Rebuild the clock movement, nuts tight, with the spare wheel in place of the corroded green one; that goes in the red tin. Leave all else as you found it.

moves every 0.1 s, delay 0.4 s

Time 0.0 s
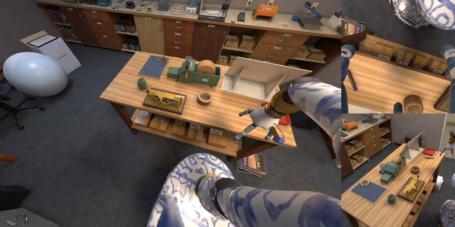C558 R591622304499600500412499547142t500418647i571541647m429541647e552529239

hold
B502503500
B509512500
B517523500
B525534500
B531542500
B535547500
B536548500
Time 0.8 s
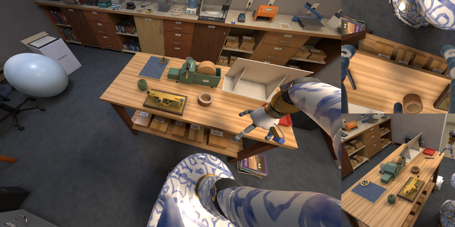C558 R591622304499600500412499547142t500418647i571541647m429541647e552529239

B535547500
B531543500
B526536500
B519525500
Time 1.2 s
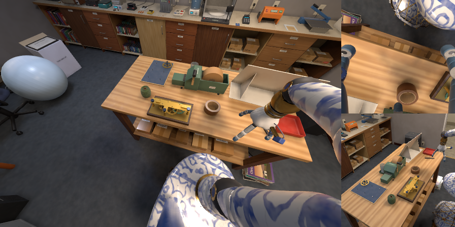C558 R591622304499600500412499547142t500418647i571541647m429541647e552529238

B510513500
hold
hold
hold
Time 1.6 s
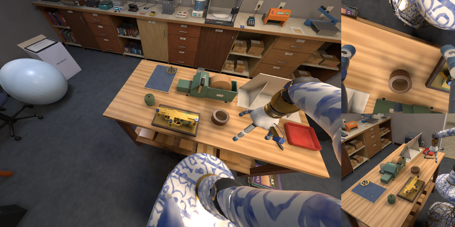C558 R591622304499600500412500547142t500418647i571541647m429541647e553529238

R499500501
R493500504500499500500t500506500i495497500m505497500
R484500508500497500500t500512500i490494500m510494500
R472500515500495500500t500511500i490494500m510494500
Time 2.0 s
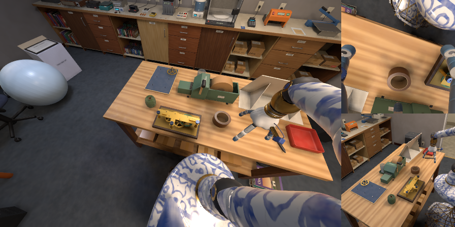C558 R591622304499600500412499547142t500418647i571541647m429541647e552529239

R461500521500494500500t500509499i491495499m509495499
R453500525500492500500t500506500i491495500m509495500
R449500528500492500500t500505500i490495500m510495500
R447500528501492500500t500506500i490494500m510494500
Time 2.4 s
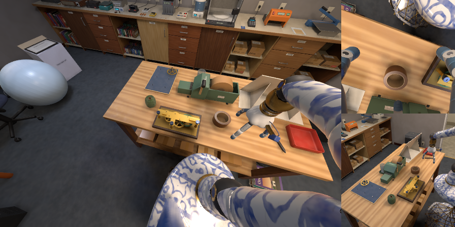C558 R584622308500600500410500543126t500429647i561535647m439535647e552529239

R448500528501491501500t500507500i490494500m510494500
R451500526501491501500t500508500i490494500m510494500
R456500524501493501500t500508500i490494500m510494500
R466500518501495501500t500508500i490494500m510494500
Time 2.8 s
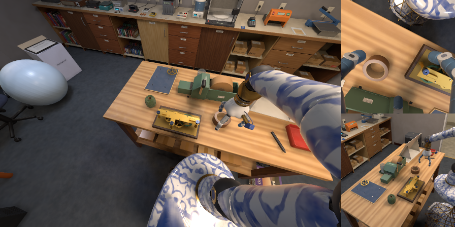C558 R563622319501600499406501533104t500437647i550529647m450529647e551529244

R478500512500496501500t500508500i490494500m510494500
R490500506t500508500i489494500m511494500
R497500502t500511500i489494500m511494500
Rt500512500i489494500m511494500
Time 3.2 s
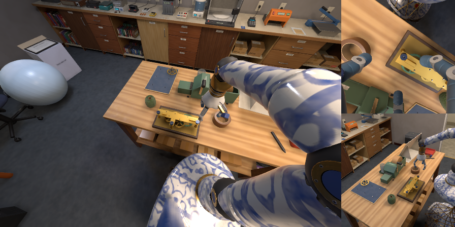C558 R545622328501600500403501523079t500447647i538522647m462522647e550530252

Rt500512500i489494500m511494500
Rt500512500i489493500m511493500
Rt500513500i489493500m511493500
Rt500513500i494497500m505497500
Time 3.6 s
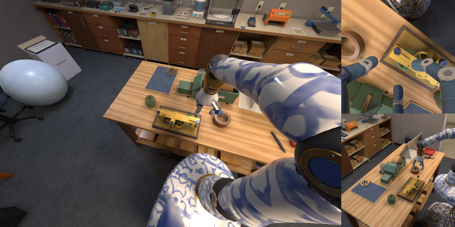C558 R542622330500600499402500521051t500459647i526515647m474515647e550530254

Rt500513500i494497499m506497499
Rt500513499
Rt500504498i492495496m509495496
Rt500513492i479488487m521488487
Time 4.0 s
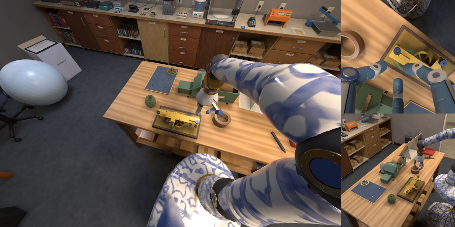C558 R542622330500600500402500521022t500475647i514508647m486508647e550530254

R500500500500502500500t500502500i500499500m500499500
R500500500500506500500t500508498i492496495m508496495
R500500500500509500500t500502501i497501499m503501499
R501500500500510500500t500497502i504504502m496504502
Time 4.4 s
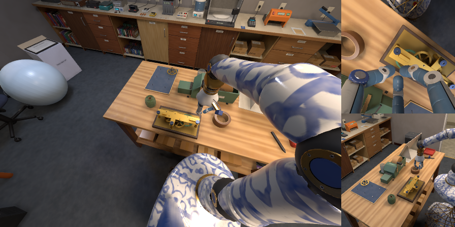C558 R542622330500600500402500521001t500487644i506502644m494502644e550530254

R501499500500511500500t500499501i501501501m499501501
R500499500500511500500t500503499i495498498m505498498
R500500500501511500500t500501500i499500500m501500500
R500500500501512500500t500499501i503502502m497502502
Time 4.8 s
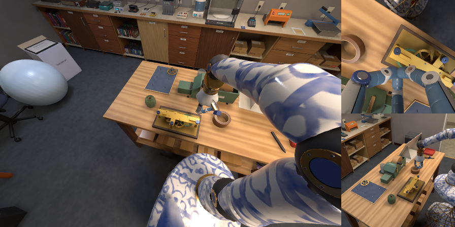C558 R542622330500600500405500532001t500489645i507503644m493503644e550530254

R500500500500513500500
R500500500500513500500
R500500500500513500500
R501499500500513500500
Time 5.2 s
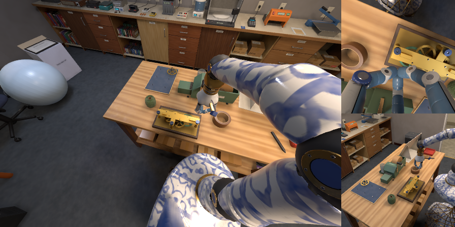C558 R542622330500600500412500548003t500489646i508504645m492504645e550530254

R501500500500513500500
R500500500500513500500
R500500500500513501500
R500500500500513501500
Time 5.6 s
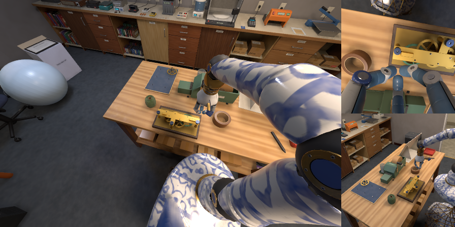C558 R542622330500600500423500564006t500489646i510505647m490505647e550530254

R500500500500513500500
R500499500500514500500
R500499500500514500500
R501500500500514500500
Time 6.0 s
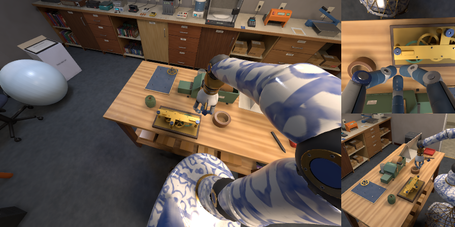C558 R542622330500600500437500578007t500489646i510505647m490505647e550530254

R500500500500514500500
R500500500500515500500
R500500500500515500500
R500500500500515500500
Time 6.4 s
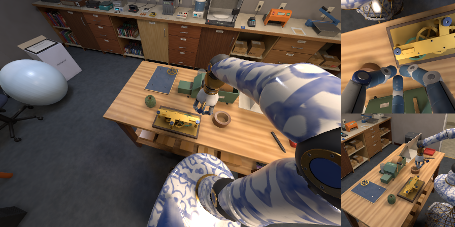C558 R542622330500600500454500589007t500489646i510505647m490505647e550530254

R500500500500516500500
R500500500500516500500
R501500500500517500500
R501500500501517500500
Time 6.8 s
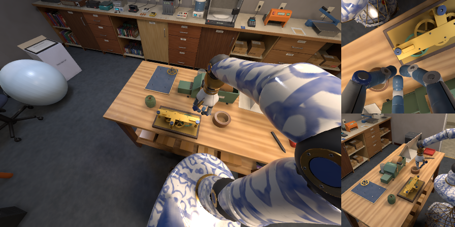C558 R542622330500600500475500597007t500489646i510505647m490505647e550530254

R500500500501518500500
R500500500500519500500
R500500500500519501500
R500500500500520501500
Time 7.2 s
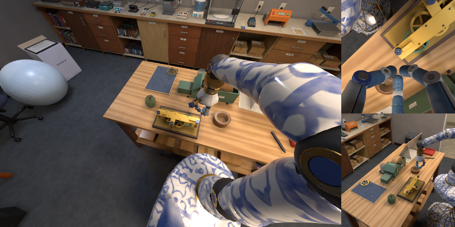C558 R542622330500600500500500600007t500489646i510505647m490505647e550530254

R500500500500521500500
R500500500500522500500
R500500500500524500500
R501500500500525500500
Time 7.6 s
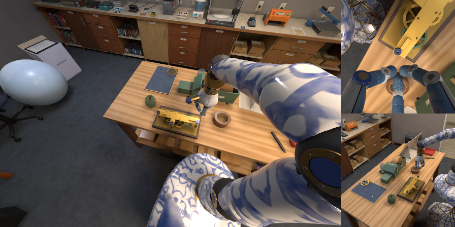C558 R542622330499600500529500596007t500489646i510505647m490505647e550530254

R501500500500526500500
R500500500500528500500
R500500500500530500500
R500501500500533500500
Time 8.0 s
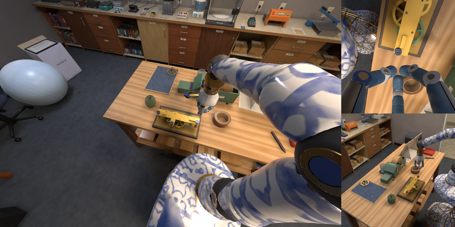C558 R542623330500600500560500580007t500489646i510505647m490505647e550530254

R501501500500536500500
R501501500500539500500
R500501500501543500500
R500501500501547500500
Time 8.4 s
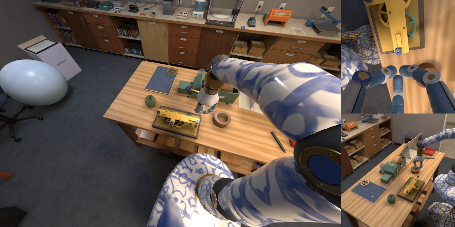C558 R542623330500600499589501546007t500489646i510505647m490505647e550530255

R500502500500551500500
R500503500500554501500
R500504500500556500500
R501504500500556500500
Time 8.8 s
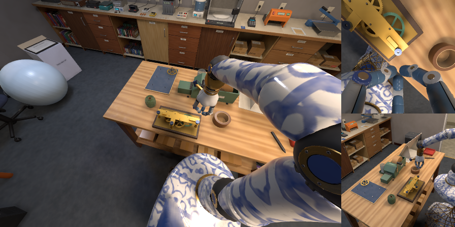C558 R543623330500600500599500485007t500489646i510505647m490505647e550530255

R501511501500548500500
R500522500500534500500
R500531500500519500500
R500536500500508500500
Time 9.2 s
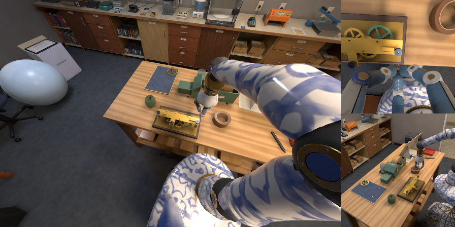C558 R543625330499600499557500418007t500489646i510505647m490505647e550530255

R500535501
R500530500
R500520500
R500509500
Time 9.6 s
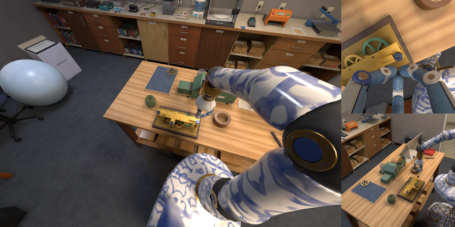C558 R543637330499600499526499403007t500489646i510505647m490505647e549532261

hold
hold
hold
hold
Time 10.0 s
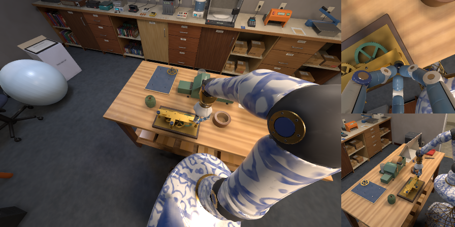C558 R543646330499600499526499403007t500489646i510505647m490505647e549533267

R500504499
R500508499
R500509500
R500508500500496500500e496502505
R500506500500476500500
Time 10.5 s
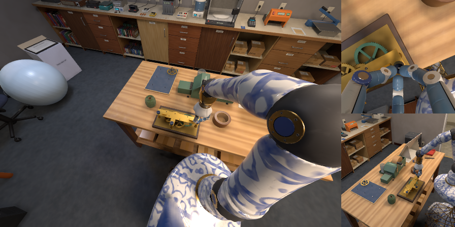C558 R543647330499600499526499403007t500489646i510505647m490505647e549533267

R500506500500455500500
R500506500500444500500i501501501m500502501
R500506500500442501500m500503501
R500506501500441501500
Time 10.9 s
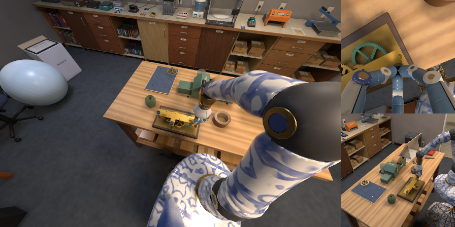C558 R543649330499600499539500408006t500489646i509505646m490504646e548533268

R500506501500441500500i502501502
R500506500500442500500m500504502
R500506500500442500500
R500506501500441500500
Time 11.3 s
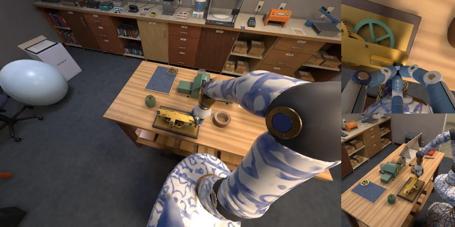C558 R543649330499600499594501467006t500489646i509506645m490504646e550533269

R500506501500441501500i503502502m501505502
R501506501499441501500i504502503m501506503
R501506501500441500500
R500506501500442500500i504503503m500507503
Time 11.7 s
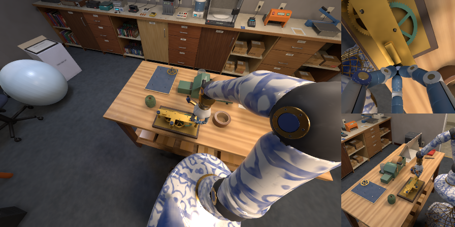C558 R543649330500600500587500549006t500489646i509505646m489504646e552533269

R500507501499442500500m500508503
R500507501499441500500i504504503m499509503
R500507501499441500500
R500507500499442500500i503505503m498510503
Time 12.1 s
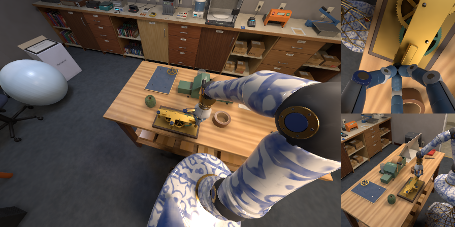C558 R543649330500600500520500598005t500489646i510504646m491503646e554533268

R500507501499442500500m498511503
R500507501499441500500i503505503e512503506
R500507501500441500500m497511503e513503506
R501507501500442500500e512503506
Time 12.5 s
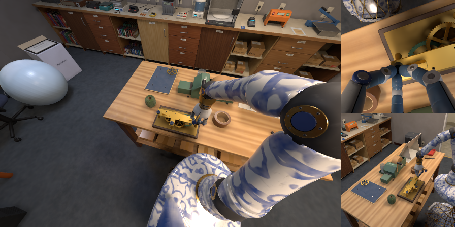C558 R543648330499600500439500579005t500489646i510505646m491503646e556534269

R500508501500442499500m496510503e512504507
R500508501500441499500
R500508501500441500500m495508503
R500508501500441500500i504503503
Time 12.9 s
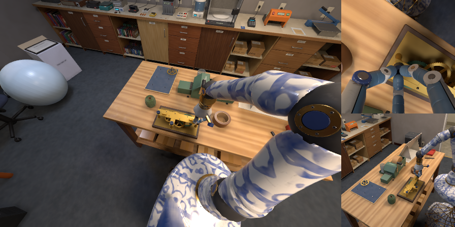C558 R543648331499600500400499506007t500489646i510506646m492506646e560534270

R500508500500446499500m495507503
R500508500500466499500i504502503
R501508500500486500500i505501503m495506503
R501508500
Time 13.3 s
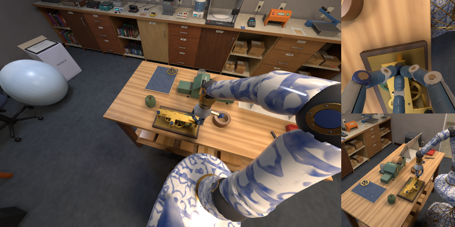C558 R543648331499600500430499428008t500489646i509508646m491508646e565535270

Rm495505503
R500507500500503500500t500497500i509502503m492506503
R500503499500520500500
R500498498500538500500i510502503m491506503
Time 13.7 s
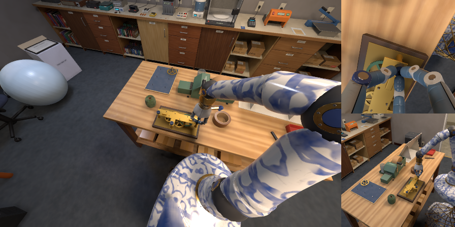C558 R543648331499600500455499411008t500488646i509508646m490508646e567536271

R499496498500549500500i510502504m490504504
R499497499500553500500i504501501m498498500
R500498500500555500500i497499498m504495498
R500499500500555500500i495499497
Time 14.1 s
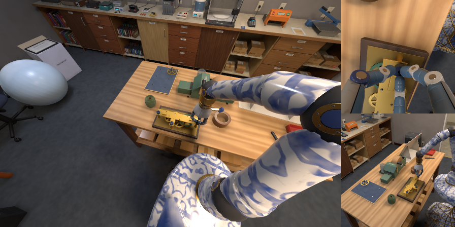C558 R543648330499600500432499427016t500486646i514508648m486512648e565535269

R500500500500555500500i496499498m504497498
R500500500500555501500
R500500500500555501500
R500500500500555500500
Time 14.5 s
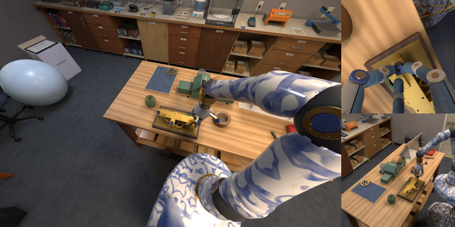C558 R543647330499600500400499498017t500486646i515508647m485509647e560534268

R500500500499555500500i499500500
R500500500500555500500t500502500i498499500m502499500
R500500500500555500500t500503499i496498498m504497498
R500500500500555500500t500511495i486492492m514492492
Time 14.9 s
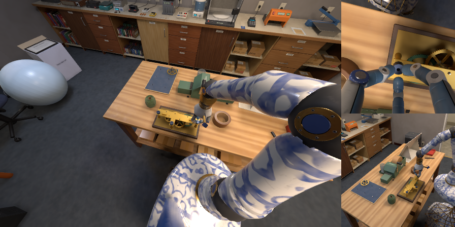C558 R543647330499600500430499571014t500486646i513508647m487508646e557533267

R500500500500555500500t500501499i498499499m501499499
R500500500500555500500t500506497i492495496m508495496
R500500500500555500500t500497502i503502503m496502503
R499500500500555500500t500502500i497498499m503498499
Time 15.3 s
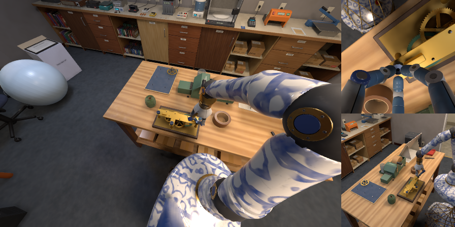C558 R543647330499600499503501600003t500490645i508505644m492505644e555533267

R499500500500555500500t500500501i500500501m500501501
R500500500500555500500t500498502i503502502m498502502
R500500500500555500500i503502502m497502502
R500500500500556500500t500498501
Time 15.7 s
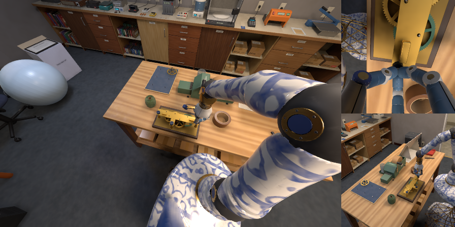C558 R543647330499600499575501566002t500490645i508504645m492504645e553533267

R500502500500556500500
R500503500500552500500
R500505500500537500500
R500506500500516500500
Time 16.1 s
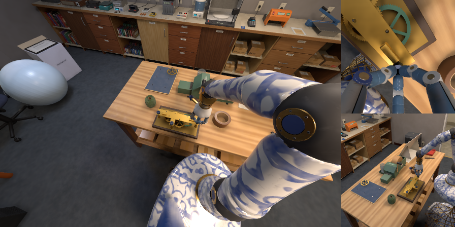C558 R543647330499600499599501490006t500488647i510505646m491505646e552533267

R500505499500485500500
R500505499500458500500
R500505500500444500500i501501501
R500505500500441500500m500502501
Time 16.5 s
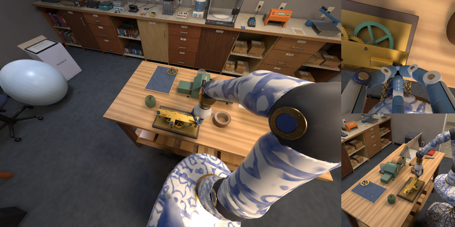C558 R543649330499600500580501440007t500488647i510505646m490506646e550533268

R500505500500440500500m500503502
R500505500500441500500i502501502
R500505500500441500500m500504502
R500505500499441500500i502502502m499504502
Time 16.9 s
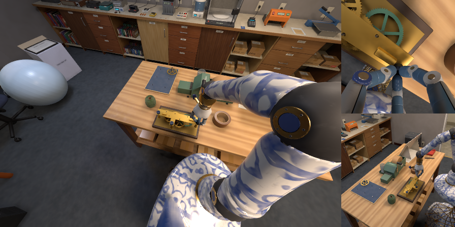C558 R543649330499600500600501506006t500488647i509505646m490504646e552533268

R500505500499440500500i503502502m499505502
R500505500499440500500
R501505500500441500500m499506502
R501505500499441500500e511502504
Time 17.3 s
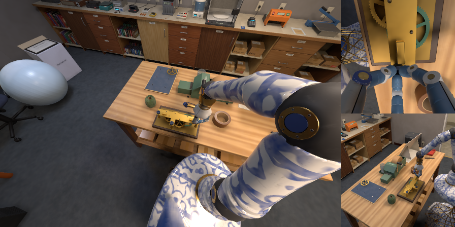C558 R543648330500600500561500579006t500488647i509505646m490504646e554533268

R501505500499441500500i503503503m499507503
R501505500499441500500m498507503
R501505500500440500500i503503503m498508503
R500505501500441500500
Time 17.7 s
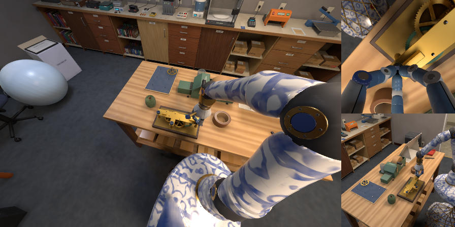C558 R543648330499600500480500598006t500488647i509505646m491504646e556534269

R500505501499441500500
R501506500499441499500m497507503
R501506500500441499500i504503503m496507503
R500506500500441500500i504503502e516504505
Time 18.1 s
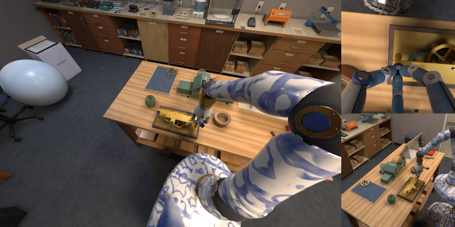C558 R543648330499600500413499549006t500488647i510505646m491505646e560534269

R500506500500440500500e519505506
R500506500500440500500m495506502
R500506500500441500500
R501506500500441500500i504502503m494506503
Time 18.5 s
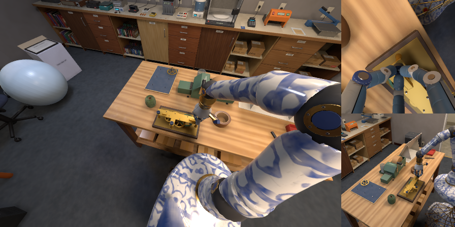C558 R543648330499600499406499467007t500488647i510506647m491506647e564535270

R500505500500441500500
R500505500500445500500i505501503m495505503
R500505500500464500500m495505503
hold
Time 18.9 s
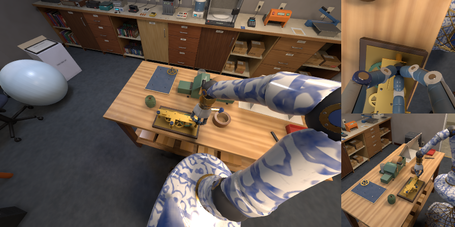C558 R543648330499600499463499407007t500488647i509507646m491507646e572537271

Ri506501503m495504503
hold
R501505500501502500500t500497499i509502503m492505503
R501501500500518500500t500497500i510502504m491506504
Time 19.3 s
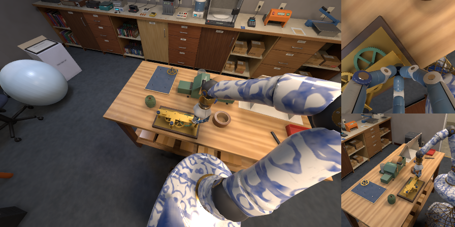C558 R542648330499600499514499401007t500488647i509507646m490507646e577540273

R500497499500536500500i511502504
R500497499500548500500i510503503m491504503
R500497499500553500500i499500499m501498499
R500498501500555500500i495499497m505496497
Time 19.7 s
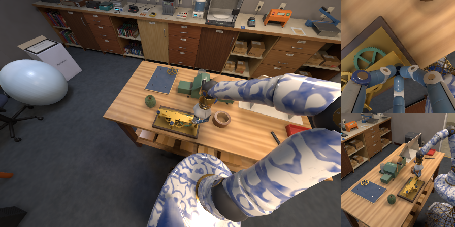C558 R543648330499600499503499400011t500486646i511506646m489508646e576539272

R500499501500556500500
R500499500500556500500i496499499
R500500499500556500500
R500500500500555500500i499500500m501499500
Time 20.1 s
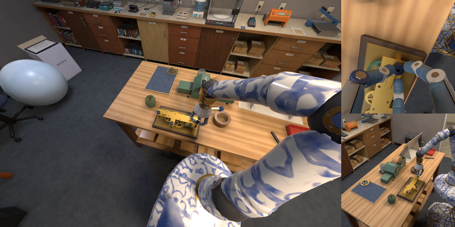C558 R543647330499600499434499425019t500485647i516508648m484510648e568536269

R500500500500555500500
R500500500500555500500
R500500499500556500500
R500500500500556500500
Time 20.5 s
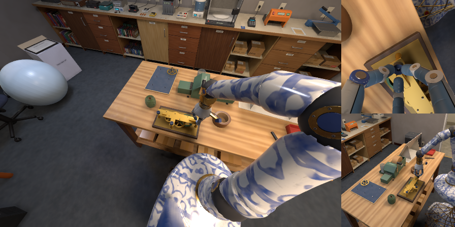C558 R543647330499600500400499498014t500485647i513507647m487508647e562534268

R500500500500556500500t500503500i497499500m502498500
R500500500500555500500t500505498i494496497m506496497
R500500500500555500500t500502500i498499500m502499500
R500500500500555500500t500501500
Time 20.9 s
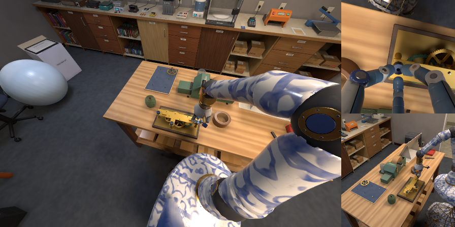C558 R543647330499600500431500572013t500485647i513507647m488508647e559534268

R500500500500556501500i501501501m499501501
R500500500500556500500
R500500500500556500500
R500500500500555500500
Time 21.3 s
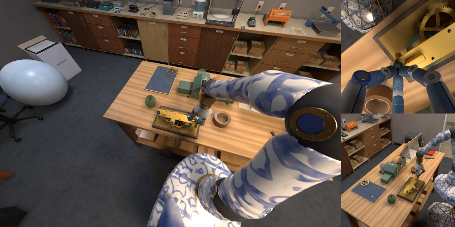C558 R543647330499600499505501600007t500488646i510506646m490506646e556533267

R500500500500555500500
R500500500500556500500
R500500500500556500500
R500501500500556500500
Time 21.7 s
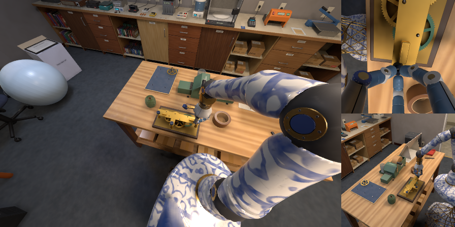C558 R543647330499600499577501564007t500489647i510506647m490506647e554533267

R500503500500553500500
R500505500500538500500
R500506500
R500505500500484500500
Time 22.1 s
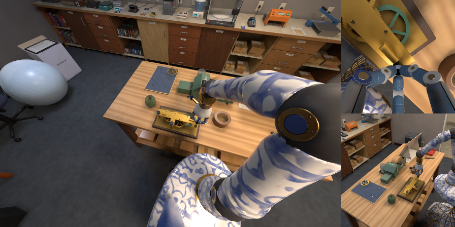C558 R543647330499600499599501487007t500489647i510506647m490506647e552533267

R500505500500457500500
R500505500500444500500i501501501
R500505500500441500500m499501501
R500505500500441500500
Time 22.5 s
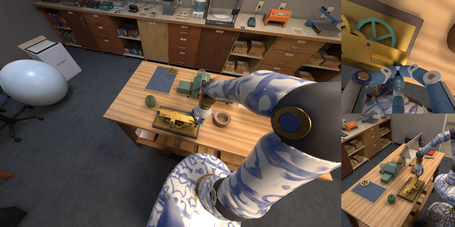C558 R543648330499600500593501464006t500489647i509505646m490505646e552533268

R500505500500441500500i502501502m499502502
R500505499500441500500m499503502
R500505499499441500500i503502502e510502504
R500505499499441500500m499504502
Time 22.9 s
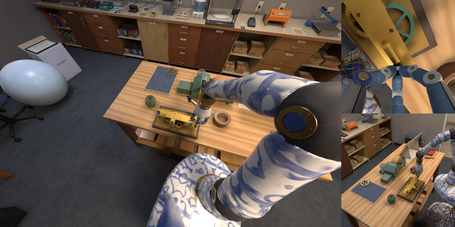C558 R543649330499600500590501543006t500489647i509505645m490504645e553533268

R501505500499440500500i503502502
R501505500499440500500i503503503m498505503
R501505500499441500500
R501505500499441500500i503503503m498506503
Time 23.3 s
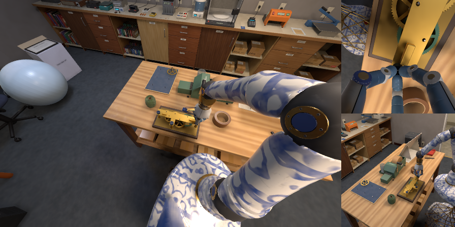C558 R543648330499600500527500596005t500489646i509505646m491504646e556534268

R501505500500441500500m497506503
R501505500500440500500m497507503
R501505500500441499500i503503503e514504505
R501505500500441499500m496507503
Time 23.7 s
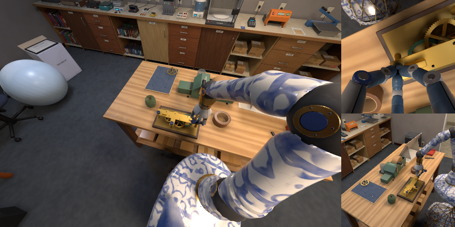C558 R543648330499600500445500583005t500489646i510505646m491504646e559534269

R501505501500441500500i504502503
R500506501500440500500
R500506501500441499500m495506502
R500506500500441499500
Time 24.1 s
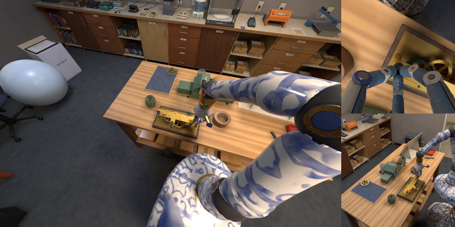C558 R543648330499600500401499513006t500489646i510506646m491505646e564535269

R500506500500441500500m495505503
R501505501500441500500m495505503e526511507
R500505501500440500500i505501503
R500506500500440500500i506501503
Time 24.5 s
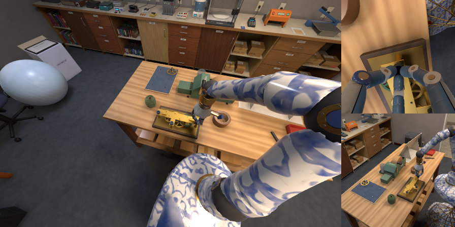C558 R543648330499600499425499434007t500489646i509507646m491507646e570537271

R500506500501445500500m495504503
R501505500501465501500i507500502
R501505500500486501500m495504503
hold
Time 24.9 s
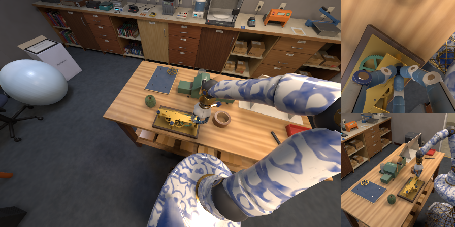C558 R542648330499600499501499400007t500489646i509507647m490507646e580541273

R501505501i507500503m495504503
R501505501500502500500t500497500i510501503m492505503
R501501501500518500500i511502503m491506503
R501497500500537500500
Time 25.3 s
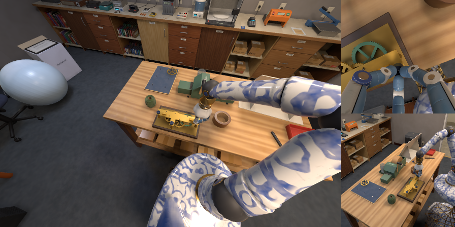C558 R542648330498600499531500405007t500489646i509506646m491506646e585543274

R500496499500549499500m491504503
R499497500500554499500i497500499m498499500
R500499501500556500500i494499498m504496498
R501499500500556500500i494499498
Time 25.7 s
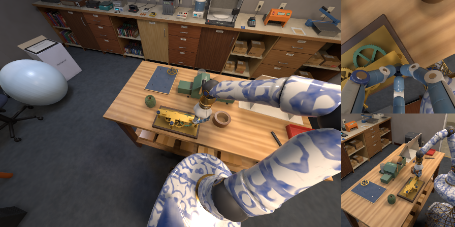C558 R543647330498600499504499400018t500486647i517507648m486510648e581541272

R501499499500556500500
R500500500500556500500m502499499
R500500500500556500500
R500500500500556500500
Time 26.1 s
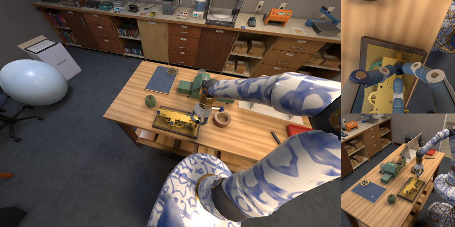C558 R543647330499600499430498428016t500486646i514507647m485509647e571537270

R500500500500556500500
R500500500500556500500
R500500500500556500500
R500500500499556500500t500502500i497499500m502499500
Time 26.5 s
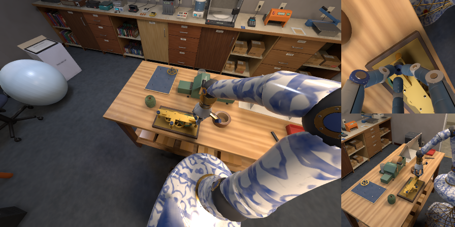C558 R543647330498600500400498504014t500486646i513507647m487508647e564535268

R500500500499557500500t500503499i495497498m504497498
R500500500500557500500t500510495i487492492m513492493
R500500499500556500500t500502499i497498498m502499499
R500500499500556500500t500506497i492496496m507496496
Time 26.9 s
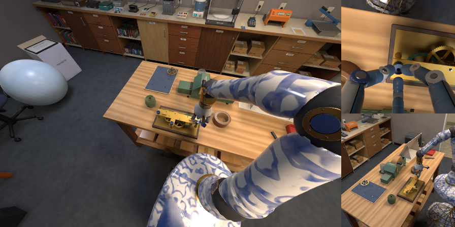C558 R543647330499600499435500576013t500486647i512507647m487507647e560534268

R500500500500556500500t500499501i500500501m500501501
R499500500500556500500t500497502i504502503m497502503
R500500500500556500500t500499501i501501501m499501501
R500500501500556500500t500498501i503502501m498501501
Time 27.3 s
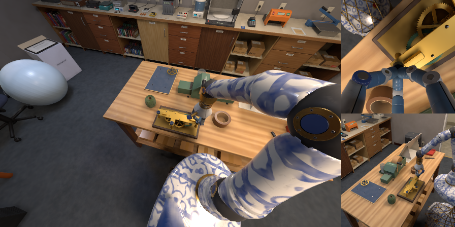C558 R543647330499600499514501599000t500491644i506503644m493504644e557533267

R500500500500556500500t500499501i502501501m499501501
R500500500500557500500i502501501
R500501500500557500500
R500503500500553500500
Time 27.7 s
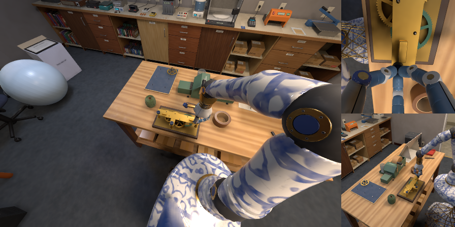C558 R543647330499600499582501557004t500489646i508505646m491505646e555533267

R500505500500538500500
R500505500500517500500
R499505500500485500500
R499505500500457500500
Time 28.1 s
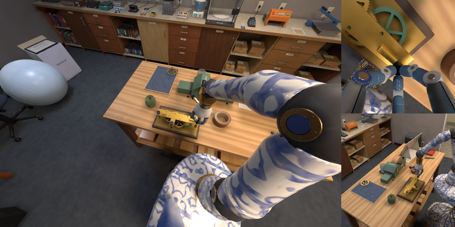C558 R543648330499600499598501479007t500488647i510505646m490506647e553533267

R500505500500444500500i500501501m499500501
R500505500500441500500i501500501
R500505500500441500500e509502504
R500505500500440500500e510502505
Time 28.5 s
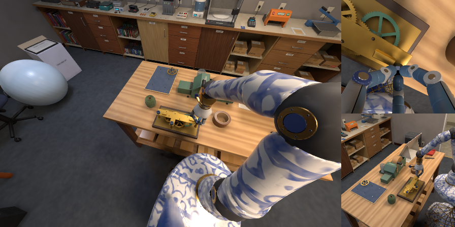C558 R543648330499600500600501491007t500488647i509506646m490505646e553533268

R500505499499440500500i502501502m499503502
R500505499499441500500
R500505499499441500500i502501502m498504502
R501505499499440500500m498505502
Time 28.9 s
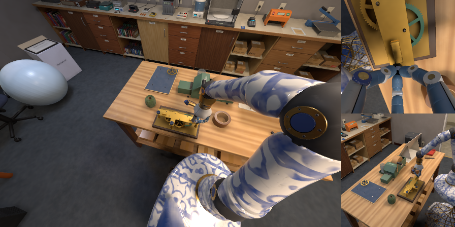C558 R543648330499600500572500569006t500488647i509505646m490503646e556534268

R501505499499440500500i503501502
R501505500499441500500
R501505500500441500500i503501502m497506502
R501505500500441500500e515504505
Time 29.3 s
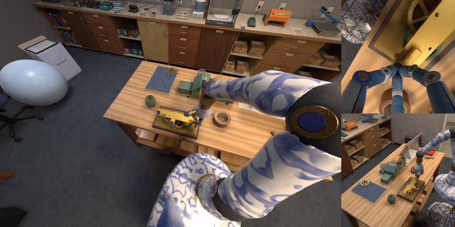C558 R543648330499600500495500600006t500488647i509505646m491504646e559534269

R502505500500441499500
R502505500500441499500
R501505500500441499500m496504503
R501505500500440500500i503501503
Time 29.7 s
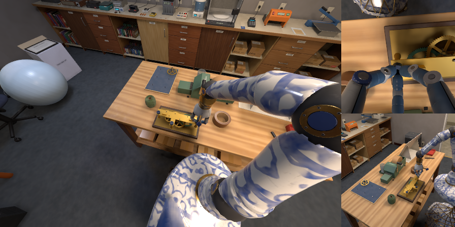C558 R543648330498600500422499562006t500488647i510506646m491505646e563535269

R502505501500441500500
R501505501500441499500i503500503m496503503e524510508
R501506501500441499500
R501506501500441500500m496503502
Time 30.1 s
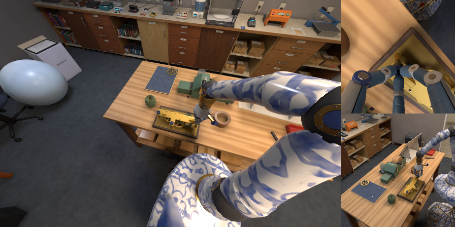C558 R542648330498600500402498481007t500488647i510507646m491507646e568536270

R501506501500441500500i504499502m495502502
R501506501501441500500
R500506501501441500500
R500506501500445500500i505499502
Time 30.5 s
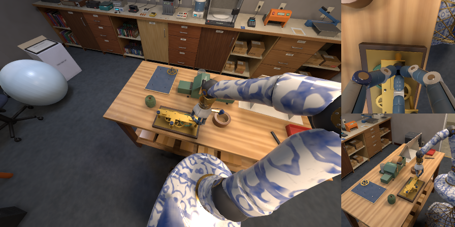C558 R542647330499600499449498414007t500488647i509507647m490507647e578540273

R500506501500464500500i506499502m496502502
Ri506499502m496502502
hold
Rm496501503
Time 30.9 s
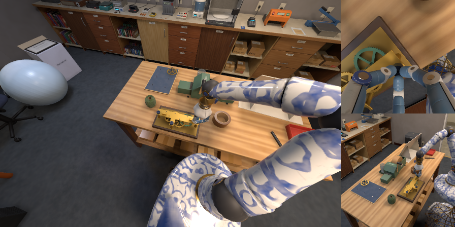C558 R542647330499600499530499404007t500488647i509507647m490507647e589546276

R501505502500502501500t500497500i509500502m493503503
R500501501500518501500i510500502m492503503
R501498501500537500500
R500497500501549500500i504501501m491502503
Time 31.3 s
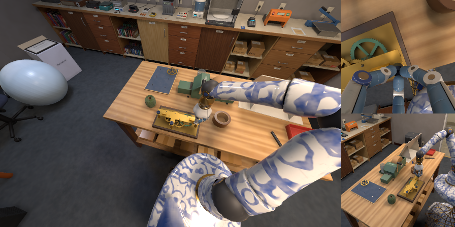C558 R542647330499600499541500409007t500488647i509506646m490507646e590547276

R500496500501554500500i497501499m500499499
R500498500500555500500i495501499m504498498
R501499501500556500500
R500499500500557500500
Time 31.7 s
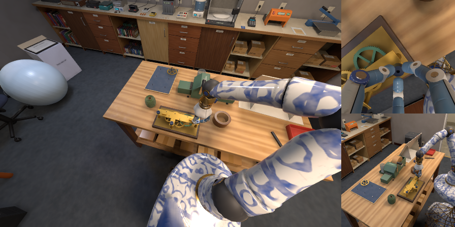C558 R543647330499600499495499400019t500485647i518506648m483509649e584543273

R500500500500556500500
R500500500500556500500
R500500500500556500500
R500500499500556500500
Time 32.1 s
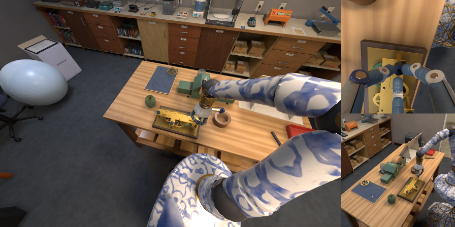C558 R543646330499600500423499436014t500485647i513507647m486507647e573537270

R500500500500556500500
R500500500500556500500
R500500500500556500500t500503500i497499500m503499500
R500500500500557500500t500505498i493496497m507496497
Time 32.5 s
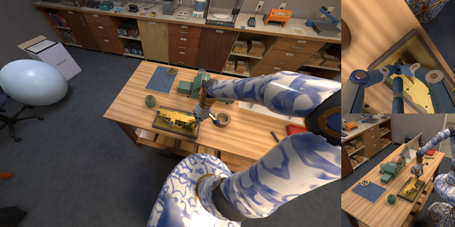C558 R543647330499600500401499514014t500485647i513507647m487507647e565535268

R500500500500557500500t500502500i497499500m503499500
R500500500500556500500
R500500500500556501500m499501501
R500499500500556501500i501500500
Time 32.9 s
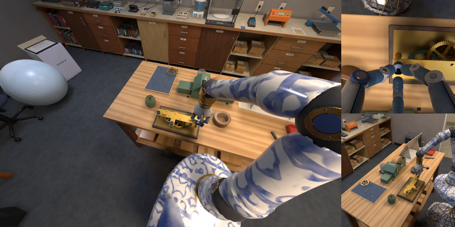C558 R543647330499600500444500583009t500488646i511506647m489506647e561534268

R500499500500556500500
R500500500500557500500t500501500
R500500500500557500500
R500500500500556500500
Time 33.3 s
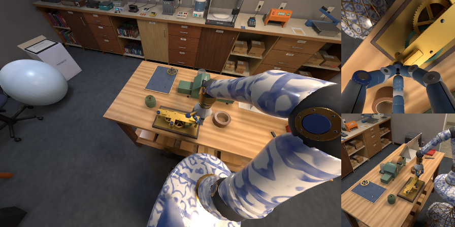C558 R543647330499600499524501597007t500488647i510506647m490506647e558533267

R500500500500556500500
R500502500500556500500
R500503500500554500500
R499505500500539500500
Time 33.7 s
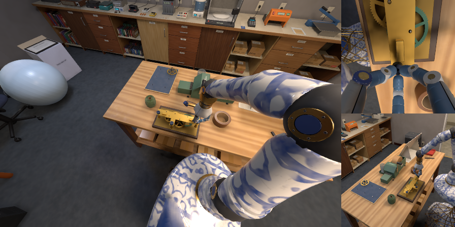C558 R543647330499600499588501547007t500489647i510506647m490506647e555533267

R499506500500517500500
R500505500500484500500
R500505500500457500500m498500501
R500505500500444500500
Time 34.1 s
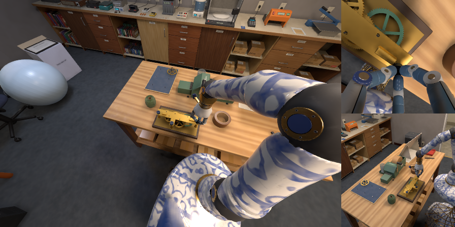C558 R543648330499600499597501476007t500489647i510506647m491506646e554533268

R500504500500441500500t500499500m498501502e509502503
R500504500500441500500m497501502e510502503
R500504500500441500500e509502503
R500504500500440500500m497502503
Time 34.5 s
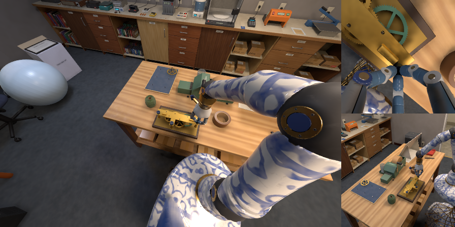C558 R543648330499600499598501522006t500489647i510506647m491505645e554534268

R501504500500440500500
R501504500500441500500m496503503
R501504500499441500500
R501504500499440500500i499501500m495504504
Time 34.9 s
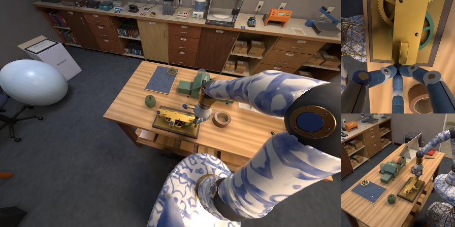C558 R543648330500600500547500588006t500488646i510506646m491504645e558534269

R501504500499441500500
R501504500500441500500m494505504e516504505
R501505500500441500500m493505504
R501505500499441500500i498500499
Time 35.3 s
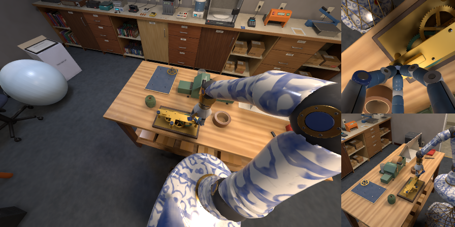C558 R543648330499600500464500593006t500488646i511506647m492504645e561534269

R501505500499441500500i497499500m492506505
R501505500500441500500m492506505
R501505500500440500500i497498499m491506505
R501505500500440499500e525511508
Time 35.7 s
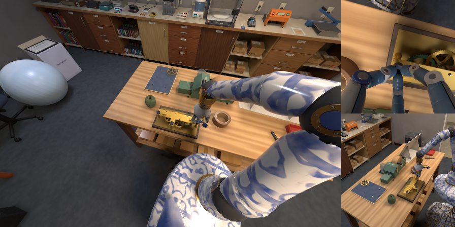C558 R543648330499600500406499535007t500488646i511507647m492504645e567536270

R501505501500441499500i497497499m491507505e527513509
R501505501500441500500m490507505
R501505501500441500500i497496499
R501505500500441500500i497496498m490507505
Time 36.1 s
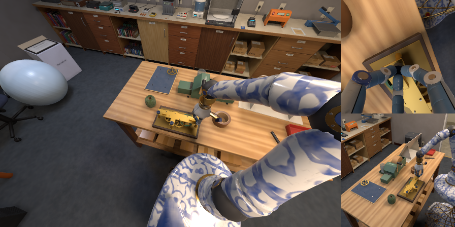C558 R542648330499600500412499452007t500488647i511508647m492505646e575538271

R500505500500441499500i498495498m490507505
R500505501500441499500
R500505501500445500500i498495498m490508505
R501505501501464500500i498495498
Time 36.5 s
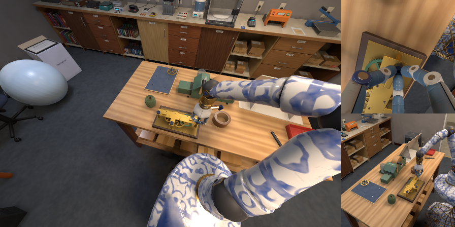C558 R542647330498600499478499402007t500488647i510508647m491505646e586544274

hold
Rm490508506
R500505500500499500500
R500504500500502500500t500497500i500498498m487510506
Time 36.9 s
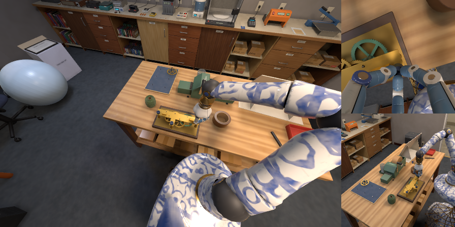C558 R542647330498600499548500412007t500488647i510506647m490505646e595552278

R500501500500516500500t500492500i506501498m481514505
R500497501500530500500t500490500i510504498m477516504
R500497500500529500500i509506500m477515503
R500497500501521500500i505505501m497501498
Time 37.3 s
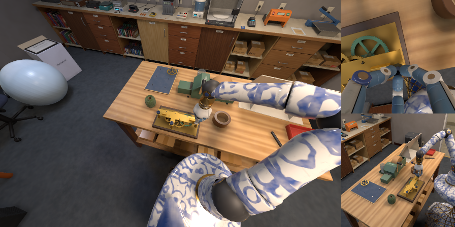C558 R542647330498600499548500412008t500487647i511505647m490505646e596552278

R501500500500517500500i502503502m508493497
R501503500500515500500m511492497
R500506501500513500500
R500508500500510500500
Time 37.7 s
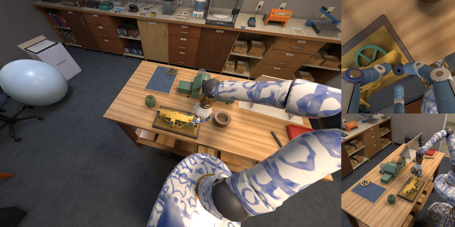C558 R542646330498600500512500401038t500478647i519510645m469520649e591547275

R500507500
R500506500t500503500i497499500m502498500
Rt500505500i495498500m504497500
Rt500505500m504497500
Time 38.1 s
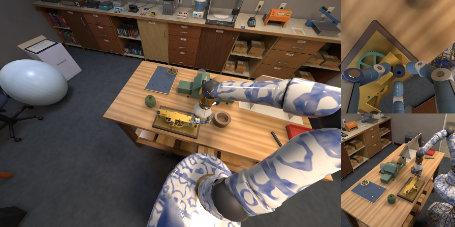C558 R543649330498600499492499400030t500477647i520511647m480512647e588546275

Rt500505500i495497500m505498500
Rt500505500i495497500m505498500
Rt500505500i499500500m501500500
Rt500502499i496498498m504498498
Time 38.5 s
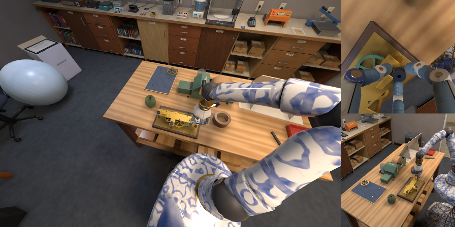C558 R543650330498600499491499400022t500482647i517510647m483510647e588546276

Rt500504497i491495495m508495495
Rt500507495i487492493m513493493
Rt500508496
hold
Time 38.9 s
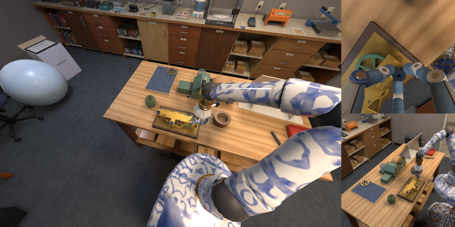C558 R543650330498600499492499400019t500485647i516509648m483510647e588546276

Ri488494494
hold
hold
R500499500500496500500
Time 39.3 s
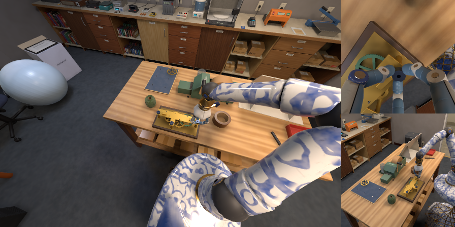C558 R543650330498600499492499400017t500485646i515508647m484509646e588546276

R500498500500489500500
R500497500500488500500
R500496500500493500500
R500497500
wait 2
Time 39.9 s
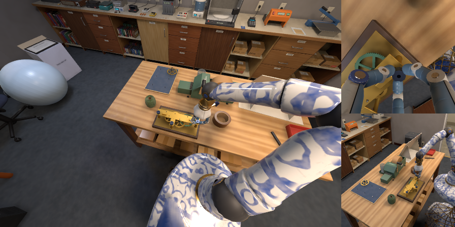C558 R543650330498600499502499400017t500485646i514508647m484509646e590547276

R501491499500501500500
R504483499500504500500
R515483500500514500500
R527489501500526500500
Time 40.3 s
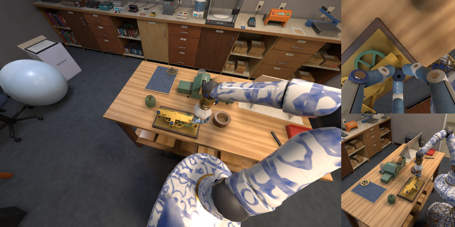C558 R543649330498600499505499400017t500485646i514508647m484509646e590547276

R541495501499539500500
R550499501499547500500
R554500501499551499500
R554499501499552499500
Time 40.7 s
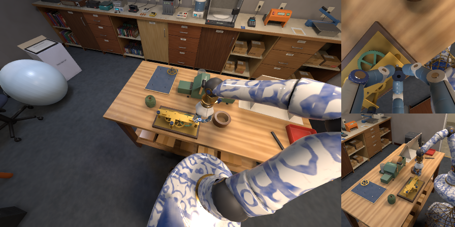C558 R547643330498600500491500400017t500485646i514508647m484509646e589544269

R554499501500552499500
R555500501500552499500
R555500501500552499500
R554499501499552498500
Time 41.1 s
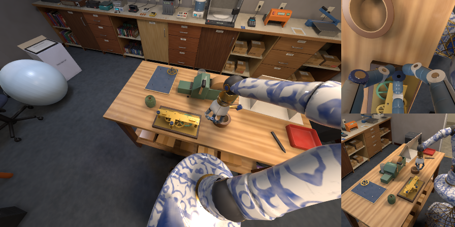C558 R568643331498600499429498430017t500485646i514508647m484509646e587540262

R554499501499552498500
R554500501500552499500
R554500501500552499500
R553501501500551499500e515511508
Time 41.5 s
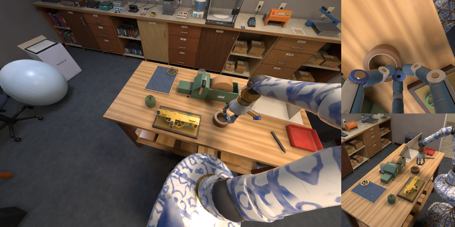C558 R591643332498600500400498500017t500485646i514508647m484509646e588540261

R549510502500547499500e518514511
R544520501500541499500e519517513
R530530501500529498500
R517537501500517498500i488495494
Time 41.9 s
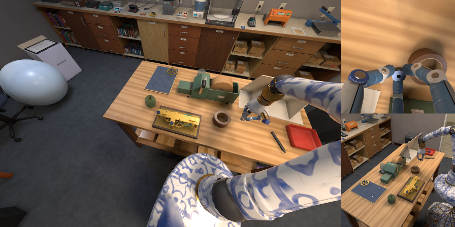C558 R614643332498600499428499570017t500485646i514508647m484509646e593544264

R507541501500508499500
R502542501
R500535500
R498526500
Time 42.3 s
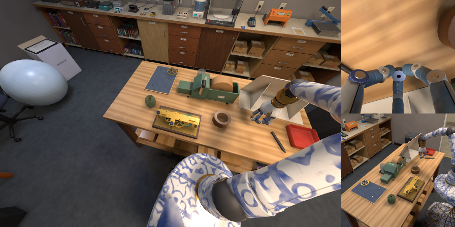C558 R630652333498600499474500596017t500485646i514508647m484509646e600551270

R499514500
hold
hold
hold
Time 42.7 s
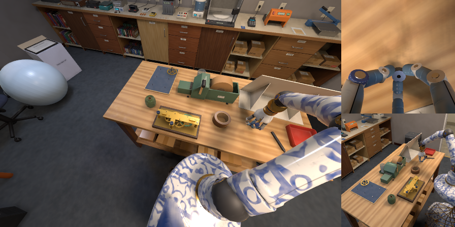C558 R632668333498600499478501598017t500485646i514508647m484508646e605557274

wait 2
R500501500
R500503500
R500505500
R500505500
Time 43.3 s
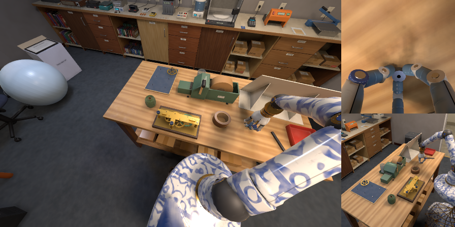C558 R632671333499600499478500598017t500485646i514508647m484508646e605558275

R500504500
R500500500t500506498i491496496m510496496
Rt500502499i497499499m503499499
R500500500t500499500i501500500m499500500
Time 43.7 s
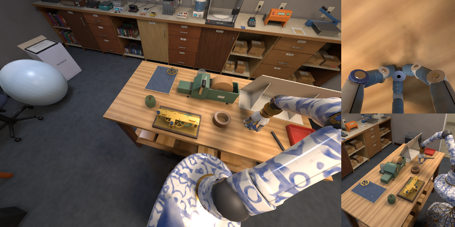C558 R632673333499600499478500598017t500485646i514508647m484508646e606559275

Ri501501500m499501500
Rt500498500i501501500m499501500
Rt500498500i502501500m498501500
Rt500495500i504502500m496502500
Rt500495500i504503500m496503500
Ri503502500m498502500
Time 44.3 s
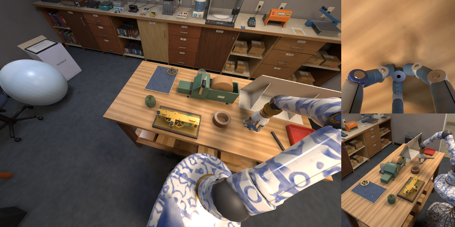C558 R632672333499600499478500598021t500483646i516509647m482509647e606559275

hold
Rt500499500
R500499500
R500490500
R500480500m501500500
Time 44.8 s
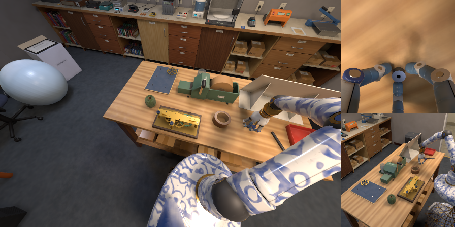C558 R632672333499600499478500597030t500478646i520512647m479512647e606559275

R500468499
R499460499
R497456499500502500500
R492457500500504500500t500502500i498498500m502499500
R480465499499512501500t500507500i493496500m507496500
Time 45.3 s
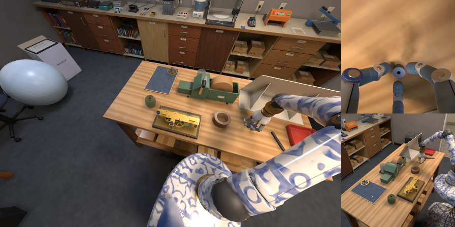C558 R632667333499600500478500597030t500477646i520512647m480512647e603555273

R466475499499521501500i494497500m506497500
R450486499500530500500t500504499i494497498m505497498
R439495499500536500500t500501500i498499500m501499500
R433499498500539500500t500504500i496497500m504498500
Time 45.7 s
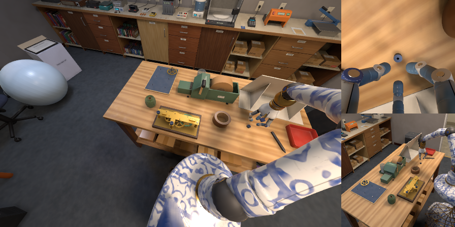C558 R629649333499600500483500598028t500478646i519511647m481511647e595547268

R433501498500540501500m503498501
R432501498500541501500t500502500i499499500m502499500
R433501498500541501500t500503499i495497498m505497498
R432500499500540501500t500501500i499500500m501499500
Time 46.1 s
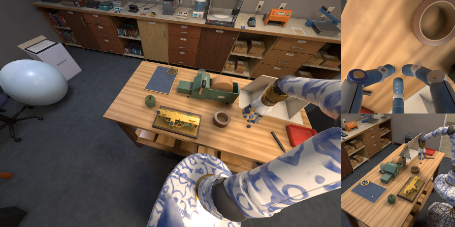C558 R607644332500600500528500596016t500484646i513508646m486508646e579538267

R432500498500540501500t500502500i497498499m503498499
R433501498500540501500t500504498i494497497m506497497
R433501498500541501500t500500501i501501501m499500501
R432500499500541501500t500499501
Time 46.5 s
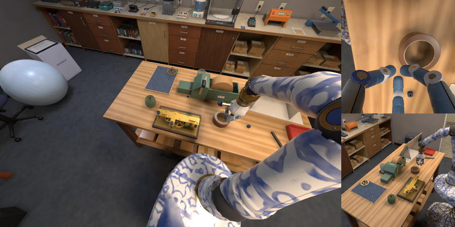C558 R579644331500600500578500563007t500488646i509505646m490506646e565534265

R432500498500541501500
R432500498500540501500
R433500498501540501500i501500500
R435500499501539501500
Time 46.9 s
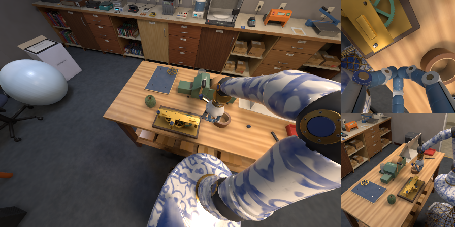C558 R550644330500600499600500508003t500490646i508505646m492504646e556533265

R440501499500536501500
R455504499500528501500
R472506499500518501500e479503504
R487504499500509501500e482501498
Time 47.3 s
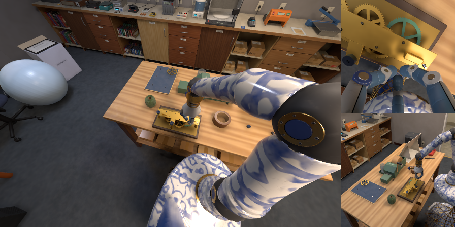C558 R521644329500600500587500451007t500489647i510506647m490505647e549534269

R495501500e492500497
hold
hold
R500507499
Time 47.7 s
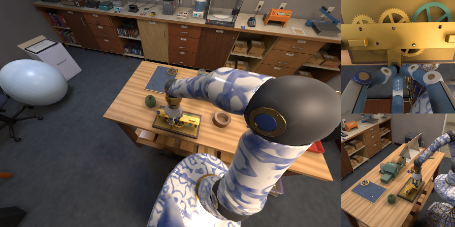C558 R505646328500600499565499424007t500489647i510506647m490505647e540536273

R500513498500496500500
R501511499500476500500
R500505500501455500500m500501500
R500505500500444500500
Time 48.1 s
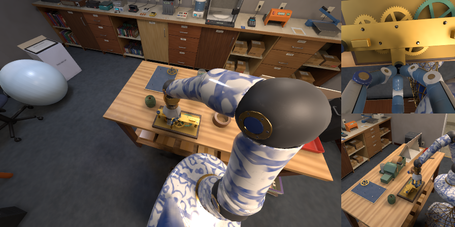C558 R504646328499600499564500423007t500489647i510506647m490505647e540536273

R500505501500441500500
R500505501500441500500m499503501
R500504501500442500500m500504502
R500504501500442500500i502500502
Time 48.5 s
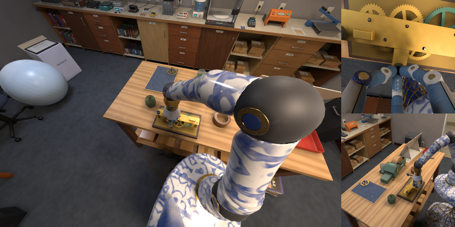C558 R504649328500600500590500457006t500489647i509506646m490504646e541536275

R500504501500441500500i503500502m500505502
R500505501500441500500
R500505501500442500500m500506502
R500505501499442500500i504501502
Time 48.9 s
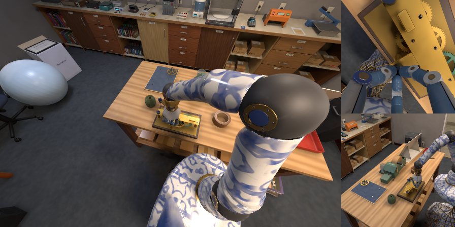C558 R504649328500600500592500540006t500489647i509506646m489504646e544537276

R500505501499441500500m500507502e514505512
R501505501500441500500i504502503m500508503e516506512
R501505501500442500500i505502503
R500505501500442499500i505503503m499508503
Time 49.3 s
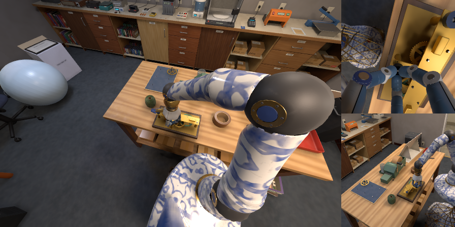C558 R504649328499600500530500595005t500489647i509505646m490503646e548537278

R500505501499441499500m498508503
R500505501499441500500
R501505501500442500500i505504503m497508503e519511516
R500505501500442499500m496508503
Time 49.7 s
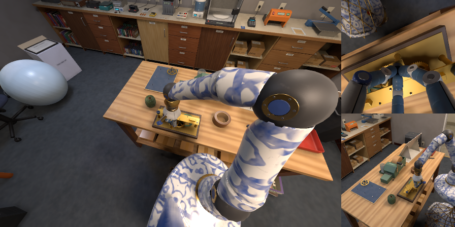C558 R504648328499600500448499585005t500489647i509504646m492504646e553539282

R500505501500441499500i505504503
R500505501500441500500m495507503
R500505501500442500500m494507503
R500505501500442499500i504504503e519519519
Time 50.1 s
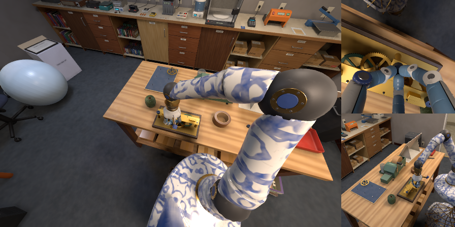C558 R504648328498600500401499517005t500489647i510505646m493506646e561543287

R500505501501442499500m493505503e519521520
R499505501501442500500
R499505501500446500500m493504503
R500505501500465500500i505502504
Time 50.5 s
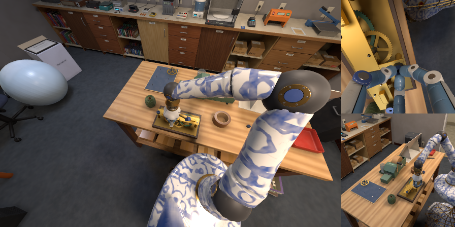C558 R504648328498600499423498436006t500489647i510506646m492507646e569549293

R500506501501486500500m493503504
Ri506501503m493502503
Ri507501503
R500505501500503500500t500497500i509502503m490503503
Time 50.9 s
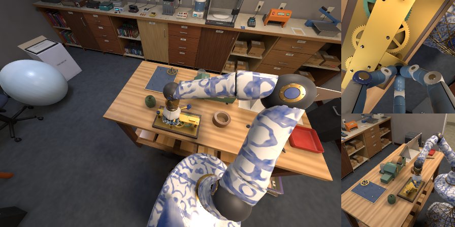C558 R504648328499600499491499400008t500489647i510508646m491508646e575556299

R500502501500520500500i510502503m489503503
R500498500500538500500i511503503m488503503
R501497499500549500500t500499500m497500500
R501497499500553500500i506503502m504498498
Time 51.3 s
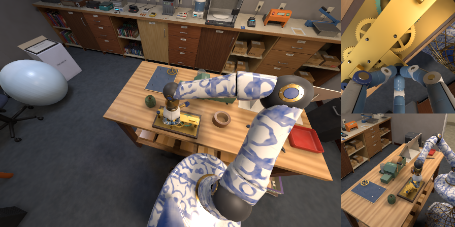C558 R504648328499600500496499400007t500489647i509507646m491508646e575556299

R500498500500554501500i497499499m506497498e485485485
R500499501500554501500i494498498
R501499500500555500500
R500499500500555500500
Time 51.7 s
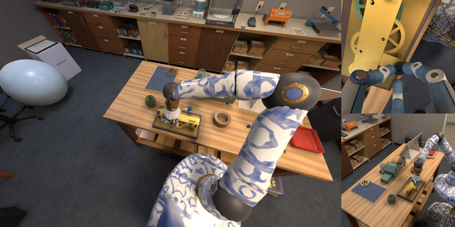C558 R504648327499600499443499418021t500486647i519509649m482510649e569549293

R500499500500554500500
R500500500500554501500t500503500i496498499m503499500
R500500500500555501500t500505498i493496497m507497497
R500500500500555500500t500502500i497499500m503499500
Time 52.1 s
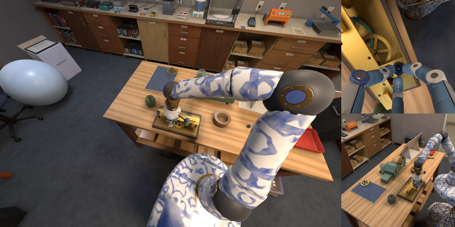C558 R504647327499600499401499485014t500486647i514508647m487507647e562543286

R500499500500555500500t500504498i494497497m506496497
R500499500500554500500t500499501i501501501m499501501
R500500499500554501500m498501501e492497494
R500500500500554501500
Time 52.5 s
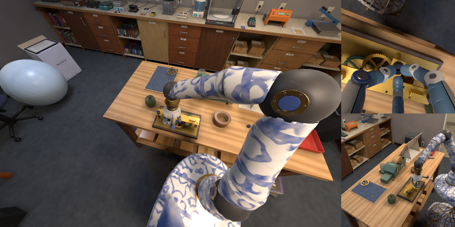C558 R504647328499600500421499561006t500489646i509505646m491505646e554539281

R500500500500555500500
R500500500500555500500
R500500500500555500500
R500500500500554500500
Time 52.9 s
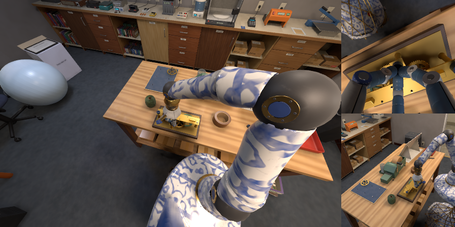C558 R504647328499600499490500599006t500489646i509505646m491505646e550537278

R500501500500554500500
R500503500500552500500
R500505500500537500500
R500505500500517500500
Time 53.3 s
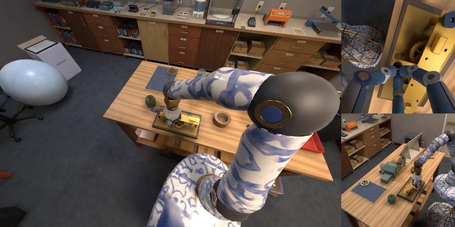C558 R504647328499600499565501576007t500488647i510506647m490506647e546537276

R500505500500485500500
R500505500500457500500
R500505500500444500500i501501501
R500505499500441500500e512503509
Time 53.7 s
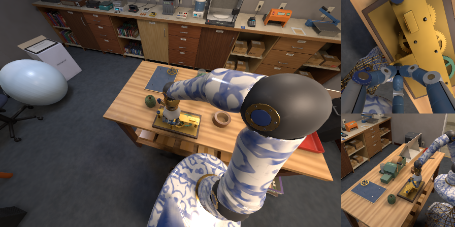C558 R504648328500600499597501523006t500488647i510505646m490506646e543537276

R500505499500440500500i502502501
R500505500499440500500m499502501
R500505500499441500500i502502502m499503502
R501505500499441500500
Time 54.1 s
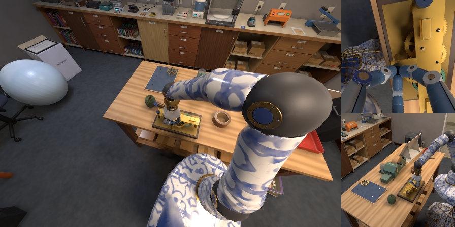C558 R504648328500600500568500573006t500488647i509505646m490505646e546537277

R501504500500441500500
R501505500500441500500m498504502e516508513
R501505500500441499500i502503502e518510515
R501505500499441499500
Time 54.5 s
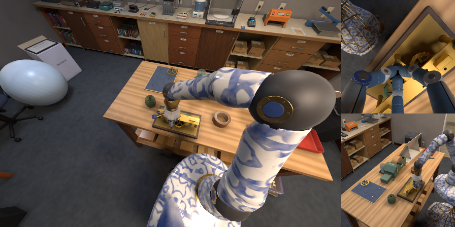C558 R504649328499600500490500599006t500488647i510505646m490504646e551538280

R501505500499440499500m498505503
R501505501500440499500m498505503
R500505501500441500500i502502503m497505503
R500505501500441500500e520517519
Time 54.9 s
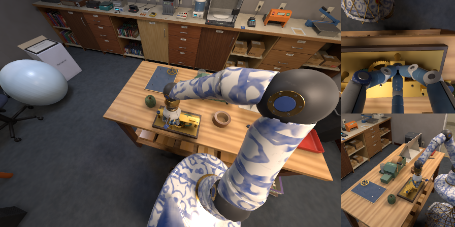C558 R504648328499600500418499558006t500488647i510505646m491505646e558541285

R500505501500441499500e521519520
R500506501501441499500m496505502
R500506501501441500500i503502502
R500506501500440500500m496505502
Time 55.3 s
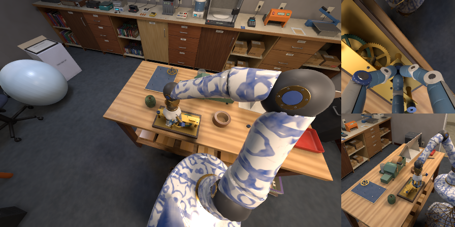C558 R504648328498600499403498476006t500488647i510506646m491505646e566546290

R499506501500441499500m496505502
R499506501501441500500e515525519
R499505501501441500500e516526518
R499505501501441500500i504502503
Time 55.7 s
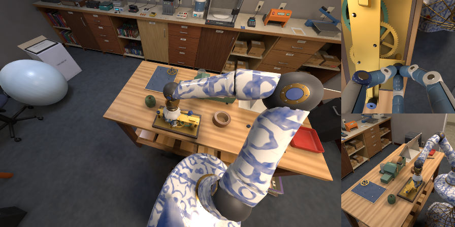C558 R504648328498600499454499411007t500488647i509506646m490506646e573554297

R499506501500441500500m496504503
R499506500500444500500
R499506501500464501500i504501503m495504503
R500506501500486501500
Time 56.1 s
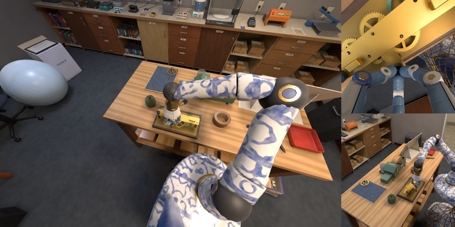C558 R504648327499600499537500407007t500488647i509507646m490507646e579563304

Ri505500502m495503503
hold
R500505500500502500500t500497500i508501502m492504502
R500502501500518500500i508501502e499497498
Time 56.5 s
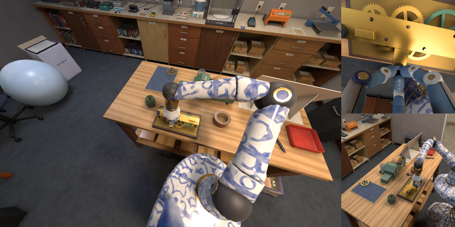C558 R504648328499600499584500446007t500488647i509507647m490507647e581568307

R500498501500537501500i509502502m490505503
R501496500500549501500
R501497500500554500500i504502501m501499499
R500498501500556500500i497500499m505497498
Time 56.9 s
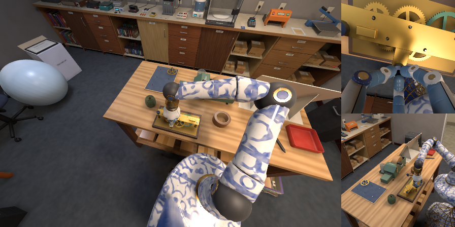C558 R504648327499600499582500443009t500487647i510506646m490507646e581568306

R500499501500556500500i495499499e488479486
R501499500500556500500i496499499m503498499
R501500500500556500500
R500500500500557500500
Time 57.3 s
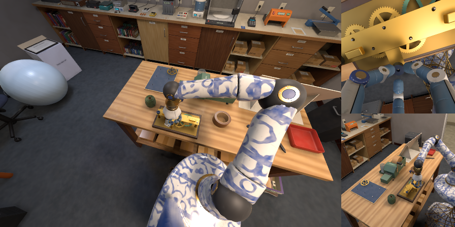C558 R504647327499600499524499403020t500485647i518508648m483510648e577558300

R500499500500556501500
R500499500501556500500e484484484
R501500499500556500500
R500500499500556500500
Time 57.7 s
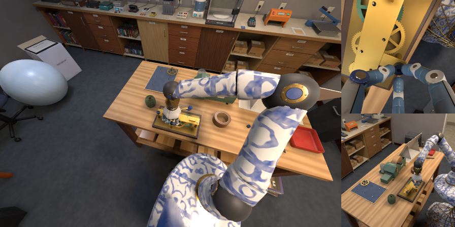C558 R504647328499600499444499417014t500485647i513508647m487508647e570550294

R500500500500556501500t500503500i497498500m503498500
R500500500500556501500t500505498i493496497m507496497
R500499500500556500500t500502500i498499500m502499500
R500499500500556500500t500505497i493496496m507496496
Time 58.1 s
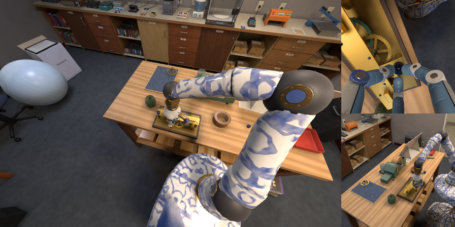C558 R504647328499600499401499486014t500485647i513507647m487508647e562543287

R500500500500556500500t500510495i487493492m512493492
R500500500500556501500t500499501i501501501m498501501
R500499500500556501500
R500500499500557500500
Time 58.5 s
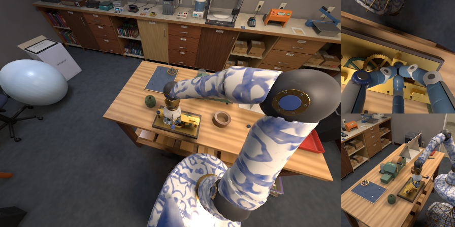C558 R504647328499600500423500564005t500489646i509505646m491505646e555539281

R500500500500556500500i502501501
R499500500500556500500
R500500500500556500500
R500501500500557501500e495499498
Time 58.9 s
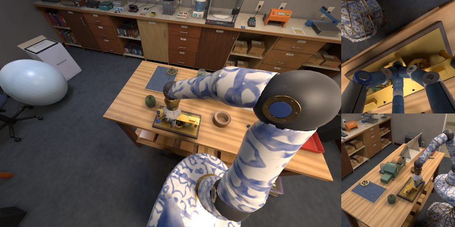C558 R504647328499600499496500600005t500489646i509505646m491505646e549537278

R500503500500554501500
R501505500500538500500
R499505500500517500500
R500505500500485500500
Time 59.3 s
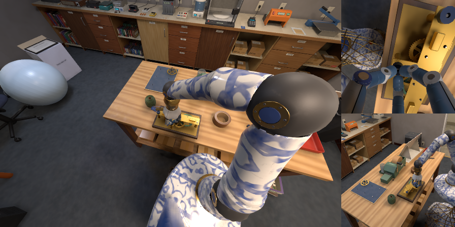C558 R504647328499600499572501570007t500489646i510505647m490506646e546537276

R500505500500457500500
R500505499500443500500i501501501
R500505499500441500500i502501501
R500505500500441499500m499502502
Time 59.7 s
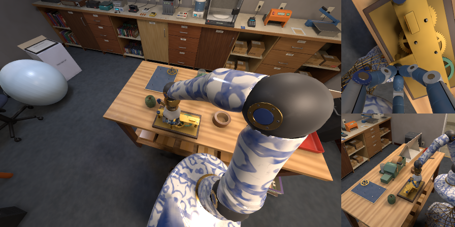C558 R504648328499600499594501534007t500489646i510505646m490506646e545537276

R500505500500441499500i502501502e513505511
R501504500499440500500
R501505500499440500500i503502502m499503502
R501505500500441499500i503502502m499504502
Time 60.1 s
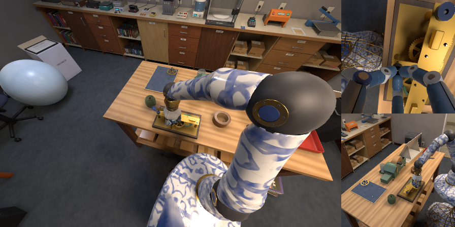C558 R504648328499600500542500591006t500489646i509505645m490504645e548537278

R501505500500441499500m498505503
R501505500499441499500i503502503e518510515
R501505500499441499500m497506503e520512517
R501505500499441500500
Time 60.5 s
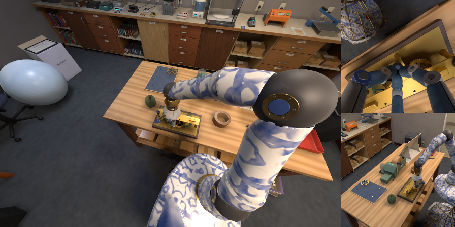C558 R504648328499600500459500591005t500488647i509505646m491503646e554539282

R501505501500441500500
R501506501500440499500m496506502
R500506501500440499500i504500502
R500506501500441499500e520520520
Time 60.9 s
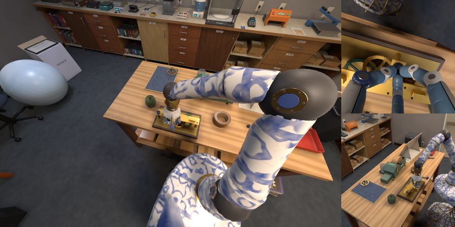C558 R504648328499600500404499529006t500488647i509506646m491504646e561543287

R501506501501441500500m496505503e520522519
R501505502501441500500e519522518
R500505502501441499500i505500503m496505503e516523518
R500506501500441499500
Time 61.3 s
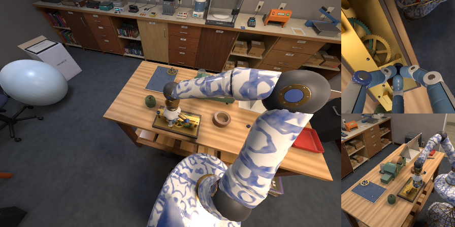C558 R504648328499600499415498447006t500488647i509506646m491506646e569549294

R500506501500441500500i505499503m495504503
R500506501500441500500i505499503
R500506501501441500500
R499506501501441500500i506499503m495505503e512527515
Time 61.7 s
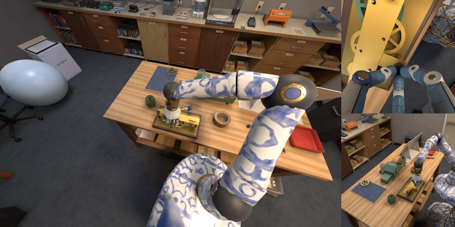C558 R504648328499600499484499401007t500488647i509507646m491506646e576558300

R499506501500445500500
R500506501500464501500m494504503
R500506501500486501500i507498503
Ri507498502
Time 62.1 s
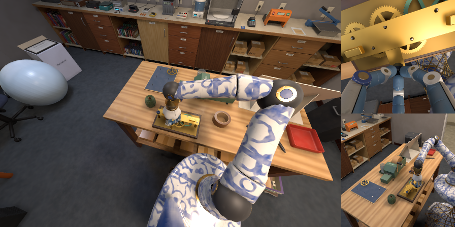C558 R504647327499600499564500423007t500488647i509507647m491506647e581567306

hold
R499505501500502500500t500497500i510499502m492505503
R500502501500518500500i511499503m490506503
R500498501500537500500i511500503
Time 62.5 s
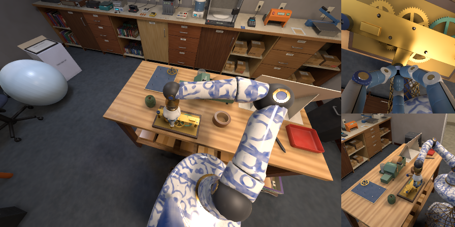C558 R504647328499600499590501456007t500488647i509506647m490506647e582571308

R500497501500549501500i510501503m489504503
R500497501500555501500i499502499m500499499e493479488
R501498500500557500500i494501498m505496498
R501499500500557500500
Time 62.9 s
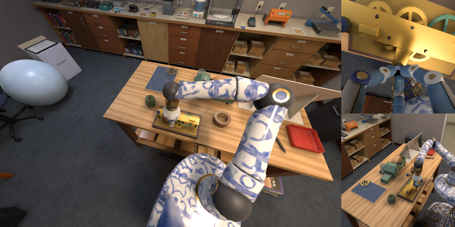C558 R504647327499600499580500440013t500486647i514505647m488509647e581567306

R501499500500557500500i496500499
R501499500500557500500m502499499e486480485
R500500500500557500500
R500500500500558500500
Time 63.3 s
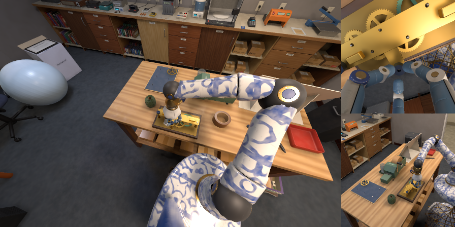C558 R504647327499600499512499401017t500485647i515507648m485509648e576558300

R500499500500558500500
R500499500500557500500
R500500500500557500500
R500500500500557500500t500503500i497499500m502499500e484489486
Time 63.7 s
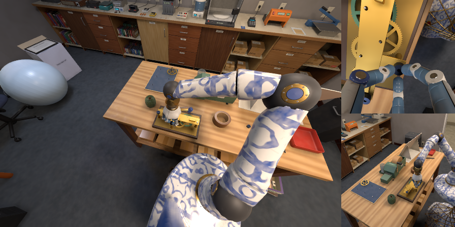C558 R504647328499600499433499426014t500485647i513507647m487508647e569549293

R500500499500557500500t500503499i495497498m504498498
R501500500500557500500t500510495i487493492m512493493
R500499500500557500500t500502499i497498498m502499499
R500499500501557501500t500505498i493496497m506496497
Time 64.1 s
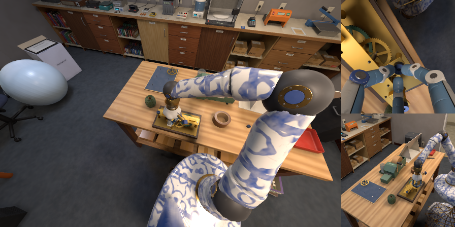C558 R504647328499600499400499502013t500486647i513507647m487508647e561543286

R500500500501557500500t500505498i493496497m506496497
R500500499500557500500t500509495i488493492m512493493
R499500500500557501500t500497502i504503502m497502503
R500500500500557501500
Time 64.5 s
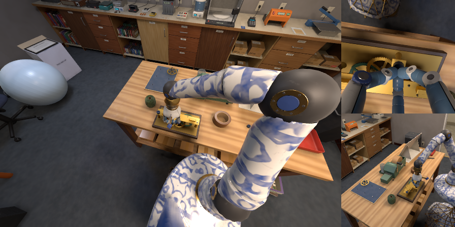C558 R504647328499600499435500576001t500491645i507504644m492504644e554539281

R500500500500557500500
R500500500500557500500e493498497
R500501500500557500500m499501500
R501503500500554500500
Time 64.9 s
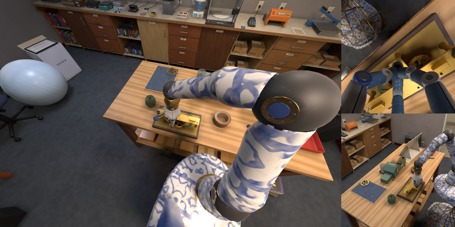C558 R504647328499600500515501599001t500491645i507504645m492504645e549537277

R500504500500539500500
R500505500
R500505500500485500500
R500505500500458500500i501501501m499500501
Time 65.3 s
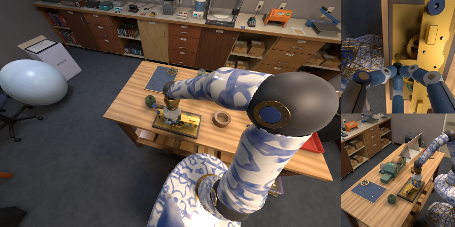C558 R504648328499600499583501555006t500489646i509506646m490505647e545537276

R500505499500444500500
R500505499500440500500i502500502
R500505500500440500500m499502502e513505510
R500505500499441500500e514506512
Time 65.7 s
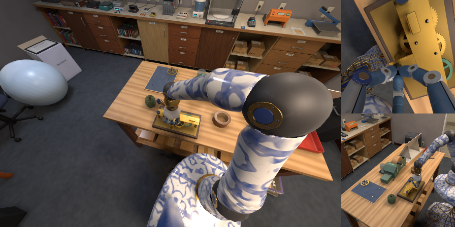C558 R504648328499600499587501549006t500489647i509506645m490505645e546537277

R501505500499441499500m498503502e514506512
R501505500500440499500i503501502e514506512
R501505500500440500500m498504503
R502505500499441499500
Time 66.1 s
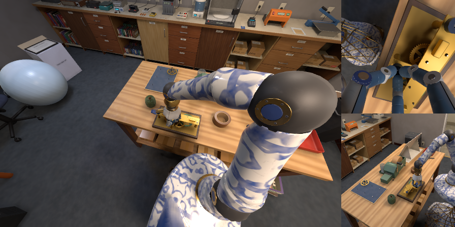C558 R504648328499600500521500598006t500488647i509505646m491504646e550538280

R502505500499441499500m497504503
R501505500499441499500i503501503m496505503
R501506501500441499500e520514518
R501506501500441499500m495505503
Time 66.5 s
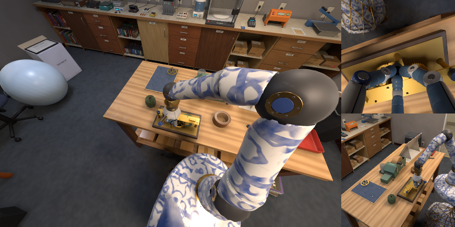C558 R504648328498600500440499580006t500488647i509505646m491504646e556540283

R502506501500441499500
R501506502500441499500m495505502
R501506502500441500500m494505502
R501506502500441500500e520523520
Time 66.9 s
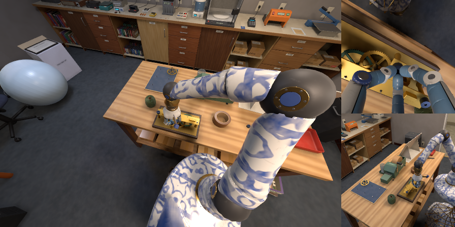C558 R504648328499600500400499507006t500488647i510506646m492505646e564545289

R501506502501441500500e519524520
R500506502501440500500i505499502e516524519
R499506502501441500500e514524518
R499506502501441500500e513525517
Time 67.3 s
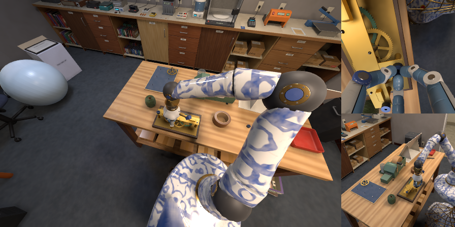C558 R504647328499600499429498430007t500488647i509507647m490506646e572552296

R499506502501441500500m495503503e512525516
R499506502500441500500i505498503e511525515
R499506501500441500500e510526514
R499506501500445501500m495502503e509524512
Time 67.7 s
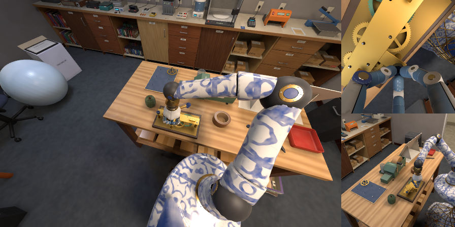C558 R504648328499600499507499400007t500488647i509507646m490507646e578561303

R499506501500465501500i506498502e506516508
R499506501500486501500
Ri507497502
hold
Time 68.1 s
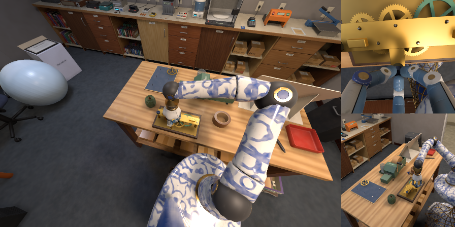C558 R504647327500600499579499439007t500488647i509507647m490507646e582570308

R499505501500502500500t500497500i509498502m492503503
R499502502500518500500i510499502m491503503
R500499502501537501500m490503503
R500498501501550501500m490502503
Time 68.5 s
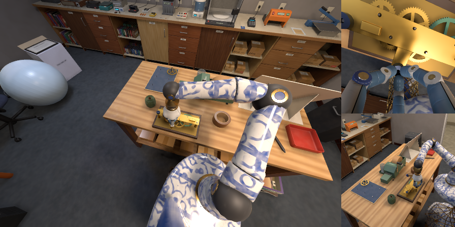C558 R504647327499600499590500457007t500488647i510507646m491507646e582572309

R500497500500555500500i497502499m496500500e493479487
R500497500500557500500i495502499m503498498
R501499501500557500500i495501499m505498498
R501500500501557500500i497500499
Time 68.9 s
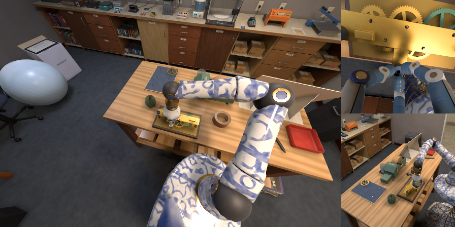C558 R504647327499600499569500427018t500486647i518505648m484509649e580566305

R500500500501558500500m503499499e487479485
R500499500500558501500
R500499500500557501500
R500500500500557500500
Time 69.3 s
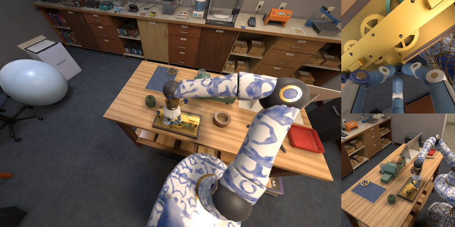C558 R504646328499600499492499400015t500486647i514507647m485508647e575556298

R500500500500557500500
R501500500500557500500
R500499499500557501500t500503500i497499500m502499500
R500499500500557501500t500503499i496498498m504498498
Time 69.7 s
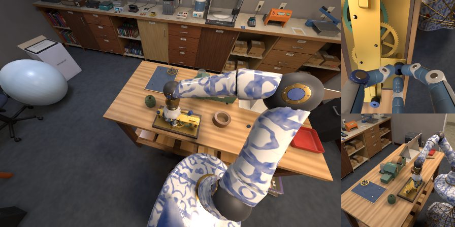C558 R504647328499600499419499441013t500486647i513507647m487507647e568548292

R500500500500558500500t500510495i487493493m513493493e485491489
R500500500500558500500t500502499i498499499m502499499
R500500500500557500500t500506497i493496496m507496496
R500500500500557500500t500505498i493496496m507496496
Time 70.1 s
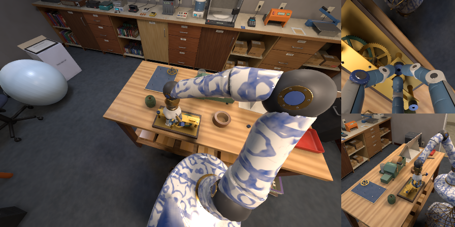C558 R504647328499600500402499522011t500487647i512507647m488507646e560542285

R500499500500557501500t500499501i501500501m499501501
R500499500500557501500i501500501m499501501
R500500499500557500500t500497502i503502503m496502503
R499500500500557500500i503502502
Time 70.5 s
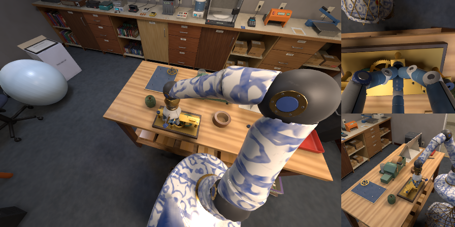C558 R504647328500600499452500588000t500492644i506504644m493504644e553539281

R499500500500558500500
R500501500500558500500
R500503500500554500500
R500505500500538500500
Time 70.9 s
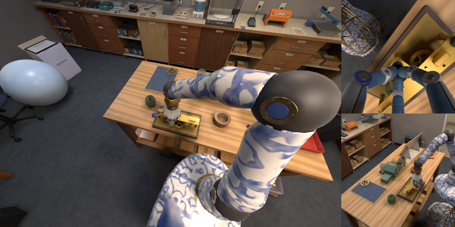C558 R504647328499600499534501594004t500490646i509505646m491505646e548537277

R500505500500517500500
R500505500500485500500
R500505500500457500500e510503507
R500505500500444500500e513504509
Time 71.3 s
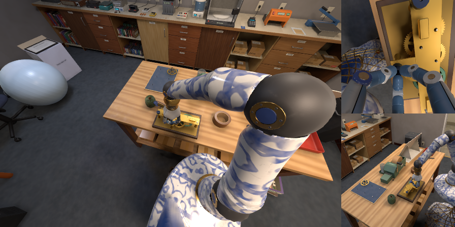C558 R504648328499600499591501541007t500489647i510506647m490506646e544537276

R500505500500441500500t500499500m498502502
R500505500500441500500
R501505500500441500500
R501505500500441500500m497503503
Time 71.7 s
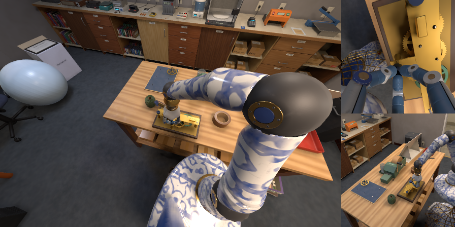C558 R504648328500600499575501566006t500489646i510506647m491504645e547537278

R501505500500440500500e516507513
R501505501499440500500t500499501i499501500m496504504
R501505501499441500500
R501505501500441500500m495505504
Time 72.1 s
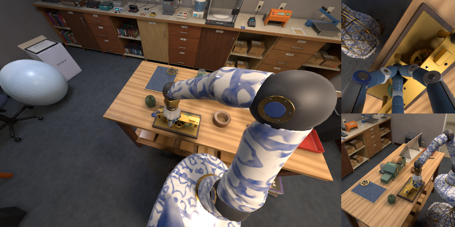C558 R504648328499600500500500600006t500489646i511505647m491504645e551538280

R501505501500441500500i498501500
R501505501500441499500m494506505e520514518
R501505501500441499500m493506505
R501505501499440500500m493507505
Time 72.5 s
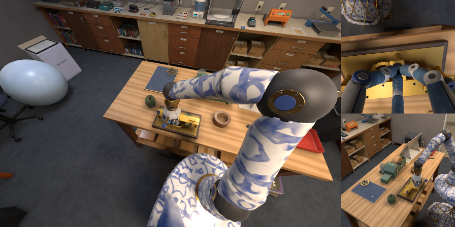C558 R504648328499600500424499565006t500488646i511506647m492504645e558541285

R501505501499441499500i497499499m492507504
R501506501500441499500m491507505
R500506501500441500500i497497499m491507505e519522519
R500505501500441500500t500501500i497497499m491507505e519525520
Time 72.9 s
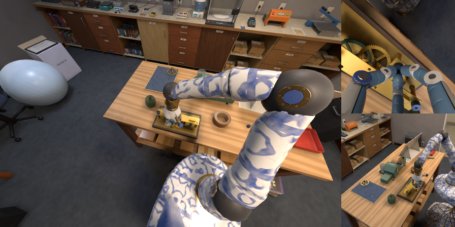C558 R504648328499600500401499486007t500488647i511507647m493504646e566547291

R500505502500441500500m490508505e517525519
R500506501501441500500i497496498e514525517
R500506501501440500500m490508505e513525516
R500505501501440499500i497495498m489508505e511525516
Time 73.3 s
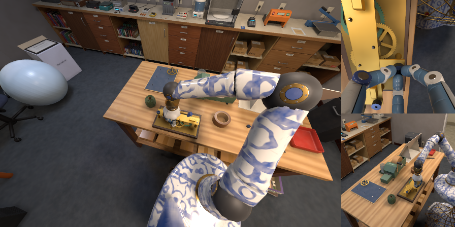C558 R504648328499600499446498416007t500488647i511508647m492504646e574555298

R500505501500441499500e510525516
R500505501500441500500i498495498m489509506e509525514
R500505501500445500500t500499499i498495498e508523512
R500505501501465500500i498494498
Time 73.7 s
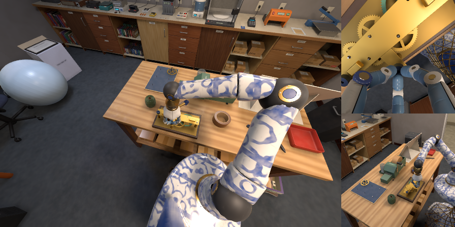C558 R504647328499600499528499404007t500489647i510508647m491505646e580564304

R500505501501486500500
Rm489510506
hold
R500505501500503500500t500497500i501497498m485512506
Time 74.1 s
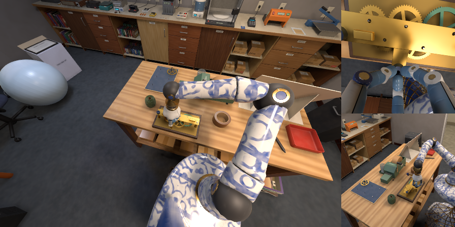C558 R504647328499600498588500452007t500488646i510507647m491505645e582572309

R500501501500519500500t500491500i507500498m478516505
R500498501500534500500t500490501i510502499m475517505
R500497500501535500500i509505500m483510501
R501496500501528501500i505505501m503496497
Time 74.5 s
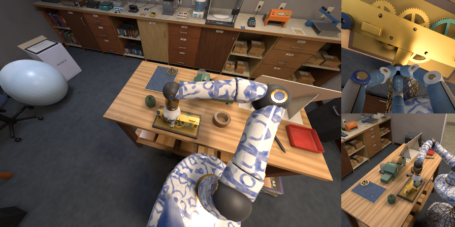C558 R504647328499600499590500457008t500488646i510506647m491505646e582572309

R501499501500524501500t500499500m510492497e499493495
R500503501500523500500i500502501m510493497
R500506500500519500500
R500508500500513500500m503498499
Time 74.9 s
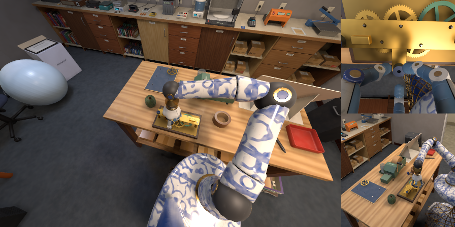C558 R504647328499600499564500423038t500478647i519508645m469520650e581566305

R501508500500507500500
R500506500t500503500i498499500m502499500
Rt500505500i496498500m504498500
R500501500t500505500m504497500
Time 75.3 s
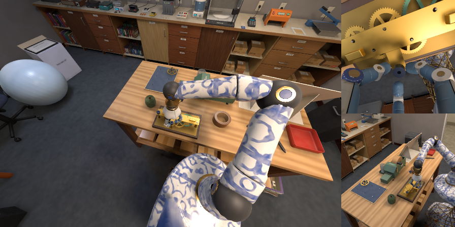C558 R504648328499600499537499407031t500477647i520511646m479512647e579564304

Rt500505500i496498500m504497500
Rt500505500i496498500m502499500
Rt500505500i500501500m499500500
Rt500501499i498499499m502499499
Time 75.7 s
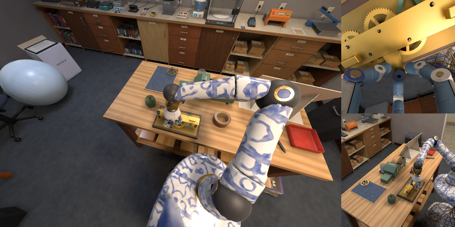C558 R504650328499600499534499406024t500481647i518510646m482511647e579564304

Rt500504498i494496497m507496497
Rt500506496i489493495m512493495
Rt500508496i488493494m513493494
Rt500508496
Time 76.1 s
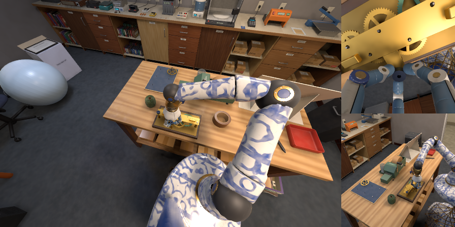C558 R504650328499600499534499406020t500485647i516510647m483510647e579564304

hold
hold
R500499500500496500500t500505498i492496496m508496496
R500498500500488500500
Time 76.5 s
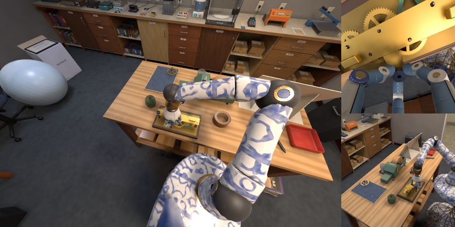C558 R504651328499600499534499406017t500486646i516508646m485509646e579564304

R500497500500487500500
R500496500i491496496
R500496500t500506497i490496496m509495496
hold
hold
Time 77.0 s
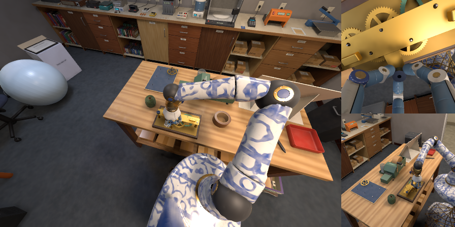C558 R504650328499600499544499410017t500485646i516508646m485509646e580565305

hold
R502490499
R505482499500503500500e506494493
R517483497500513500500e515491485
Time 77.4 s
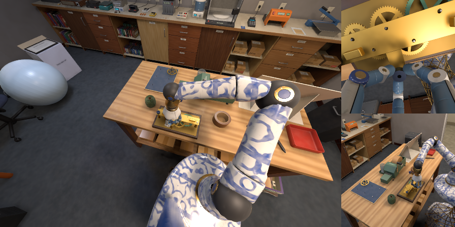C558 R504649328499600499547499411017t500486646i516509646m485509646e580565305

R533491495500524500500i490495495
R550496492500537500500
R562498489499546500500t500507497i489494494m511495495
R568500488499551500500i488494494
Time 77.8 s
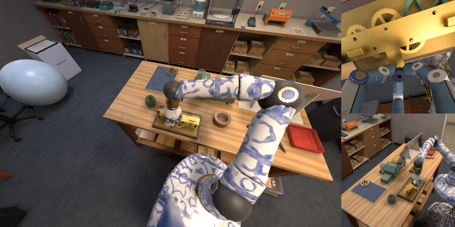C558 R506644328499600499543500410017t500486646i516509646m485509646e583563301

R570500488499552499500
R570500488499552499500e519486442
R570500488499552499500
R570500488499552499500
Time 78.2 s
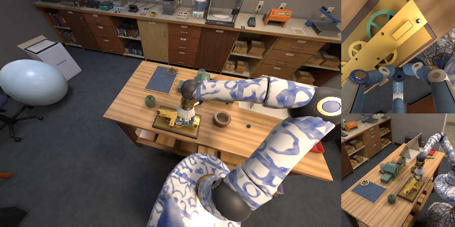C558 R528643324498600500487499401017t500486646i515508646m485509646e597554280

R570500488499553499500
R570500488499553499500
R570500488499552499500
R570500488500552499500
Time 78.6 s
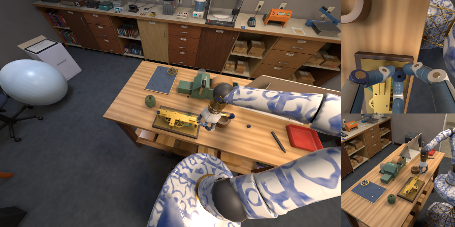C558 R557643320498600500421498438017t500486646i515508646m485509646e603549256

R569501489500552498500
R566506490499549498500
R559513491499543499500
R543526493500532499500e514509506
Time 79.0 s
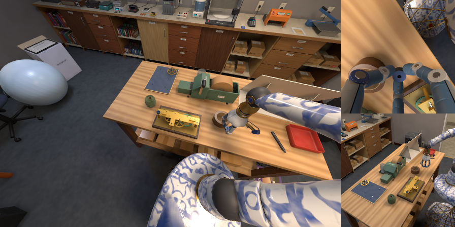C558 R587643315497600500401498511017t500486646i515508646m485509646e600545241

R527537496500520498500e518514510
R513543499500509498500
R504544500
R500538500
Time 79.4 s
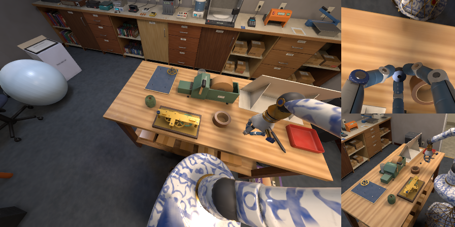C558 R613647311497600500429498571017t500486646i515508646m485509646e602547241

R500529501
R500516501
hold
R499501500500500500500
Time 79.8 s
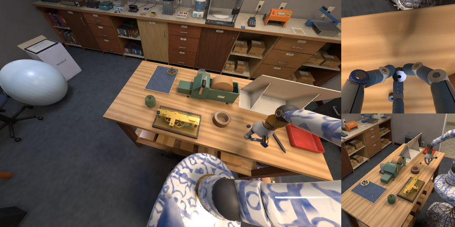C558 R618665310498600499439499579017t500486646i515508646m485509646e610553247

R499500500
R500500500
R500501500
R500503500
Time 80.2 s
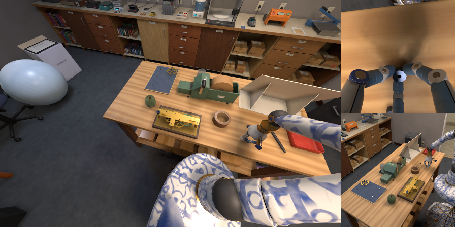C558 R618671310499600500439500579017t500486646i515508646m485509646e611555249

R500505500
R500505500
R500500500
hold
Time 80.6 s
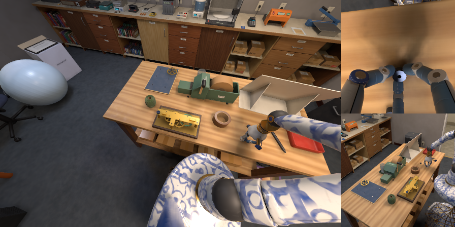C558 R617671310499600500439499579017t500486646i515508646m485509646e612555249

hold
Ri488496494
hold
hold
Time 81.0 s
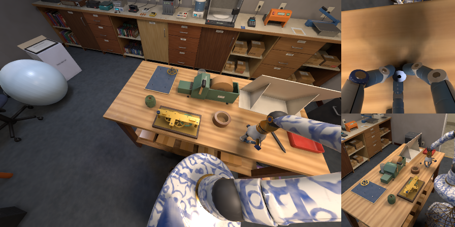C558 R617672310498600500439499579017t500486646i515508646m485509646e612556249

Rt500506497i489496495m509496496
Rt500503499i495498498m504498498
Rt500499500i501500500m499500500
Rm499501500
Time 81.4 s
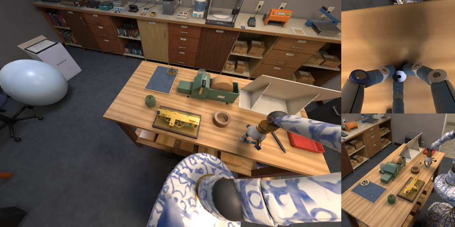C558 R617672310499600500439499579017t500486646i515509646m485509646e612556249

Rt500498500i501501500m499501500
Rt500498500i502501500m498501500
R500500500t500496500i504502500m496502500
Rt500496500i504503500m496502500
Rm497502500
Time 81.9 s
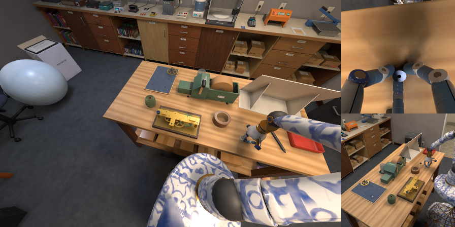C558 R617672310499600500439499579020t500484646i517509646m484510646e612556249

Rt500499500i501501500m499501500
hold
hold
R500490500
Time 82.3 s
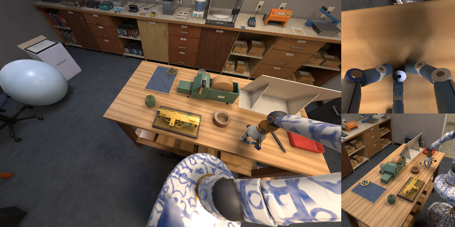C558 R617672310499600500439499579029t500480646i521512646m480512646e612556249

R500478500
R499467499t500498500i499499500m501499500
R499460500
R498456500500501500500i499500500e481484486
R495457501500503501500t500503500i498500500
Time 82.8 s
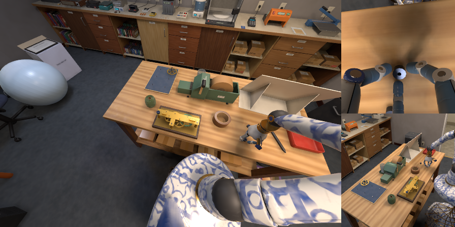C558 R618668310499600500439499579029t500480646i521512646m480512646e610553248

R484463505500510501500t500509500i494497500m506497500
R470471509500519500500t500508500i493496500m507496500
R454483514499529500500t500503499i496497499m505497499
R442494517500537501500t500501500i499500500m501500500
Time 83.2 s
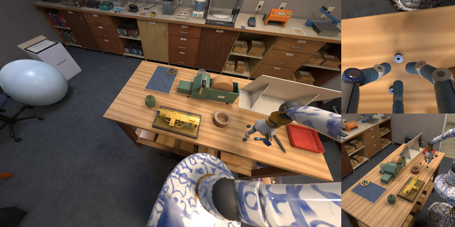C558 R617650311499600500440499580028t500478646i520511646m481511646e601546242

R436499518500541501500t500503501i497498501m503498501
R435500518500542500500t500503501e465488521
R435500519501542500500i496498500e470492519
R435500519501542501500t500504498i495497498m504497498e475496518
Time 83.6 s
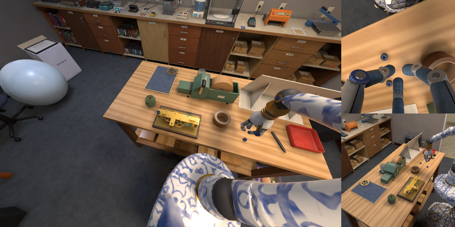C558 R599642316499600500476500597015t500485646i514508646m487508646e585537247

R434500519501543501500t500500499i498499500m501499500e481499519
R434500519501543501500t500499500
R435500519501542501500
R435500519501542501500
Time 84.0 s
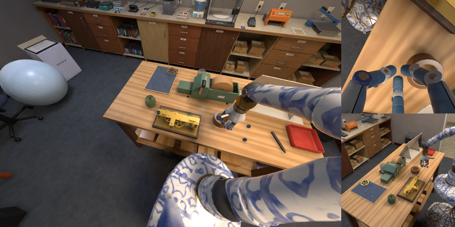C558 R572642323500600499536501593007t500489647i510506646m490506647e571533256

R434500519501542501500
R434500519501542501500
R434499519501543501500
R435500519501543501500
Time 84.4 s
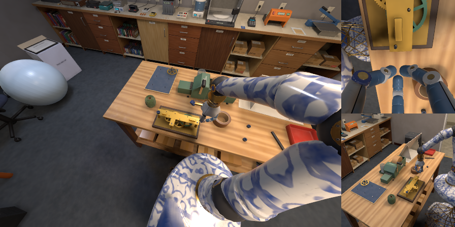C558 R544642330500600499584500554007t500488646i510506647m490506647e565534266

R435500518501542501500e474515532
R435500518501542501500e470517531
R438500517501540501500e462515524
R444501515501536500500e451512512
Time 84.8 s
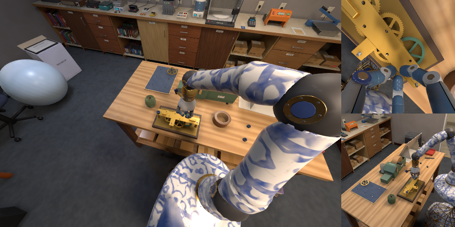C558 R517642338500600498600500495007t500488647i510506647m490506647e557539280

R457504511501527500500e448508499
R472506507501517501500e455505492
R487504504501509501500e474502492
R496501502
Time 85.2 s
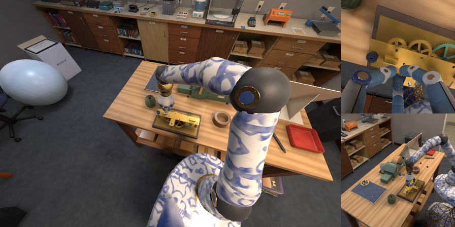C558 R491642345500600498581499441007t500488647i510506647m490506647e540545290

hold
R500500500
R500501500
R499506500
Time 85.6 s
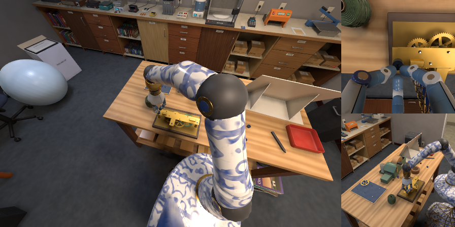C558 R484644347499600498570499428007t500488647i510506647m490506647e528547288

R499512499
R500514499
R500511499501497500500
R500507500501478500500e495501499
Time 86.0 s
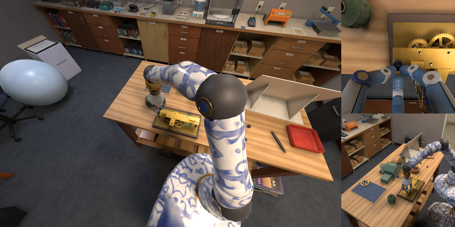C558 R483645347499600499570500429007t500488647i510506647m490506647e528547288

R500505500500457500500i501500500m500501500
R500505501500445500500
R500505501500442500500
R500505500500442500500i502500501m500503501
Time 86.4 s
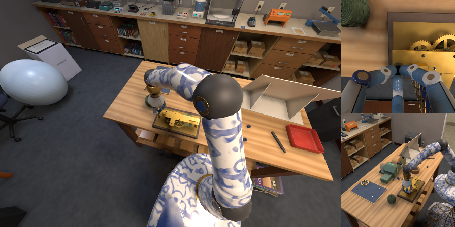C558 R483649347499600500578500438007t500488647i509506646m490504646e526548289

R500504500500441500500
R500504500500441500500
R500504501500442500500m500503501
R500504501499442500500i503500501m501504501e514506512
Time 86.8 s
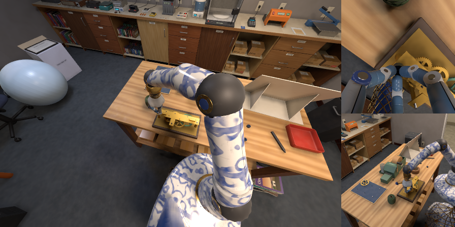C558 R483649347500600499599501515007t500488647i509506646m490504646e530548291

R500504501499441500500e514507513
R500504501500441500500i503499502m501504502e513507512
R500504500500442500500e513507511
R500504500499442500500i503500502m500505502
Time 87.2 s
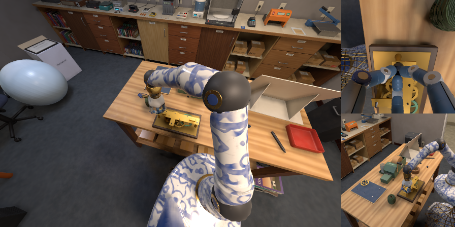C558 R483649347500600500554501584007t500488647i509506646m490505646e535550295

R500505500499442500500
R500505500499441500500
R500505500499441500500i504500502m500506502
R500505500499442499500e513512513
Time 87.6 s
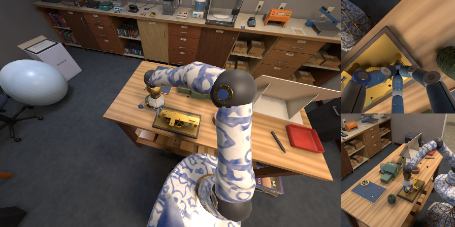C558 R483649347499600500472500596006t500488647i509506646m490505646e540552299

R500505499500442499500e513514514
R500505499500441500500m499506502
R500505499499441500500
R500505499499442499500i505500502
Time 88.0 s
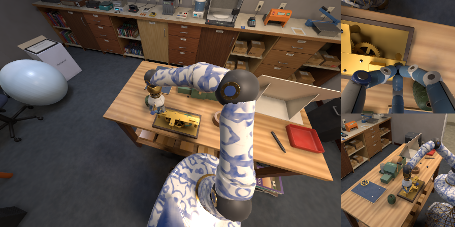C558 R483648347499600499409499541007t500488647i509506646m491505647e545555303

R500505499499442499500
R500505499500441499500e511517513
R501505499500442499500m498506502e511518513
R501505499500442499500i505501502m498507502
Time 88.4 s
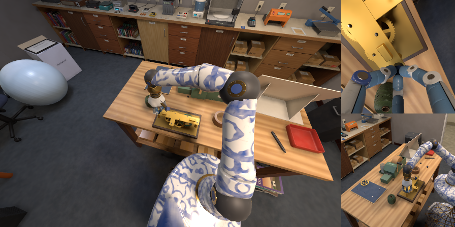C558 R483648347499600499409499459006t500488647i509505646m491505647e551560307

R501505500499444499500
R501505500499463499500i506502502
R501505500500485500500m497507502
hold
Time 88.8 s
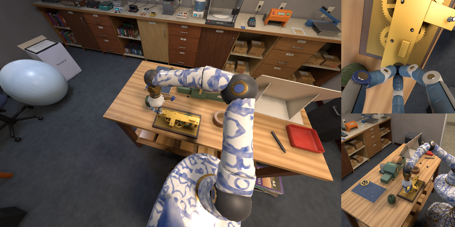C558 R483648346499600499471499404006t500488647i509505646m491505646e555566312

Ri505502503
R501504500500502499500t500497500i508504503m494508503
R501501500500517499500i509505503m493509503
R501498500500536500500t500498500e496492495
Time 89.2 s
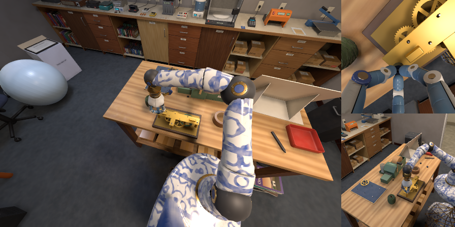C558 R483648346499600499504499400006t500488647i510505646m491506646e556569313

R500497499500549500500i508505503m493507503
R500496500500554500500i499500500m499497500
R500497500500556500500i495498498m502494498
R501499500500557500500m503494498
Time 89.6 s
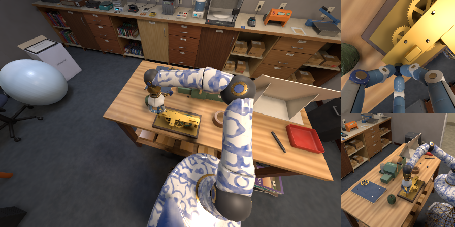C558 R483648346499600499479499402018t500485647i516508648m486512648e555567312

R500500500500556500500e491488491
R500499500500556501500
R500499500500556501500
R500500499500556500500t500502500i498499500m502499500
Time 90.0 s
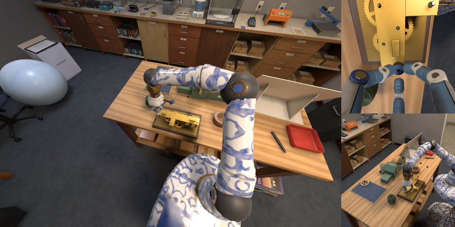C558 R483647346500600499414499449016t500485647i514508647m486509647e551560307

R500500500500556500500t500503499i497498498m504498498
R500499500500557500500t500510495i488493493m513493493e490492491
R500499500500557500500t500501500i499500500m501500500
R500500500500556500500t500506497i493496496m507496496
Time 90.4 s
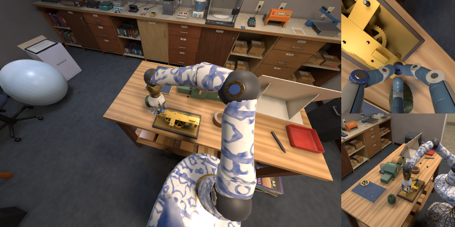C558 R483648346499600499404500529013t500486647i513507647m487508647e546556303

R500500500500556500500t500507496i490495494m509494494
R500500500500556501500t500498501i503501501m498501501
R500499500500557501500t500498501i502501501m499501501
R500499499500556500500i501501501
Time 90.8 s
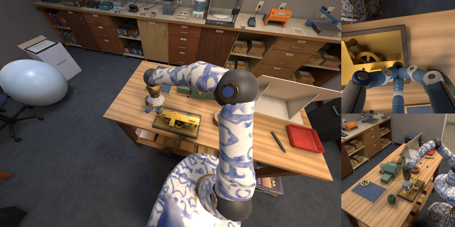C558 R483647346500600499458501591002t500491645i508504644m493505644e541552299

R500500500500556500500t500505498i494497497m506496497
R500500500500556500500t500511495i487493492m513492492
R500501500500556500500t500511494i486492491m514492490e491498494
R500503500500555500500t500496502i504503503m496502502
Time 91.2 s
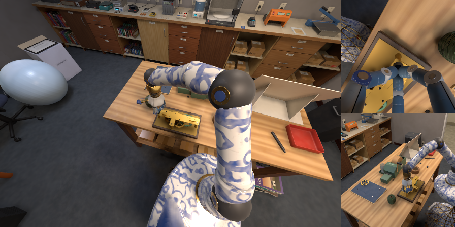C558 R483647346499600499539501592003t500490645i508505644m493505644e536550295

R500505500500540500500m495503503
R500505500500520500500t500496502i504502503
R500504500500488500500
R500504499500459499500i502501502
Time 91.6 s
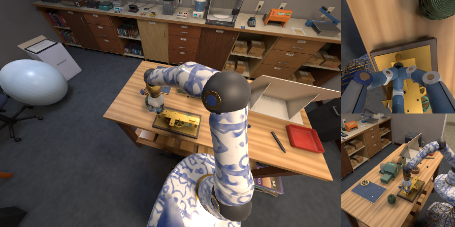C558 R483648347499600499594501534000t500492644i507503644m494503644e532549292

R500504500500445499500m498502502
R501504500500441500500i503501502
R501504500500440500500m497503502e515506511
R501504500500440500500i504502503m497504503
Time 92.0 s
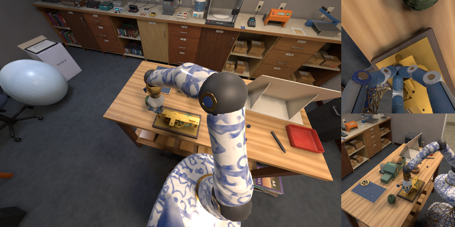C558 R483649347499600499591501542005t500488646i508505645m491504645e531549293

R500504500499441500500i505502503
R500504500499441500500m497505503
R500504500500441500500i506502503m496506503
R500504501500441500500i507502503
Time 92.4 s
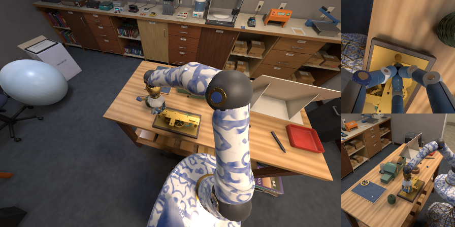C558 R483649347499600500528500596004t500488646i508505645m491503645e537550296

R500504501500441499500m496507503e514512514
R500504501499441499500i508502504m496508504
R500505500499441500500
R500505500500440500500i508502504m495508504
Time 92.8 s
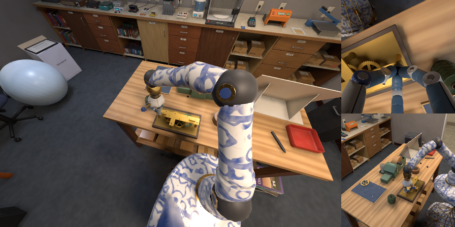C558 R483648346499600500446500584004t500488646i508505646m491503646e542553300

R500505500500440500500m495509504
R499505500500441499500i509502504e512515514
R499505500500441499500m494510504
R499505500499441499500
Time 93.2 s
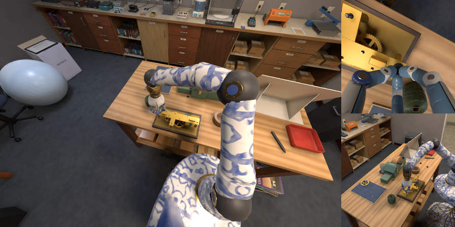C558 R483648347499600499401499514005t500488646i508506646m491504646e547557305

R500505500499441499500i510503504
R500505500500441500500m494511504e511518512
R500505499500441500500m493511504e511519512
R500505499500441500500i510503504
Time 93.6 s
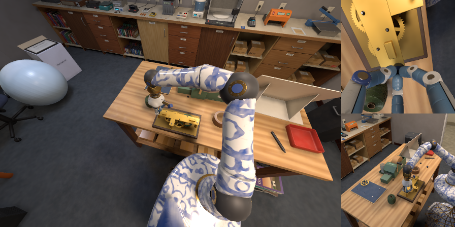C558 R483648347499600499424499435005t500488646i509505646m491504646e552563309

R500505499500440500500i511503504
R500505499500441500500
R500505499500441500500m492510504e506519510
R501505499500443499500e506519510
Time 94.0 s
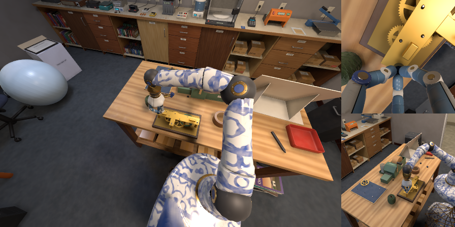C558 R483648346499600499499499400006t500488646i509505646m491505646e556569313

R501505501500462500500i509504505m498500501
Rm504493498
R501505501500496500500m505492497
hold
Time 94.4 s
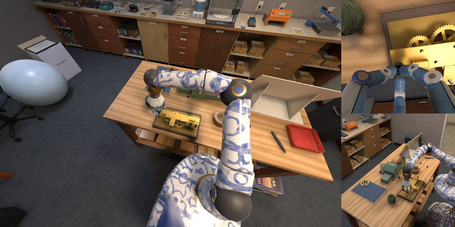C558 R483648346499600499574500433013t500488646i510505646m485514650e558575317

hold
R500501502500519501500t500497500i513506505m499500499
R500498502500539501500i514507505
R501497501500551500500i514507505
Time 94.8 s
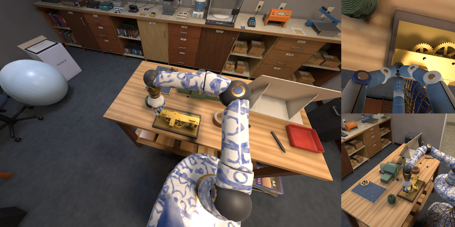C558 R483648346500600499583500444008t500488646i510505646m489507647e558576318

R502497501500555500500e495486492
R501497500500556500500i496499498
R500499500500557500500i491496496
R500499500501557500500i491496496e493486491
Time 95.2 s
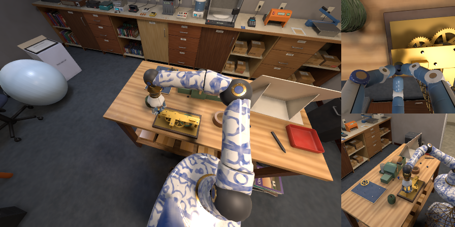C558 R483648346499600499548499412018t500485646i520510650m488507646e557572315

R500499500501557500500
R500500500500557500500
R500500500500557500500
R501500500500557500500i499500500
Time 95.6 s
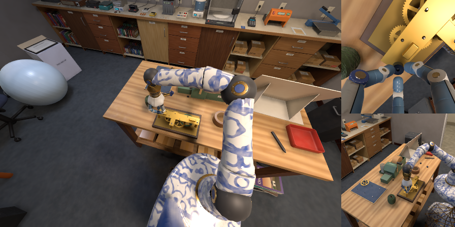C558 R483647346499600499466499406015t500485646i515508647m488507646e555566311

R501499500500557501500
R500499500500557501500e491489491
R500499500500557500500t500502500i498499500m502499500
R500500500500557500500t500503499i495497498m504498498
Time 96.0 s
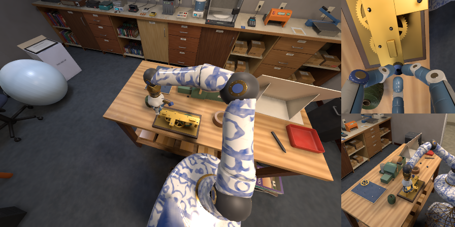C558 R483647346500600499407499463013t500485646i513507647m488507646e550559307

R499500500500557500500t500511495i486492492m513492492
R500500499500557500500t500502499i497498499m502499499
R500499500500557500500t500507497i492495495m508495496e490493491
R500499500500557500500t500497502i504502503m497503503
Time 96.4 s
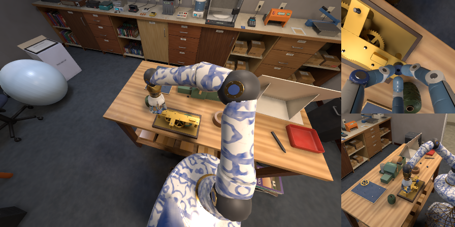C558 R483647346499600499411500545010t500487646i511507646m489506646e545555302

R500500500500557500500t500500501i499500500m501500500
R500500500501556500500t500497502i503502503m497502503
R500500499501556500500i502502501
R500499500500557501500
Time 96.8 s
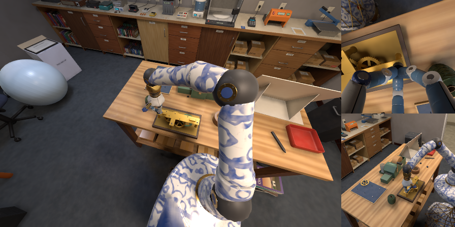C558 R483647346500600499475501597000t500491645i507503644m493503644e540552298

R500500500500557501500m499501500
R500501500500557500500
R500503500500554500500e491499495
R500504500500539500500
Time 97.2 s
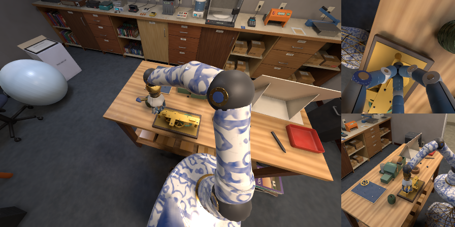C558 R483647347499600499555501583006t500488647i509506646m490505647e535549294

R500505500
R500505500500485500500
R500505499500457500500
R500505500500444500500i501500501
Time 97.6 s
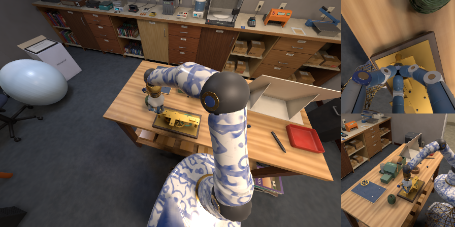C558 R483648347499600499597501525007t500488647i510506646m490506646e531548292

R500504500500441500500m499501502
R500504500500440500500i502500502m499502502e514506512
R500504499500441500500e514507513
R500505500499441500500
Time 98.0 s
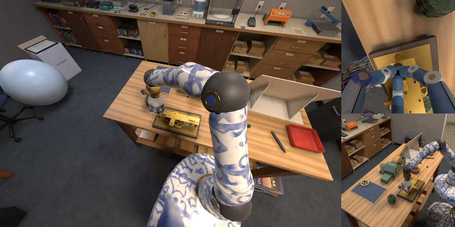C558 R483648347499600499576501565006t500488647i509506645m490505645e533549294

R500505500499441499500i503500502m499503502
R500505500499441499500
R500505499499440500500i504500502m498504502
R500505499499440500500e515511513
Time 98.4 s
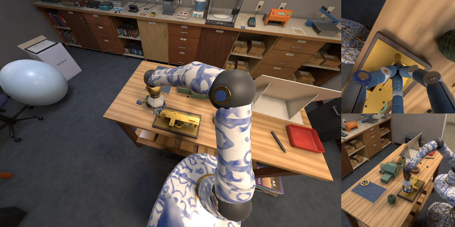C558 R483648347499600500501500600006t500488647i509506646m490504646e539551298

R500505500500441500500m498505502e515513514
R500505500500441499500i505500502
R500505500499441499500
R501505500499441499500i505500503m498506503
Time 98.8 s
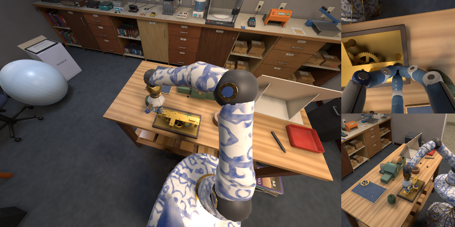C558 R483648347499600499425500566006t500488647i509506646m490504646e544554302

R501505500499441500500
R500505500500441500500i506500503m497506503e512517514
R500505500500441499500m497507503e512518514
R501506500500441499500
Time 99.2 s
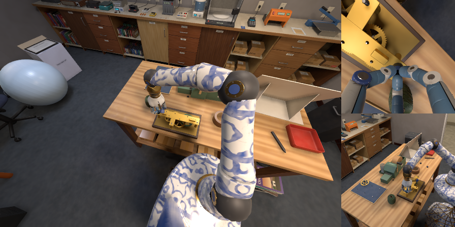C558 R483648346499600499401499487006t500488647i509506646m491504646e549559306

R500506500500441499500
R500506500500440500500m496507503
R500506500500441500500i507501503m496508503e509519511
R500506501500441500500m495508503e508519511
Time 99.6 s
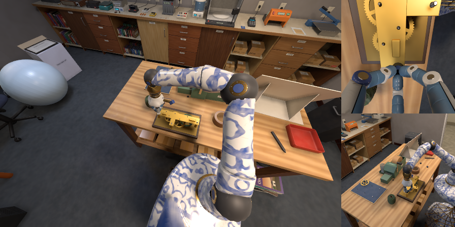C558 R483648346499600499444499417006t500488647i509505646m491505646e554565311

R501505501500441500500e508518510
R500506500500440500500i507502503m494507503e506518510
R500506500500445500500e505517508
R500506501500465500500m494506503e503511505
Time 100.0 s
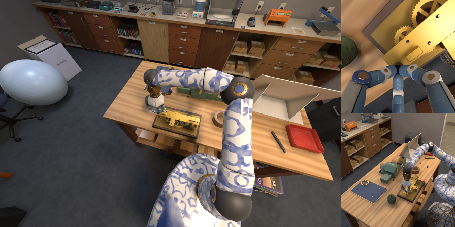C558 R483648346499600499526499403006t500488647i510505646m492506646e557571315

R500506501500486500500m493505503e502507503
hold
hold
R501502501500518500500t500497500i509503503m490506503
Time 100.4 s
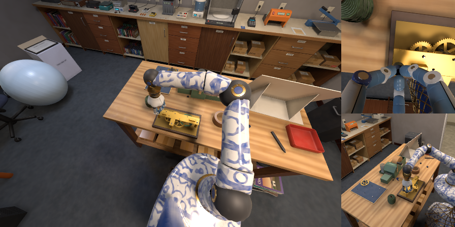C558 R483647346499600499583500444007t500488647i510506646m491507646e558576317

R501498501500539500500i510503503m489506503
R500497501500551500500i510504503m494502501
R501497500501555500500i506503502m502497499e497486493
R500498500501557500500i497500499m505495498
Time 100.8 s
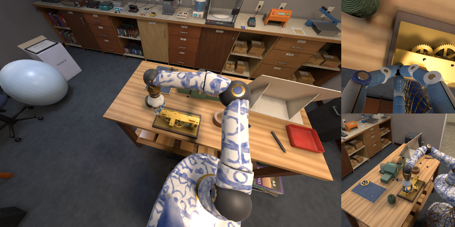C558 R483647346500600499579499438010t500487647i511505646m489509647e558576317

R500499500500557501500i494499498
R500499500500557500500
R501499500500558500500
R500499500500558500500e492487490
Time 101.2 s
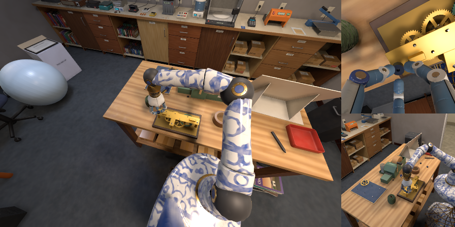C558 R483647346500600499511499401020t500485647i518509649m485510648e556570314

R500499500500557500500
R500500500500557500500
R500500500501557500500
R501500500500557500500
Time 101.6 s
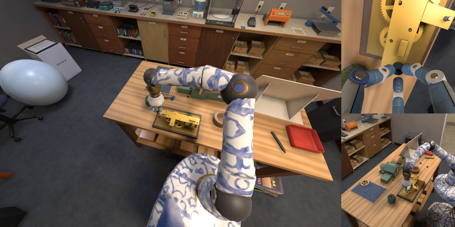C558 R483647346499600499432499426014t500485647i513508647m487508647e553563309

R501499500500557500500t500503500i497498500m503498500e491490491
R500499500500558500500t500503499i495497498m505497498
R500500499500558500500t500510495i487492492m513493492
R499500499500557501500t500502499i496498498m503498498
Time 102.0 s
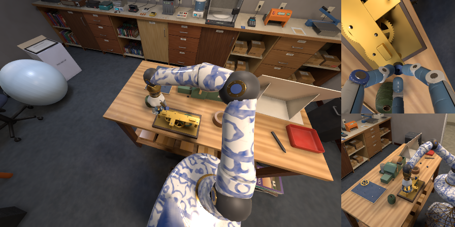C558 R483647346500600499400500502014t500485647i513508647m487508647e548557305

R500499500500557500500t500506497i493496496m507496496
R500499500500557500500i493497497
R500500500501557500500t500503499i496498498m504498498e490494491
R500500500501557500500t500497502i502502502m497502502
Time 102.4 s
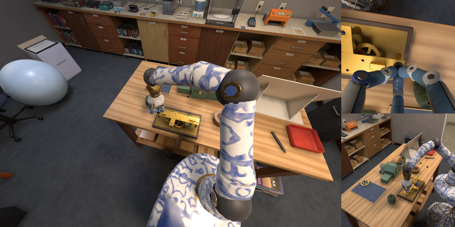C558 R483647346499600499436501577000t500491644i507503644m493503644e543553300

R500500500500558500500t500499501i500500501m500501501
R499499500500558500500t500498501i503502502m497502502
R500500500500557500500
R500502500500557500500
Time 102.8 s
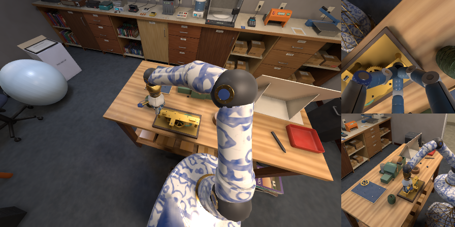C558 R483647346500600499515501599001t500491645i507503645m493504644e538550296

R500503500500554500500t500499501m499501501
R500504500501539500500
R500505499501517500500
R500505499500485500500
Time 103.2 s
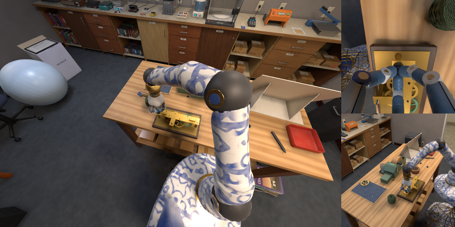C558 R483647347500600499584501554006t500489646i509505646m491505646e533549293

R500505500500457500500i501502501e511504510
R500505500500444500500i501501501m499501501
R500505500499441500500
R500505500499441500500
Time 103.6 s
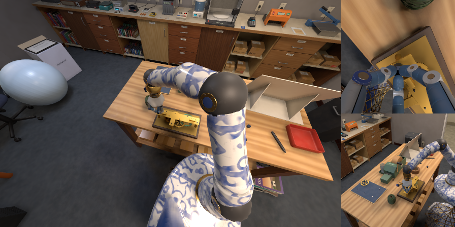C558 R483648347500600500595501531006t500488647i509505646m491505646e531548292

R500505500500440500500i503501502m499503502
R501505500500440500500m499503502
R500505500499441499500m499504502e514509513
R500505500499441499500i504501502e514511514
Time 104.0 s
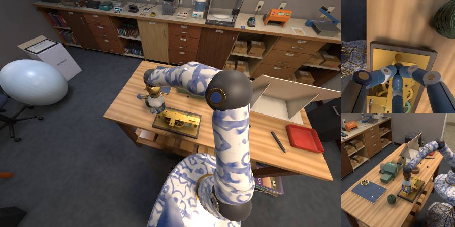C558 R483648347499600499542501591006t500488647i508506646m490504646e536550296

R500505500499440500500m498505502e514511513
R500505500499440500500e513511513
R500505500499441500500e513512513
R500505500499441499500i505501503m498506503e513513513
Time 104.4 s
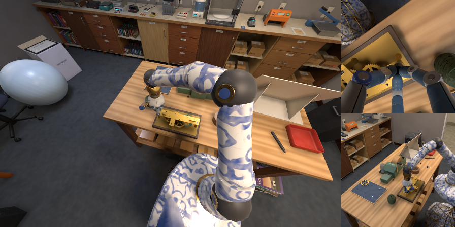C558 R483648346500600500459500591006t500488647i509506646m491504646e541553300

R500505500500441499500e512514513
R500505500500441500500m497507503
R500505500499441500500i506501503
R500505500499441499500
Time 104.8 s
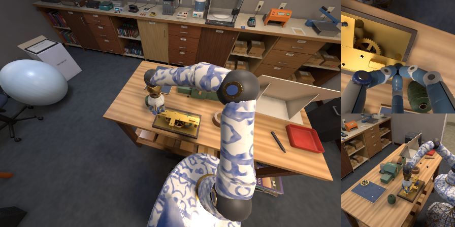C558 R483648346499600499404500529006t500488647i509506646m491504646e547557304

R500505500500441499500i507502503m497508503
R500505500500440500500e511518513
R500505500499440500500m496508503e511520513
R500505500500441500500m496509503e509519512
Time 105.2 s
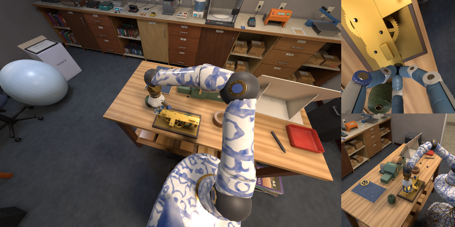C558 R483648346499600499415499447005t500488647i509505646m491504646e551562309

R500505500500441500500i507502503m495509503e508518511
R500505500500441500500e507517510
R500505500500441500500i507503504e506517509
R500505500500441500500i507503504e506518509
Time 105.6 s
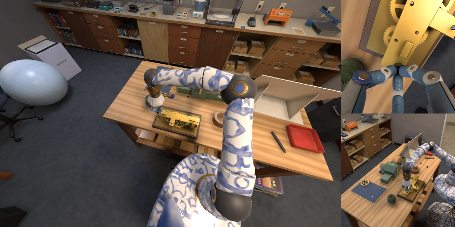C558 R483647346499600499484499401006t500488647i509505646m491505646e556568313

R501505500500445500500m494506504e505516508
R501506500500465500500m496502502e504511505
R500505501500485500500m502495499
Ri508504504m503494498
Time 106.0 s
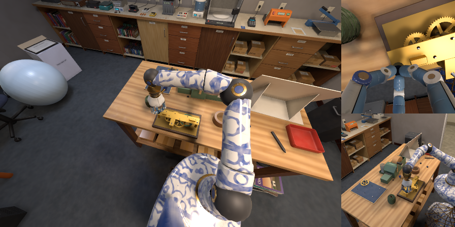C558 R483647346499600498564499423008t500488647i510505646m490509647e558575317

Rm503495498
R500505501500503501500t500497500i511505504m500499498
R500501501500519501500i512506504m499500499
R500498501500537500500t500497500m498501500
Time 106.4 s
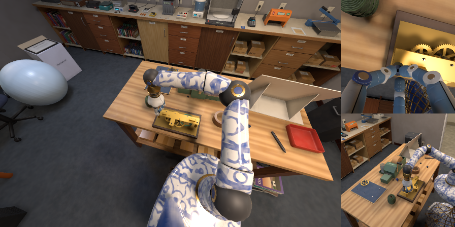C558 R483647346500600499585499447009t500488647i509505646m488508648e558577318

R501497501500549500500i511506504e497487494
R502497501500555500500i507505503
R501497500500557501500i496499499
R500499500501558500500i493497497e494485491
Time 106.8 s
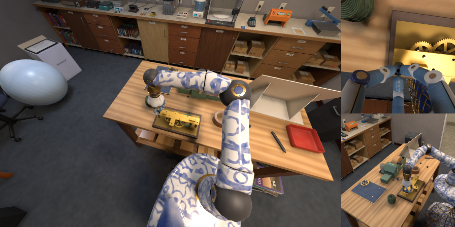C558 R483647346500600499567499426013t500486647i514507647m488507647e558574316

R500499500501558500500i493496497
R500499500500558500500
R500499500500557500500
R500500500500557500500e492488491
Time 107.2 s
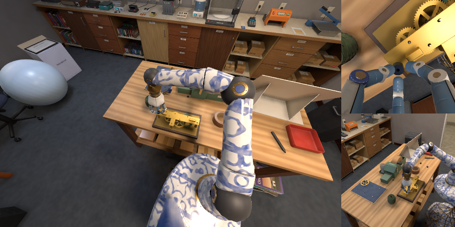C558 R483647346499600499491499400017t500485647i517510648m488507647e556568313

R501500500500558500500
R500500500500558500500
R500499500500557500500
R500499500500557500500t500503500i497499500m502499500
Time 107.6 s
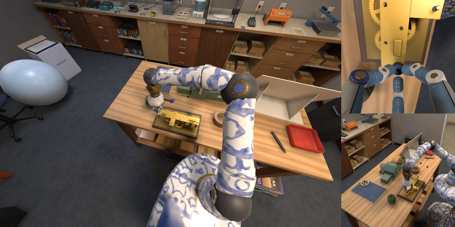C558 R483647346500600499419499442014t500485647i513507647m487507647e552562308

R500499500501557500500t500503499i495498498m505497498e490490490
R500500499501558500500t500510495i487493492m513492492
R500500499500558501500t500502499i497498498m503498498
R500499500500557501500t500506497i493496496m507496496
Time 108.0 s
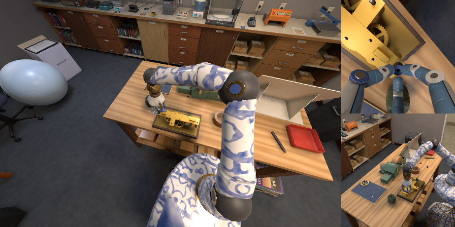C558 R483647346500600499403500523013t500486647i513507647m488507647e547556304

R500499500500557500500t500506497i493496496m507496496
R500500500500558500500t500510495i487493492m513493492
R500500500500558500500t500497502i504503503m496503503
R500500500500557500500t500498501i501501501m499501501
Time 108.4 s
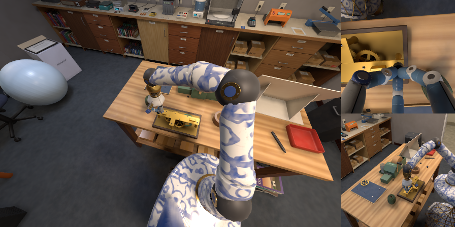C558 R483647346499600499453501588000t500491645i507504644m493503644e542552299

R500499500501557500500t500499501m500501501e491496493
R500500500501557500500t500498502i502502502m498502502
R500502500500558500500t500498501
R500503500500555500500
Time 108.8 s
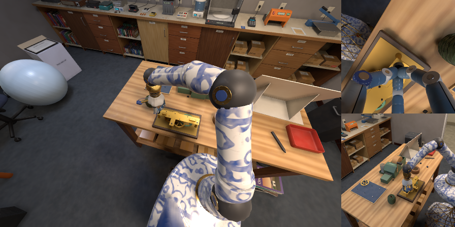C558 R483647346500600499536501593002t500490645i508504645m492504645e537550295

R500504500500539500500
R500505500500517500500i501500500m499500500
R500505500500485500500
R500505500500457500500
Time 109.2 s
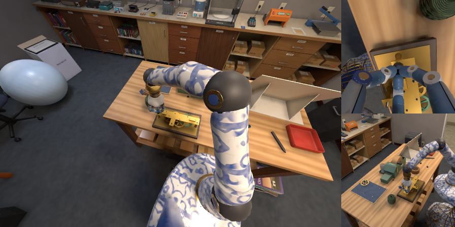C558 R483647346500600499593501536006t500488646i509506647m491506647e532549292

R500505500500444500500m498500501
R500505500500441500500i502500501m498501501
R500505499500440500500m498502501e514506512
R500505499499440500500i503500502m498503502
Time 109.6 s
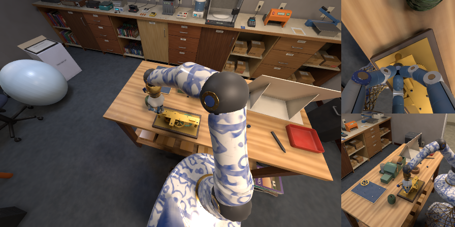C558 R483648347500600499588501547006t500488646i509506646m491505646e533549293

R500505499499441500500
R500505499499441500500
R500505500499440500500i504499502m498503502
R500505500499440499500e514511513
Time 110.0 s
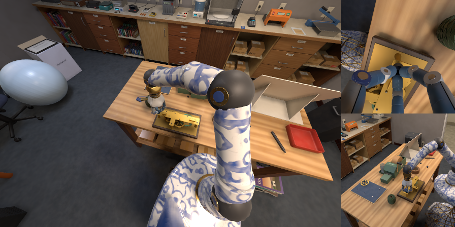C558 R483648347499600500522500598006t500488646i509506645m491504645e538551297

R501505500499441499500m497504502e514512514
R501505500499441500500i505499503m497504503e514513513
R501505500499441500500i506499503m497505503e513513513
R501505500500441499500e512514513
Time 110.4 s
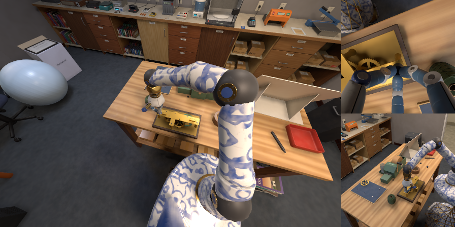C558 R483648347499600500441500580006t500488646i508506646m490504646e543553301

R500505500500441499500
R501505500499441499500i507499503
R501505500499441500500m496506503
R500505500500441500500i508500503e511517513
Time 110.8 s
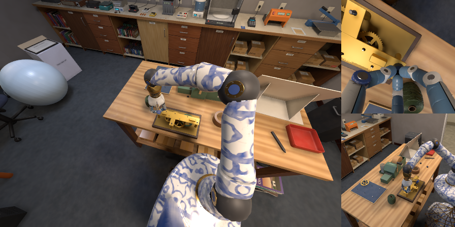C558 R483648346499600499400499508006t500488646i508506646m491504646e549558305

R500505500500441499500m496507503e510518513
R500505500500440499500e509518512
R501505500500441500500i509500503e509517511
R501505500500441500500e508517510
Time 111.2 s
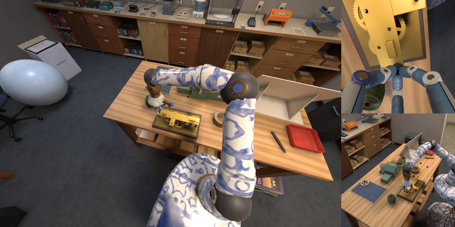C558 R483647346499600499428498431005t500488646i508505646m491504646e553563310

R501506501500441500500i509501504m495508504e507518510
R500505501500441500500m494508504e506518510
R500505501500441500500e506518509
R501506501500445500500i509501504e505517508
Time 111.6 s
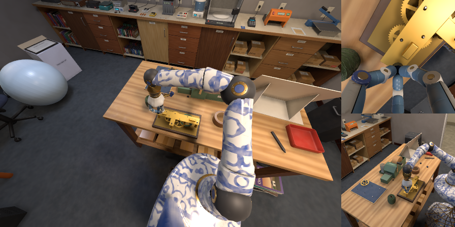C558 R483647346499600499505499400005t500488646i509505646m491505646e556570314

R501506501500465500500m493507504
R501506501500486500500
R500506501500496500500i509501504m492507504
hold
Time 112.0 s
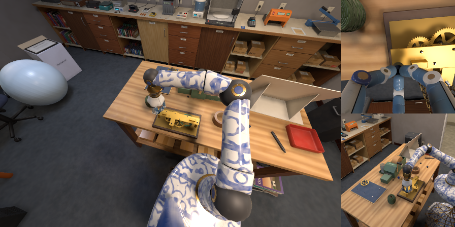C558 R483647346499600499577500436006t500488646i510505646m492506646e558576318

Ri509502504
R501505501500503500500t500497501i512503504m488508504
R501502501500519500500t500492500i518507503m482511503
R501498501500536500500t500490500i522509502m478513502
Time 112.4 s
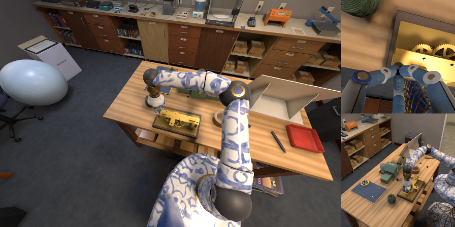C558 R483647346500600499584500446006t500488646i510506646m491506646e558577318

R501497502500545500500t500492500i521510502m492503499
R500496501501548501500i501503499m502497498e497488494
R500498500501548500500i492499498m506495498e497489494
R501499500500548500500i490497498
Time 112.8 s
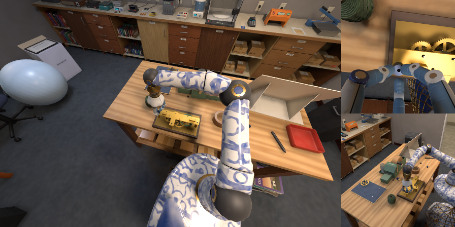C558 R483647346500600498567499425032t500481647i523510649m477515649e558574316

R500499500500548500500
R501500500500548500500
R500501500500548500500m501499500
R500503499500546500500e495491494
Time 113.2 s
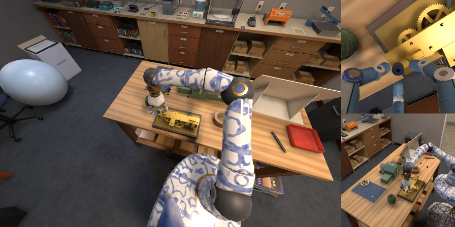C558 R483646346500600499502499400033t500477647i523513647m479513647e556569313

R500506499500534500500
R501509500500519500500
R500508500500508500500
R500506500t500503500i497499500m502499500
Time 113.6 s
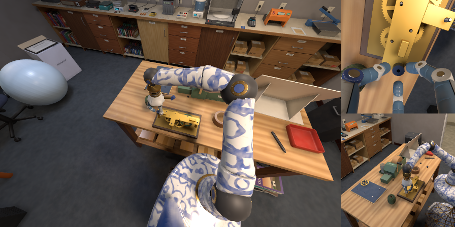C558 R483647346500600499437499423030t500477647i520511647m480512647e553564310

R500503500t500506500i495498500m504498500
Ri496498500m504498500
Rt500506500i496497500m504498500
Rt500506500i496497500m504497500
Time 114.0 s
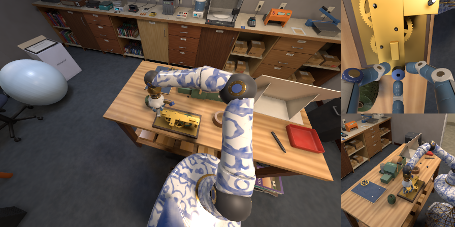C558 R483650346500600499424499435029t500478647i520511647m480511647e553564310

Rt500501500i498498500m501500500
Rt500503498i495497498m505497498
Rt500507496i491495495m509495495
Rt500510495i488494493m512493493
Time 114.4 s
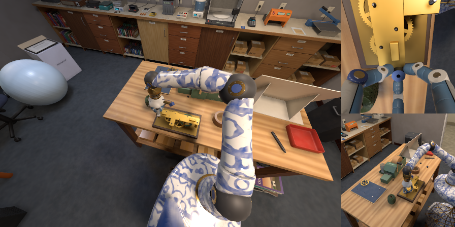C558 R483650346500600499424499435019t500484648i515509647m484509647e552564310

Ri489494494
hold
hold
R500499500500496500500
R500498500500489500500
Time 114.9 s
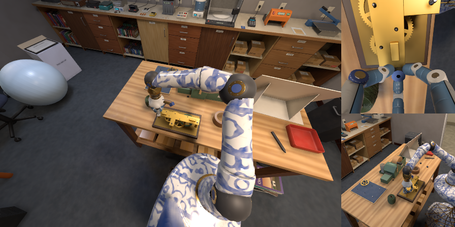C558 R483651346500600499424499435017t500485647i514508646m485509646e552564310

R500497500500487500500
R500496500
R500496500
hold
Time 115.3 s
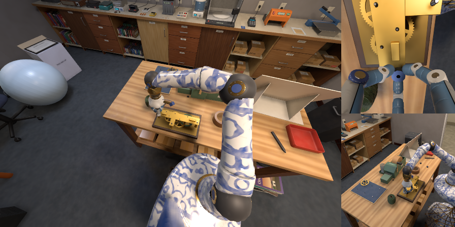C558 R483650346500600499429499430017t500485646i514508646m485509646e553565311

hold
hold
R501491499
R505482498500503500500
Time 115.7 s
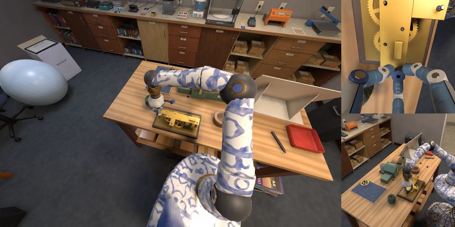C558 R483649346500600499434499425017t500485646i514508646m485509646e553564310

R516483496500511500500
R529490492500520500500
R545495488500532500500e530476475
R556498485500541500500e534472466
R563500483500546500500e530470458
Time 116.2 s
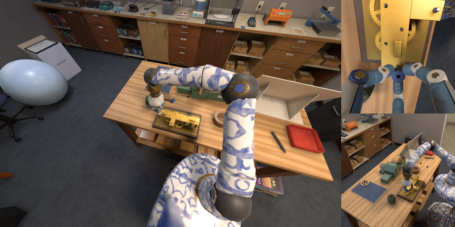C558 R485644346500600499431499428017t500485646i514508646m485509646e555561307

R565500482499547500500
R566499482499547500500i489496495m510493495
R566500482499547500500
R565500482499547499500
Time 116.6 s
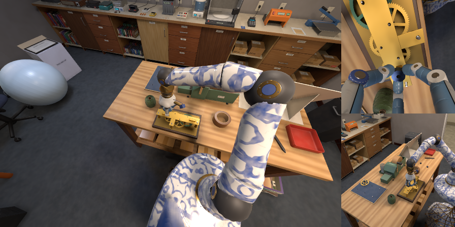C558 R505643341499600500405499470017t500485646i514508646m485509646e568549293

R565500482499547499500
R565499482499547500500
R565499482499547500500
R565499483499547499500t500508496i491494495m511494494
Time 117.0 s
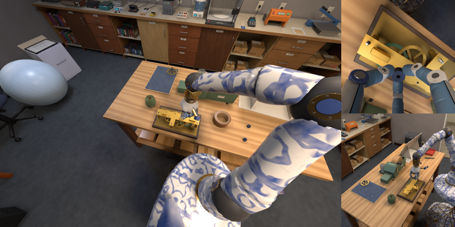C558 R532643333498600500408499538017t500485646i514509646m484508647e572538272

R564500483499547499500
R565500482499547499500
R564501482499546499500e510501492
R558508484500542499500
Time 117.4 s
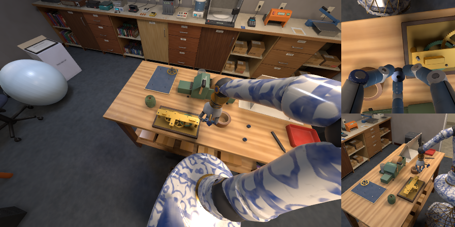C558 R560643326498600500454499589017t500485646i513509646m484508647e568533259

R550517487500536499500
R535528491499525499500
R520537496500514499500
R509543499
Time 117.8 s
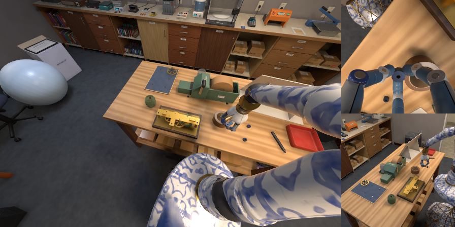C558 R587643319498600500522501598017t500485646i514509646m485509646e572533255

R502543500500501499500
R499536501
R498527502
R498515501
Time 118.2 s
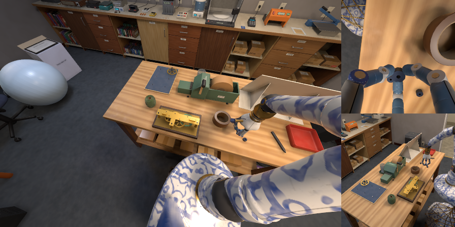C558 R600656316498600500552501585017t500485646i514509646m485509646e584538261

R499505500
hold
hold
hold
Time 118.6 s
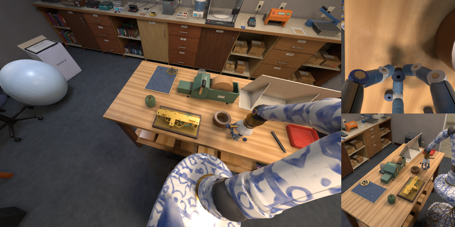C558 R600670316498600499553501585017t500485646i514509646m485509646e590543267

R500502500m512494494
R500504500
R500504500
R500504500
R500500500
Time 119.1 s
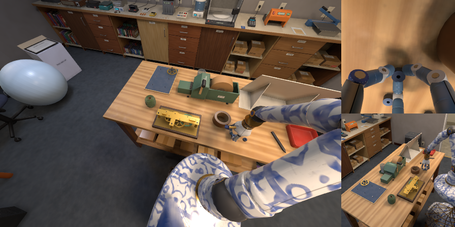C558 R600671316499600500552501585017t500485646i514509646m485509646e590543268

hold
hold
hold
hold
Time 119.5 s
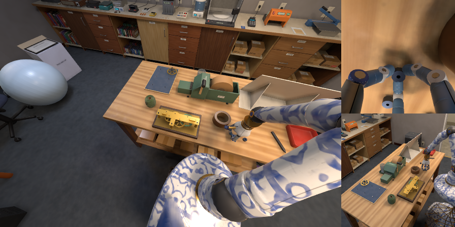C558 R601672316499600500552501585017t500485646i514508646m485509646e591544268

hold
Rt499507497m511494495
Rt500503499i495498498m505497498
Rt500499500i500500501m500500501
Ri501500500m499501500
Rt500499500i501501500m499501500
Rt500498499i502501499m498501499
Rt500497500i503502500m497502500
Rt500496500i504503500m496502500
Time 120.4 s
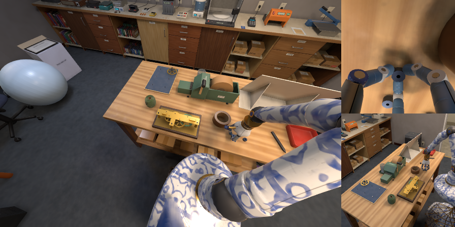C558 R600672316499600500552501585019t500483647i515509647m484509647e590544268

Rt500498500i503502500
Rt500498500i503502500m497502500
Ri501500500
Rt500500499
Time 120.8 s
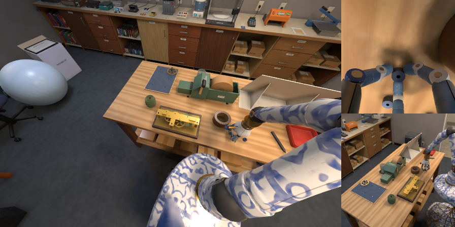C558 R600672316499600500552501585025t500480646i517510646m482511646e590544268

Rt500501500m501500500
Ri499500500
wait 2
R500493500
R500482500t500499500
R499470500t500498500m501499500
R500460499i501500500m500499500
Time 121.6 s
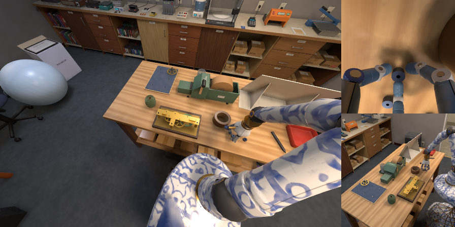C558 R600672316499600500552501585028t500480646i519511646m480512646e590544268

R498455500
R496454500t500498501i502500501m499500501
R486461504499501499500t500493501i506503501m494504501
R471471509499503497500t500488500i511506500m490506500
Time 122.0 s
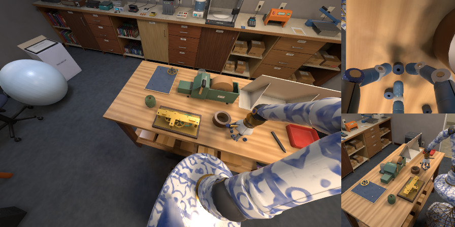C558 R600663316499600500552501585028t500478646i519511646m481512646e584539262

R454483514499504496500t500486500i513508500m487508500
R441493518500505494500
R434499520500506493500
R432500521500507493500t500498500i502501500m498501500
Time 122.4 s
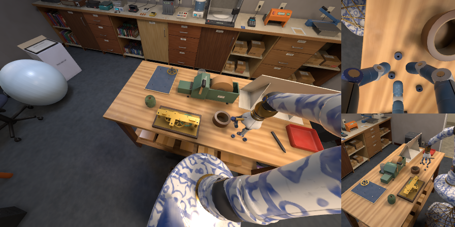C558 R596645317501600500553500585036t500474647i522513647m477513647e570533256

R432500521500507494500
R433500521501506494500e500508530
R432501520501506494500
R432501520501507494500
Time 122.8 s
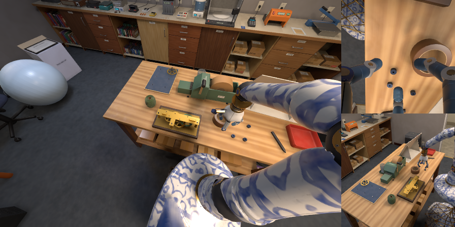C558 R572642324511599498560495580061t500462647i533519647m467520647e562532260

R434501520502506494500
R439502518502505494500
R454507513501504496500
R473514508501503498500
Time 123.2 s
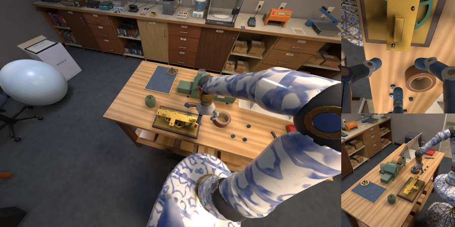C558 R543642332521598497566489574062t500461647i534519647m466519647e560537276

R489513503
R496506501
hold
R500500500
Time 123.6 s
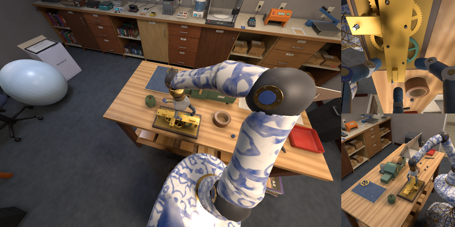C558 R521645339529596496570482570062t500461647i534519647m466519647e551545291

hold
R501504499
R501512498
R501516498e502506508
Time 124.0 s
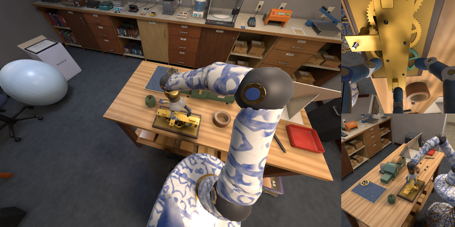C558 R519647339529596496570482569062t500461647i534519647m466519647e551546292

R501514499500499500500
R501509499
R500504499
hold
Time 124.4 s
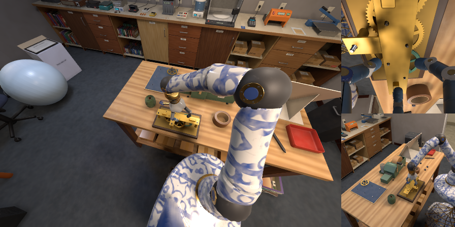C558 R519652339529596496570482569062t500461647i534519647m466519647e551547294

Rt500501500i499500500m501500500
Rt500507500i495497500m506497500
Rt500512500i490494500m510494500
Rt500504499i496497499m504497499
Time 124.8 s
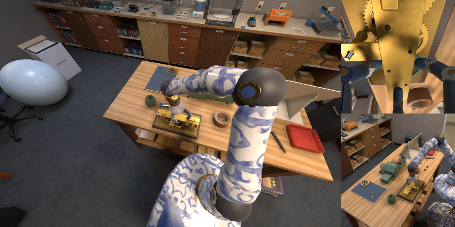C558 R519654339529596496570482570062t500461647i534519647m466519647e551548295

Rt500508497i488493496m510494496
Rt500515494i481488491m517490492
Rt500518493i478486490m518490491
R500499500t500519493i479485490m514492494
R499498500i479483490m505497499
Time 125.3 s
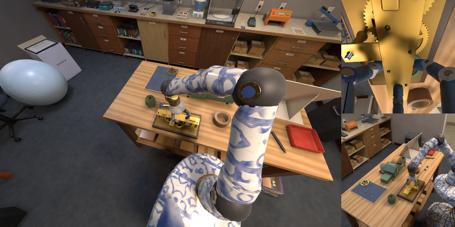C558 R519654339529596496570482570048t500467647i529517647m475515645e551548295

Rt500518494i479482490m499500503
Rt500517494i480481489m497502503
hold
Ri481479490m497502503
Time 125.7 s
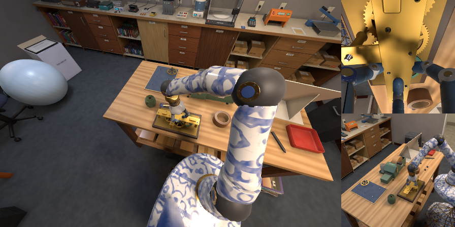C558 R519654339529596496569482570031t500470646i526519646m492505638e551548295

R500499500
Ri482478489
hold
R500498500i483477488
hold
Ri483477488m496503503
R500499500
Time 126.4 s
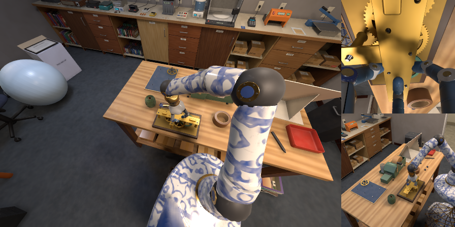C558 R519654339529596497569481570032t500470646i526518646m492505638e551548295

Ri483476488m495504504
hold
R500497500501500499500
R499494499503500499500
R499493499503500499500
R500493499503501499500
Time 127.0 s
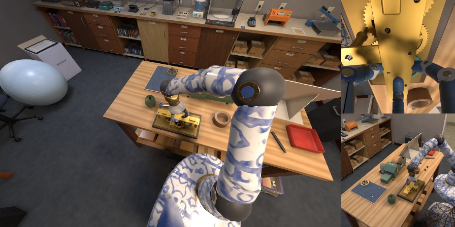C558 R519654339529596496569481570033t500470646i527517646m491506639e551548295

R500493500502501499500i482477488m499500500
R500493499501500499500
R500493499501500499500
R500493499
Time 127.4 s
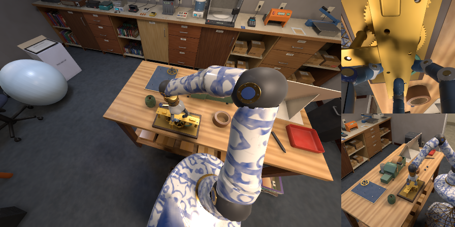C558 R519652339531595500569477569035t500469646i527516646m488508642e549547293

R500492499
R500491500500500500500
R500492500
R500493500
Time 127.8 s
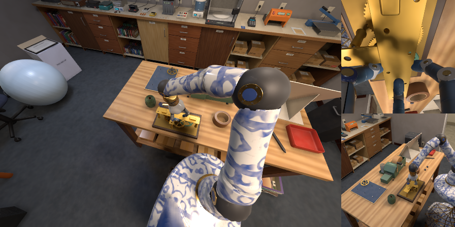C558 R519650338533594502569475568035t500469646i527516646m488508641e549545291

R500493500
R500493499500500499500t501518493i481478488m499499501
R500493499
R500493500501500500500
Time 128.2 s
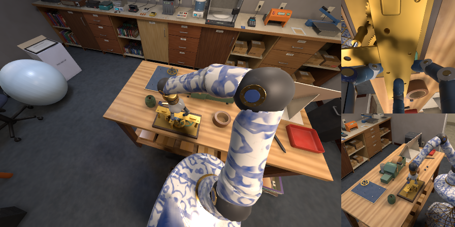C558 R519647338533594502569475568035t500470646i527516646m488508641e549544290

hold
hold
hold
hold
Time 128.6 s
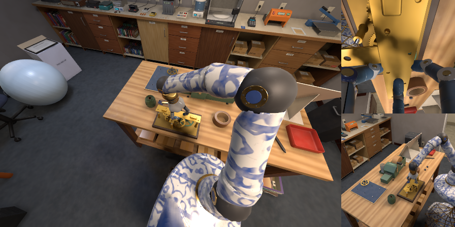C558 R519645338534594502568474568035t500470646i527516646m488508641e549544289

R502498499
R511498498500498500500
R522499497500495500500
R533498496500492501500
R539498495500491501500
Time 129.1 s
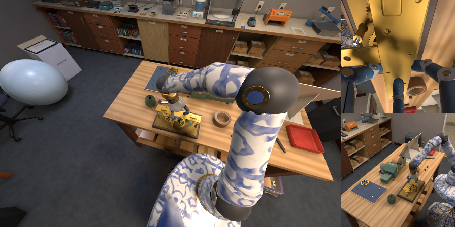C558 R519644338534594502568474568035t500470646i527516646m488508641e549543288

R542498494500491500500t501518493m498499500e516489476
R542498494500491500500
R542498495500491500500
R541498494500490500500
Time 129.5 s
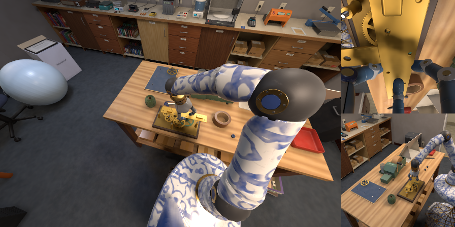C558 R532644337533594506561474574035t500470646i527516646m488508642e554539281

R541498494499490500500
R542498494500491500500
R542498495500491500500
R542498494500491499500
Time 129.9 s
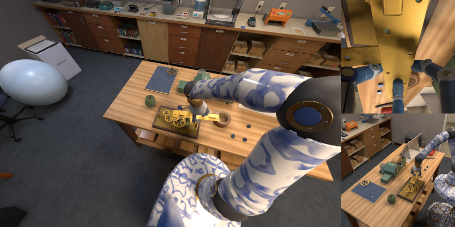C558 R550644335531594511550474582035t500470646i527516646m487507641e558535270

R542498494500491499500
R542498494500491499500
R542498494500490499500
R541498495500490499500t501518493i481479488m498500501
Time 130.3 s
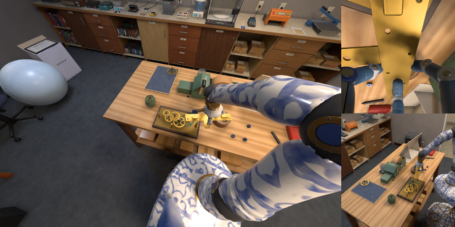C558 R567644333529594515538474588035t500470646i527516646m487507641e559532262

R541498494500491499500
R542498494500491499500
R542498494501491499500
R542498495501491499500e517502496
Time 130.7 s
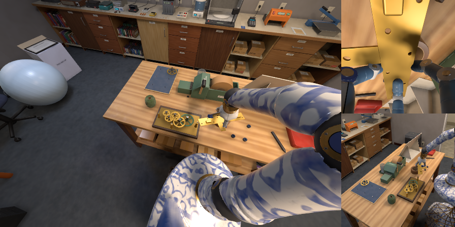C558 R585644331528594520525473593035t500470646i527516646m487507641e560531257

R541499495500491498500
R540501494500491498500
R535508495501492499500
R528517496501493499500
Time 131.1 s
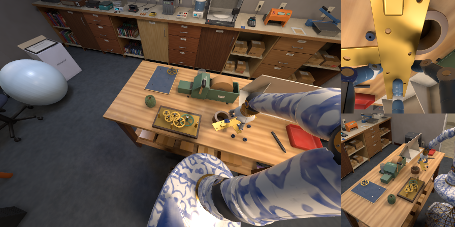C558 R603644329526593525512471595035t500470646i527516646m487507641e566532256

R517525497500496499500
R507529499
R501531500
R499531500500500500500
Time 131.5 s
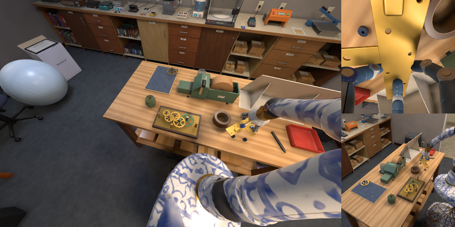C558 R618648328524593529500470595035t500470646i527516646m486507641e576534256

R498527500
R498522500
R498513500
hold
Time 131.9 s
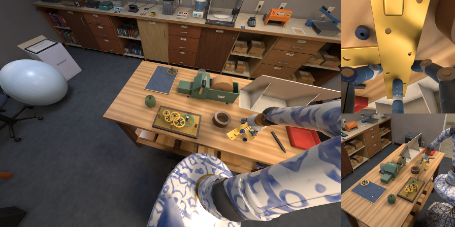C558 R621661327524592529498470595035t500470646i527516646m486507641e582539264

hold
R499499500
Rt501518493m499501501
R499502500
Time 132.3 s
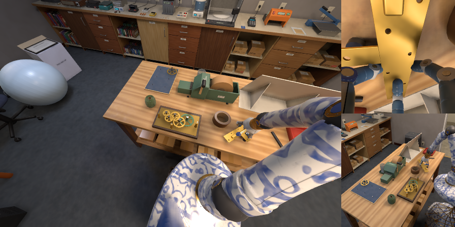C558 R621668327524592529499470595035t500470646i527516646m486507641e582541271

R499503500
R499504500
R500504499
R500505499
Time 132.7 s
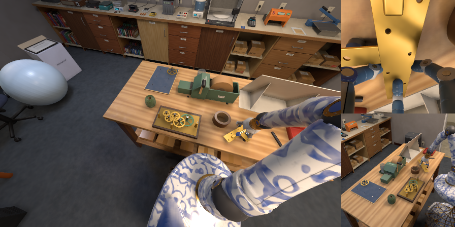C558 R621668328524592529498470595035t500470646i527516646m486507641e582541272

R499504500
R500498500t501517494
hold
hold
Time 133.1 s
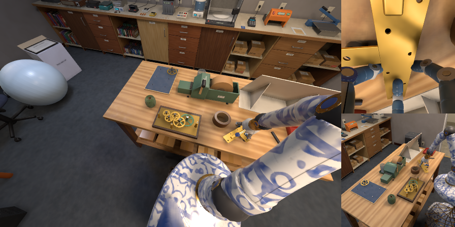C558 R621670327524592529499470595035t500470646i527516646m487507641e581542274

R499499500
hold
hold
R500500499t501511497i486488494m500501501
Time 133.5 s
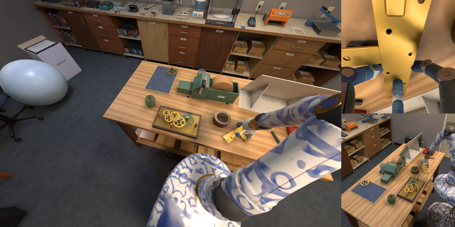C558 R621670327524593529499470596035t500470646i526516646m486507641e582542274

R502500499t500503499i497496499m500500501
Rt500499500i501500500m499500500
Rt500498500i502499500m498501500
Rt500498500i501499499
Rt500497500i501500499m497502500
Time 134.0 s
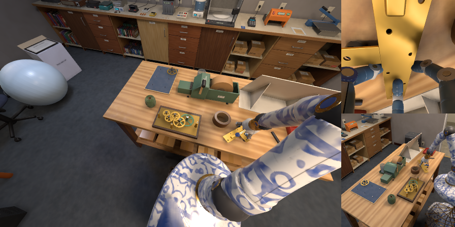C558 R621670327524592529499470595036t500470646i526518647m486507642e582542274

Rt500492500i505501499m490506502
Rt500489501i506501500m486509504
Rt500489501m486508504
Rt500490501i501500500m490506503
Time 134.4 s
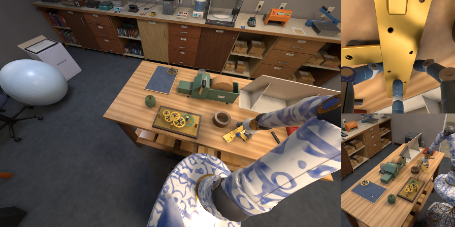C558 R621670327524593529499470595041t500468646i530519647m484508641e582542274

Rt500490501
Rt500490501m497502501
R500500499
R500492499t500491502
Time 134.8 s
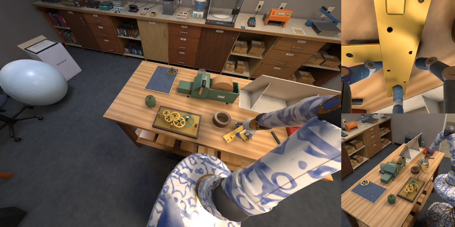C558 R621670328524593529499470595059t500463646i535520647m470517646e582542273

R501481499t500492502
R501468499t500499501
R499460500t500502500i498499500m503499500
R492458501t500509499i493496500m508496500
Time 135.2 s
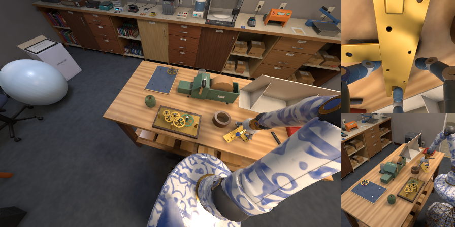C558 R621668327524593529498471596066t500455647i534520647m467519647e583541271

R483462503499501501500t500513499i490494500m511494500
R467474506498502503500t500513499i490494500m510494500
R452486510497503505500t500512500i490494500m511494500
R442494512497504505500t500512500i490494500m505497500
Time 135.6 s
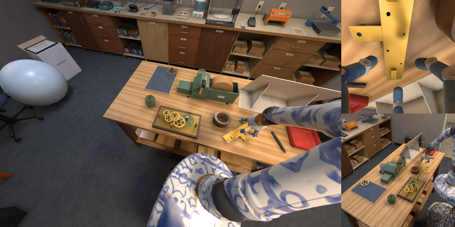C558 R620653328525592529499470595062t500456647i532519647m470518647e579536258

R437498512497505505500t500512500i496497500m505497500
R434500513497505506500t500505500i496498500
R434501513496505506500t500505500
R434501513496505506500t500503499i495497498m504497498e499503514
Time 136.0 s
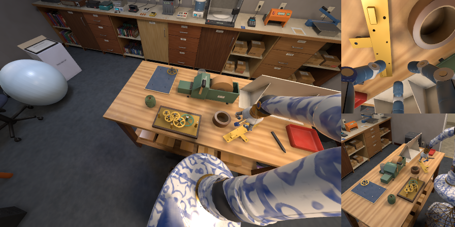C558 R602645331521594525504474596032t500473647i520511647m481511647e569532256

R434501513496505506500t500508497i489494495m511493495
R434501513496505506500t500501499i498499499m502499499
R434500513496505506500t500505498i495497497m506497497
R434500513497505506500t500498502i505503503m494503503
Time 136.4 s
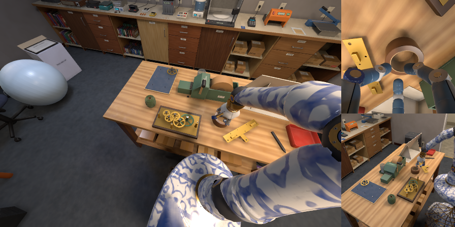C558 R574645336516597518513480597021t500481646i516509646m484509647e564533261

R434501513497505505500
R434501513496505505500
R435500513496505506500
R435500512496505506500
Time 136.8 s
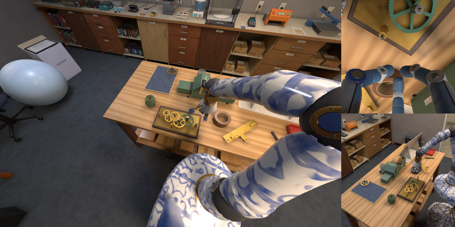C558 R546645340510599511522487597010t500485645i511506644m490506644e563535271

R436500511496505505500m500501500e484520535
R441502511496504504500
R451504510497504504500
R467509506
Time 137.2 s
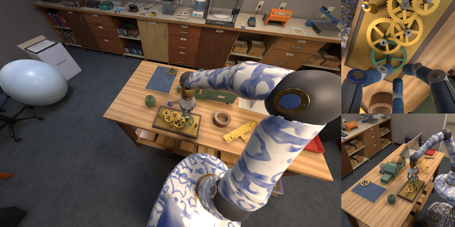C558 R518645345504600504530495595019t500482647i515509647m484508647e558542286

R483513503500501502500
R494509501
hold
R500500500
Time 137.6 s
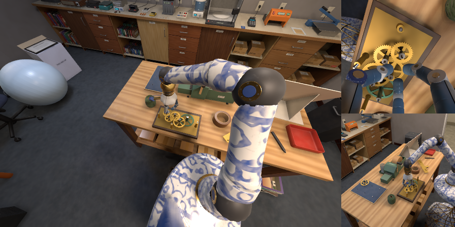C558 R497648349501600499535501594019t500482647i515509647m485509647e550550298

hold
hold
hold
R501507500
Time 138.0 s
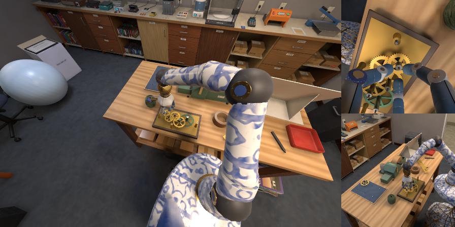C558 R495650349499600499536501593019t500482647i515509647m485509647e549552299

R501513500
R500515500
R499514500
R500508500
hold
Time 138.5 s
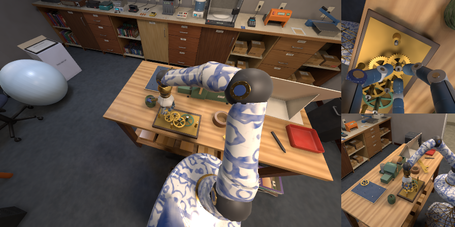C558 R496653349499600499536501593019t500482647i515509647m485509647e549552300

R501501500t500503500i498499500m502498500
Rt500505500i496498500m504497500
Rt500505500m504497500
Rt500505500i495497500m504498500
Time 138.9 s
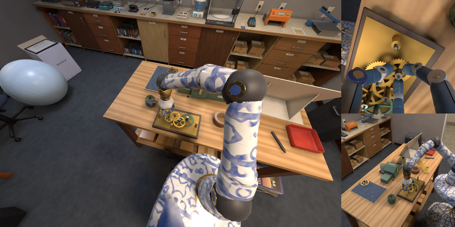C558 R495656349499600499535501593019t500482647i515509647m485509647e549554301

Rt500505500i500499500m505498500
Rt500501500i498498499m501499500
Rt500503498i494496496m505497497
Rt500505497i491494495m507496496
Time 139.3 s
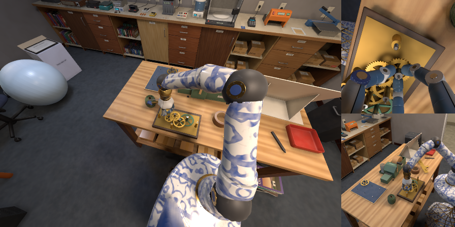C558 R496656349499600499536501593011t500487647i512507647m488506647e549554301

hold
Ri492495496
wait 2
R500491500
R500480500
R500471500
R500467499e504491490
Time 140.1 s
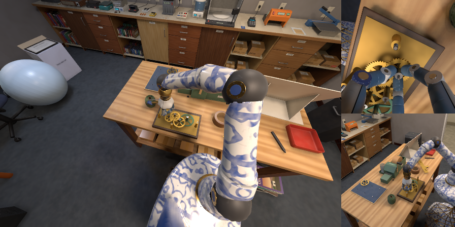C558 R496656349499600499536501593009t500488647i512507647m490506647e549554301

R499466499e503492491
R495467500
R481475501
R466484503
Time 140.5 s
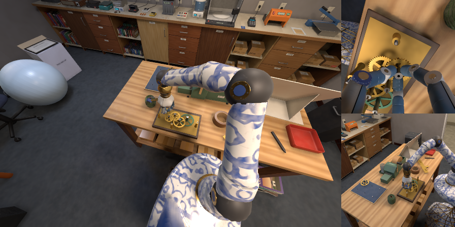C558 R496647349499600499536501593008t500488647i511507647m490506647e550550297

R450494505
R441502506
R445514505
R456523504
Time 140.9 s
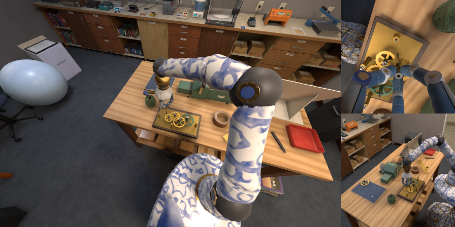C558 R490635350499600499535501594008t500488647i511507647m490506647e546550297

R471530503
R482534502e487521512
R491537501
R497537501
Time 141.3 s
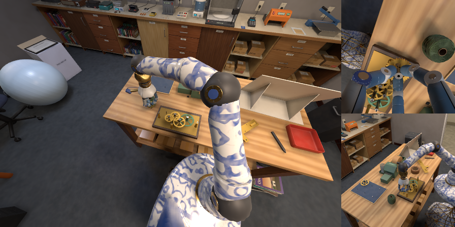C558 R468638351500600498535502594008t500488647i511507647m490506647e530561304

R499533500
R500525500
R500514500
Rt500505497i494496497m506496496
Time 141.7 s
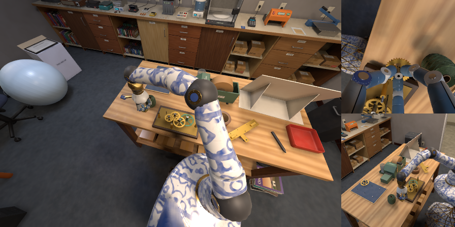C558 R461653352500600498535501594008t500488647i511507647m490506647e525569308

hold
hold
R501500500
R501502500
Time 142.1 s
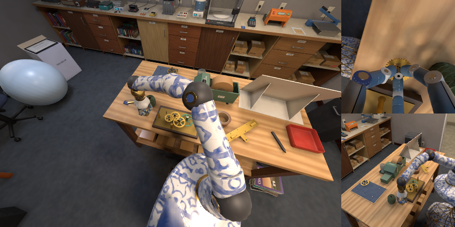C558 R460662352500600499535501594008t500488647i511507647m490506647e524571310

R500504500
R500505500
R500505500
R500506500
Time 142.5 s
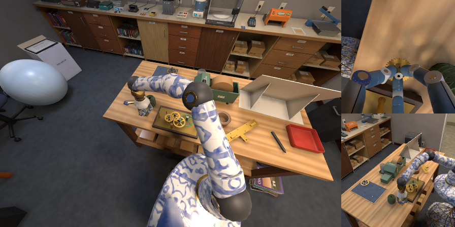C558 R461662352500600499535501594008t500488646i511507647m489505646e524571310

R500500500t500505498m506497497
Rt500502499i498498499m503499499
Rt500499500i501500500m500500501
Ri501501500m499501500
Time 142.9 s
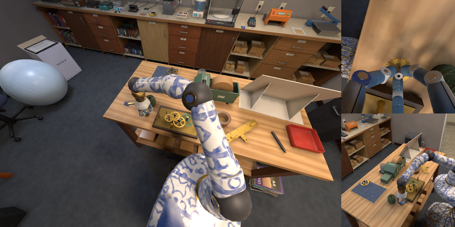C558 R460664352500600499535501594008t500488646i511507647m490505646e524572310

Rt500498500i502501500m498501500
Rt500498500i502501500m498502500
Rt500496500i503502500m497502500
Rt500496500i504502500m497502500
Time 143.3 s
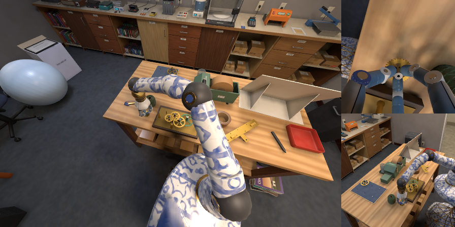C558 R461664352500600499535501594010t500487646i512507647m489505646e524572310

Ri503502500
Rt500498500
hold
R500493500
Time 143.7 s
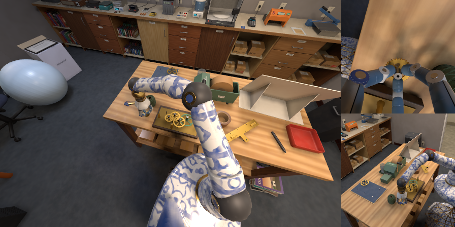C558 R461664352500600499535501594015t500484646i514508646m487507646e524572310

R500482500
R503470499500502500500t500501500
R506461498500504500500m500501500
R517463494500512500500t500500501
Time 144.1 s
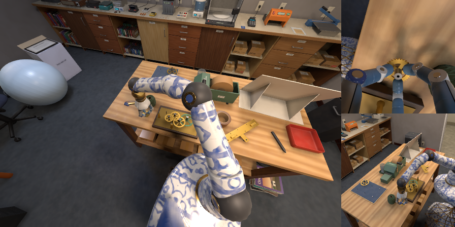C558 R461664352500600499535501594019t500482646i516509646m485508646e524571310

R533472490500523500500i499500500
R549483486500535500500
R560493483499544500500e535464472
R563499482499546500500e532468471
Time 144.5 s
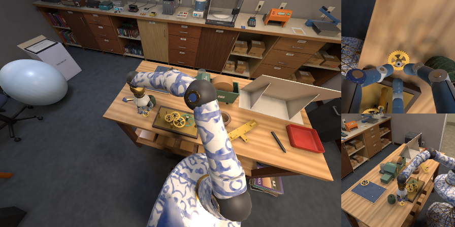C558 R462651352499600499540501592019t500483646i516510646m485508646e528563305

R559502483499542500500
R544507487499532499500
R526513492499519499500
R512513497499509499500
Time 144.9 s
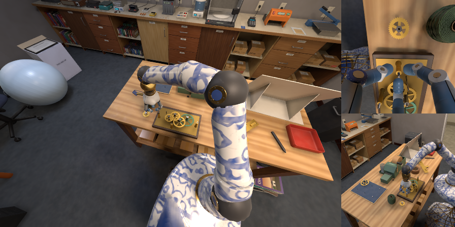C558 R484645346499600500581501558020t500482647i515509646m485509646e542548294

hold
R501501500
R500500500500500500500
R500500500
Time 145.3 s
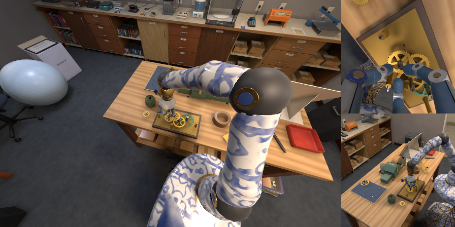C558 R500648341499600500598501522020t500482647i515510646m485509646e545543288

hold
R500505500
R499513501
R499518501
R500519501
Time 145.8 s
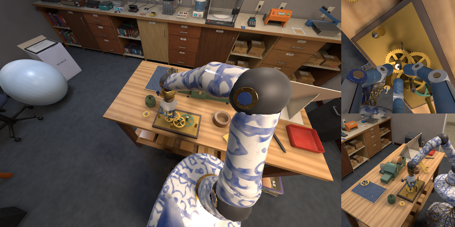C558 R500649341500600499598501520020t500482647i515509646m485509646e545543288

R501513500
R500505500
hold
R500500500t500501499
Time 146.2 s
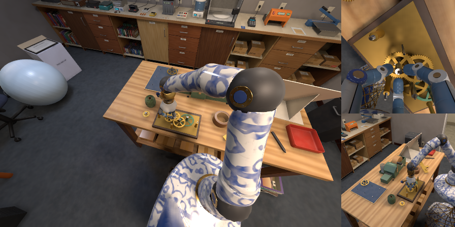C558 R500655341500600499598501520020t500482647i515509646m485509646e544546292

Rt500506499i497497500m503498500
Rt500505500
Rt500504500i496497500m503498500
Rt500504500i496498500m504498500
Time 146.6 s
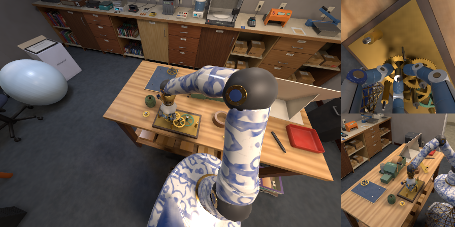C558 R500657341500600499598501520019t500482647i515509646m485509646e544546292

Rt500505500i496498500m504498500
Rt500501499i499499499m501499499
Rt500503498i495497497m505497497
Rt500505497i493496496m507495496
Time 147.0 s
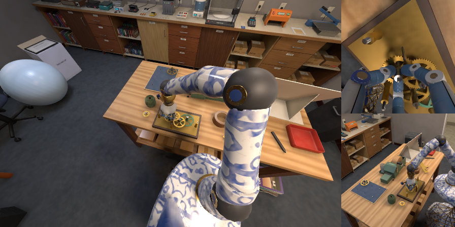C558 R500657341500600499598501520011t500488647i512507647m488507647e544546292

Rm506496496
hold
hold
R500489500
R500479499
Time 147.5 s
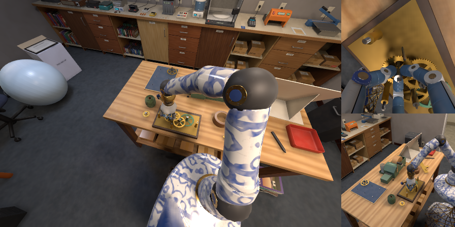C558 R500658341500600499598501520009t500489646i511506646m489507646e544546292

R500471499
R500468500
R501466501
R500468504
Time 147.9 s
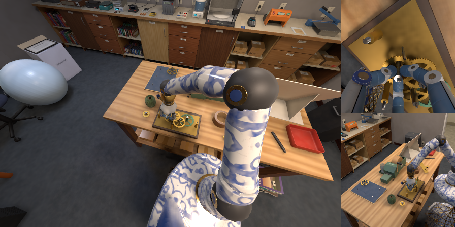C558 R500655341499600499598501520008t500489646i511506646m489507646e545545290

R499475516
R498483530
R497492547e498524534
R496497559
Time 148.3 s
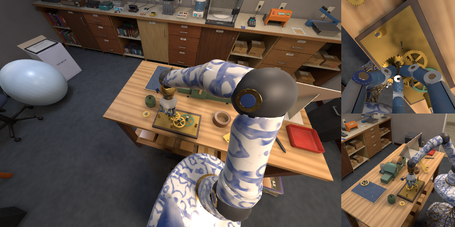C558 R500641342499600500598501521008t500489646i511506646m489507646e546541285

R496502566
R495506565
R496515555
R497524541501500500500
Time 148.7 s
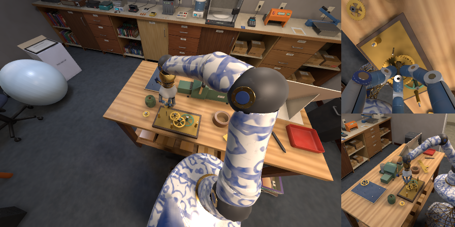C558 R499635357499600499598501521008t500489646i510506646m489507646e544550297

R499530528
R499534517
R499537509
R499537504
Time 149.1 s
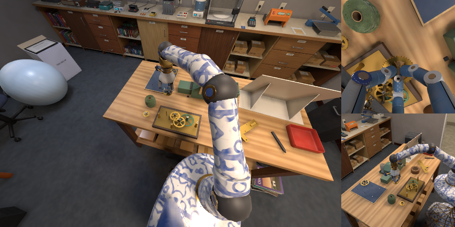C558 R497639382499600498598501521008t500489646i510506646m489507646e536571313

R500532502
R500525501
R500514500
R500504500
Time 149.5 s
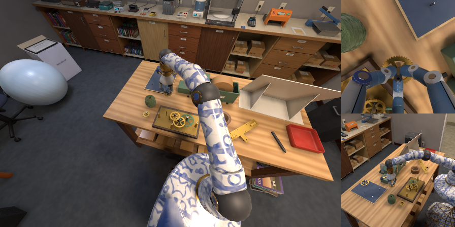C558 R496654388500600498598501521008t500489646i510506646m489507646e534581318

hold
hold
hold
R500501500
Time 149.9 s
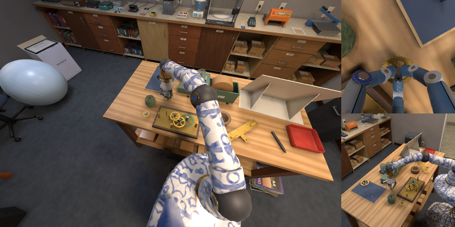C558 R496663389500600499598501521008t500489646i510506646m489507646e534583319

R500503500
R500505500
R500505500
R500504500m505497498
R500504499
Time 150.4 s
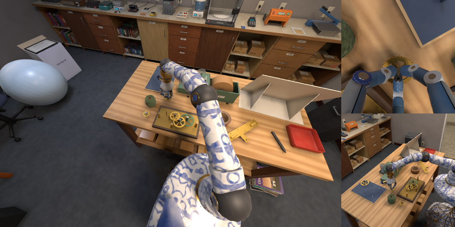C558 R496663389499600499598501521008t500489646i510506646m489507646e534583319

R500505499
R500500500t500503498i496498498m505498498
R500499500t500501499i499499499m502499499
Rt500499500i501500500m499500500
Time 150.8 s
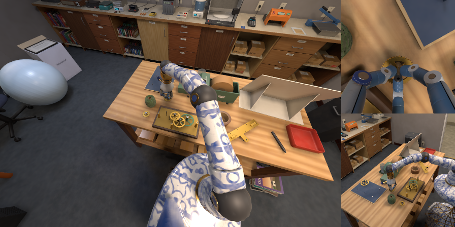C558 R496666389499600499598501521008t500489646i510506646m488507646e534584319

Rt500499500i501501500m499501500
Rt500498500i502501500m498501500
Rt500497500i502501500m498501500
Rt500496500i503502500m497502500
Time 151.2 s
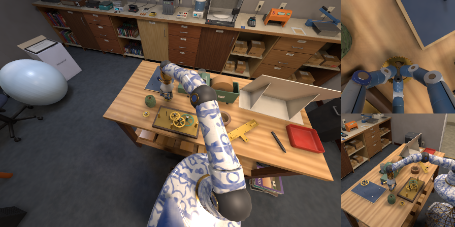C558 R496666389500600499598501521009t500488646i511506646m488507646e534584319

Rt500496500m498501500
Ri502501500m499500500
hold
R500493500
R500483500
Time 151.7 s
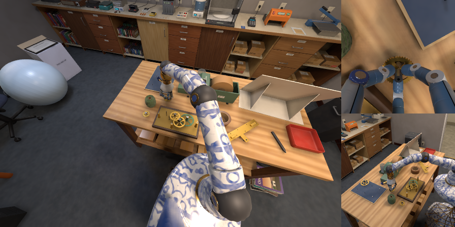C558 R496666389499600499598501521017t500484646i514508646m485509646e534584319

R500472499
R501463497500499500500
R503462489500493500500
R506467479500486500500
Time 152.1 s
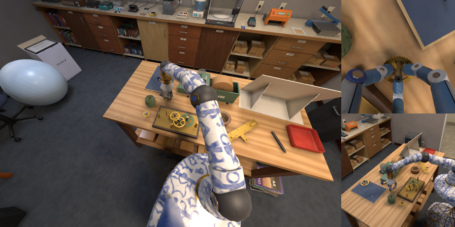C558 R496664389500600499598501521019t500482646i515509646m484509646e534582318

R511478465500476500500
R515489451499466500500
R518497442499460500500e534456468
R518500439499458500500e532462466
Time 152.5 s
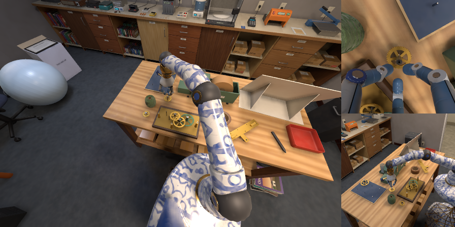C558 R497649386499600500596501528019t500482646i515509646m484509646e537571314

R517501443499460499500e526469468
R515503450498465499500
R511508465498475500500
R506513480498486500500
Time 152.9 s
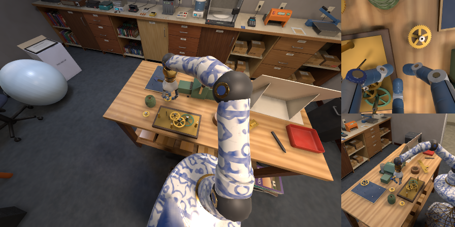C558 R503645365499600500571500570019t500482646i515509646m484509646e550552300

R502512492499494500500
hold
hold
hold
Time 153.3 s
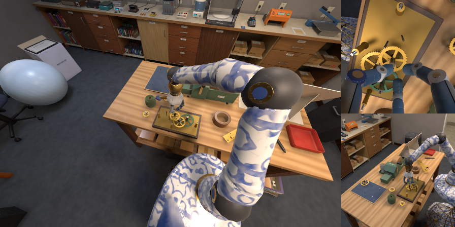C558 R509647347499600500534500594019t500482646i515509646m484509646e555545291

hold
hold
R500509500
R500518500
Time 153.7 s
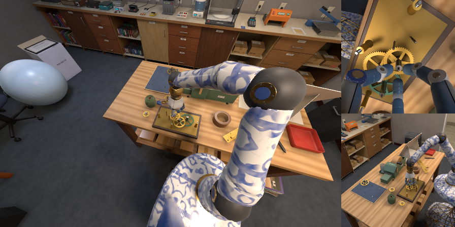C558 R509650345500600500531501595019t500482646i515509646m484509646e556546292

R500521501
R500518500
R501510500
R500503500
hold
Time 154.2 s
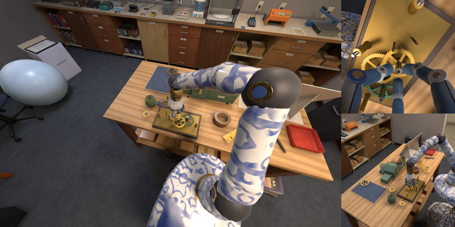C558 R509655345500600499531501595019t500482646i515509646m484509646e555548295

Rt500502500i498499500m502499500
Rt500504500i496498500m504498500
hold
Rt500504500i496498500m504498500
Rt500504500i496498500m504498500
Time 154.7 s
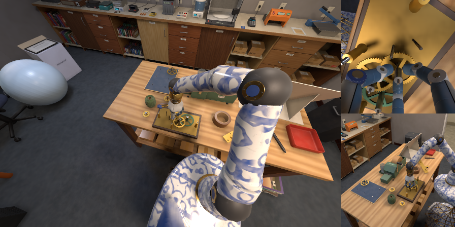C558 R509658345500600499531501595019t500482646i515509646m484509646e555549296

Rt500504500i496498500m501500500
Rt500501499i497499498m503499498
Rt500504498i494496496m507496496
Rt500502498i496497497m506496497
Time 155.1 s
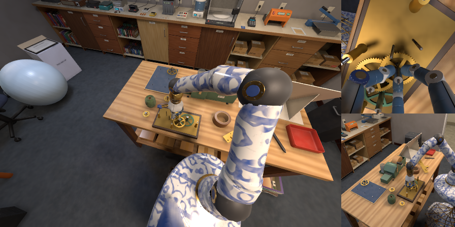C558 R509658345500600499531501595011t500487646i511507647m488507647e555549296

hold
Ri496498498m505498498
hold
Rt500503499
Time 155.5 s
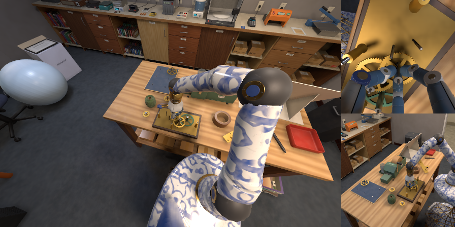C558 R509658345500600499531501595009t500488646i510506646m489506646e555549296

R500498500
R500490500
R500480499
R500471499
R501467499
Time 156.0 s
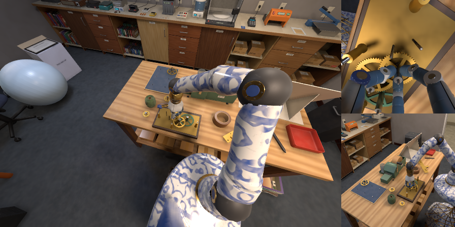C558 R509658345500600499531501595009t500488646i511505646m489506647e555549296

R502466499i494498497m505496497
R505468498499500500500t500504498i493498496m506495496
R516475494
R530484489i494497497e513488477
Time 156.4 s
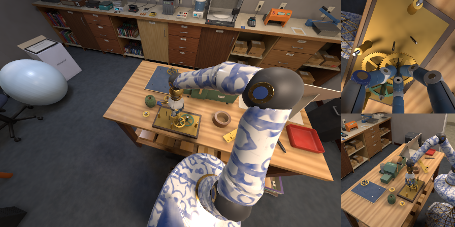C558 R509647345499600500531500595009t500488646i511506646m489507647e555545290

R546492484e515486469
R557497480m507497497e512485463
R562499477e507486461
R563500476e503488464
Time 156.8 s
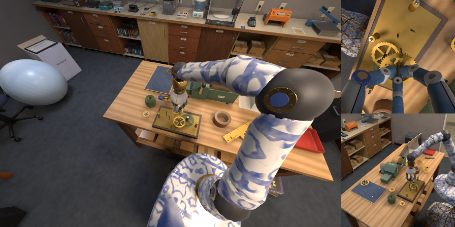C558 R516637343499600499531501595008t500488646i510506646m488506646e558539282

R564502477
R562505478
R552513481
R540522485
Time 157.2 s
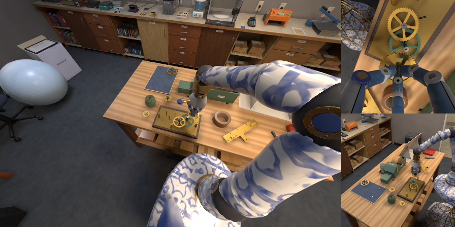C558 R542636334499600500531500595008t500488646i510506646m489506646e562533265

R527530491
R516534495
R508536498
R503536499
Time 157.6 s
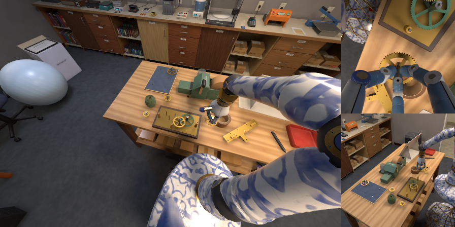C558 R564642326498600500531501595008t500488646i510506646m489506646e563532259

R501531500
R500525500
R499514500
hold
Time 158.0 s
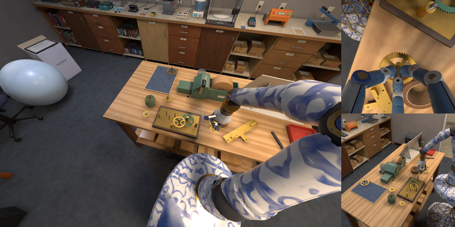C558 R568657325499600499531501595008t500488646i510506646m489506646e572536267

hold
hold
hold
R500502500
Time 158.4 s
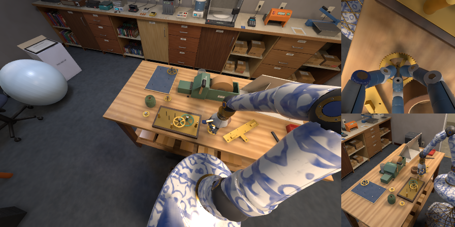C558 R568664325499600499531501595008t500488646i510506646m489506646e574539272

R500504500
R500504500
R501504500
R500504500
R500504500
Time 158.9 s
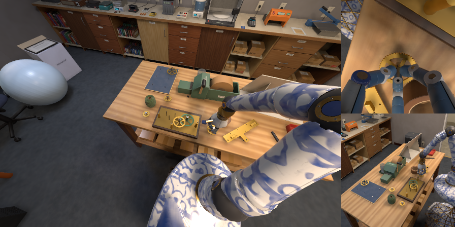C558 R568665325499600500531501595008t500488646i510506646m489506646e575539273

R500499500
hold
R500500500
hold
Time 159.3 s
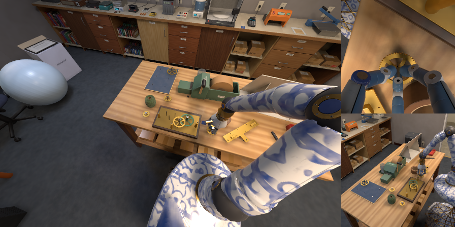C558 R568666325499600500531501595008t500488646i510506646m489506646e575540274

hold
hold
Ri495498498
Rt500502499i498499499m503498498
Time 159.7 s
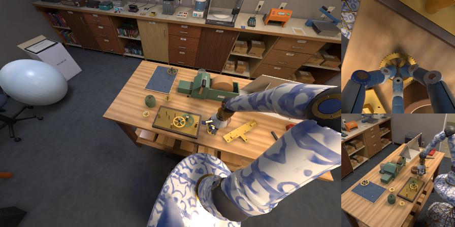C558 R568666325499600500531501595008t500488646i510506646m489506646e575539274

Rt500499500i501500500m499500500
Rm499501500
Rt500498500i501501500m498501500
Rt500498500i502501500m498501500
Rt500497500i503502500m497501500
Rm498501500
Rt500498500
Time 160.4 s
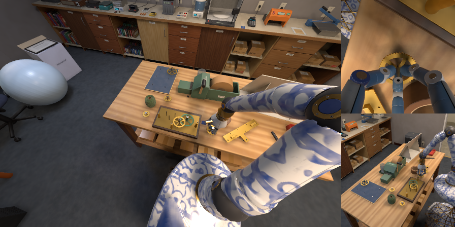C558 R568666325499600500531501595012t500486646i512507646m487507646e575539274

Ri501501500m499501500
Ri501501500
Rt500499500
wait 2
R500491500
R500480499
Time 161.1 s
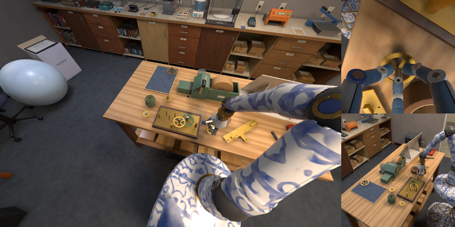C558 R568666325499600500531501595019t500482646i515509646m484509647e575539274

R500470499
R498463500500499500500
R492461501500496500500
R484465503499491501500
R469475507499483501500
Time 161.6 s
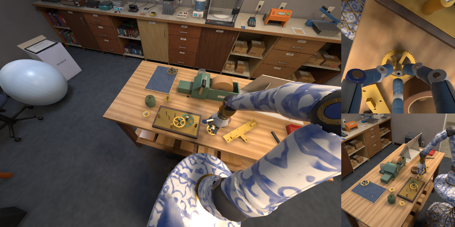C558 R568658325499600500531500595020t500482646i515509646m484509647e572536268

R456486511499475500500
R445494512500470500500
R441498513500468501500
R439500514500467501500e506510528
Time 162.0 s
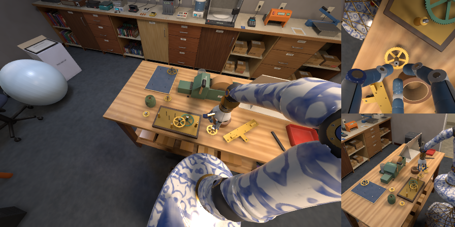C558 R561644326499600500518500598020t500482646i515509646m484509647e564532261

R440501514500467501500e506513533
R446502513500470501500
R455504510500475501500
R471509506501484501500
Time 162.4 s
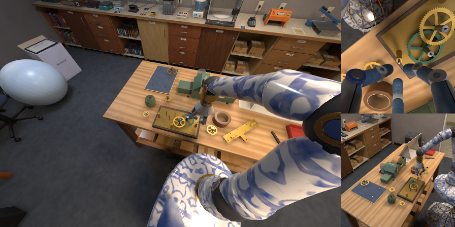C558 R537643331500600499472501596020t500482646i515509646m484509647e564535269

R485513503501492501500
R495509501
R499503501500499500500
R500500500
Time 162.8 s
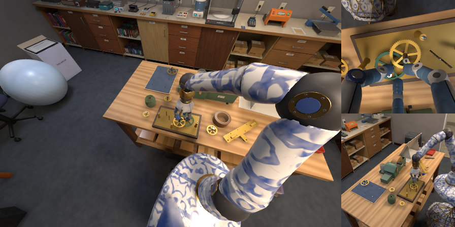C558 R518645335499600499439501580020t500482646i515509646m484509647e563540282

hold
hold
hold
R501507500
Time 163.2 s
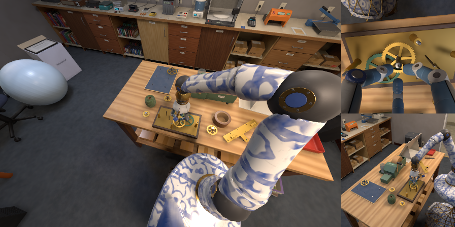C558 R516647336499600499437500578020t500482646i515509646m484509647e563542284

R501514500
R500518500
R499518500
R500517500
R500515500
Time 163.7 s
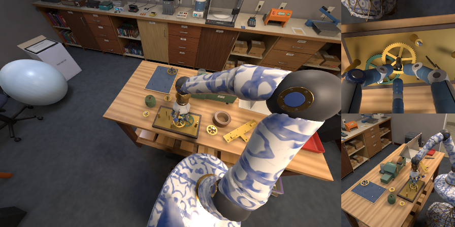C558 R517650336499600499437500578020t500482646i515509646m484509647e563542286

R500508500
R500502500
hold
Rt500504500i496498500m504498500
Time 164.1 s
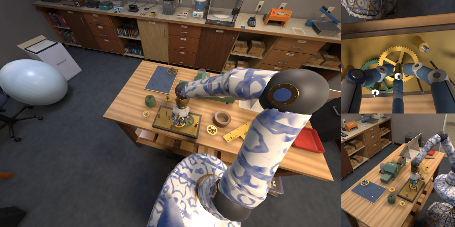C558 R516658336499600499437501578020t500482646i515509646m484509647e562545290

hold
Ri496498500m504498500
Rt500504501i496497500m505498500
Ri496497500m505498500
Rt500504500i500500499m501500500
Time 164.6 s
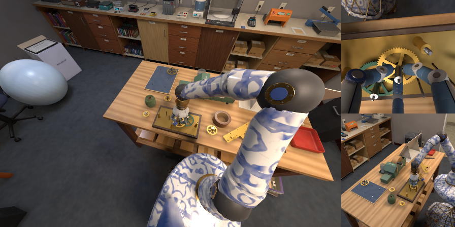C558 R517658336499600499437500578016t500484646i514508647m486508647e562545290

Rt500502498i495497497m504497497
Rt500505497i491495495m508495495
hold
Ri492496496m507497496
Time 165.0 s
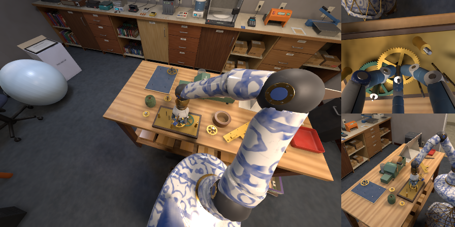C558 R516658336499600499437500578010t500488647i512507648m489506648e562545290

hold
Ri493496496
Rm507497497
R500494500
R500485499
R500476499
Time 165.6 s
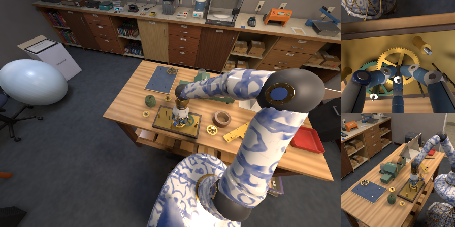C558 R517658336499600499437500578008t500488646i511506647m490505646e562545290

R501469499
R500466500e503490483
R500466502
R501471511
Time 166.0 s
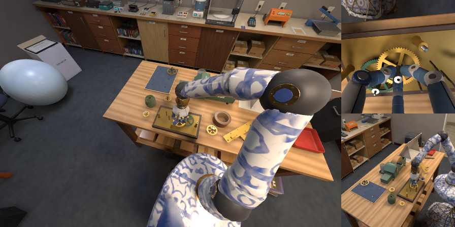C558 R516653336499600499437500578008t500488646i511506646m490506647e562543287

R502480525
R503489541
R505496556
R506500564
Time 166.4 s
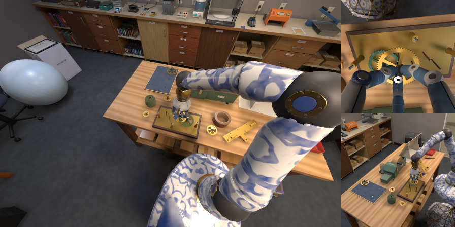C558 R517639338499600499437500578008t500488646i511506646m490506647e563540281

R505503567
R505509561
R504519550
R503527536
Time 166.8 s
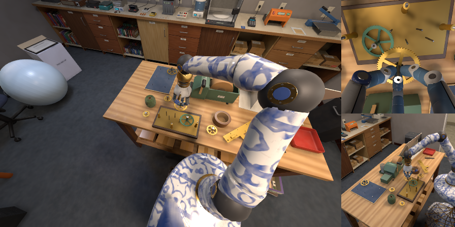C558 R518636359499600498437501578008t500488646i511506646m490506647e563550296

R501532523
R501535513e501522514
R500537506e503518510
R500535503
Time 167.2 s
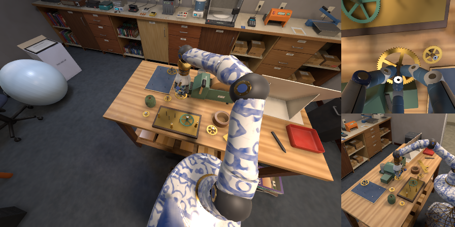C558 R520643381499600497437501578008t500488646i511506646m490506647e559566311

R500529501t500505497m507498496
R500520500
hold
R500501499
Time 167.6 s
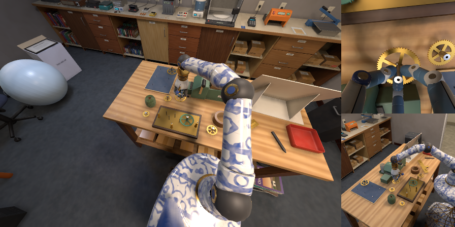C558 R520659384499600498437501578008t500488646i511506646m490506647e558574316

hold
hold
R500501500
R500502500
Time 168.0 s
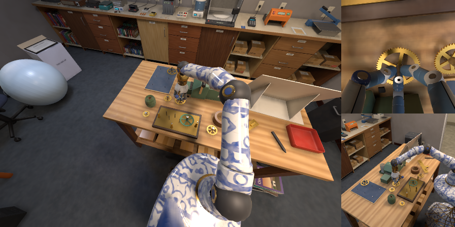C558 R520664384499600499437500578008t500488646i511506647m490506646e559576317

R500504500
R500504500
R500504500
R500504500
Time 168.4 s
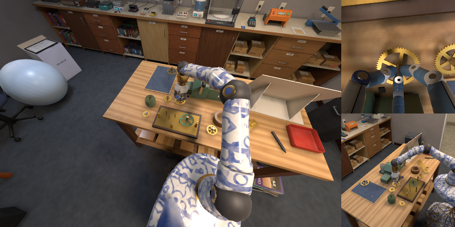C558 R520664384499600499437500578008t500488646i511506647m490506646e559576317

R500504500
R500499500
R500499500
hold
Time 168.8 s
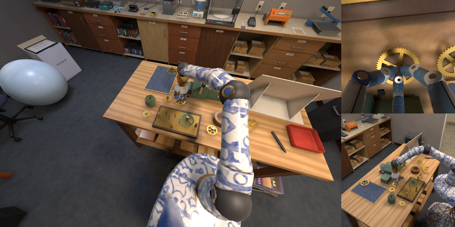C558 R520666384499600499437500578008t500488646i511506646m490506646e559577318

hold
hold
hold
Rt500504498i493497497m506498498
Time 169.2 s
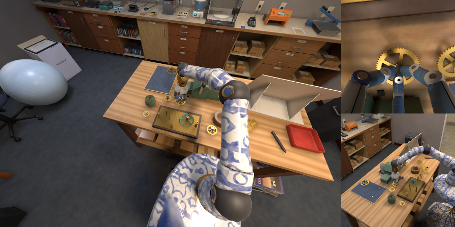C558 R520666384499600499437500578008t500488646i511506646m490506646e559577318

Rt500502499i497498499m503499499
Rt500499500i501500500m500500499
Ri501500500m499500500
Rt500498500i501501500m499501500
Rt500498500i502501500m498501500
Rt500497500i502502500m497502500
hold
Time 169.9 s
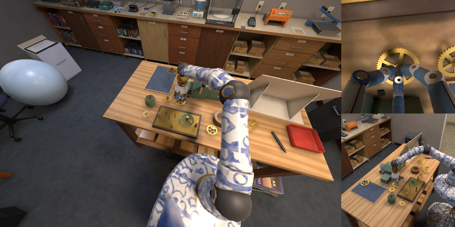C558 R520666384499600499437500578011t500487646i512507647m489507646e559577318

Rt500498500
Ri501500500m498501500
Rt500499500
Ri501500500
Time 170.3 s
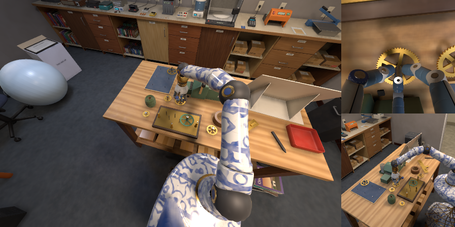C558 R520666384499600499437500578017t500484646i514509647m486508646e559577318

hold
Rt500499501
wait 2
R500493500
R500483500
R500472499
R501463498
R502459493500504500500
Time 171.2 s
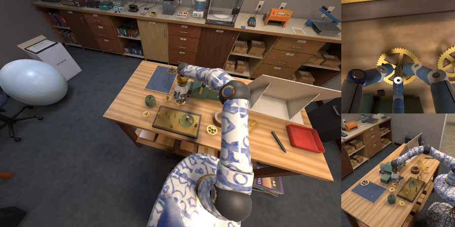C558 R520665384499600499437500578020t500482647i515509647m485509646e558577317

R503461484499510500500
R506472469499520500500
R509485453500530500500
R512494441500537500500
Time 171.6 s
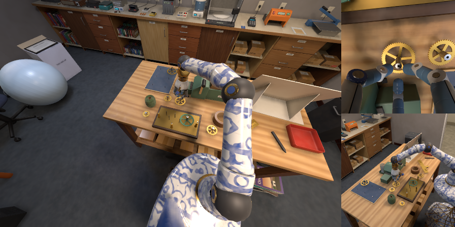C558 R520651383499600500439500579020t500482647i515509647m485509646e559570313

R512498436499541500500e506458452
R512501438498540500500
R511502443498536501500
R508507458499527501500
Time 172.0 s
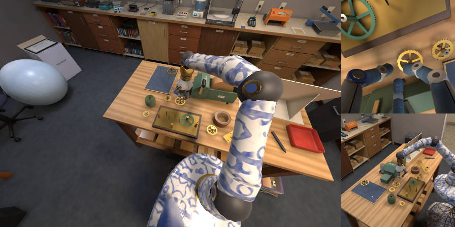C558 R524643366499600500474499597020t500482647i516509647m485509646e562552298

R505513476499516500500
R502513490499507500500
R501506497499502500500
R500501498
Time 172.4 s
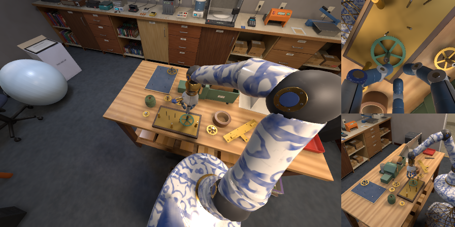C558 R528644343499600500525500597020t500482647i516509647m484509646e561539281

hold
hold
hold
R500507501
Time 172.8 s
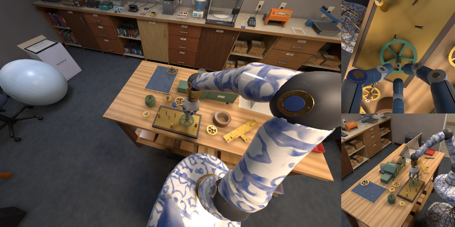C558 R529647340499600499531501595020t500482647i516509647m484509646e560539280

R500515501
R500519501
R500518501
R500517500
R500515500
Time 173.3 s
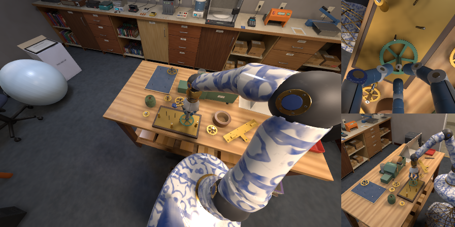C558 R529651340499600499531501595020t500482647i516509647m484509646e561540282

R500509500
hold
hold
Rt500504500i497498500m502499501
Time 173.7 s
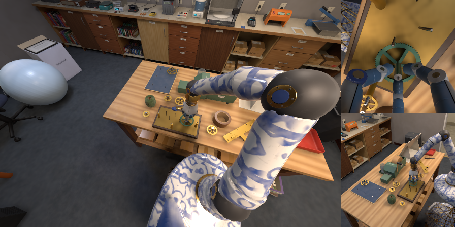C558 R529658340499600499531501595020t500482647i516509647m484509646e561543286

Rt500506500i495497500m504498501
Rt500506500m504498500
Rt500506500i495497500m505497500
Rt500501499i495497499m505497499
Rt500503499i497499499m502499499
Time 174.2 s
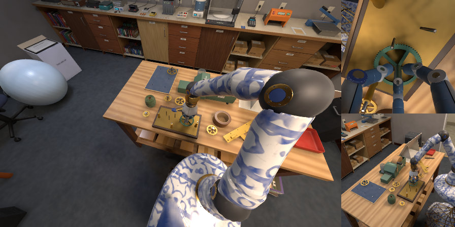C558 R529659340499600499531501595017t500484647i514508647m485509647e561543287

Rt500506497i494497496m506496496
Rt500508496i492496495m507496495
hold
Rt500507497i493496496
hold
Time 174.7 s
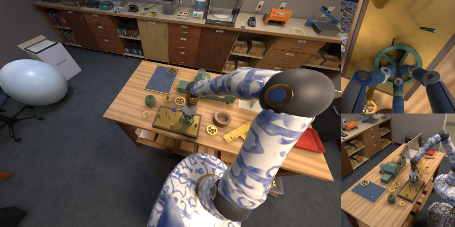C558 R529659340499600499531501595009t500487647i511506647m488507647e561543287

Rt500506497
hold
R501497500
R500489500
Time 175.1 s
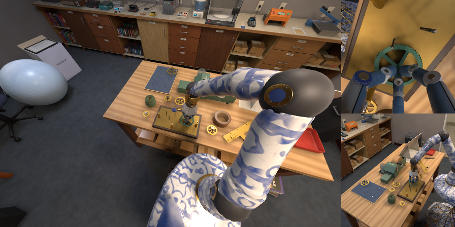C558 R529659340499600499531501595008t500489647i510506647m489507646e561543287

R500480500
R500472499
R501467499
R501465499
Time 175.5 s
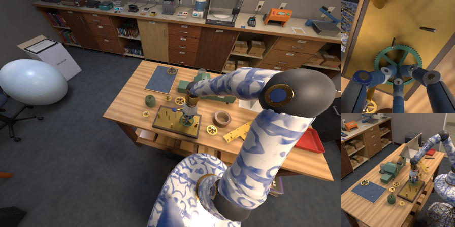C558 R529657340499600499531501595008t500488647i510505647m489507646e561542286

R504467499
R515474497
R529483495500500499500
R544493492500500498500
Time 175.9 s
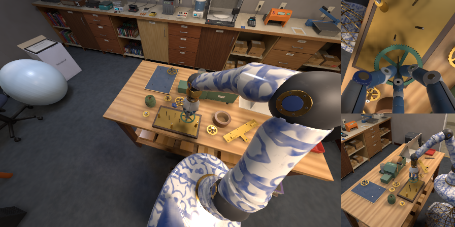C558 R529644340499600500531501595008t500489647i510505647m489507646e560538278

R554499490
R558501489500500498500
R559501490
R558501490500500498500
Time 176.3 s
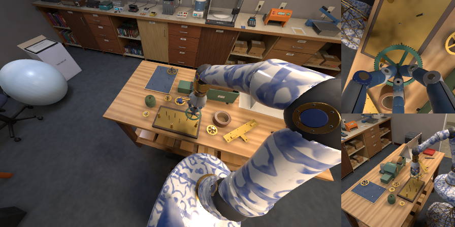C558 R541636338500600500531500595008t500489647i510505647m489507646e560534269

R559501489500500497500e511500492
R559501489
R558501489501500498500i492497496m506495496
R558501490501499497500
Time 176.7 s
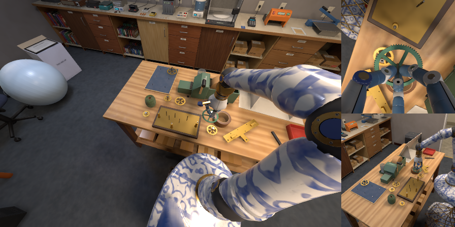C558 R565637334501600501531499595008t500489647i510505647m489507646e563533263

R558501489
R559501489500500497500
R559501490
R558501490501500497500
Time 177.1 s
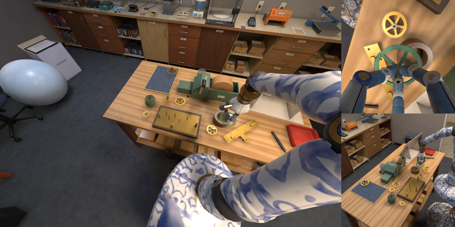C558 R590637330504600502530496595008t500489647i510506647m489507646e568533261

R558501490
R558500489501500497500
R559501490e529512498
R559501490501499498500
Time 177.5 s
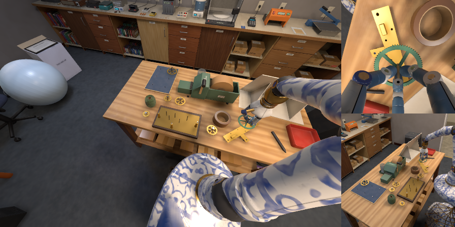C558 R616638325507600503529495595008t500489647i510506646m488506646e577536261

R559501490501499497500
R558501490
R558501490501500497500
R558501490
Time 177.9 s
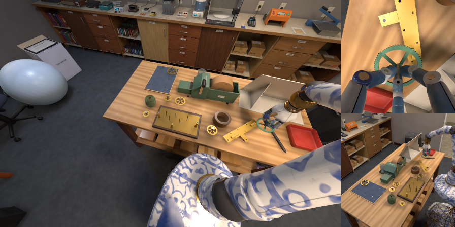C558 R641639321509600504529493596008t500489647i510506646m488506646e589541261

R558500490501500497500
R558501491501500497500
R558501490501500497500
R557501490501500497500
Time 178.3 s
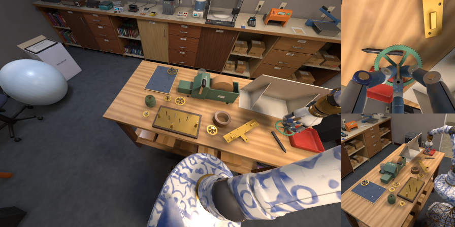C558 R666639317511599505528492596008t500489647i510506646m488506646e602549261

R554501491i493495496m508496497
R543501494501500498500
R530501497501500498500
R515499499
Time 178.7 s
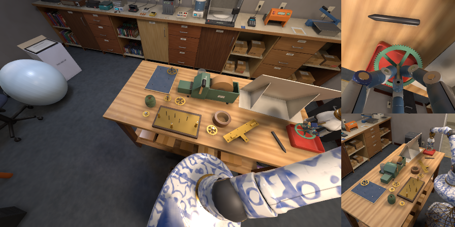C558 R691640312514599506527490596008t500489647i510506646m488506646e615563263

hold
hold
R500499501500500499500
R500501501
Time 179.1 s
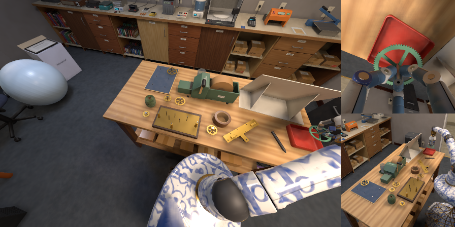C558 R704641310515599507527489596008t500489647i510505646m489507647e623578267

R500507502
R501515503
R502525504
R503531504
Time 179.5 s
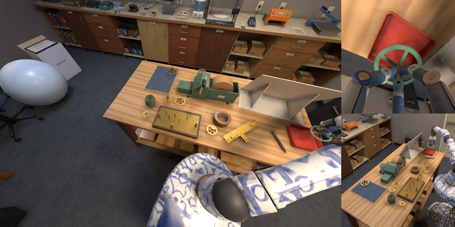C558 R705641311516598507527488596008t500489647i510505646m489507647e623577267

R502534503
R501532501
R500527500
R500519500
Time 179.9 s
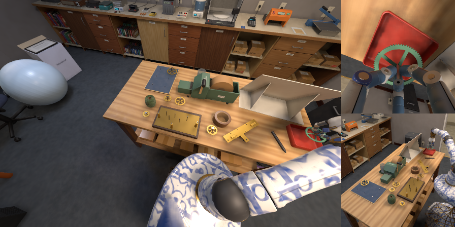C558 R705651312516598507527489596008t500489647i510505646m489507647e624581268

R499510500
R500503500i492497496m507494495
hold
hold
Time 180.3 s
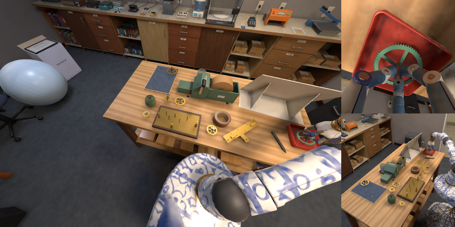C558 R705662312516598507527489596008t500489647i510505646m489507647e626585268

hold
R499501500
R500503500
R500504500
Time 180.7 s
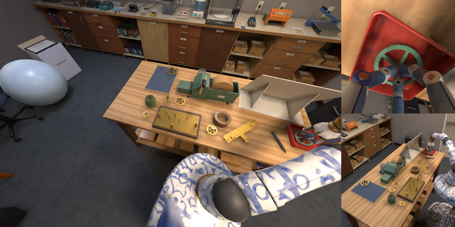C558 R705663312516598507527488596008t500489647i510506646m489506646e626585268

R500505500
R499504500
R500504500i493496496m508496496
R500504500
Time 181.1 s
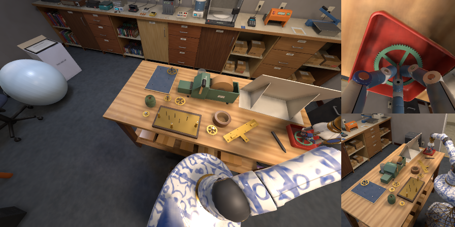C558 R705665312516598507527488596008t500489647i510506646m489506646e626586268

R500505500
R500499500
hold
hold
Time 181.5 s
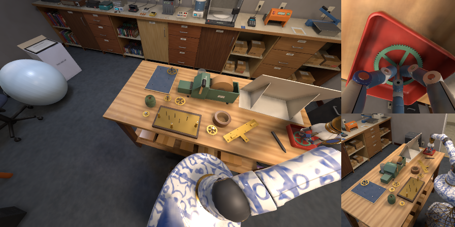C558 R706666313516598507527488596008t500489646i510505646m489507646e626586268

hold
hold
hold
Rt500503499i496498498m504497498
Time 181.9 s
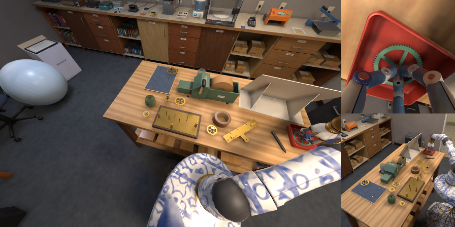C558 R705666312516598507527488596008t500489646i510505646m489507646e626586268

Rt500501500i499500500m501500500
Rt500499500i501500500m499500500
Rt500499500i501501500m499501500
Rt500498499i502501499m498501499
Rt500497500i502501500m498501500
Rt500492500i507504500m493504500
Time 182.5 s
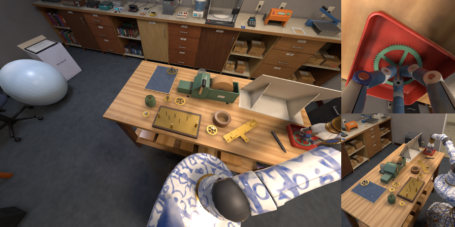C558 R705666312516598507527488596009t500488647i510506647m488508647e626586268

Rt500491500i507504500m493504500
Ri506504500
Rm498501500
Rm500499500
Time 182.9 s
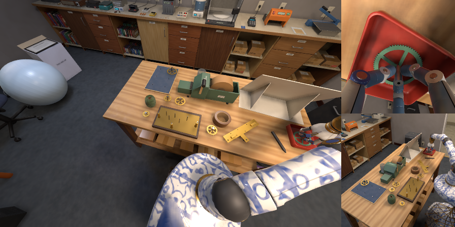C558 R705666312516598507527488596015t500485647i512507646m485509647e626586268

hold
hold
hold
R498489499
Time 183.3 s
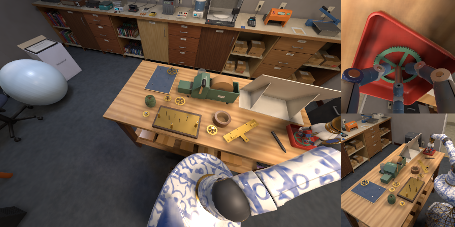C558 R705666312516598507527488596029t500477646i519511646m480511647e626586268

R496477498
R494465497
R493458497
R493454497
R493454497
R493454497
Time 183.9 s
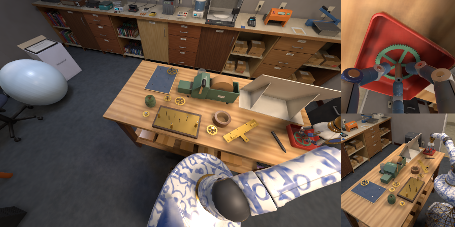C558 R705660312516598507527488596029t500477646i519511646m480511646e624580267

R492454496
R492454496
R492455497
R490456499
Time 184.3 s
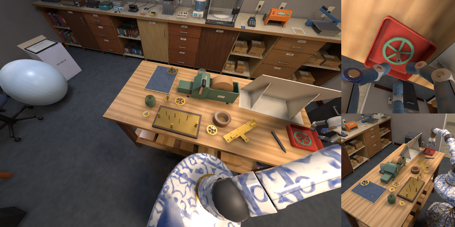C558 R702641311517598508527488596029t500477646i519511646m480511646e620571265

R485457501t500502500i498499500m502499500
R476462507499500501500t500505500i496498500m504498500
R465468513499500502500t500502500i499499500m502499500
R453480522499500503500t500503499i496497498m505498498
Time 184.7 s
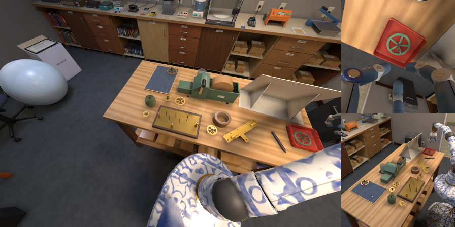C558 R698621309517598508527488596029t500477646i519511646m480511646e616566265

R443490528499500503500t500501500i499499500m502499500
R439497531499500503500t500502499i498499499m503499499
R438499531499500504500t500504498i495497498m505497498e472479501
R439500532499500504500t500505498m505497497e476484503
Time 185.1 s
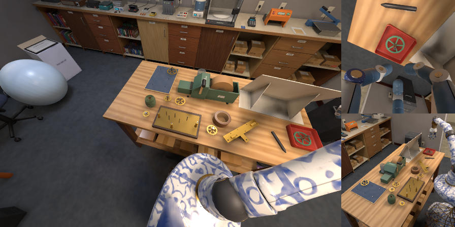C558 R687606313515599507527489596023t500480646i517510646m483510646e607556266

R439500532498500504500
R438500533498500504500t500497502i503502502m496502502
R438500532499500504500t500497501i501501501m498501501
R439500532499500504500t500497502i504502503m496502503
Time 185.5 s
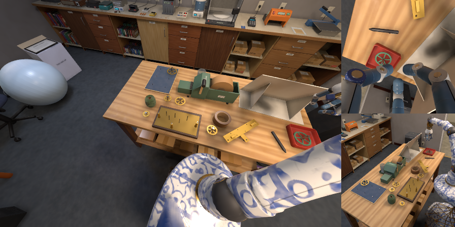C558 R660604326511599505527492596015t500484645i513508644m487507645e594545266

R439500532499500504500
R439501532499499504500t500499501i502501501
R439500532499499503500
R441500531499500503500
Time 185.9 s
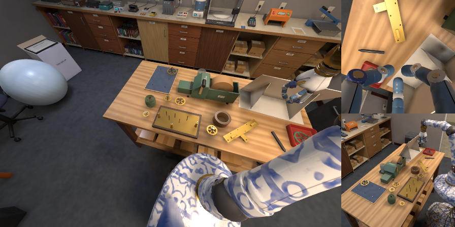C558 R634605340507600503528495596015t500483646i513508645m487508645e584541270

R446500529499500503500
R458500522500500503500
R472500514
R486500507
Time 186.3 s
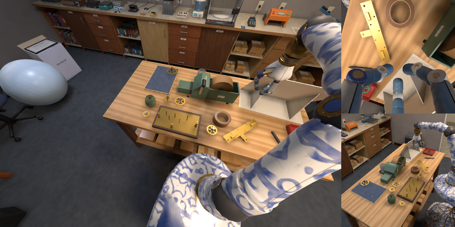C558 R607605353503600500527499596019t500482647i515509646m485509647e578542277

R495500503500500501500
hold
hold
hold
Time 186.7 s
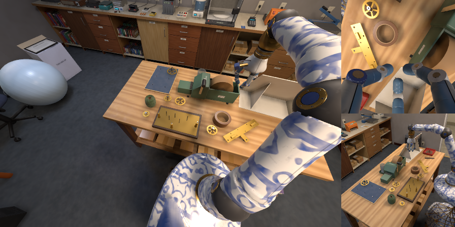C558 R591605361500600500528500596019t500482647i515509646m485509647e575543281

B500501500
B499504500
B498507500
B497510500
B497513500
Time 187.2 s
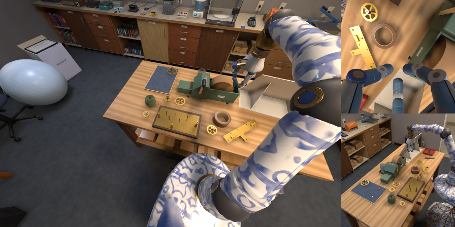C558 R591605362499600500528501596019t500482647i515509646m485509647e575543282

B496516500
R500500500 B495518500
B495521500
B494524500
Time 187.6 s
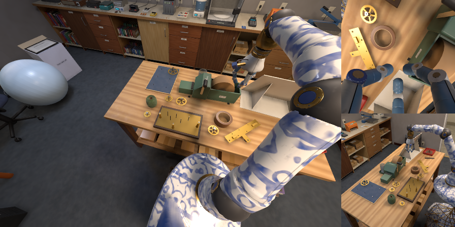C558 R591605362499600500528501596019t500482647i515509646m485509647e574543282

B493527500
B493529500
B492531500
B491534500
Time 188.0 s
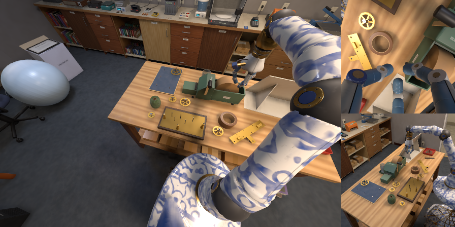C558 R591605362499600500528501596019t500482647i515509646m485509647e574543282

B491536500
B491538500
B490540500
B489542500
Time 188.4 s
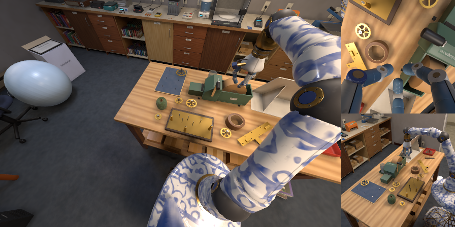C558 R591605362499600500528501596019t500482647i515509646m485509647e573543282

B489544500
B489546500
B488547499
B488547499
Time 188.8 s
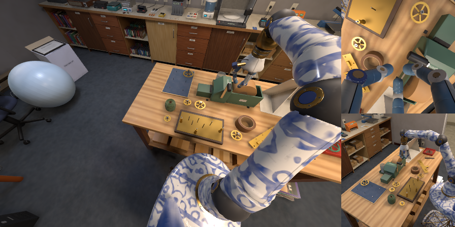C558 R591605362499600500528501596019t500482647i515509646m485509647e573543282

B488549500
B487550500
B487551500
B487551500
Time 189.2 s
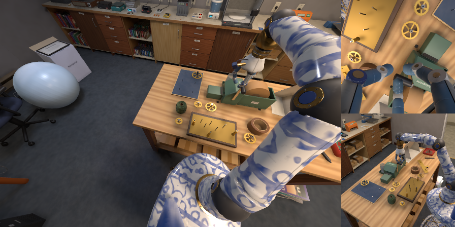C558 R591605362499600500528501596019t500482647i515509646m485509647e573543282

B487552500
B487552500
B487552500
B487552500
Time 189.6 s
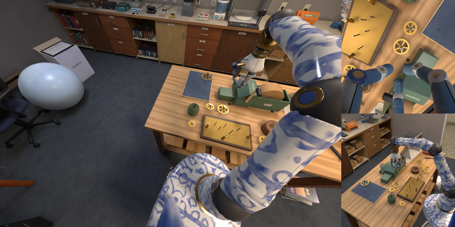C558 R591605362499600500528501596019t500482647i515509646m485509647e573543283

B487552500
B487552500
B487551500
B487550500
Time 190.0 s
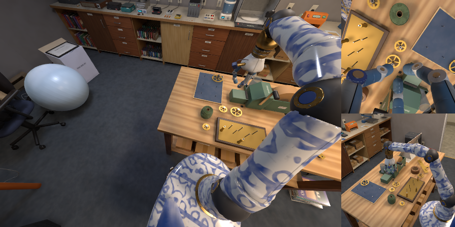C558 R591605362499600500528501596019t500482647i515509646m485509647e573543282

B487549500
B488548500
B489547500
B489546500
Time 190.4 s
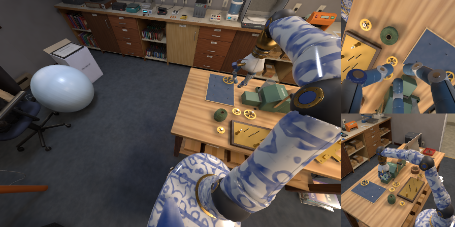C558 R591605362499600500528501596019t500482647i515509646m485509647e573543282

B489544500
B489542500
B489541500
B490539500
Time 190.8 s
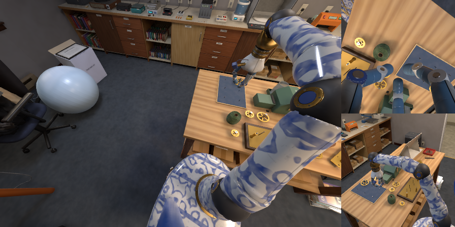C558 R591605362499600500528501596019t500482647i515509646m485509647e573543282

B491537499
B492534499
B492532500
B492530501
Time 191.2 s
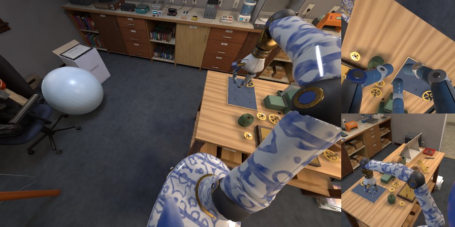C558 R591605362499600500528501596019t500482647i515509646m485509647e573543282

B493528500
B494524500
B494522500
B495519500
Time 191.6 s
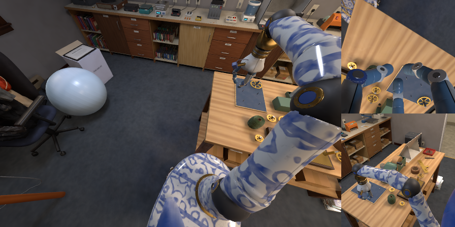C558 R591605362499600500528501596019t500482647i515509646m485509647e574543282

B496517500
B497514500
B497511500
B498507500
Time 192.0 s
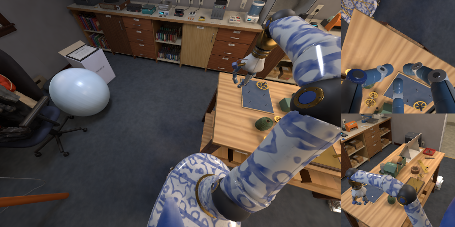C558 R591605362499600500528501596019t500482647i515509646m485509647e574543282

B499505500
B500502499
B500503496
B500507489
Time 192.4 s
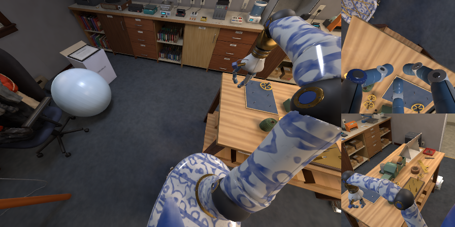C558 R591605362499600500528501596019t500482647i515509646m485509647e575543282

B500513480
B500518471
B500523463
B500528456
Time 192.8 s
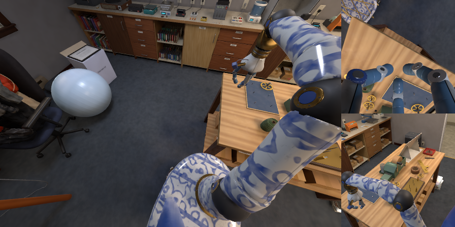C558 R591605362499600500528501596019t500482647i515509646m485509647e575543282

B501533449
B501538442
B501541435
B502544430
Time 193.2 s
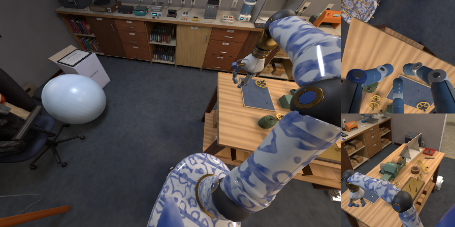C558 R591605362499600500528501596019t500482647i515509646m485509647e575543282

B503548426
B503551422
B502552419
B502553417
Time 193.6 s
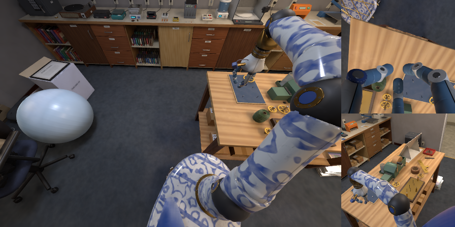C558 R591605362499600500528501596019t500482647i515509646m485509647e575543282

B503554416
B504554416
B503553416
B503552418
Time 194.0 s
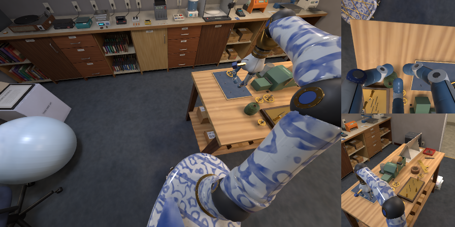C558 R591605362499600500528501596019t500482647i515509646m485509647e574543282

B502551421
B502549424
B502547427
B502544432
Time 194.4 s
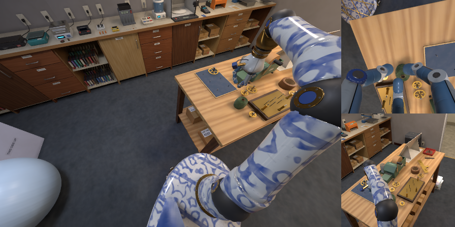C558 R591605362499600500528501596019t500482647i515509646m485509647e575543282

B502540438
B501535445
B501531451
B500526459
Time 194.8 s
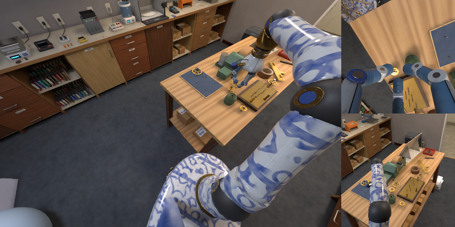C558 R591605362499600500528501596019t500482647i515509646m485509647e575543282

B500522467
B500517475
B500511483
B500505491
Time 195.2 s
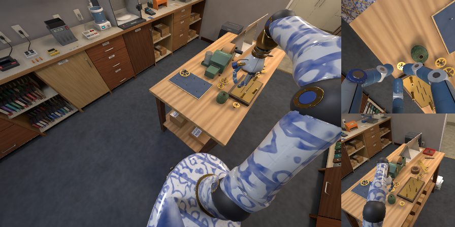C558 R591605362499600500528501596019t500482647i515509646m485509647e575543282

B501504498
B502508500
B504516501
B506525501
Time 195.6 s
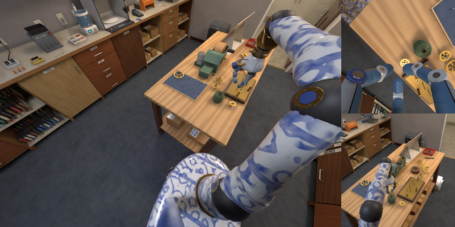C558 R591605362499600500528501596019t500482647i515509646m485509647e575543282

B508532500
B509539500
B511545501
B512551501
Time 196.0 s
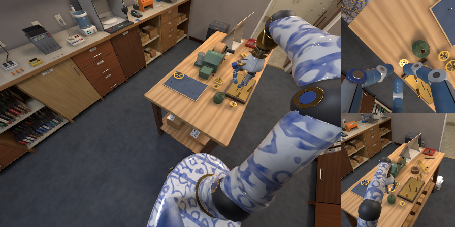C558 R591605362499600500528501596019t500482647i515509646m485509647e574543283

B513556500
B514560500
B515563501
B516565501
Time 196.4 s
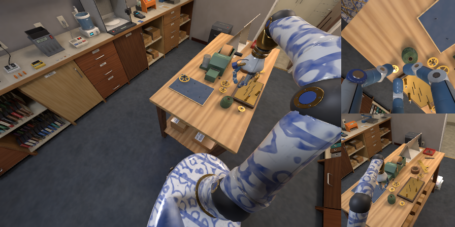C558 R591605362499600500528501596019t500482647i515509646m485509647e573543284

B516565500
B516565500
B515564500
B514561501
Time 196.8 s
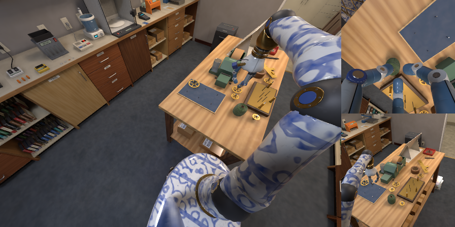C558 R591605362499600500528501596019t500482647i515509646m485509647e572543284

B514558501
B513553500
B512548500
B510542501
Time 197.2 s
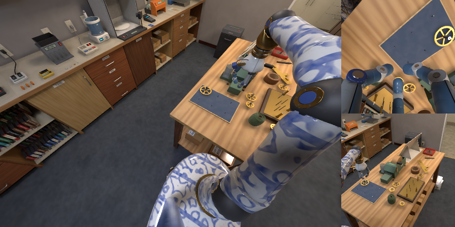C558 R591605362499600500528501596019t500482647i515509646m485509647e573543284

B508536501
B506528500
B505520500
B503512500
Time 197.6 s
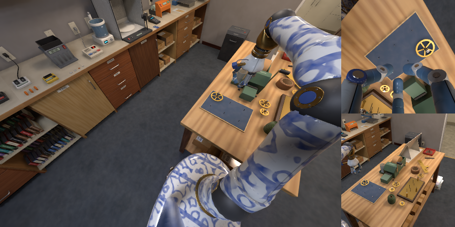C558 R591605362499600500528501596019t500482647i515509646m485509647e574543283

hold
hold
hold
hold
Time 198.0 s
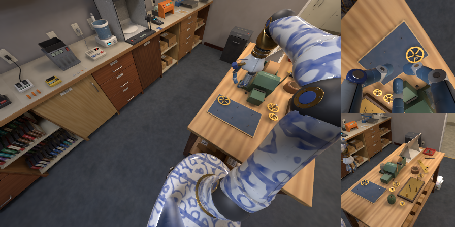C558 R591605362499600500528501596019t500482647i515509646m485509647e575543282

hold
hold
R505500508500512500500
R511500517500526500500
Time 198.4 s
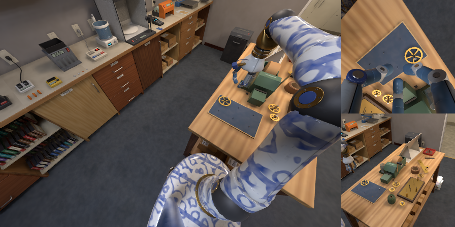C558 R591605362499600500528501596019t500482647i515509646m485509647e575543282

R517501527500539499500
R519504532500546499500
R518513531500544499500
R516522527500537499500
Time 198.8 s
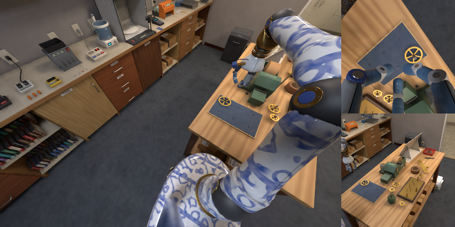C558 R592605364499600500539501592019t500482647i515509646m485509647e576546286

R511528519501525499500
R507533513501513499500
R504535508
R502536506
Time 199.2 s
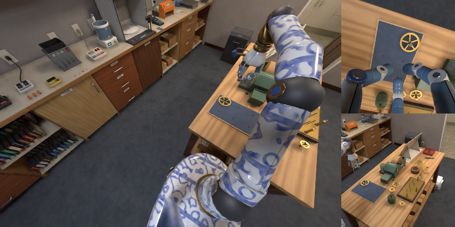C558 R600608376499600498585501552019t500482647i515509646m485509647e578560301

R502535504
R502535504
R502536504
R501536504
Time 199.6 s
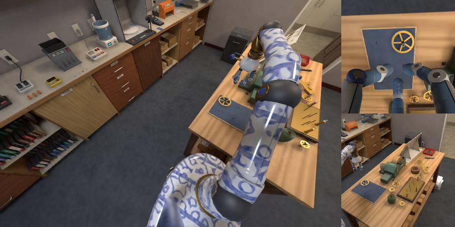C558 R602623381500600498593501537019t500482647i515509646m485509647e579565304

R501535504
R502534505
R502530504
R501524503
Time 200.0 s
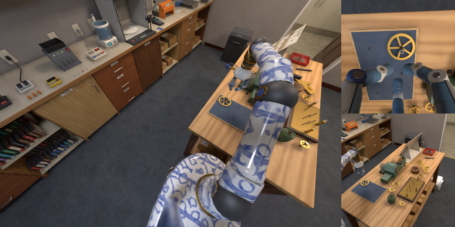C558 R603638383500600498593501537019t500482647i515509646m485509647e581568306

R500513501
hold
hold
hold
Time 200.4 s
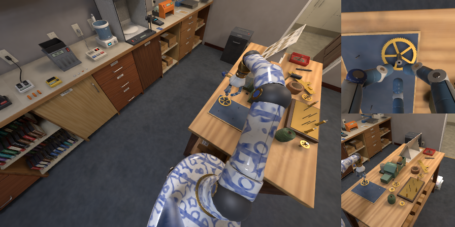C558 R604652385500600499593501537019t500482647i515509646m485509647e582573309

R501506500
R501512499
R501516499
R500516499e505505501
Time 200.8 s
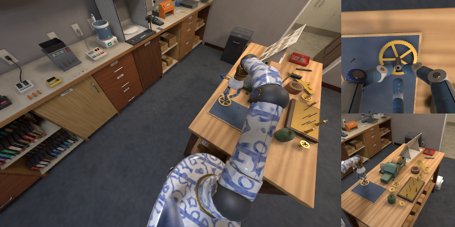C558 R604654385500600499593500537019t500482647i515509646m485509647e582573309

R500516499
R501514500
R500508500
hold
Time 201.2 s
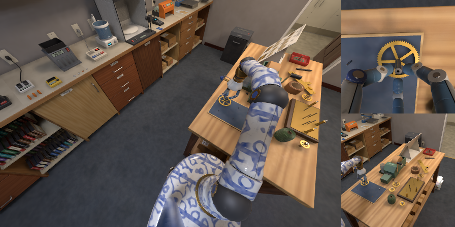C558 R604660385500600499593500537019t500482647i515509646m485509647e583575310

hold
Rt500503500i498499500m503499500
Rt500505500i496498500m505498500
R500499500t500505500i496498500m505497500
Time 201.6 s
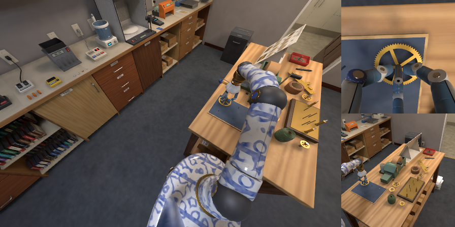C558 R604665384500600499593500537019t500482647i515509646m485509647e584576310

Rt500505500i496498500m505497500
Rt500505500i496498500m505497500
Rt500501499i498499499m503498498
Rt500504497i494496496m507496495
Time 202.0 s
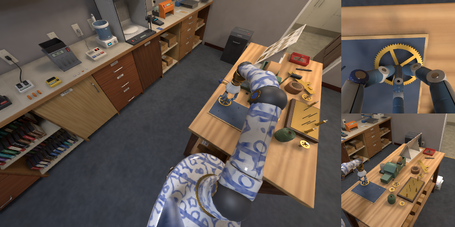C558 R604664385500600499593500537012t500486647i513507647m488507647e584576310

Ri493496496
hold
Ri494497497
Ri496498498m505497498
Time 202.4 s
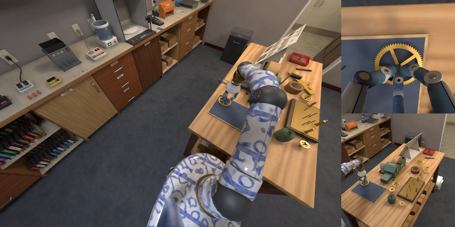C558 R604664385500600499593500537009t500488647i512506647m490506647e584576310

hold
Rt500503499
R500498500
R500489500
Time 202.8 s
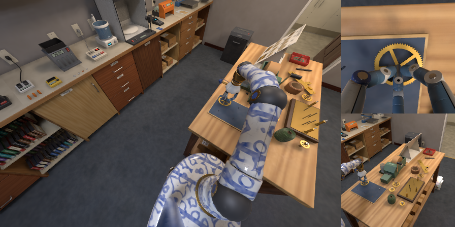C558 R604664385500600499593500537009t500488646i511506646m490506646e584576310

R500478500
R500466499
R500458499
R500454499t500505498i494497497m506497497
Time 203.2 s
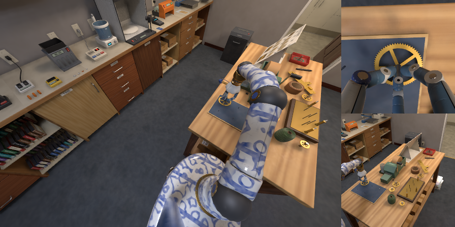C558 R604663385500600499593500537009t500488647i512506647m490506647e583576310

R500454499m507497496
R500455499t500505497i493496496m507496496
R500455500
R499456499
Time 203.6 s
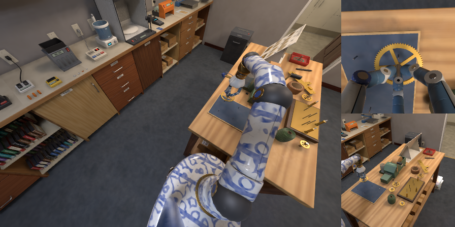C558 R604646385500600499593500537009t500488647i512506647m490506647e582570307

R499457498
R498463497
R496473494
R489483486
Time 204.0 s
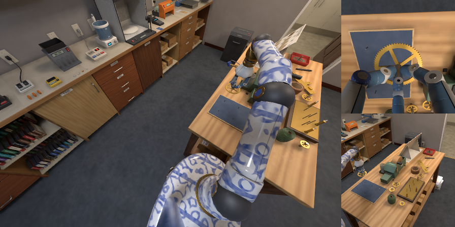C558 R604627385500600499593500537008t500488646i511506646m490506647e580568307

R479490475
R467494463
R459498454e482448448
R455499450
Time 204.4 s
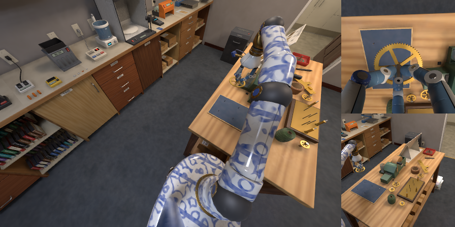C558 R602615382500600499593500537008t500488646i511506646m490506647e578565305

R454499450
R454499451
R454499451
R456499452
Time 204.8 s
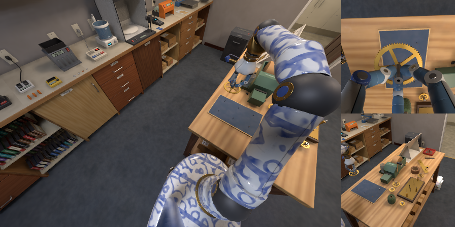C558 R586614364501600500593499537008t500488646i511506646m490506647e570543284

R459499456500501501500
R469499466
R479499478
R489500490
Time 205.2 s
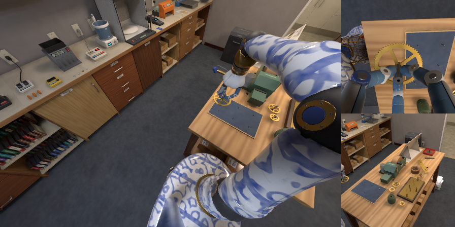C558 R567614343501600500593499537008t500488646i511506646m490506647e558532263

hold
R500499500
hold
hold
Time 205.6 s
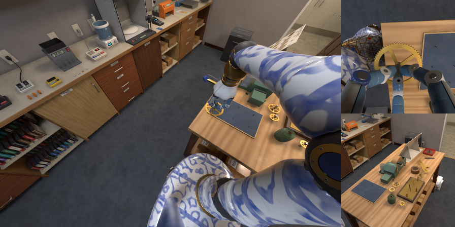C558 R557614332500600500593499536008t500488646i511506646m490506647e552530253

B499497500
B498492500
B497486500
B496481500
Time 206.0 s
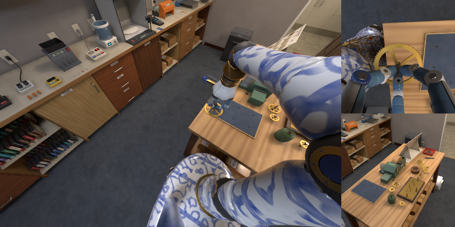C558 R557614332500600500593500536008t500488646i511506646m490506647e552530253

B494475500
B493470500
B492465500
B491461500
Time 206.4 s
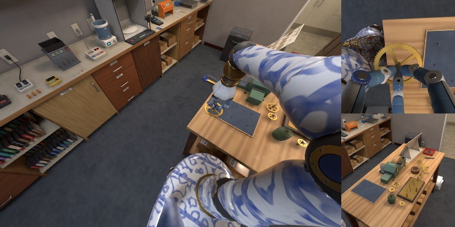C558 R557614332500600500593500536008t500488646i511506646m490506647e552530253

B490456500
B489453500
B489450500
B488447500
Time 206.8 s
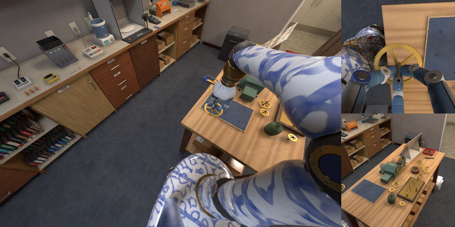C558 R557614332500600500593500536008t500488646i511506646m490506647e552530253

B488445501
B487445501
B487445500
B487444500
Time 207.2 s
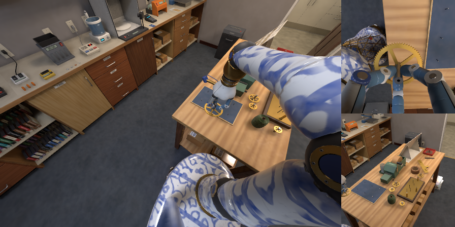C558 R557614332500600500593500536008t500488646i511506646m490506647e552530253

B488445500
B488447500
B488449500
B489451500
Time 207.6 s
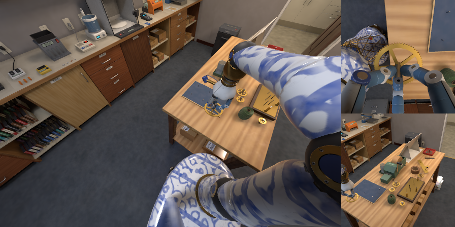C558 R557614332500600500593500536008t500488646i511506646m490506647e552530253

B490455500
B491459500
B492463500
B492467500
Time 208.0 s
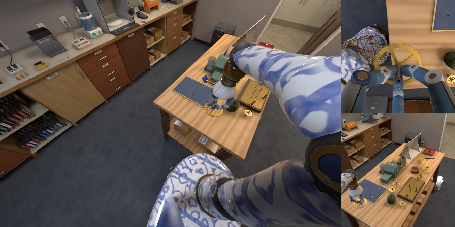C558 R557614332500600500593500536008t500488646i511506646m490506647e552530253

B493473500
B495478500
B497484500
B498490500
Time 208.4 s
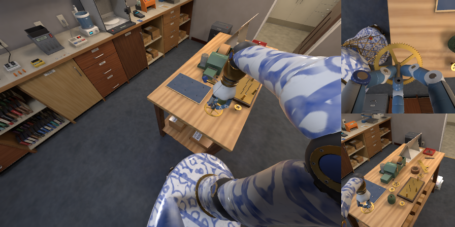C558 R557614332500600500593500536008t500488646i511506646m490506647e552530253

B499495500
B500496504
B500493511
B500488519
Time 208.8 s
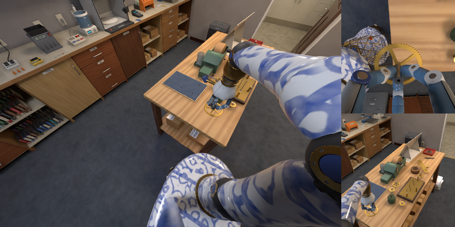C558 R557614332500600500593500536008t500488646i511506646m490506647e552530253

B501483527
B502478536
B502473544
B502468551
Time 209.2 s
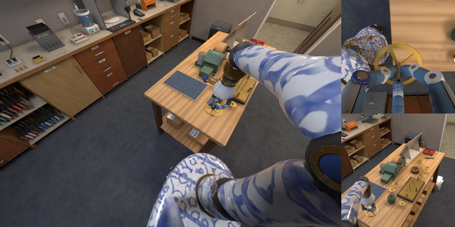C558 R557614332500600500593500536008t500488646i511506646m490506647e552530253

B502463557
B503459563
B504456569
B504454574
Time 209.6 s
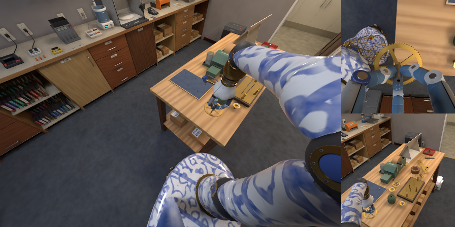C558 R557614332500600500593500536008t500488646i511506646m490506647e553530253

B504451578
B505449580
B505448582
B505447584
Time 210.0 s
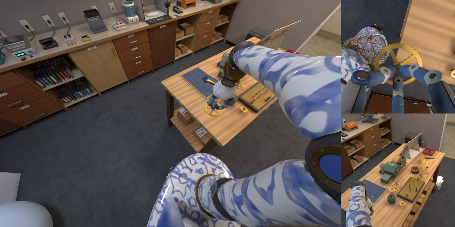C558 R557614332500600500593500536008t500488646i511506646m490506647e552530253

B505446585
B505446584
B505448582
B505449580
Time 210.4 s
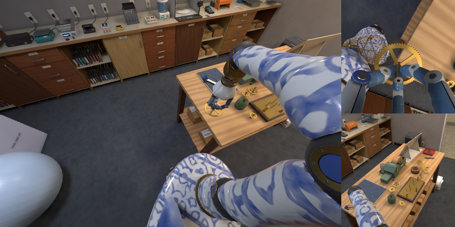C558 R557614332500600500593500536008t500488646i511506646m490506647e552530253

B505451577
B504454573
B504457568
B503460563
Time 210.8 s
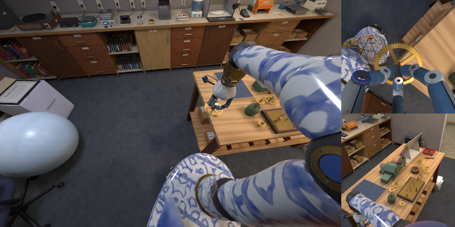C558 R557614332500600500593500536008t500488646i511506646m490506647e552530253

B503464557
B502468550
B502473543
B501478535
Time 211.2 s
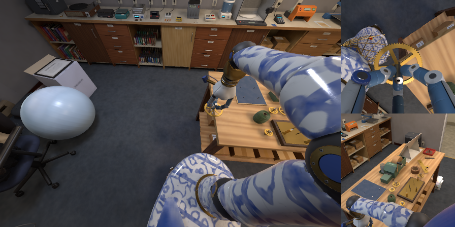C558 R557614332500600500593500536008t500488646i511506646m490506647e552530253

B501483527
B500488519
B500493510
B500496503
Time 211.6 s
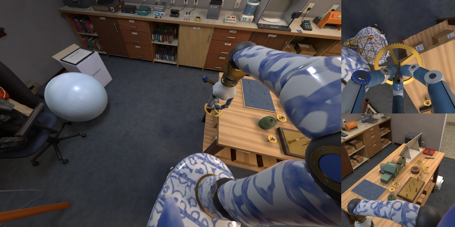C558 R557614332500600500593500536008t500488646i511506646m490506647e552530253

B502494500
B503489499
B505482500
B506475500
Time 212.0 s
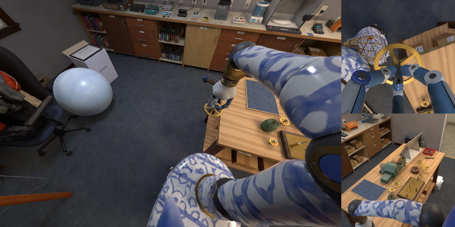C558 R557614332500600500593500536008t500488646i511506646m490506647e552530253

B508469500
B510463500
Rt501504499i492496496m507497497 B511458500
B512453500
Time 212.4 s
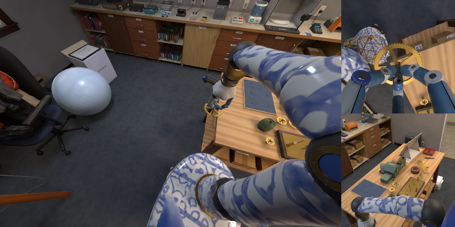C558 R557614332500600500593500536008t500488646i511506646m490506647e553530253

B514448500
B515443500
B516439500
B517436500
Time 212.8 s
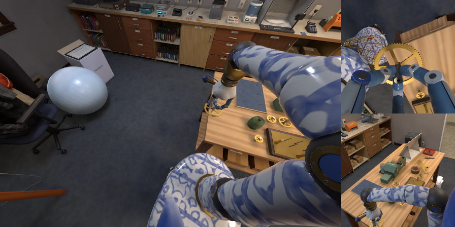C558 R557614332500600500593500536008t500488647i511506646m490506647e553530253

B518433500
B518431500
B518429501
B519428501
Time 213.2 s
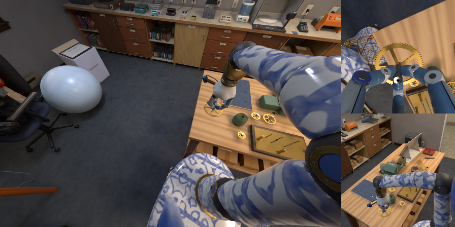C558 R557614332500600500593500536008t500488647i511506646m490506647e552530253

B519428500
B519428500
B518429500
B518431500
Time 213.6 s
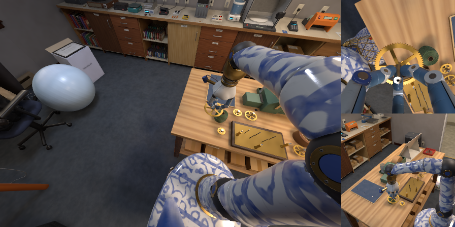C558 R557614332500600500593500536008t500488647i511506646m490506647e552530253

B518433500
Rt501505497i493496496m506497496 B517435501
B516438500
B515441500
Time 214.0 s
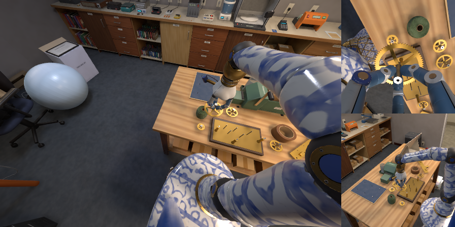C558 R557614332500600500593500536008t500488647i511506646m490506647e552530253

B515445500
B513451500
B512456500
B510461500
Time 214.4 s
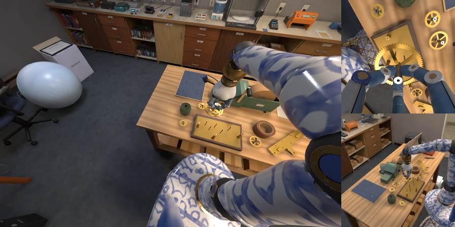C558 R557614332500600500593500536008t500488646i511506646m490506646e552530253

B509466500
B507472500
B506479501
B504485500
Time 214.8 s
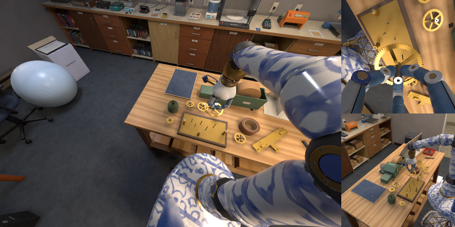C558 R557614332500600500593500536008t500488646i511506646m490506646e552530253

B502492500
hold
hold
hold
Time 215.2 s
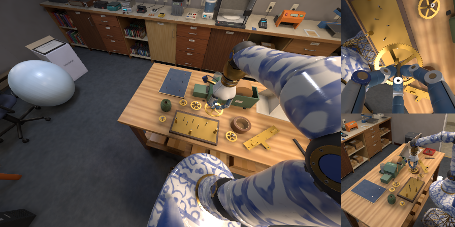C558 R557614332500600500593500536008t500488646i511506646m490506646e552530253

hold
R499499499500492500500
R499500499500483500500
R499500499500479500500
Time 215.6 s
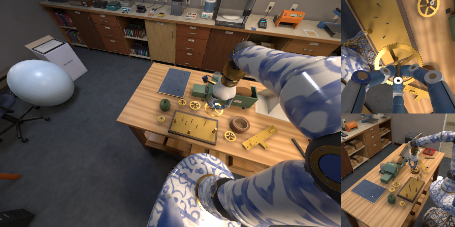C558 R557614332500600500593500536008t500488646i511506646m490506646e552530253

R499500499500478500500
R499500498500477501500
R499501498500476501500
R498504498499472500500
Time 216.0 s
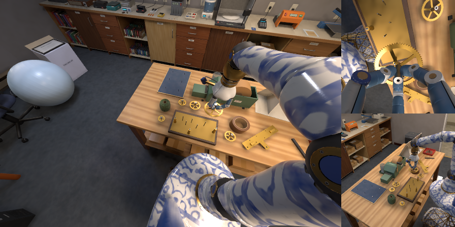C558 R556614332500600500584500553008t500488646i511506646m490506646e552530253

R498508498499469500500
R498517498500473500500
R499527499500481501500
R500533500500490500500
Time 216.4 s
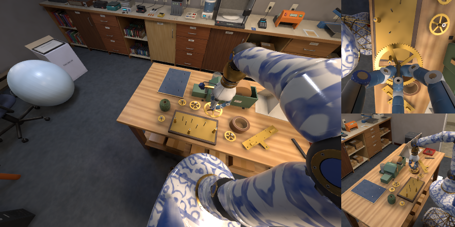C558 R556615331499600500559501581008t500488646i511506646m490506646e552530252

R500535500
R500535500
R500533500
R500528500
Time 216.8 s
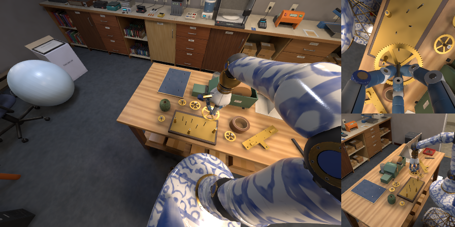C558 R555625330499600499533501594008t500488646i511506646m490506646e553530255

R500522500
R500512500
R500503500
hold
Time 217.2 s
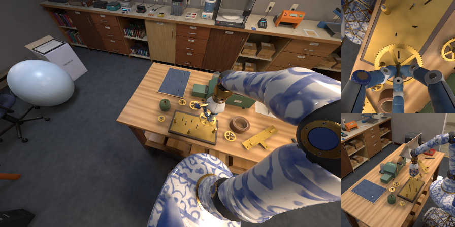C558 R555640330499600499533501594008t500488646i511506646m490506646e556532262

hold
R500500500500499501500
R501502500
R502504500500500500500
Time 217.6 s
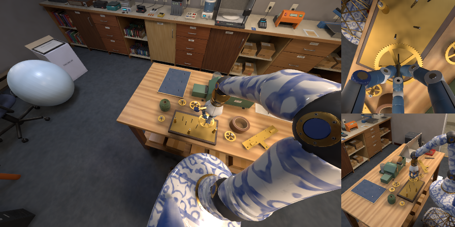C558 R555643330499600500533501594008t500488646i511506646m490506646e557532264

R501505501
R500505501t501505498m505496497
R500505500
R500504500
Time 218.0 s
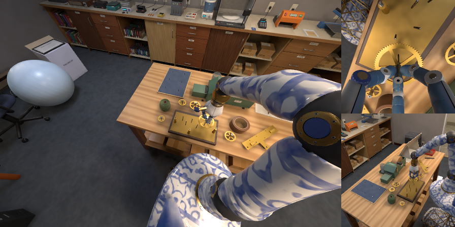C558 R556644330499600500532501595008t500488646i511506646m490506646e557533264

R500503500
hold
hold
hold
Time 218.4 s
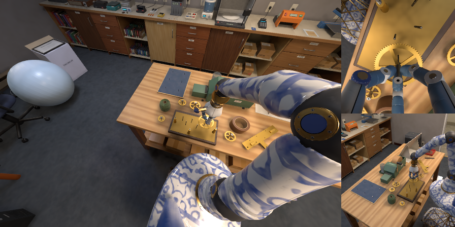C558 R556646330499600500533501595008t500488646i511506646m490505646e558533266

R500508500
R500517500m506498497
R501523501
R501524500
R500519500
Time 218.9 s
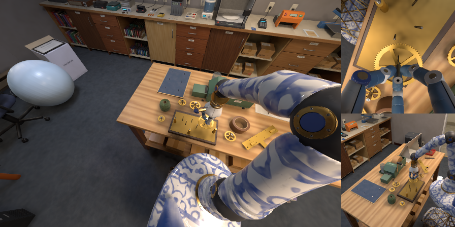C558 R556647331499600500533501595008t500488646i511506646m490505646e558533267

R500513500t500504498i495497497m504498498
R500506500t500501499i498499499m501499499
Rt500499500i501500500m499500500
Rt500499500i501501500m499501500
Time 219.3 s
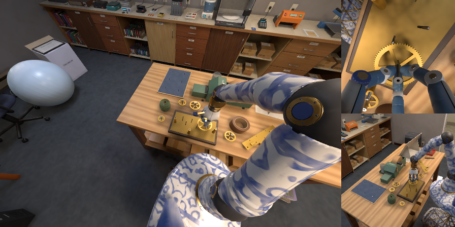C558 R556657330499600499533501595008t500488646i511506646m490506646e560536274

Rt500498500i502501500m498501500
Rt500497500i502501500m498501500
Rt500497500i503502500m497502500
Rt500497500i502501500m497502500
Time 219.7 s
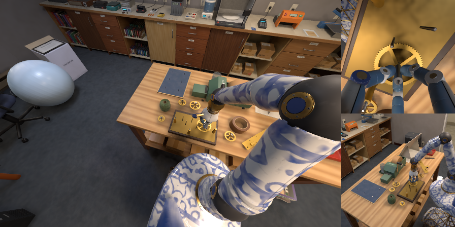C558 R556659331499600500533501595012t500486646i513507646m488506646e561537275

Ri501501500
hold
hold
hold
R500490500
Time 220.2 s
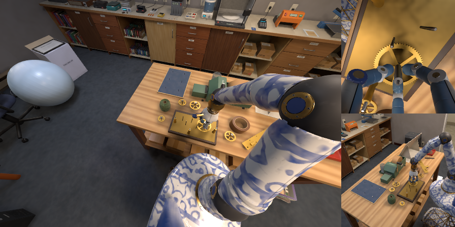C558 R556659331499600500533501595019t500482646i515508646m485508646e561537275

R500480501500499500500
R499472506500495500500
R497469515500490500500
R494476530500481500500
R492485544500472500500
R490494555500465500500
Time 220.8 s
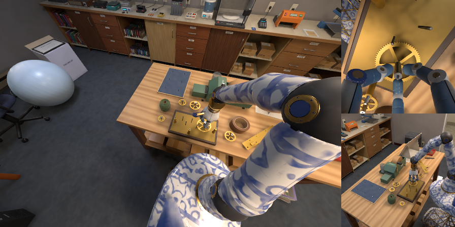C558 R556653331499600500531500595019t500482646i515508646m485509646e559535271

R488499559500462500500
R488503558500462500500
R490508554501465500500
R492517542501473500500
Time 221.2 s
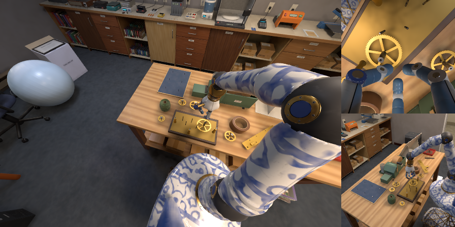C558 R553644346499600499499500600019t500482646i515508646m485509646e562539280

R495524528501482500500
R497525515502490500500
R499522506502496500500
R499513501
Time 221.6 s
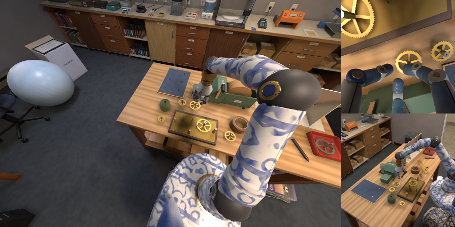C558 R548647369499600498449501586019t500482646i515508646m485509646e565553298

hold
hold
hold
R501509500
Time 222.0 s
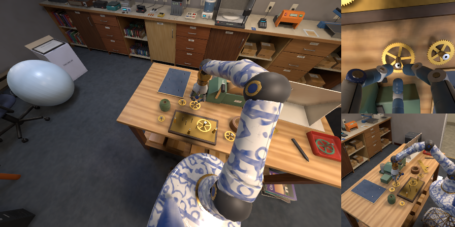C558 R547656375499600499438500578019t500482646i515508646m485509646e566558304

R501519500e505509507
R501523501
R501520500
R500512499
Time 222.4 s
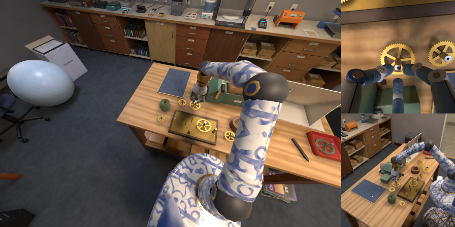C558 R547657375499600500438500579019t500482646i515508646m485509646e566558304

hold
hold
Rt500502500i498499500m502499500
Rt500505500i497498500m504498500
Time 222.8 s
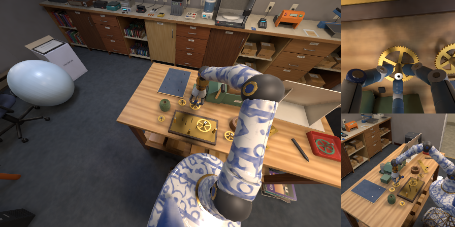C558 R547666375499600499438500579019t500482646i515508646m485509646e567562307

hold
Rt500505500i496498500m504498500
Rt500505500m504498500
Rt500505500i498499500m501500500
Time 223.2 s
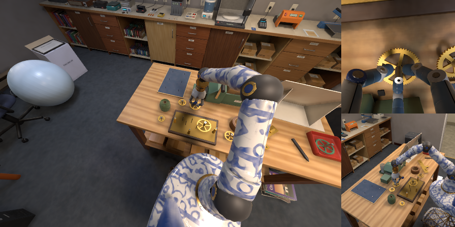C558 R547666375499600499438500579016t500484646i514508646m486508646e567562307

Rt500502499i497498498m504498498
Rt500504497i492496496m508495495
hold
Ri493496496m507496496
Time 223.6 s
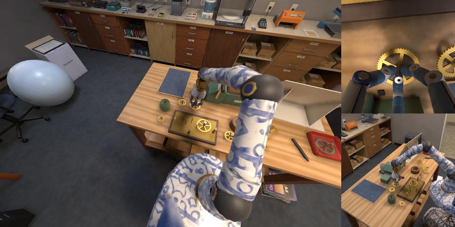C558 R547666375499600500438500579010t500489647i512507647m488507647e567562307

hold
hold
R500489500i494497497m507497497
R500478500
R500466500
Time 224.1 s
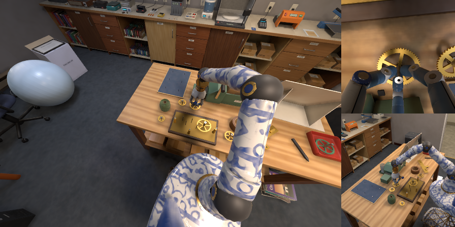C558 R547666375499600499438500579008t500489646i511506646m489506646e567562307

R500459499
R500456495
R499458490
R497464478
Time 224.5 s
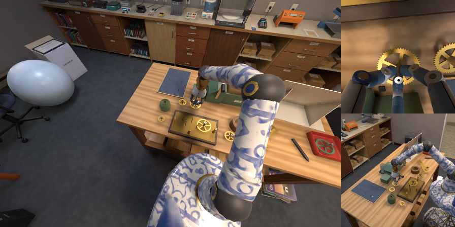C558 R547660375499600500438499579008t500489646i511506646m489506646e567559304

R496471464
R496482448
R494493438
R494499434
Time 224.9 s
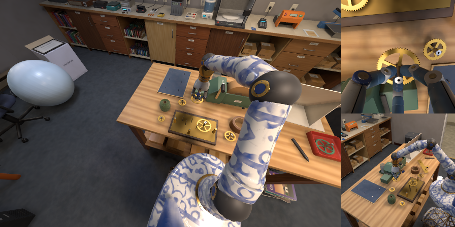C558 R547642372499600500438499578008t500489646i511506646m489506646e566550295

R494500435
R495503444
R496507456
R497514474
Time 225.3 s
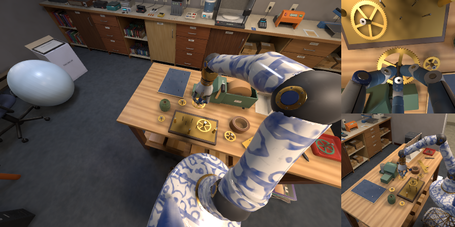C558 R545636349499600501438499579008t500489646i511506646m489506646e561536274

R499517488
R500512496
hold
hold
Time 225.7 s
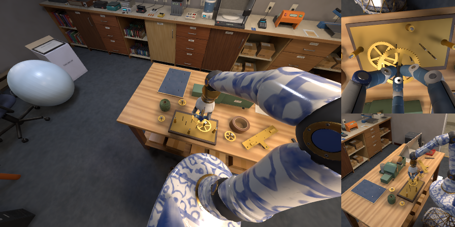C558 R543638328499600501438499579008t500489646i511506646m489506646e555531260

hold
hold
hold
R500500500
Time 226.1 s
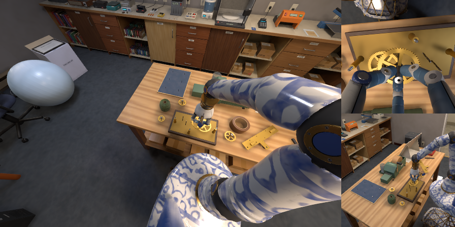C558 R543642326499600500438499579008t500489646i511506646m489506646e556532261

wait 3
R501501500
R501503501
R500504501
R500505500
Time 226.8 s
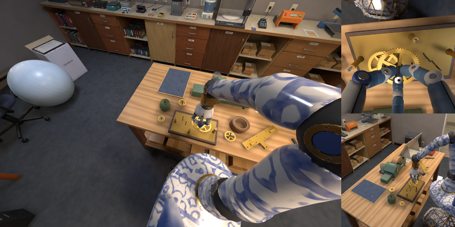C558 R543642326499600500438500579008t500489646i511506646m489506646e556532261

R500505500
R500505500
R500503500
hold
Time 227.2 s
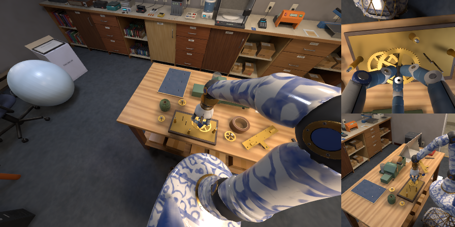C558 R543644326499600500438500579008t500489646i511506646m489506646e557532262

R500500500
hold
hold
R500508500
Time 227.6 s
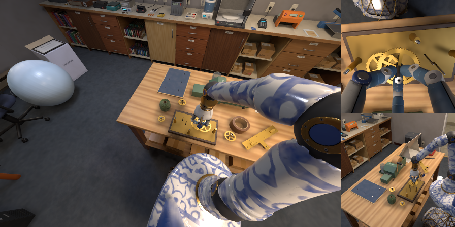C558 R543646326499600500438500579008t500489646i511506646m489506646e557532264

R500517500
R500523500
R500524500
R500520500
R500513500t500503498i495498497m505498497
R500505500t500501499i498499499m502499499
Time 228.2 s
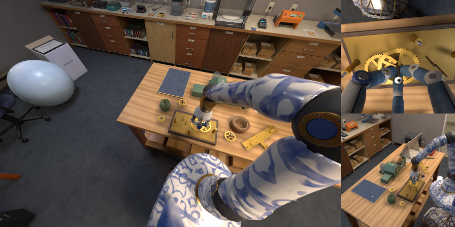C558 R543651326499600499438500579008t500489646i511506646m489506646e559534268

Rt500499500i501500500m499500500
Rt500499500i501501500m499501500
Rt500498500i502501500m498501500
Rt500498500i502501500m498501500
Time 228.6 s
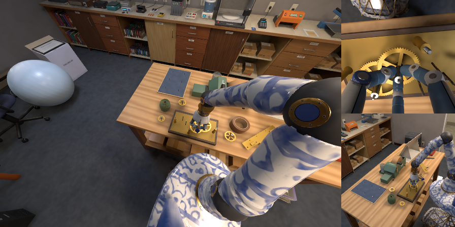C558 R543658326499600499438500579008t500488646i512506646m489506646e560536273

Rt500496500i503502500m497502500
Ri502501500m497502500
Ri501501500
Rt500499500
Ri500501500
hold
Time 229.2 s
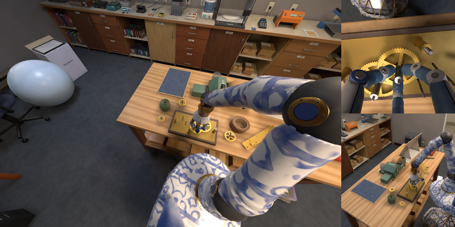C558 R543658326499600500438500579016t500484646i515508646m486508646e560536273

hold
R500490499
R502479499500501500500
R510471497500505500500
R522469495499511500500
R538478491499521500500
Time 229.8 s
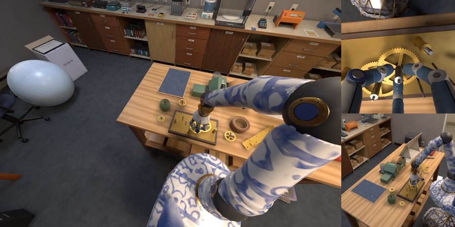C558 R543658326499600499438500579019t500483646i515509646m484509646e560535272

R553489487500529500500
R562497485500534500500
R564499485499536500500
R564502485499536499500
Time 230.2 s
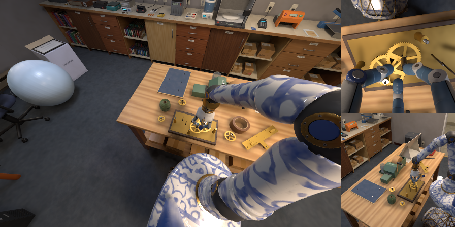C558 R549646325499600500448500585019t500483646i515509646m484509646e557532261

R561505485499534499500
R548515488499527499500
R534524492500518499500
R519527496500510499500
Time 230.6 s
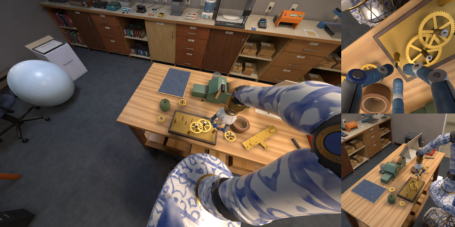C558 R575645319498600500496500600019t500483646i515509646m484509646e560531257

R508524498
R502514500500501499500
R500505500
hold
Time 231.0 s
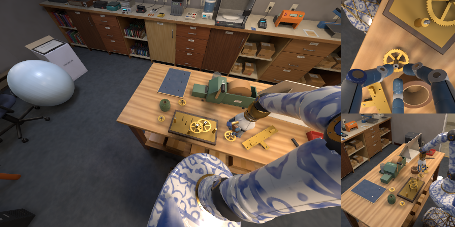C558 R593652314498600500530501595019t500483646i515509646m484509646e569534262

hold
R501509501
R501517501
R501520501e514507511
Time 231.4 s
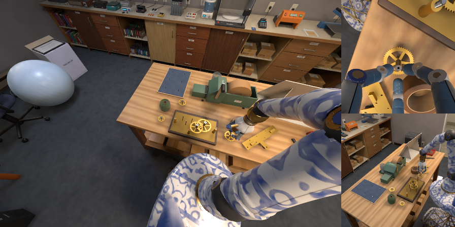C558 R594657314498600500532501595019t500483646i515509646m484509646e571535264

R500518500e512507509
R500511499e507505506
R500504500
hold
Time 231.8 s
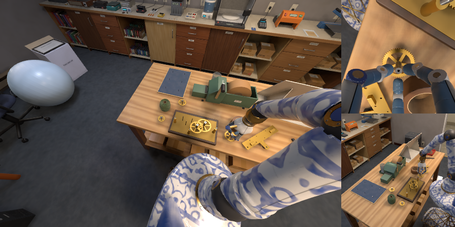C558 R595662314498600500532501595019t500483646i515509646m484509646e574537267

Rt500502500i498499500m502499500
Rt500504500i496498500m504498500
Rt500504500
Rt500504500i496498500m504498500
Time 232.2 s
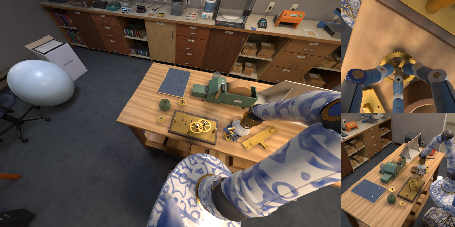C558 R595666315499600500532501595019t500483646i515509646m484509646e576538269

Rt500504500i496498500m504498500
Rt500500501i496497500m504497500
Rt500501499i497498498m503498498
Rt500505497i494496496m506496496
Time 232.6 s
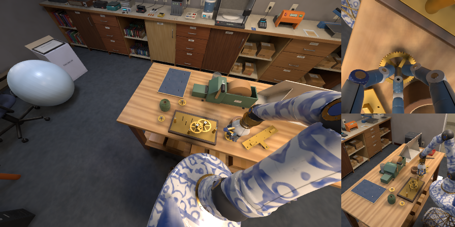C558 R595666315499600500532501595012t500486646i512507646m488507647e576538269

Rt500506497i493497496
hold
Rm506497497
hold
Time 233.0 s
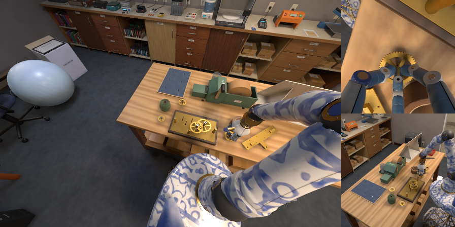C558 R595666315499600500532500595010t500487647i511506647m489506647e576538269

Ri494496497
R500498500
R500489500
R500479499
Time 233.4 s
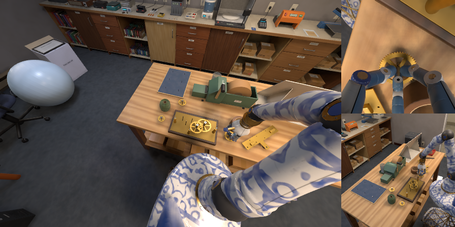C558 R595666315499600500532501595008t500488646i511506646m489506646e576538269

R500468499
R499459500
R496456502
R491458503
R480464508499500500500
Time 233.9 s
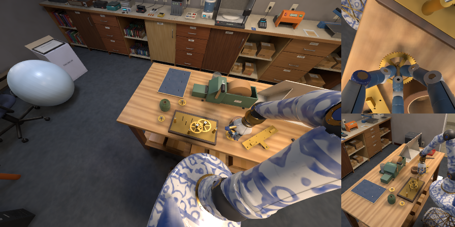C558 R595658314499600500532500595008t500488646i511506647m489506646e572535264

R466471513
R452483518
R443493521
R439499524
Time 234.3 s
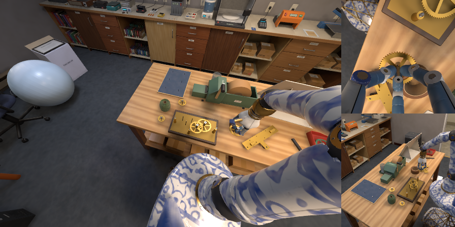C558 R590640316499600500532500595008t500488646i511506647m489506646e561531256

R438500524
R438500524
R439501523
R448504520
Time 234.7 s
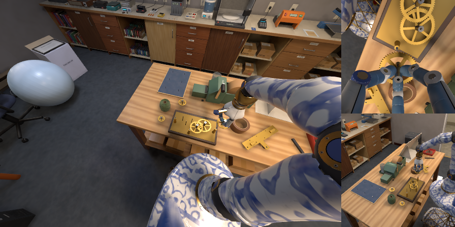C558 R568636324500600499532501595008t500488646i511506647m489506646e557531256

R460507515
R475513509
R488517505
R496512502
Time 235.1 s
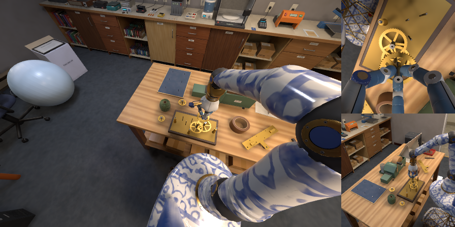C558 R543636333500600498532502595008t500488646i511506647m489506646e556533265

R500504501501500500500
hold
hold
R500500500
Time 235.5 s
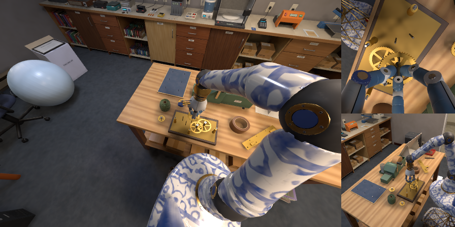C558 R536642336499600499532502595008t500488646i511506647m489506646e557535271

R500502500
R500504501
R500505501
R500505500
R500505500
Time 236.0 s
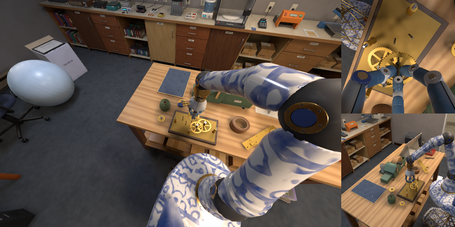C558 R536642336499600499532501595008t500488646i511506647m489506646e557535271

R500504500
R500503500
hold
hold
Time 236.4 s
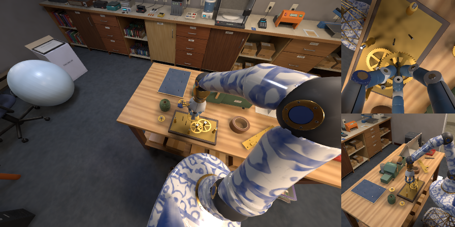C558 R536644336499600499532501595008t500488646i511506647m489506646e557535273

hold
R500508500
R500517500
R500523500
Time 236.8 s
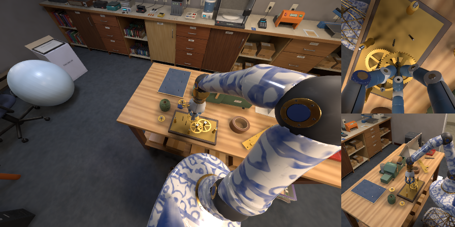C558 R536646336499600499532501595008t500488646i511506647m489506646e557536273

R500524500
R500519500
R500513500t500504498i495497497m505498497
Rt500501499i498499499m502499499
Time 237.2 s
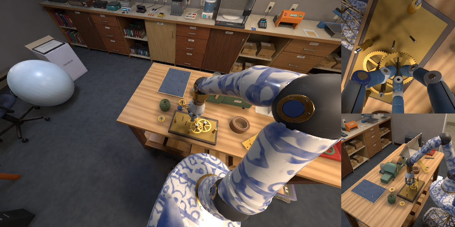C558 R536652336499600499532501595008t500488646i511506647m489506646e558537277

R501501500t500499500i501500500m499500500
Rt500499500i501501500m499501500
R500500500t500498500i502501500m498501500
Rt500498500i502501500m498501500
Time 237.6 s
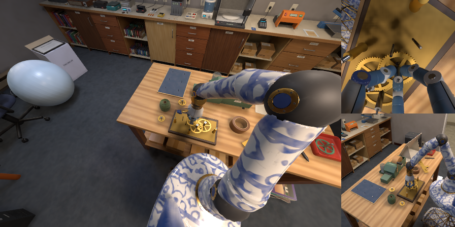C558 R536658336499600499532501595009t500487646i511506646m489506646e558539281

Rt500496500i503502500m497502500
Rt500497500m497502500
hold
hold
hold
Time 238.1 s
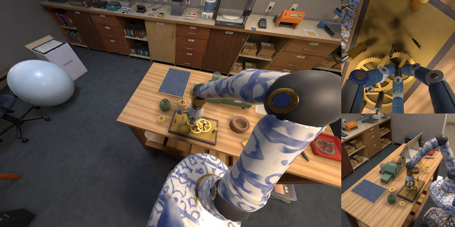C558 R536658336499600499532501595015t500484647i514508647m487507647e558539281

hold
R500491500
R500482501500499500500
R498473507500495500500e503496490
R495470516500489500500
R492477530500479500500
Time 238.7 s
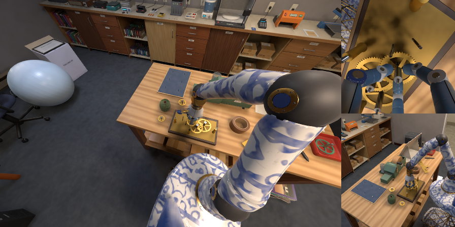C558 R536658336499600499532501595020t500482647i515509647m484509647e558539280

R488487543499469500500
R485495553499463500500
R483499557500460500500
R484504555501460500500
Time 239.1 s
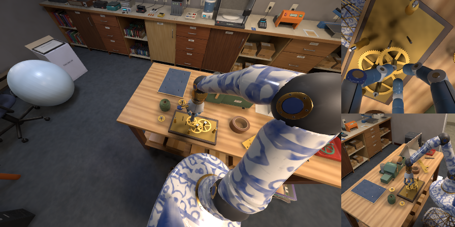C558 R535646341499600500521500598020t500482647i515509647m484509647e560539280

R485509551501464501500
R489517539501473501500
R492524526501482500500
R496525513502490500500
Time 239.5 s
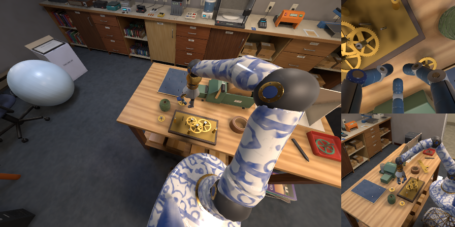C558 R528644363499600498467502594020t500482646i515509647m484509647e561552299

R498521505501495500500
R500512502
R500504501501500500500
hold
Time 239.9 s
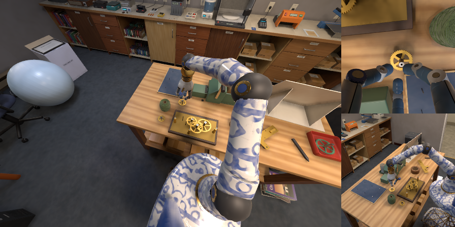C558 R524652378499600498436501577020t500482646i515509647m484509647e560565310

hold
R500508500
R499517501
R499520501
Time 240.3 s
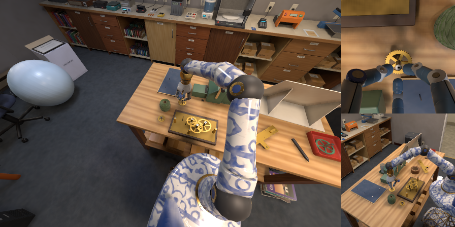C558 R524657379499600499434500575020t500482646i515509647m484509647e560566311

R500517500
R501510500
hold
R500500500
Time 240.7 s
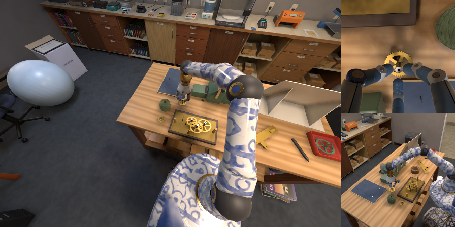C558 R524661379499600499434500575020t500482646i515509647m484509647e559568313

Rt500503500i497499500m502499500
Rt500505500i495498500m504498500
Rt500505500i495497500m504498500
Rt500505500i495497500m505498500
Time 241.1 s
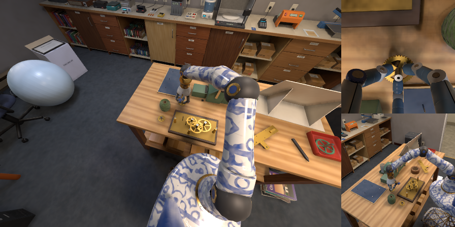C558 R524665379499600499434500575020t500482646i515509647m484509647e559569313

Rt500505500i495497500m505498500
Rt500501499i497498498m502499499
Rt500504497i493496495m506496496
Rt500505496i492495494m507495495
Ri493496496m507496496
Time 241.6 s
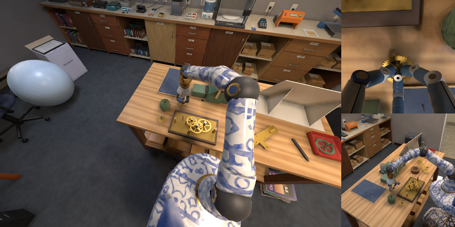C558 R524665379499600499434500575010t500488647i511507648m488507647e559569313

Rt500505498
Rm506497497
hold
hold
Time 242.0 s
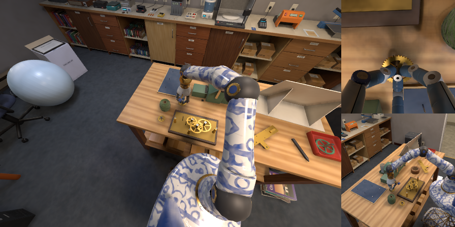C558 R524665379499600499434500575008t500488646i510506646m489506646e559569313

R500489500
R500478499
R500467499e503489492
R500460499
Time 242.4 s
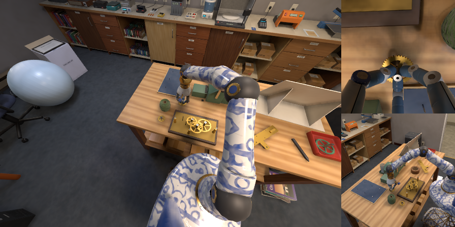C558 R524665379499600499434500575008t500488646i510506646m489506646e559569313

R501457496
R500457491
R501463479i494495497
R502471466
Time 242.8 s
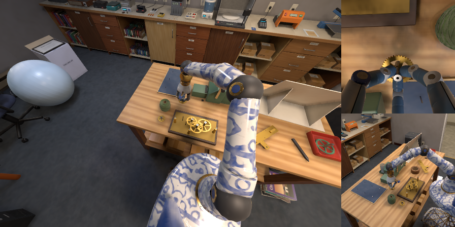C558 R524655379499600499434500575008t500488646i510506646m489506646e560564310

R503482451
R503492440
R504498435
R504500436
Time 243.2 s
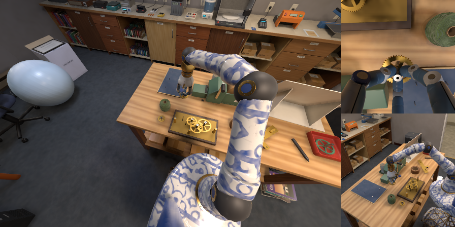C558 R524638372499600500434500575008t500488646i510506647m489506646e561553300

R503503445e495478457
R502507457
R501514475
R500517488
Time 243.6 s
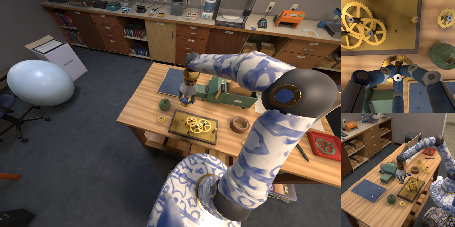C558 R526634348499600500434499575008t500488646i510506647m489506646e561538278

R500512497
hold
R500500499
hold
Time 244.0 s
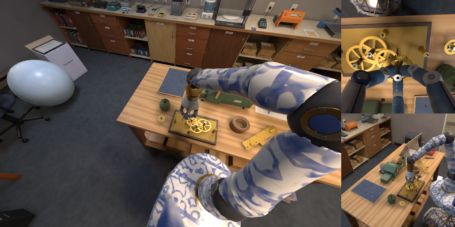C558 R527639333499600500434499575008t500488646i510506647m489506646e560535271

R500500500
R500502501
R500504501
R500505500
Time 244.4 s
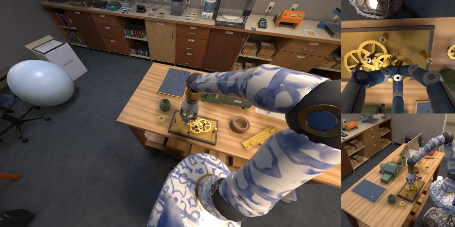C558 R527641332499600499434500575008t500488646i510506647m489506646e560535271

R500505500
R500505500
R500505500
R500503500
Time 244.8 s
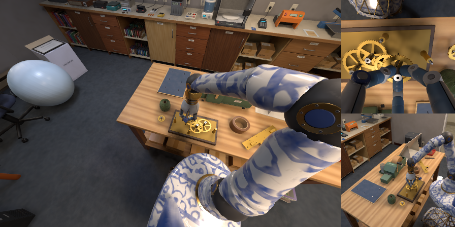C558 R526642332499600499434500575008t500488646i510506647m489506646e561536272

hold
hold
R500508500
R500518500
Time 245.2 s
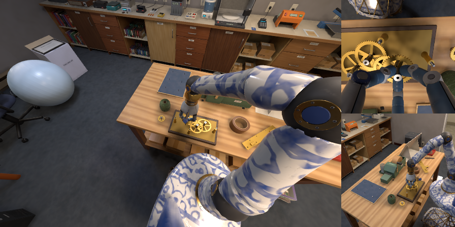C558 R526644332499600499434500575008t500488646i510506647m489506646e561536274

R500523500
R500524501
R500519501
R500513500t500504498i495497497m504497498
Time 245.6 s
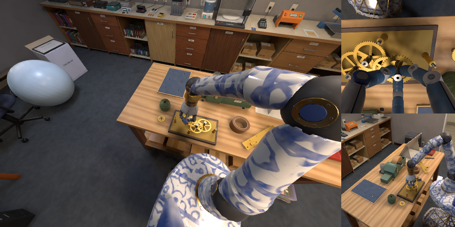C558 R526648332499600499434500575008t500488646i510506647m489506646e562537276

R501506500t500502499i498499499m501499499
Rt500499500i500501500m499500500
Ri501501500m499501500
R500500500t500498500i502501500m498501500
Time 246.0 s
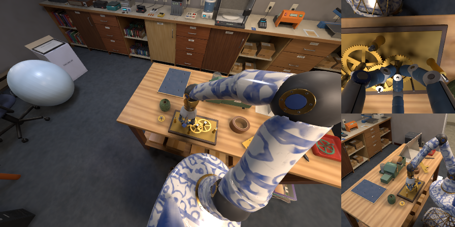C558 R526657332499600499434500575008t500487647i510505647m489506646e562540282

Rt500497500i502501500m498502500
Rt500496500i503502500m497502500
Rt500498500i503502500
Rt500499500i502501500
Ri502501500
hold
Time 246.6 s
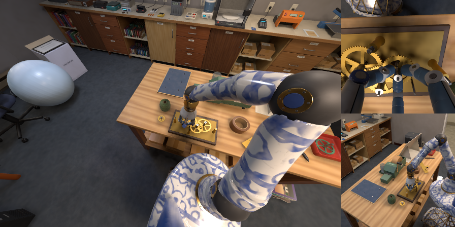C558 R526657332499600499434500575014t500484647i513507647m487507646e562540282

hold
R499489500500499500500
R497478501500497500500
R488472503500491500500
R476472507500482500500
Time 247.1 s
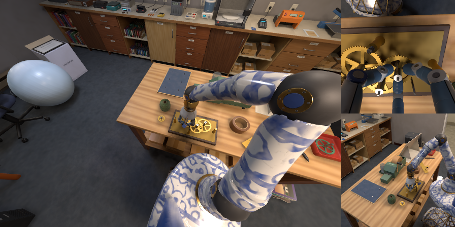C558 R526657332499600499434500575019t500483647i516509647m485509646e562540282

R458481512500470500500
R445492516500460500500
R438500518500456500500e489527546
R440504517500457500500
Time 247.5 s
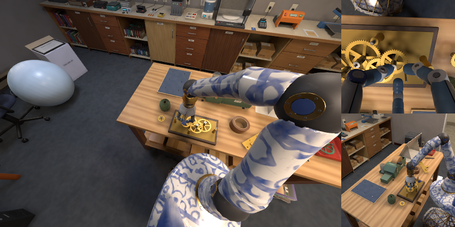C558 R521646334499600499424500565019t500483647i516509647m485509646e561538279

R452514514500465501500
R467524509500476501500
R482527505501486501500
R492524502
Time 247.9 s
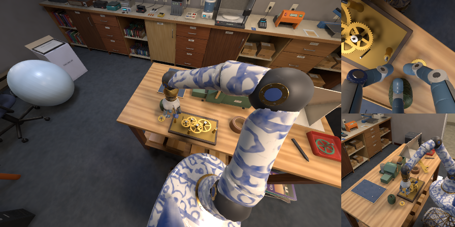C558 R497645340500600498400500510019t500483647i516509647m485509646e556549295

R498514501501498500500
R500505500
hold
hold
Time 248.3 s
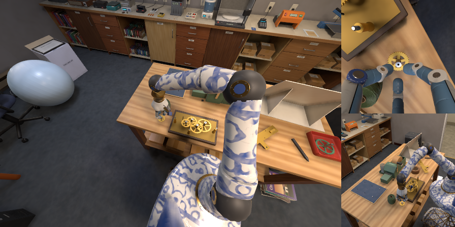C558 R487655343499600498401499485019t500483647i516509647m485509646e550557305

R501507500
R501514500
R501516501
R501514501
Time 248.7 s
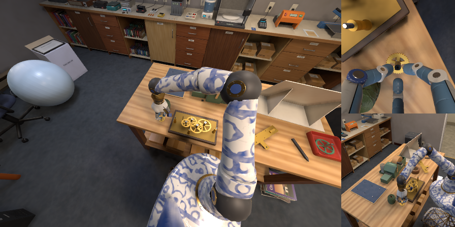C558 R487657343500600499401499484019t500483647i516509647m485509646e550558305

R500509500
hold
hold
Rt500503500i497499500m502499500
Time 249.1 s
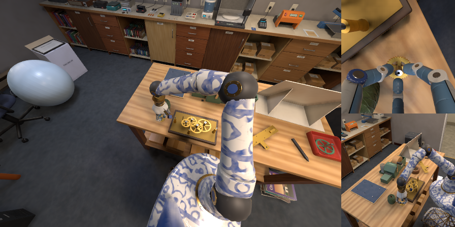C558 R488663343500600498401499484019t500483647i516509647m485509646e549560307

Rt500505500i496498500m504498500
Rt500505500i496498500
Rt500505500i495497500m504498500
Rt500505500i495497500m504498500
Rt500501499i498499499m502499499
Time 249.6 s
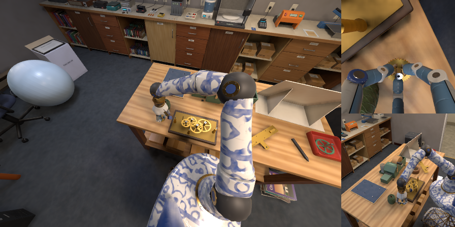C558 R487664343500600499401499484015t500485647i514508647m486508646e549561308

Rt500504497i494497496m506496496
Rt500505496i493496495m507496495
hold
Rt500505498i494497497
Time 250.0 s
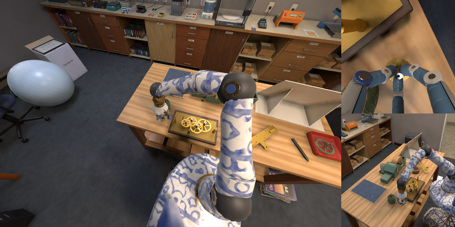C558 R487663343499600499401499484010t500488647i511507648m488507647e549561308

hold
hold
R500489499
R500477499
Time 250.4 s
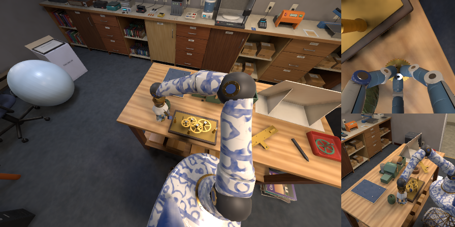C558 R487664343500600499401499485008t500489646i511506646m489506646e549561308

R501466499
R501459500
R504456500e509486485
R510458498
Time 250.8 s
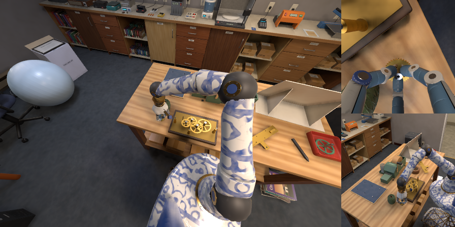C558 R487659343499600499401499485008t500489646i511506646m489506646e549558306

R523464498
R537471496500501500500
R552483495
R560495494
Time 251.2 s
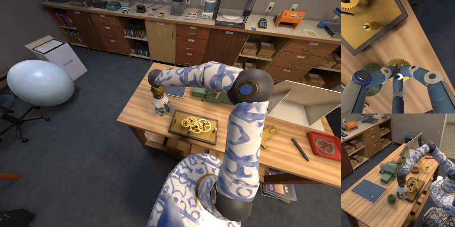C558 R489641343499600499401499484008t500489646i511506646m489506646e553552299

R556503495e528490477
R544507496
R527513498
R513517499
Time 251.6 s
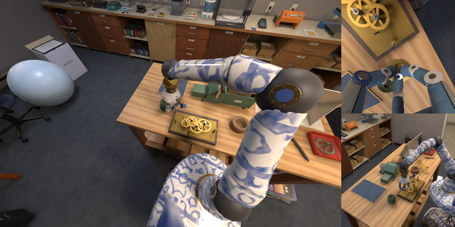C558 R509633341498600500401498485008t500489646i511506646m489506646e564543287

R504512499
hold
hold
hold
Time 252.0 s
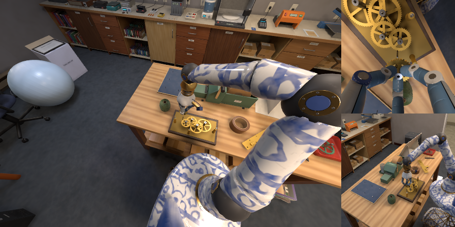C558 R522639340498600500401498485008t500489646i511506646m489506646e571543283

R500500501
R500502500
R501505499
R500506499
R500505500
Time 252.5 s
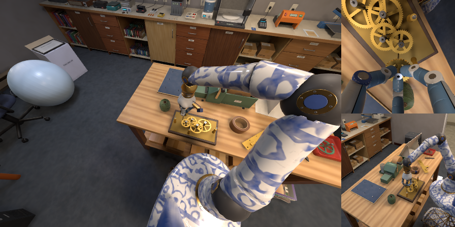C558 R522640340499600499401499485008t500489646i511506646m489506646e571543283

R500505500i495496497m506497497
R500505500
hold
hold
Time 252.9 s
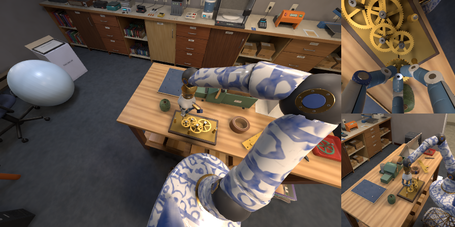C558 R522642340499600499401499485008t500489646i511506646m489506646e571544284

hold
R500508500
R500518500
R500524500
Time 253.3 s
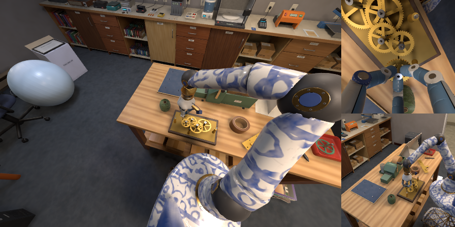C558 R522644340499600499401499485008t500489646i511506646m489506646e571544285

R500524501
R500519500
R500512500t500504498i495497498m504497498
R500505500t500501499i498499499m501499499
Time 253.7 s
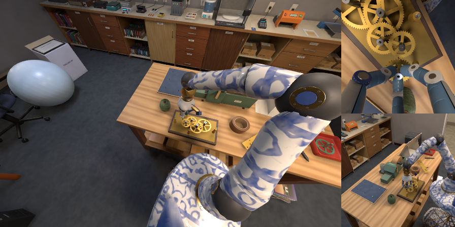C558 R522649340499600499401499485008t500489646i511506646m489506646e571546288

Rt500499500i501500500m499500500
Rt500499500i501501500m499501500
Rt500498500i502501500m498501500
Rt500497500i502501500m498501500
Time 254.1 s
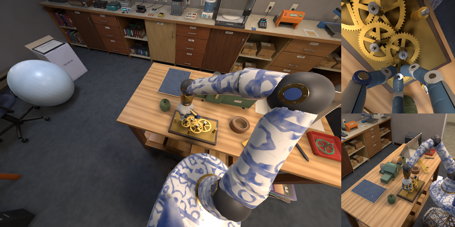C558 R522656340499600499401499485009t500489646i511506646m489507646e571548292

Rt500496500i503502500m497501500
Rt500496500i503502500m499501500
Rt500497500i502501500
hold
R500498500t500500501
R501489500t500501500
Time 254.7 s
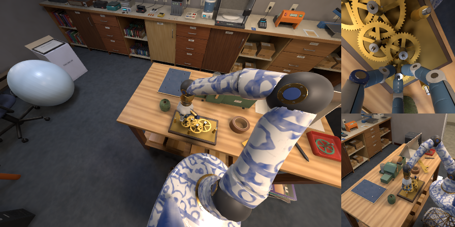C558 R522656340499600499401499485016t500485646i514508646m485508646e571548291

R504478499500501500500t500497500i503502500m497501500
R514473496500506499500t500491500i508505500m492504500
R526473494501511498500t500485500i512507500m487507500
R544482491502518498500t500483500i515509500m484509500
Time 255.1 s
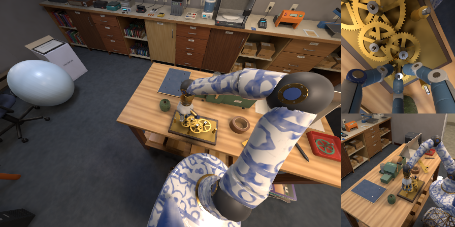C558 R522654340499600499401499485018t500483647i515508646m486509646e571547290

R559493488503523498500t500487500i512507500m487507500e505483462
R566499486503526497500e503486464
R567500486503527497500t500497500
R567500486504528497500
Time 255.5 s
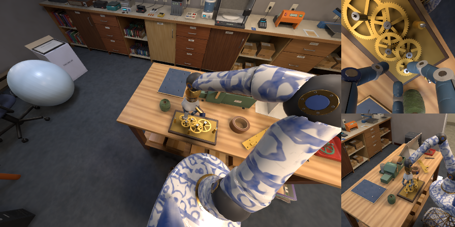C558 R534644338501600502400501501045t500469646i526515646m474515646e572540278

R568500486505528497500
R568499486505527497500
R568499486505527498500
R568500486506528498500
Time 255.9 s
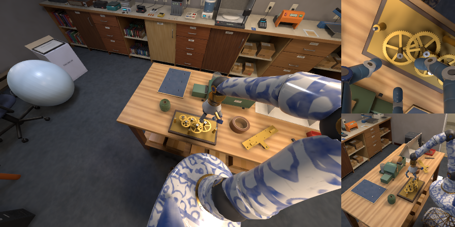C558 R562644333506600506409503540061t500461647i534519646m466519646e571535263

R568500486506528498500
R568499487506527498500
R568499487507527499500
R568500486508527499500
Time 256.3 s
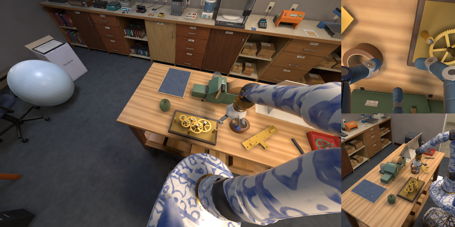C558 R591644327511599510432500574062t500461647i534519646m466519646e571533256

R567500486508527499500e524508495
R564501488508525499500
R558504489507522500500
R542514492505516500500
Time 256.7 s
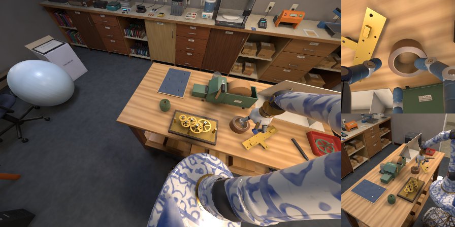C558 R620644322516598514467492594062t500461647i534519646m466519646e578535254

R525526496504510499500
R511534500502505499500
R503537501
R500534501500500499500
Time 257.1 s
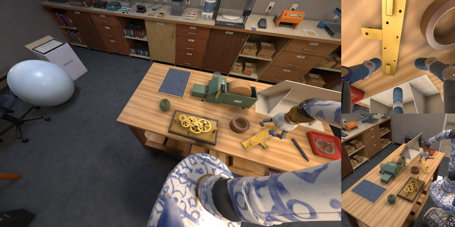C558 R644646317520596518498482598062t500461647i534519646m466519646e589539253

R499527501
R499515501
R500505500
hold
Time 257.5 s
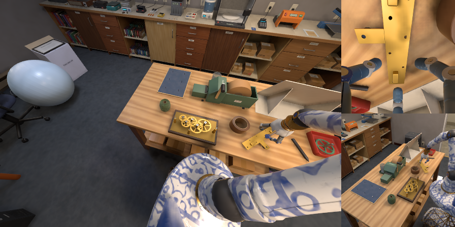C558 R647661317522596518502481598062t500461647i534519646m466519646e596545258

hold
R501506501500501500500
R502511501500502500500
R502512501
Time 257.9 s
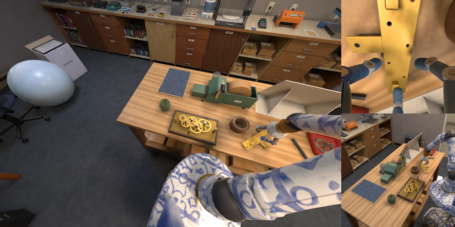C558 R647665317522596518502481598062t500461647i534519646m466519646e598546260

R500510500
R500506500
R500502500
hold
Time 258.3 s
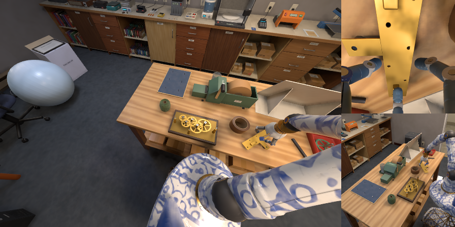C558 R647668317522596518504481598062t500461647i534519646m466519646e599548262

Rt500502500i498499500m502499500
Rt500508500i493496500m507497500
Rt500512500i490495500m510495500
Rt500502500i499500500m501500500
Rt500505498i492495497m506496498
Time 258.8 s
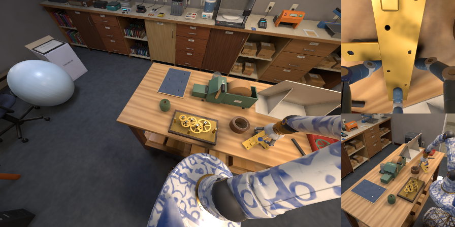C558 R647670317522596518504481598062t500461646i534519646m466519646e600548263

Rt500511495i484489493m513492494
Rt500517494i479486491m519489492
R499499500i481486492m514492494
Rt500519493i482483491m509495496
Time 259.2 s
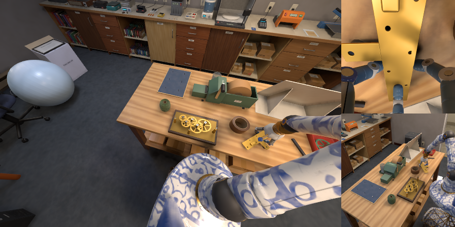C558 R647670317522596518504481598051t500467647i530518647m472516646e600548263

R499498499i484480491m503499500
Rt500519493i485479491m500500501
Ri485478491m499501502
Rt500518494i486477490
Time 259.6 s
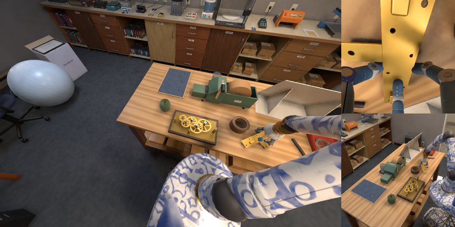C558 R647670317523596518504481598033t500469646i523520645m489506639e600548263

hold
Ri486476490
hold
R499498500i486476489m498501502
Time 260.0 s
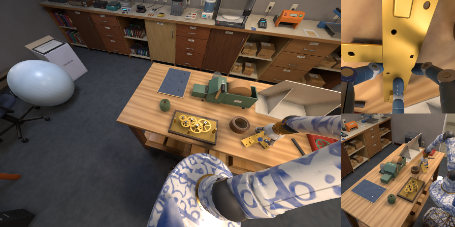C558 R647670317523596518504481598032t500470646i523520646m491506639e600548263

hold
Ri485476489m497502503
hold
hold
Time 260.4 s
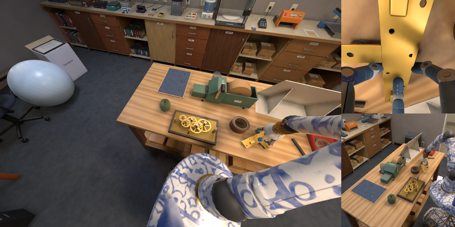C558 R647670317523596518504481598032t500469646i525518646m491505638e599548263

R499496499502500501500t500519493i485476489m495503504
R499491499505500501500
R500486498505500501500
R501483499504500500500m499500501
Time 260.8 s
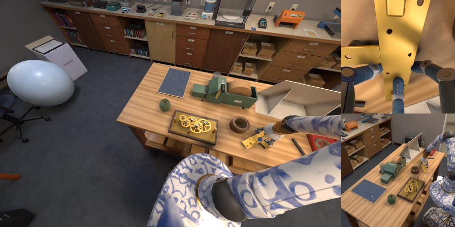C558 R647670317523596518504481598032t500469646i525517646m491505638e599548263

R501480499503500500500
R501480500502500500500
R500487500
hold
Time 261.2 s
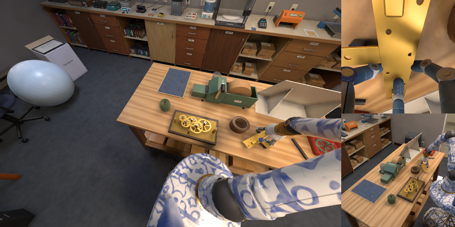C558 R647666316522595524504475597034t500469646i527516647m489507641e598546258

hold
hold
hold
hold
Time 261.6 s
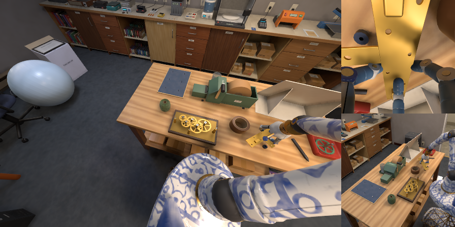C558 R647660317522594526504472596034t500469646i527516647m489507641e597544254

R500499500
hold
R500499500
Ri483478488m498499500
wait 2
R500489500
R499478500501500500500
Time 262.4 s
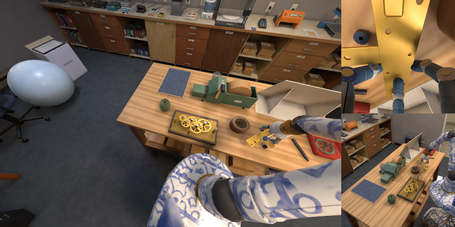C558 R647660317522594526504472596034t500469646i527516647m489507641e597544255

R497470500501500499500
R494468500501501499500
R485472502501503500500
R475478503501505500500
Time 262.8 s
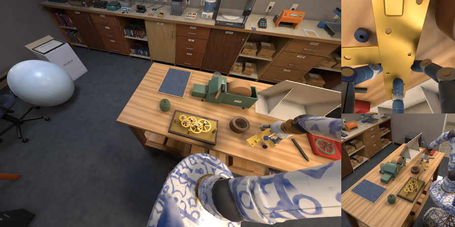C558 R647656317523594527504472596035t500469646i527516647m488507641e595543253

R466487505500507500500
R461494506499508501500
R460499506499508501500
R460500505500508501500
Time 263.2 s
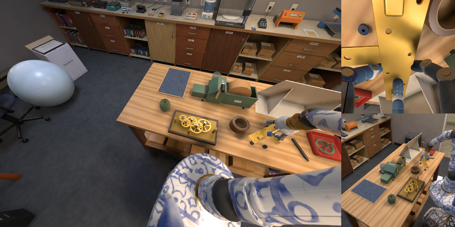C558 R641645318525593527508470595035t500469646i527516647m488507641e584537251

R459499505500508501500
R459499506499508501500
R459499507499508501500
R460499506500508501500
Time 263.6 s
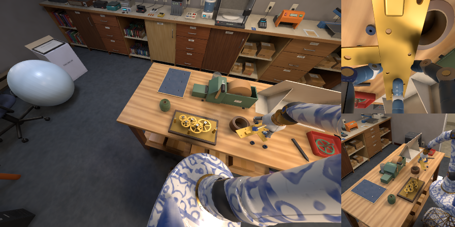C558 R625644320528593524519471594035t500469646i527516647m488507641e572533253

R460499506500508501500
R459499506500508501500
R459499506500508501500
R460499506500508501500
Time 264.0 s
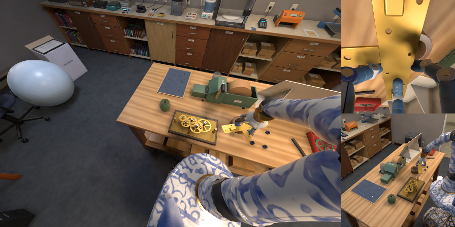C558 R608644322530593520531471591035t500469646i527516647m488507641e563531254

R460499506500508501500m498499501
R460499506500508500500
R459499506500508500500
R459499507500509501500
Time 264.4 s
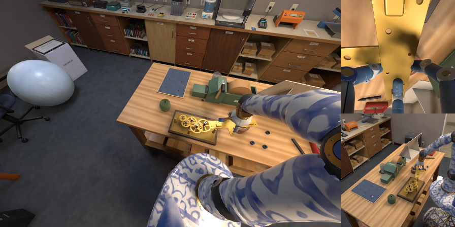C558 R590644324532594516542471586035t500469646i527516647m488507641e558530255

R459500506500509501500
R459500506501508500500
R460499506501508500500e504505518
R460499506500508500500
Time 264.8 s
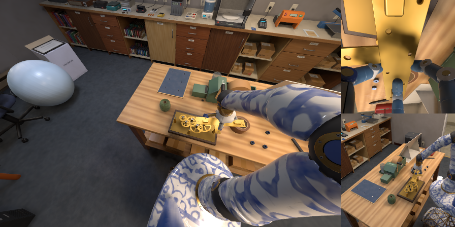C558 R573644326534593511552471580035t500469646i527516647m487506641e556531258

R461500506500508500500
R463501505501507500500
R475507503501505501500
R488512502i482478488m499501501
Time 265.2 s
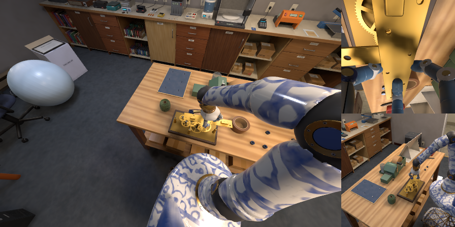C558 R556644328536593507561470573035t500469646i527516647m487506641e557533266

R496509501
hold
hold
hold
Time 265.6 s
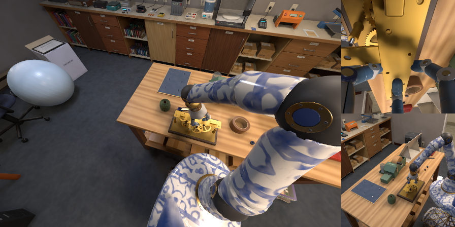C558 R545647330537593505566470568035t500469646i527516647m487506641e557536275

hold
hold
R500500499
R501502499
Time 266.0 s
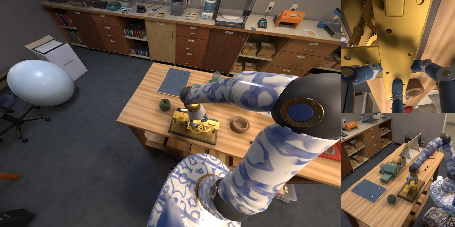C558 R545648330537593505566470569035t500469646i526516647m487506641e557536275

R501504499499500500500
R500504499
R499504499
R499504499
R500505500
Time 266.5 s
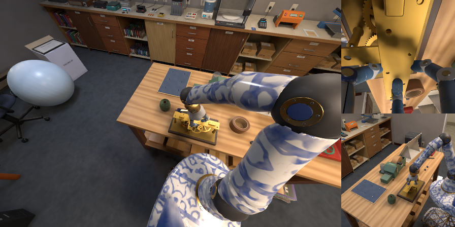C558 R545649330537593505566470569035t500469646i526516647m487506641e557537276

R500505500
R500504500
R500504500
R500504500
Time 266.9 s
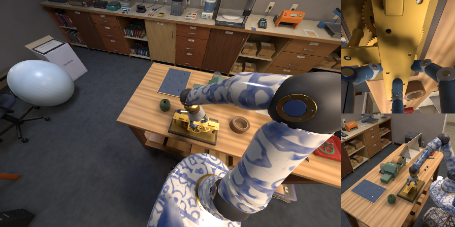C558 R545652329537593504566470569035t500469646i527516647m487506641e558538278

hold
R500500500
R500499500
hold
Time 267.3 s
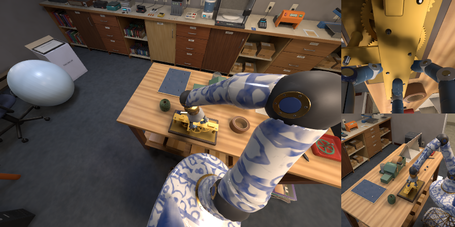C558 R545654329537593504566470569035t500469646i527516647m487506641e558539280

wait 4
R502500499t500510497i489490495
R502500498t500501500i499499500m500500501
R502500498t500499500i501500500m499500500
Rt500498500i501500500m498501500
Ri501500499m497501500
Rt500498500i501500500m496502501
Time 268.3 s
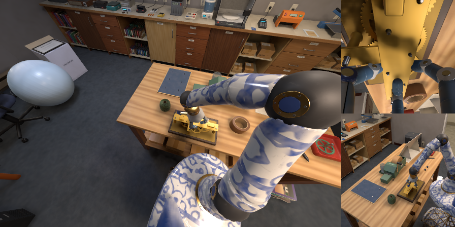C558 R545654329537593504566470569036t500469647i527517647m487507641e558539280

Rt500492499i506503499m487508503
Rt500492500i506503500m485509505
Rt500492500i504502500m486509504
Rt500494500i501500500m491506502
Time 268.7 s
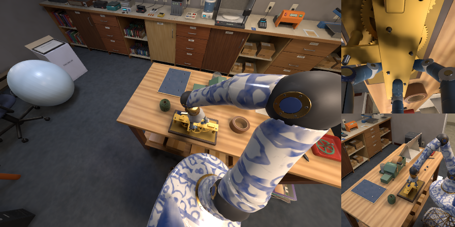C558 R545654329537593504566470569041t500466647i530518647m485508641e558538280

Rt500494501i499499500
Rm497502501
R499498500t500495501
R499489500
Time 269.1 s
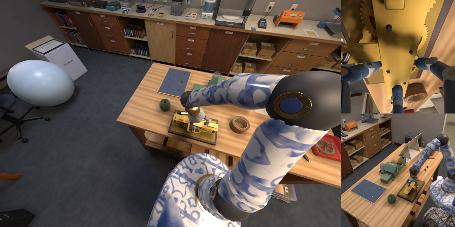C558 R546654329537593504566471569061t500460646i535520647m469517646e558538279

R500479499500499500500t500501500i498498500m502499500
R509474498499496500500t500511500i493496500m507496500
R521476499496492501500t500512500i489494500m511494500
R540486498493484503500t500513500i489494500m511494500
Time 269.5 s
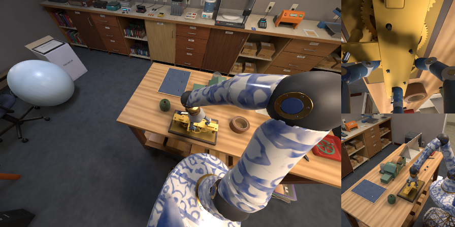C558 R546652329537593504566471569065t500456647i534520647m466519647e558538278

R556495497490476504500t500512500i495497500m505497500
R566499495489472504500t500506500i495497500m505497500
R570500495489470505500t500503500i499499500m501499500
R571500494490469505500t500505498i492496497m507496497
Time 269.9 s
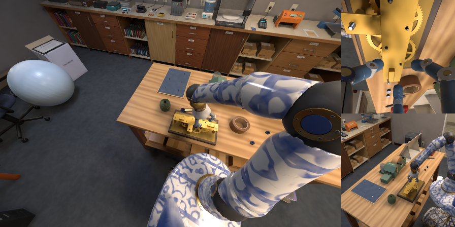C558 R555643328534594505557476579043t500468647i525514647m476514647e558533266

R571499494491468505500t500503500i499499500m501499500e530504494
R571499495491468505500t500505498i494497498m506497498
R572500495492468505500t500499500i502501501m498501501
R571500495493468506500
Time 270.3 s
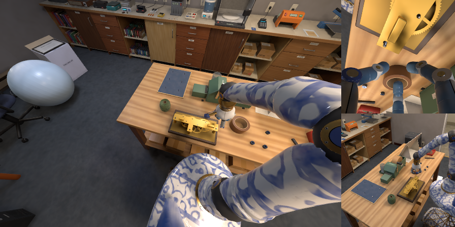C558 R583643327524597503520492598031t500476647i520511646m480511646e564532260

R571500495494468506500t500498501
R571500495495467506500e553527492
R570501495496467505500e553532492
R568503495497469505500e551536495
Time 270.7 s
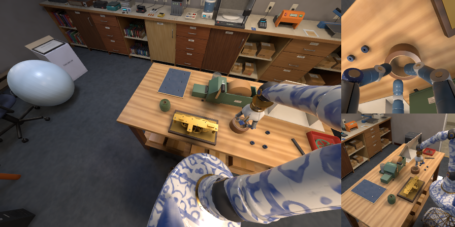C558 R613643325513599502473502596027t500478646i518511646m482511646e583537258

R563507496498471505500
R548518497499478504500
R531529499499485502500
R515535501499492500500
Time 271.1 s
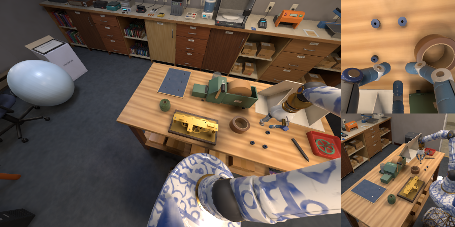C558 R642643323503600501432502573029t500477646i519511646m480511646e605550255

R505537502
R500534502500499499500
R499527501
R500515501
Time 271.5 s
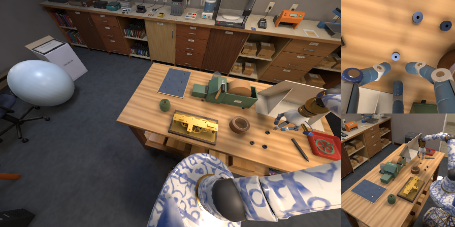C558 R658654322498600500416498555029t500477646i520511646m480511646e617564257

R499505500
R499501500
hold
R500501500
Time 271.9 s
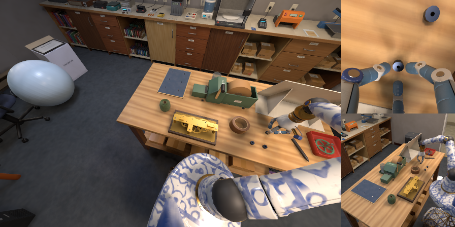C558 R658665322498600499416499554029t500477646i520511646m480511646e620569259

R500506501
R501512502
R501514502
R500513500
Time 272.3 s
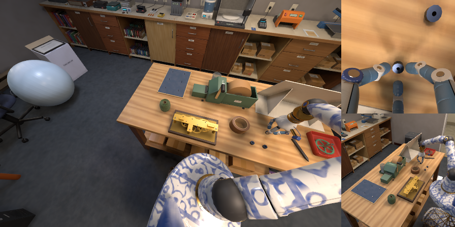C558 R658666322499600500416499554029t500477646i520511646m480511646e620569259

R500508500
hold
hold
Rt500502500i498499500m502499500
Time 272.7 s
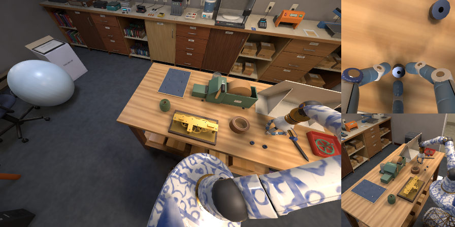C558 R658671323499600499416499554029t500477646i520511646m480511646e622571260

Rt500505500i496498500m504498500
hold
Rt500505500i496498500m504498500
Rt500505500i496498500m504498500
Rt500501500i500499500m504498500
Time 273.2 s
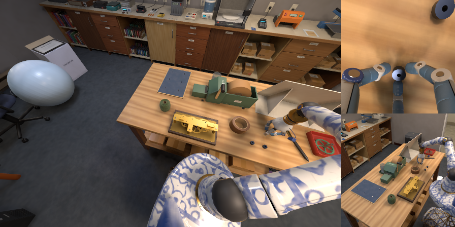C558 R658672323499600500416499554026t500479646i518510646m482510646e622572261

Rt500502499i497498499m503498499
Rt500505497i493496496m506496496
Rt500507497i491495496m507496496
Rt500506497
hold
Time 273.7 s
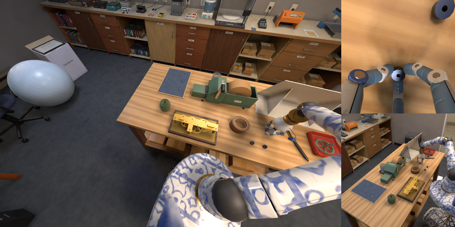C558 R658672323499600500416499554020t500483647i516509647m485509647e622572261

hold
R500488500
R499475500
R499463499e492486492
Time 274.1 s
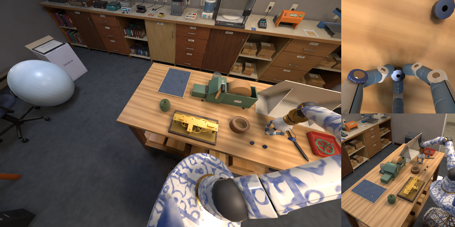C558 R658672323499600500416499554018t500484646i515508646m485509646e622572260

R499456499
R496453499
R488455500t500507497i491495495m508495495
R471466500i490495495m510494495
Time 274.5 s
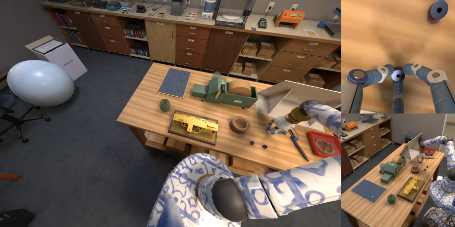C558 R658665323499600500416499554018t500484646i515508647m485509646e619568259

R453478499t500508497
R439489499i490495495
R431496498e469471491
R428500498i490494495e468474493
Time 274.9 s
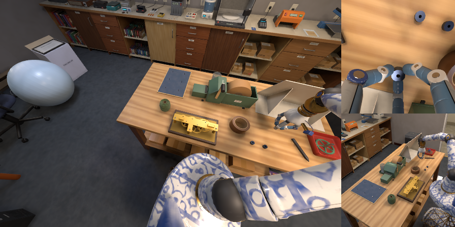C558 R654646323499600500416499554017t500484646i515508646m485508646e612557256

R427500498e465476496
R427500498e463478499
R427501498e463481500
R427501498e463483501
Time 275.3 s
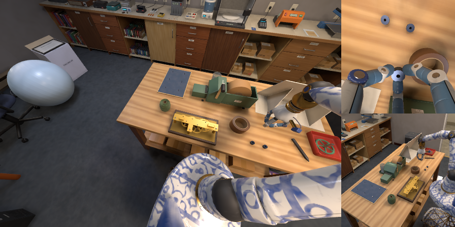C558 R628642322500600500416500554017t500484646i514509646m485508646e598545252

R428501498e463486502
R435501499e468489502
R445503499e476493503
R464510500e493498505
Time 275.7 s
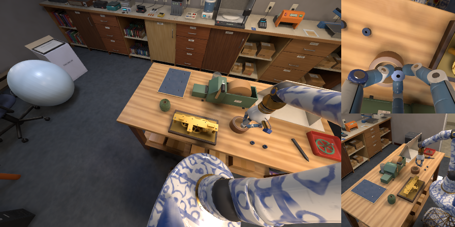C558 R597642320500600499416500554017t500484646i514508646m485508646e581536252

R481515500501499501500e507503508
R493512501e509503506
hold
R500500500500500501500
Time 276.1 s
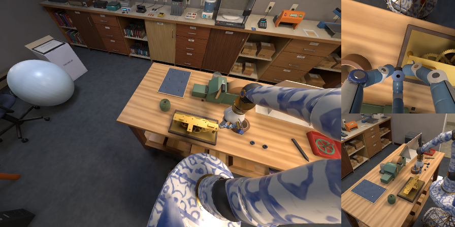C558 R572643319500600499416501554017t500484646i514508646m485508646e571533254

hold
R500500500
hold
R499502500
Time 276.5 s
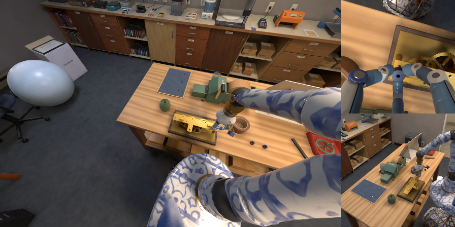C558 R569647319499600500416500554017t500484646i514508646m485508646e573533256

R499504501
R499505501
R500505500
R500505500
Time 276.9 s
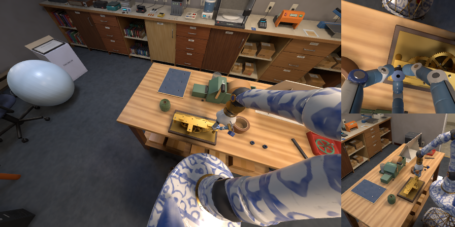C558 R569647320499600500416499554017t500484646i514508646m485508646e574534256

R500506500
R500504500
R500500500
hold
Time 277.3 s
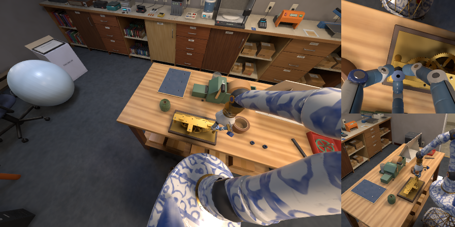C558 R569649320499600500416499554017t500484646i514508646m485508646e575534257

hold
hold
hold
hold
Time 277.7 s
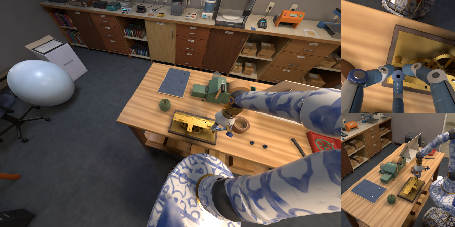C558 R569650320499600500416499554020t500483647i515509647m484509646e576535258

Ri491495496m511495495
Rt500504498i496498498m505498498
Rt500499500i500499500m499500500
Ri501500500m499500500
R500500500t500498500i501501500m499501500
Rt500498500i502501500m498501500
Rt500498500i502501500m498501500
hold
Rt500498500
Ri501501500
Rm500501500
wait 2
R500495500
R500491500500497500500t500503500i498499500m502499500
R500490500500481500500t500505500i496497500m504497500
R500491501500464500500t500505500
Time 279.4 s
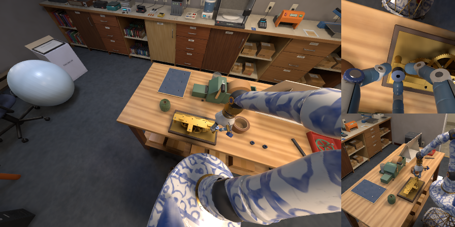C558 R569650320499600500416499554026t500479647i518511647m482511647e576535258

R501495501500455500500t500505500i496497500m504497500
R501498500500453500500t500505500i495498500m504498500e526509496
R500500500500453500500t500501500i499500500m501500500
R500500500500453500500t500507497i490495495m510495495
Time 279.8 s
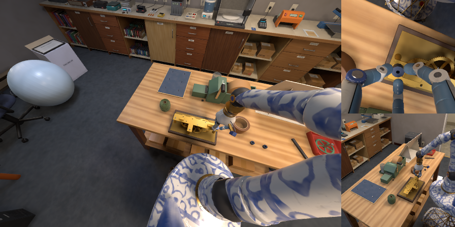C558 R569646320499600500404499529019t500483647i515509647m485509647e576534255

R500500500500454500500t500501500i498499500m502499500
R500500500500454500500t500505498i494496497m506497497
R500500500500453500500t500510495i489493493m511493493
R500500500500453500500t500499501i502501502m498501502
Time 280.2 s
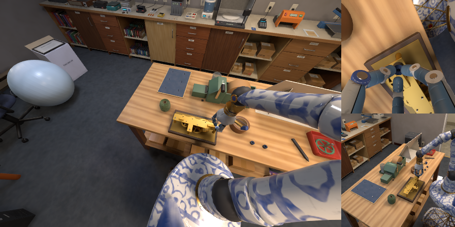C558 R569646320499600500408499461009t500488646i511506646m489506646e587539254

R500501500500454500500t500496502i504502503
R500503500500457500500
R499504500500473500500
R499505500500494500500
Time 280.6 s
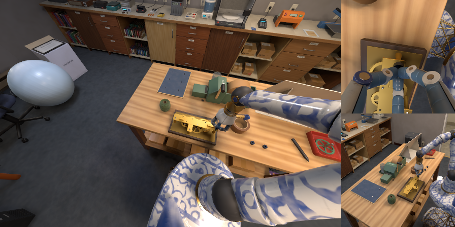C558 R569645320499600500454499411000t500492645i507504644m493504644e600546254

R500505500500522500500
R500505500500544500500i500501500
R500505500500555500500
R500505500500558500500i500502501
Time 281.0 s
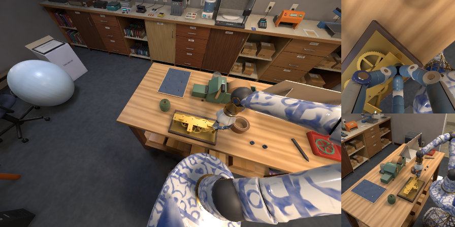C558 R568646320498600500493500400007t500488646i510505646m491505646e606551255

R501505500500558500500i499503501
R501504500500558500500m498502502
R501504500500558500500i499504502
R500505500500558500500m497502502
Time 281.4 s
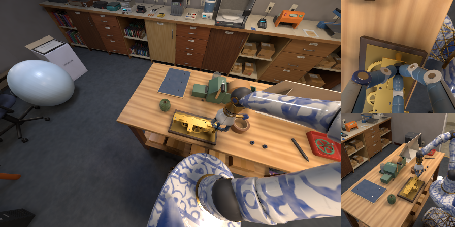C558 R568647320498600500429499429006t500488646i511504645m491505646e595543255

R500505500500558500500i499504502
R500505500499558500500i499505502
R500504500499558500500
R501504500500558499500i500506503m498503503
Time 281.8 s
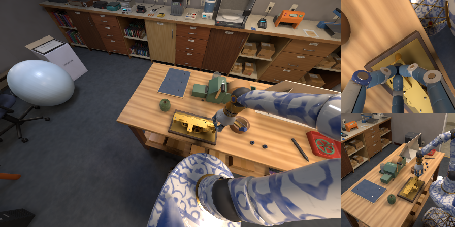C558 R569647320498600500400498505006t500488646i510504646m491505646e581536256

R501505500500558499500i501507503m498503503
R500505500500558500500
R500505500500558500500i501507502m497503502
R500505500500558500500
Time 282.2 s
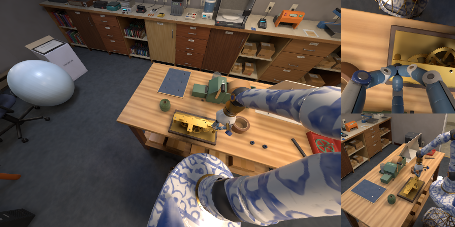C558 R569647320499600500436499577006t500488646i509504646m490505646e570533257

R501505500500558500500i501507502
R501505500500558500500i502507502
R501505500500558500500
R501505500500558500500i502507503m497502503
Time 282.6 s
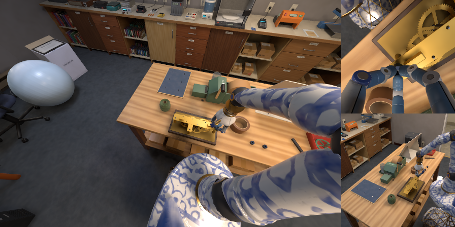C558 R569647320499600500514500599006t500488646i509505646m490506646e565532258

R501505500500558500500i502507503m497502503
R501505500500558500500
R501505500500558500500
R501506500500559500500m495502502
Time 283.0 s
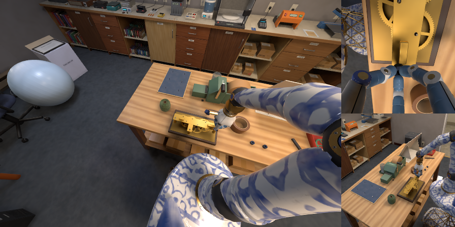C558 R569647320499600500583501556007t500488646i510505646m491506646e562532258

R501506500500559500500
R501506500500558500500i502508502
R501505499500558500500
R500505499500554500500m495502503
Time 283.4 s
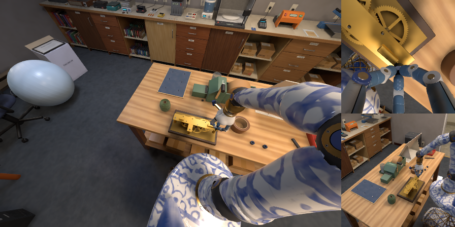C558 R569647320499600500597501476007t500488646i510505647m491506647e561531259

R500505499500535500500
Ri502508503
hold
hold
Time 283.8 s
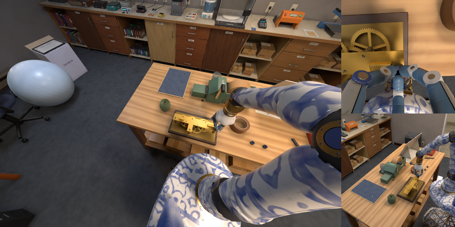C558 R569647320499600500550500413007t500488646i510505646m491506646e559531259

R500501499500482501500t500497500i505510503m491505503
R500497499500462501500i506511503m490505503
R500497500500450500500e504499497
R500497500500446500500i503500500m500500499
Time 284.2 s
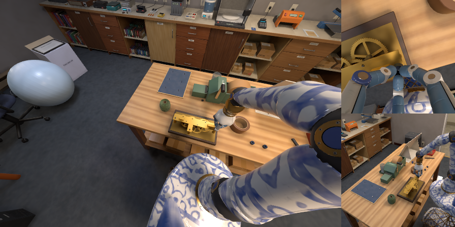C558 R569647320500600500540500408007t500488646i510505646m491506646e559531259

R500498500500443501500i499494498m504498498
R500499500500442501500i498493498m505498498
R500500500500442500500
R501500500500443500500
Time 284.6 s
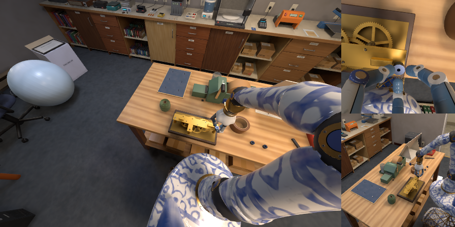C558 R569646320499600499588500453021t500485646i515515649m482510649e560531258

R500500500500443500500m501499500
R500500500500442501500i499499500
R500500500500442501500
R501500500500442500500e507501498
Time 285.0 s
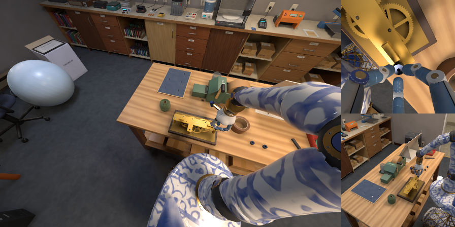C558 R569646320499600499594501535015t500485646i513508647m487508647e561531258

R500500500500442500500
R500500500500443500500t500502500i497498500m502499500
R500500500500443500500t500503499i495497498m505497498
R501500500500443500500t500509496i487493493m513493493
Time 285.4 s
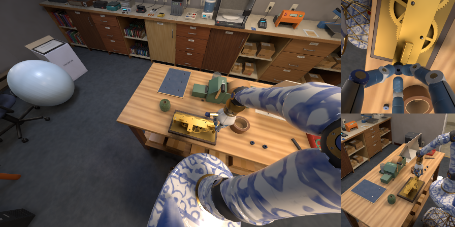C558 R569646320499600500535501594013t500485646i513507647m487507647e562531257

R501500500500442500500t500501500i497498499m503499499
R500500500500442500500t500505498i493496496m507496496e511502499
R499500500500442500500t500498502i504502502m496502502
R500500500500443500500m497502502
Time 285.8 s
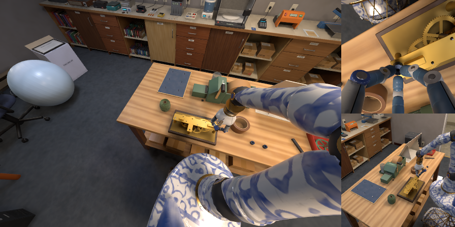C558 R569646320499600500453500588002t500489645i507504645m493504645e565532257

R500500500500443500500
R500500500500442500500e522505498
R500500500500442500500
R501500500500443500500
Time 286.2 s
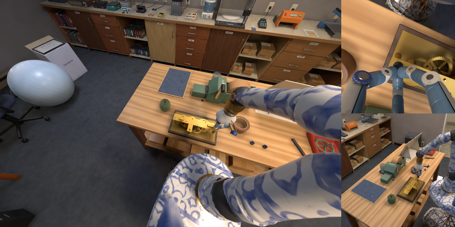C558 R569646320499600500402499522004t500489646i509504646m491504646e569532256

R500501500500443500500
R500503500500446500500
R500505500500461500500
R500506501500483500500
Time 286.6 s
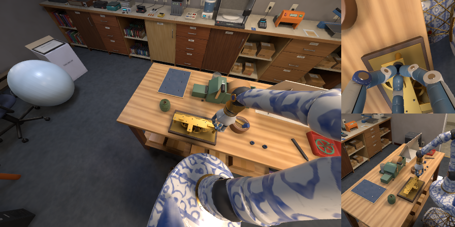C558 R569646320499600500419499441007t500488647i510505646m490505646e579535255

R500504500500515500500
R500504500500542500500m499501501
R500504500500555500500i500501501
R500504500500558500500i499502501
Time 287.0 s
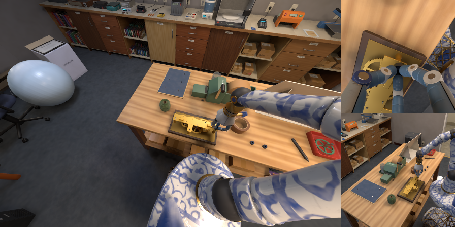C558 R568647320498600500464499407006t500488647i510505646m491505646e589540255

R500504500500558500500i499503502m498502502
R500504500500558500500m497502502
R500504500500558500500i499504502
R500504500500558500500
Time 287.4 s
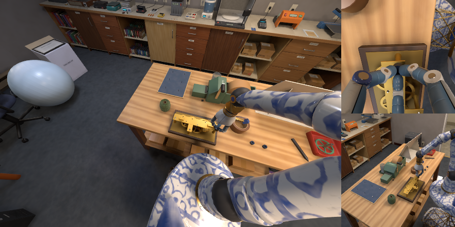C558 R569647320498600500413498451006t500488647i511504646m491505646e579535256

R500504500500558499500i500505502m497503502
R501504500499558499500
R500504500500558500500i501506502m497503502
R500504501500558500500
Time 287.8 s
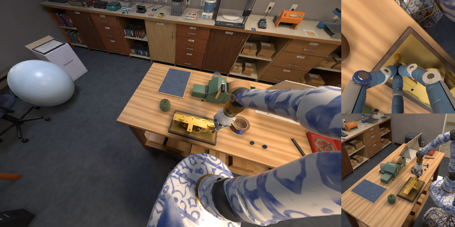C558 R569647320498600500405498532006t500488647i510503646m491504646e569533257

R500504500500558500500m497503503
R500504501500558500500i502506503
R501504500500558500500i502507503m497503503
R500505500500558500500
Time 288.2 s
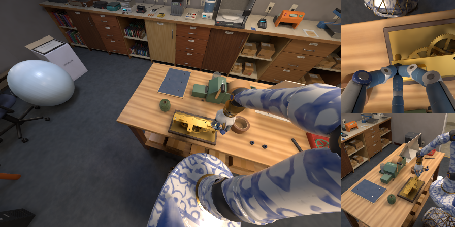C558 R569647320499600500460500591006t500488647i509504646m490505646e565532258

R500505500500558500500
R501505501500558500500
R501505501500559500500i503506502
R501505500500559500500
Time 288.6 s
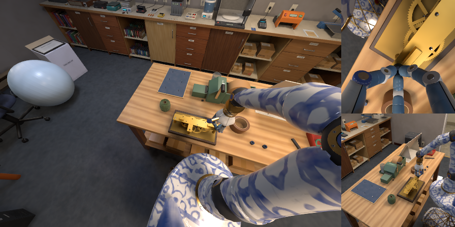C558 R569647320499600500541501591006t500488647i509505646m490506646e562532259

R501505500500558500500i503507502m496502502
R501505500500558500500
R501505500500558500500m495502503
R501505500500558500500
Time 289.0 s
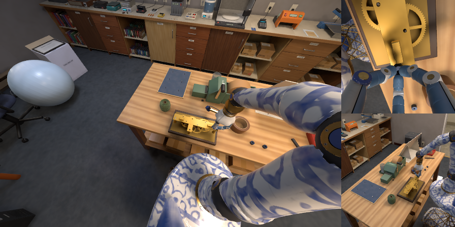C558 R569647320499600500595501531006t500488647i510505646m491506646e561532259

R501505500500558500500i502507503m494502503
R500505500500558500500
R500505500500558500500
R500505499500555500500
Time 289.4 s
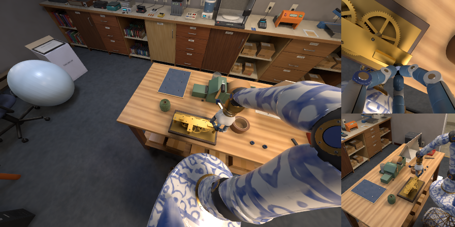C558 R569648320499600499587500451006t500488647i510505646m491506646e560532260

R500505499500536500500m493502503
Ri503508503
hold
hold
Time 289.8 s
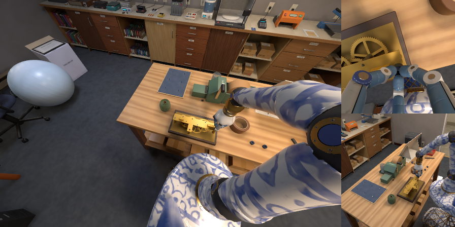C558 R569648320499600499524499403006t500488647i510505646m491506646e559532260

R499501499500482501500t500497500i506510503m490504503
R499497499500462501500i507510503m489505503
R499496499501451500500i507509503m490505503
R500497500501447500500i503500500m500500499
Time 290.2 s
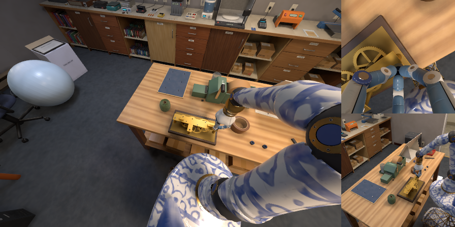C558 R569648320499600499513499401006t500488647i510505646m491506646e558532260

R500498500500445500500i498494498m505498498e505500498
R500499500500444501500i497493498m506498498
R501500500500444501500
R500500500500444500500m502499499
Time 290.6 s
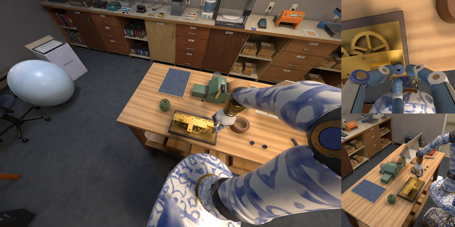C558 R569646320499600500571500430022t500485647i516514649m481510649e558531258

R500500500500444500500
R500500500500444501500
R500500500500444501500
R500500500500444500500
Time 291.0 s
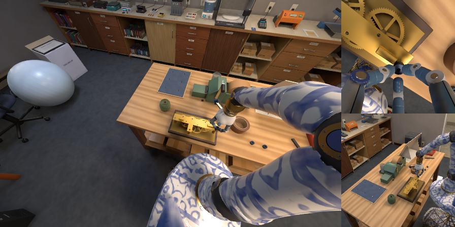C558 R569646320499600499600501505014t500485647i513508647m487508647e560531258

R500500500500444500500
R500500500500444500500
R501500500500444500500
R500500500500444500500t500503500i497498500m502499500
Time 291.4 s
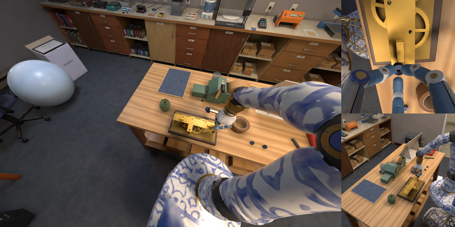C558 R569646320499600499564501577014t500485647i513508647m487507646e560531258

R501500500500444501500t500503499i495497498m503498499
R500499500500444501500t500510496i487493493m512493494e506501498
R500499500500444500500t500501499i498499499m501499499
R500500500500444500500t500505498i494496497m506497497
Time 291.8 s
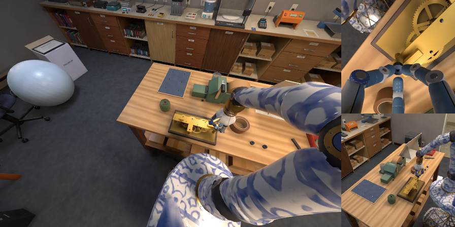C558 R569646320499600500486500599013t500486647i513507647m487507646e561531258

R500500500500444500500t500497502i504502503m497502503
R500500500500445500500m498502502
R500500500501444500500
R500500500501444500500e510501498
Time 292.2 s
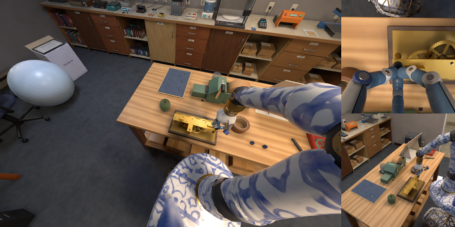C558 R569646320499600499418499557001t500491645i507504644m492504644e564532257

R500500500500444500500
R501500500500444500500
R500501500500444500500
R500503500500447500500
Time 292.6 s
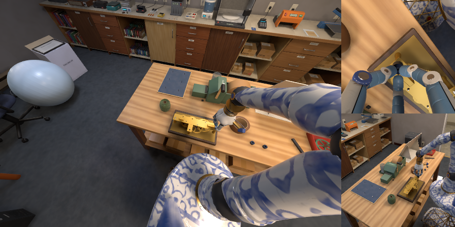C558 R569646320499600500402499478007t500488647i510505647m490506646e566532256

R500505500500462500500
R500506500500483500500
R500504500500515500500
R500504500500542500500
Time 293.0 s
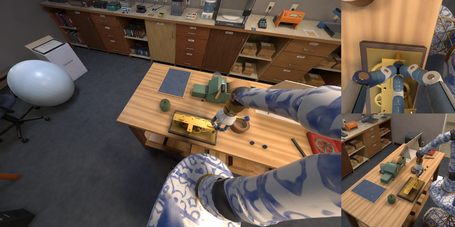C558 R569647320499600500449499414007t500488647i510505647m490506646e573533256

R500504500500555500500i501502501
R500504500500558500500m499500501
R500503500500558500500
R500503500500558500500
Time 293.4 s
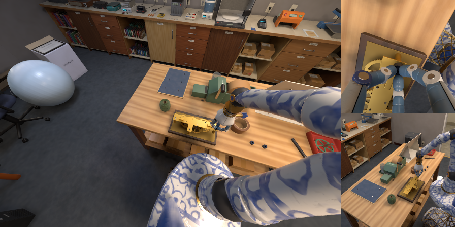C558 R569648320499600499439499421006t500488647i510504646m490506646e572533257

R500503500500558500500i501504502m499500502
R500503500500558500500
R500503500499558500500
R500504499499558500500i501505502m498501502
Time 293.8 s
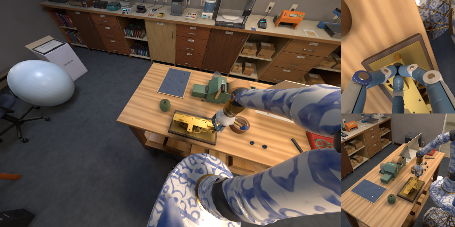C558 R569648320498600500400498492006t500488647i510504646m490506646e567532258

R500504499499558500500
R500504499500558500500
R500504499500558500500i502504502m498501502
R500504499499558500500
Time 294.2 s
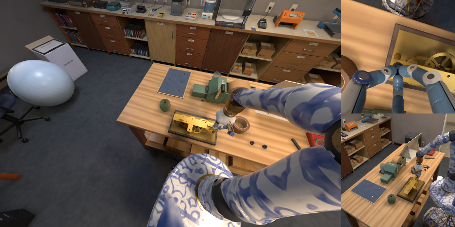C558 R569648320498600500427499569006t500488647i510505646m491505646e563532258

R499504499499558500500i502504502m497501502
R499505500499558500500
R499505500500558501500i503504502
R499505500500558501500
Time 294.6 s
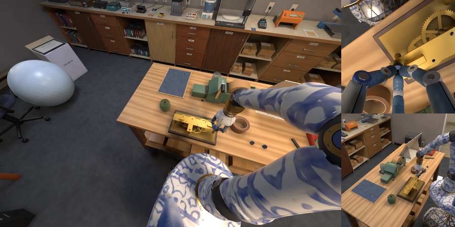C558 R569648320499600500502500600007t500488647i509506647m491506647e561532259

R499505500500558500500
R499505500500558500500
R500505500500558501500i504503502
R500505500500558501500m497499502
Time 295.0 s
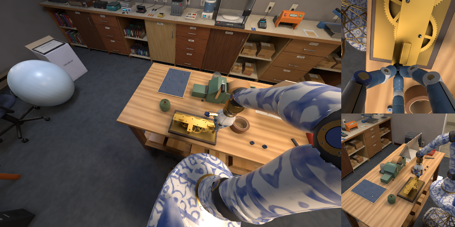C558 R569648320499600500575501566007t500488647i509506647m490507647e560532259

R499505500500558500500
R499505501500558500500i504503502m496499502
R499505501500558500500
R500505501500558500500
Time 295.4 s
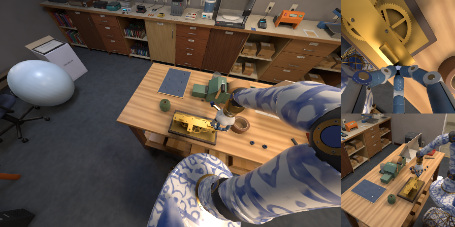C558 R569648320499600499599501489007t500488647i509506646m491506647e559531260

R500505501500558500500m495499502
R500505501500554500500
R500505501500535500500m494499502
Ri504502502
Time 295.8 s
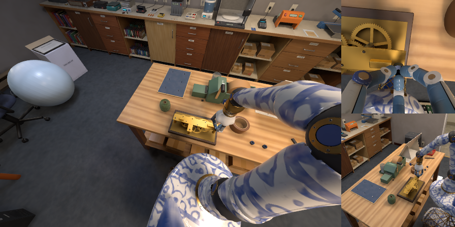C558 R569648320499600499559500419007t500488647i510506646m491506647e558531260

hold
Rm494499502
R500504501501498500500t500497500i507504502m491500502
R500500501501482500500i508504502m490500502
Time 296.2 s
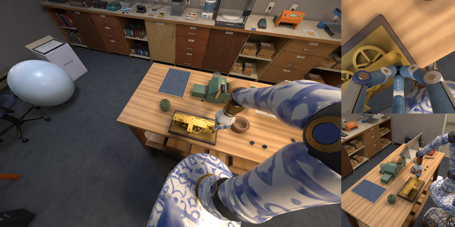C558 R569648320499600499512499401007t500488647i510506646m491506646e558532260

R500496500500464501500m489501502
R500496500500452501500m495502501
R500497500501446500500i499499500m503501500
R500498500501444500500i496498499m506501499
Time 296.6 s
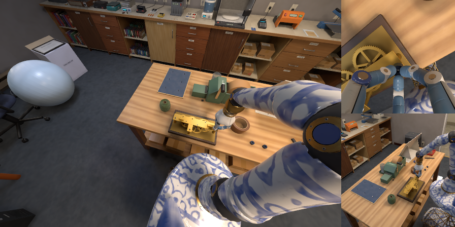C558 R569648320499600499523499403012t500486647i512508646m487505647e557531260

R500499500500444500500m505500499
R500500500500445500500
R500500500500444500500
R500500499500444501500e505501498
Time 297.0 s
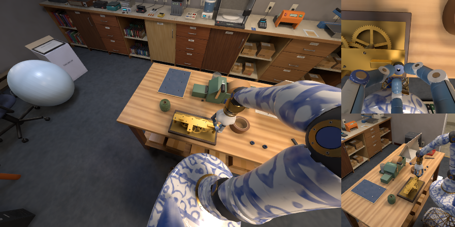C558 R569646320499600500584501445017t500485647i515509648m485507648e557531259

R500500500500444501500
R500500500500444500500
R500500500500444500500
R500500500500444500500
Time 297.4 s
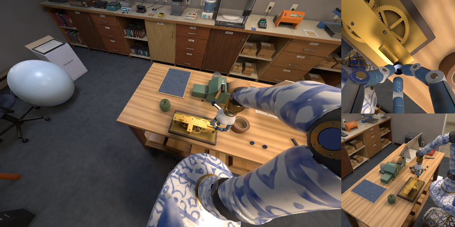C558 R569646320499600500597501524014t500485647i513508647m487507647e558531258

R501500500500444500500
R500500500500444500500
R500500500500444500500t500503500i497498500m503498500
R500500500500445500500t500505498i493496497m507496497
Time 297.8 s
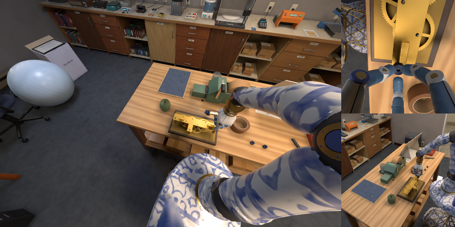C558 R569646320499600500548501588014t500485647i513508647m487507647e559531258

R500500500500445500500t500502500i498498500m502499500
R500499500500444500500
R500499500500444500500i501501501
R500500500500444500500e507500499
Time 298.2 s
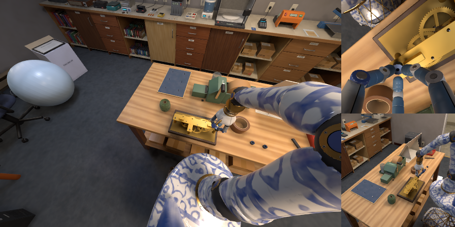C558 R569646320499600500468500595008t500488646i511506647m490506646e560531258

R500500500500444500500
R501500500500444500500
R500500500500444500500
R500500500500444500500
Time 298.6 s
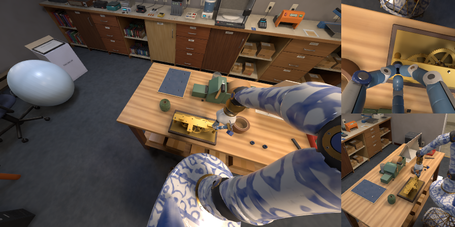C558 R569646320499600500409499541008t500488647i510506647m490506647e561531257

R500500500500444500500
R500501500500444500500
R500503500500447500500
R500505500500463500500
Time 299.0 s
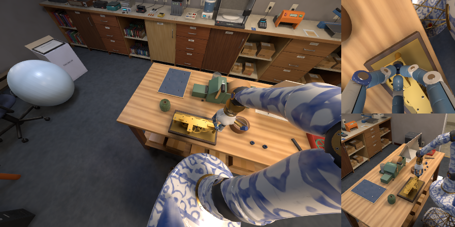C558 R569646320499600500408499460008t500488647i510506647m490506647e563532257

R500505500500484500500
R500503500500515500500
R500503500500541500500
R500503500500554500500
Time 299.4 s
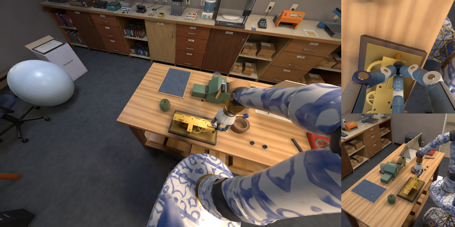C558 R569647320499600499457499410008t500488647i510506647m490506647e566532258

R500503500500557500500
R500503500500558500500
R500503500500558500500i500502501
R500503499500558500500
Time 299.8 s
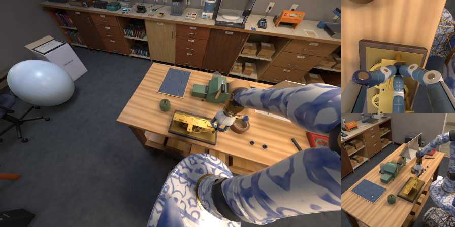C558 R569648320499600500423499437007t500488647i510505646m491506646e565532258

R500503499500558500500
R500503500499558500500i501504501m498501501
R500503500499558500500
R500503499499558500500
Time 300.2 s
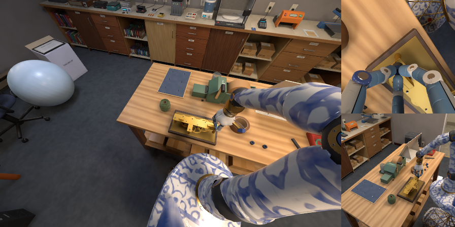C558 R569648320498600500401498515006t500488647i510504646m490505646e562532259

R500503499499558500500i502504502m498500502
R500503499499558500500m498500502
R500503499500558500500i502503502
R499504499500558500500i502503502m497499502
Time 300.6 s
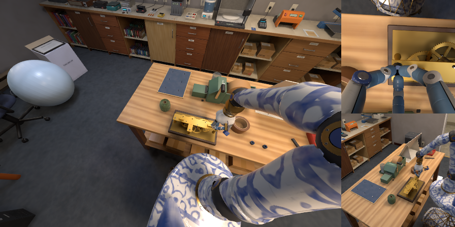C558 R569648320499600500444499583007t500488647i509505646m490506646e561532259

R499504499500558500500
R499504500499558501500i503503502
R499504499499558501500m497498502
R499504499500558500500
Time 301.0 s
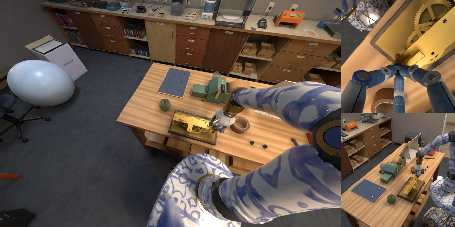C558 R569648320499600500524500597007t500488647i509506646m491507646e559531259

R499504500500558500500
R499504500500558501500i503502502
R499505500500557501500m496497501
R499505500500557500500i504501502
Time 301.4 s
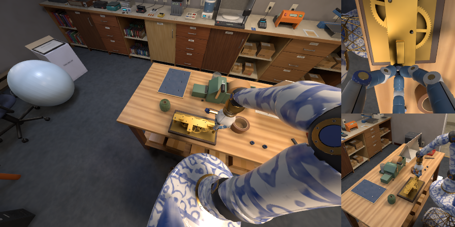C558 R569648320499600500588501547008t500488647i509507647m491507647e558531259

R499505500500558500500
R499504500500558501500m495496502
R499504501500558501500i504501502
R499504501499558500500
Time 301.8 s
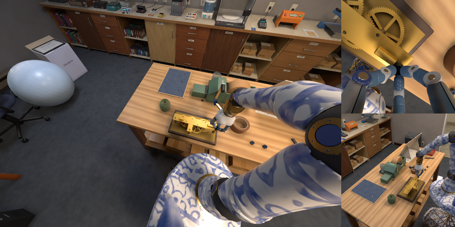C558 R569648320499600500594501467008t500488647i509507647m491507647e558531260

R499505501499554500500m494497501
R499505501500535500500i504501502
hold
R499504501
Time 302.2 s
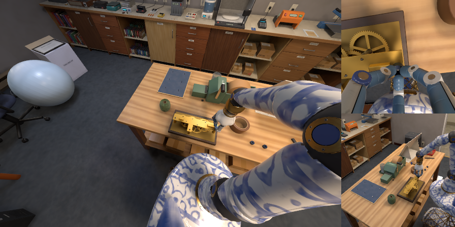C558 R569648320499600499539500408007t500488647i510506647m491506647e557531260

hold
R499503501500498501500t500498500i507502502m492501502
R499500501500482501500i507503502m492502502
R500497501501464500500t500498500i508503502
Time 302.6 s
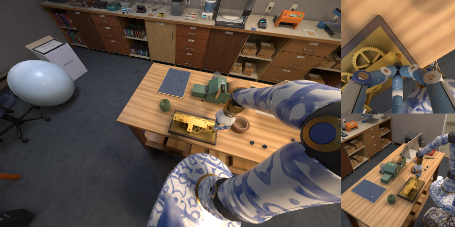C558 R569648320499600499510499400007t500488647i510506646m490504646e557531260

R500496501501451500500m501503500
R500496500500446501500i499500500m504502499
R500498500500445501500i496499499
R500500500501444500500m503500499
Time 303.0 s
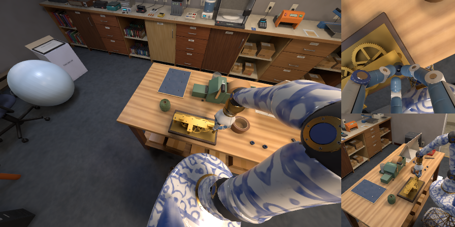C558 R569647320499600499536500407017t500486647i515508648m483505648e557531259

R500500499501444500500
R500500499500444500500i499499499
R500500500500444500500
R500500500500444500500
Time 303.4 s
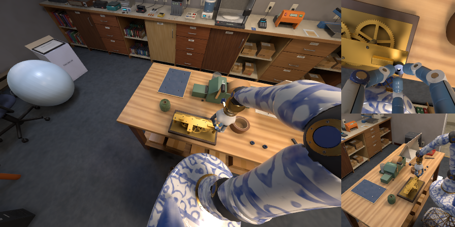C558 R569646320499600500592501461015t500486647i514508648m486507647e557531259

R500500500500444500500
R501500500500444500500
R501500500500444500500
R500500500500444500500e505501499
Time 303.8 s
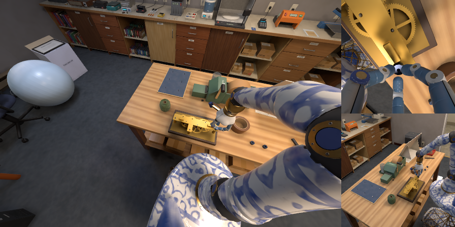C558 R569646320499600500591501542013t500486647i513507647m487507647e557531258

R500500500500444500500
R500499500500444500500t500503500i498499500m503499500
R500499500500444500500t500504498i496498498m504498498
R500500500500444500500t500510496i489494494m512493494
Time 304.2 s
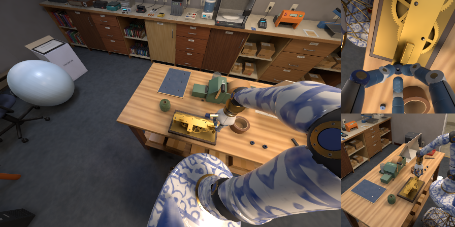C558 R569646320499600500531500595013t500486647i513507647m487507647e558531258

R500500500500444500500t500502499i498499499m502498499
R500500500500445500500t500505498i494497497m506496497
R500500500500444500500t500497502i503502503m497502502
R500500500500444500500m497502502
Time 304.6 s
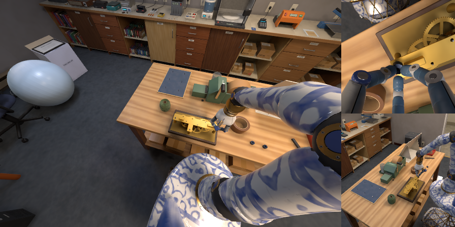C558 R569646320499600500450499587003t500491645i508505644m492505645e559531258

R500499500500444500500
R500499500500444500500
R500500500500444500500t500499500
R500500500500444500500
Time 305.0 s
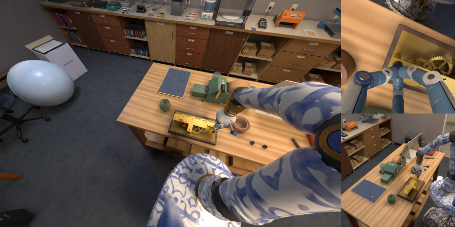C558 R569646320499600500403499523004t500490646i509505646m492505646e560531258

R500501500500444500500
R500503500501447500500e508501500
R500505500501463500500
R500505500500483500500
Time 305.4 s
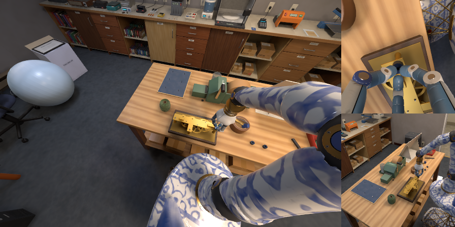C558 R569646320498600499418498443007t500488647i510506647m490506646e561531258

R500504500500514500500
R500503500500542500500
R500503500500555500500
R500503500500557500500
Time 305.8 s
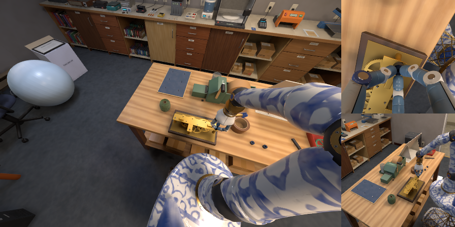C558 R569648320499600500459499409007t500488647i510506647m490506646e564532258

R500503500500558500500m499500501
R500503500500558500500i500502501
R500503500499558500500i500503501m498500501
R500503500499558500500
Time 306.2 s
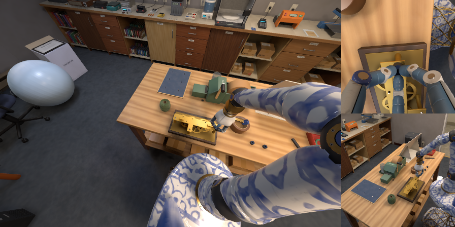C558 R569648320499600500410499455006t500488647i510504646m491506646e562532259

R500503500500558500500
R500503499500558500500i501504501
R500503499499558500500i501504502
R500503499499558500500m498501502
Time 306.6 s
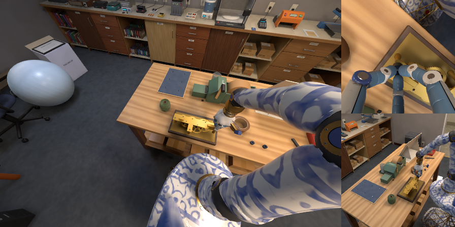C558 R569648320499600500407499537006t500488647i510504646m491505646e561532259

R500503499499558500500i502504502
R500504499500558500500m498500502
R500504500500557501500
R499505500499557501500
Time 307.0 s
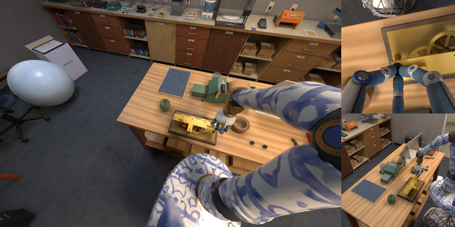C558 R569648320499600500465500594006t500488647i509505646m490506646e559531259

R499505500499558501500i503503502
R499505499499558500500
R499505499500558500500
R499505500500558500500i503503502m497499502
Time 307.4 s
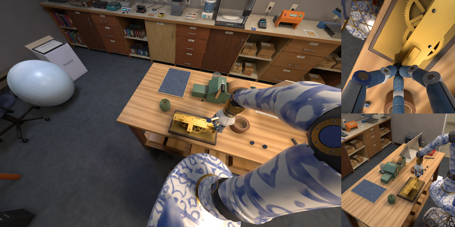C558 R569648320499600500545501589007t500488647i509506646m490506646e559531260

R499505500500558501500i503504502m496498502
R499505500500558501500
R499505499499558501500i503505502m495496502
R499505499499557501500
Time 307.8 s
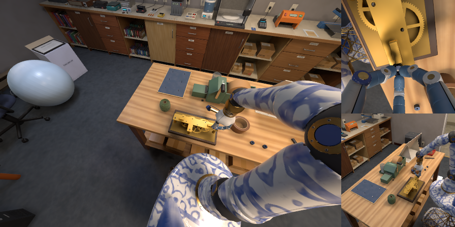C558 R569648320500600500596500526007t500488647i510505646m491508646e558531260

R499505499499558500500m493495502
R499505500500558500500i501504501
R498504501500558500500i498498499
R498504501500554500500m489495504
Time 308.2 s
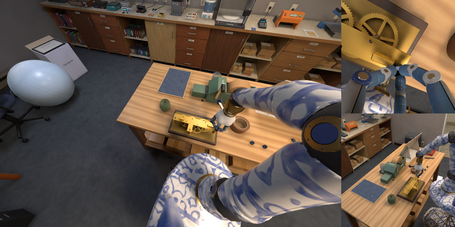C558 R569648320499600499585501447008t500488647i511505647m494509646e557532260

R499504501500535500500i498497499m488495504
R499504501500514500500i498498499m487495504
Rt500499501m486496505
Ri497498498m486497504
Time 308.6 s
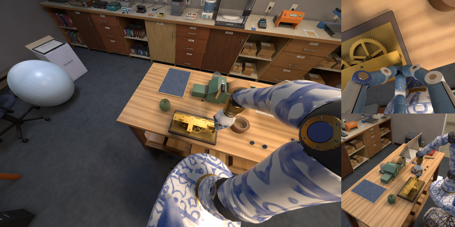C558 R569648320499600499519500402007t500489646i512508648m495507645e556532261

R499503501500498500500t500496501i499500498m483499504
R499499501500482500500t500495501m481499505
R499495501500465500500t500494501m482502504
R500495500500461500500t500498500i501501500m491504503
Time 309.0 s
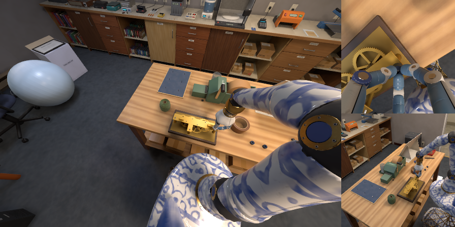C558 R569648320499600499508499400006t500489646i512506647m493505645e556532261

R500496500501464500500t500501500m506504499
R500498500500466501500i501501501m511503498
R500500500500467500500t500501500
R500500500500467500500m505500498
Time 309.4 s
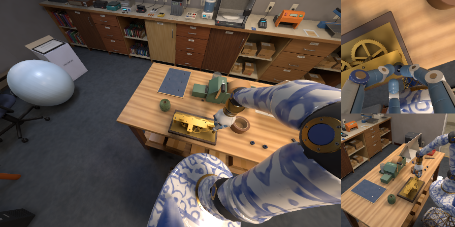C558 R569647320499600499547500412020t500484647i511507646m476505649e556531259

R500500500500467500500t500503499i498499500m505498499
R500500500500467500500t500504498i496498498m506497497
R500500500500467501500t500510496i490494494m512494494
R500500499500467501500t500502499i498498499m503499499
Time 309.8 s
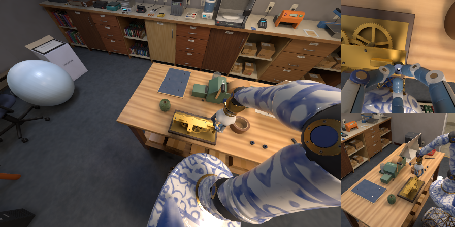C558 R569646320499600499583500445014t500485647i512508647m486508647e556531259

R500500499500467500500t500505498i494496497m506496497
R500502500501467500500t500497502i503502503m497502503
R500503500501468500500t500501500i499500500m501499500
R500505500500475500500t500497502i503502502m497502502
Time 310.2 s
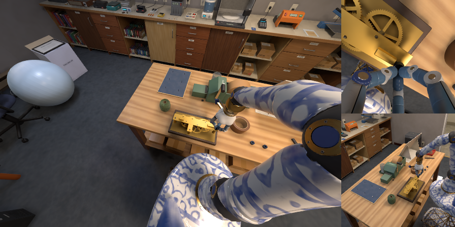C558 R569646320499600499600501491000t500491645i507504644m493504644e556531259

R500507500500488500500t500498501
R500506500500514500500
R500505500500538500500
R500505500499550500500i502502502m497502502
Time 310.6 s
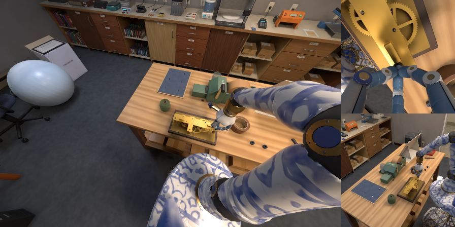C558 R569648320499600500594501535002t500490646i508505645m492504646e557531260

R500505500499553501500i502503502m496501502
R500505500500554500500i501505502m495501502
R500505499500554500500i501506503m494500503
R500505499499553500500i502507503m493499503
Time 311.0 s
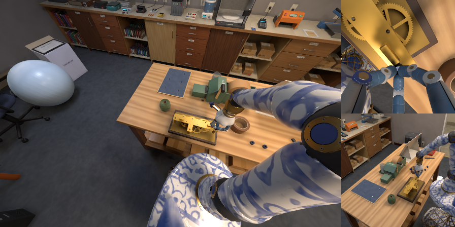C558 R569648320499600500600501494004t500489647i510502645m493506645e557531260

R500505499499553500500i502508504
R499505499499553500500i503509504m492498504
R499505499500550500500i503510504m491498504
R499505499500533500500i503511504
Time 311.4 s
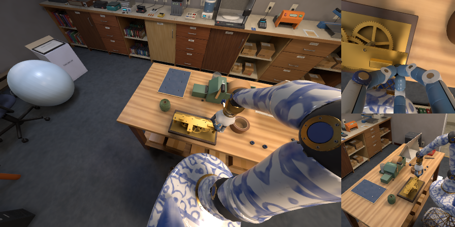C558 R569648320499600500568500426005t500489647i509501645m494508645e556532261

Ri504512504m489497504
Ri504512504m488497504
Ri505513505m488497505
R499504499t500497500i508514505m484498505
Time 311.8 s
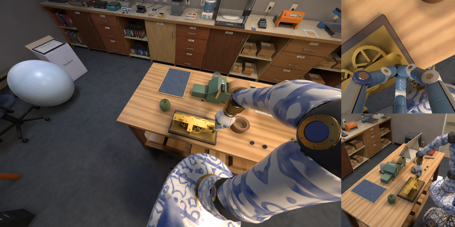C558 R569648320499600500510500400004t500488647i509502645m494508645e555531261

R500496499499499501500t500491500i514518504m478501504
R504487498499494501500t500489500i519519503m474504503
R516484495500479500500t500492500i511506500m488506500
R528487491501463500500i502494498m503504498
R536494490501452500500i497491498m509502498
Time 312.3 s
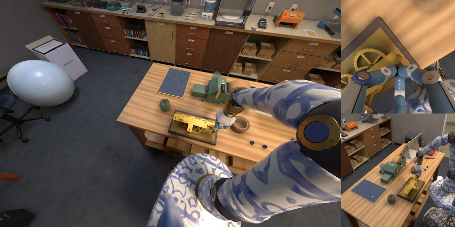C558 R569648320499600500508500400009t500487647i509508647m489505647e555531260

R540498489500447500500
R542500488500445500500m504500499
R542500488500444500500
R541500489500444500500
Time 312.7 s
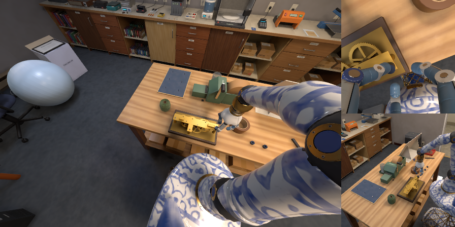C558 R577642318498600500545501411037t500477647i523516648m474511648e556531256

R540500488500444499500i499499500
R541500488501444499500
R542499488501444500500
R542500489500444500500e521505503
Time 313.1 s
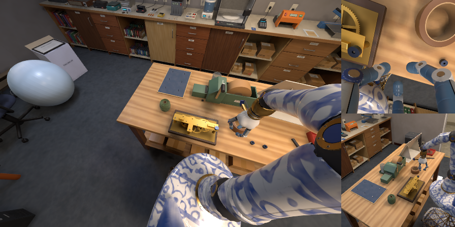C558 R595642313498600500596502471031t500477647i521512647m480512647e561531258

R541500489500444499500e523505502
R541500488500444499500
R540500488500444500500
R541503489500444500500
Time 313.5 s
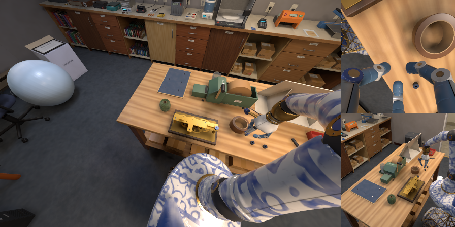C558 R613642308498600500586502551030t500477647i520511647m480512647e569533260

R540508489501446500500
R532518491501455499500
R524527493501467499500
R513534496500481499500
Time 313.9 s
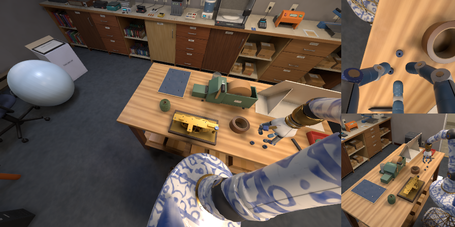C558 R630643303498600499521501598030t500477647i520511647m480512647e579536261

R505537499500492499500
R501533501
R500526501
R499515500
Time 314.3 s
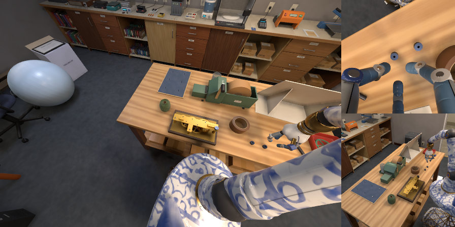C558 R643651300498600500463499593030t500477647i520511647m480512647e591542262

hold
hold
hold
R501507500
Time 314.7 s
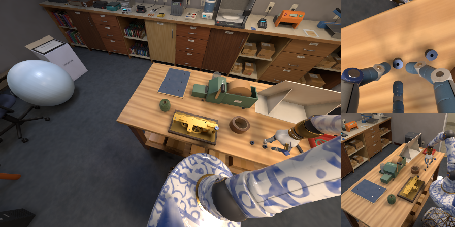C558 R643664300498600500459499591030t500477647i520511647m480512647e596546265

R502514500
R502517500
R501515500
R499509500
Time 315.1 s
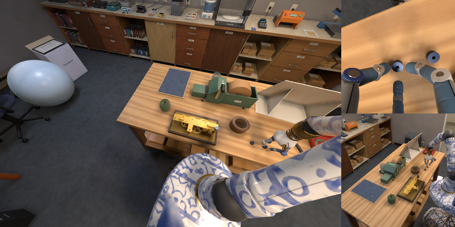C558 R643665300499600500460499591030t500477647i520511647m480512647e596546265

hold
hold
Rt500503500i497498500m502499500
Rt500505500i495497500m504498500
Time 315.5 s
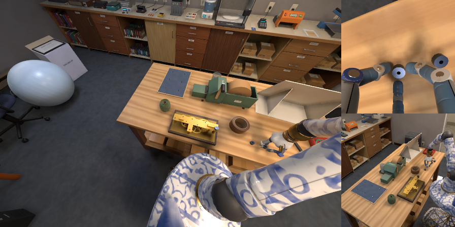C558 R644672299498600500460500591030t500477647i520511647m480512647e599549267

Rt500505500i495497500m504498500
Rt500505500i495497500m504497500
Rt500505500i495497500m504497500
Rt500500499i499499499m505497500
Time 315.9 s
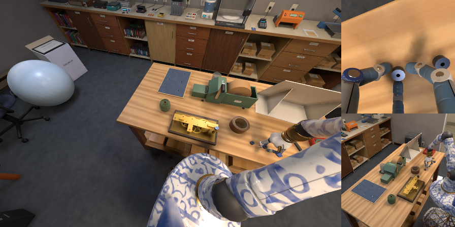C558 R644672300499600500460500591027t500479647i518511647m481511647e599549267

Rt500503498i495497497m504498498
Rt500507497i491495495m508496496
Rt500508497i490495495m507496495
hold
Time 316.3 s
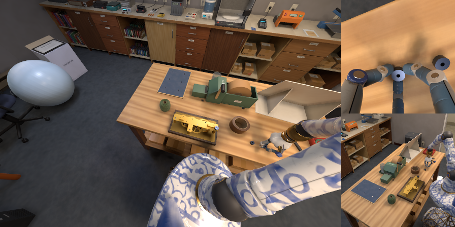C558 R644672300499600500460500591019t500483647i515509648m484509647e599549267

hold
R500490500
R500478499
R500467499
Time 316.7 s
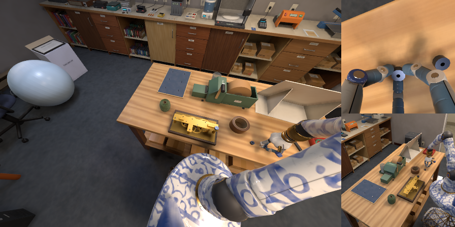C558 R644672300499600500460500591018t500483646i514508647m485509646e599549267

R500461500
R498458501500499501500i490494495m509495496
R494458501500496501500t500508496i489493494m510495495
R484463502500489500500t500509496i488492494m511494495
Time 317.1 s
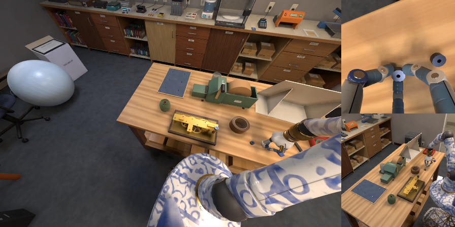C558 R644666299499600500459500591018t500483646i514508647m485509646e595546264

R471470505500480500500
R455482508500469500500i488493494
R444492510499461501500
R437498511499457501500
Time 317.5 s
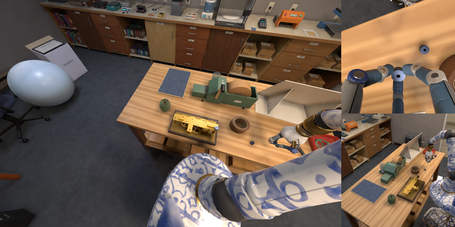C558 R642648300499600500455499590017t500484646i514508647m485509646e586539259

R436500511500456501500
R435501511500455501500
R436500512500455501500
R435500512500456502500
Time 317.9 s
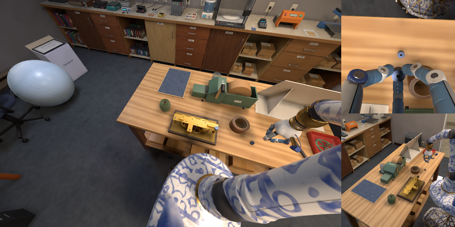C558 R622641303499600500419500559017t500484646i514508647m485509646e572533255

R435500511500456502500
R435500511500455501500
R435500512500455501500
R435500512500456502500
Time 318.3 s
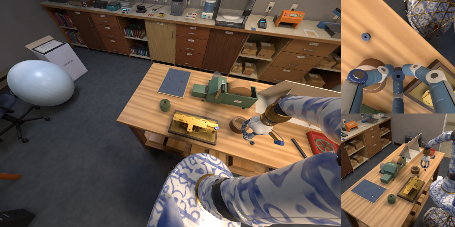C558 R595641308500600500400500497017t500484646i514508647m485509646e558530251

R435501512500456502500
R435500512501455502500
R437500512501457502500
R444502511500462502500
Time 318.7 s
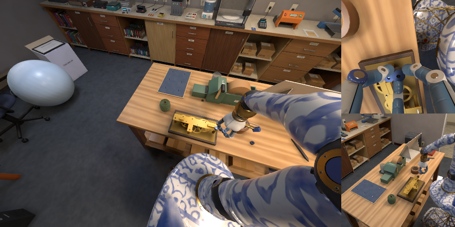C558 R567641312500600499423500437017t500484646i514508647m485509646e551530249

R455504509500470502500
R471510506500481502500
R486515503501491502500
R495511502501497501500
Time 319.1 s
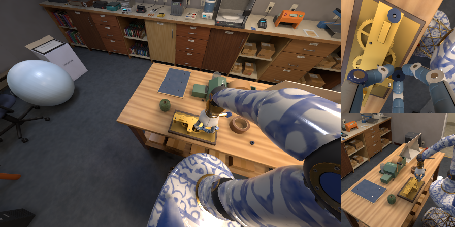C558 R541641316500600499475499403017t500484646i514508647m485509646e551530253

hold
hold
R500500500500500501500
hold
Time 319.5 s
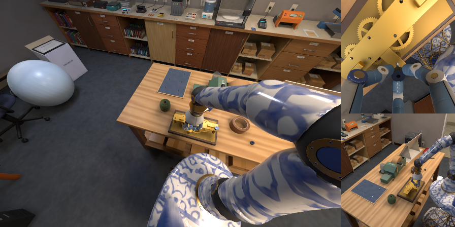C558 R530646318499600499499499400017t500484646i514508647m485509646e554531260

hold
R500500500
R501502500
R502504500
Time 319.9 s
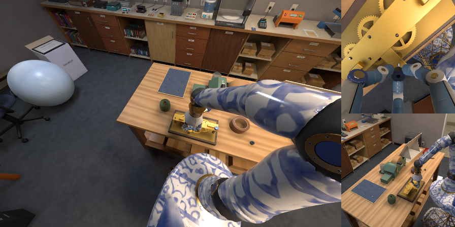C558 R530646318498600499500499400017t500484646i514508647m485509646e554531260

R502505500
R502505500
R501504500
R500505500
R500505500
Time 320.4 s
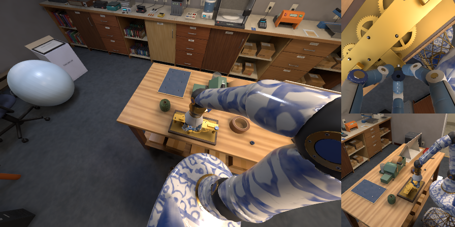C558 R531648318498600499500499400017t500484646i514508647m485509646e555532261

R500505500
hold
R500499500
hold
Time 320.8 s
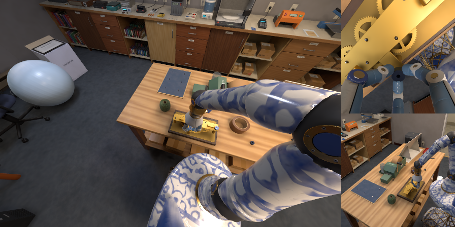C558 R531650318498600499500499400017t500484646i514508647m485509646e556532263

hold
hold
hold
hold
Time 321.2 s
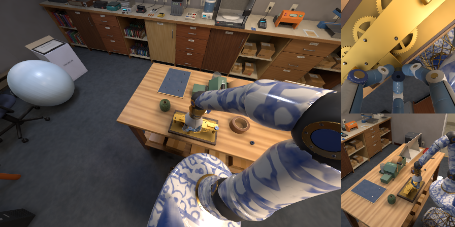C558 R531650318498600499500499400017t500484646i514508647m485509646e556532264

Rt500506498i491496496m508495496
Rt500502499i497498499m503498499
Rt500499500i501500500m499500500
Rt500499500i501501500m499501500
Rt500498500i501501500m498501500
Rt500498500i502501500m498501500
Rt500498500m498501500
Ri502501500
Rt500499500i502501500
Rt500499500
Rt500499500i501501499
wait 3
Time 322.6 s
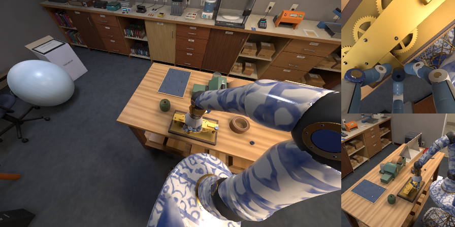C558 R531650318498600499500499400026t500479647i518511647m481511647e556532264

R501496500
R500491500t500503500i498499500m503498500
R499489499500498500500t500505500i493496500m505497500
R499491499500497500500t500505500i492495500
R499495500500497500500t500505500i496497500m505497500
R500498500500497500500
R500499500500497500500t500508497i491495495m510494495
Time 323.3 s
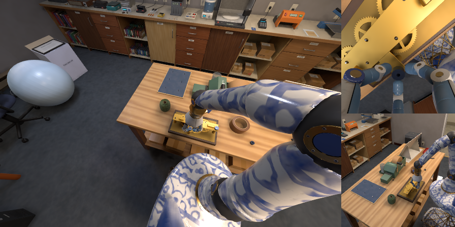C558 R531648318498600500500500400024t500481647i518510646m482510647e555531261

R500499500500497500500t500502500i498499500m502499500
R500500500500497500500t500506497i493496496m508495496
R500500500500497500500t500498501i503502502m498501502
R500500500500497500500
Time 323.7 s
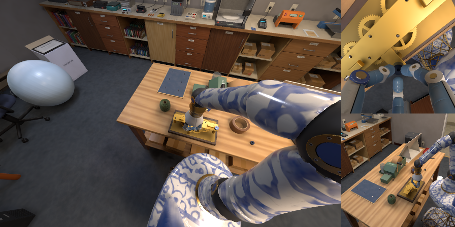C558 R530646318498600500505500400011t500486647i512507646m488507647e554531259

R500500500500497500500
R500501500500497500500i501501501
R500502500500497500500
R500504500
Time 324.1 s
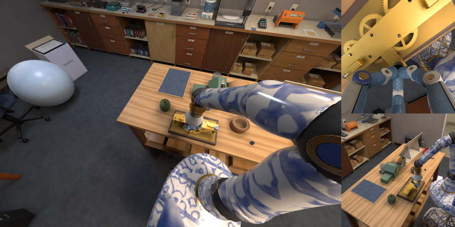C558 R530646318498600500509500400003t500490645i508505645m492504645e554531260

R500506500500503500500
R501506500500522500500
R501506501499544500500
R501506501499555500500i500501501m499501501
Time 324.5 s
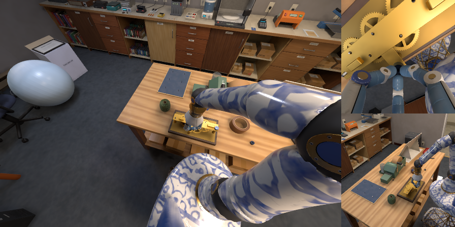C558 R530647318498600499513500401007t500488646i510506646m490505647e555531261

R501506500500557499500
R501505500500557499500
R501505500500557500500i500502502
R501506500500557500500m499501502
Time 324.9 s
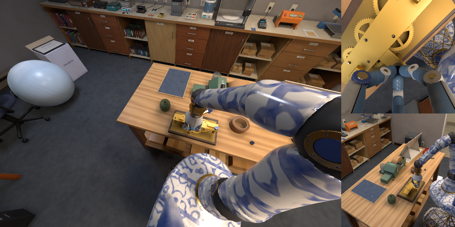C558 R530647318498600499472498404007t500488646i510505646m491506646e554532261

R501506500499557500500
R501506500499557500500m498501502
R501506500499557499500i501503502m498501502
R501506500499558499500
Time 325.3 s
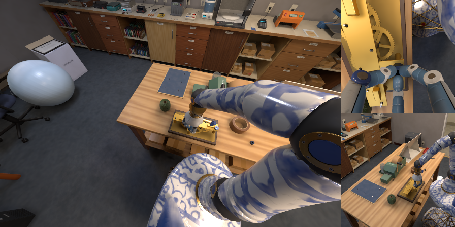C558 R531647318498600500410498456007t500488646i510505646m490506646e552531260

R501506500499558500500
R501506499500557500500i501504502
R501506499499557499500
R501506499499557500500i501504503m497501503
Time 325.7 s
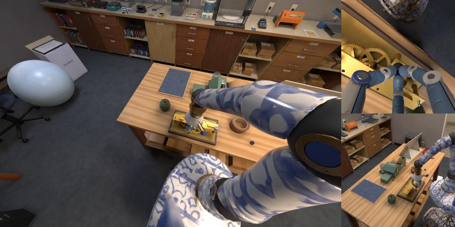C558 R531647319499600499407499537006t500488646i510505646m491506646e551531260

R500506499499557500500i502504503
R500507499499557500500i502505503
R500507499499558500500
R500507499499558500500m496502502
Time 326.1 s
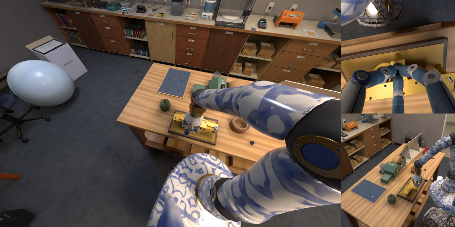C558 R531647318499600499465500594006t500488646i510505646m491506646e550531260

R500507499499557500500i502506502
R500507500499557500500
R500507500499557500500i503506502
R500507499499557500500
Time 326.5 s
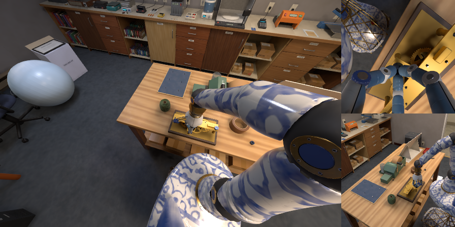C558 R531647318499600500546501589006t500488646i509505647m491505647e549531260

R500507499500557500500
R501507500500557500500i503506503
R501507500499557500500i504506503m496501503
R501507500499557500500
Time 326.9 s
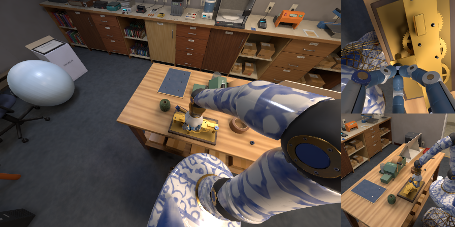C558 R531647319499600499597501526007t500488646i509505646m490506646e549531260

R500507500500554500500i504507503
R500507500500535500500m495502503
Ri504507503
hold
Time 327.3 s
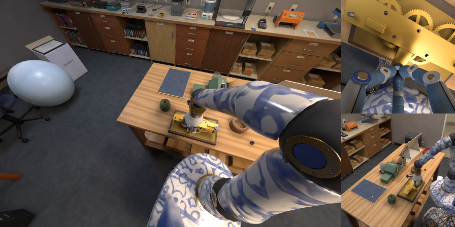C558 R531647318499600499584500446006t500488646i509505646m490506646e548531260

hold
R501502500500481500500t500497500i508509503m492503503
R501498500500461500500m491503503
R500497499500450500500i509508503
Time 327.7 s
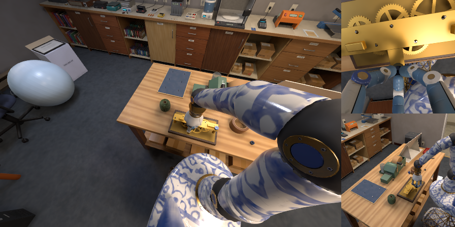C558 R531647319499600499556500417007t500488646i509505646m490506646e548531260

R500497499501446500500i500497499m497503500
R500498500501445501500i497494498m503500498
R500499500500445501500i496494498m504499498
R500500500500444500500
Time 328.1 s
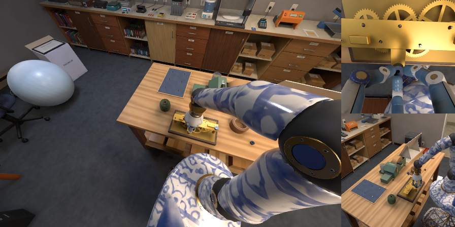C558 R531647318499600499582500443019t500486646i516513649m484507648e548531259

R500500500500444500500m502499499
R500500499500444500500
R500500500500444500500
R500500500500445500500
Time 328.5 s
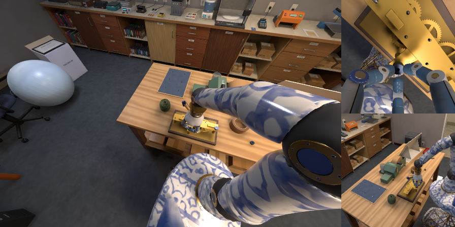C558 R531646318499600499598501521016t500485646i514508647m486508647e549531258

R500500500500445500500
R501500500500444500500
R500500500500444500500
R500500500500444500500
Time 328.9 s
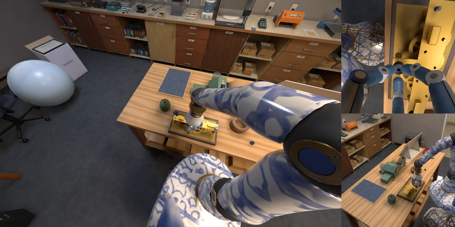C558 R531646318499600499551501586014t500485646i513508647m487508646e549531258

R500500500500444500500t500502500i497498499m502499500
R501500500500445500500t500502499i495497497m504498498
R500500500500445500500t500511495i485491491m514492492
R500500500500444500500t500501500i498499500m501499500
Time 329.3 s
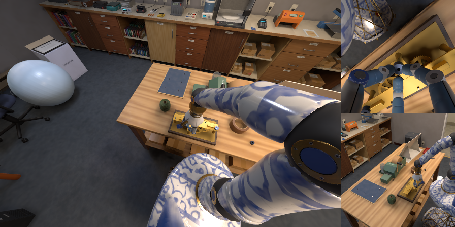C558 R531646318499600499472500596014t500485646i513508647m487508646e549531258

R500500500500444500500t500507497i492495495m509495495
R500500500500444500500t500497502i504503503m497502503
R500500500500444500500t500501500i499500500m501500500
R500500500500445500500t500499501i500501501m500501501
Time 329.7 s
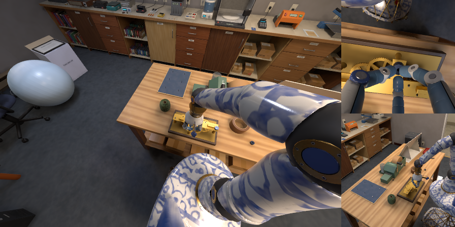C558 R531646318499600499411500545000t500491644i506503643m493504643e550531258

R500500500500445500500t500499502i502502502m498502502
R500500500500445500500i503502502
R500500500500444501500t500499501m498501501
R500501500500444501500
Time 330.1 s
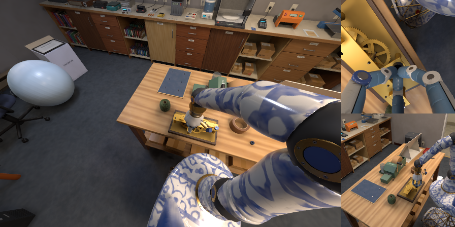C558 R531646318499600499407499464002t500490645i507504645m492504645e551531259

R499503500501447500500
R500505500501462500500
R500506500500483500500
R500505500500515500500
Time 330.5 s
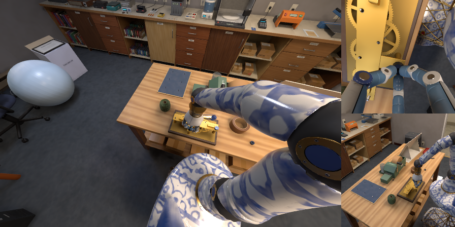C558 R531646318498600499462498407007t500489647i510506647m490506647e551531259

R500505501500542500500
R501505501500555500500
R501505500500557500500
R501505500500558500500m499500501
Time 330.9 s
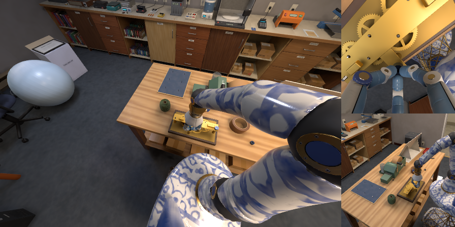C558 R530647318499600499504499400006t500489647i509505646m490505646e552531261

R501505500499558500500i501502502
R501505500499558500500m499500502
R501505500499558499500i502503502
R501505500499558499500
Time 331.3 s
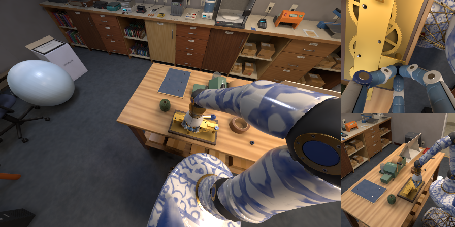C558 R530647318498600500433499426006t500489647i510505646m491506646e551531260

R501506499499558500500m498500502
R501506499499558500500
R501506498499558500500i502504502m497500502
R500506498499557500500
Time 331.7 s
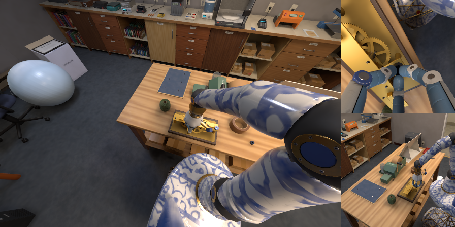C558 R531647319499600499400499500006t500489647i510504646m491506646e550531260

R500506498499558500500
R500506498499558500500i502505502m497500502
R500506499499558500500m496500502
R500506499499558500500
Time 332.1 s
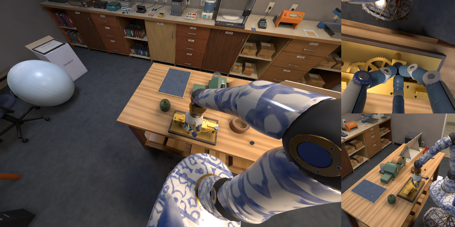C558 R531647319499600500433499574006t500489647i510504646m491506646e549531260

R499506499499558500500i502505503
R499506499499558500500i503506503
R500506499499557501500
R500506499499557501500
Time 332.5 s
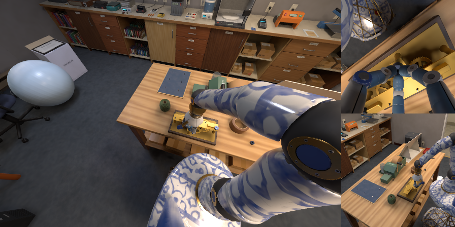C558 R531648319499600500509500600006t500489647i510505646m491506646e549531259

R500506500499558500500i504506503m496500503
R500506500499558500500
R500506500500558500500
R500507500500558500500i504507503
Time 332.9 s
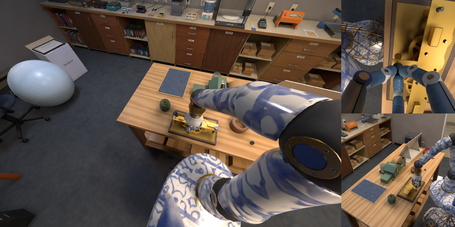C558 R531648318499600500580501560006t500489647i509505646m490506646e548531259

R500507500500558500500i505507503
R500507501500558500500
R500507501500554500500m495500503
R500507501500535500500i505507503
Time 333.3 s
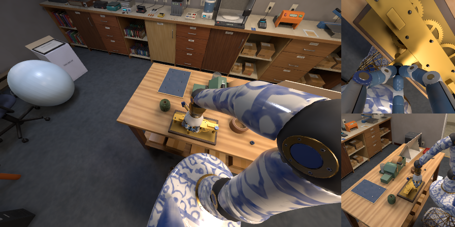C558 R531648318500600499598500482006t500489647i509505646m490506646e548531260

hold
hold
R501507500500501500500i506507503m494499503
R501506500500498500500t500497500i508508503m492500503
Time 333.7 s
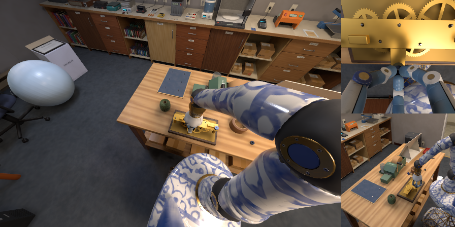C558 R531648319499600499558500418006t500489647i509506646m491506646e547531260

R501502500500482500500i509508503m491501503
R501498500500464500500i509508503m490502503
R500497500501451500500i503501501
R499497500501446500500i497496498m498502500
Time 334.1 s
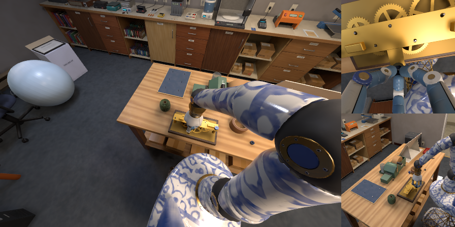C558 R531648318499600499554500416007t500489647i510506646m491506646e547531260

R500498500500445500500i496494498m504501498
R500499500500444500500i496496498m505500498
R500500500500444500500i498498499
R500500500500444501500
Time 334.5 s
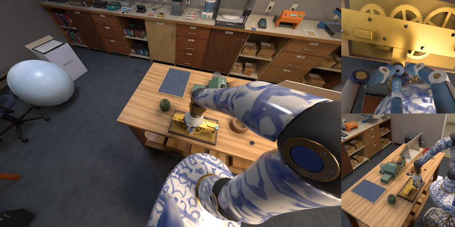C558 R531647318499600499590500457021t500486647i517513649m482507649e548531258

R501500500500444501500
R501500500500444500500
R500500500500444500500
R500500500500444500500
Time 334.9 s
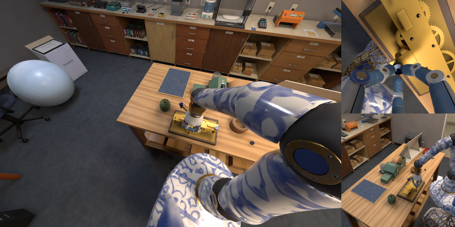C558 R531646318500600499593501537014t500486647i513508647m486508647e548531258

R500500500500444500500
R500500500500445500500
R500500500500445500500
R500500500500444500500t500503500i498498500m503498500
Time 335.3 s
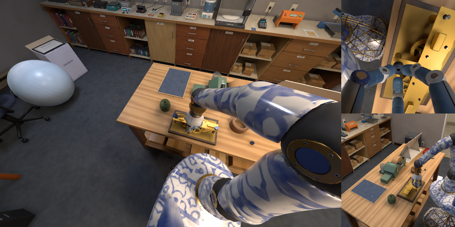C558 R531646318499600499535501594014t500486647i513508647m486507647e549531258

R500500500500444500500t500504498i496498498m505497497
R500500500500444500500t500510495i488493494m513493493
R500500500500444500500t500502499i498499499m503499499
R500500500500444500500t500504498i494497497m506497497
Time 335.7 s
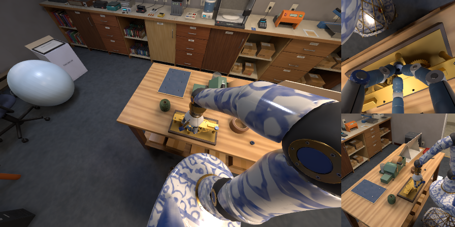C558 R531646318499600499456500590014t500486647i513508647m487507647e549531258

R500500500500444500500t500499501i501500501m500500501
R500499500500444500500t500497502i503501502m497502502
R500499500500444500500i503502502
R500500500500444501500
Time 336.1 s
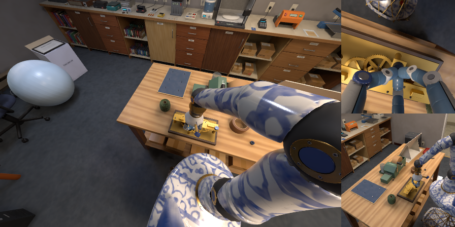C558 R531646318499600499404499528001t500491645i508504644m493504644e549531259

R500500500500444501500
R500500500501444500500
R500502500501444500500
R500503500500447500500
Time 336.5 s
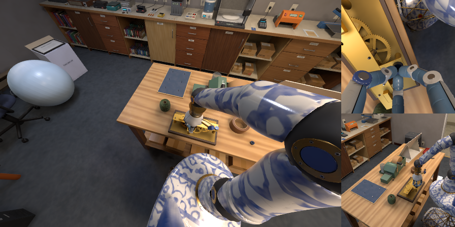C558 R531646318499600499415499448006t500489646i510505646m491505646e550531259

R500505500500462500500
R500506500500483500500
R500504500500515500500
R500505500500542500500
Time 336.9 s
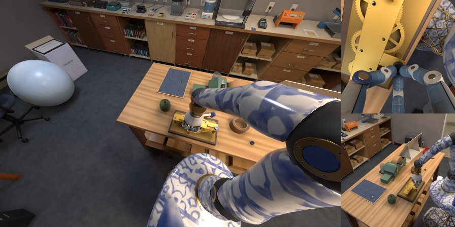C558 R531647318499600499480499402007t500489647i510506646m490506646e551531260

R501505500500555500500i500501501
R501504500500557500500i500501502m498501502
R501504500499558500500
R501505500499558500500i501502502
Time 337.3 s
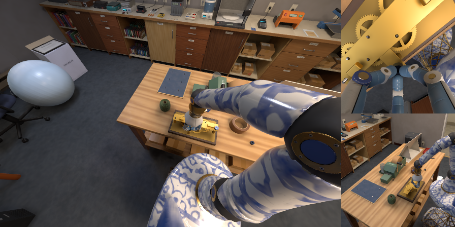C558 R530648318499600499486499401006t500489647i510505646m491506646e551531261

R500505500499558499500
R500505500499558499500
R501505500500558500500i502503502m498501502
R501505499500557500500i502504502
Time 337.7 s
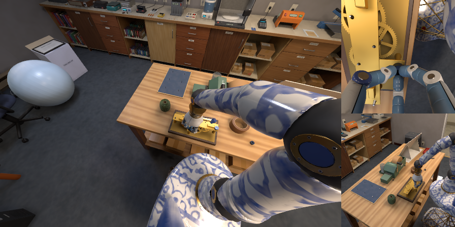C558 R531648318498600499418498443006t500488647i509504646m491506646e550531260

R501505499499558500500m497501502
R500505499499558500500i502504502m497501502
R500506499499558499500i502505502
R500506499499558500500i502505503
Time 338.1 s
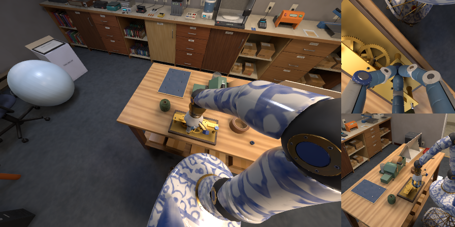C558 R531648319499600500403499522006t500488647i509504646m491506646e549531260

R500506499499558500500m496501503
R500506499499558500500i503506503
R500506499499557500500
R500506499499558500500i504506503
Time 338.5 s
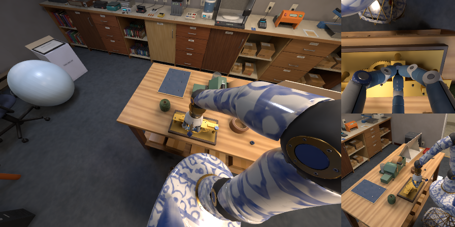C558 R531648319499600500451500587006t500488647i509504646m491506646e548531260

R500506499499558500500i504507503
R500506499499558501500
R500506499499558501500m495501503
R500506500499558500500
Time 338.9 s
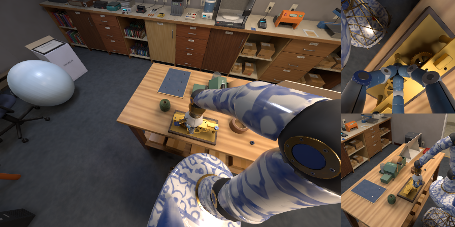C558 R531648318500600500531500595006t500488647i509504646m491506646e548531260

R500507500500558500500i504507503
R500507500500558500500i505507503
R500507500499558500500
R500507500499557500500m494500503
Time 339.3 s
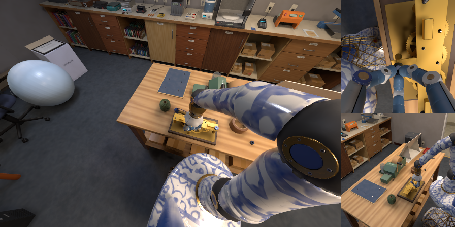C558 R531648318499600499591501540006t500488647i509505646m491506647e547531260

R500507500500557500500
R501507500500554500500i505507503
R501507500500535500500m493500503
R501506500500514500500
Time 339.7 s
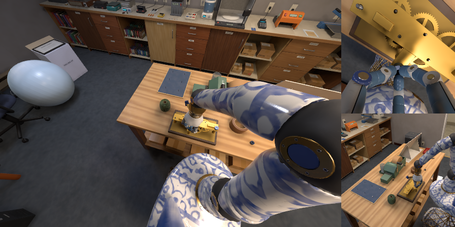C558 R531648318499600499591500460006t500488647i509505646m491506647e547531260

Ri506508503
hold
R500506500500498499500t500497500i508508503m490501502
R500502500500482499500i509508503m489502502
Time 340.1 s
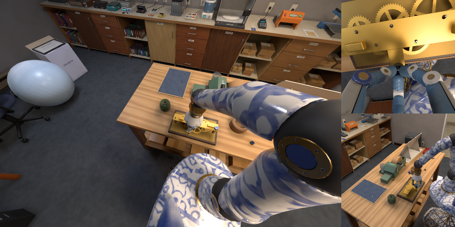C558 R531648319499600499552500415006t500488647i509505646m491506646e547531259

R500498500500463500500i510508503
R501497499500452500500i508505502
R500497499500446500500i498496499m503501499
R500498500500444500500i495494498m506500499
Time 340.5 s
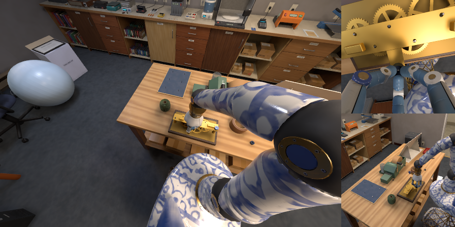C558 R531648319500600499556500417009t500487647i510508646m490506646e547531259

R500499500500444501500i495494498
R500500500500444501500m503499499
R500500500500444500500m502499499
R500500500500444500500
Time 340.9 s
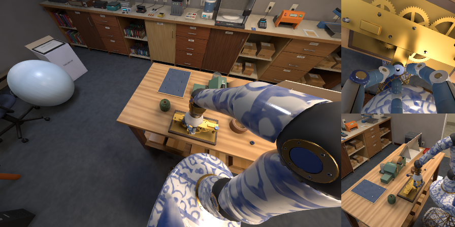C558 R531647318500600499597500475020t500485647i517512648m483508648e547531258

R500500500500444500500
R501500500500444500500
R500500500500444500500
R500500500500444501500
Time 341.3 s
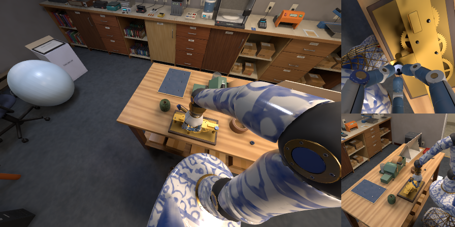C558 R531647318499600499584501554014t500485647i513508647m487507647e548531258

R500500500500444501500
R501500500500444500500
R500500500500445500500t500503500i497499500m502499500
R500500500500444500500t500503499i495497498m504498498
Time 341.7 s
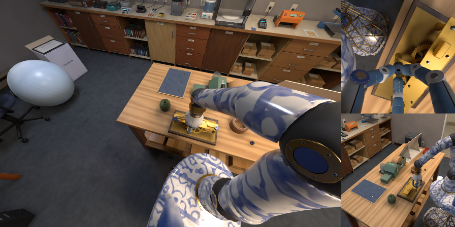C558 R531647318499600499517501599014t500485647i513508647m487507646e548531258

R500500500500444500500t500510495i487492493m513493493
R500499500500444500500t500502499i498498499m502499499
R500499500500445500500t500506497i493496496m507496496
R500500500500444500500t500497502i503503503m497502503
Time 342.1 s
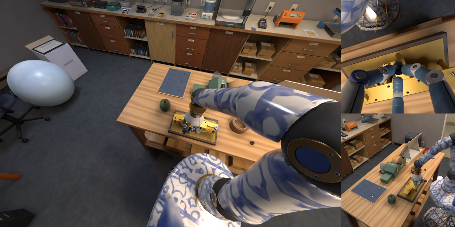C558 R531647318499600499440500580011t500487647i512507647m488507646e549531259

R500500500500444500500t500501500i497499499m502499500
R500500500501444501500t500499500i499500500m500500501
R500500500501444501500t500498501i503501501m498501501
R500500500500444500500
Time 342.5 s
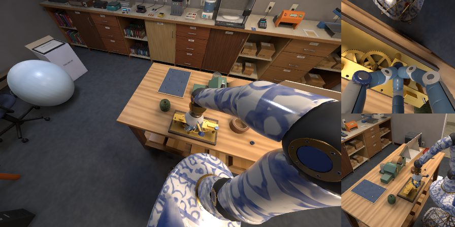C558 R531646318499600499400499509000t500491644i507503644m493504644e549531259

R500500500500444500500
R500501500500444500500i501501501
R500503500501447500500
R499505500501462500500
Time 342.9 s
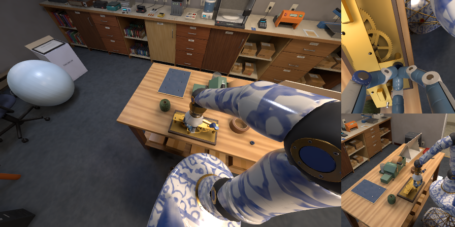C558 R531647318499600499426498433004t500489646i508504645m492505646e550531259

R500506500500483500500
R500505500500515500500
R500505500500542500500
R500505500500555500500i501501501m499501501
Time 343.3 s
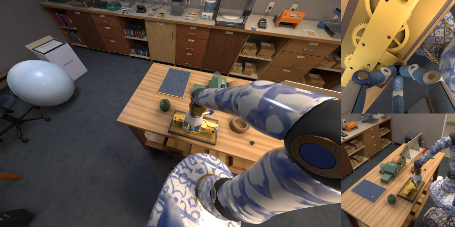C558 R530647318499600499495499400007t500488646i510506647m490505646e550531260

R500505500500557500500
R501505501499558500500
R501505500499558500500i501502502m498501502
R501505500500558500500
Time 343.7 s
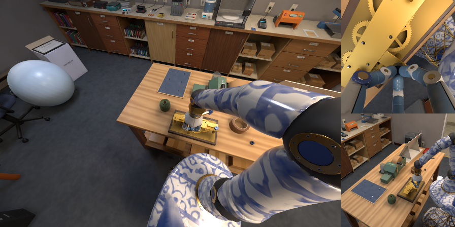C558 R530648318499600499465499406006t500488646i509505646m491505646e550531260

R500505500500558500500i501503502
R500505500499558500500i502503502
R501505500499558500500
R501505499499558499500m497502502
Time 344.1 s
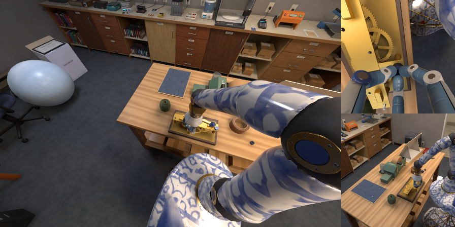C558 R531648318499600499407499462006t500488646i510505646m491505646e549531260

R501505499499558499500i502504502
R500506499499557500500i502504503m497502503
R500506499499558500500
R500506499499558500500i503505503m496502503
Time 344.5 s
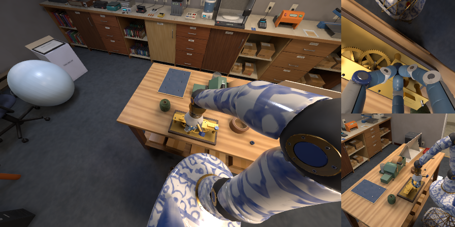C558 R531648319499600500410499544006t500488646i510505646m491505646e549531260

R500506499499558500500
R500506499499558500500
R500506499499558500500
R500506499499558500500i504505503e494501503
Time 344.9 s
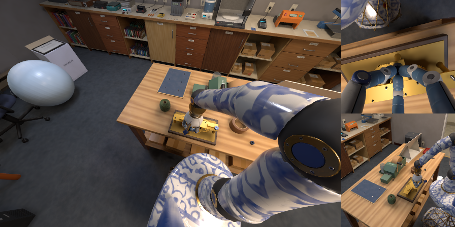C558 R531648319499600500471500596006t500488646i509505646m491505646e548531260

R500506499499558500500
R500507499499558500500i504506503m495502503
R500507500499558500500
R500507500499558500500i505506503
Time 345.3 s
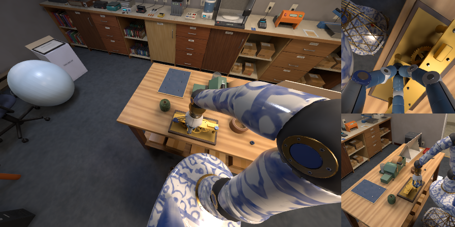C558 R531648318499600500552501586006t500488646i509505646m491506646e547531260

R500507500500558500500
R500507500500558500500
R500507500499557500500i506506503m495501503
R500507500499557500500
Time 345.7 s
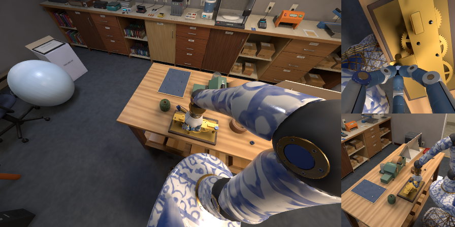C558 R531648319499600499598501519006t500488646i509505646m491506646e546531260

R500507500500554500500m494501503
R500507500500535500500
hold
Ri506505503m493501503
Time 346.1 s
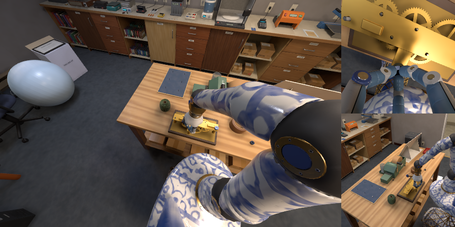C558 R531648319499600499580500441006t500488646i509506646m491506646e545531260

hold
R501506500500498500500t500497500i509507503m490502503
R501502500500482500500i510507503m489502503
R501498499500464500500m489502503
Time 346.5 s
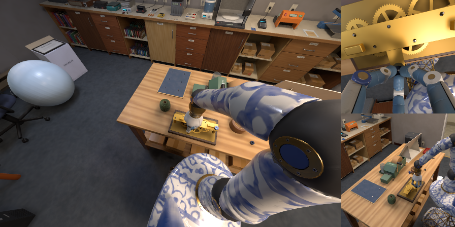C558 R531648319499600499551500414007t500488646i510506646m491507646e545531260

R500497499500452500500i506503502m490503503
R499497499500446500500i497497499m500501500
R500498500500444500500i495496498m505500498
R500499500500444500500i495496498m506499498
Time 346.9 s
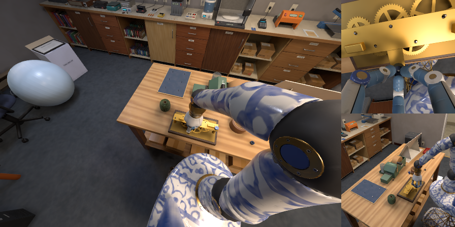C558 R531648318499600499566500424015t500486646i515510648m487506647e546531259

R500500500500445501500
R500500500500445501500m502499499
R501500500500444501500
R500500500500444500500
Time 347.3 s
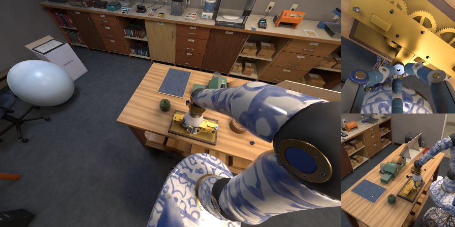C558 R531647318500600499600500493017t500485646i515509647m484508648e546531258

R500500500500444500500
R500500500500444500500
R500500500500444501500
R500500500500444501500
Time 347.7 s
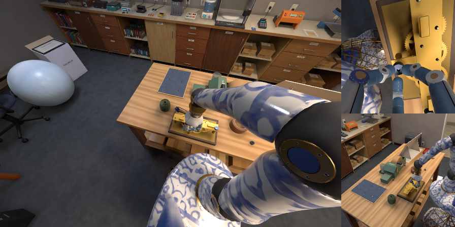C558 R531647318499600499573501569014t500485646i513508647m487507646e547531259

R500500500500444500500
R501500500500445500500t500502500i497498500m502499500
R500500500500444500500t500503499i496497498m504498498
R500500500500444501500t500511495i486492492m514492492
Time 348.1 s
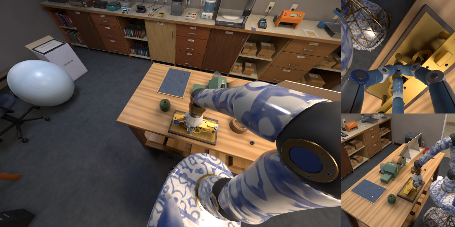C558 R531647318499600499498501600014t500485646i513508647m487507646e547531259

R500500500500444501500t500501499i498499499m501499499
R500500500501444500500t500506497i491495495m508496496
R500500500501444500500t500497502i504502503m497503503
R500499500500444500500t500500501i499500500m500500501
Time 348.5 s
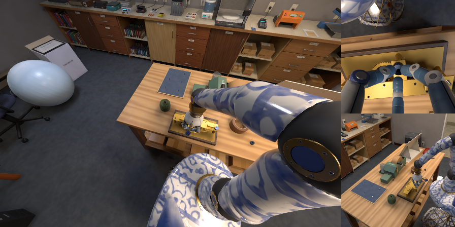C558 R531647318499600499426500567008t500488646i510505646m490506645e548531259

R500499500500445500500t500499501i500500501m500501501
R500500500500445500500t500499501i503502501m498501501
R500500500500444500500i503502502m498501502
R500500500500444501500
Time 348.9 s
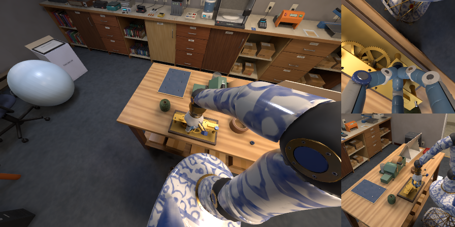C558 R531647318499600499400499490002t500490645i507504645m492504645e548531259

R500502500501444501500
R500503500501447500500
R500505500500462500500
R500506500500483500500
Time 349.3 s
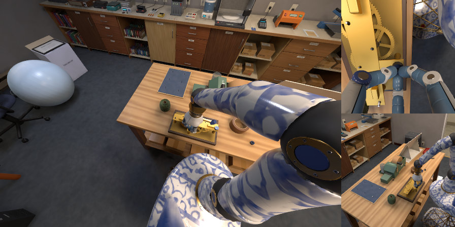C558 R531647318499600499439498421006t500489646i509505646m490505646e549531259

R500505500500514500500
R499505500500542500500m501500499
R500505501500555500500
R500505501500557500500
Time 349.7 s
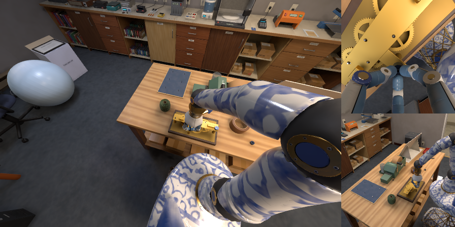C558 R531648318499600499499499400007t500489646i509506646m489506647e549531260

R500504501500558500500i502502502
R500505500500558500500
R500505500500558500500t500499501
R500505500499558500500i503502503
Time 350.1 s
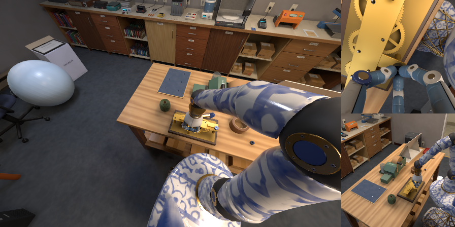C558 R531648318499600499445499417007t500489646i509505645m489506647e549531261

R501505500499558500500i503503503
R501505500499557500500
R501505500500558500500i504503503
R501505499500558499500m501498499
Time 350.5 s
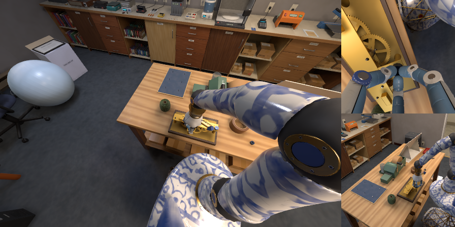C558 R531648318499600499401499485007t500489646i509505645m489506647e548531260

R500505499499558499500i504503504
R501506499499558500500
R501506499500558500500t500498500i505504504m502498499e494501502
R501506499499558499500
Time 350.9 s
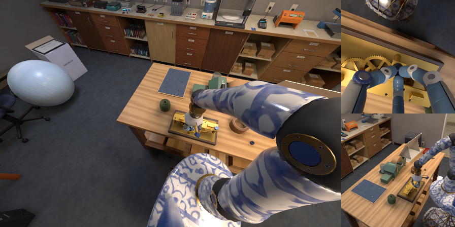C558 R531648318499600499422499563007t500489647i509505645m489507647e548531260

R501507499499558499500i506504504
R501507499499558499500m503498499
R501507498499557500500t500501500i507505505
R500507498499557500500i506507505
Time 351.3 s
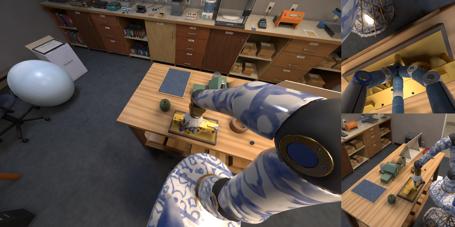C558 R530648319499600500494500600007t500488647i508505646m489506647e546531260

R500507498499558500500i506508505m503495499
R500507498499558500500i506510505m502493498
R501507498498558500500m502492498
R500507498498558500500i507511506m502492498
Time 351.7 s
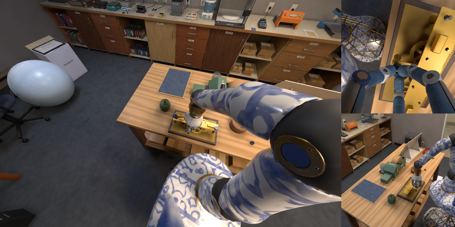C558 R531648319499600500570501572008t500488647i510502645m490509647e546531259

R500507498499558500500i505515506m502491498
R500507498499558500500i505517506
R500506499498559500500i505519507m500488498
R500506499498555500500i506521507m499486498
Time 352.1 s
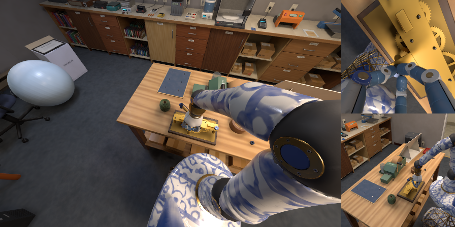C558 R531648319499600500600501497009t500488647i511498645m492512647e545531260

R499506498499535500500i507523507m497484498
Ri508524508m495482498
R499506498499504500500i509525508m494481498
Ri509527508m493480498
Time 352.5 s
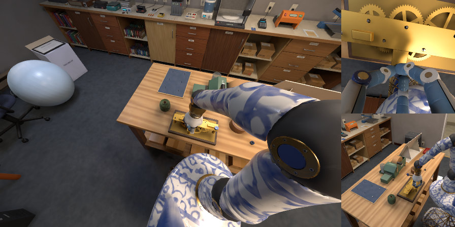C558 R531649319499600499565500424009t500488647i509497644m495515646e544531260

R498506499499501500500t500501500i510528508m492479498
R498504499t500499500i514528508m489479498
R499497498499500500500t500492500i520532506m483481497
R503489498499496500500t500487500i527533505m478483497
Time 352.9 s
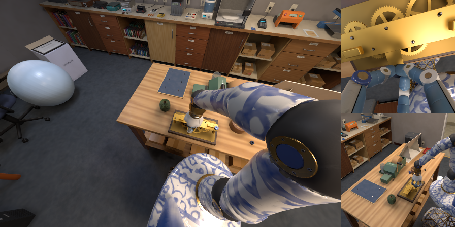C558 R531649319499600500548500412008t500488647i508498644m497515646e544531259

R516486497500485501500t500490500i514508500m487497498
R529487496500472501500t500496500i497489497m496509502
R540493494500459500500i491484497m503513503
R546498493500451500500t500501500i493486497m503508502
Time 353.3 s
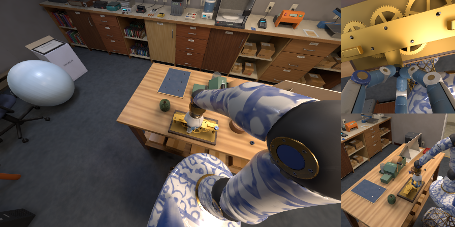C558 R531647318500600499550499413026t500483647i519524650m484499645e545531258

R550500493500448500500m503506501
R551500492500447500500
R550500493500447499500
R550500493500448499500
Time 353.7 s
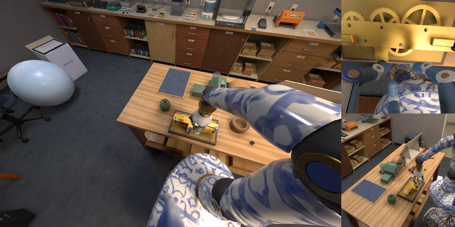C558 R545643316499600499584500445034t500476647i522518648m478508646e550530252

R550500493500447499500
R550500492500447500500
R550500492500447500500
R550500493501447499500
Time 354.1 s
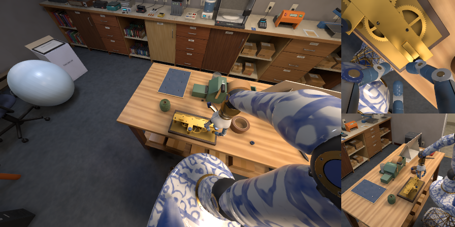C558 R566643313499600499598502519030t500477647i520512647m480512647e553530251

R550500493501447499500
R550499493500448499500
R550500494500448499500e511506523
R550501494500447499500
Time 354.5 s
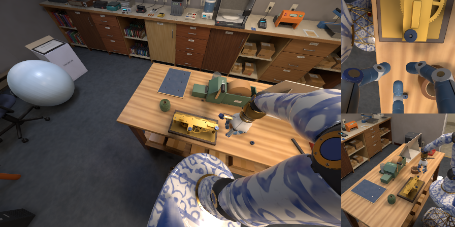C558 R587643310498600499556502583030t500477647i520512647m480512647e556530255

R548505494501448499500
R545511494501453499500
R534520495500465499500
R521528498500477499500
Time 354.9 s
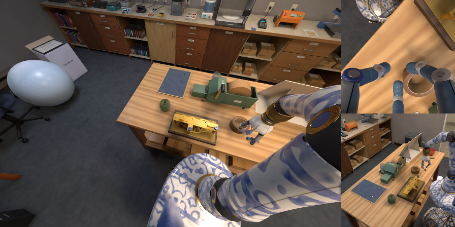C558 R608643307498600500483500599030t500477647i520512647m480512647e561533264

R510534500500488499500
R504535501
R501531501501499499500
R500524500
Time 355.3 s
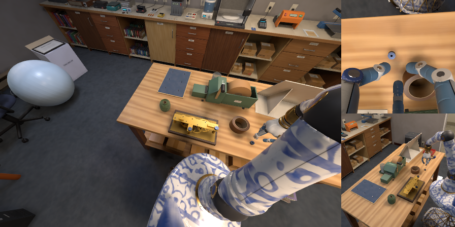C558 R625649305498600499430499572030t500477647i520512647m480512647e571538273

R499513500
R500505500500500500500
R500500500
hold
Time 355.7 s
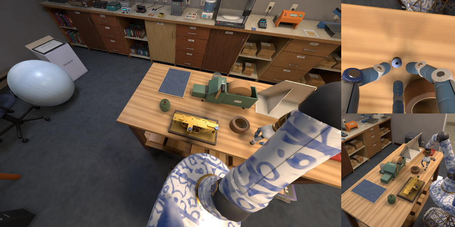C558 R627663305499600500425499566030t500477647i520512647m480512647e577542279

hold
hold
R502507501
R503513501
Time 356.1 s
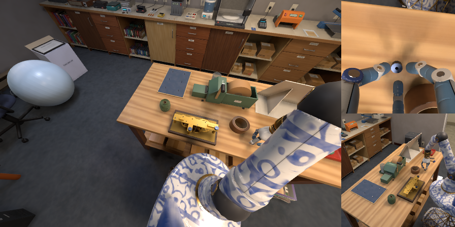C558 R627665305499600500425499566030t500477647i520512647m480512647e578543279

R503516501
R501514500
R500508499
hold
hold
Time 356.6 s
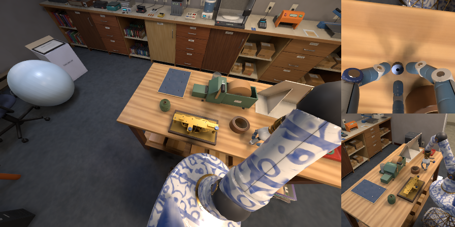C558 R627669305499600499425499566030t500477647i520512647m480512647e580545282

Rt500503500i498499500m502498500
Rt500505500i496498500m504497500
R500500500t500505500i496498500m504497500
Rt500505500i496497500m505498500
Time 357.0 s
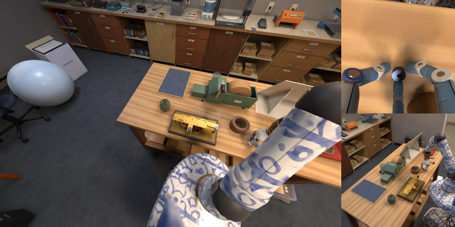C558 R628672305499600500425499566030t500477647i520512647m480512647e581546282

Rt500505500i496497500m505498500
Rt500505500i499500500m501500500
Rt500503499i496498498m504498498
Rt500506496i492495495m509495495
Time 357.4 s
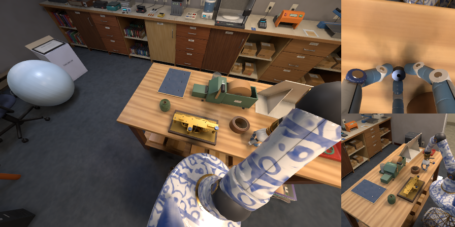C558 R628672305499600500425499566021t500483647i517510647m484509647e581546282

Rt500508495i488492493m513492493
Ri488493494
Ri489494495
Rm511494494
hold
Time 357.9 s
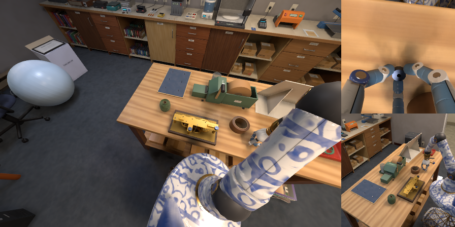C558 R628672305499600500425499566018t500484647i515509646m485509647e581546282

hold
R500489500e493496498
R500477500e487491493
R500466500
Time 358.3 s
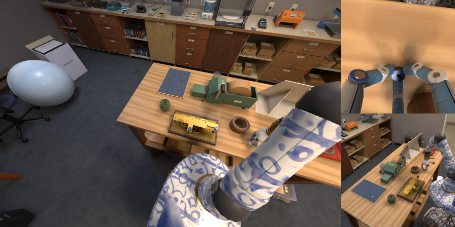C558 R628672305499600500425499566017t500484646i515509646m485508647e581546282

R500459499
R497456500
R492457501500498500500
R480464506499493500500
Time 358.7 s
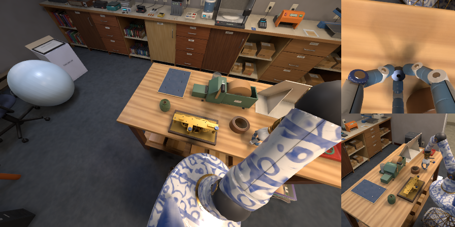C558 R628665305499600500425499566017t500484646i515509646m485508646e577542279

R467473510499487500500
R451485514500482501500
R440494517500479501500
R436499518499477500500
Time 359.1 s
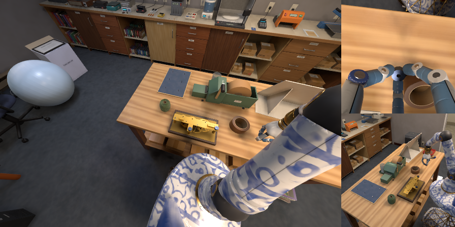C558 R625647305499600500424499565017t500484646i515509646m485508646e568536269

R435501519499476501500
R435501519500476501500
R434500519500476501500
R434500519500476501500
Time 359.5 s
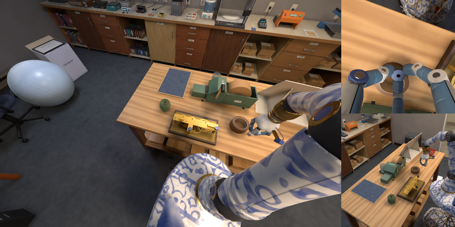C558 R604642312499600500409500542017t500484646i515509646m485508646e559532260

R434500519500476501500
R434500519500477502500
R434500519500477502500
R434501519501476502500
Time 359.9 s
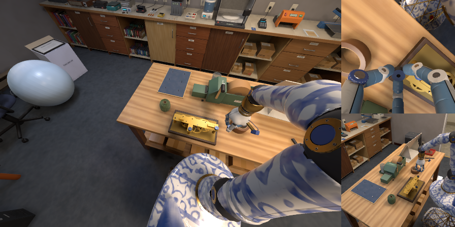C558 R576642319500600499400500507017t500484646i515509646m485508646e554531258

R434501520501476501500
R434500520500476501500e482507522
R435500519500477501500
R442502516500480502500
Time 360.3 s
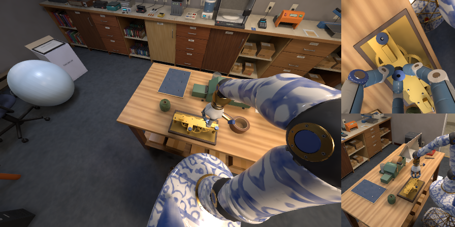C558 R548642327500600498404500473017t500484646i515509646m485508646e549532262

R454504513501483502500
R471511509501489501500
R485515505500495501500
R494511502500498501500
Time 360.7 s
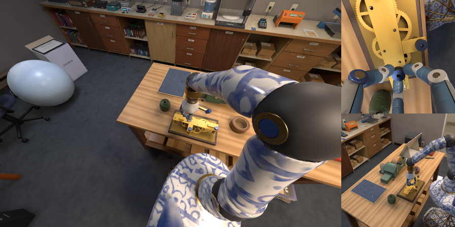C558 R521642335500600498418499442017t500484646i515509646m485508646e542535272

hold
hold
hold
R501500500
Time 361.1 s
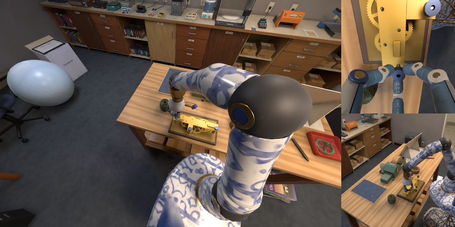C558 R510647338500600498427498432017t500484646i515509646m485508646e539538277

R501502500
R502504500
R501505500
R501504500
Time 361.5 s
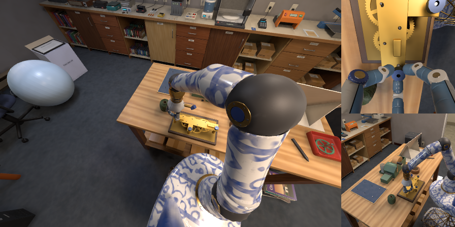C558 R510647338499600499427498431017t500484646i515509646m485508646e539538277

R500504500
R500505500
R500500500
hold
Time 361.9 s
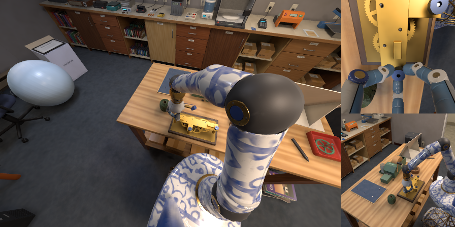C558 R510649338499600498427498431017t500484646i515509646m485508646e539538278

R501497500
hold
hold
hold
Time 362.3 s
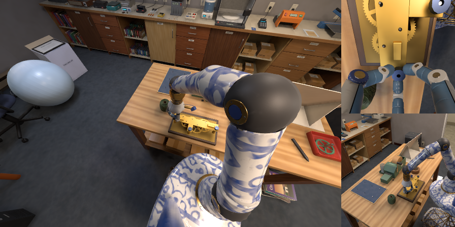C558 R510649338499600499427498431017t500485646i515509646m485508646e539538278

R500497500
R500495500
R500496500
hold
hold
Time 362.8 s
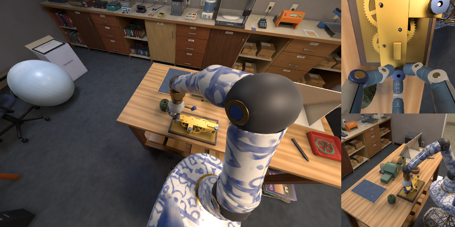C558 R510649338499600498427498431017t500485646i515509646m485508646e539538278

hold
R500502500
R501504500
R501505500
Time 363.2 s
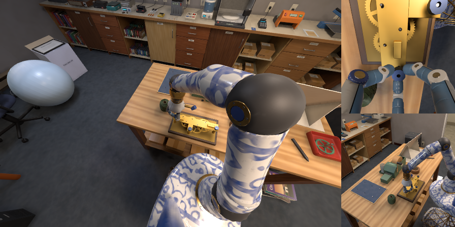C558 R510648338499600499427498431017t500485646i515509646m485508646e539538278

R500505500
R500499500
hold
hold
hold
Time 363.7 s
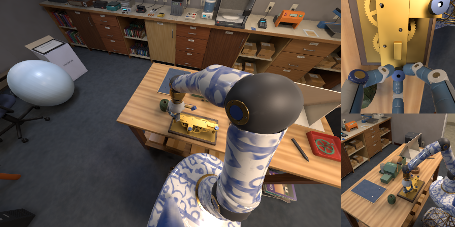C558 R510649338499600499427498431017t500484646i515509646m485508646e539539279

hold
hold
R500498499
R500496499
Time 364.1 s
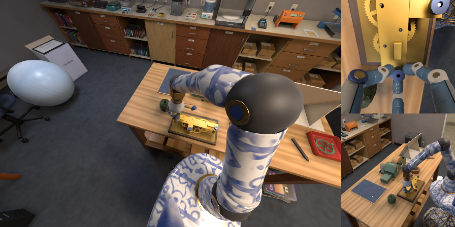C558 R510649338499600499427498431017t500484646i515508646m485508646e539538278

Rt500509496i489495495m510494495
hold
hold
R500501500
R500503500
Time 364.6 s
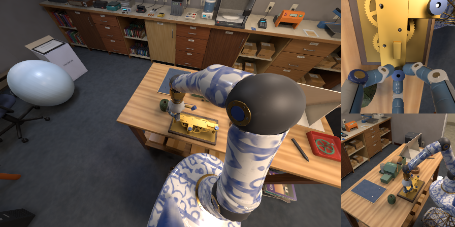C558 R510648338499600499427499431017t500484646i515509646m485508646e539538278

R499504500
R500505500
R500505500
R500505500
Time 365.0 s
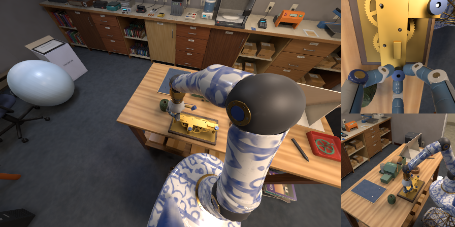C558 R510648338499600499427498431017t500484646i515509646m485508646e539538278

R500503500
R500500500
hold
hold
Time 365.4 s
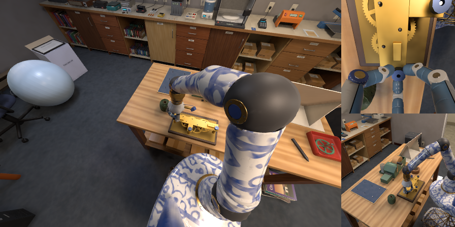C558 R510651338499600498427498431017t500485646i515509646m485508646e538539279

Ri490493495
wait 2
Rt500507497i491494496m509495496
R501500501t500503499i496498499m504498499
Rt500499500i500501500m499500500
Ri501500500m499500500
R500500500t500498500i502500500m499500500
Rt500497500i502500500m498501500
Ri502501499m498501499
hold
Rt500498500
hold
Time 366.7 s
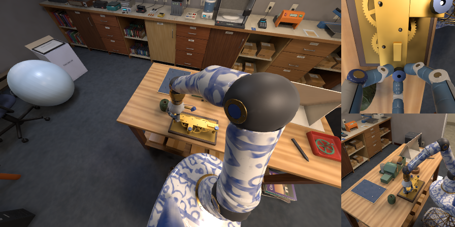C558 R510650338499600499427498431023t500482646i517510647m483510647e539539279

hold
Rt500499500
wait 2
R500496500
R500492500t500501500
R500490500500493500500t500505500i495497500m505497500
R499490499500484500500i491495500m508495500
R499493499500479500500t500505500
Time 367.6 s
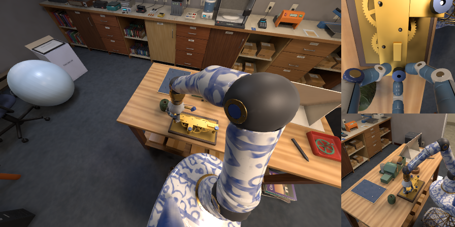C558 R510650338499600499427498431027t500479646i519511646m481510646e539539279

R500496500500477501500t500505500i496498500m504498500
R500499500500477501500t500503500i500499500m501500500
R500500500500478500500t500505498i494496497m507497497
R500500500500478500500t500501500i500500501m500500501
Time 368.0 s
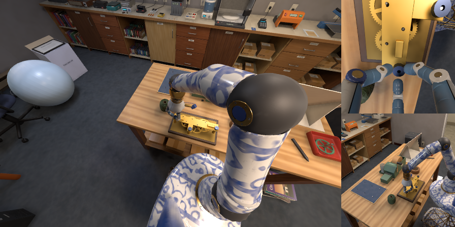C558 R510646338499600499439499421016t500483646i513508646m486507646e540538277

R501500500500478500500t500504499i496498498m504498498
R500500500500478500500t500509496i490494494m510494494
R500500500500478500500t500499501i501501501m499501501
R500500500500478500500t500497502
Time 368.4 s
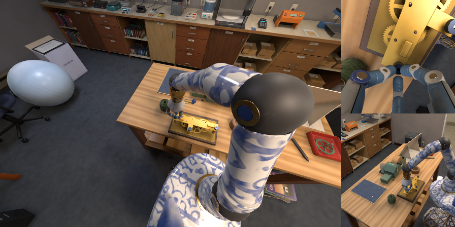C558 R510646338499600499468498405005t500488646i509505645m491505645e542538278

R500501499500479500500
R500504499501485501500i502501501m498501501
R500506500500495501500
R500505500500518500500
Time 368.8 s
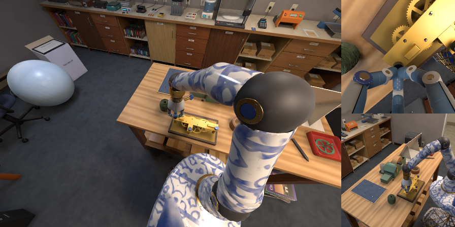C558 R510646338499600498501498400002t500490646i508504645m493504645e543538279

R500504500500541499500
R500504500500554500500
R500504501499557500500e489500497
R501504501499557500500
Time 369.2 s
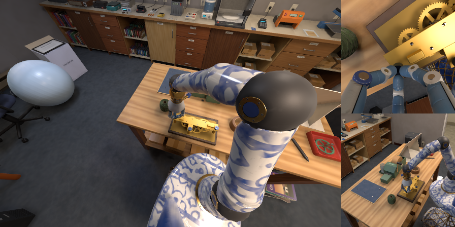C558 R510647338499600498515499401007t500489647i510506646m490506646e543538279

R500504500499558499500i501502501
R501504500500558499500m498499502
R500504500500558499500i501502502
R501504500499557499500
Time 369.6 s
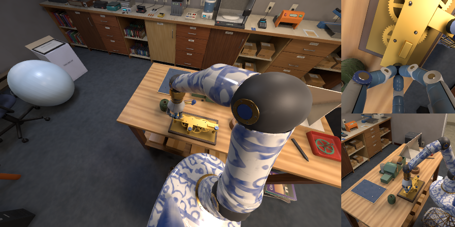C558 R510647338499600499443498418006t500489647i510505646m491506646e539538278

R501504500499557500500i501503502
R501504499499558500500m497500502e489501497
R500504499499558499500m497500501
R500505499499557499500i501503501
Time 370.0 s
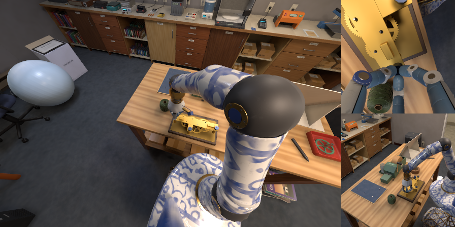C558 R510647338499600499401499488006t500489647i510504646m491506646e536538276

R500505499499557499500m496499501
R500504499499558500500
R500505499499558500500i502503502
R500505499499558500500
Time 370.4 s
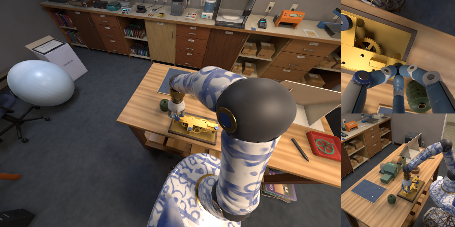C558 R510647338499600499424500565006t500489647i509505646m491506646e533538275

R500505499499557499500i503504502m497499502e486503498
R500505499499557499500e485504497
R500505499499558500500e486504498
R500505499499558500500i503504502
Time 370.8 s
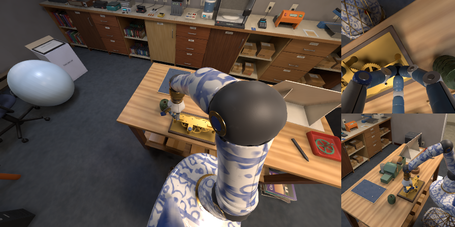C558 R510647338499600499497501600006t500489647i509505646m490506646e530538274

R499505499499557500500i503504502m496499502
R499505499499557499500
R499505499499558499500i503504502m495498502
R499505500499558500500
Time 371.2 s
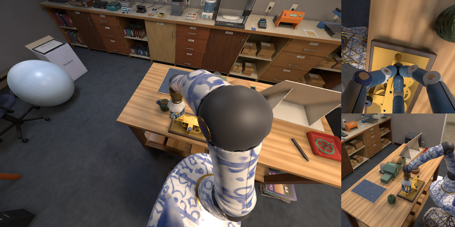C558 R510647338499600499572501569006t500489647i509506646m491506646e524539272

R499505500499558500500e483507497
R499505499499557500500i504504503e481508496
R499505499500556499500
R499505499500539499500m494498502
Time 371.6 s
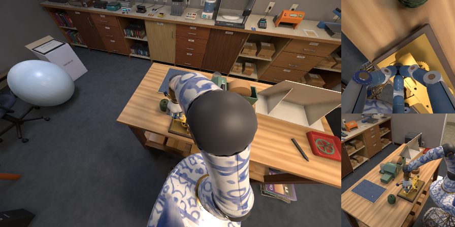C558 R510647338500600499600500493007t500489647i510506646m491506646e520541271

R499505500500517500500
R499505500
hold
R499505500500499500500t500498500i506506504m492500503
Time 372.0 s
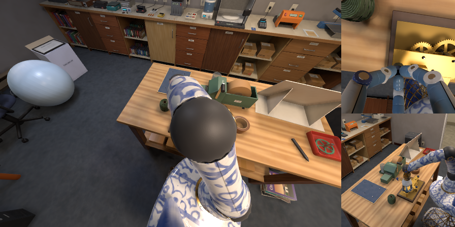C558 R510647338500600499565500424006t500489647i510505646m491506646e513543268

R499502500500485500500t500497500i507507504m490501503
R499498500500466500500i508507504
R500496500500453501500i509507503m490502502
R501497500500447501500i507504501m502502499
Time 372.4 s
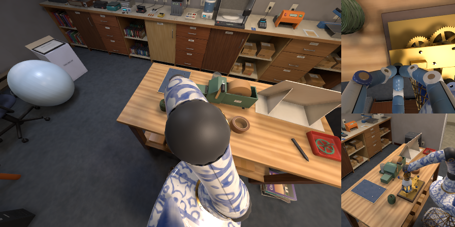C558 R510647338500600499560500420006t500489647i510505646m491506646e513543268

R500498500500444501500i499498498m505501498
R499499499500443501500i496495498
R500499500500444501500i496496498m503500499
R501499500501444501500
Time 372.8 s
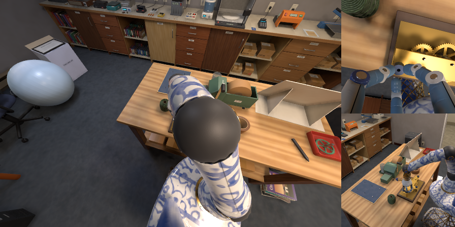C558 R510646338500600499592500460021t500486647i517512649m481507649e519540269

R500500500501444501500i498499499
R500500499500444500500e507498503
R500499500500444500500
R500499500500444501500
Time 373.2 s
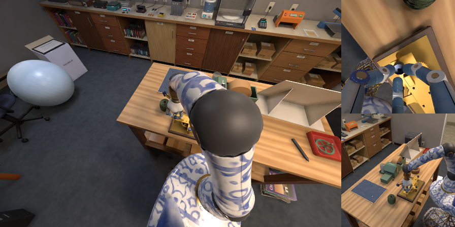C558 R510646338499600499591501542015t500486647i514508647m486508647e525539271

R501500500500444501500
R501500500500444501500t500502500i499499500m502499500
R500500500500444500500t500503499i497498499m503498499
R500500500501444500500t500508496i490494495m511494494
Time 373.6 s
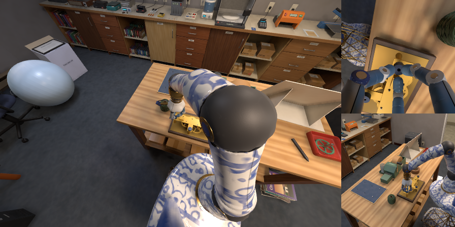C558 R510646337500600499530501595014t500486647i513508647m487508647e529538272

R500500501501444501500t500501500i499500500m501499500
R501499501500444501500t500505498i494497497m506496497e505500502
R501499500500444500500t500509495i489494493m511494493
R499500500500443500500t500498501i502501502m498502502
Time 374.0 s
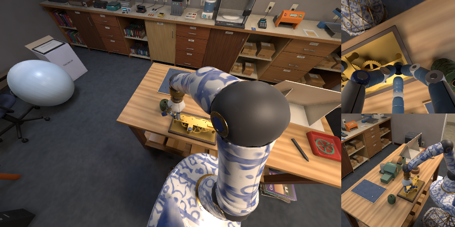C558 R510646337500600499450501587009t500488646i511506646m489506646e533538274

R500500500500444500500i504502503
R501500500500444500500
R500500500501444501500m498501501
R500500500501444501500
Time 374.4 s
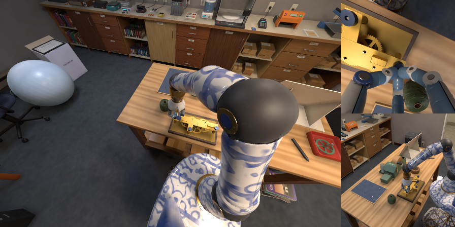C558 R510646337499600499402499521000t500493644i506504644m494503644e535538275

R500501500500444500500
R500503500500445500500
R500504500500458500500
R500505500500477500500
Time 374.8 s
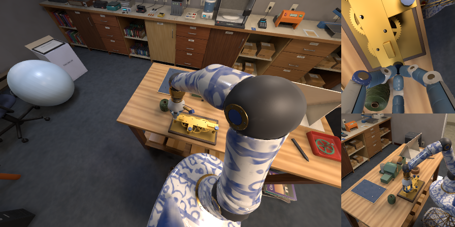C558 R510646338499600499418498442007t500489646i510506647m490506647e539538276

R500505500500508500500e495501500
R501504500500538500500e491500497
R500504500500553500500
R500504500500557500500
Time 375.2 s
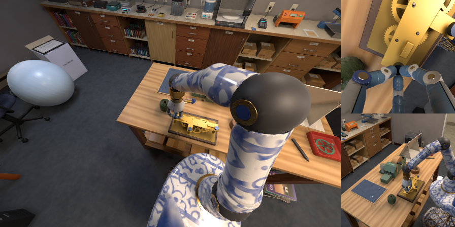C558 R510647338499600498474498404007t500489646i510506647m490506647e541538278

R500504500499558500500i500502501
R501504500499558499500
R501504500499558499500m499500501
R500504500499558499500i501503501
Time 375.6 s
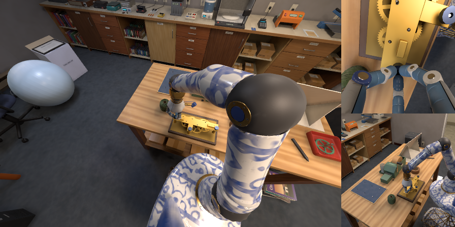C558 R510648338499600499429498430006t500489646i510504646m490506646e538538277

R500504499499558499500e488501497
R500504499499558499500e488501497
R500504499499558499500i501504501e489501497
R500504499499558500500e490502498
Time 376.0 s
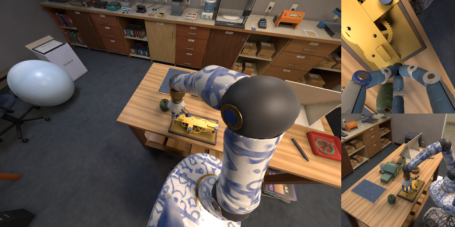C558 R510647338499600499400499506006t500489646i510505646m490506646e535538276

R500504499499557500500i501503502m498500502e490502498
R500504499499557499500
R499504499499558499500
R499505499499558499500
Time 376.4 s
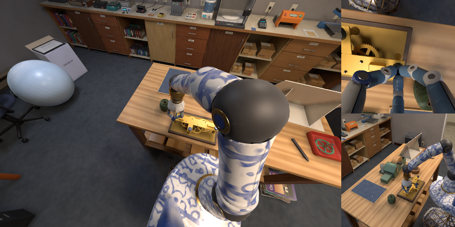C558 R510648338499600499437500578007t500489646i510505646m490506646e531538274

R500505499499558500500
R500505499499558500500
R500505499499558500500i502502501e485504497
R499505499499558499500m497499501
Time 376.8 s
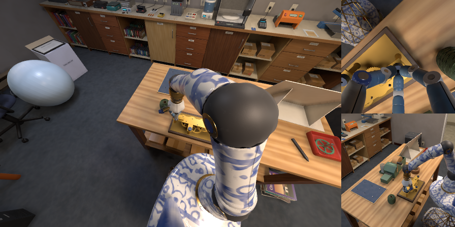C558 R510647338499600499515501599007t500489646i509506647m490506647e527539273

R499505499499558499500i502502501
R499505499499557499500
R499505499500557500500
R499505499500558500500i502502502e482507496
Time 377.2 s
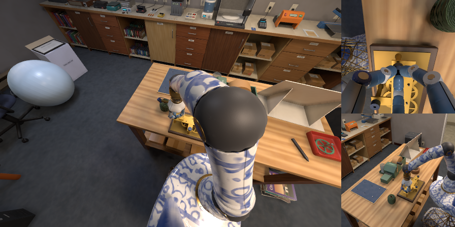C558 R510647338499600499584501555007t500489646i510506647m491506647e522540271

R499505500499558499500m496499502
R499505500499558499500
R499505500500558500500
R499505500500556500500
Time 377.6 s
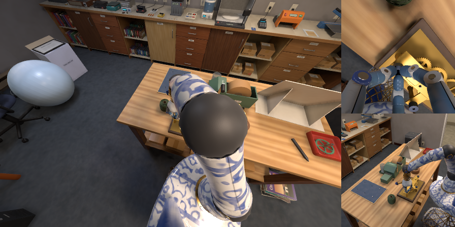C558 R510648338499600499597501475007t500489646i510506646m491506646e516542269

R499505500499539500500i503503502
R499505500500517500500m495500502
hold
Ri503503503
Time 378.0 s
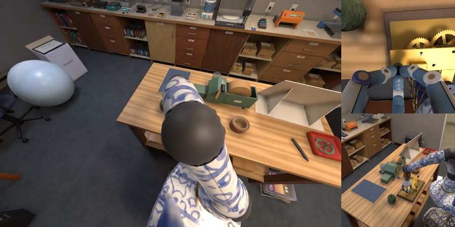C558 R510648338499600499547500412006t500489646i510505646m491506646e509545268

R499504501500499500500t500498500i505504503m493501502
R499501501500485500500t500497500i507505503m492502502
R499497500500466500500i508506503m491503502
R500496500500452500500m496502501
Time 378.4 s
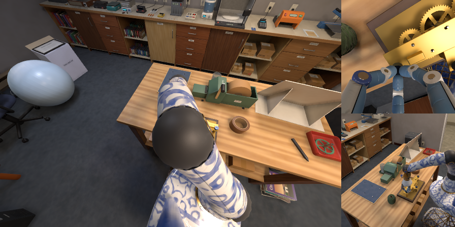C558 R510648338499600499524499403006t500489646i510505646m491505646e508545267

R500496500501444501500i503501500m502501499
R500498500501441501500i498498498m504500498e516493503
R500499500500441501500i497497498m504500499
R500499500500441501500i497498499
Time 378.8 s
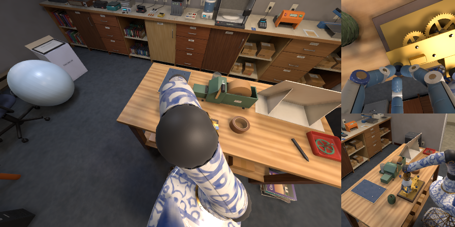C558 R510647338500600499555499416017t500486646i515510648m483507648e512543268

R500499500500440501500
R500499499500440501500
R500500500500440501500
R500500500501440501500
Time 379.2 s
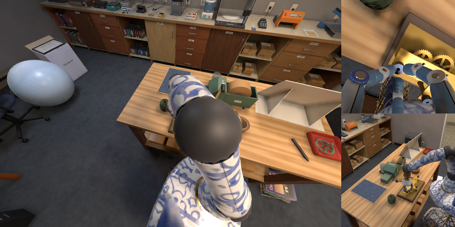C558 R510646338500600499599500488015t500486646i514508647m487508647e519540269

R500500500501440501500
R500500500500441501500e508499503
R500499500500441500500t500501500i498499500m501499500
R500500500500440500500t500502499i497498498m503498498
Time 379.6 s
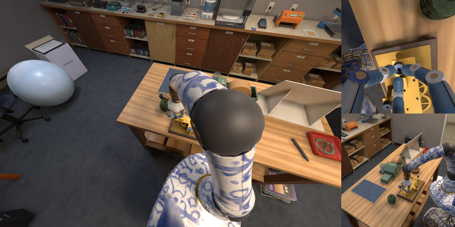C558 R510646338499600499572501569013t500486646i513508647m487508647e525539271

R501500500500440501500t500508497i489493494m511493494
R501500501500440501500t500501500i499499500m500499500
R500499500500440500500t500505497i493496496m507496496
R500499500501441500500t500497502i503502503m496502503
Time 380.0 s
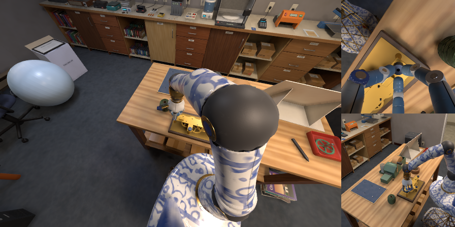C558 R510646337500600499492501600012t500486646i512507647m488507647e529538272

R501500500501441501500t500501500i498499499m502499499
R501500500500440501500e505499503
R500500500500440500500t500499501i502502501m498502501
R499500500500440500500i503502502m497502502
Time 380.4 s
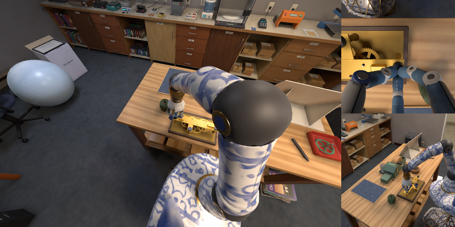C558 R510646337500600499418500557000t500491644i507504644m493504644e533538274

R501500501500440500500
R501501501501440501500
R500503500501442501500
R500504499500456500500
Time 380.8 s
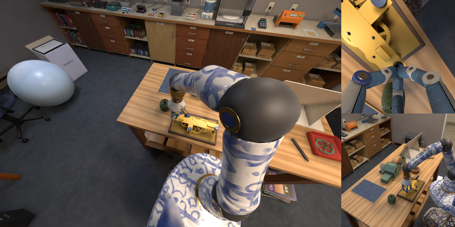C558 R510646337499600499404499473004t500489646i508505645m492505645e536538276

R500505500500477500500
R500504500500508500500
R500503500500537500500
R500503500500553500500e489501497
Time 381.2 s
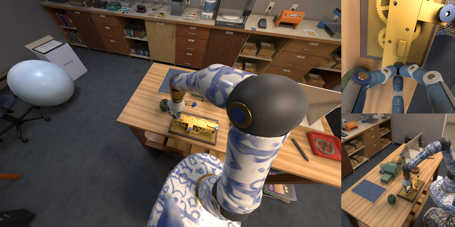C558 R510647338499600499457498410007t500489646i510506646m490506646e539538278

R500503500500558500500i501502501
R500503500499558499500m499500501
R500503500499558499500
R500503500499558499500
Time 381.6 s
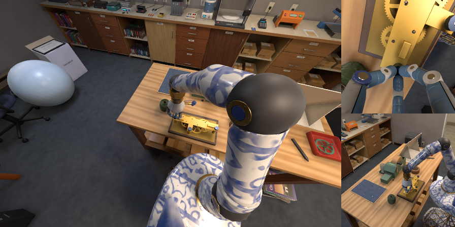C558 R510648338499600499438498421006t500489646i510505646m490506646e538538277

R500503499500558500500i501503502m499500502
R500503499500558500500i501504502
R500503499499557499500e487502497
R500504500498558499500m498500501
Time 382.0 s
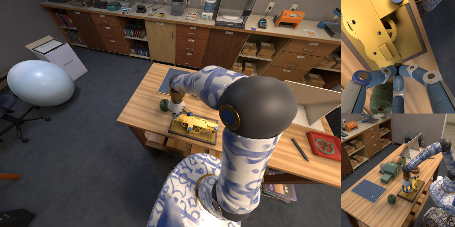C558 R510648338499600499400499493006t500488646i510504646m491506646e534538276

R499504499499558500500i502503501
R500504499499558500500
R500504499499558499500
R500504499499558499500i502503502m498499502
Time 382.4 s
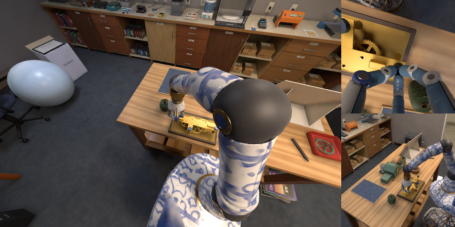C558 R510648338499600499428500569006t500488646i510505647m491506647e530538274

R499504499499557500500e486504497
R499504499499557500500i502503502m497499502e484504497
R499505499499558499500
R499505500499558499500
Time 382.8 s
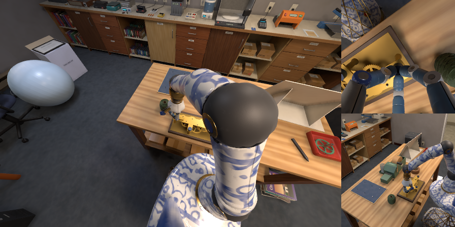C558 R510648338500600499503501600007t500488646i510506646m491506646e527539273

R500505500500558500500i503503501
R500505499500558500500
R499505499499557499500m496499501e482507496
R499505500499558499500e480509496
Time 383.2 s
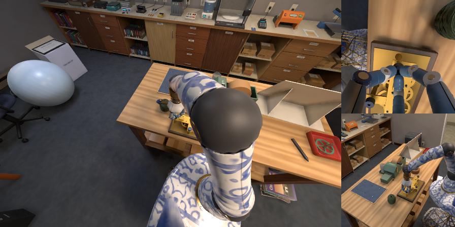C558 R510648338500600499576501565007t500488646i510506647m491506647e521540271

R499504500500558500500i502503502m495499502e481509496
R500504500500557500500m495499502
R500504500499558499500
R499504500499558499500m495499502
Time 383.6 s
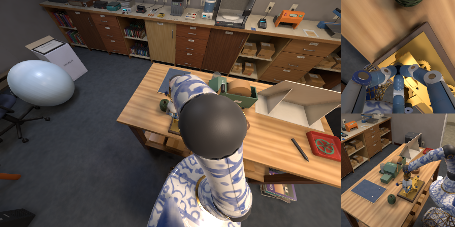C558 R510648338500600499599500488007t500488646i510506646m491506646e515542269

R499504500500556499500i503504503
R499504500500539500500m494500502
R499504500500517500500
hold
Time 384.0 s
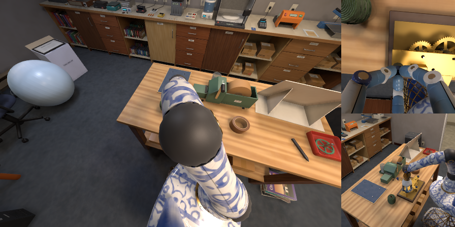C558 R510648338500600499558499418006t500488646i510505646m491505646e508546268

hold
R499500500500481500500t500498500i506505503m493501502
R499496500500461500500t500497500i507506503m492502502
R500496500500451501500i507506502m496503501
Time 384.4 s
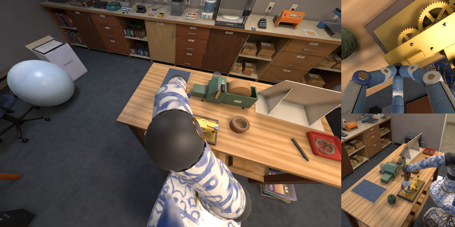C558 R510648338500600499517499401006t500488646i509505646m490505646e505547267

R500496500501447501500i503501500m502502499e517490503
R500498500501445501500i498498498e516492503
R500499500500445501500i497497498m503500499
R500499500500444501500
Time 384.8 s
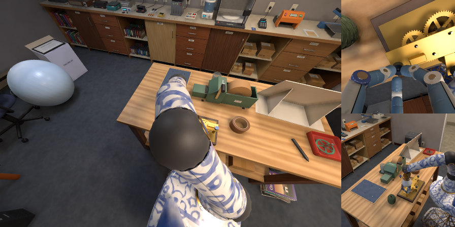C558 R510647338500600499551499414016t500486647i514510648m484506648e510544267

R500499500500444501500i499498499
R500500499500445501500
R501500500500445501500
R501500500501444501500
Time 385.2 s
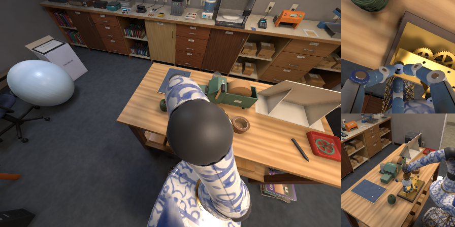C558 R510646338500600499598500478015t500485646i514509647m486508647e517541269

R500500500501444501500e509497502
R500499500500445501500
R500499500500445500500
R501500500500444500500
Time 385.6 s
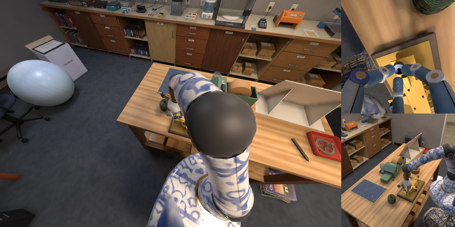C558 R510646338500600499582501557014t500485646i513507646m487508647e523539271

R500500499500444501500t500503500i498499500m503498500
R500500500500445501500t500503499i496498499m504497498
R501500500501445501500t500511495i487493493m514492492
R500499501501444500500t500501499i499500499m502499499
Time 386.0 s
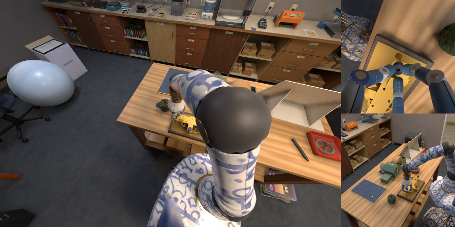C558 R510646338500600499515501599014t500485646i513507646m487508647e527538272

R500499501500445500500t500506497i493496496m508496496
R500500500500445500500t500497502i503502503m496502503e505500503
R501500500500444501500t500501500i497499499m502499499
R500499500500444501500t500500501i500500501m500500501
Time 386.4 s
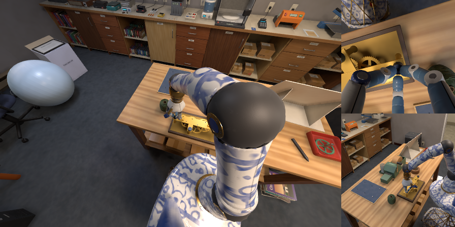C558 R510646337499600499437500578000t500492644i507504644m494503644e531538273

R500499500500444500500t500498501i502501501m497502501
R500500500501445500500m497502502
R500500500501445501500t500498501i502501501
R500501500500444501500
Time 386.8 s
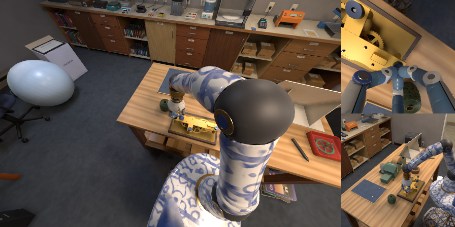C558 R510646338499600499400499507001t500491645i507504645m493504645e534538275

R500503500500447500500e503501504
R500505500501463500500
R500506500501483500500
R501504500500514500500
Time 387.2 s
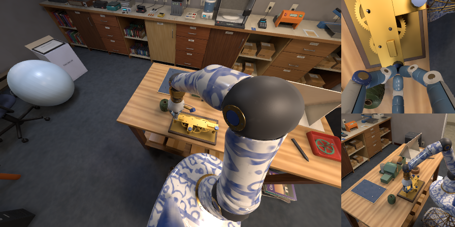C558 R510646338499600499427498432007t500488646i510505646m490506647e538538276

R500503500499541500500
R500503500499555500500
R500503500500558499500i500501501
R501503500500558499500i500502501m498499501
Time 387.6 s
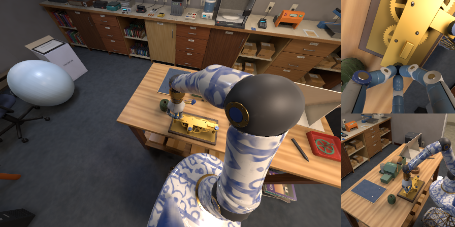C558 R510648338499600499461499408007t500488647i510505646m490506646e538538277

R501503500499558500500e488502497
R501503500499558500500i501503501m498499501
R500503500499558499500
R500503499499558499500
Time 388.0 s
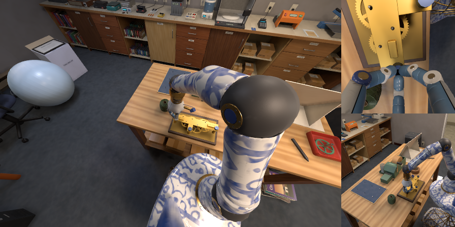C558 R510648338499600499408499461006t500488647i510504646m491506646e535538276

R500503499499557499500i501503502m497499502
R500503499499557500500
R500503499499558500500i502502502
R500504499499558499500e486503497
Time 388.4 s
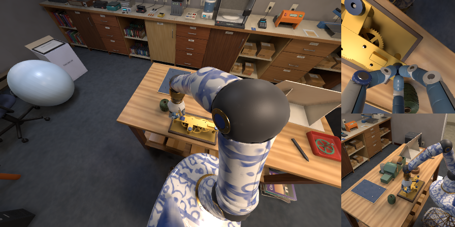C558 R510648338499600499409499542006t500488647i509505646m491506646e531538274

R500504499499558499500i503502501e484504497
R500504499499558500500m497498501
R500504499499557500500
R499504499499557500500i503502501
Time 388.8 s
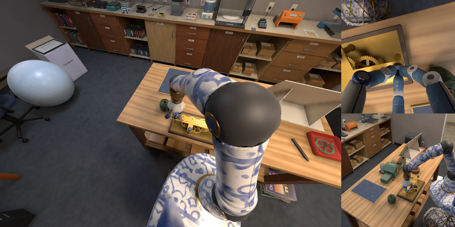C558 R510648338499600499470500595007t500488647i509506647m490506647e527539273

R499504499499558499500
R499504499499558499500e483506497
R499504499499558500500i503502502m496498502e482506496
R499504499500557500500e482506496
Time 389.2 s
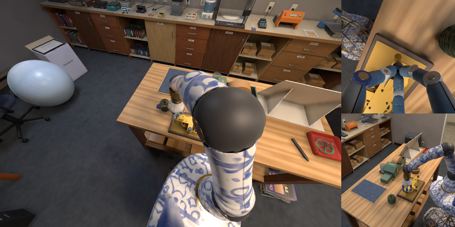C558 R510648338499600499550501587007t500488647i509506646m491506646e522540272

R499504500500557499500
R498504500499558499500i503502502m495498502
R499504500499558500500
R499504500500557500500i504502502
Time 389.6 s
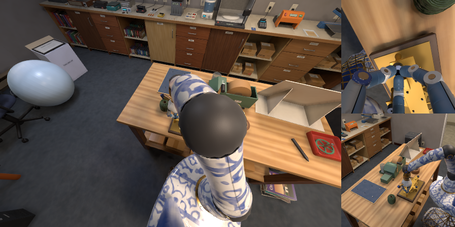C558 R510648338499600499598501521007t500488647i510506646m491506646e516542270

R499504500500558499500m495498501e478513495
R499504501500558499500m494498501e476515496
R499504501500554499500e478514497
R499504500500534500500m495499502e486510498
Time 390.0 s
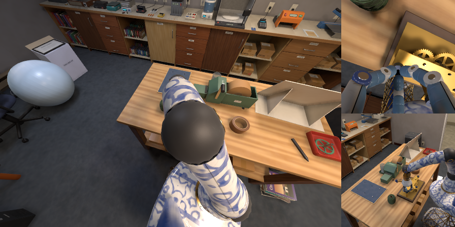C558 R510648338499600499581500442007t500488647i510506646m491506647e509545268

R499504500500514500500e494505500
R499504500500503500500i504503503e498502501
Rm495500502
R500503501500497500500t500497500i507505503m492502502
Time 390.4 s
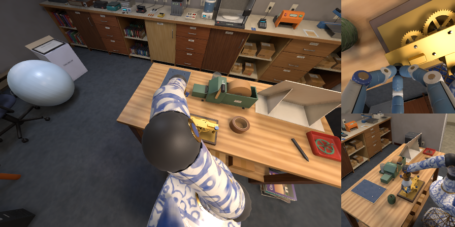C558 R510648338500600499517499402007t500488647i510505646m489505646e502550266

R500500501500481500500i508505503
R499496500500463501500m492503502
R500495500501452501500i508504503m498503501
R500496500501447501500i501500500m503501499
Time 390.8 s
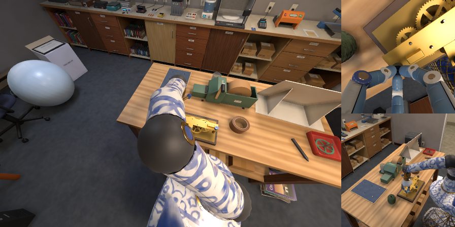C558 R510648338500600499513499401007t500488647i510505646m490504646e501550266

R500498500500445501500i497498498m504500499
R500499500500445501500i496497498
R500499500501444501500m502500499e515493503
R500499499501444501500
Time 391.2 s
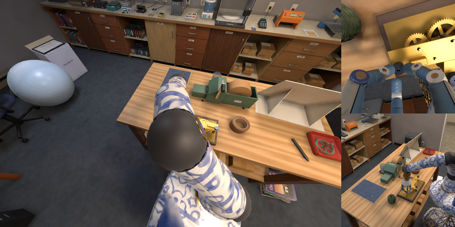C558 R510647338500600499564500423019t500485647i517510649m483508648e509545267

R500500499500445500500m501500500
R501500500500445501500
R500500500500445501500
R500499500500445501500
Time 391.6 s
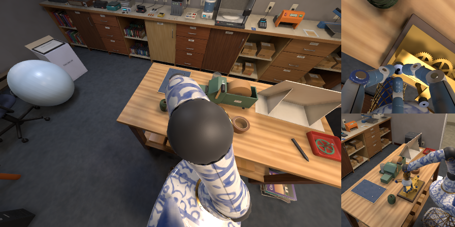C558 R510646338499600499600501495014t500485647i514508647m487507647e516541269

R500499500501445501500
R500500500501444501500
R500500499500444500500e507499503
R500500500500444500500t500503500i497498500m503498500
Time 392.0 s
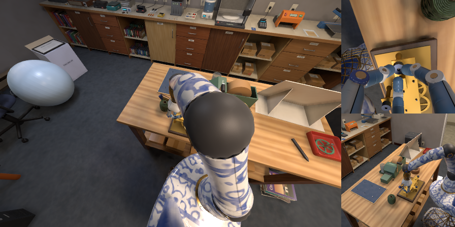C558 R510646338500600499572501569014t500485647i513507647m487507647e522540271

R500499501500445501500t500505498i493496497m507496497
R501499501500445501500t500502500i497499500m502499500
R501500500500444500500
R500500500501444500500
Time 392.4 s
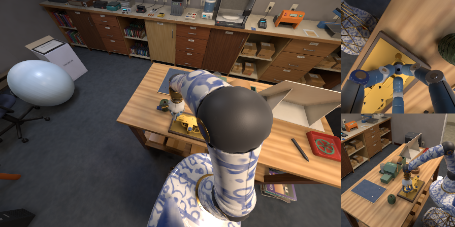C558 R510646337500600499498501600014t500485647i513507647m487507647e527539272

R500500500500445501500
R501500500500445501500e505500502
R500500500500444500500
R500499500501444500500
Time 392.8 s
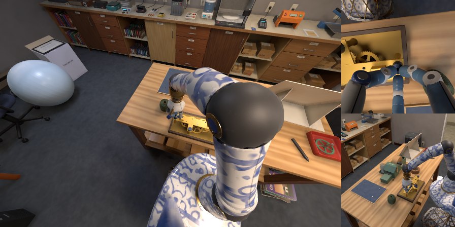C558 R510646338499600499425500566007t500488647i510506647m490506647e531538273

R500499501501445501500
R501500500500445501500
R500501500500444500500
R500503500501447500500
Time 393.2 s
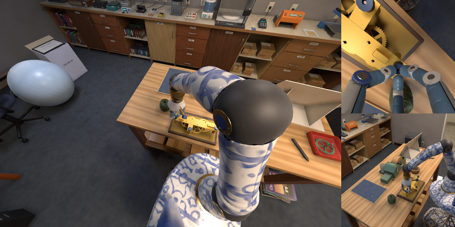C558 R510646338499600499400499490008t500488647i510506647m490506647e534538275

R500505500501463500500
R500506500500483500500
R500504500500514500500
R500503500500542500500
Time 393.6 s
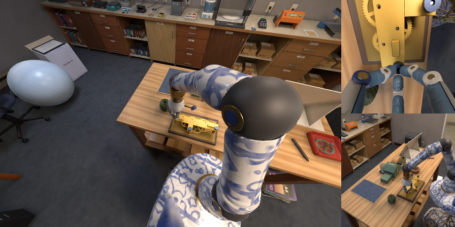C558 R510646338499600499439498421008t500488647i510506647m490506647e537538276

R500503500500555500500e489501497
R500503500499558500500
R500503500499558500500i501502500m499499500
R500503500499558499500
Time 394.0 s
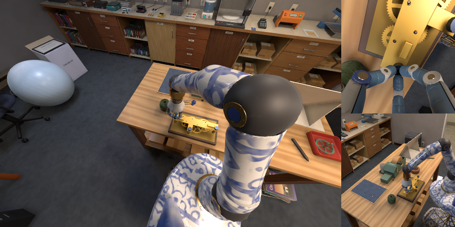C558 R510648338499600499444499417007t500488647i510505647m490506647e537538277

R500503500499558499500
R500503500499558499500i501502501e488501497
R501503499500558499500i501502501m498499501
R500503499499558499500i501502501
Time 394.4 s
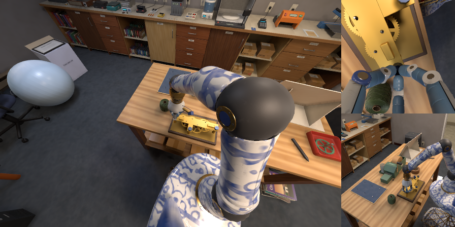C558 R510648338499600499401498485007t500488647i510504646m491506646e533538275

R500503499499558500500
R500503499499558500500m498498502
R500503498499557500500i501502502m497498502e486503496
R500504499499557499500
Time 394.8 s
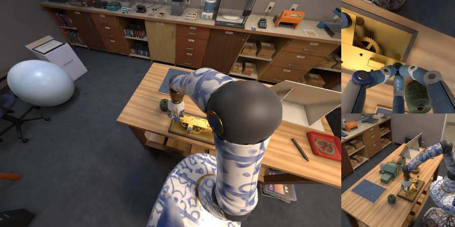C558 R510648338499600499422500563007t500488647i510505646m491507646e529539274

R499505499499558499500
R499505498499558499500
R499505498499557500500
R499506498499558500500i502502501m497497501e484506497
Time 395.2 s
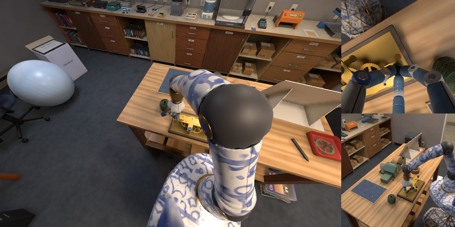C558 R510648338499600499494501600007t500488647i510506646m491507646e524540272

R499506499499558500500e481507497
R499506499499558499500
R499506499499558499500i502502502m496496502
R499505499499557500500m495496502
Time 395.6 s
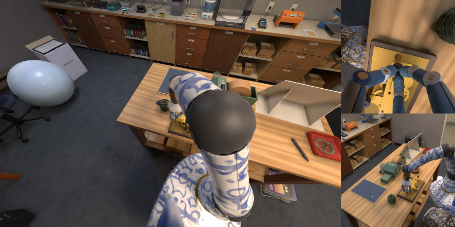C558 R510648338499600499570501571007t500488647i509506647m491507647e519541271

R499505499499557500500
R499506498499558499500m494497502e478512495
R499506498499558499500e476514495
R499505498500558500500i501507502e477514496
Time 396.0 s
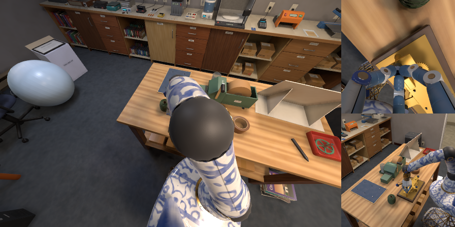C558 R510648338500600499600500496007t500488647i511504646m492506646e512543269

R499505499500558500500i501508503m493499502
R499505499499554499500i501509503m492500503
R499505499499535500500i501510503
Ri502511503m491500503
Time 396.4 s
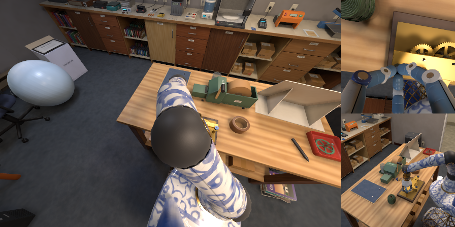C558 R510648338500600499564499424005t500488647i511501646m492504646e504548267

R499505500500503500500i502512503
R498505500i503512503m491501503
Rm491501504
R498504499500498500500t500498500i506513504m487503504
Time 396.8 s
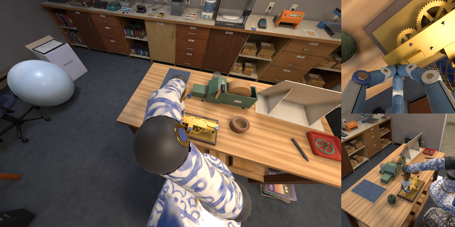C558 R511648338499600499509499400005t500488647i509502646m492504646e499551266

R498500499500482500500i507513504
R499495499500464501500t500498500i508512504m486504504
R500495499500459501500i507507503m491504503
R500496500500461501500i500495499m504501499
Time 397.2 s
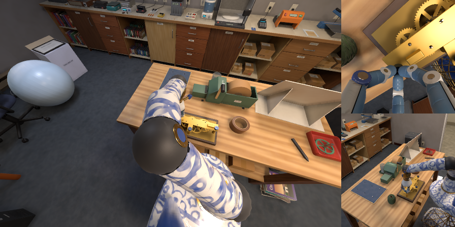C558 R511648339500600499509499400005t500488647i509506645m492505646e499551266

R500498500500463501500i498491498m508500498
R500499500500463501500
R500499500501463500500i498496498m504499498e510494501
R500499500501463500500t500503500i496497499m504498499
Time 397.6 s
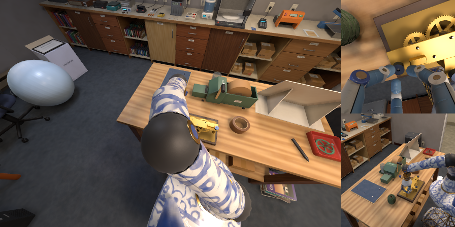C558 R510647338500600499554499416024t500486647i516517649m479508649e505547266

R500500499500463501500t500505498i493495496m507496496
R500500500500463501500t500502500i498499500m502499500
R500500500500463500500t500504498i495497497m505497497
R500500500500463500500t500509495i489494493m511493493
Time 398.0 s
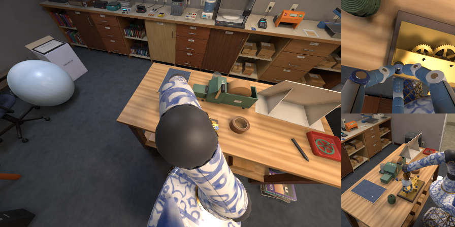C558 R510646338500600499590500457014t500486647i513508647m487508647e511544267

R501501500500463501500t500501499i499499499m501499499
R500503500500465501500t500503499i495497498m505497498
R500506499500473501500t500499501i500500501m500501501
R500507499e498502502
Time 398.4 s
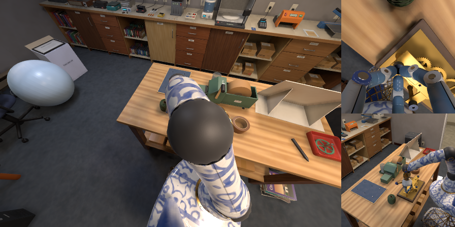C558 R510647338500600499599500511002t500491645i508505645m492505645e516542269

R500506500500516500500t500497501i503502502m497502502
R500504500500542499500t500498501i503503502m497502502
R500505500500555499500i504503503m496503503
R500505500500558499500t500499501i504504503m495503503
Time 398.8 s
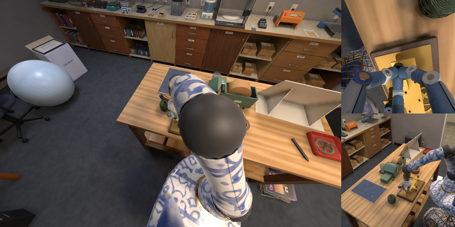C558 R510648338499600498585502553001t500491645i507504645m493504645e518541270

R500505500499558499500i504506504m494502504e478511496
R500505500499558500500t500499501i504507504m493502504e477513496
R500505500500558500500i504508504m492501504
R500505499499558499500i504509504m491500504
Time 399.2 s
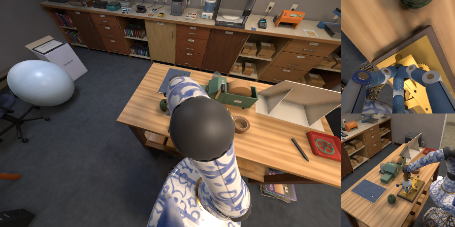C558 R510649338499600499600501497002t500489646i508502644m494505644e512543269

R499506499499558499500i505510504m490500504
R499506500499554499500m489499504
R499506500500535499500i505511505
Ri505511505m488498505
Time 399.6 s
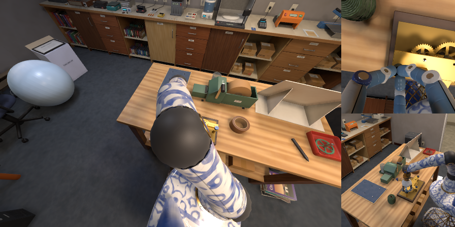C558 R510648338499600500564500424004t500488647i509502645m494508645e504548267

Ri505512505m488498505
Ri506512505m487497505
R499505499t500497500i508514505m484498505
R499497499t500492500i515517504m478501504
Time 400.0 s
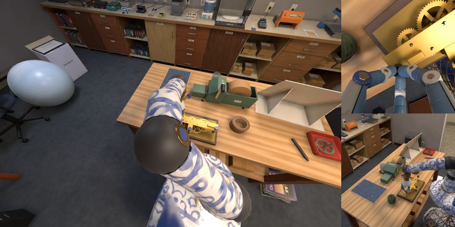C558 R511648339500600500509500400005t500488647i509503645m493508645e499551266

R499487499t500487500i522520503m471505503
R500474498500498500500t500484499i518509498m478510499
R502465495500493500500t500483499i512501497m491510497e511487487
R503461490500482500500t500483500i510500498m495510498e519481482
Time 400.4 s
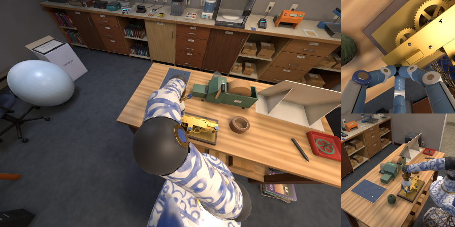C558 R511647338500600499509499400018t500485647i513513649m484506648e499551265

R505460484500470500500t500485500i510502499m495508499e530475478
R507461478499460501500i507502500e546469476
R508465475499456500500e556470477
R507472479500462500500t500499500m499501500e551478482
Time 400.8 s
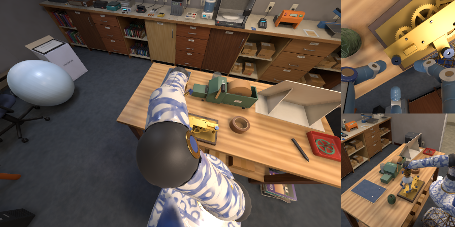C558 R511634336500600500522500402059t500464646i532520647m465517647e505545259

R505480484500472500500
R503490492499485500500
R501497497
hold
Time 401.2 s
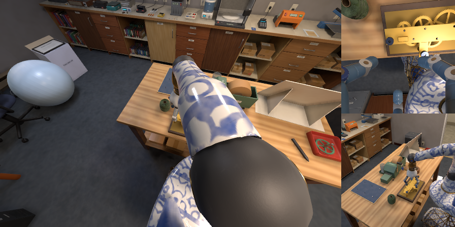C558 R513619327499600500572501430074t500455646i539522647m461522647e526533250

hold
hold
hold
hold
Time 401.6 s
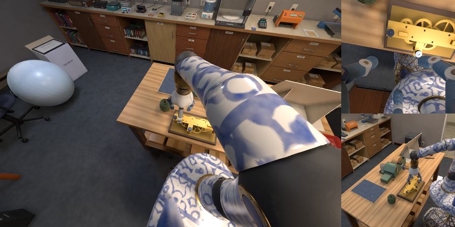C558 R514617324499600499580500441074t500455646i539522647m461522647e532532248

hold
hold
hold
hold
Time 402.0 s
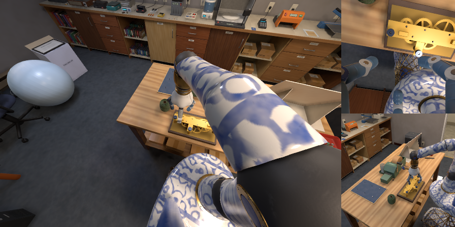C558 R514617324499600499580500440074t500455646i539522647m461522647e532532248

hold
hold
hold
hold
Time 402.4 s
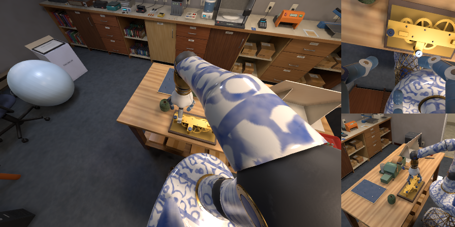C558 R514617324499600499580500440074t500455646i539522647m461522647e532532248

done
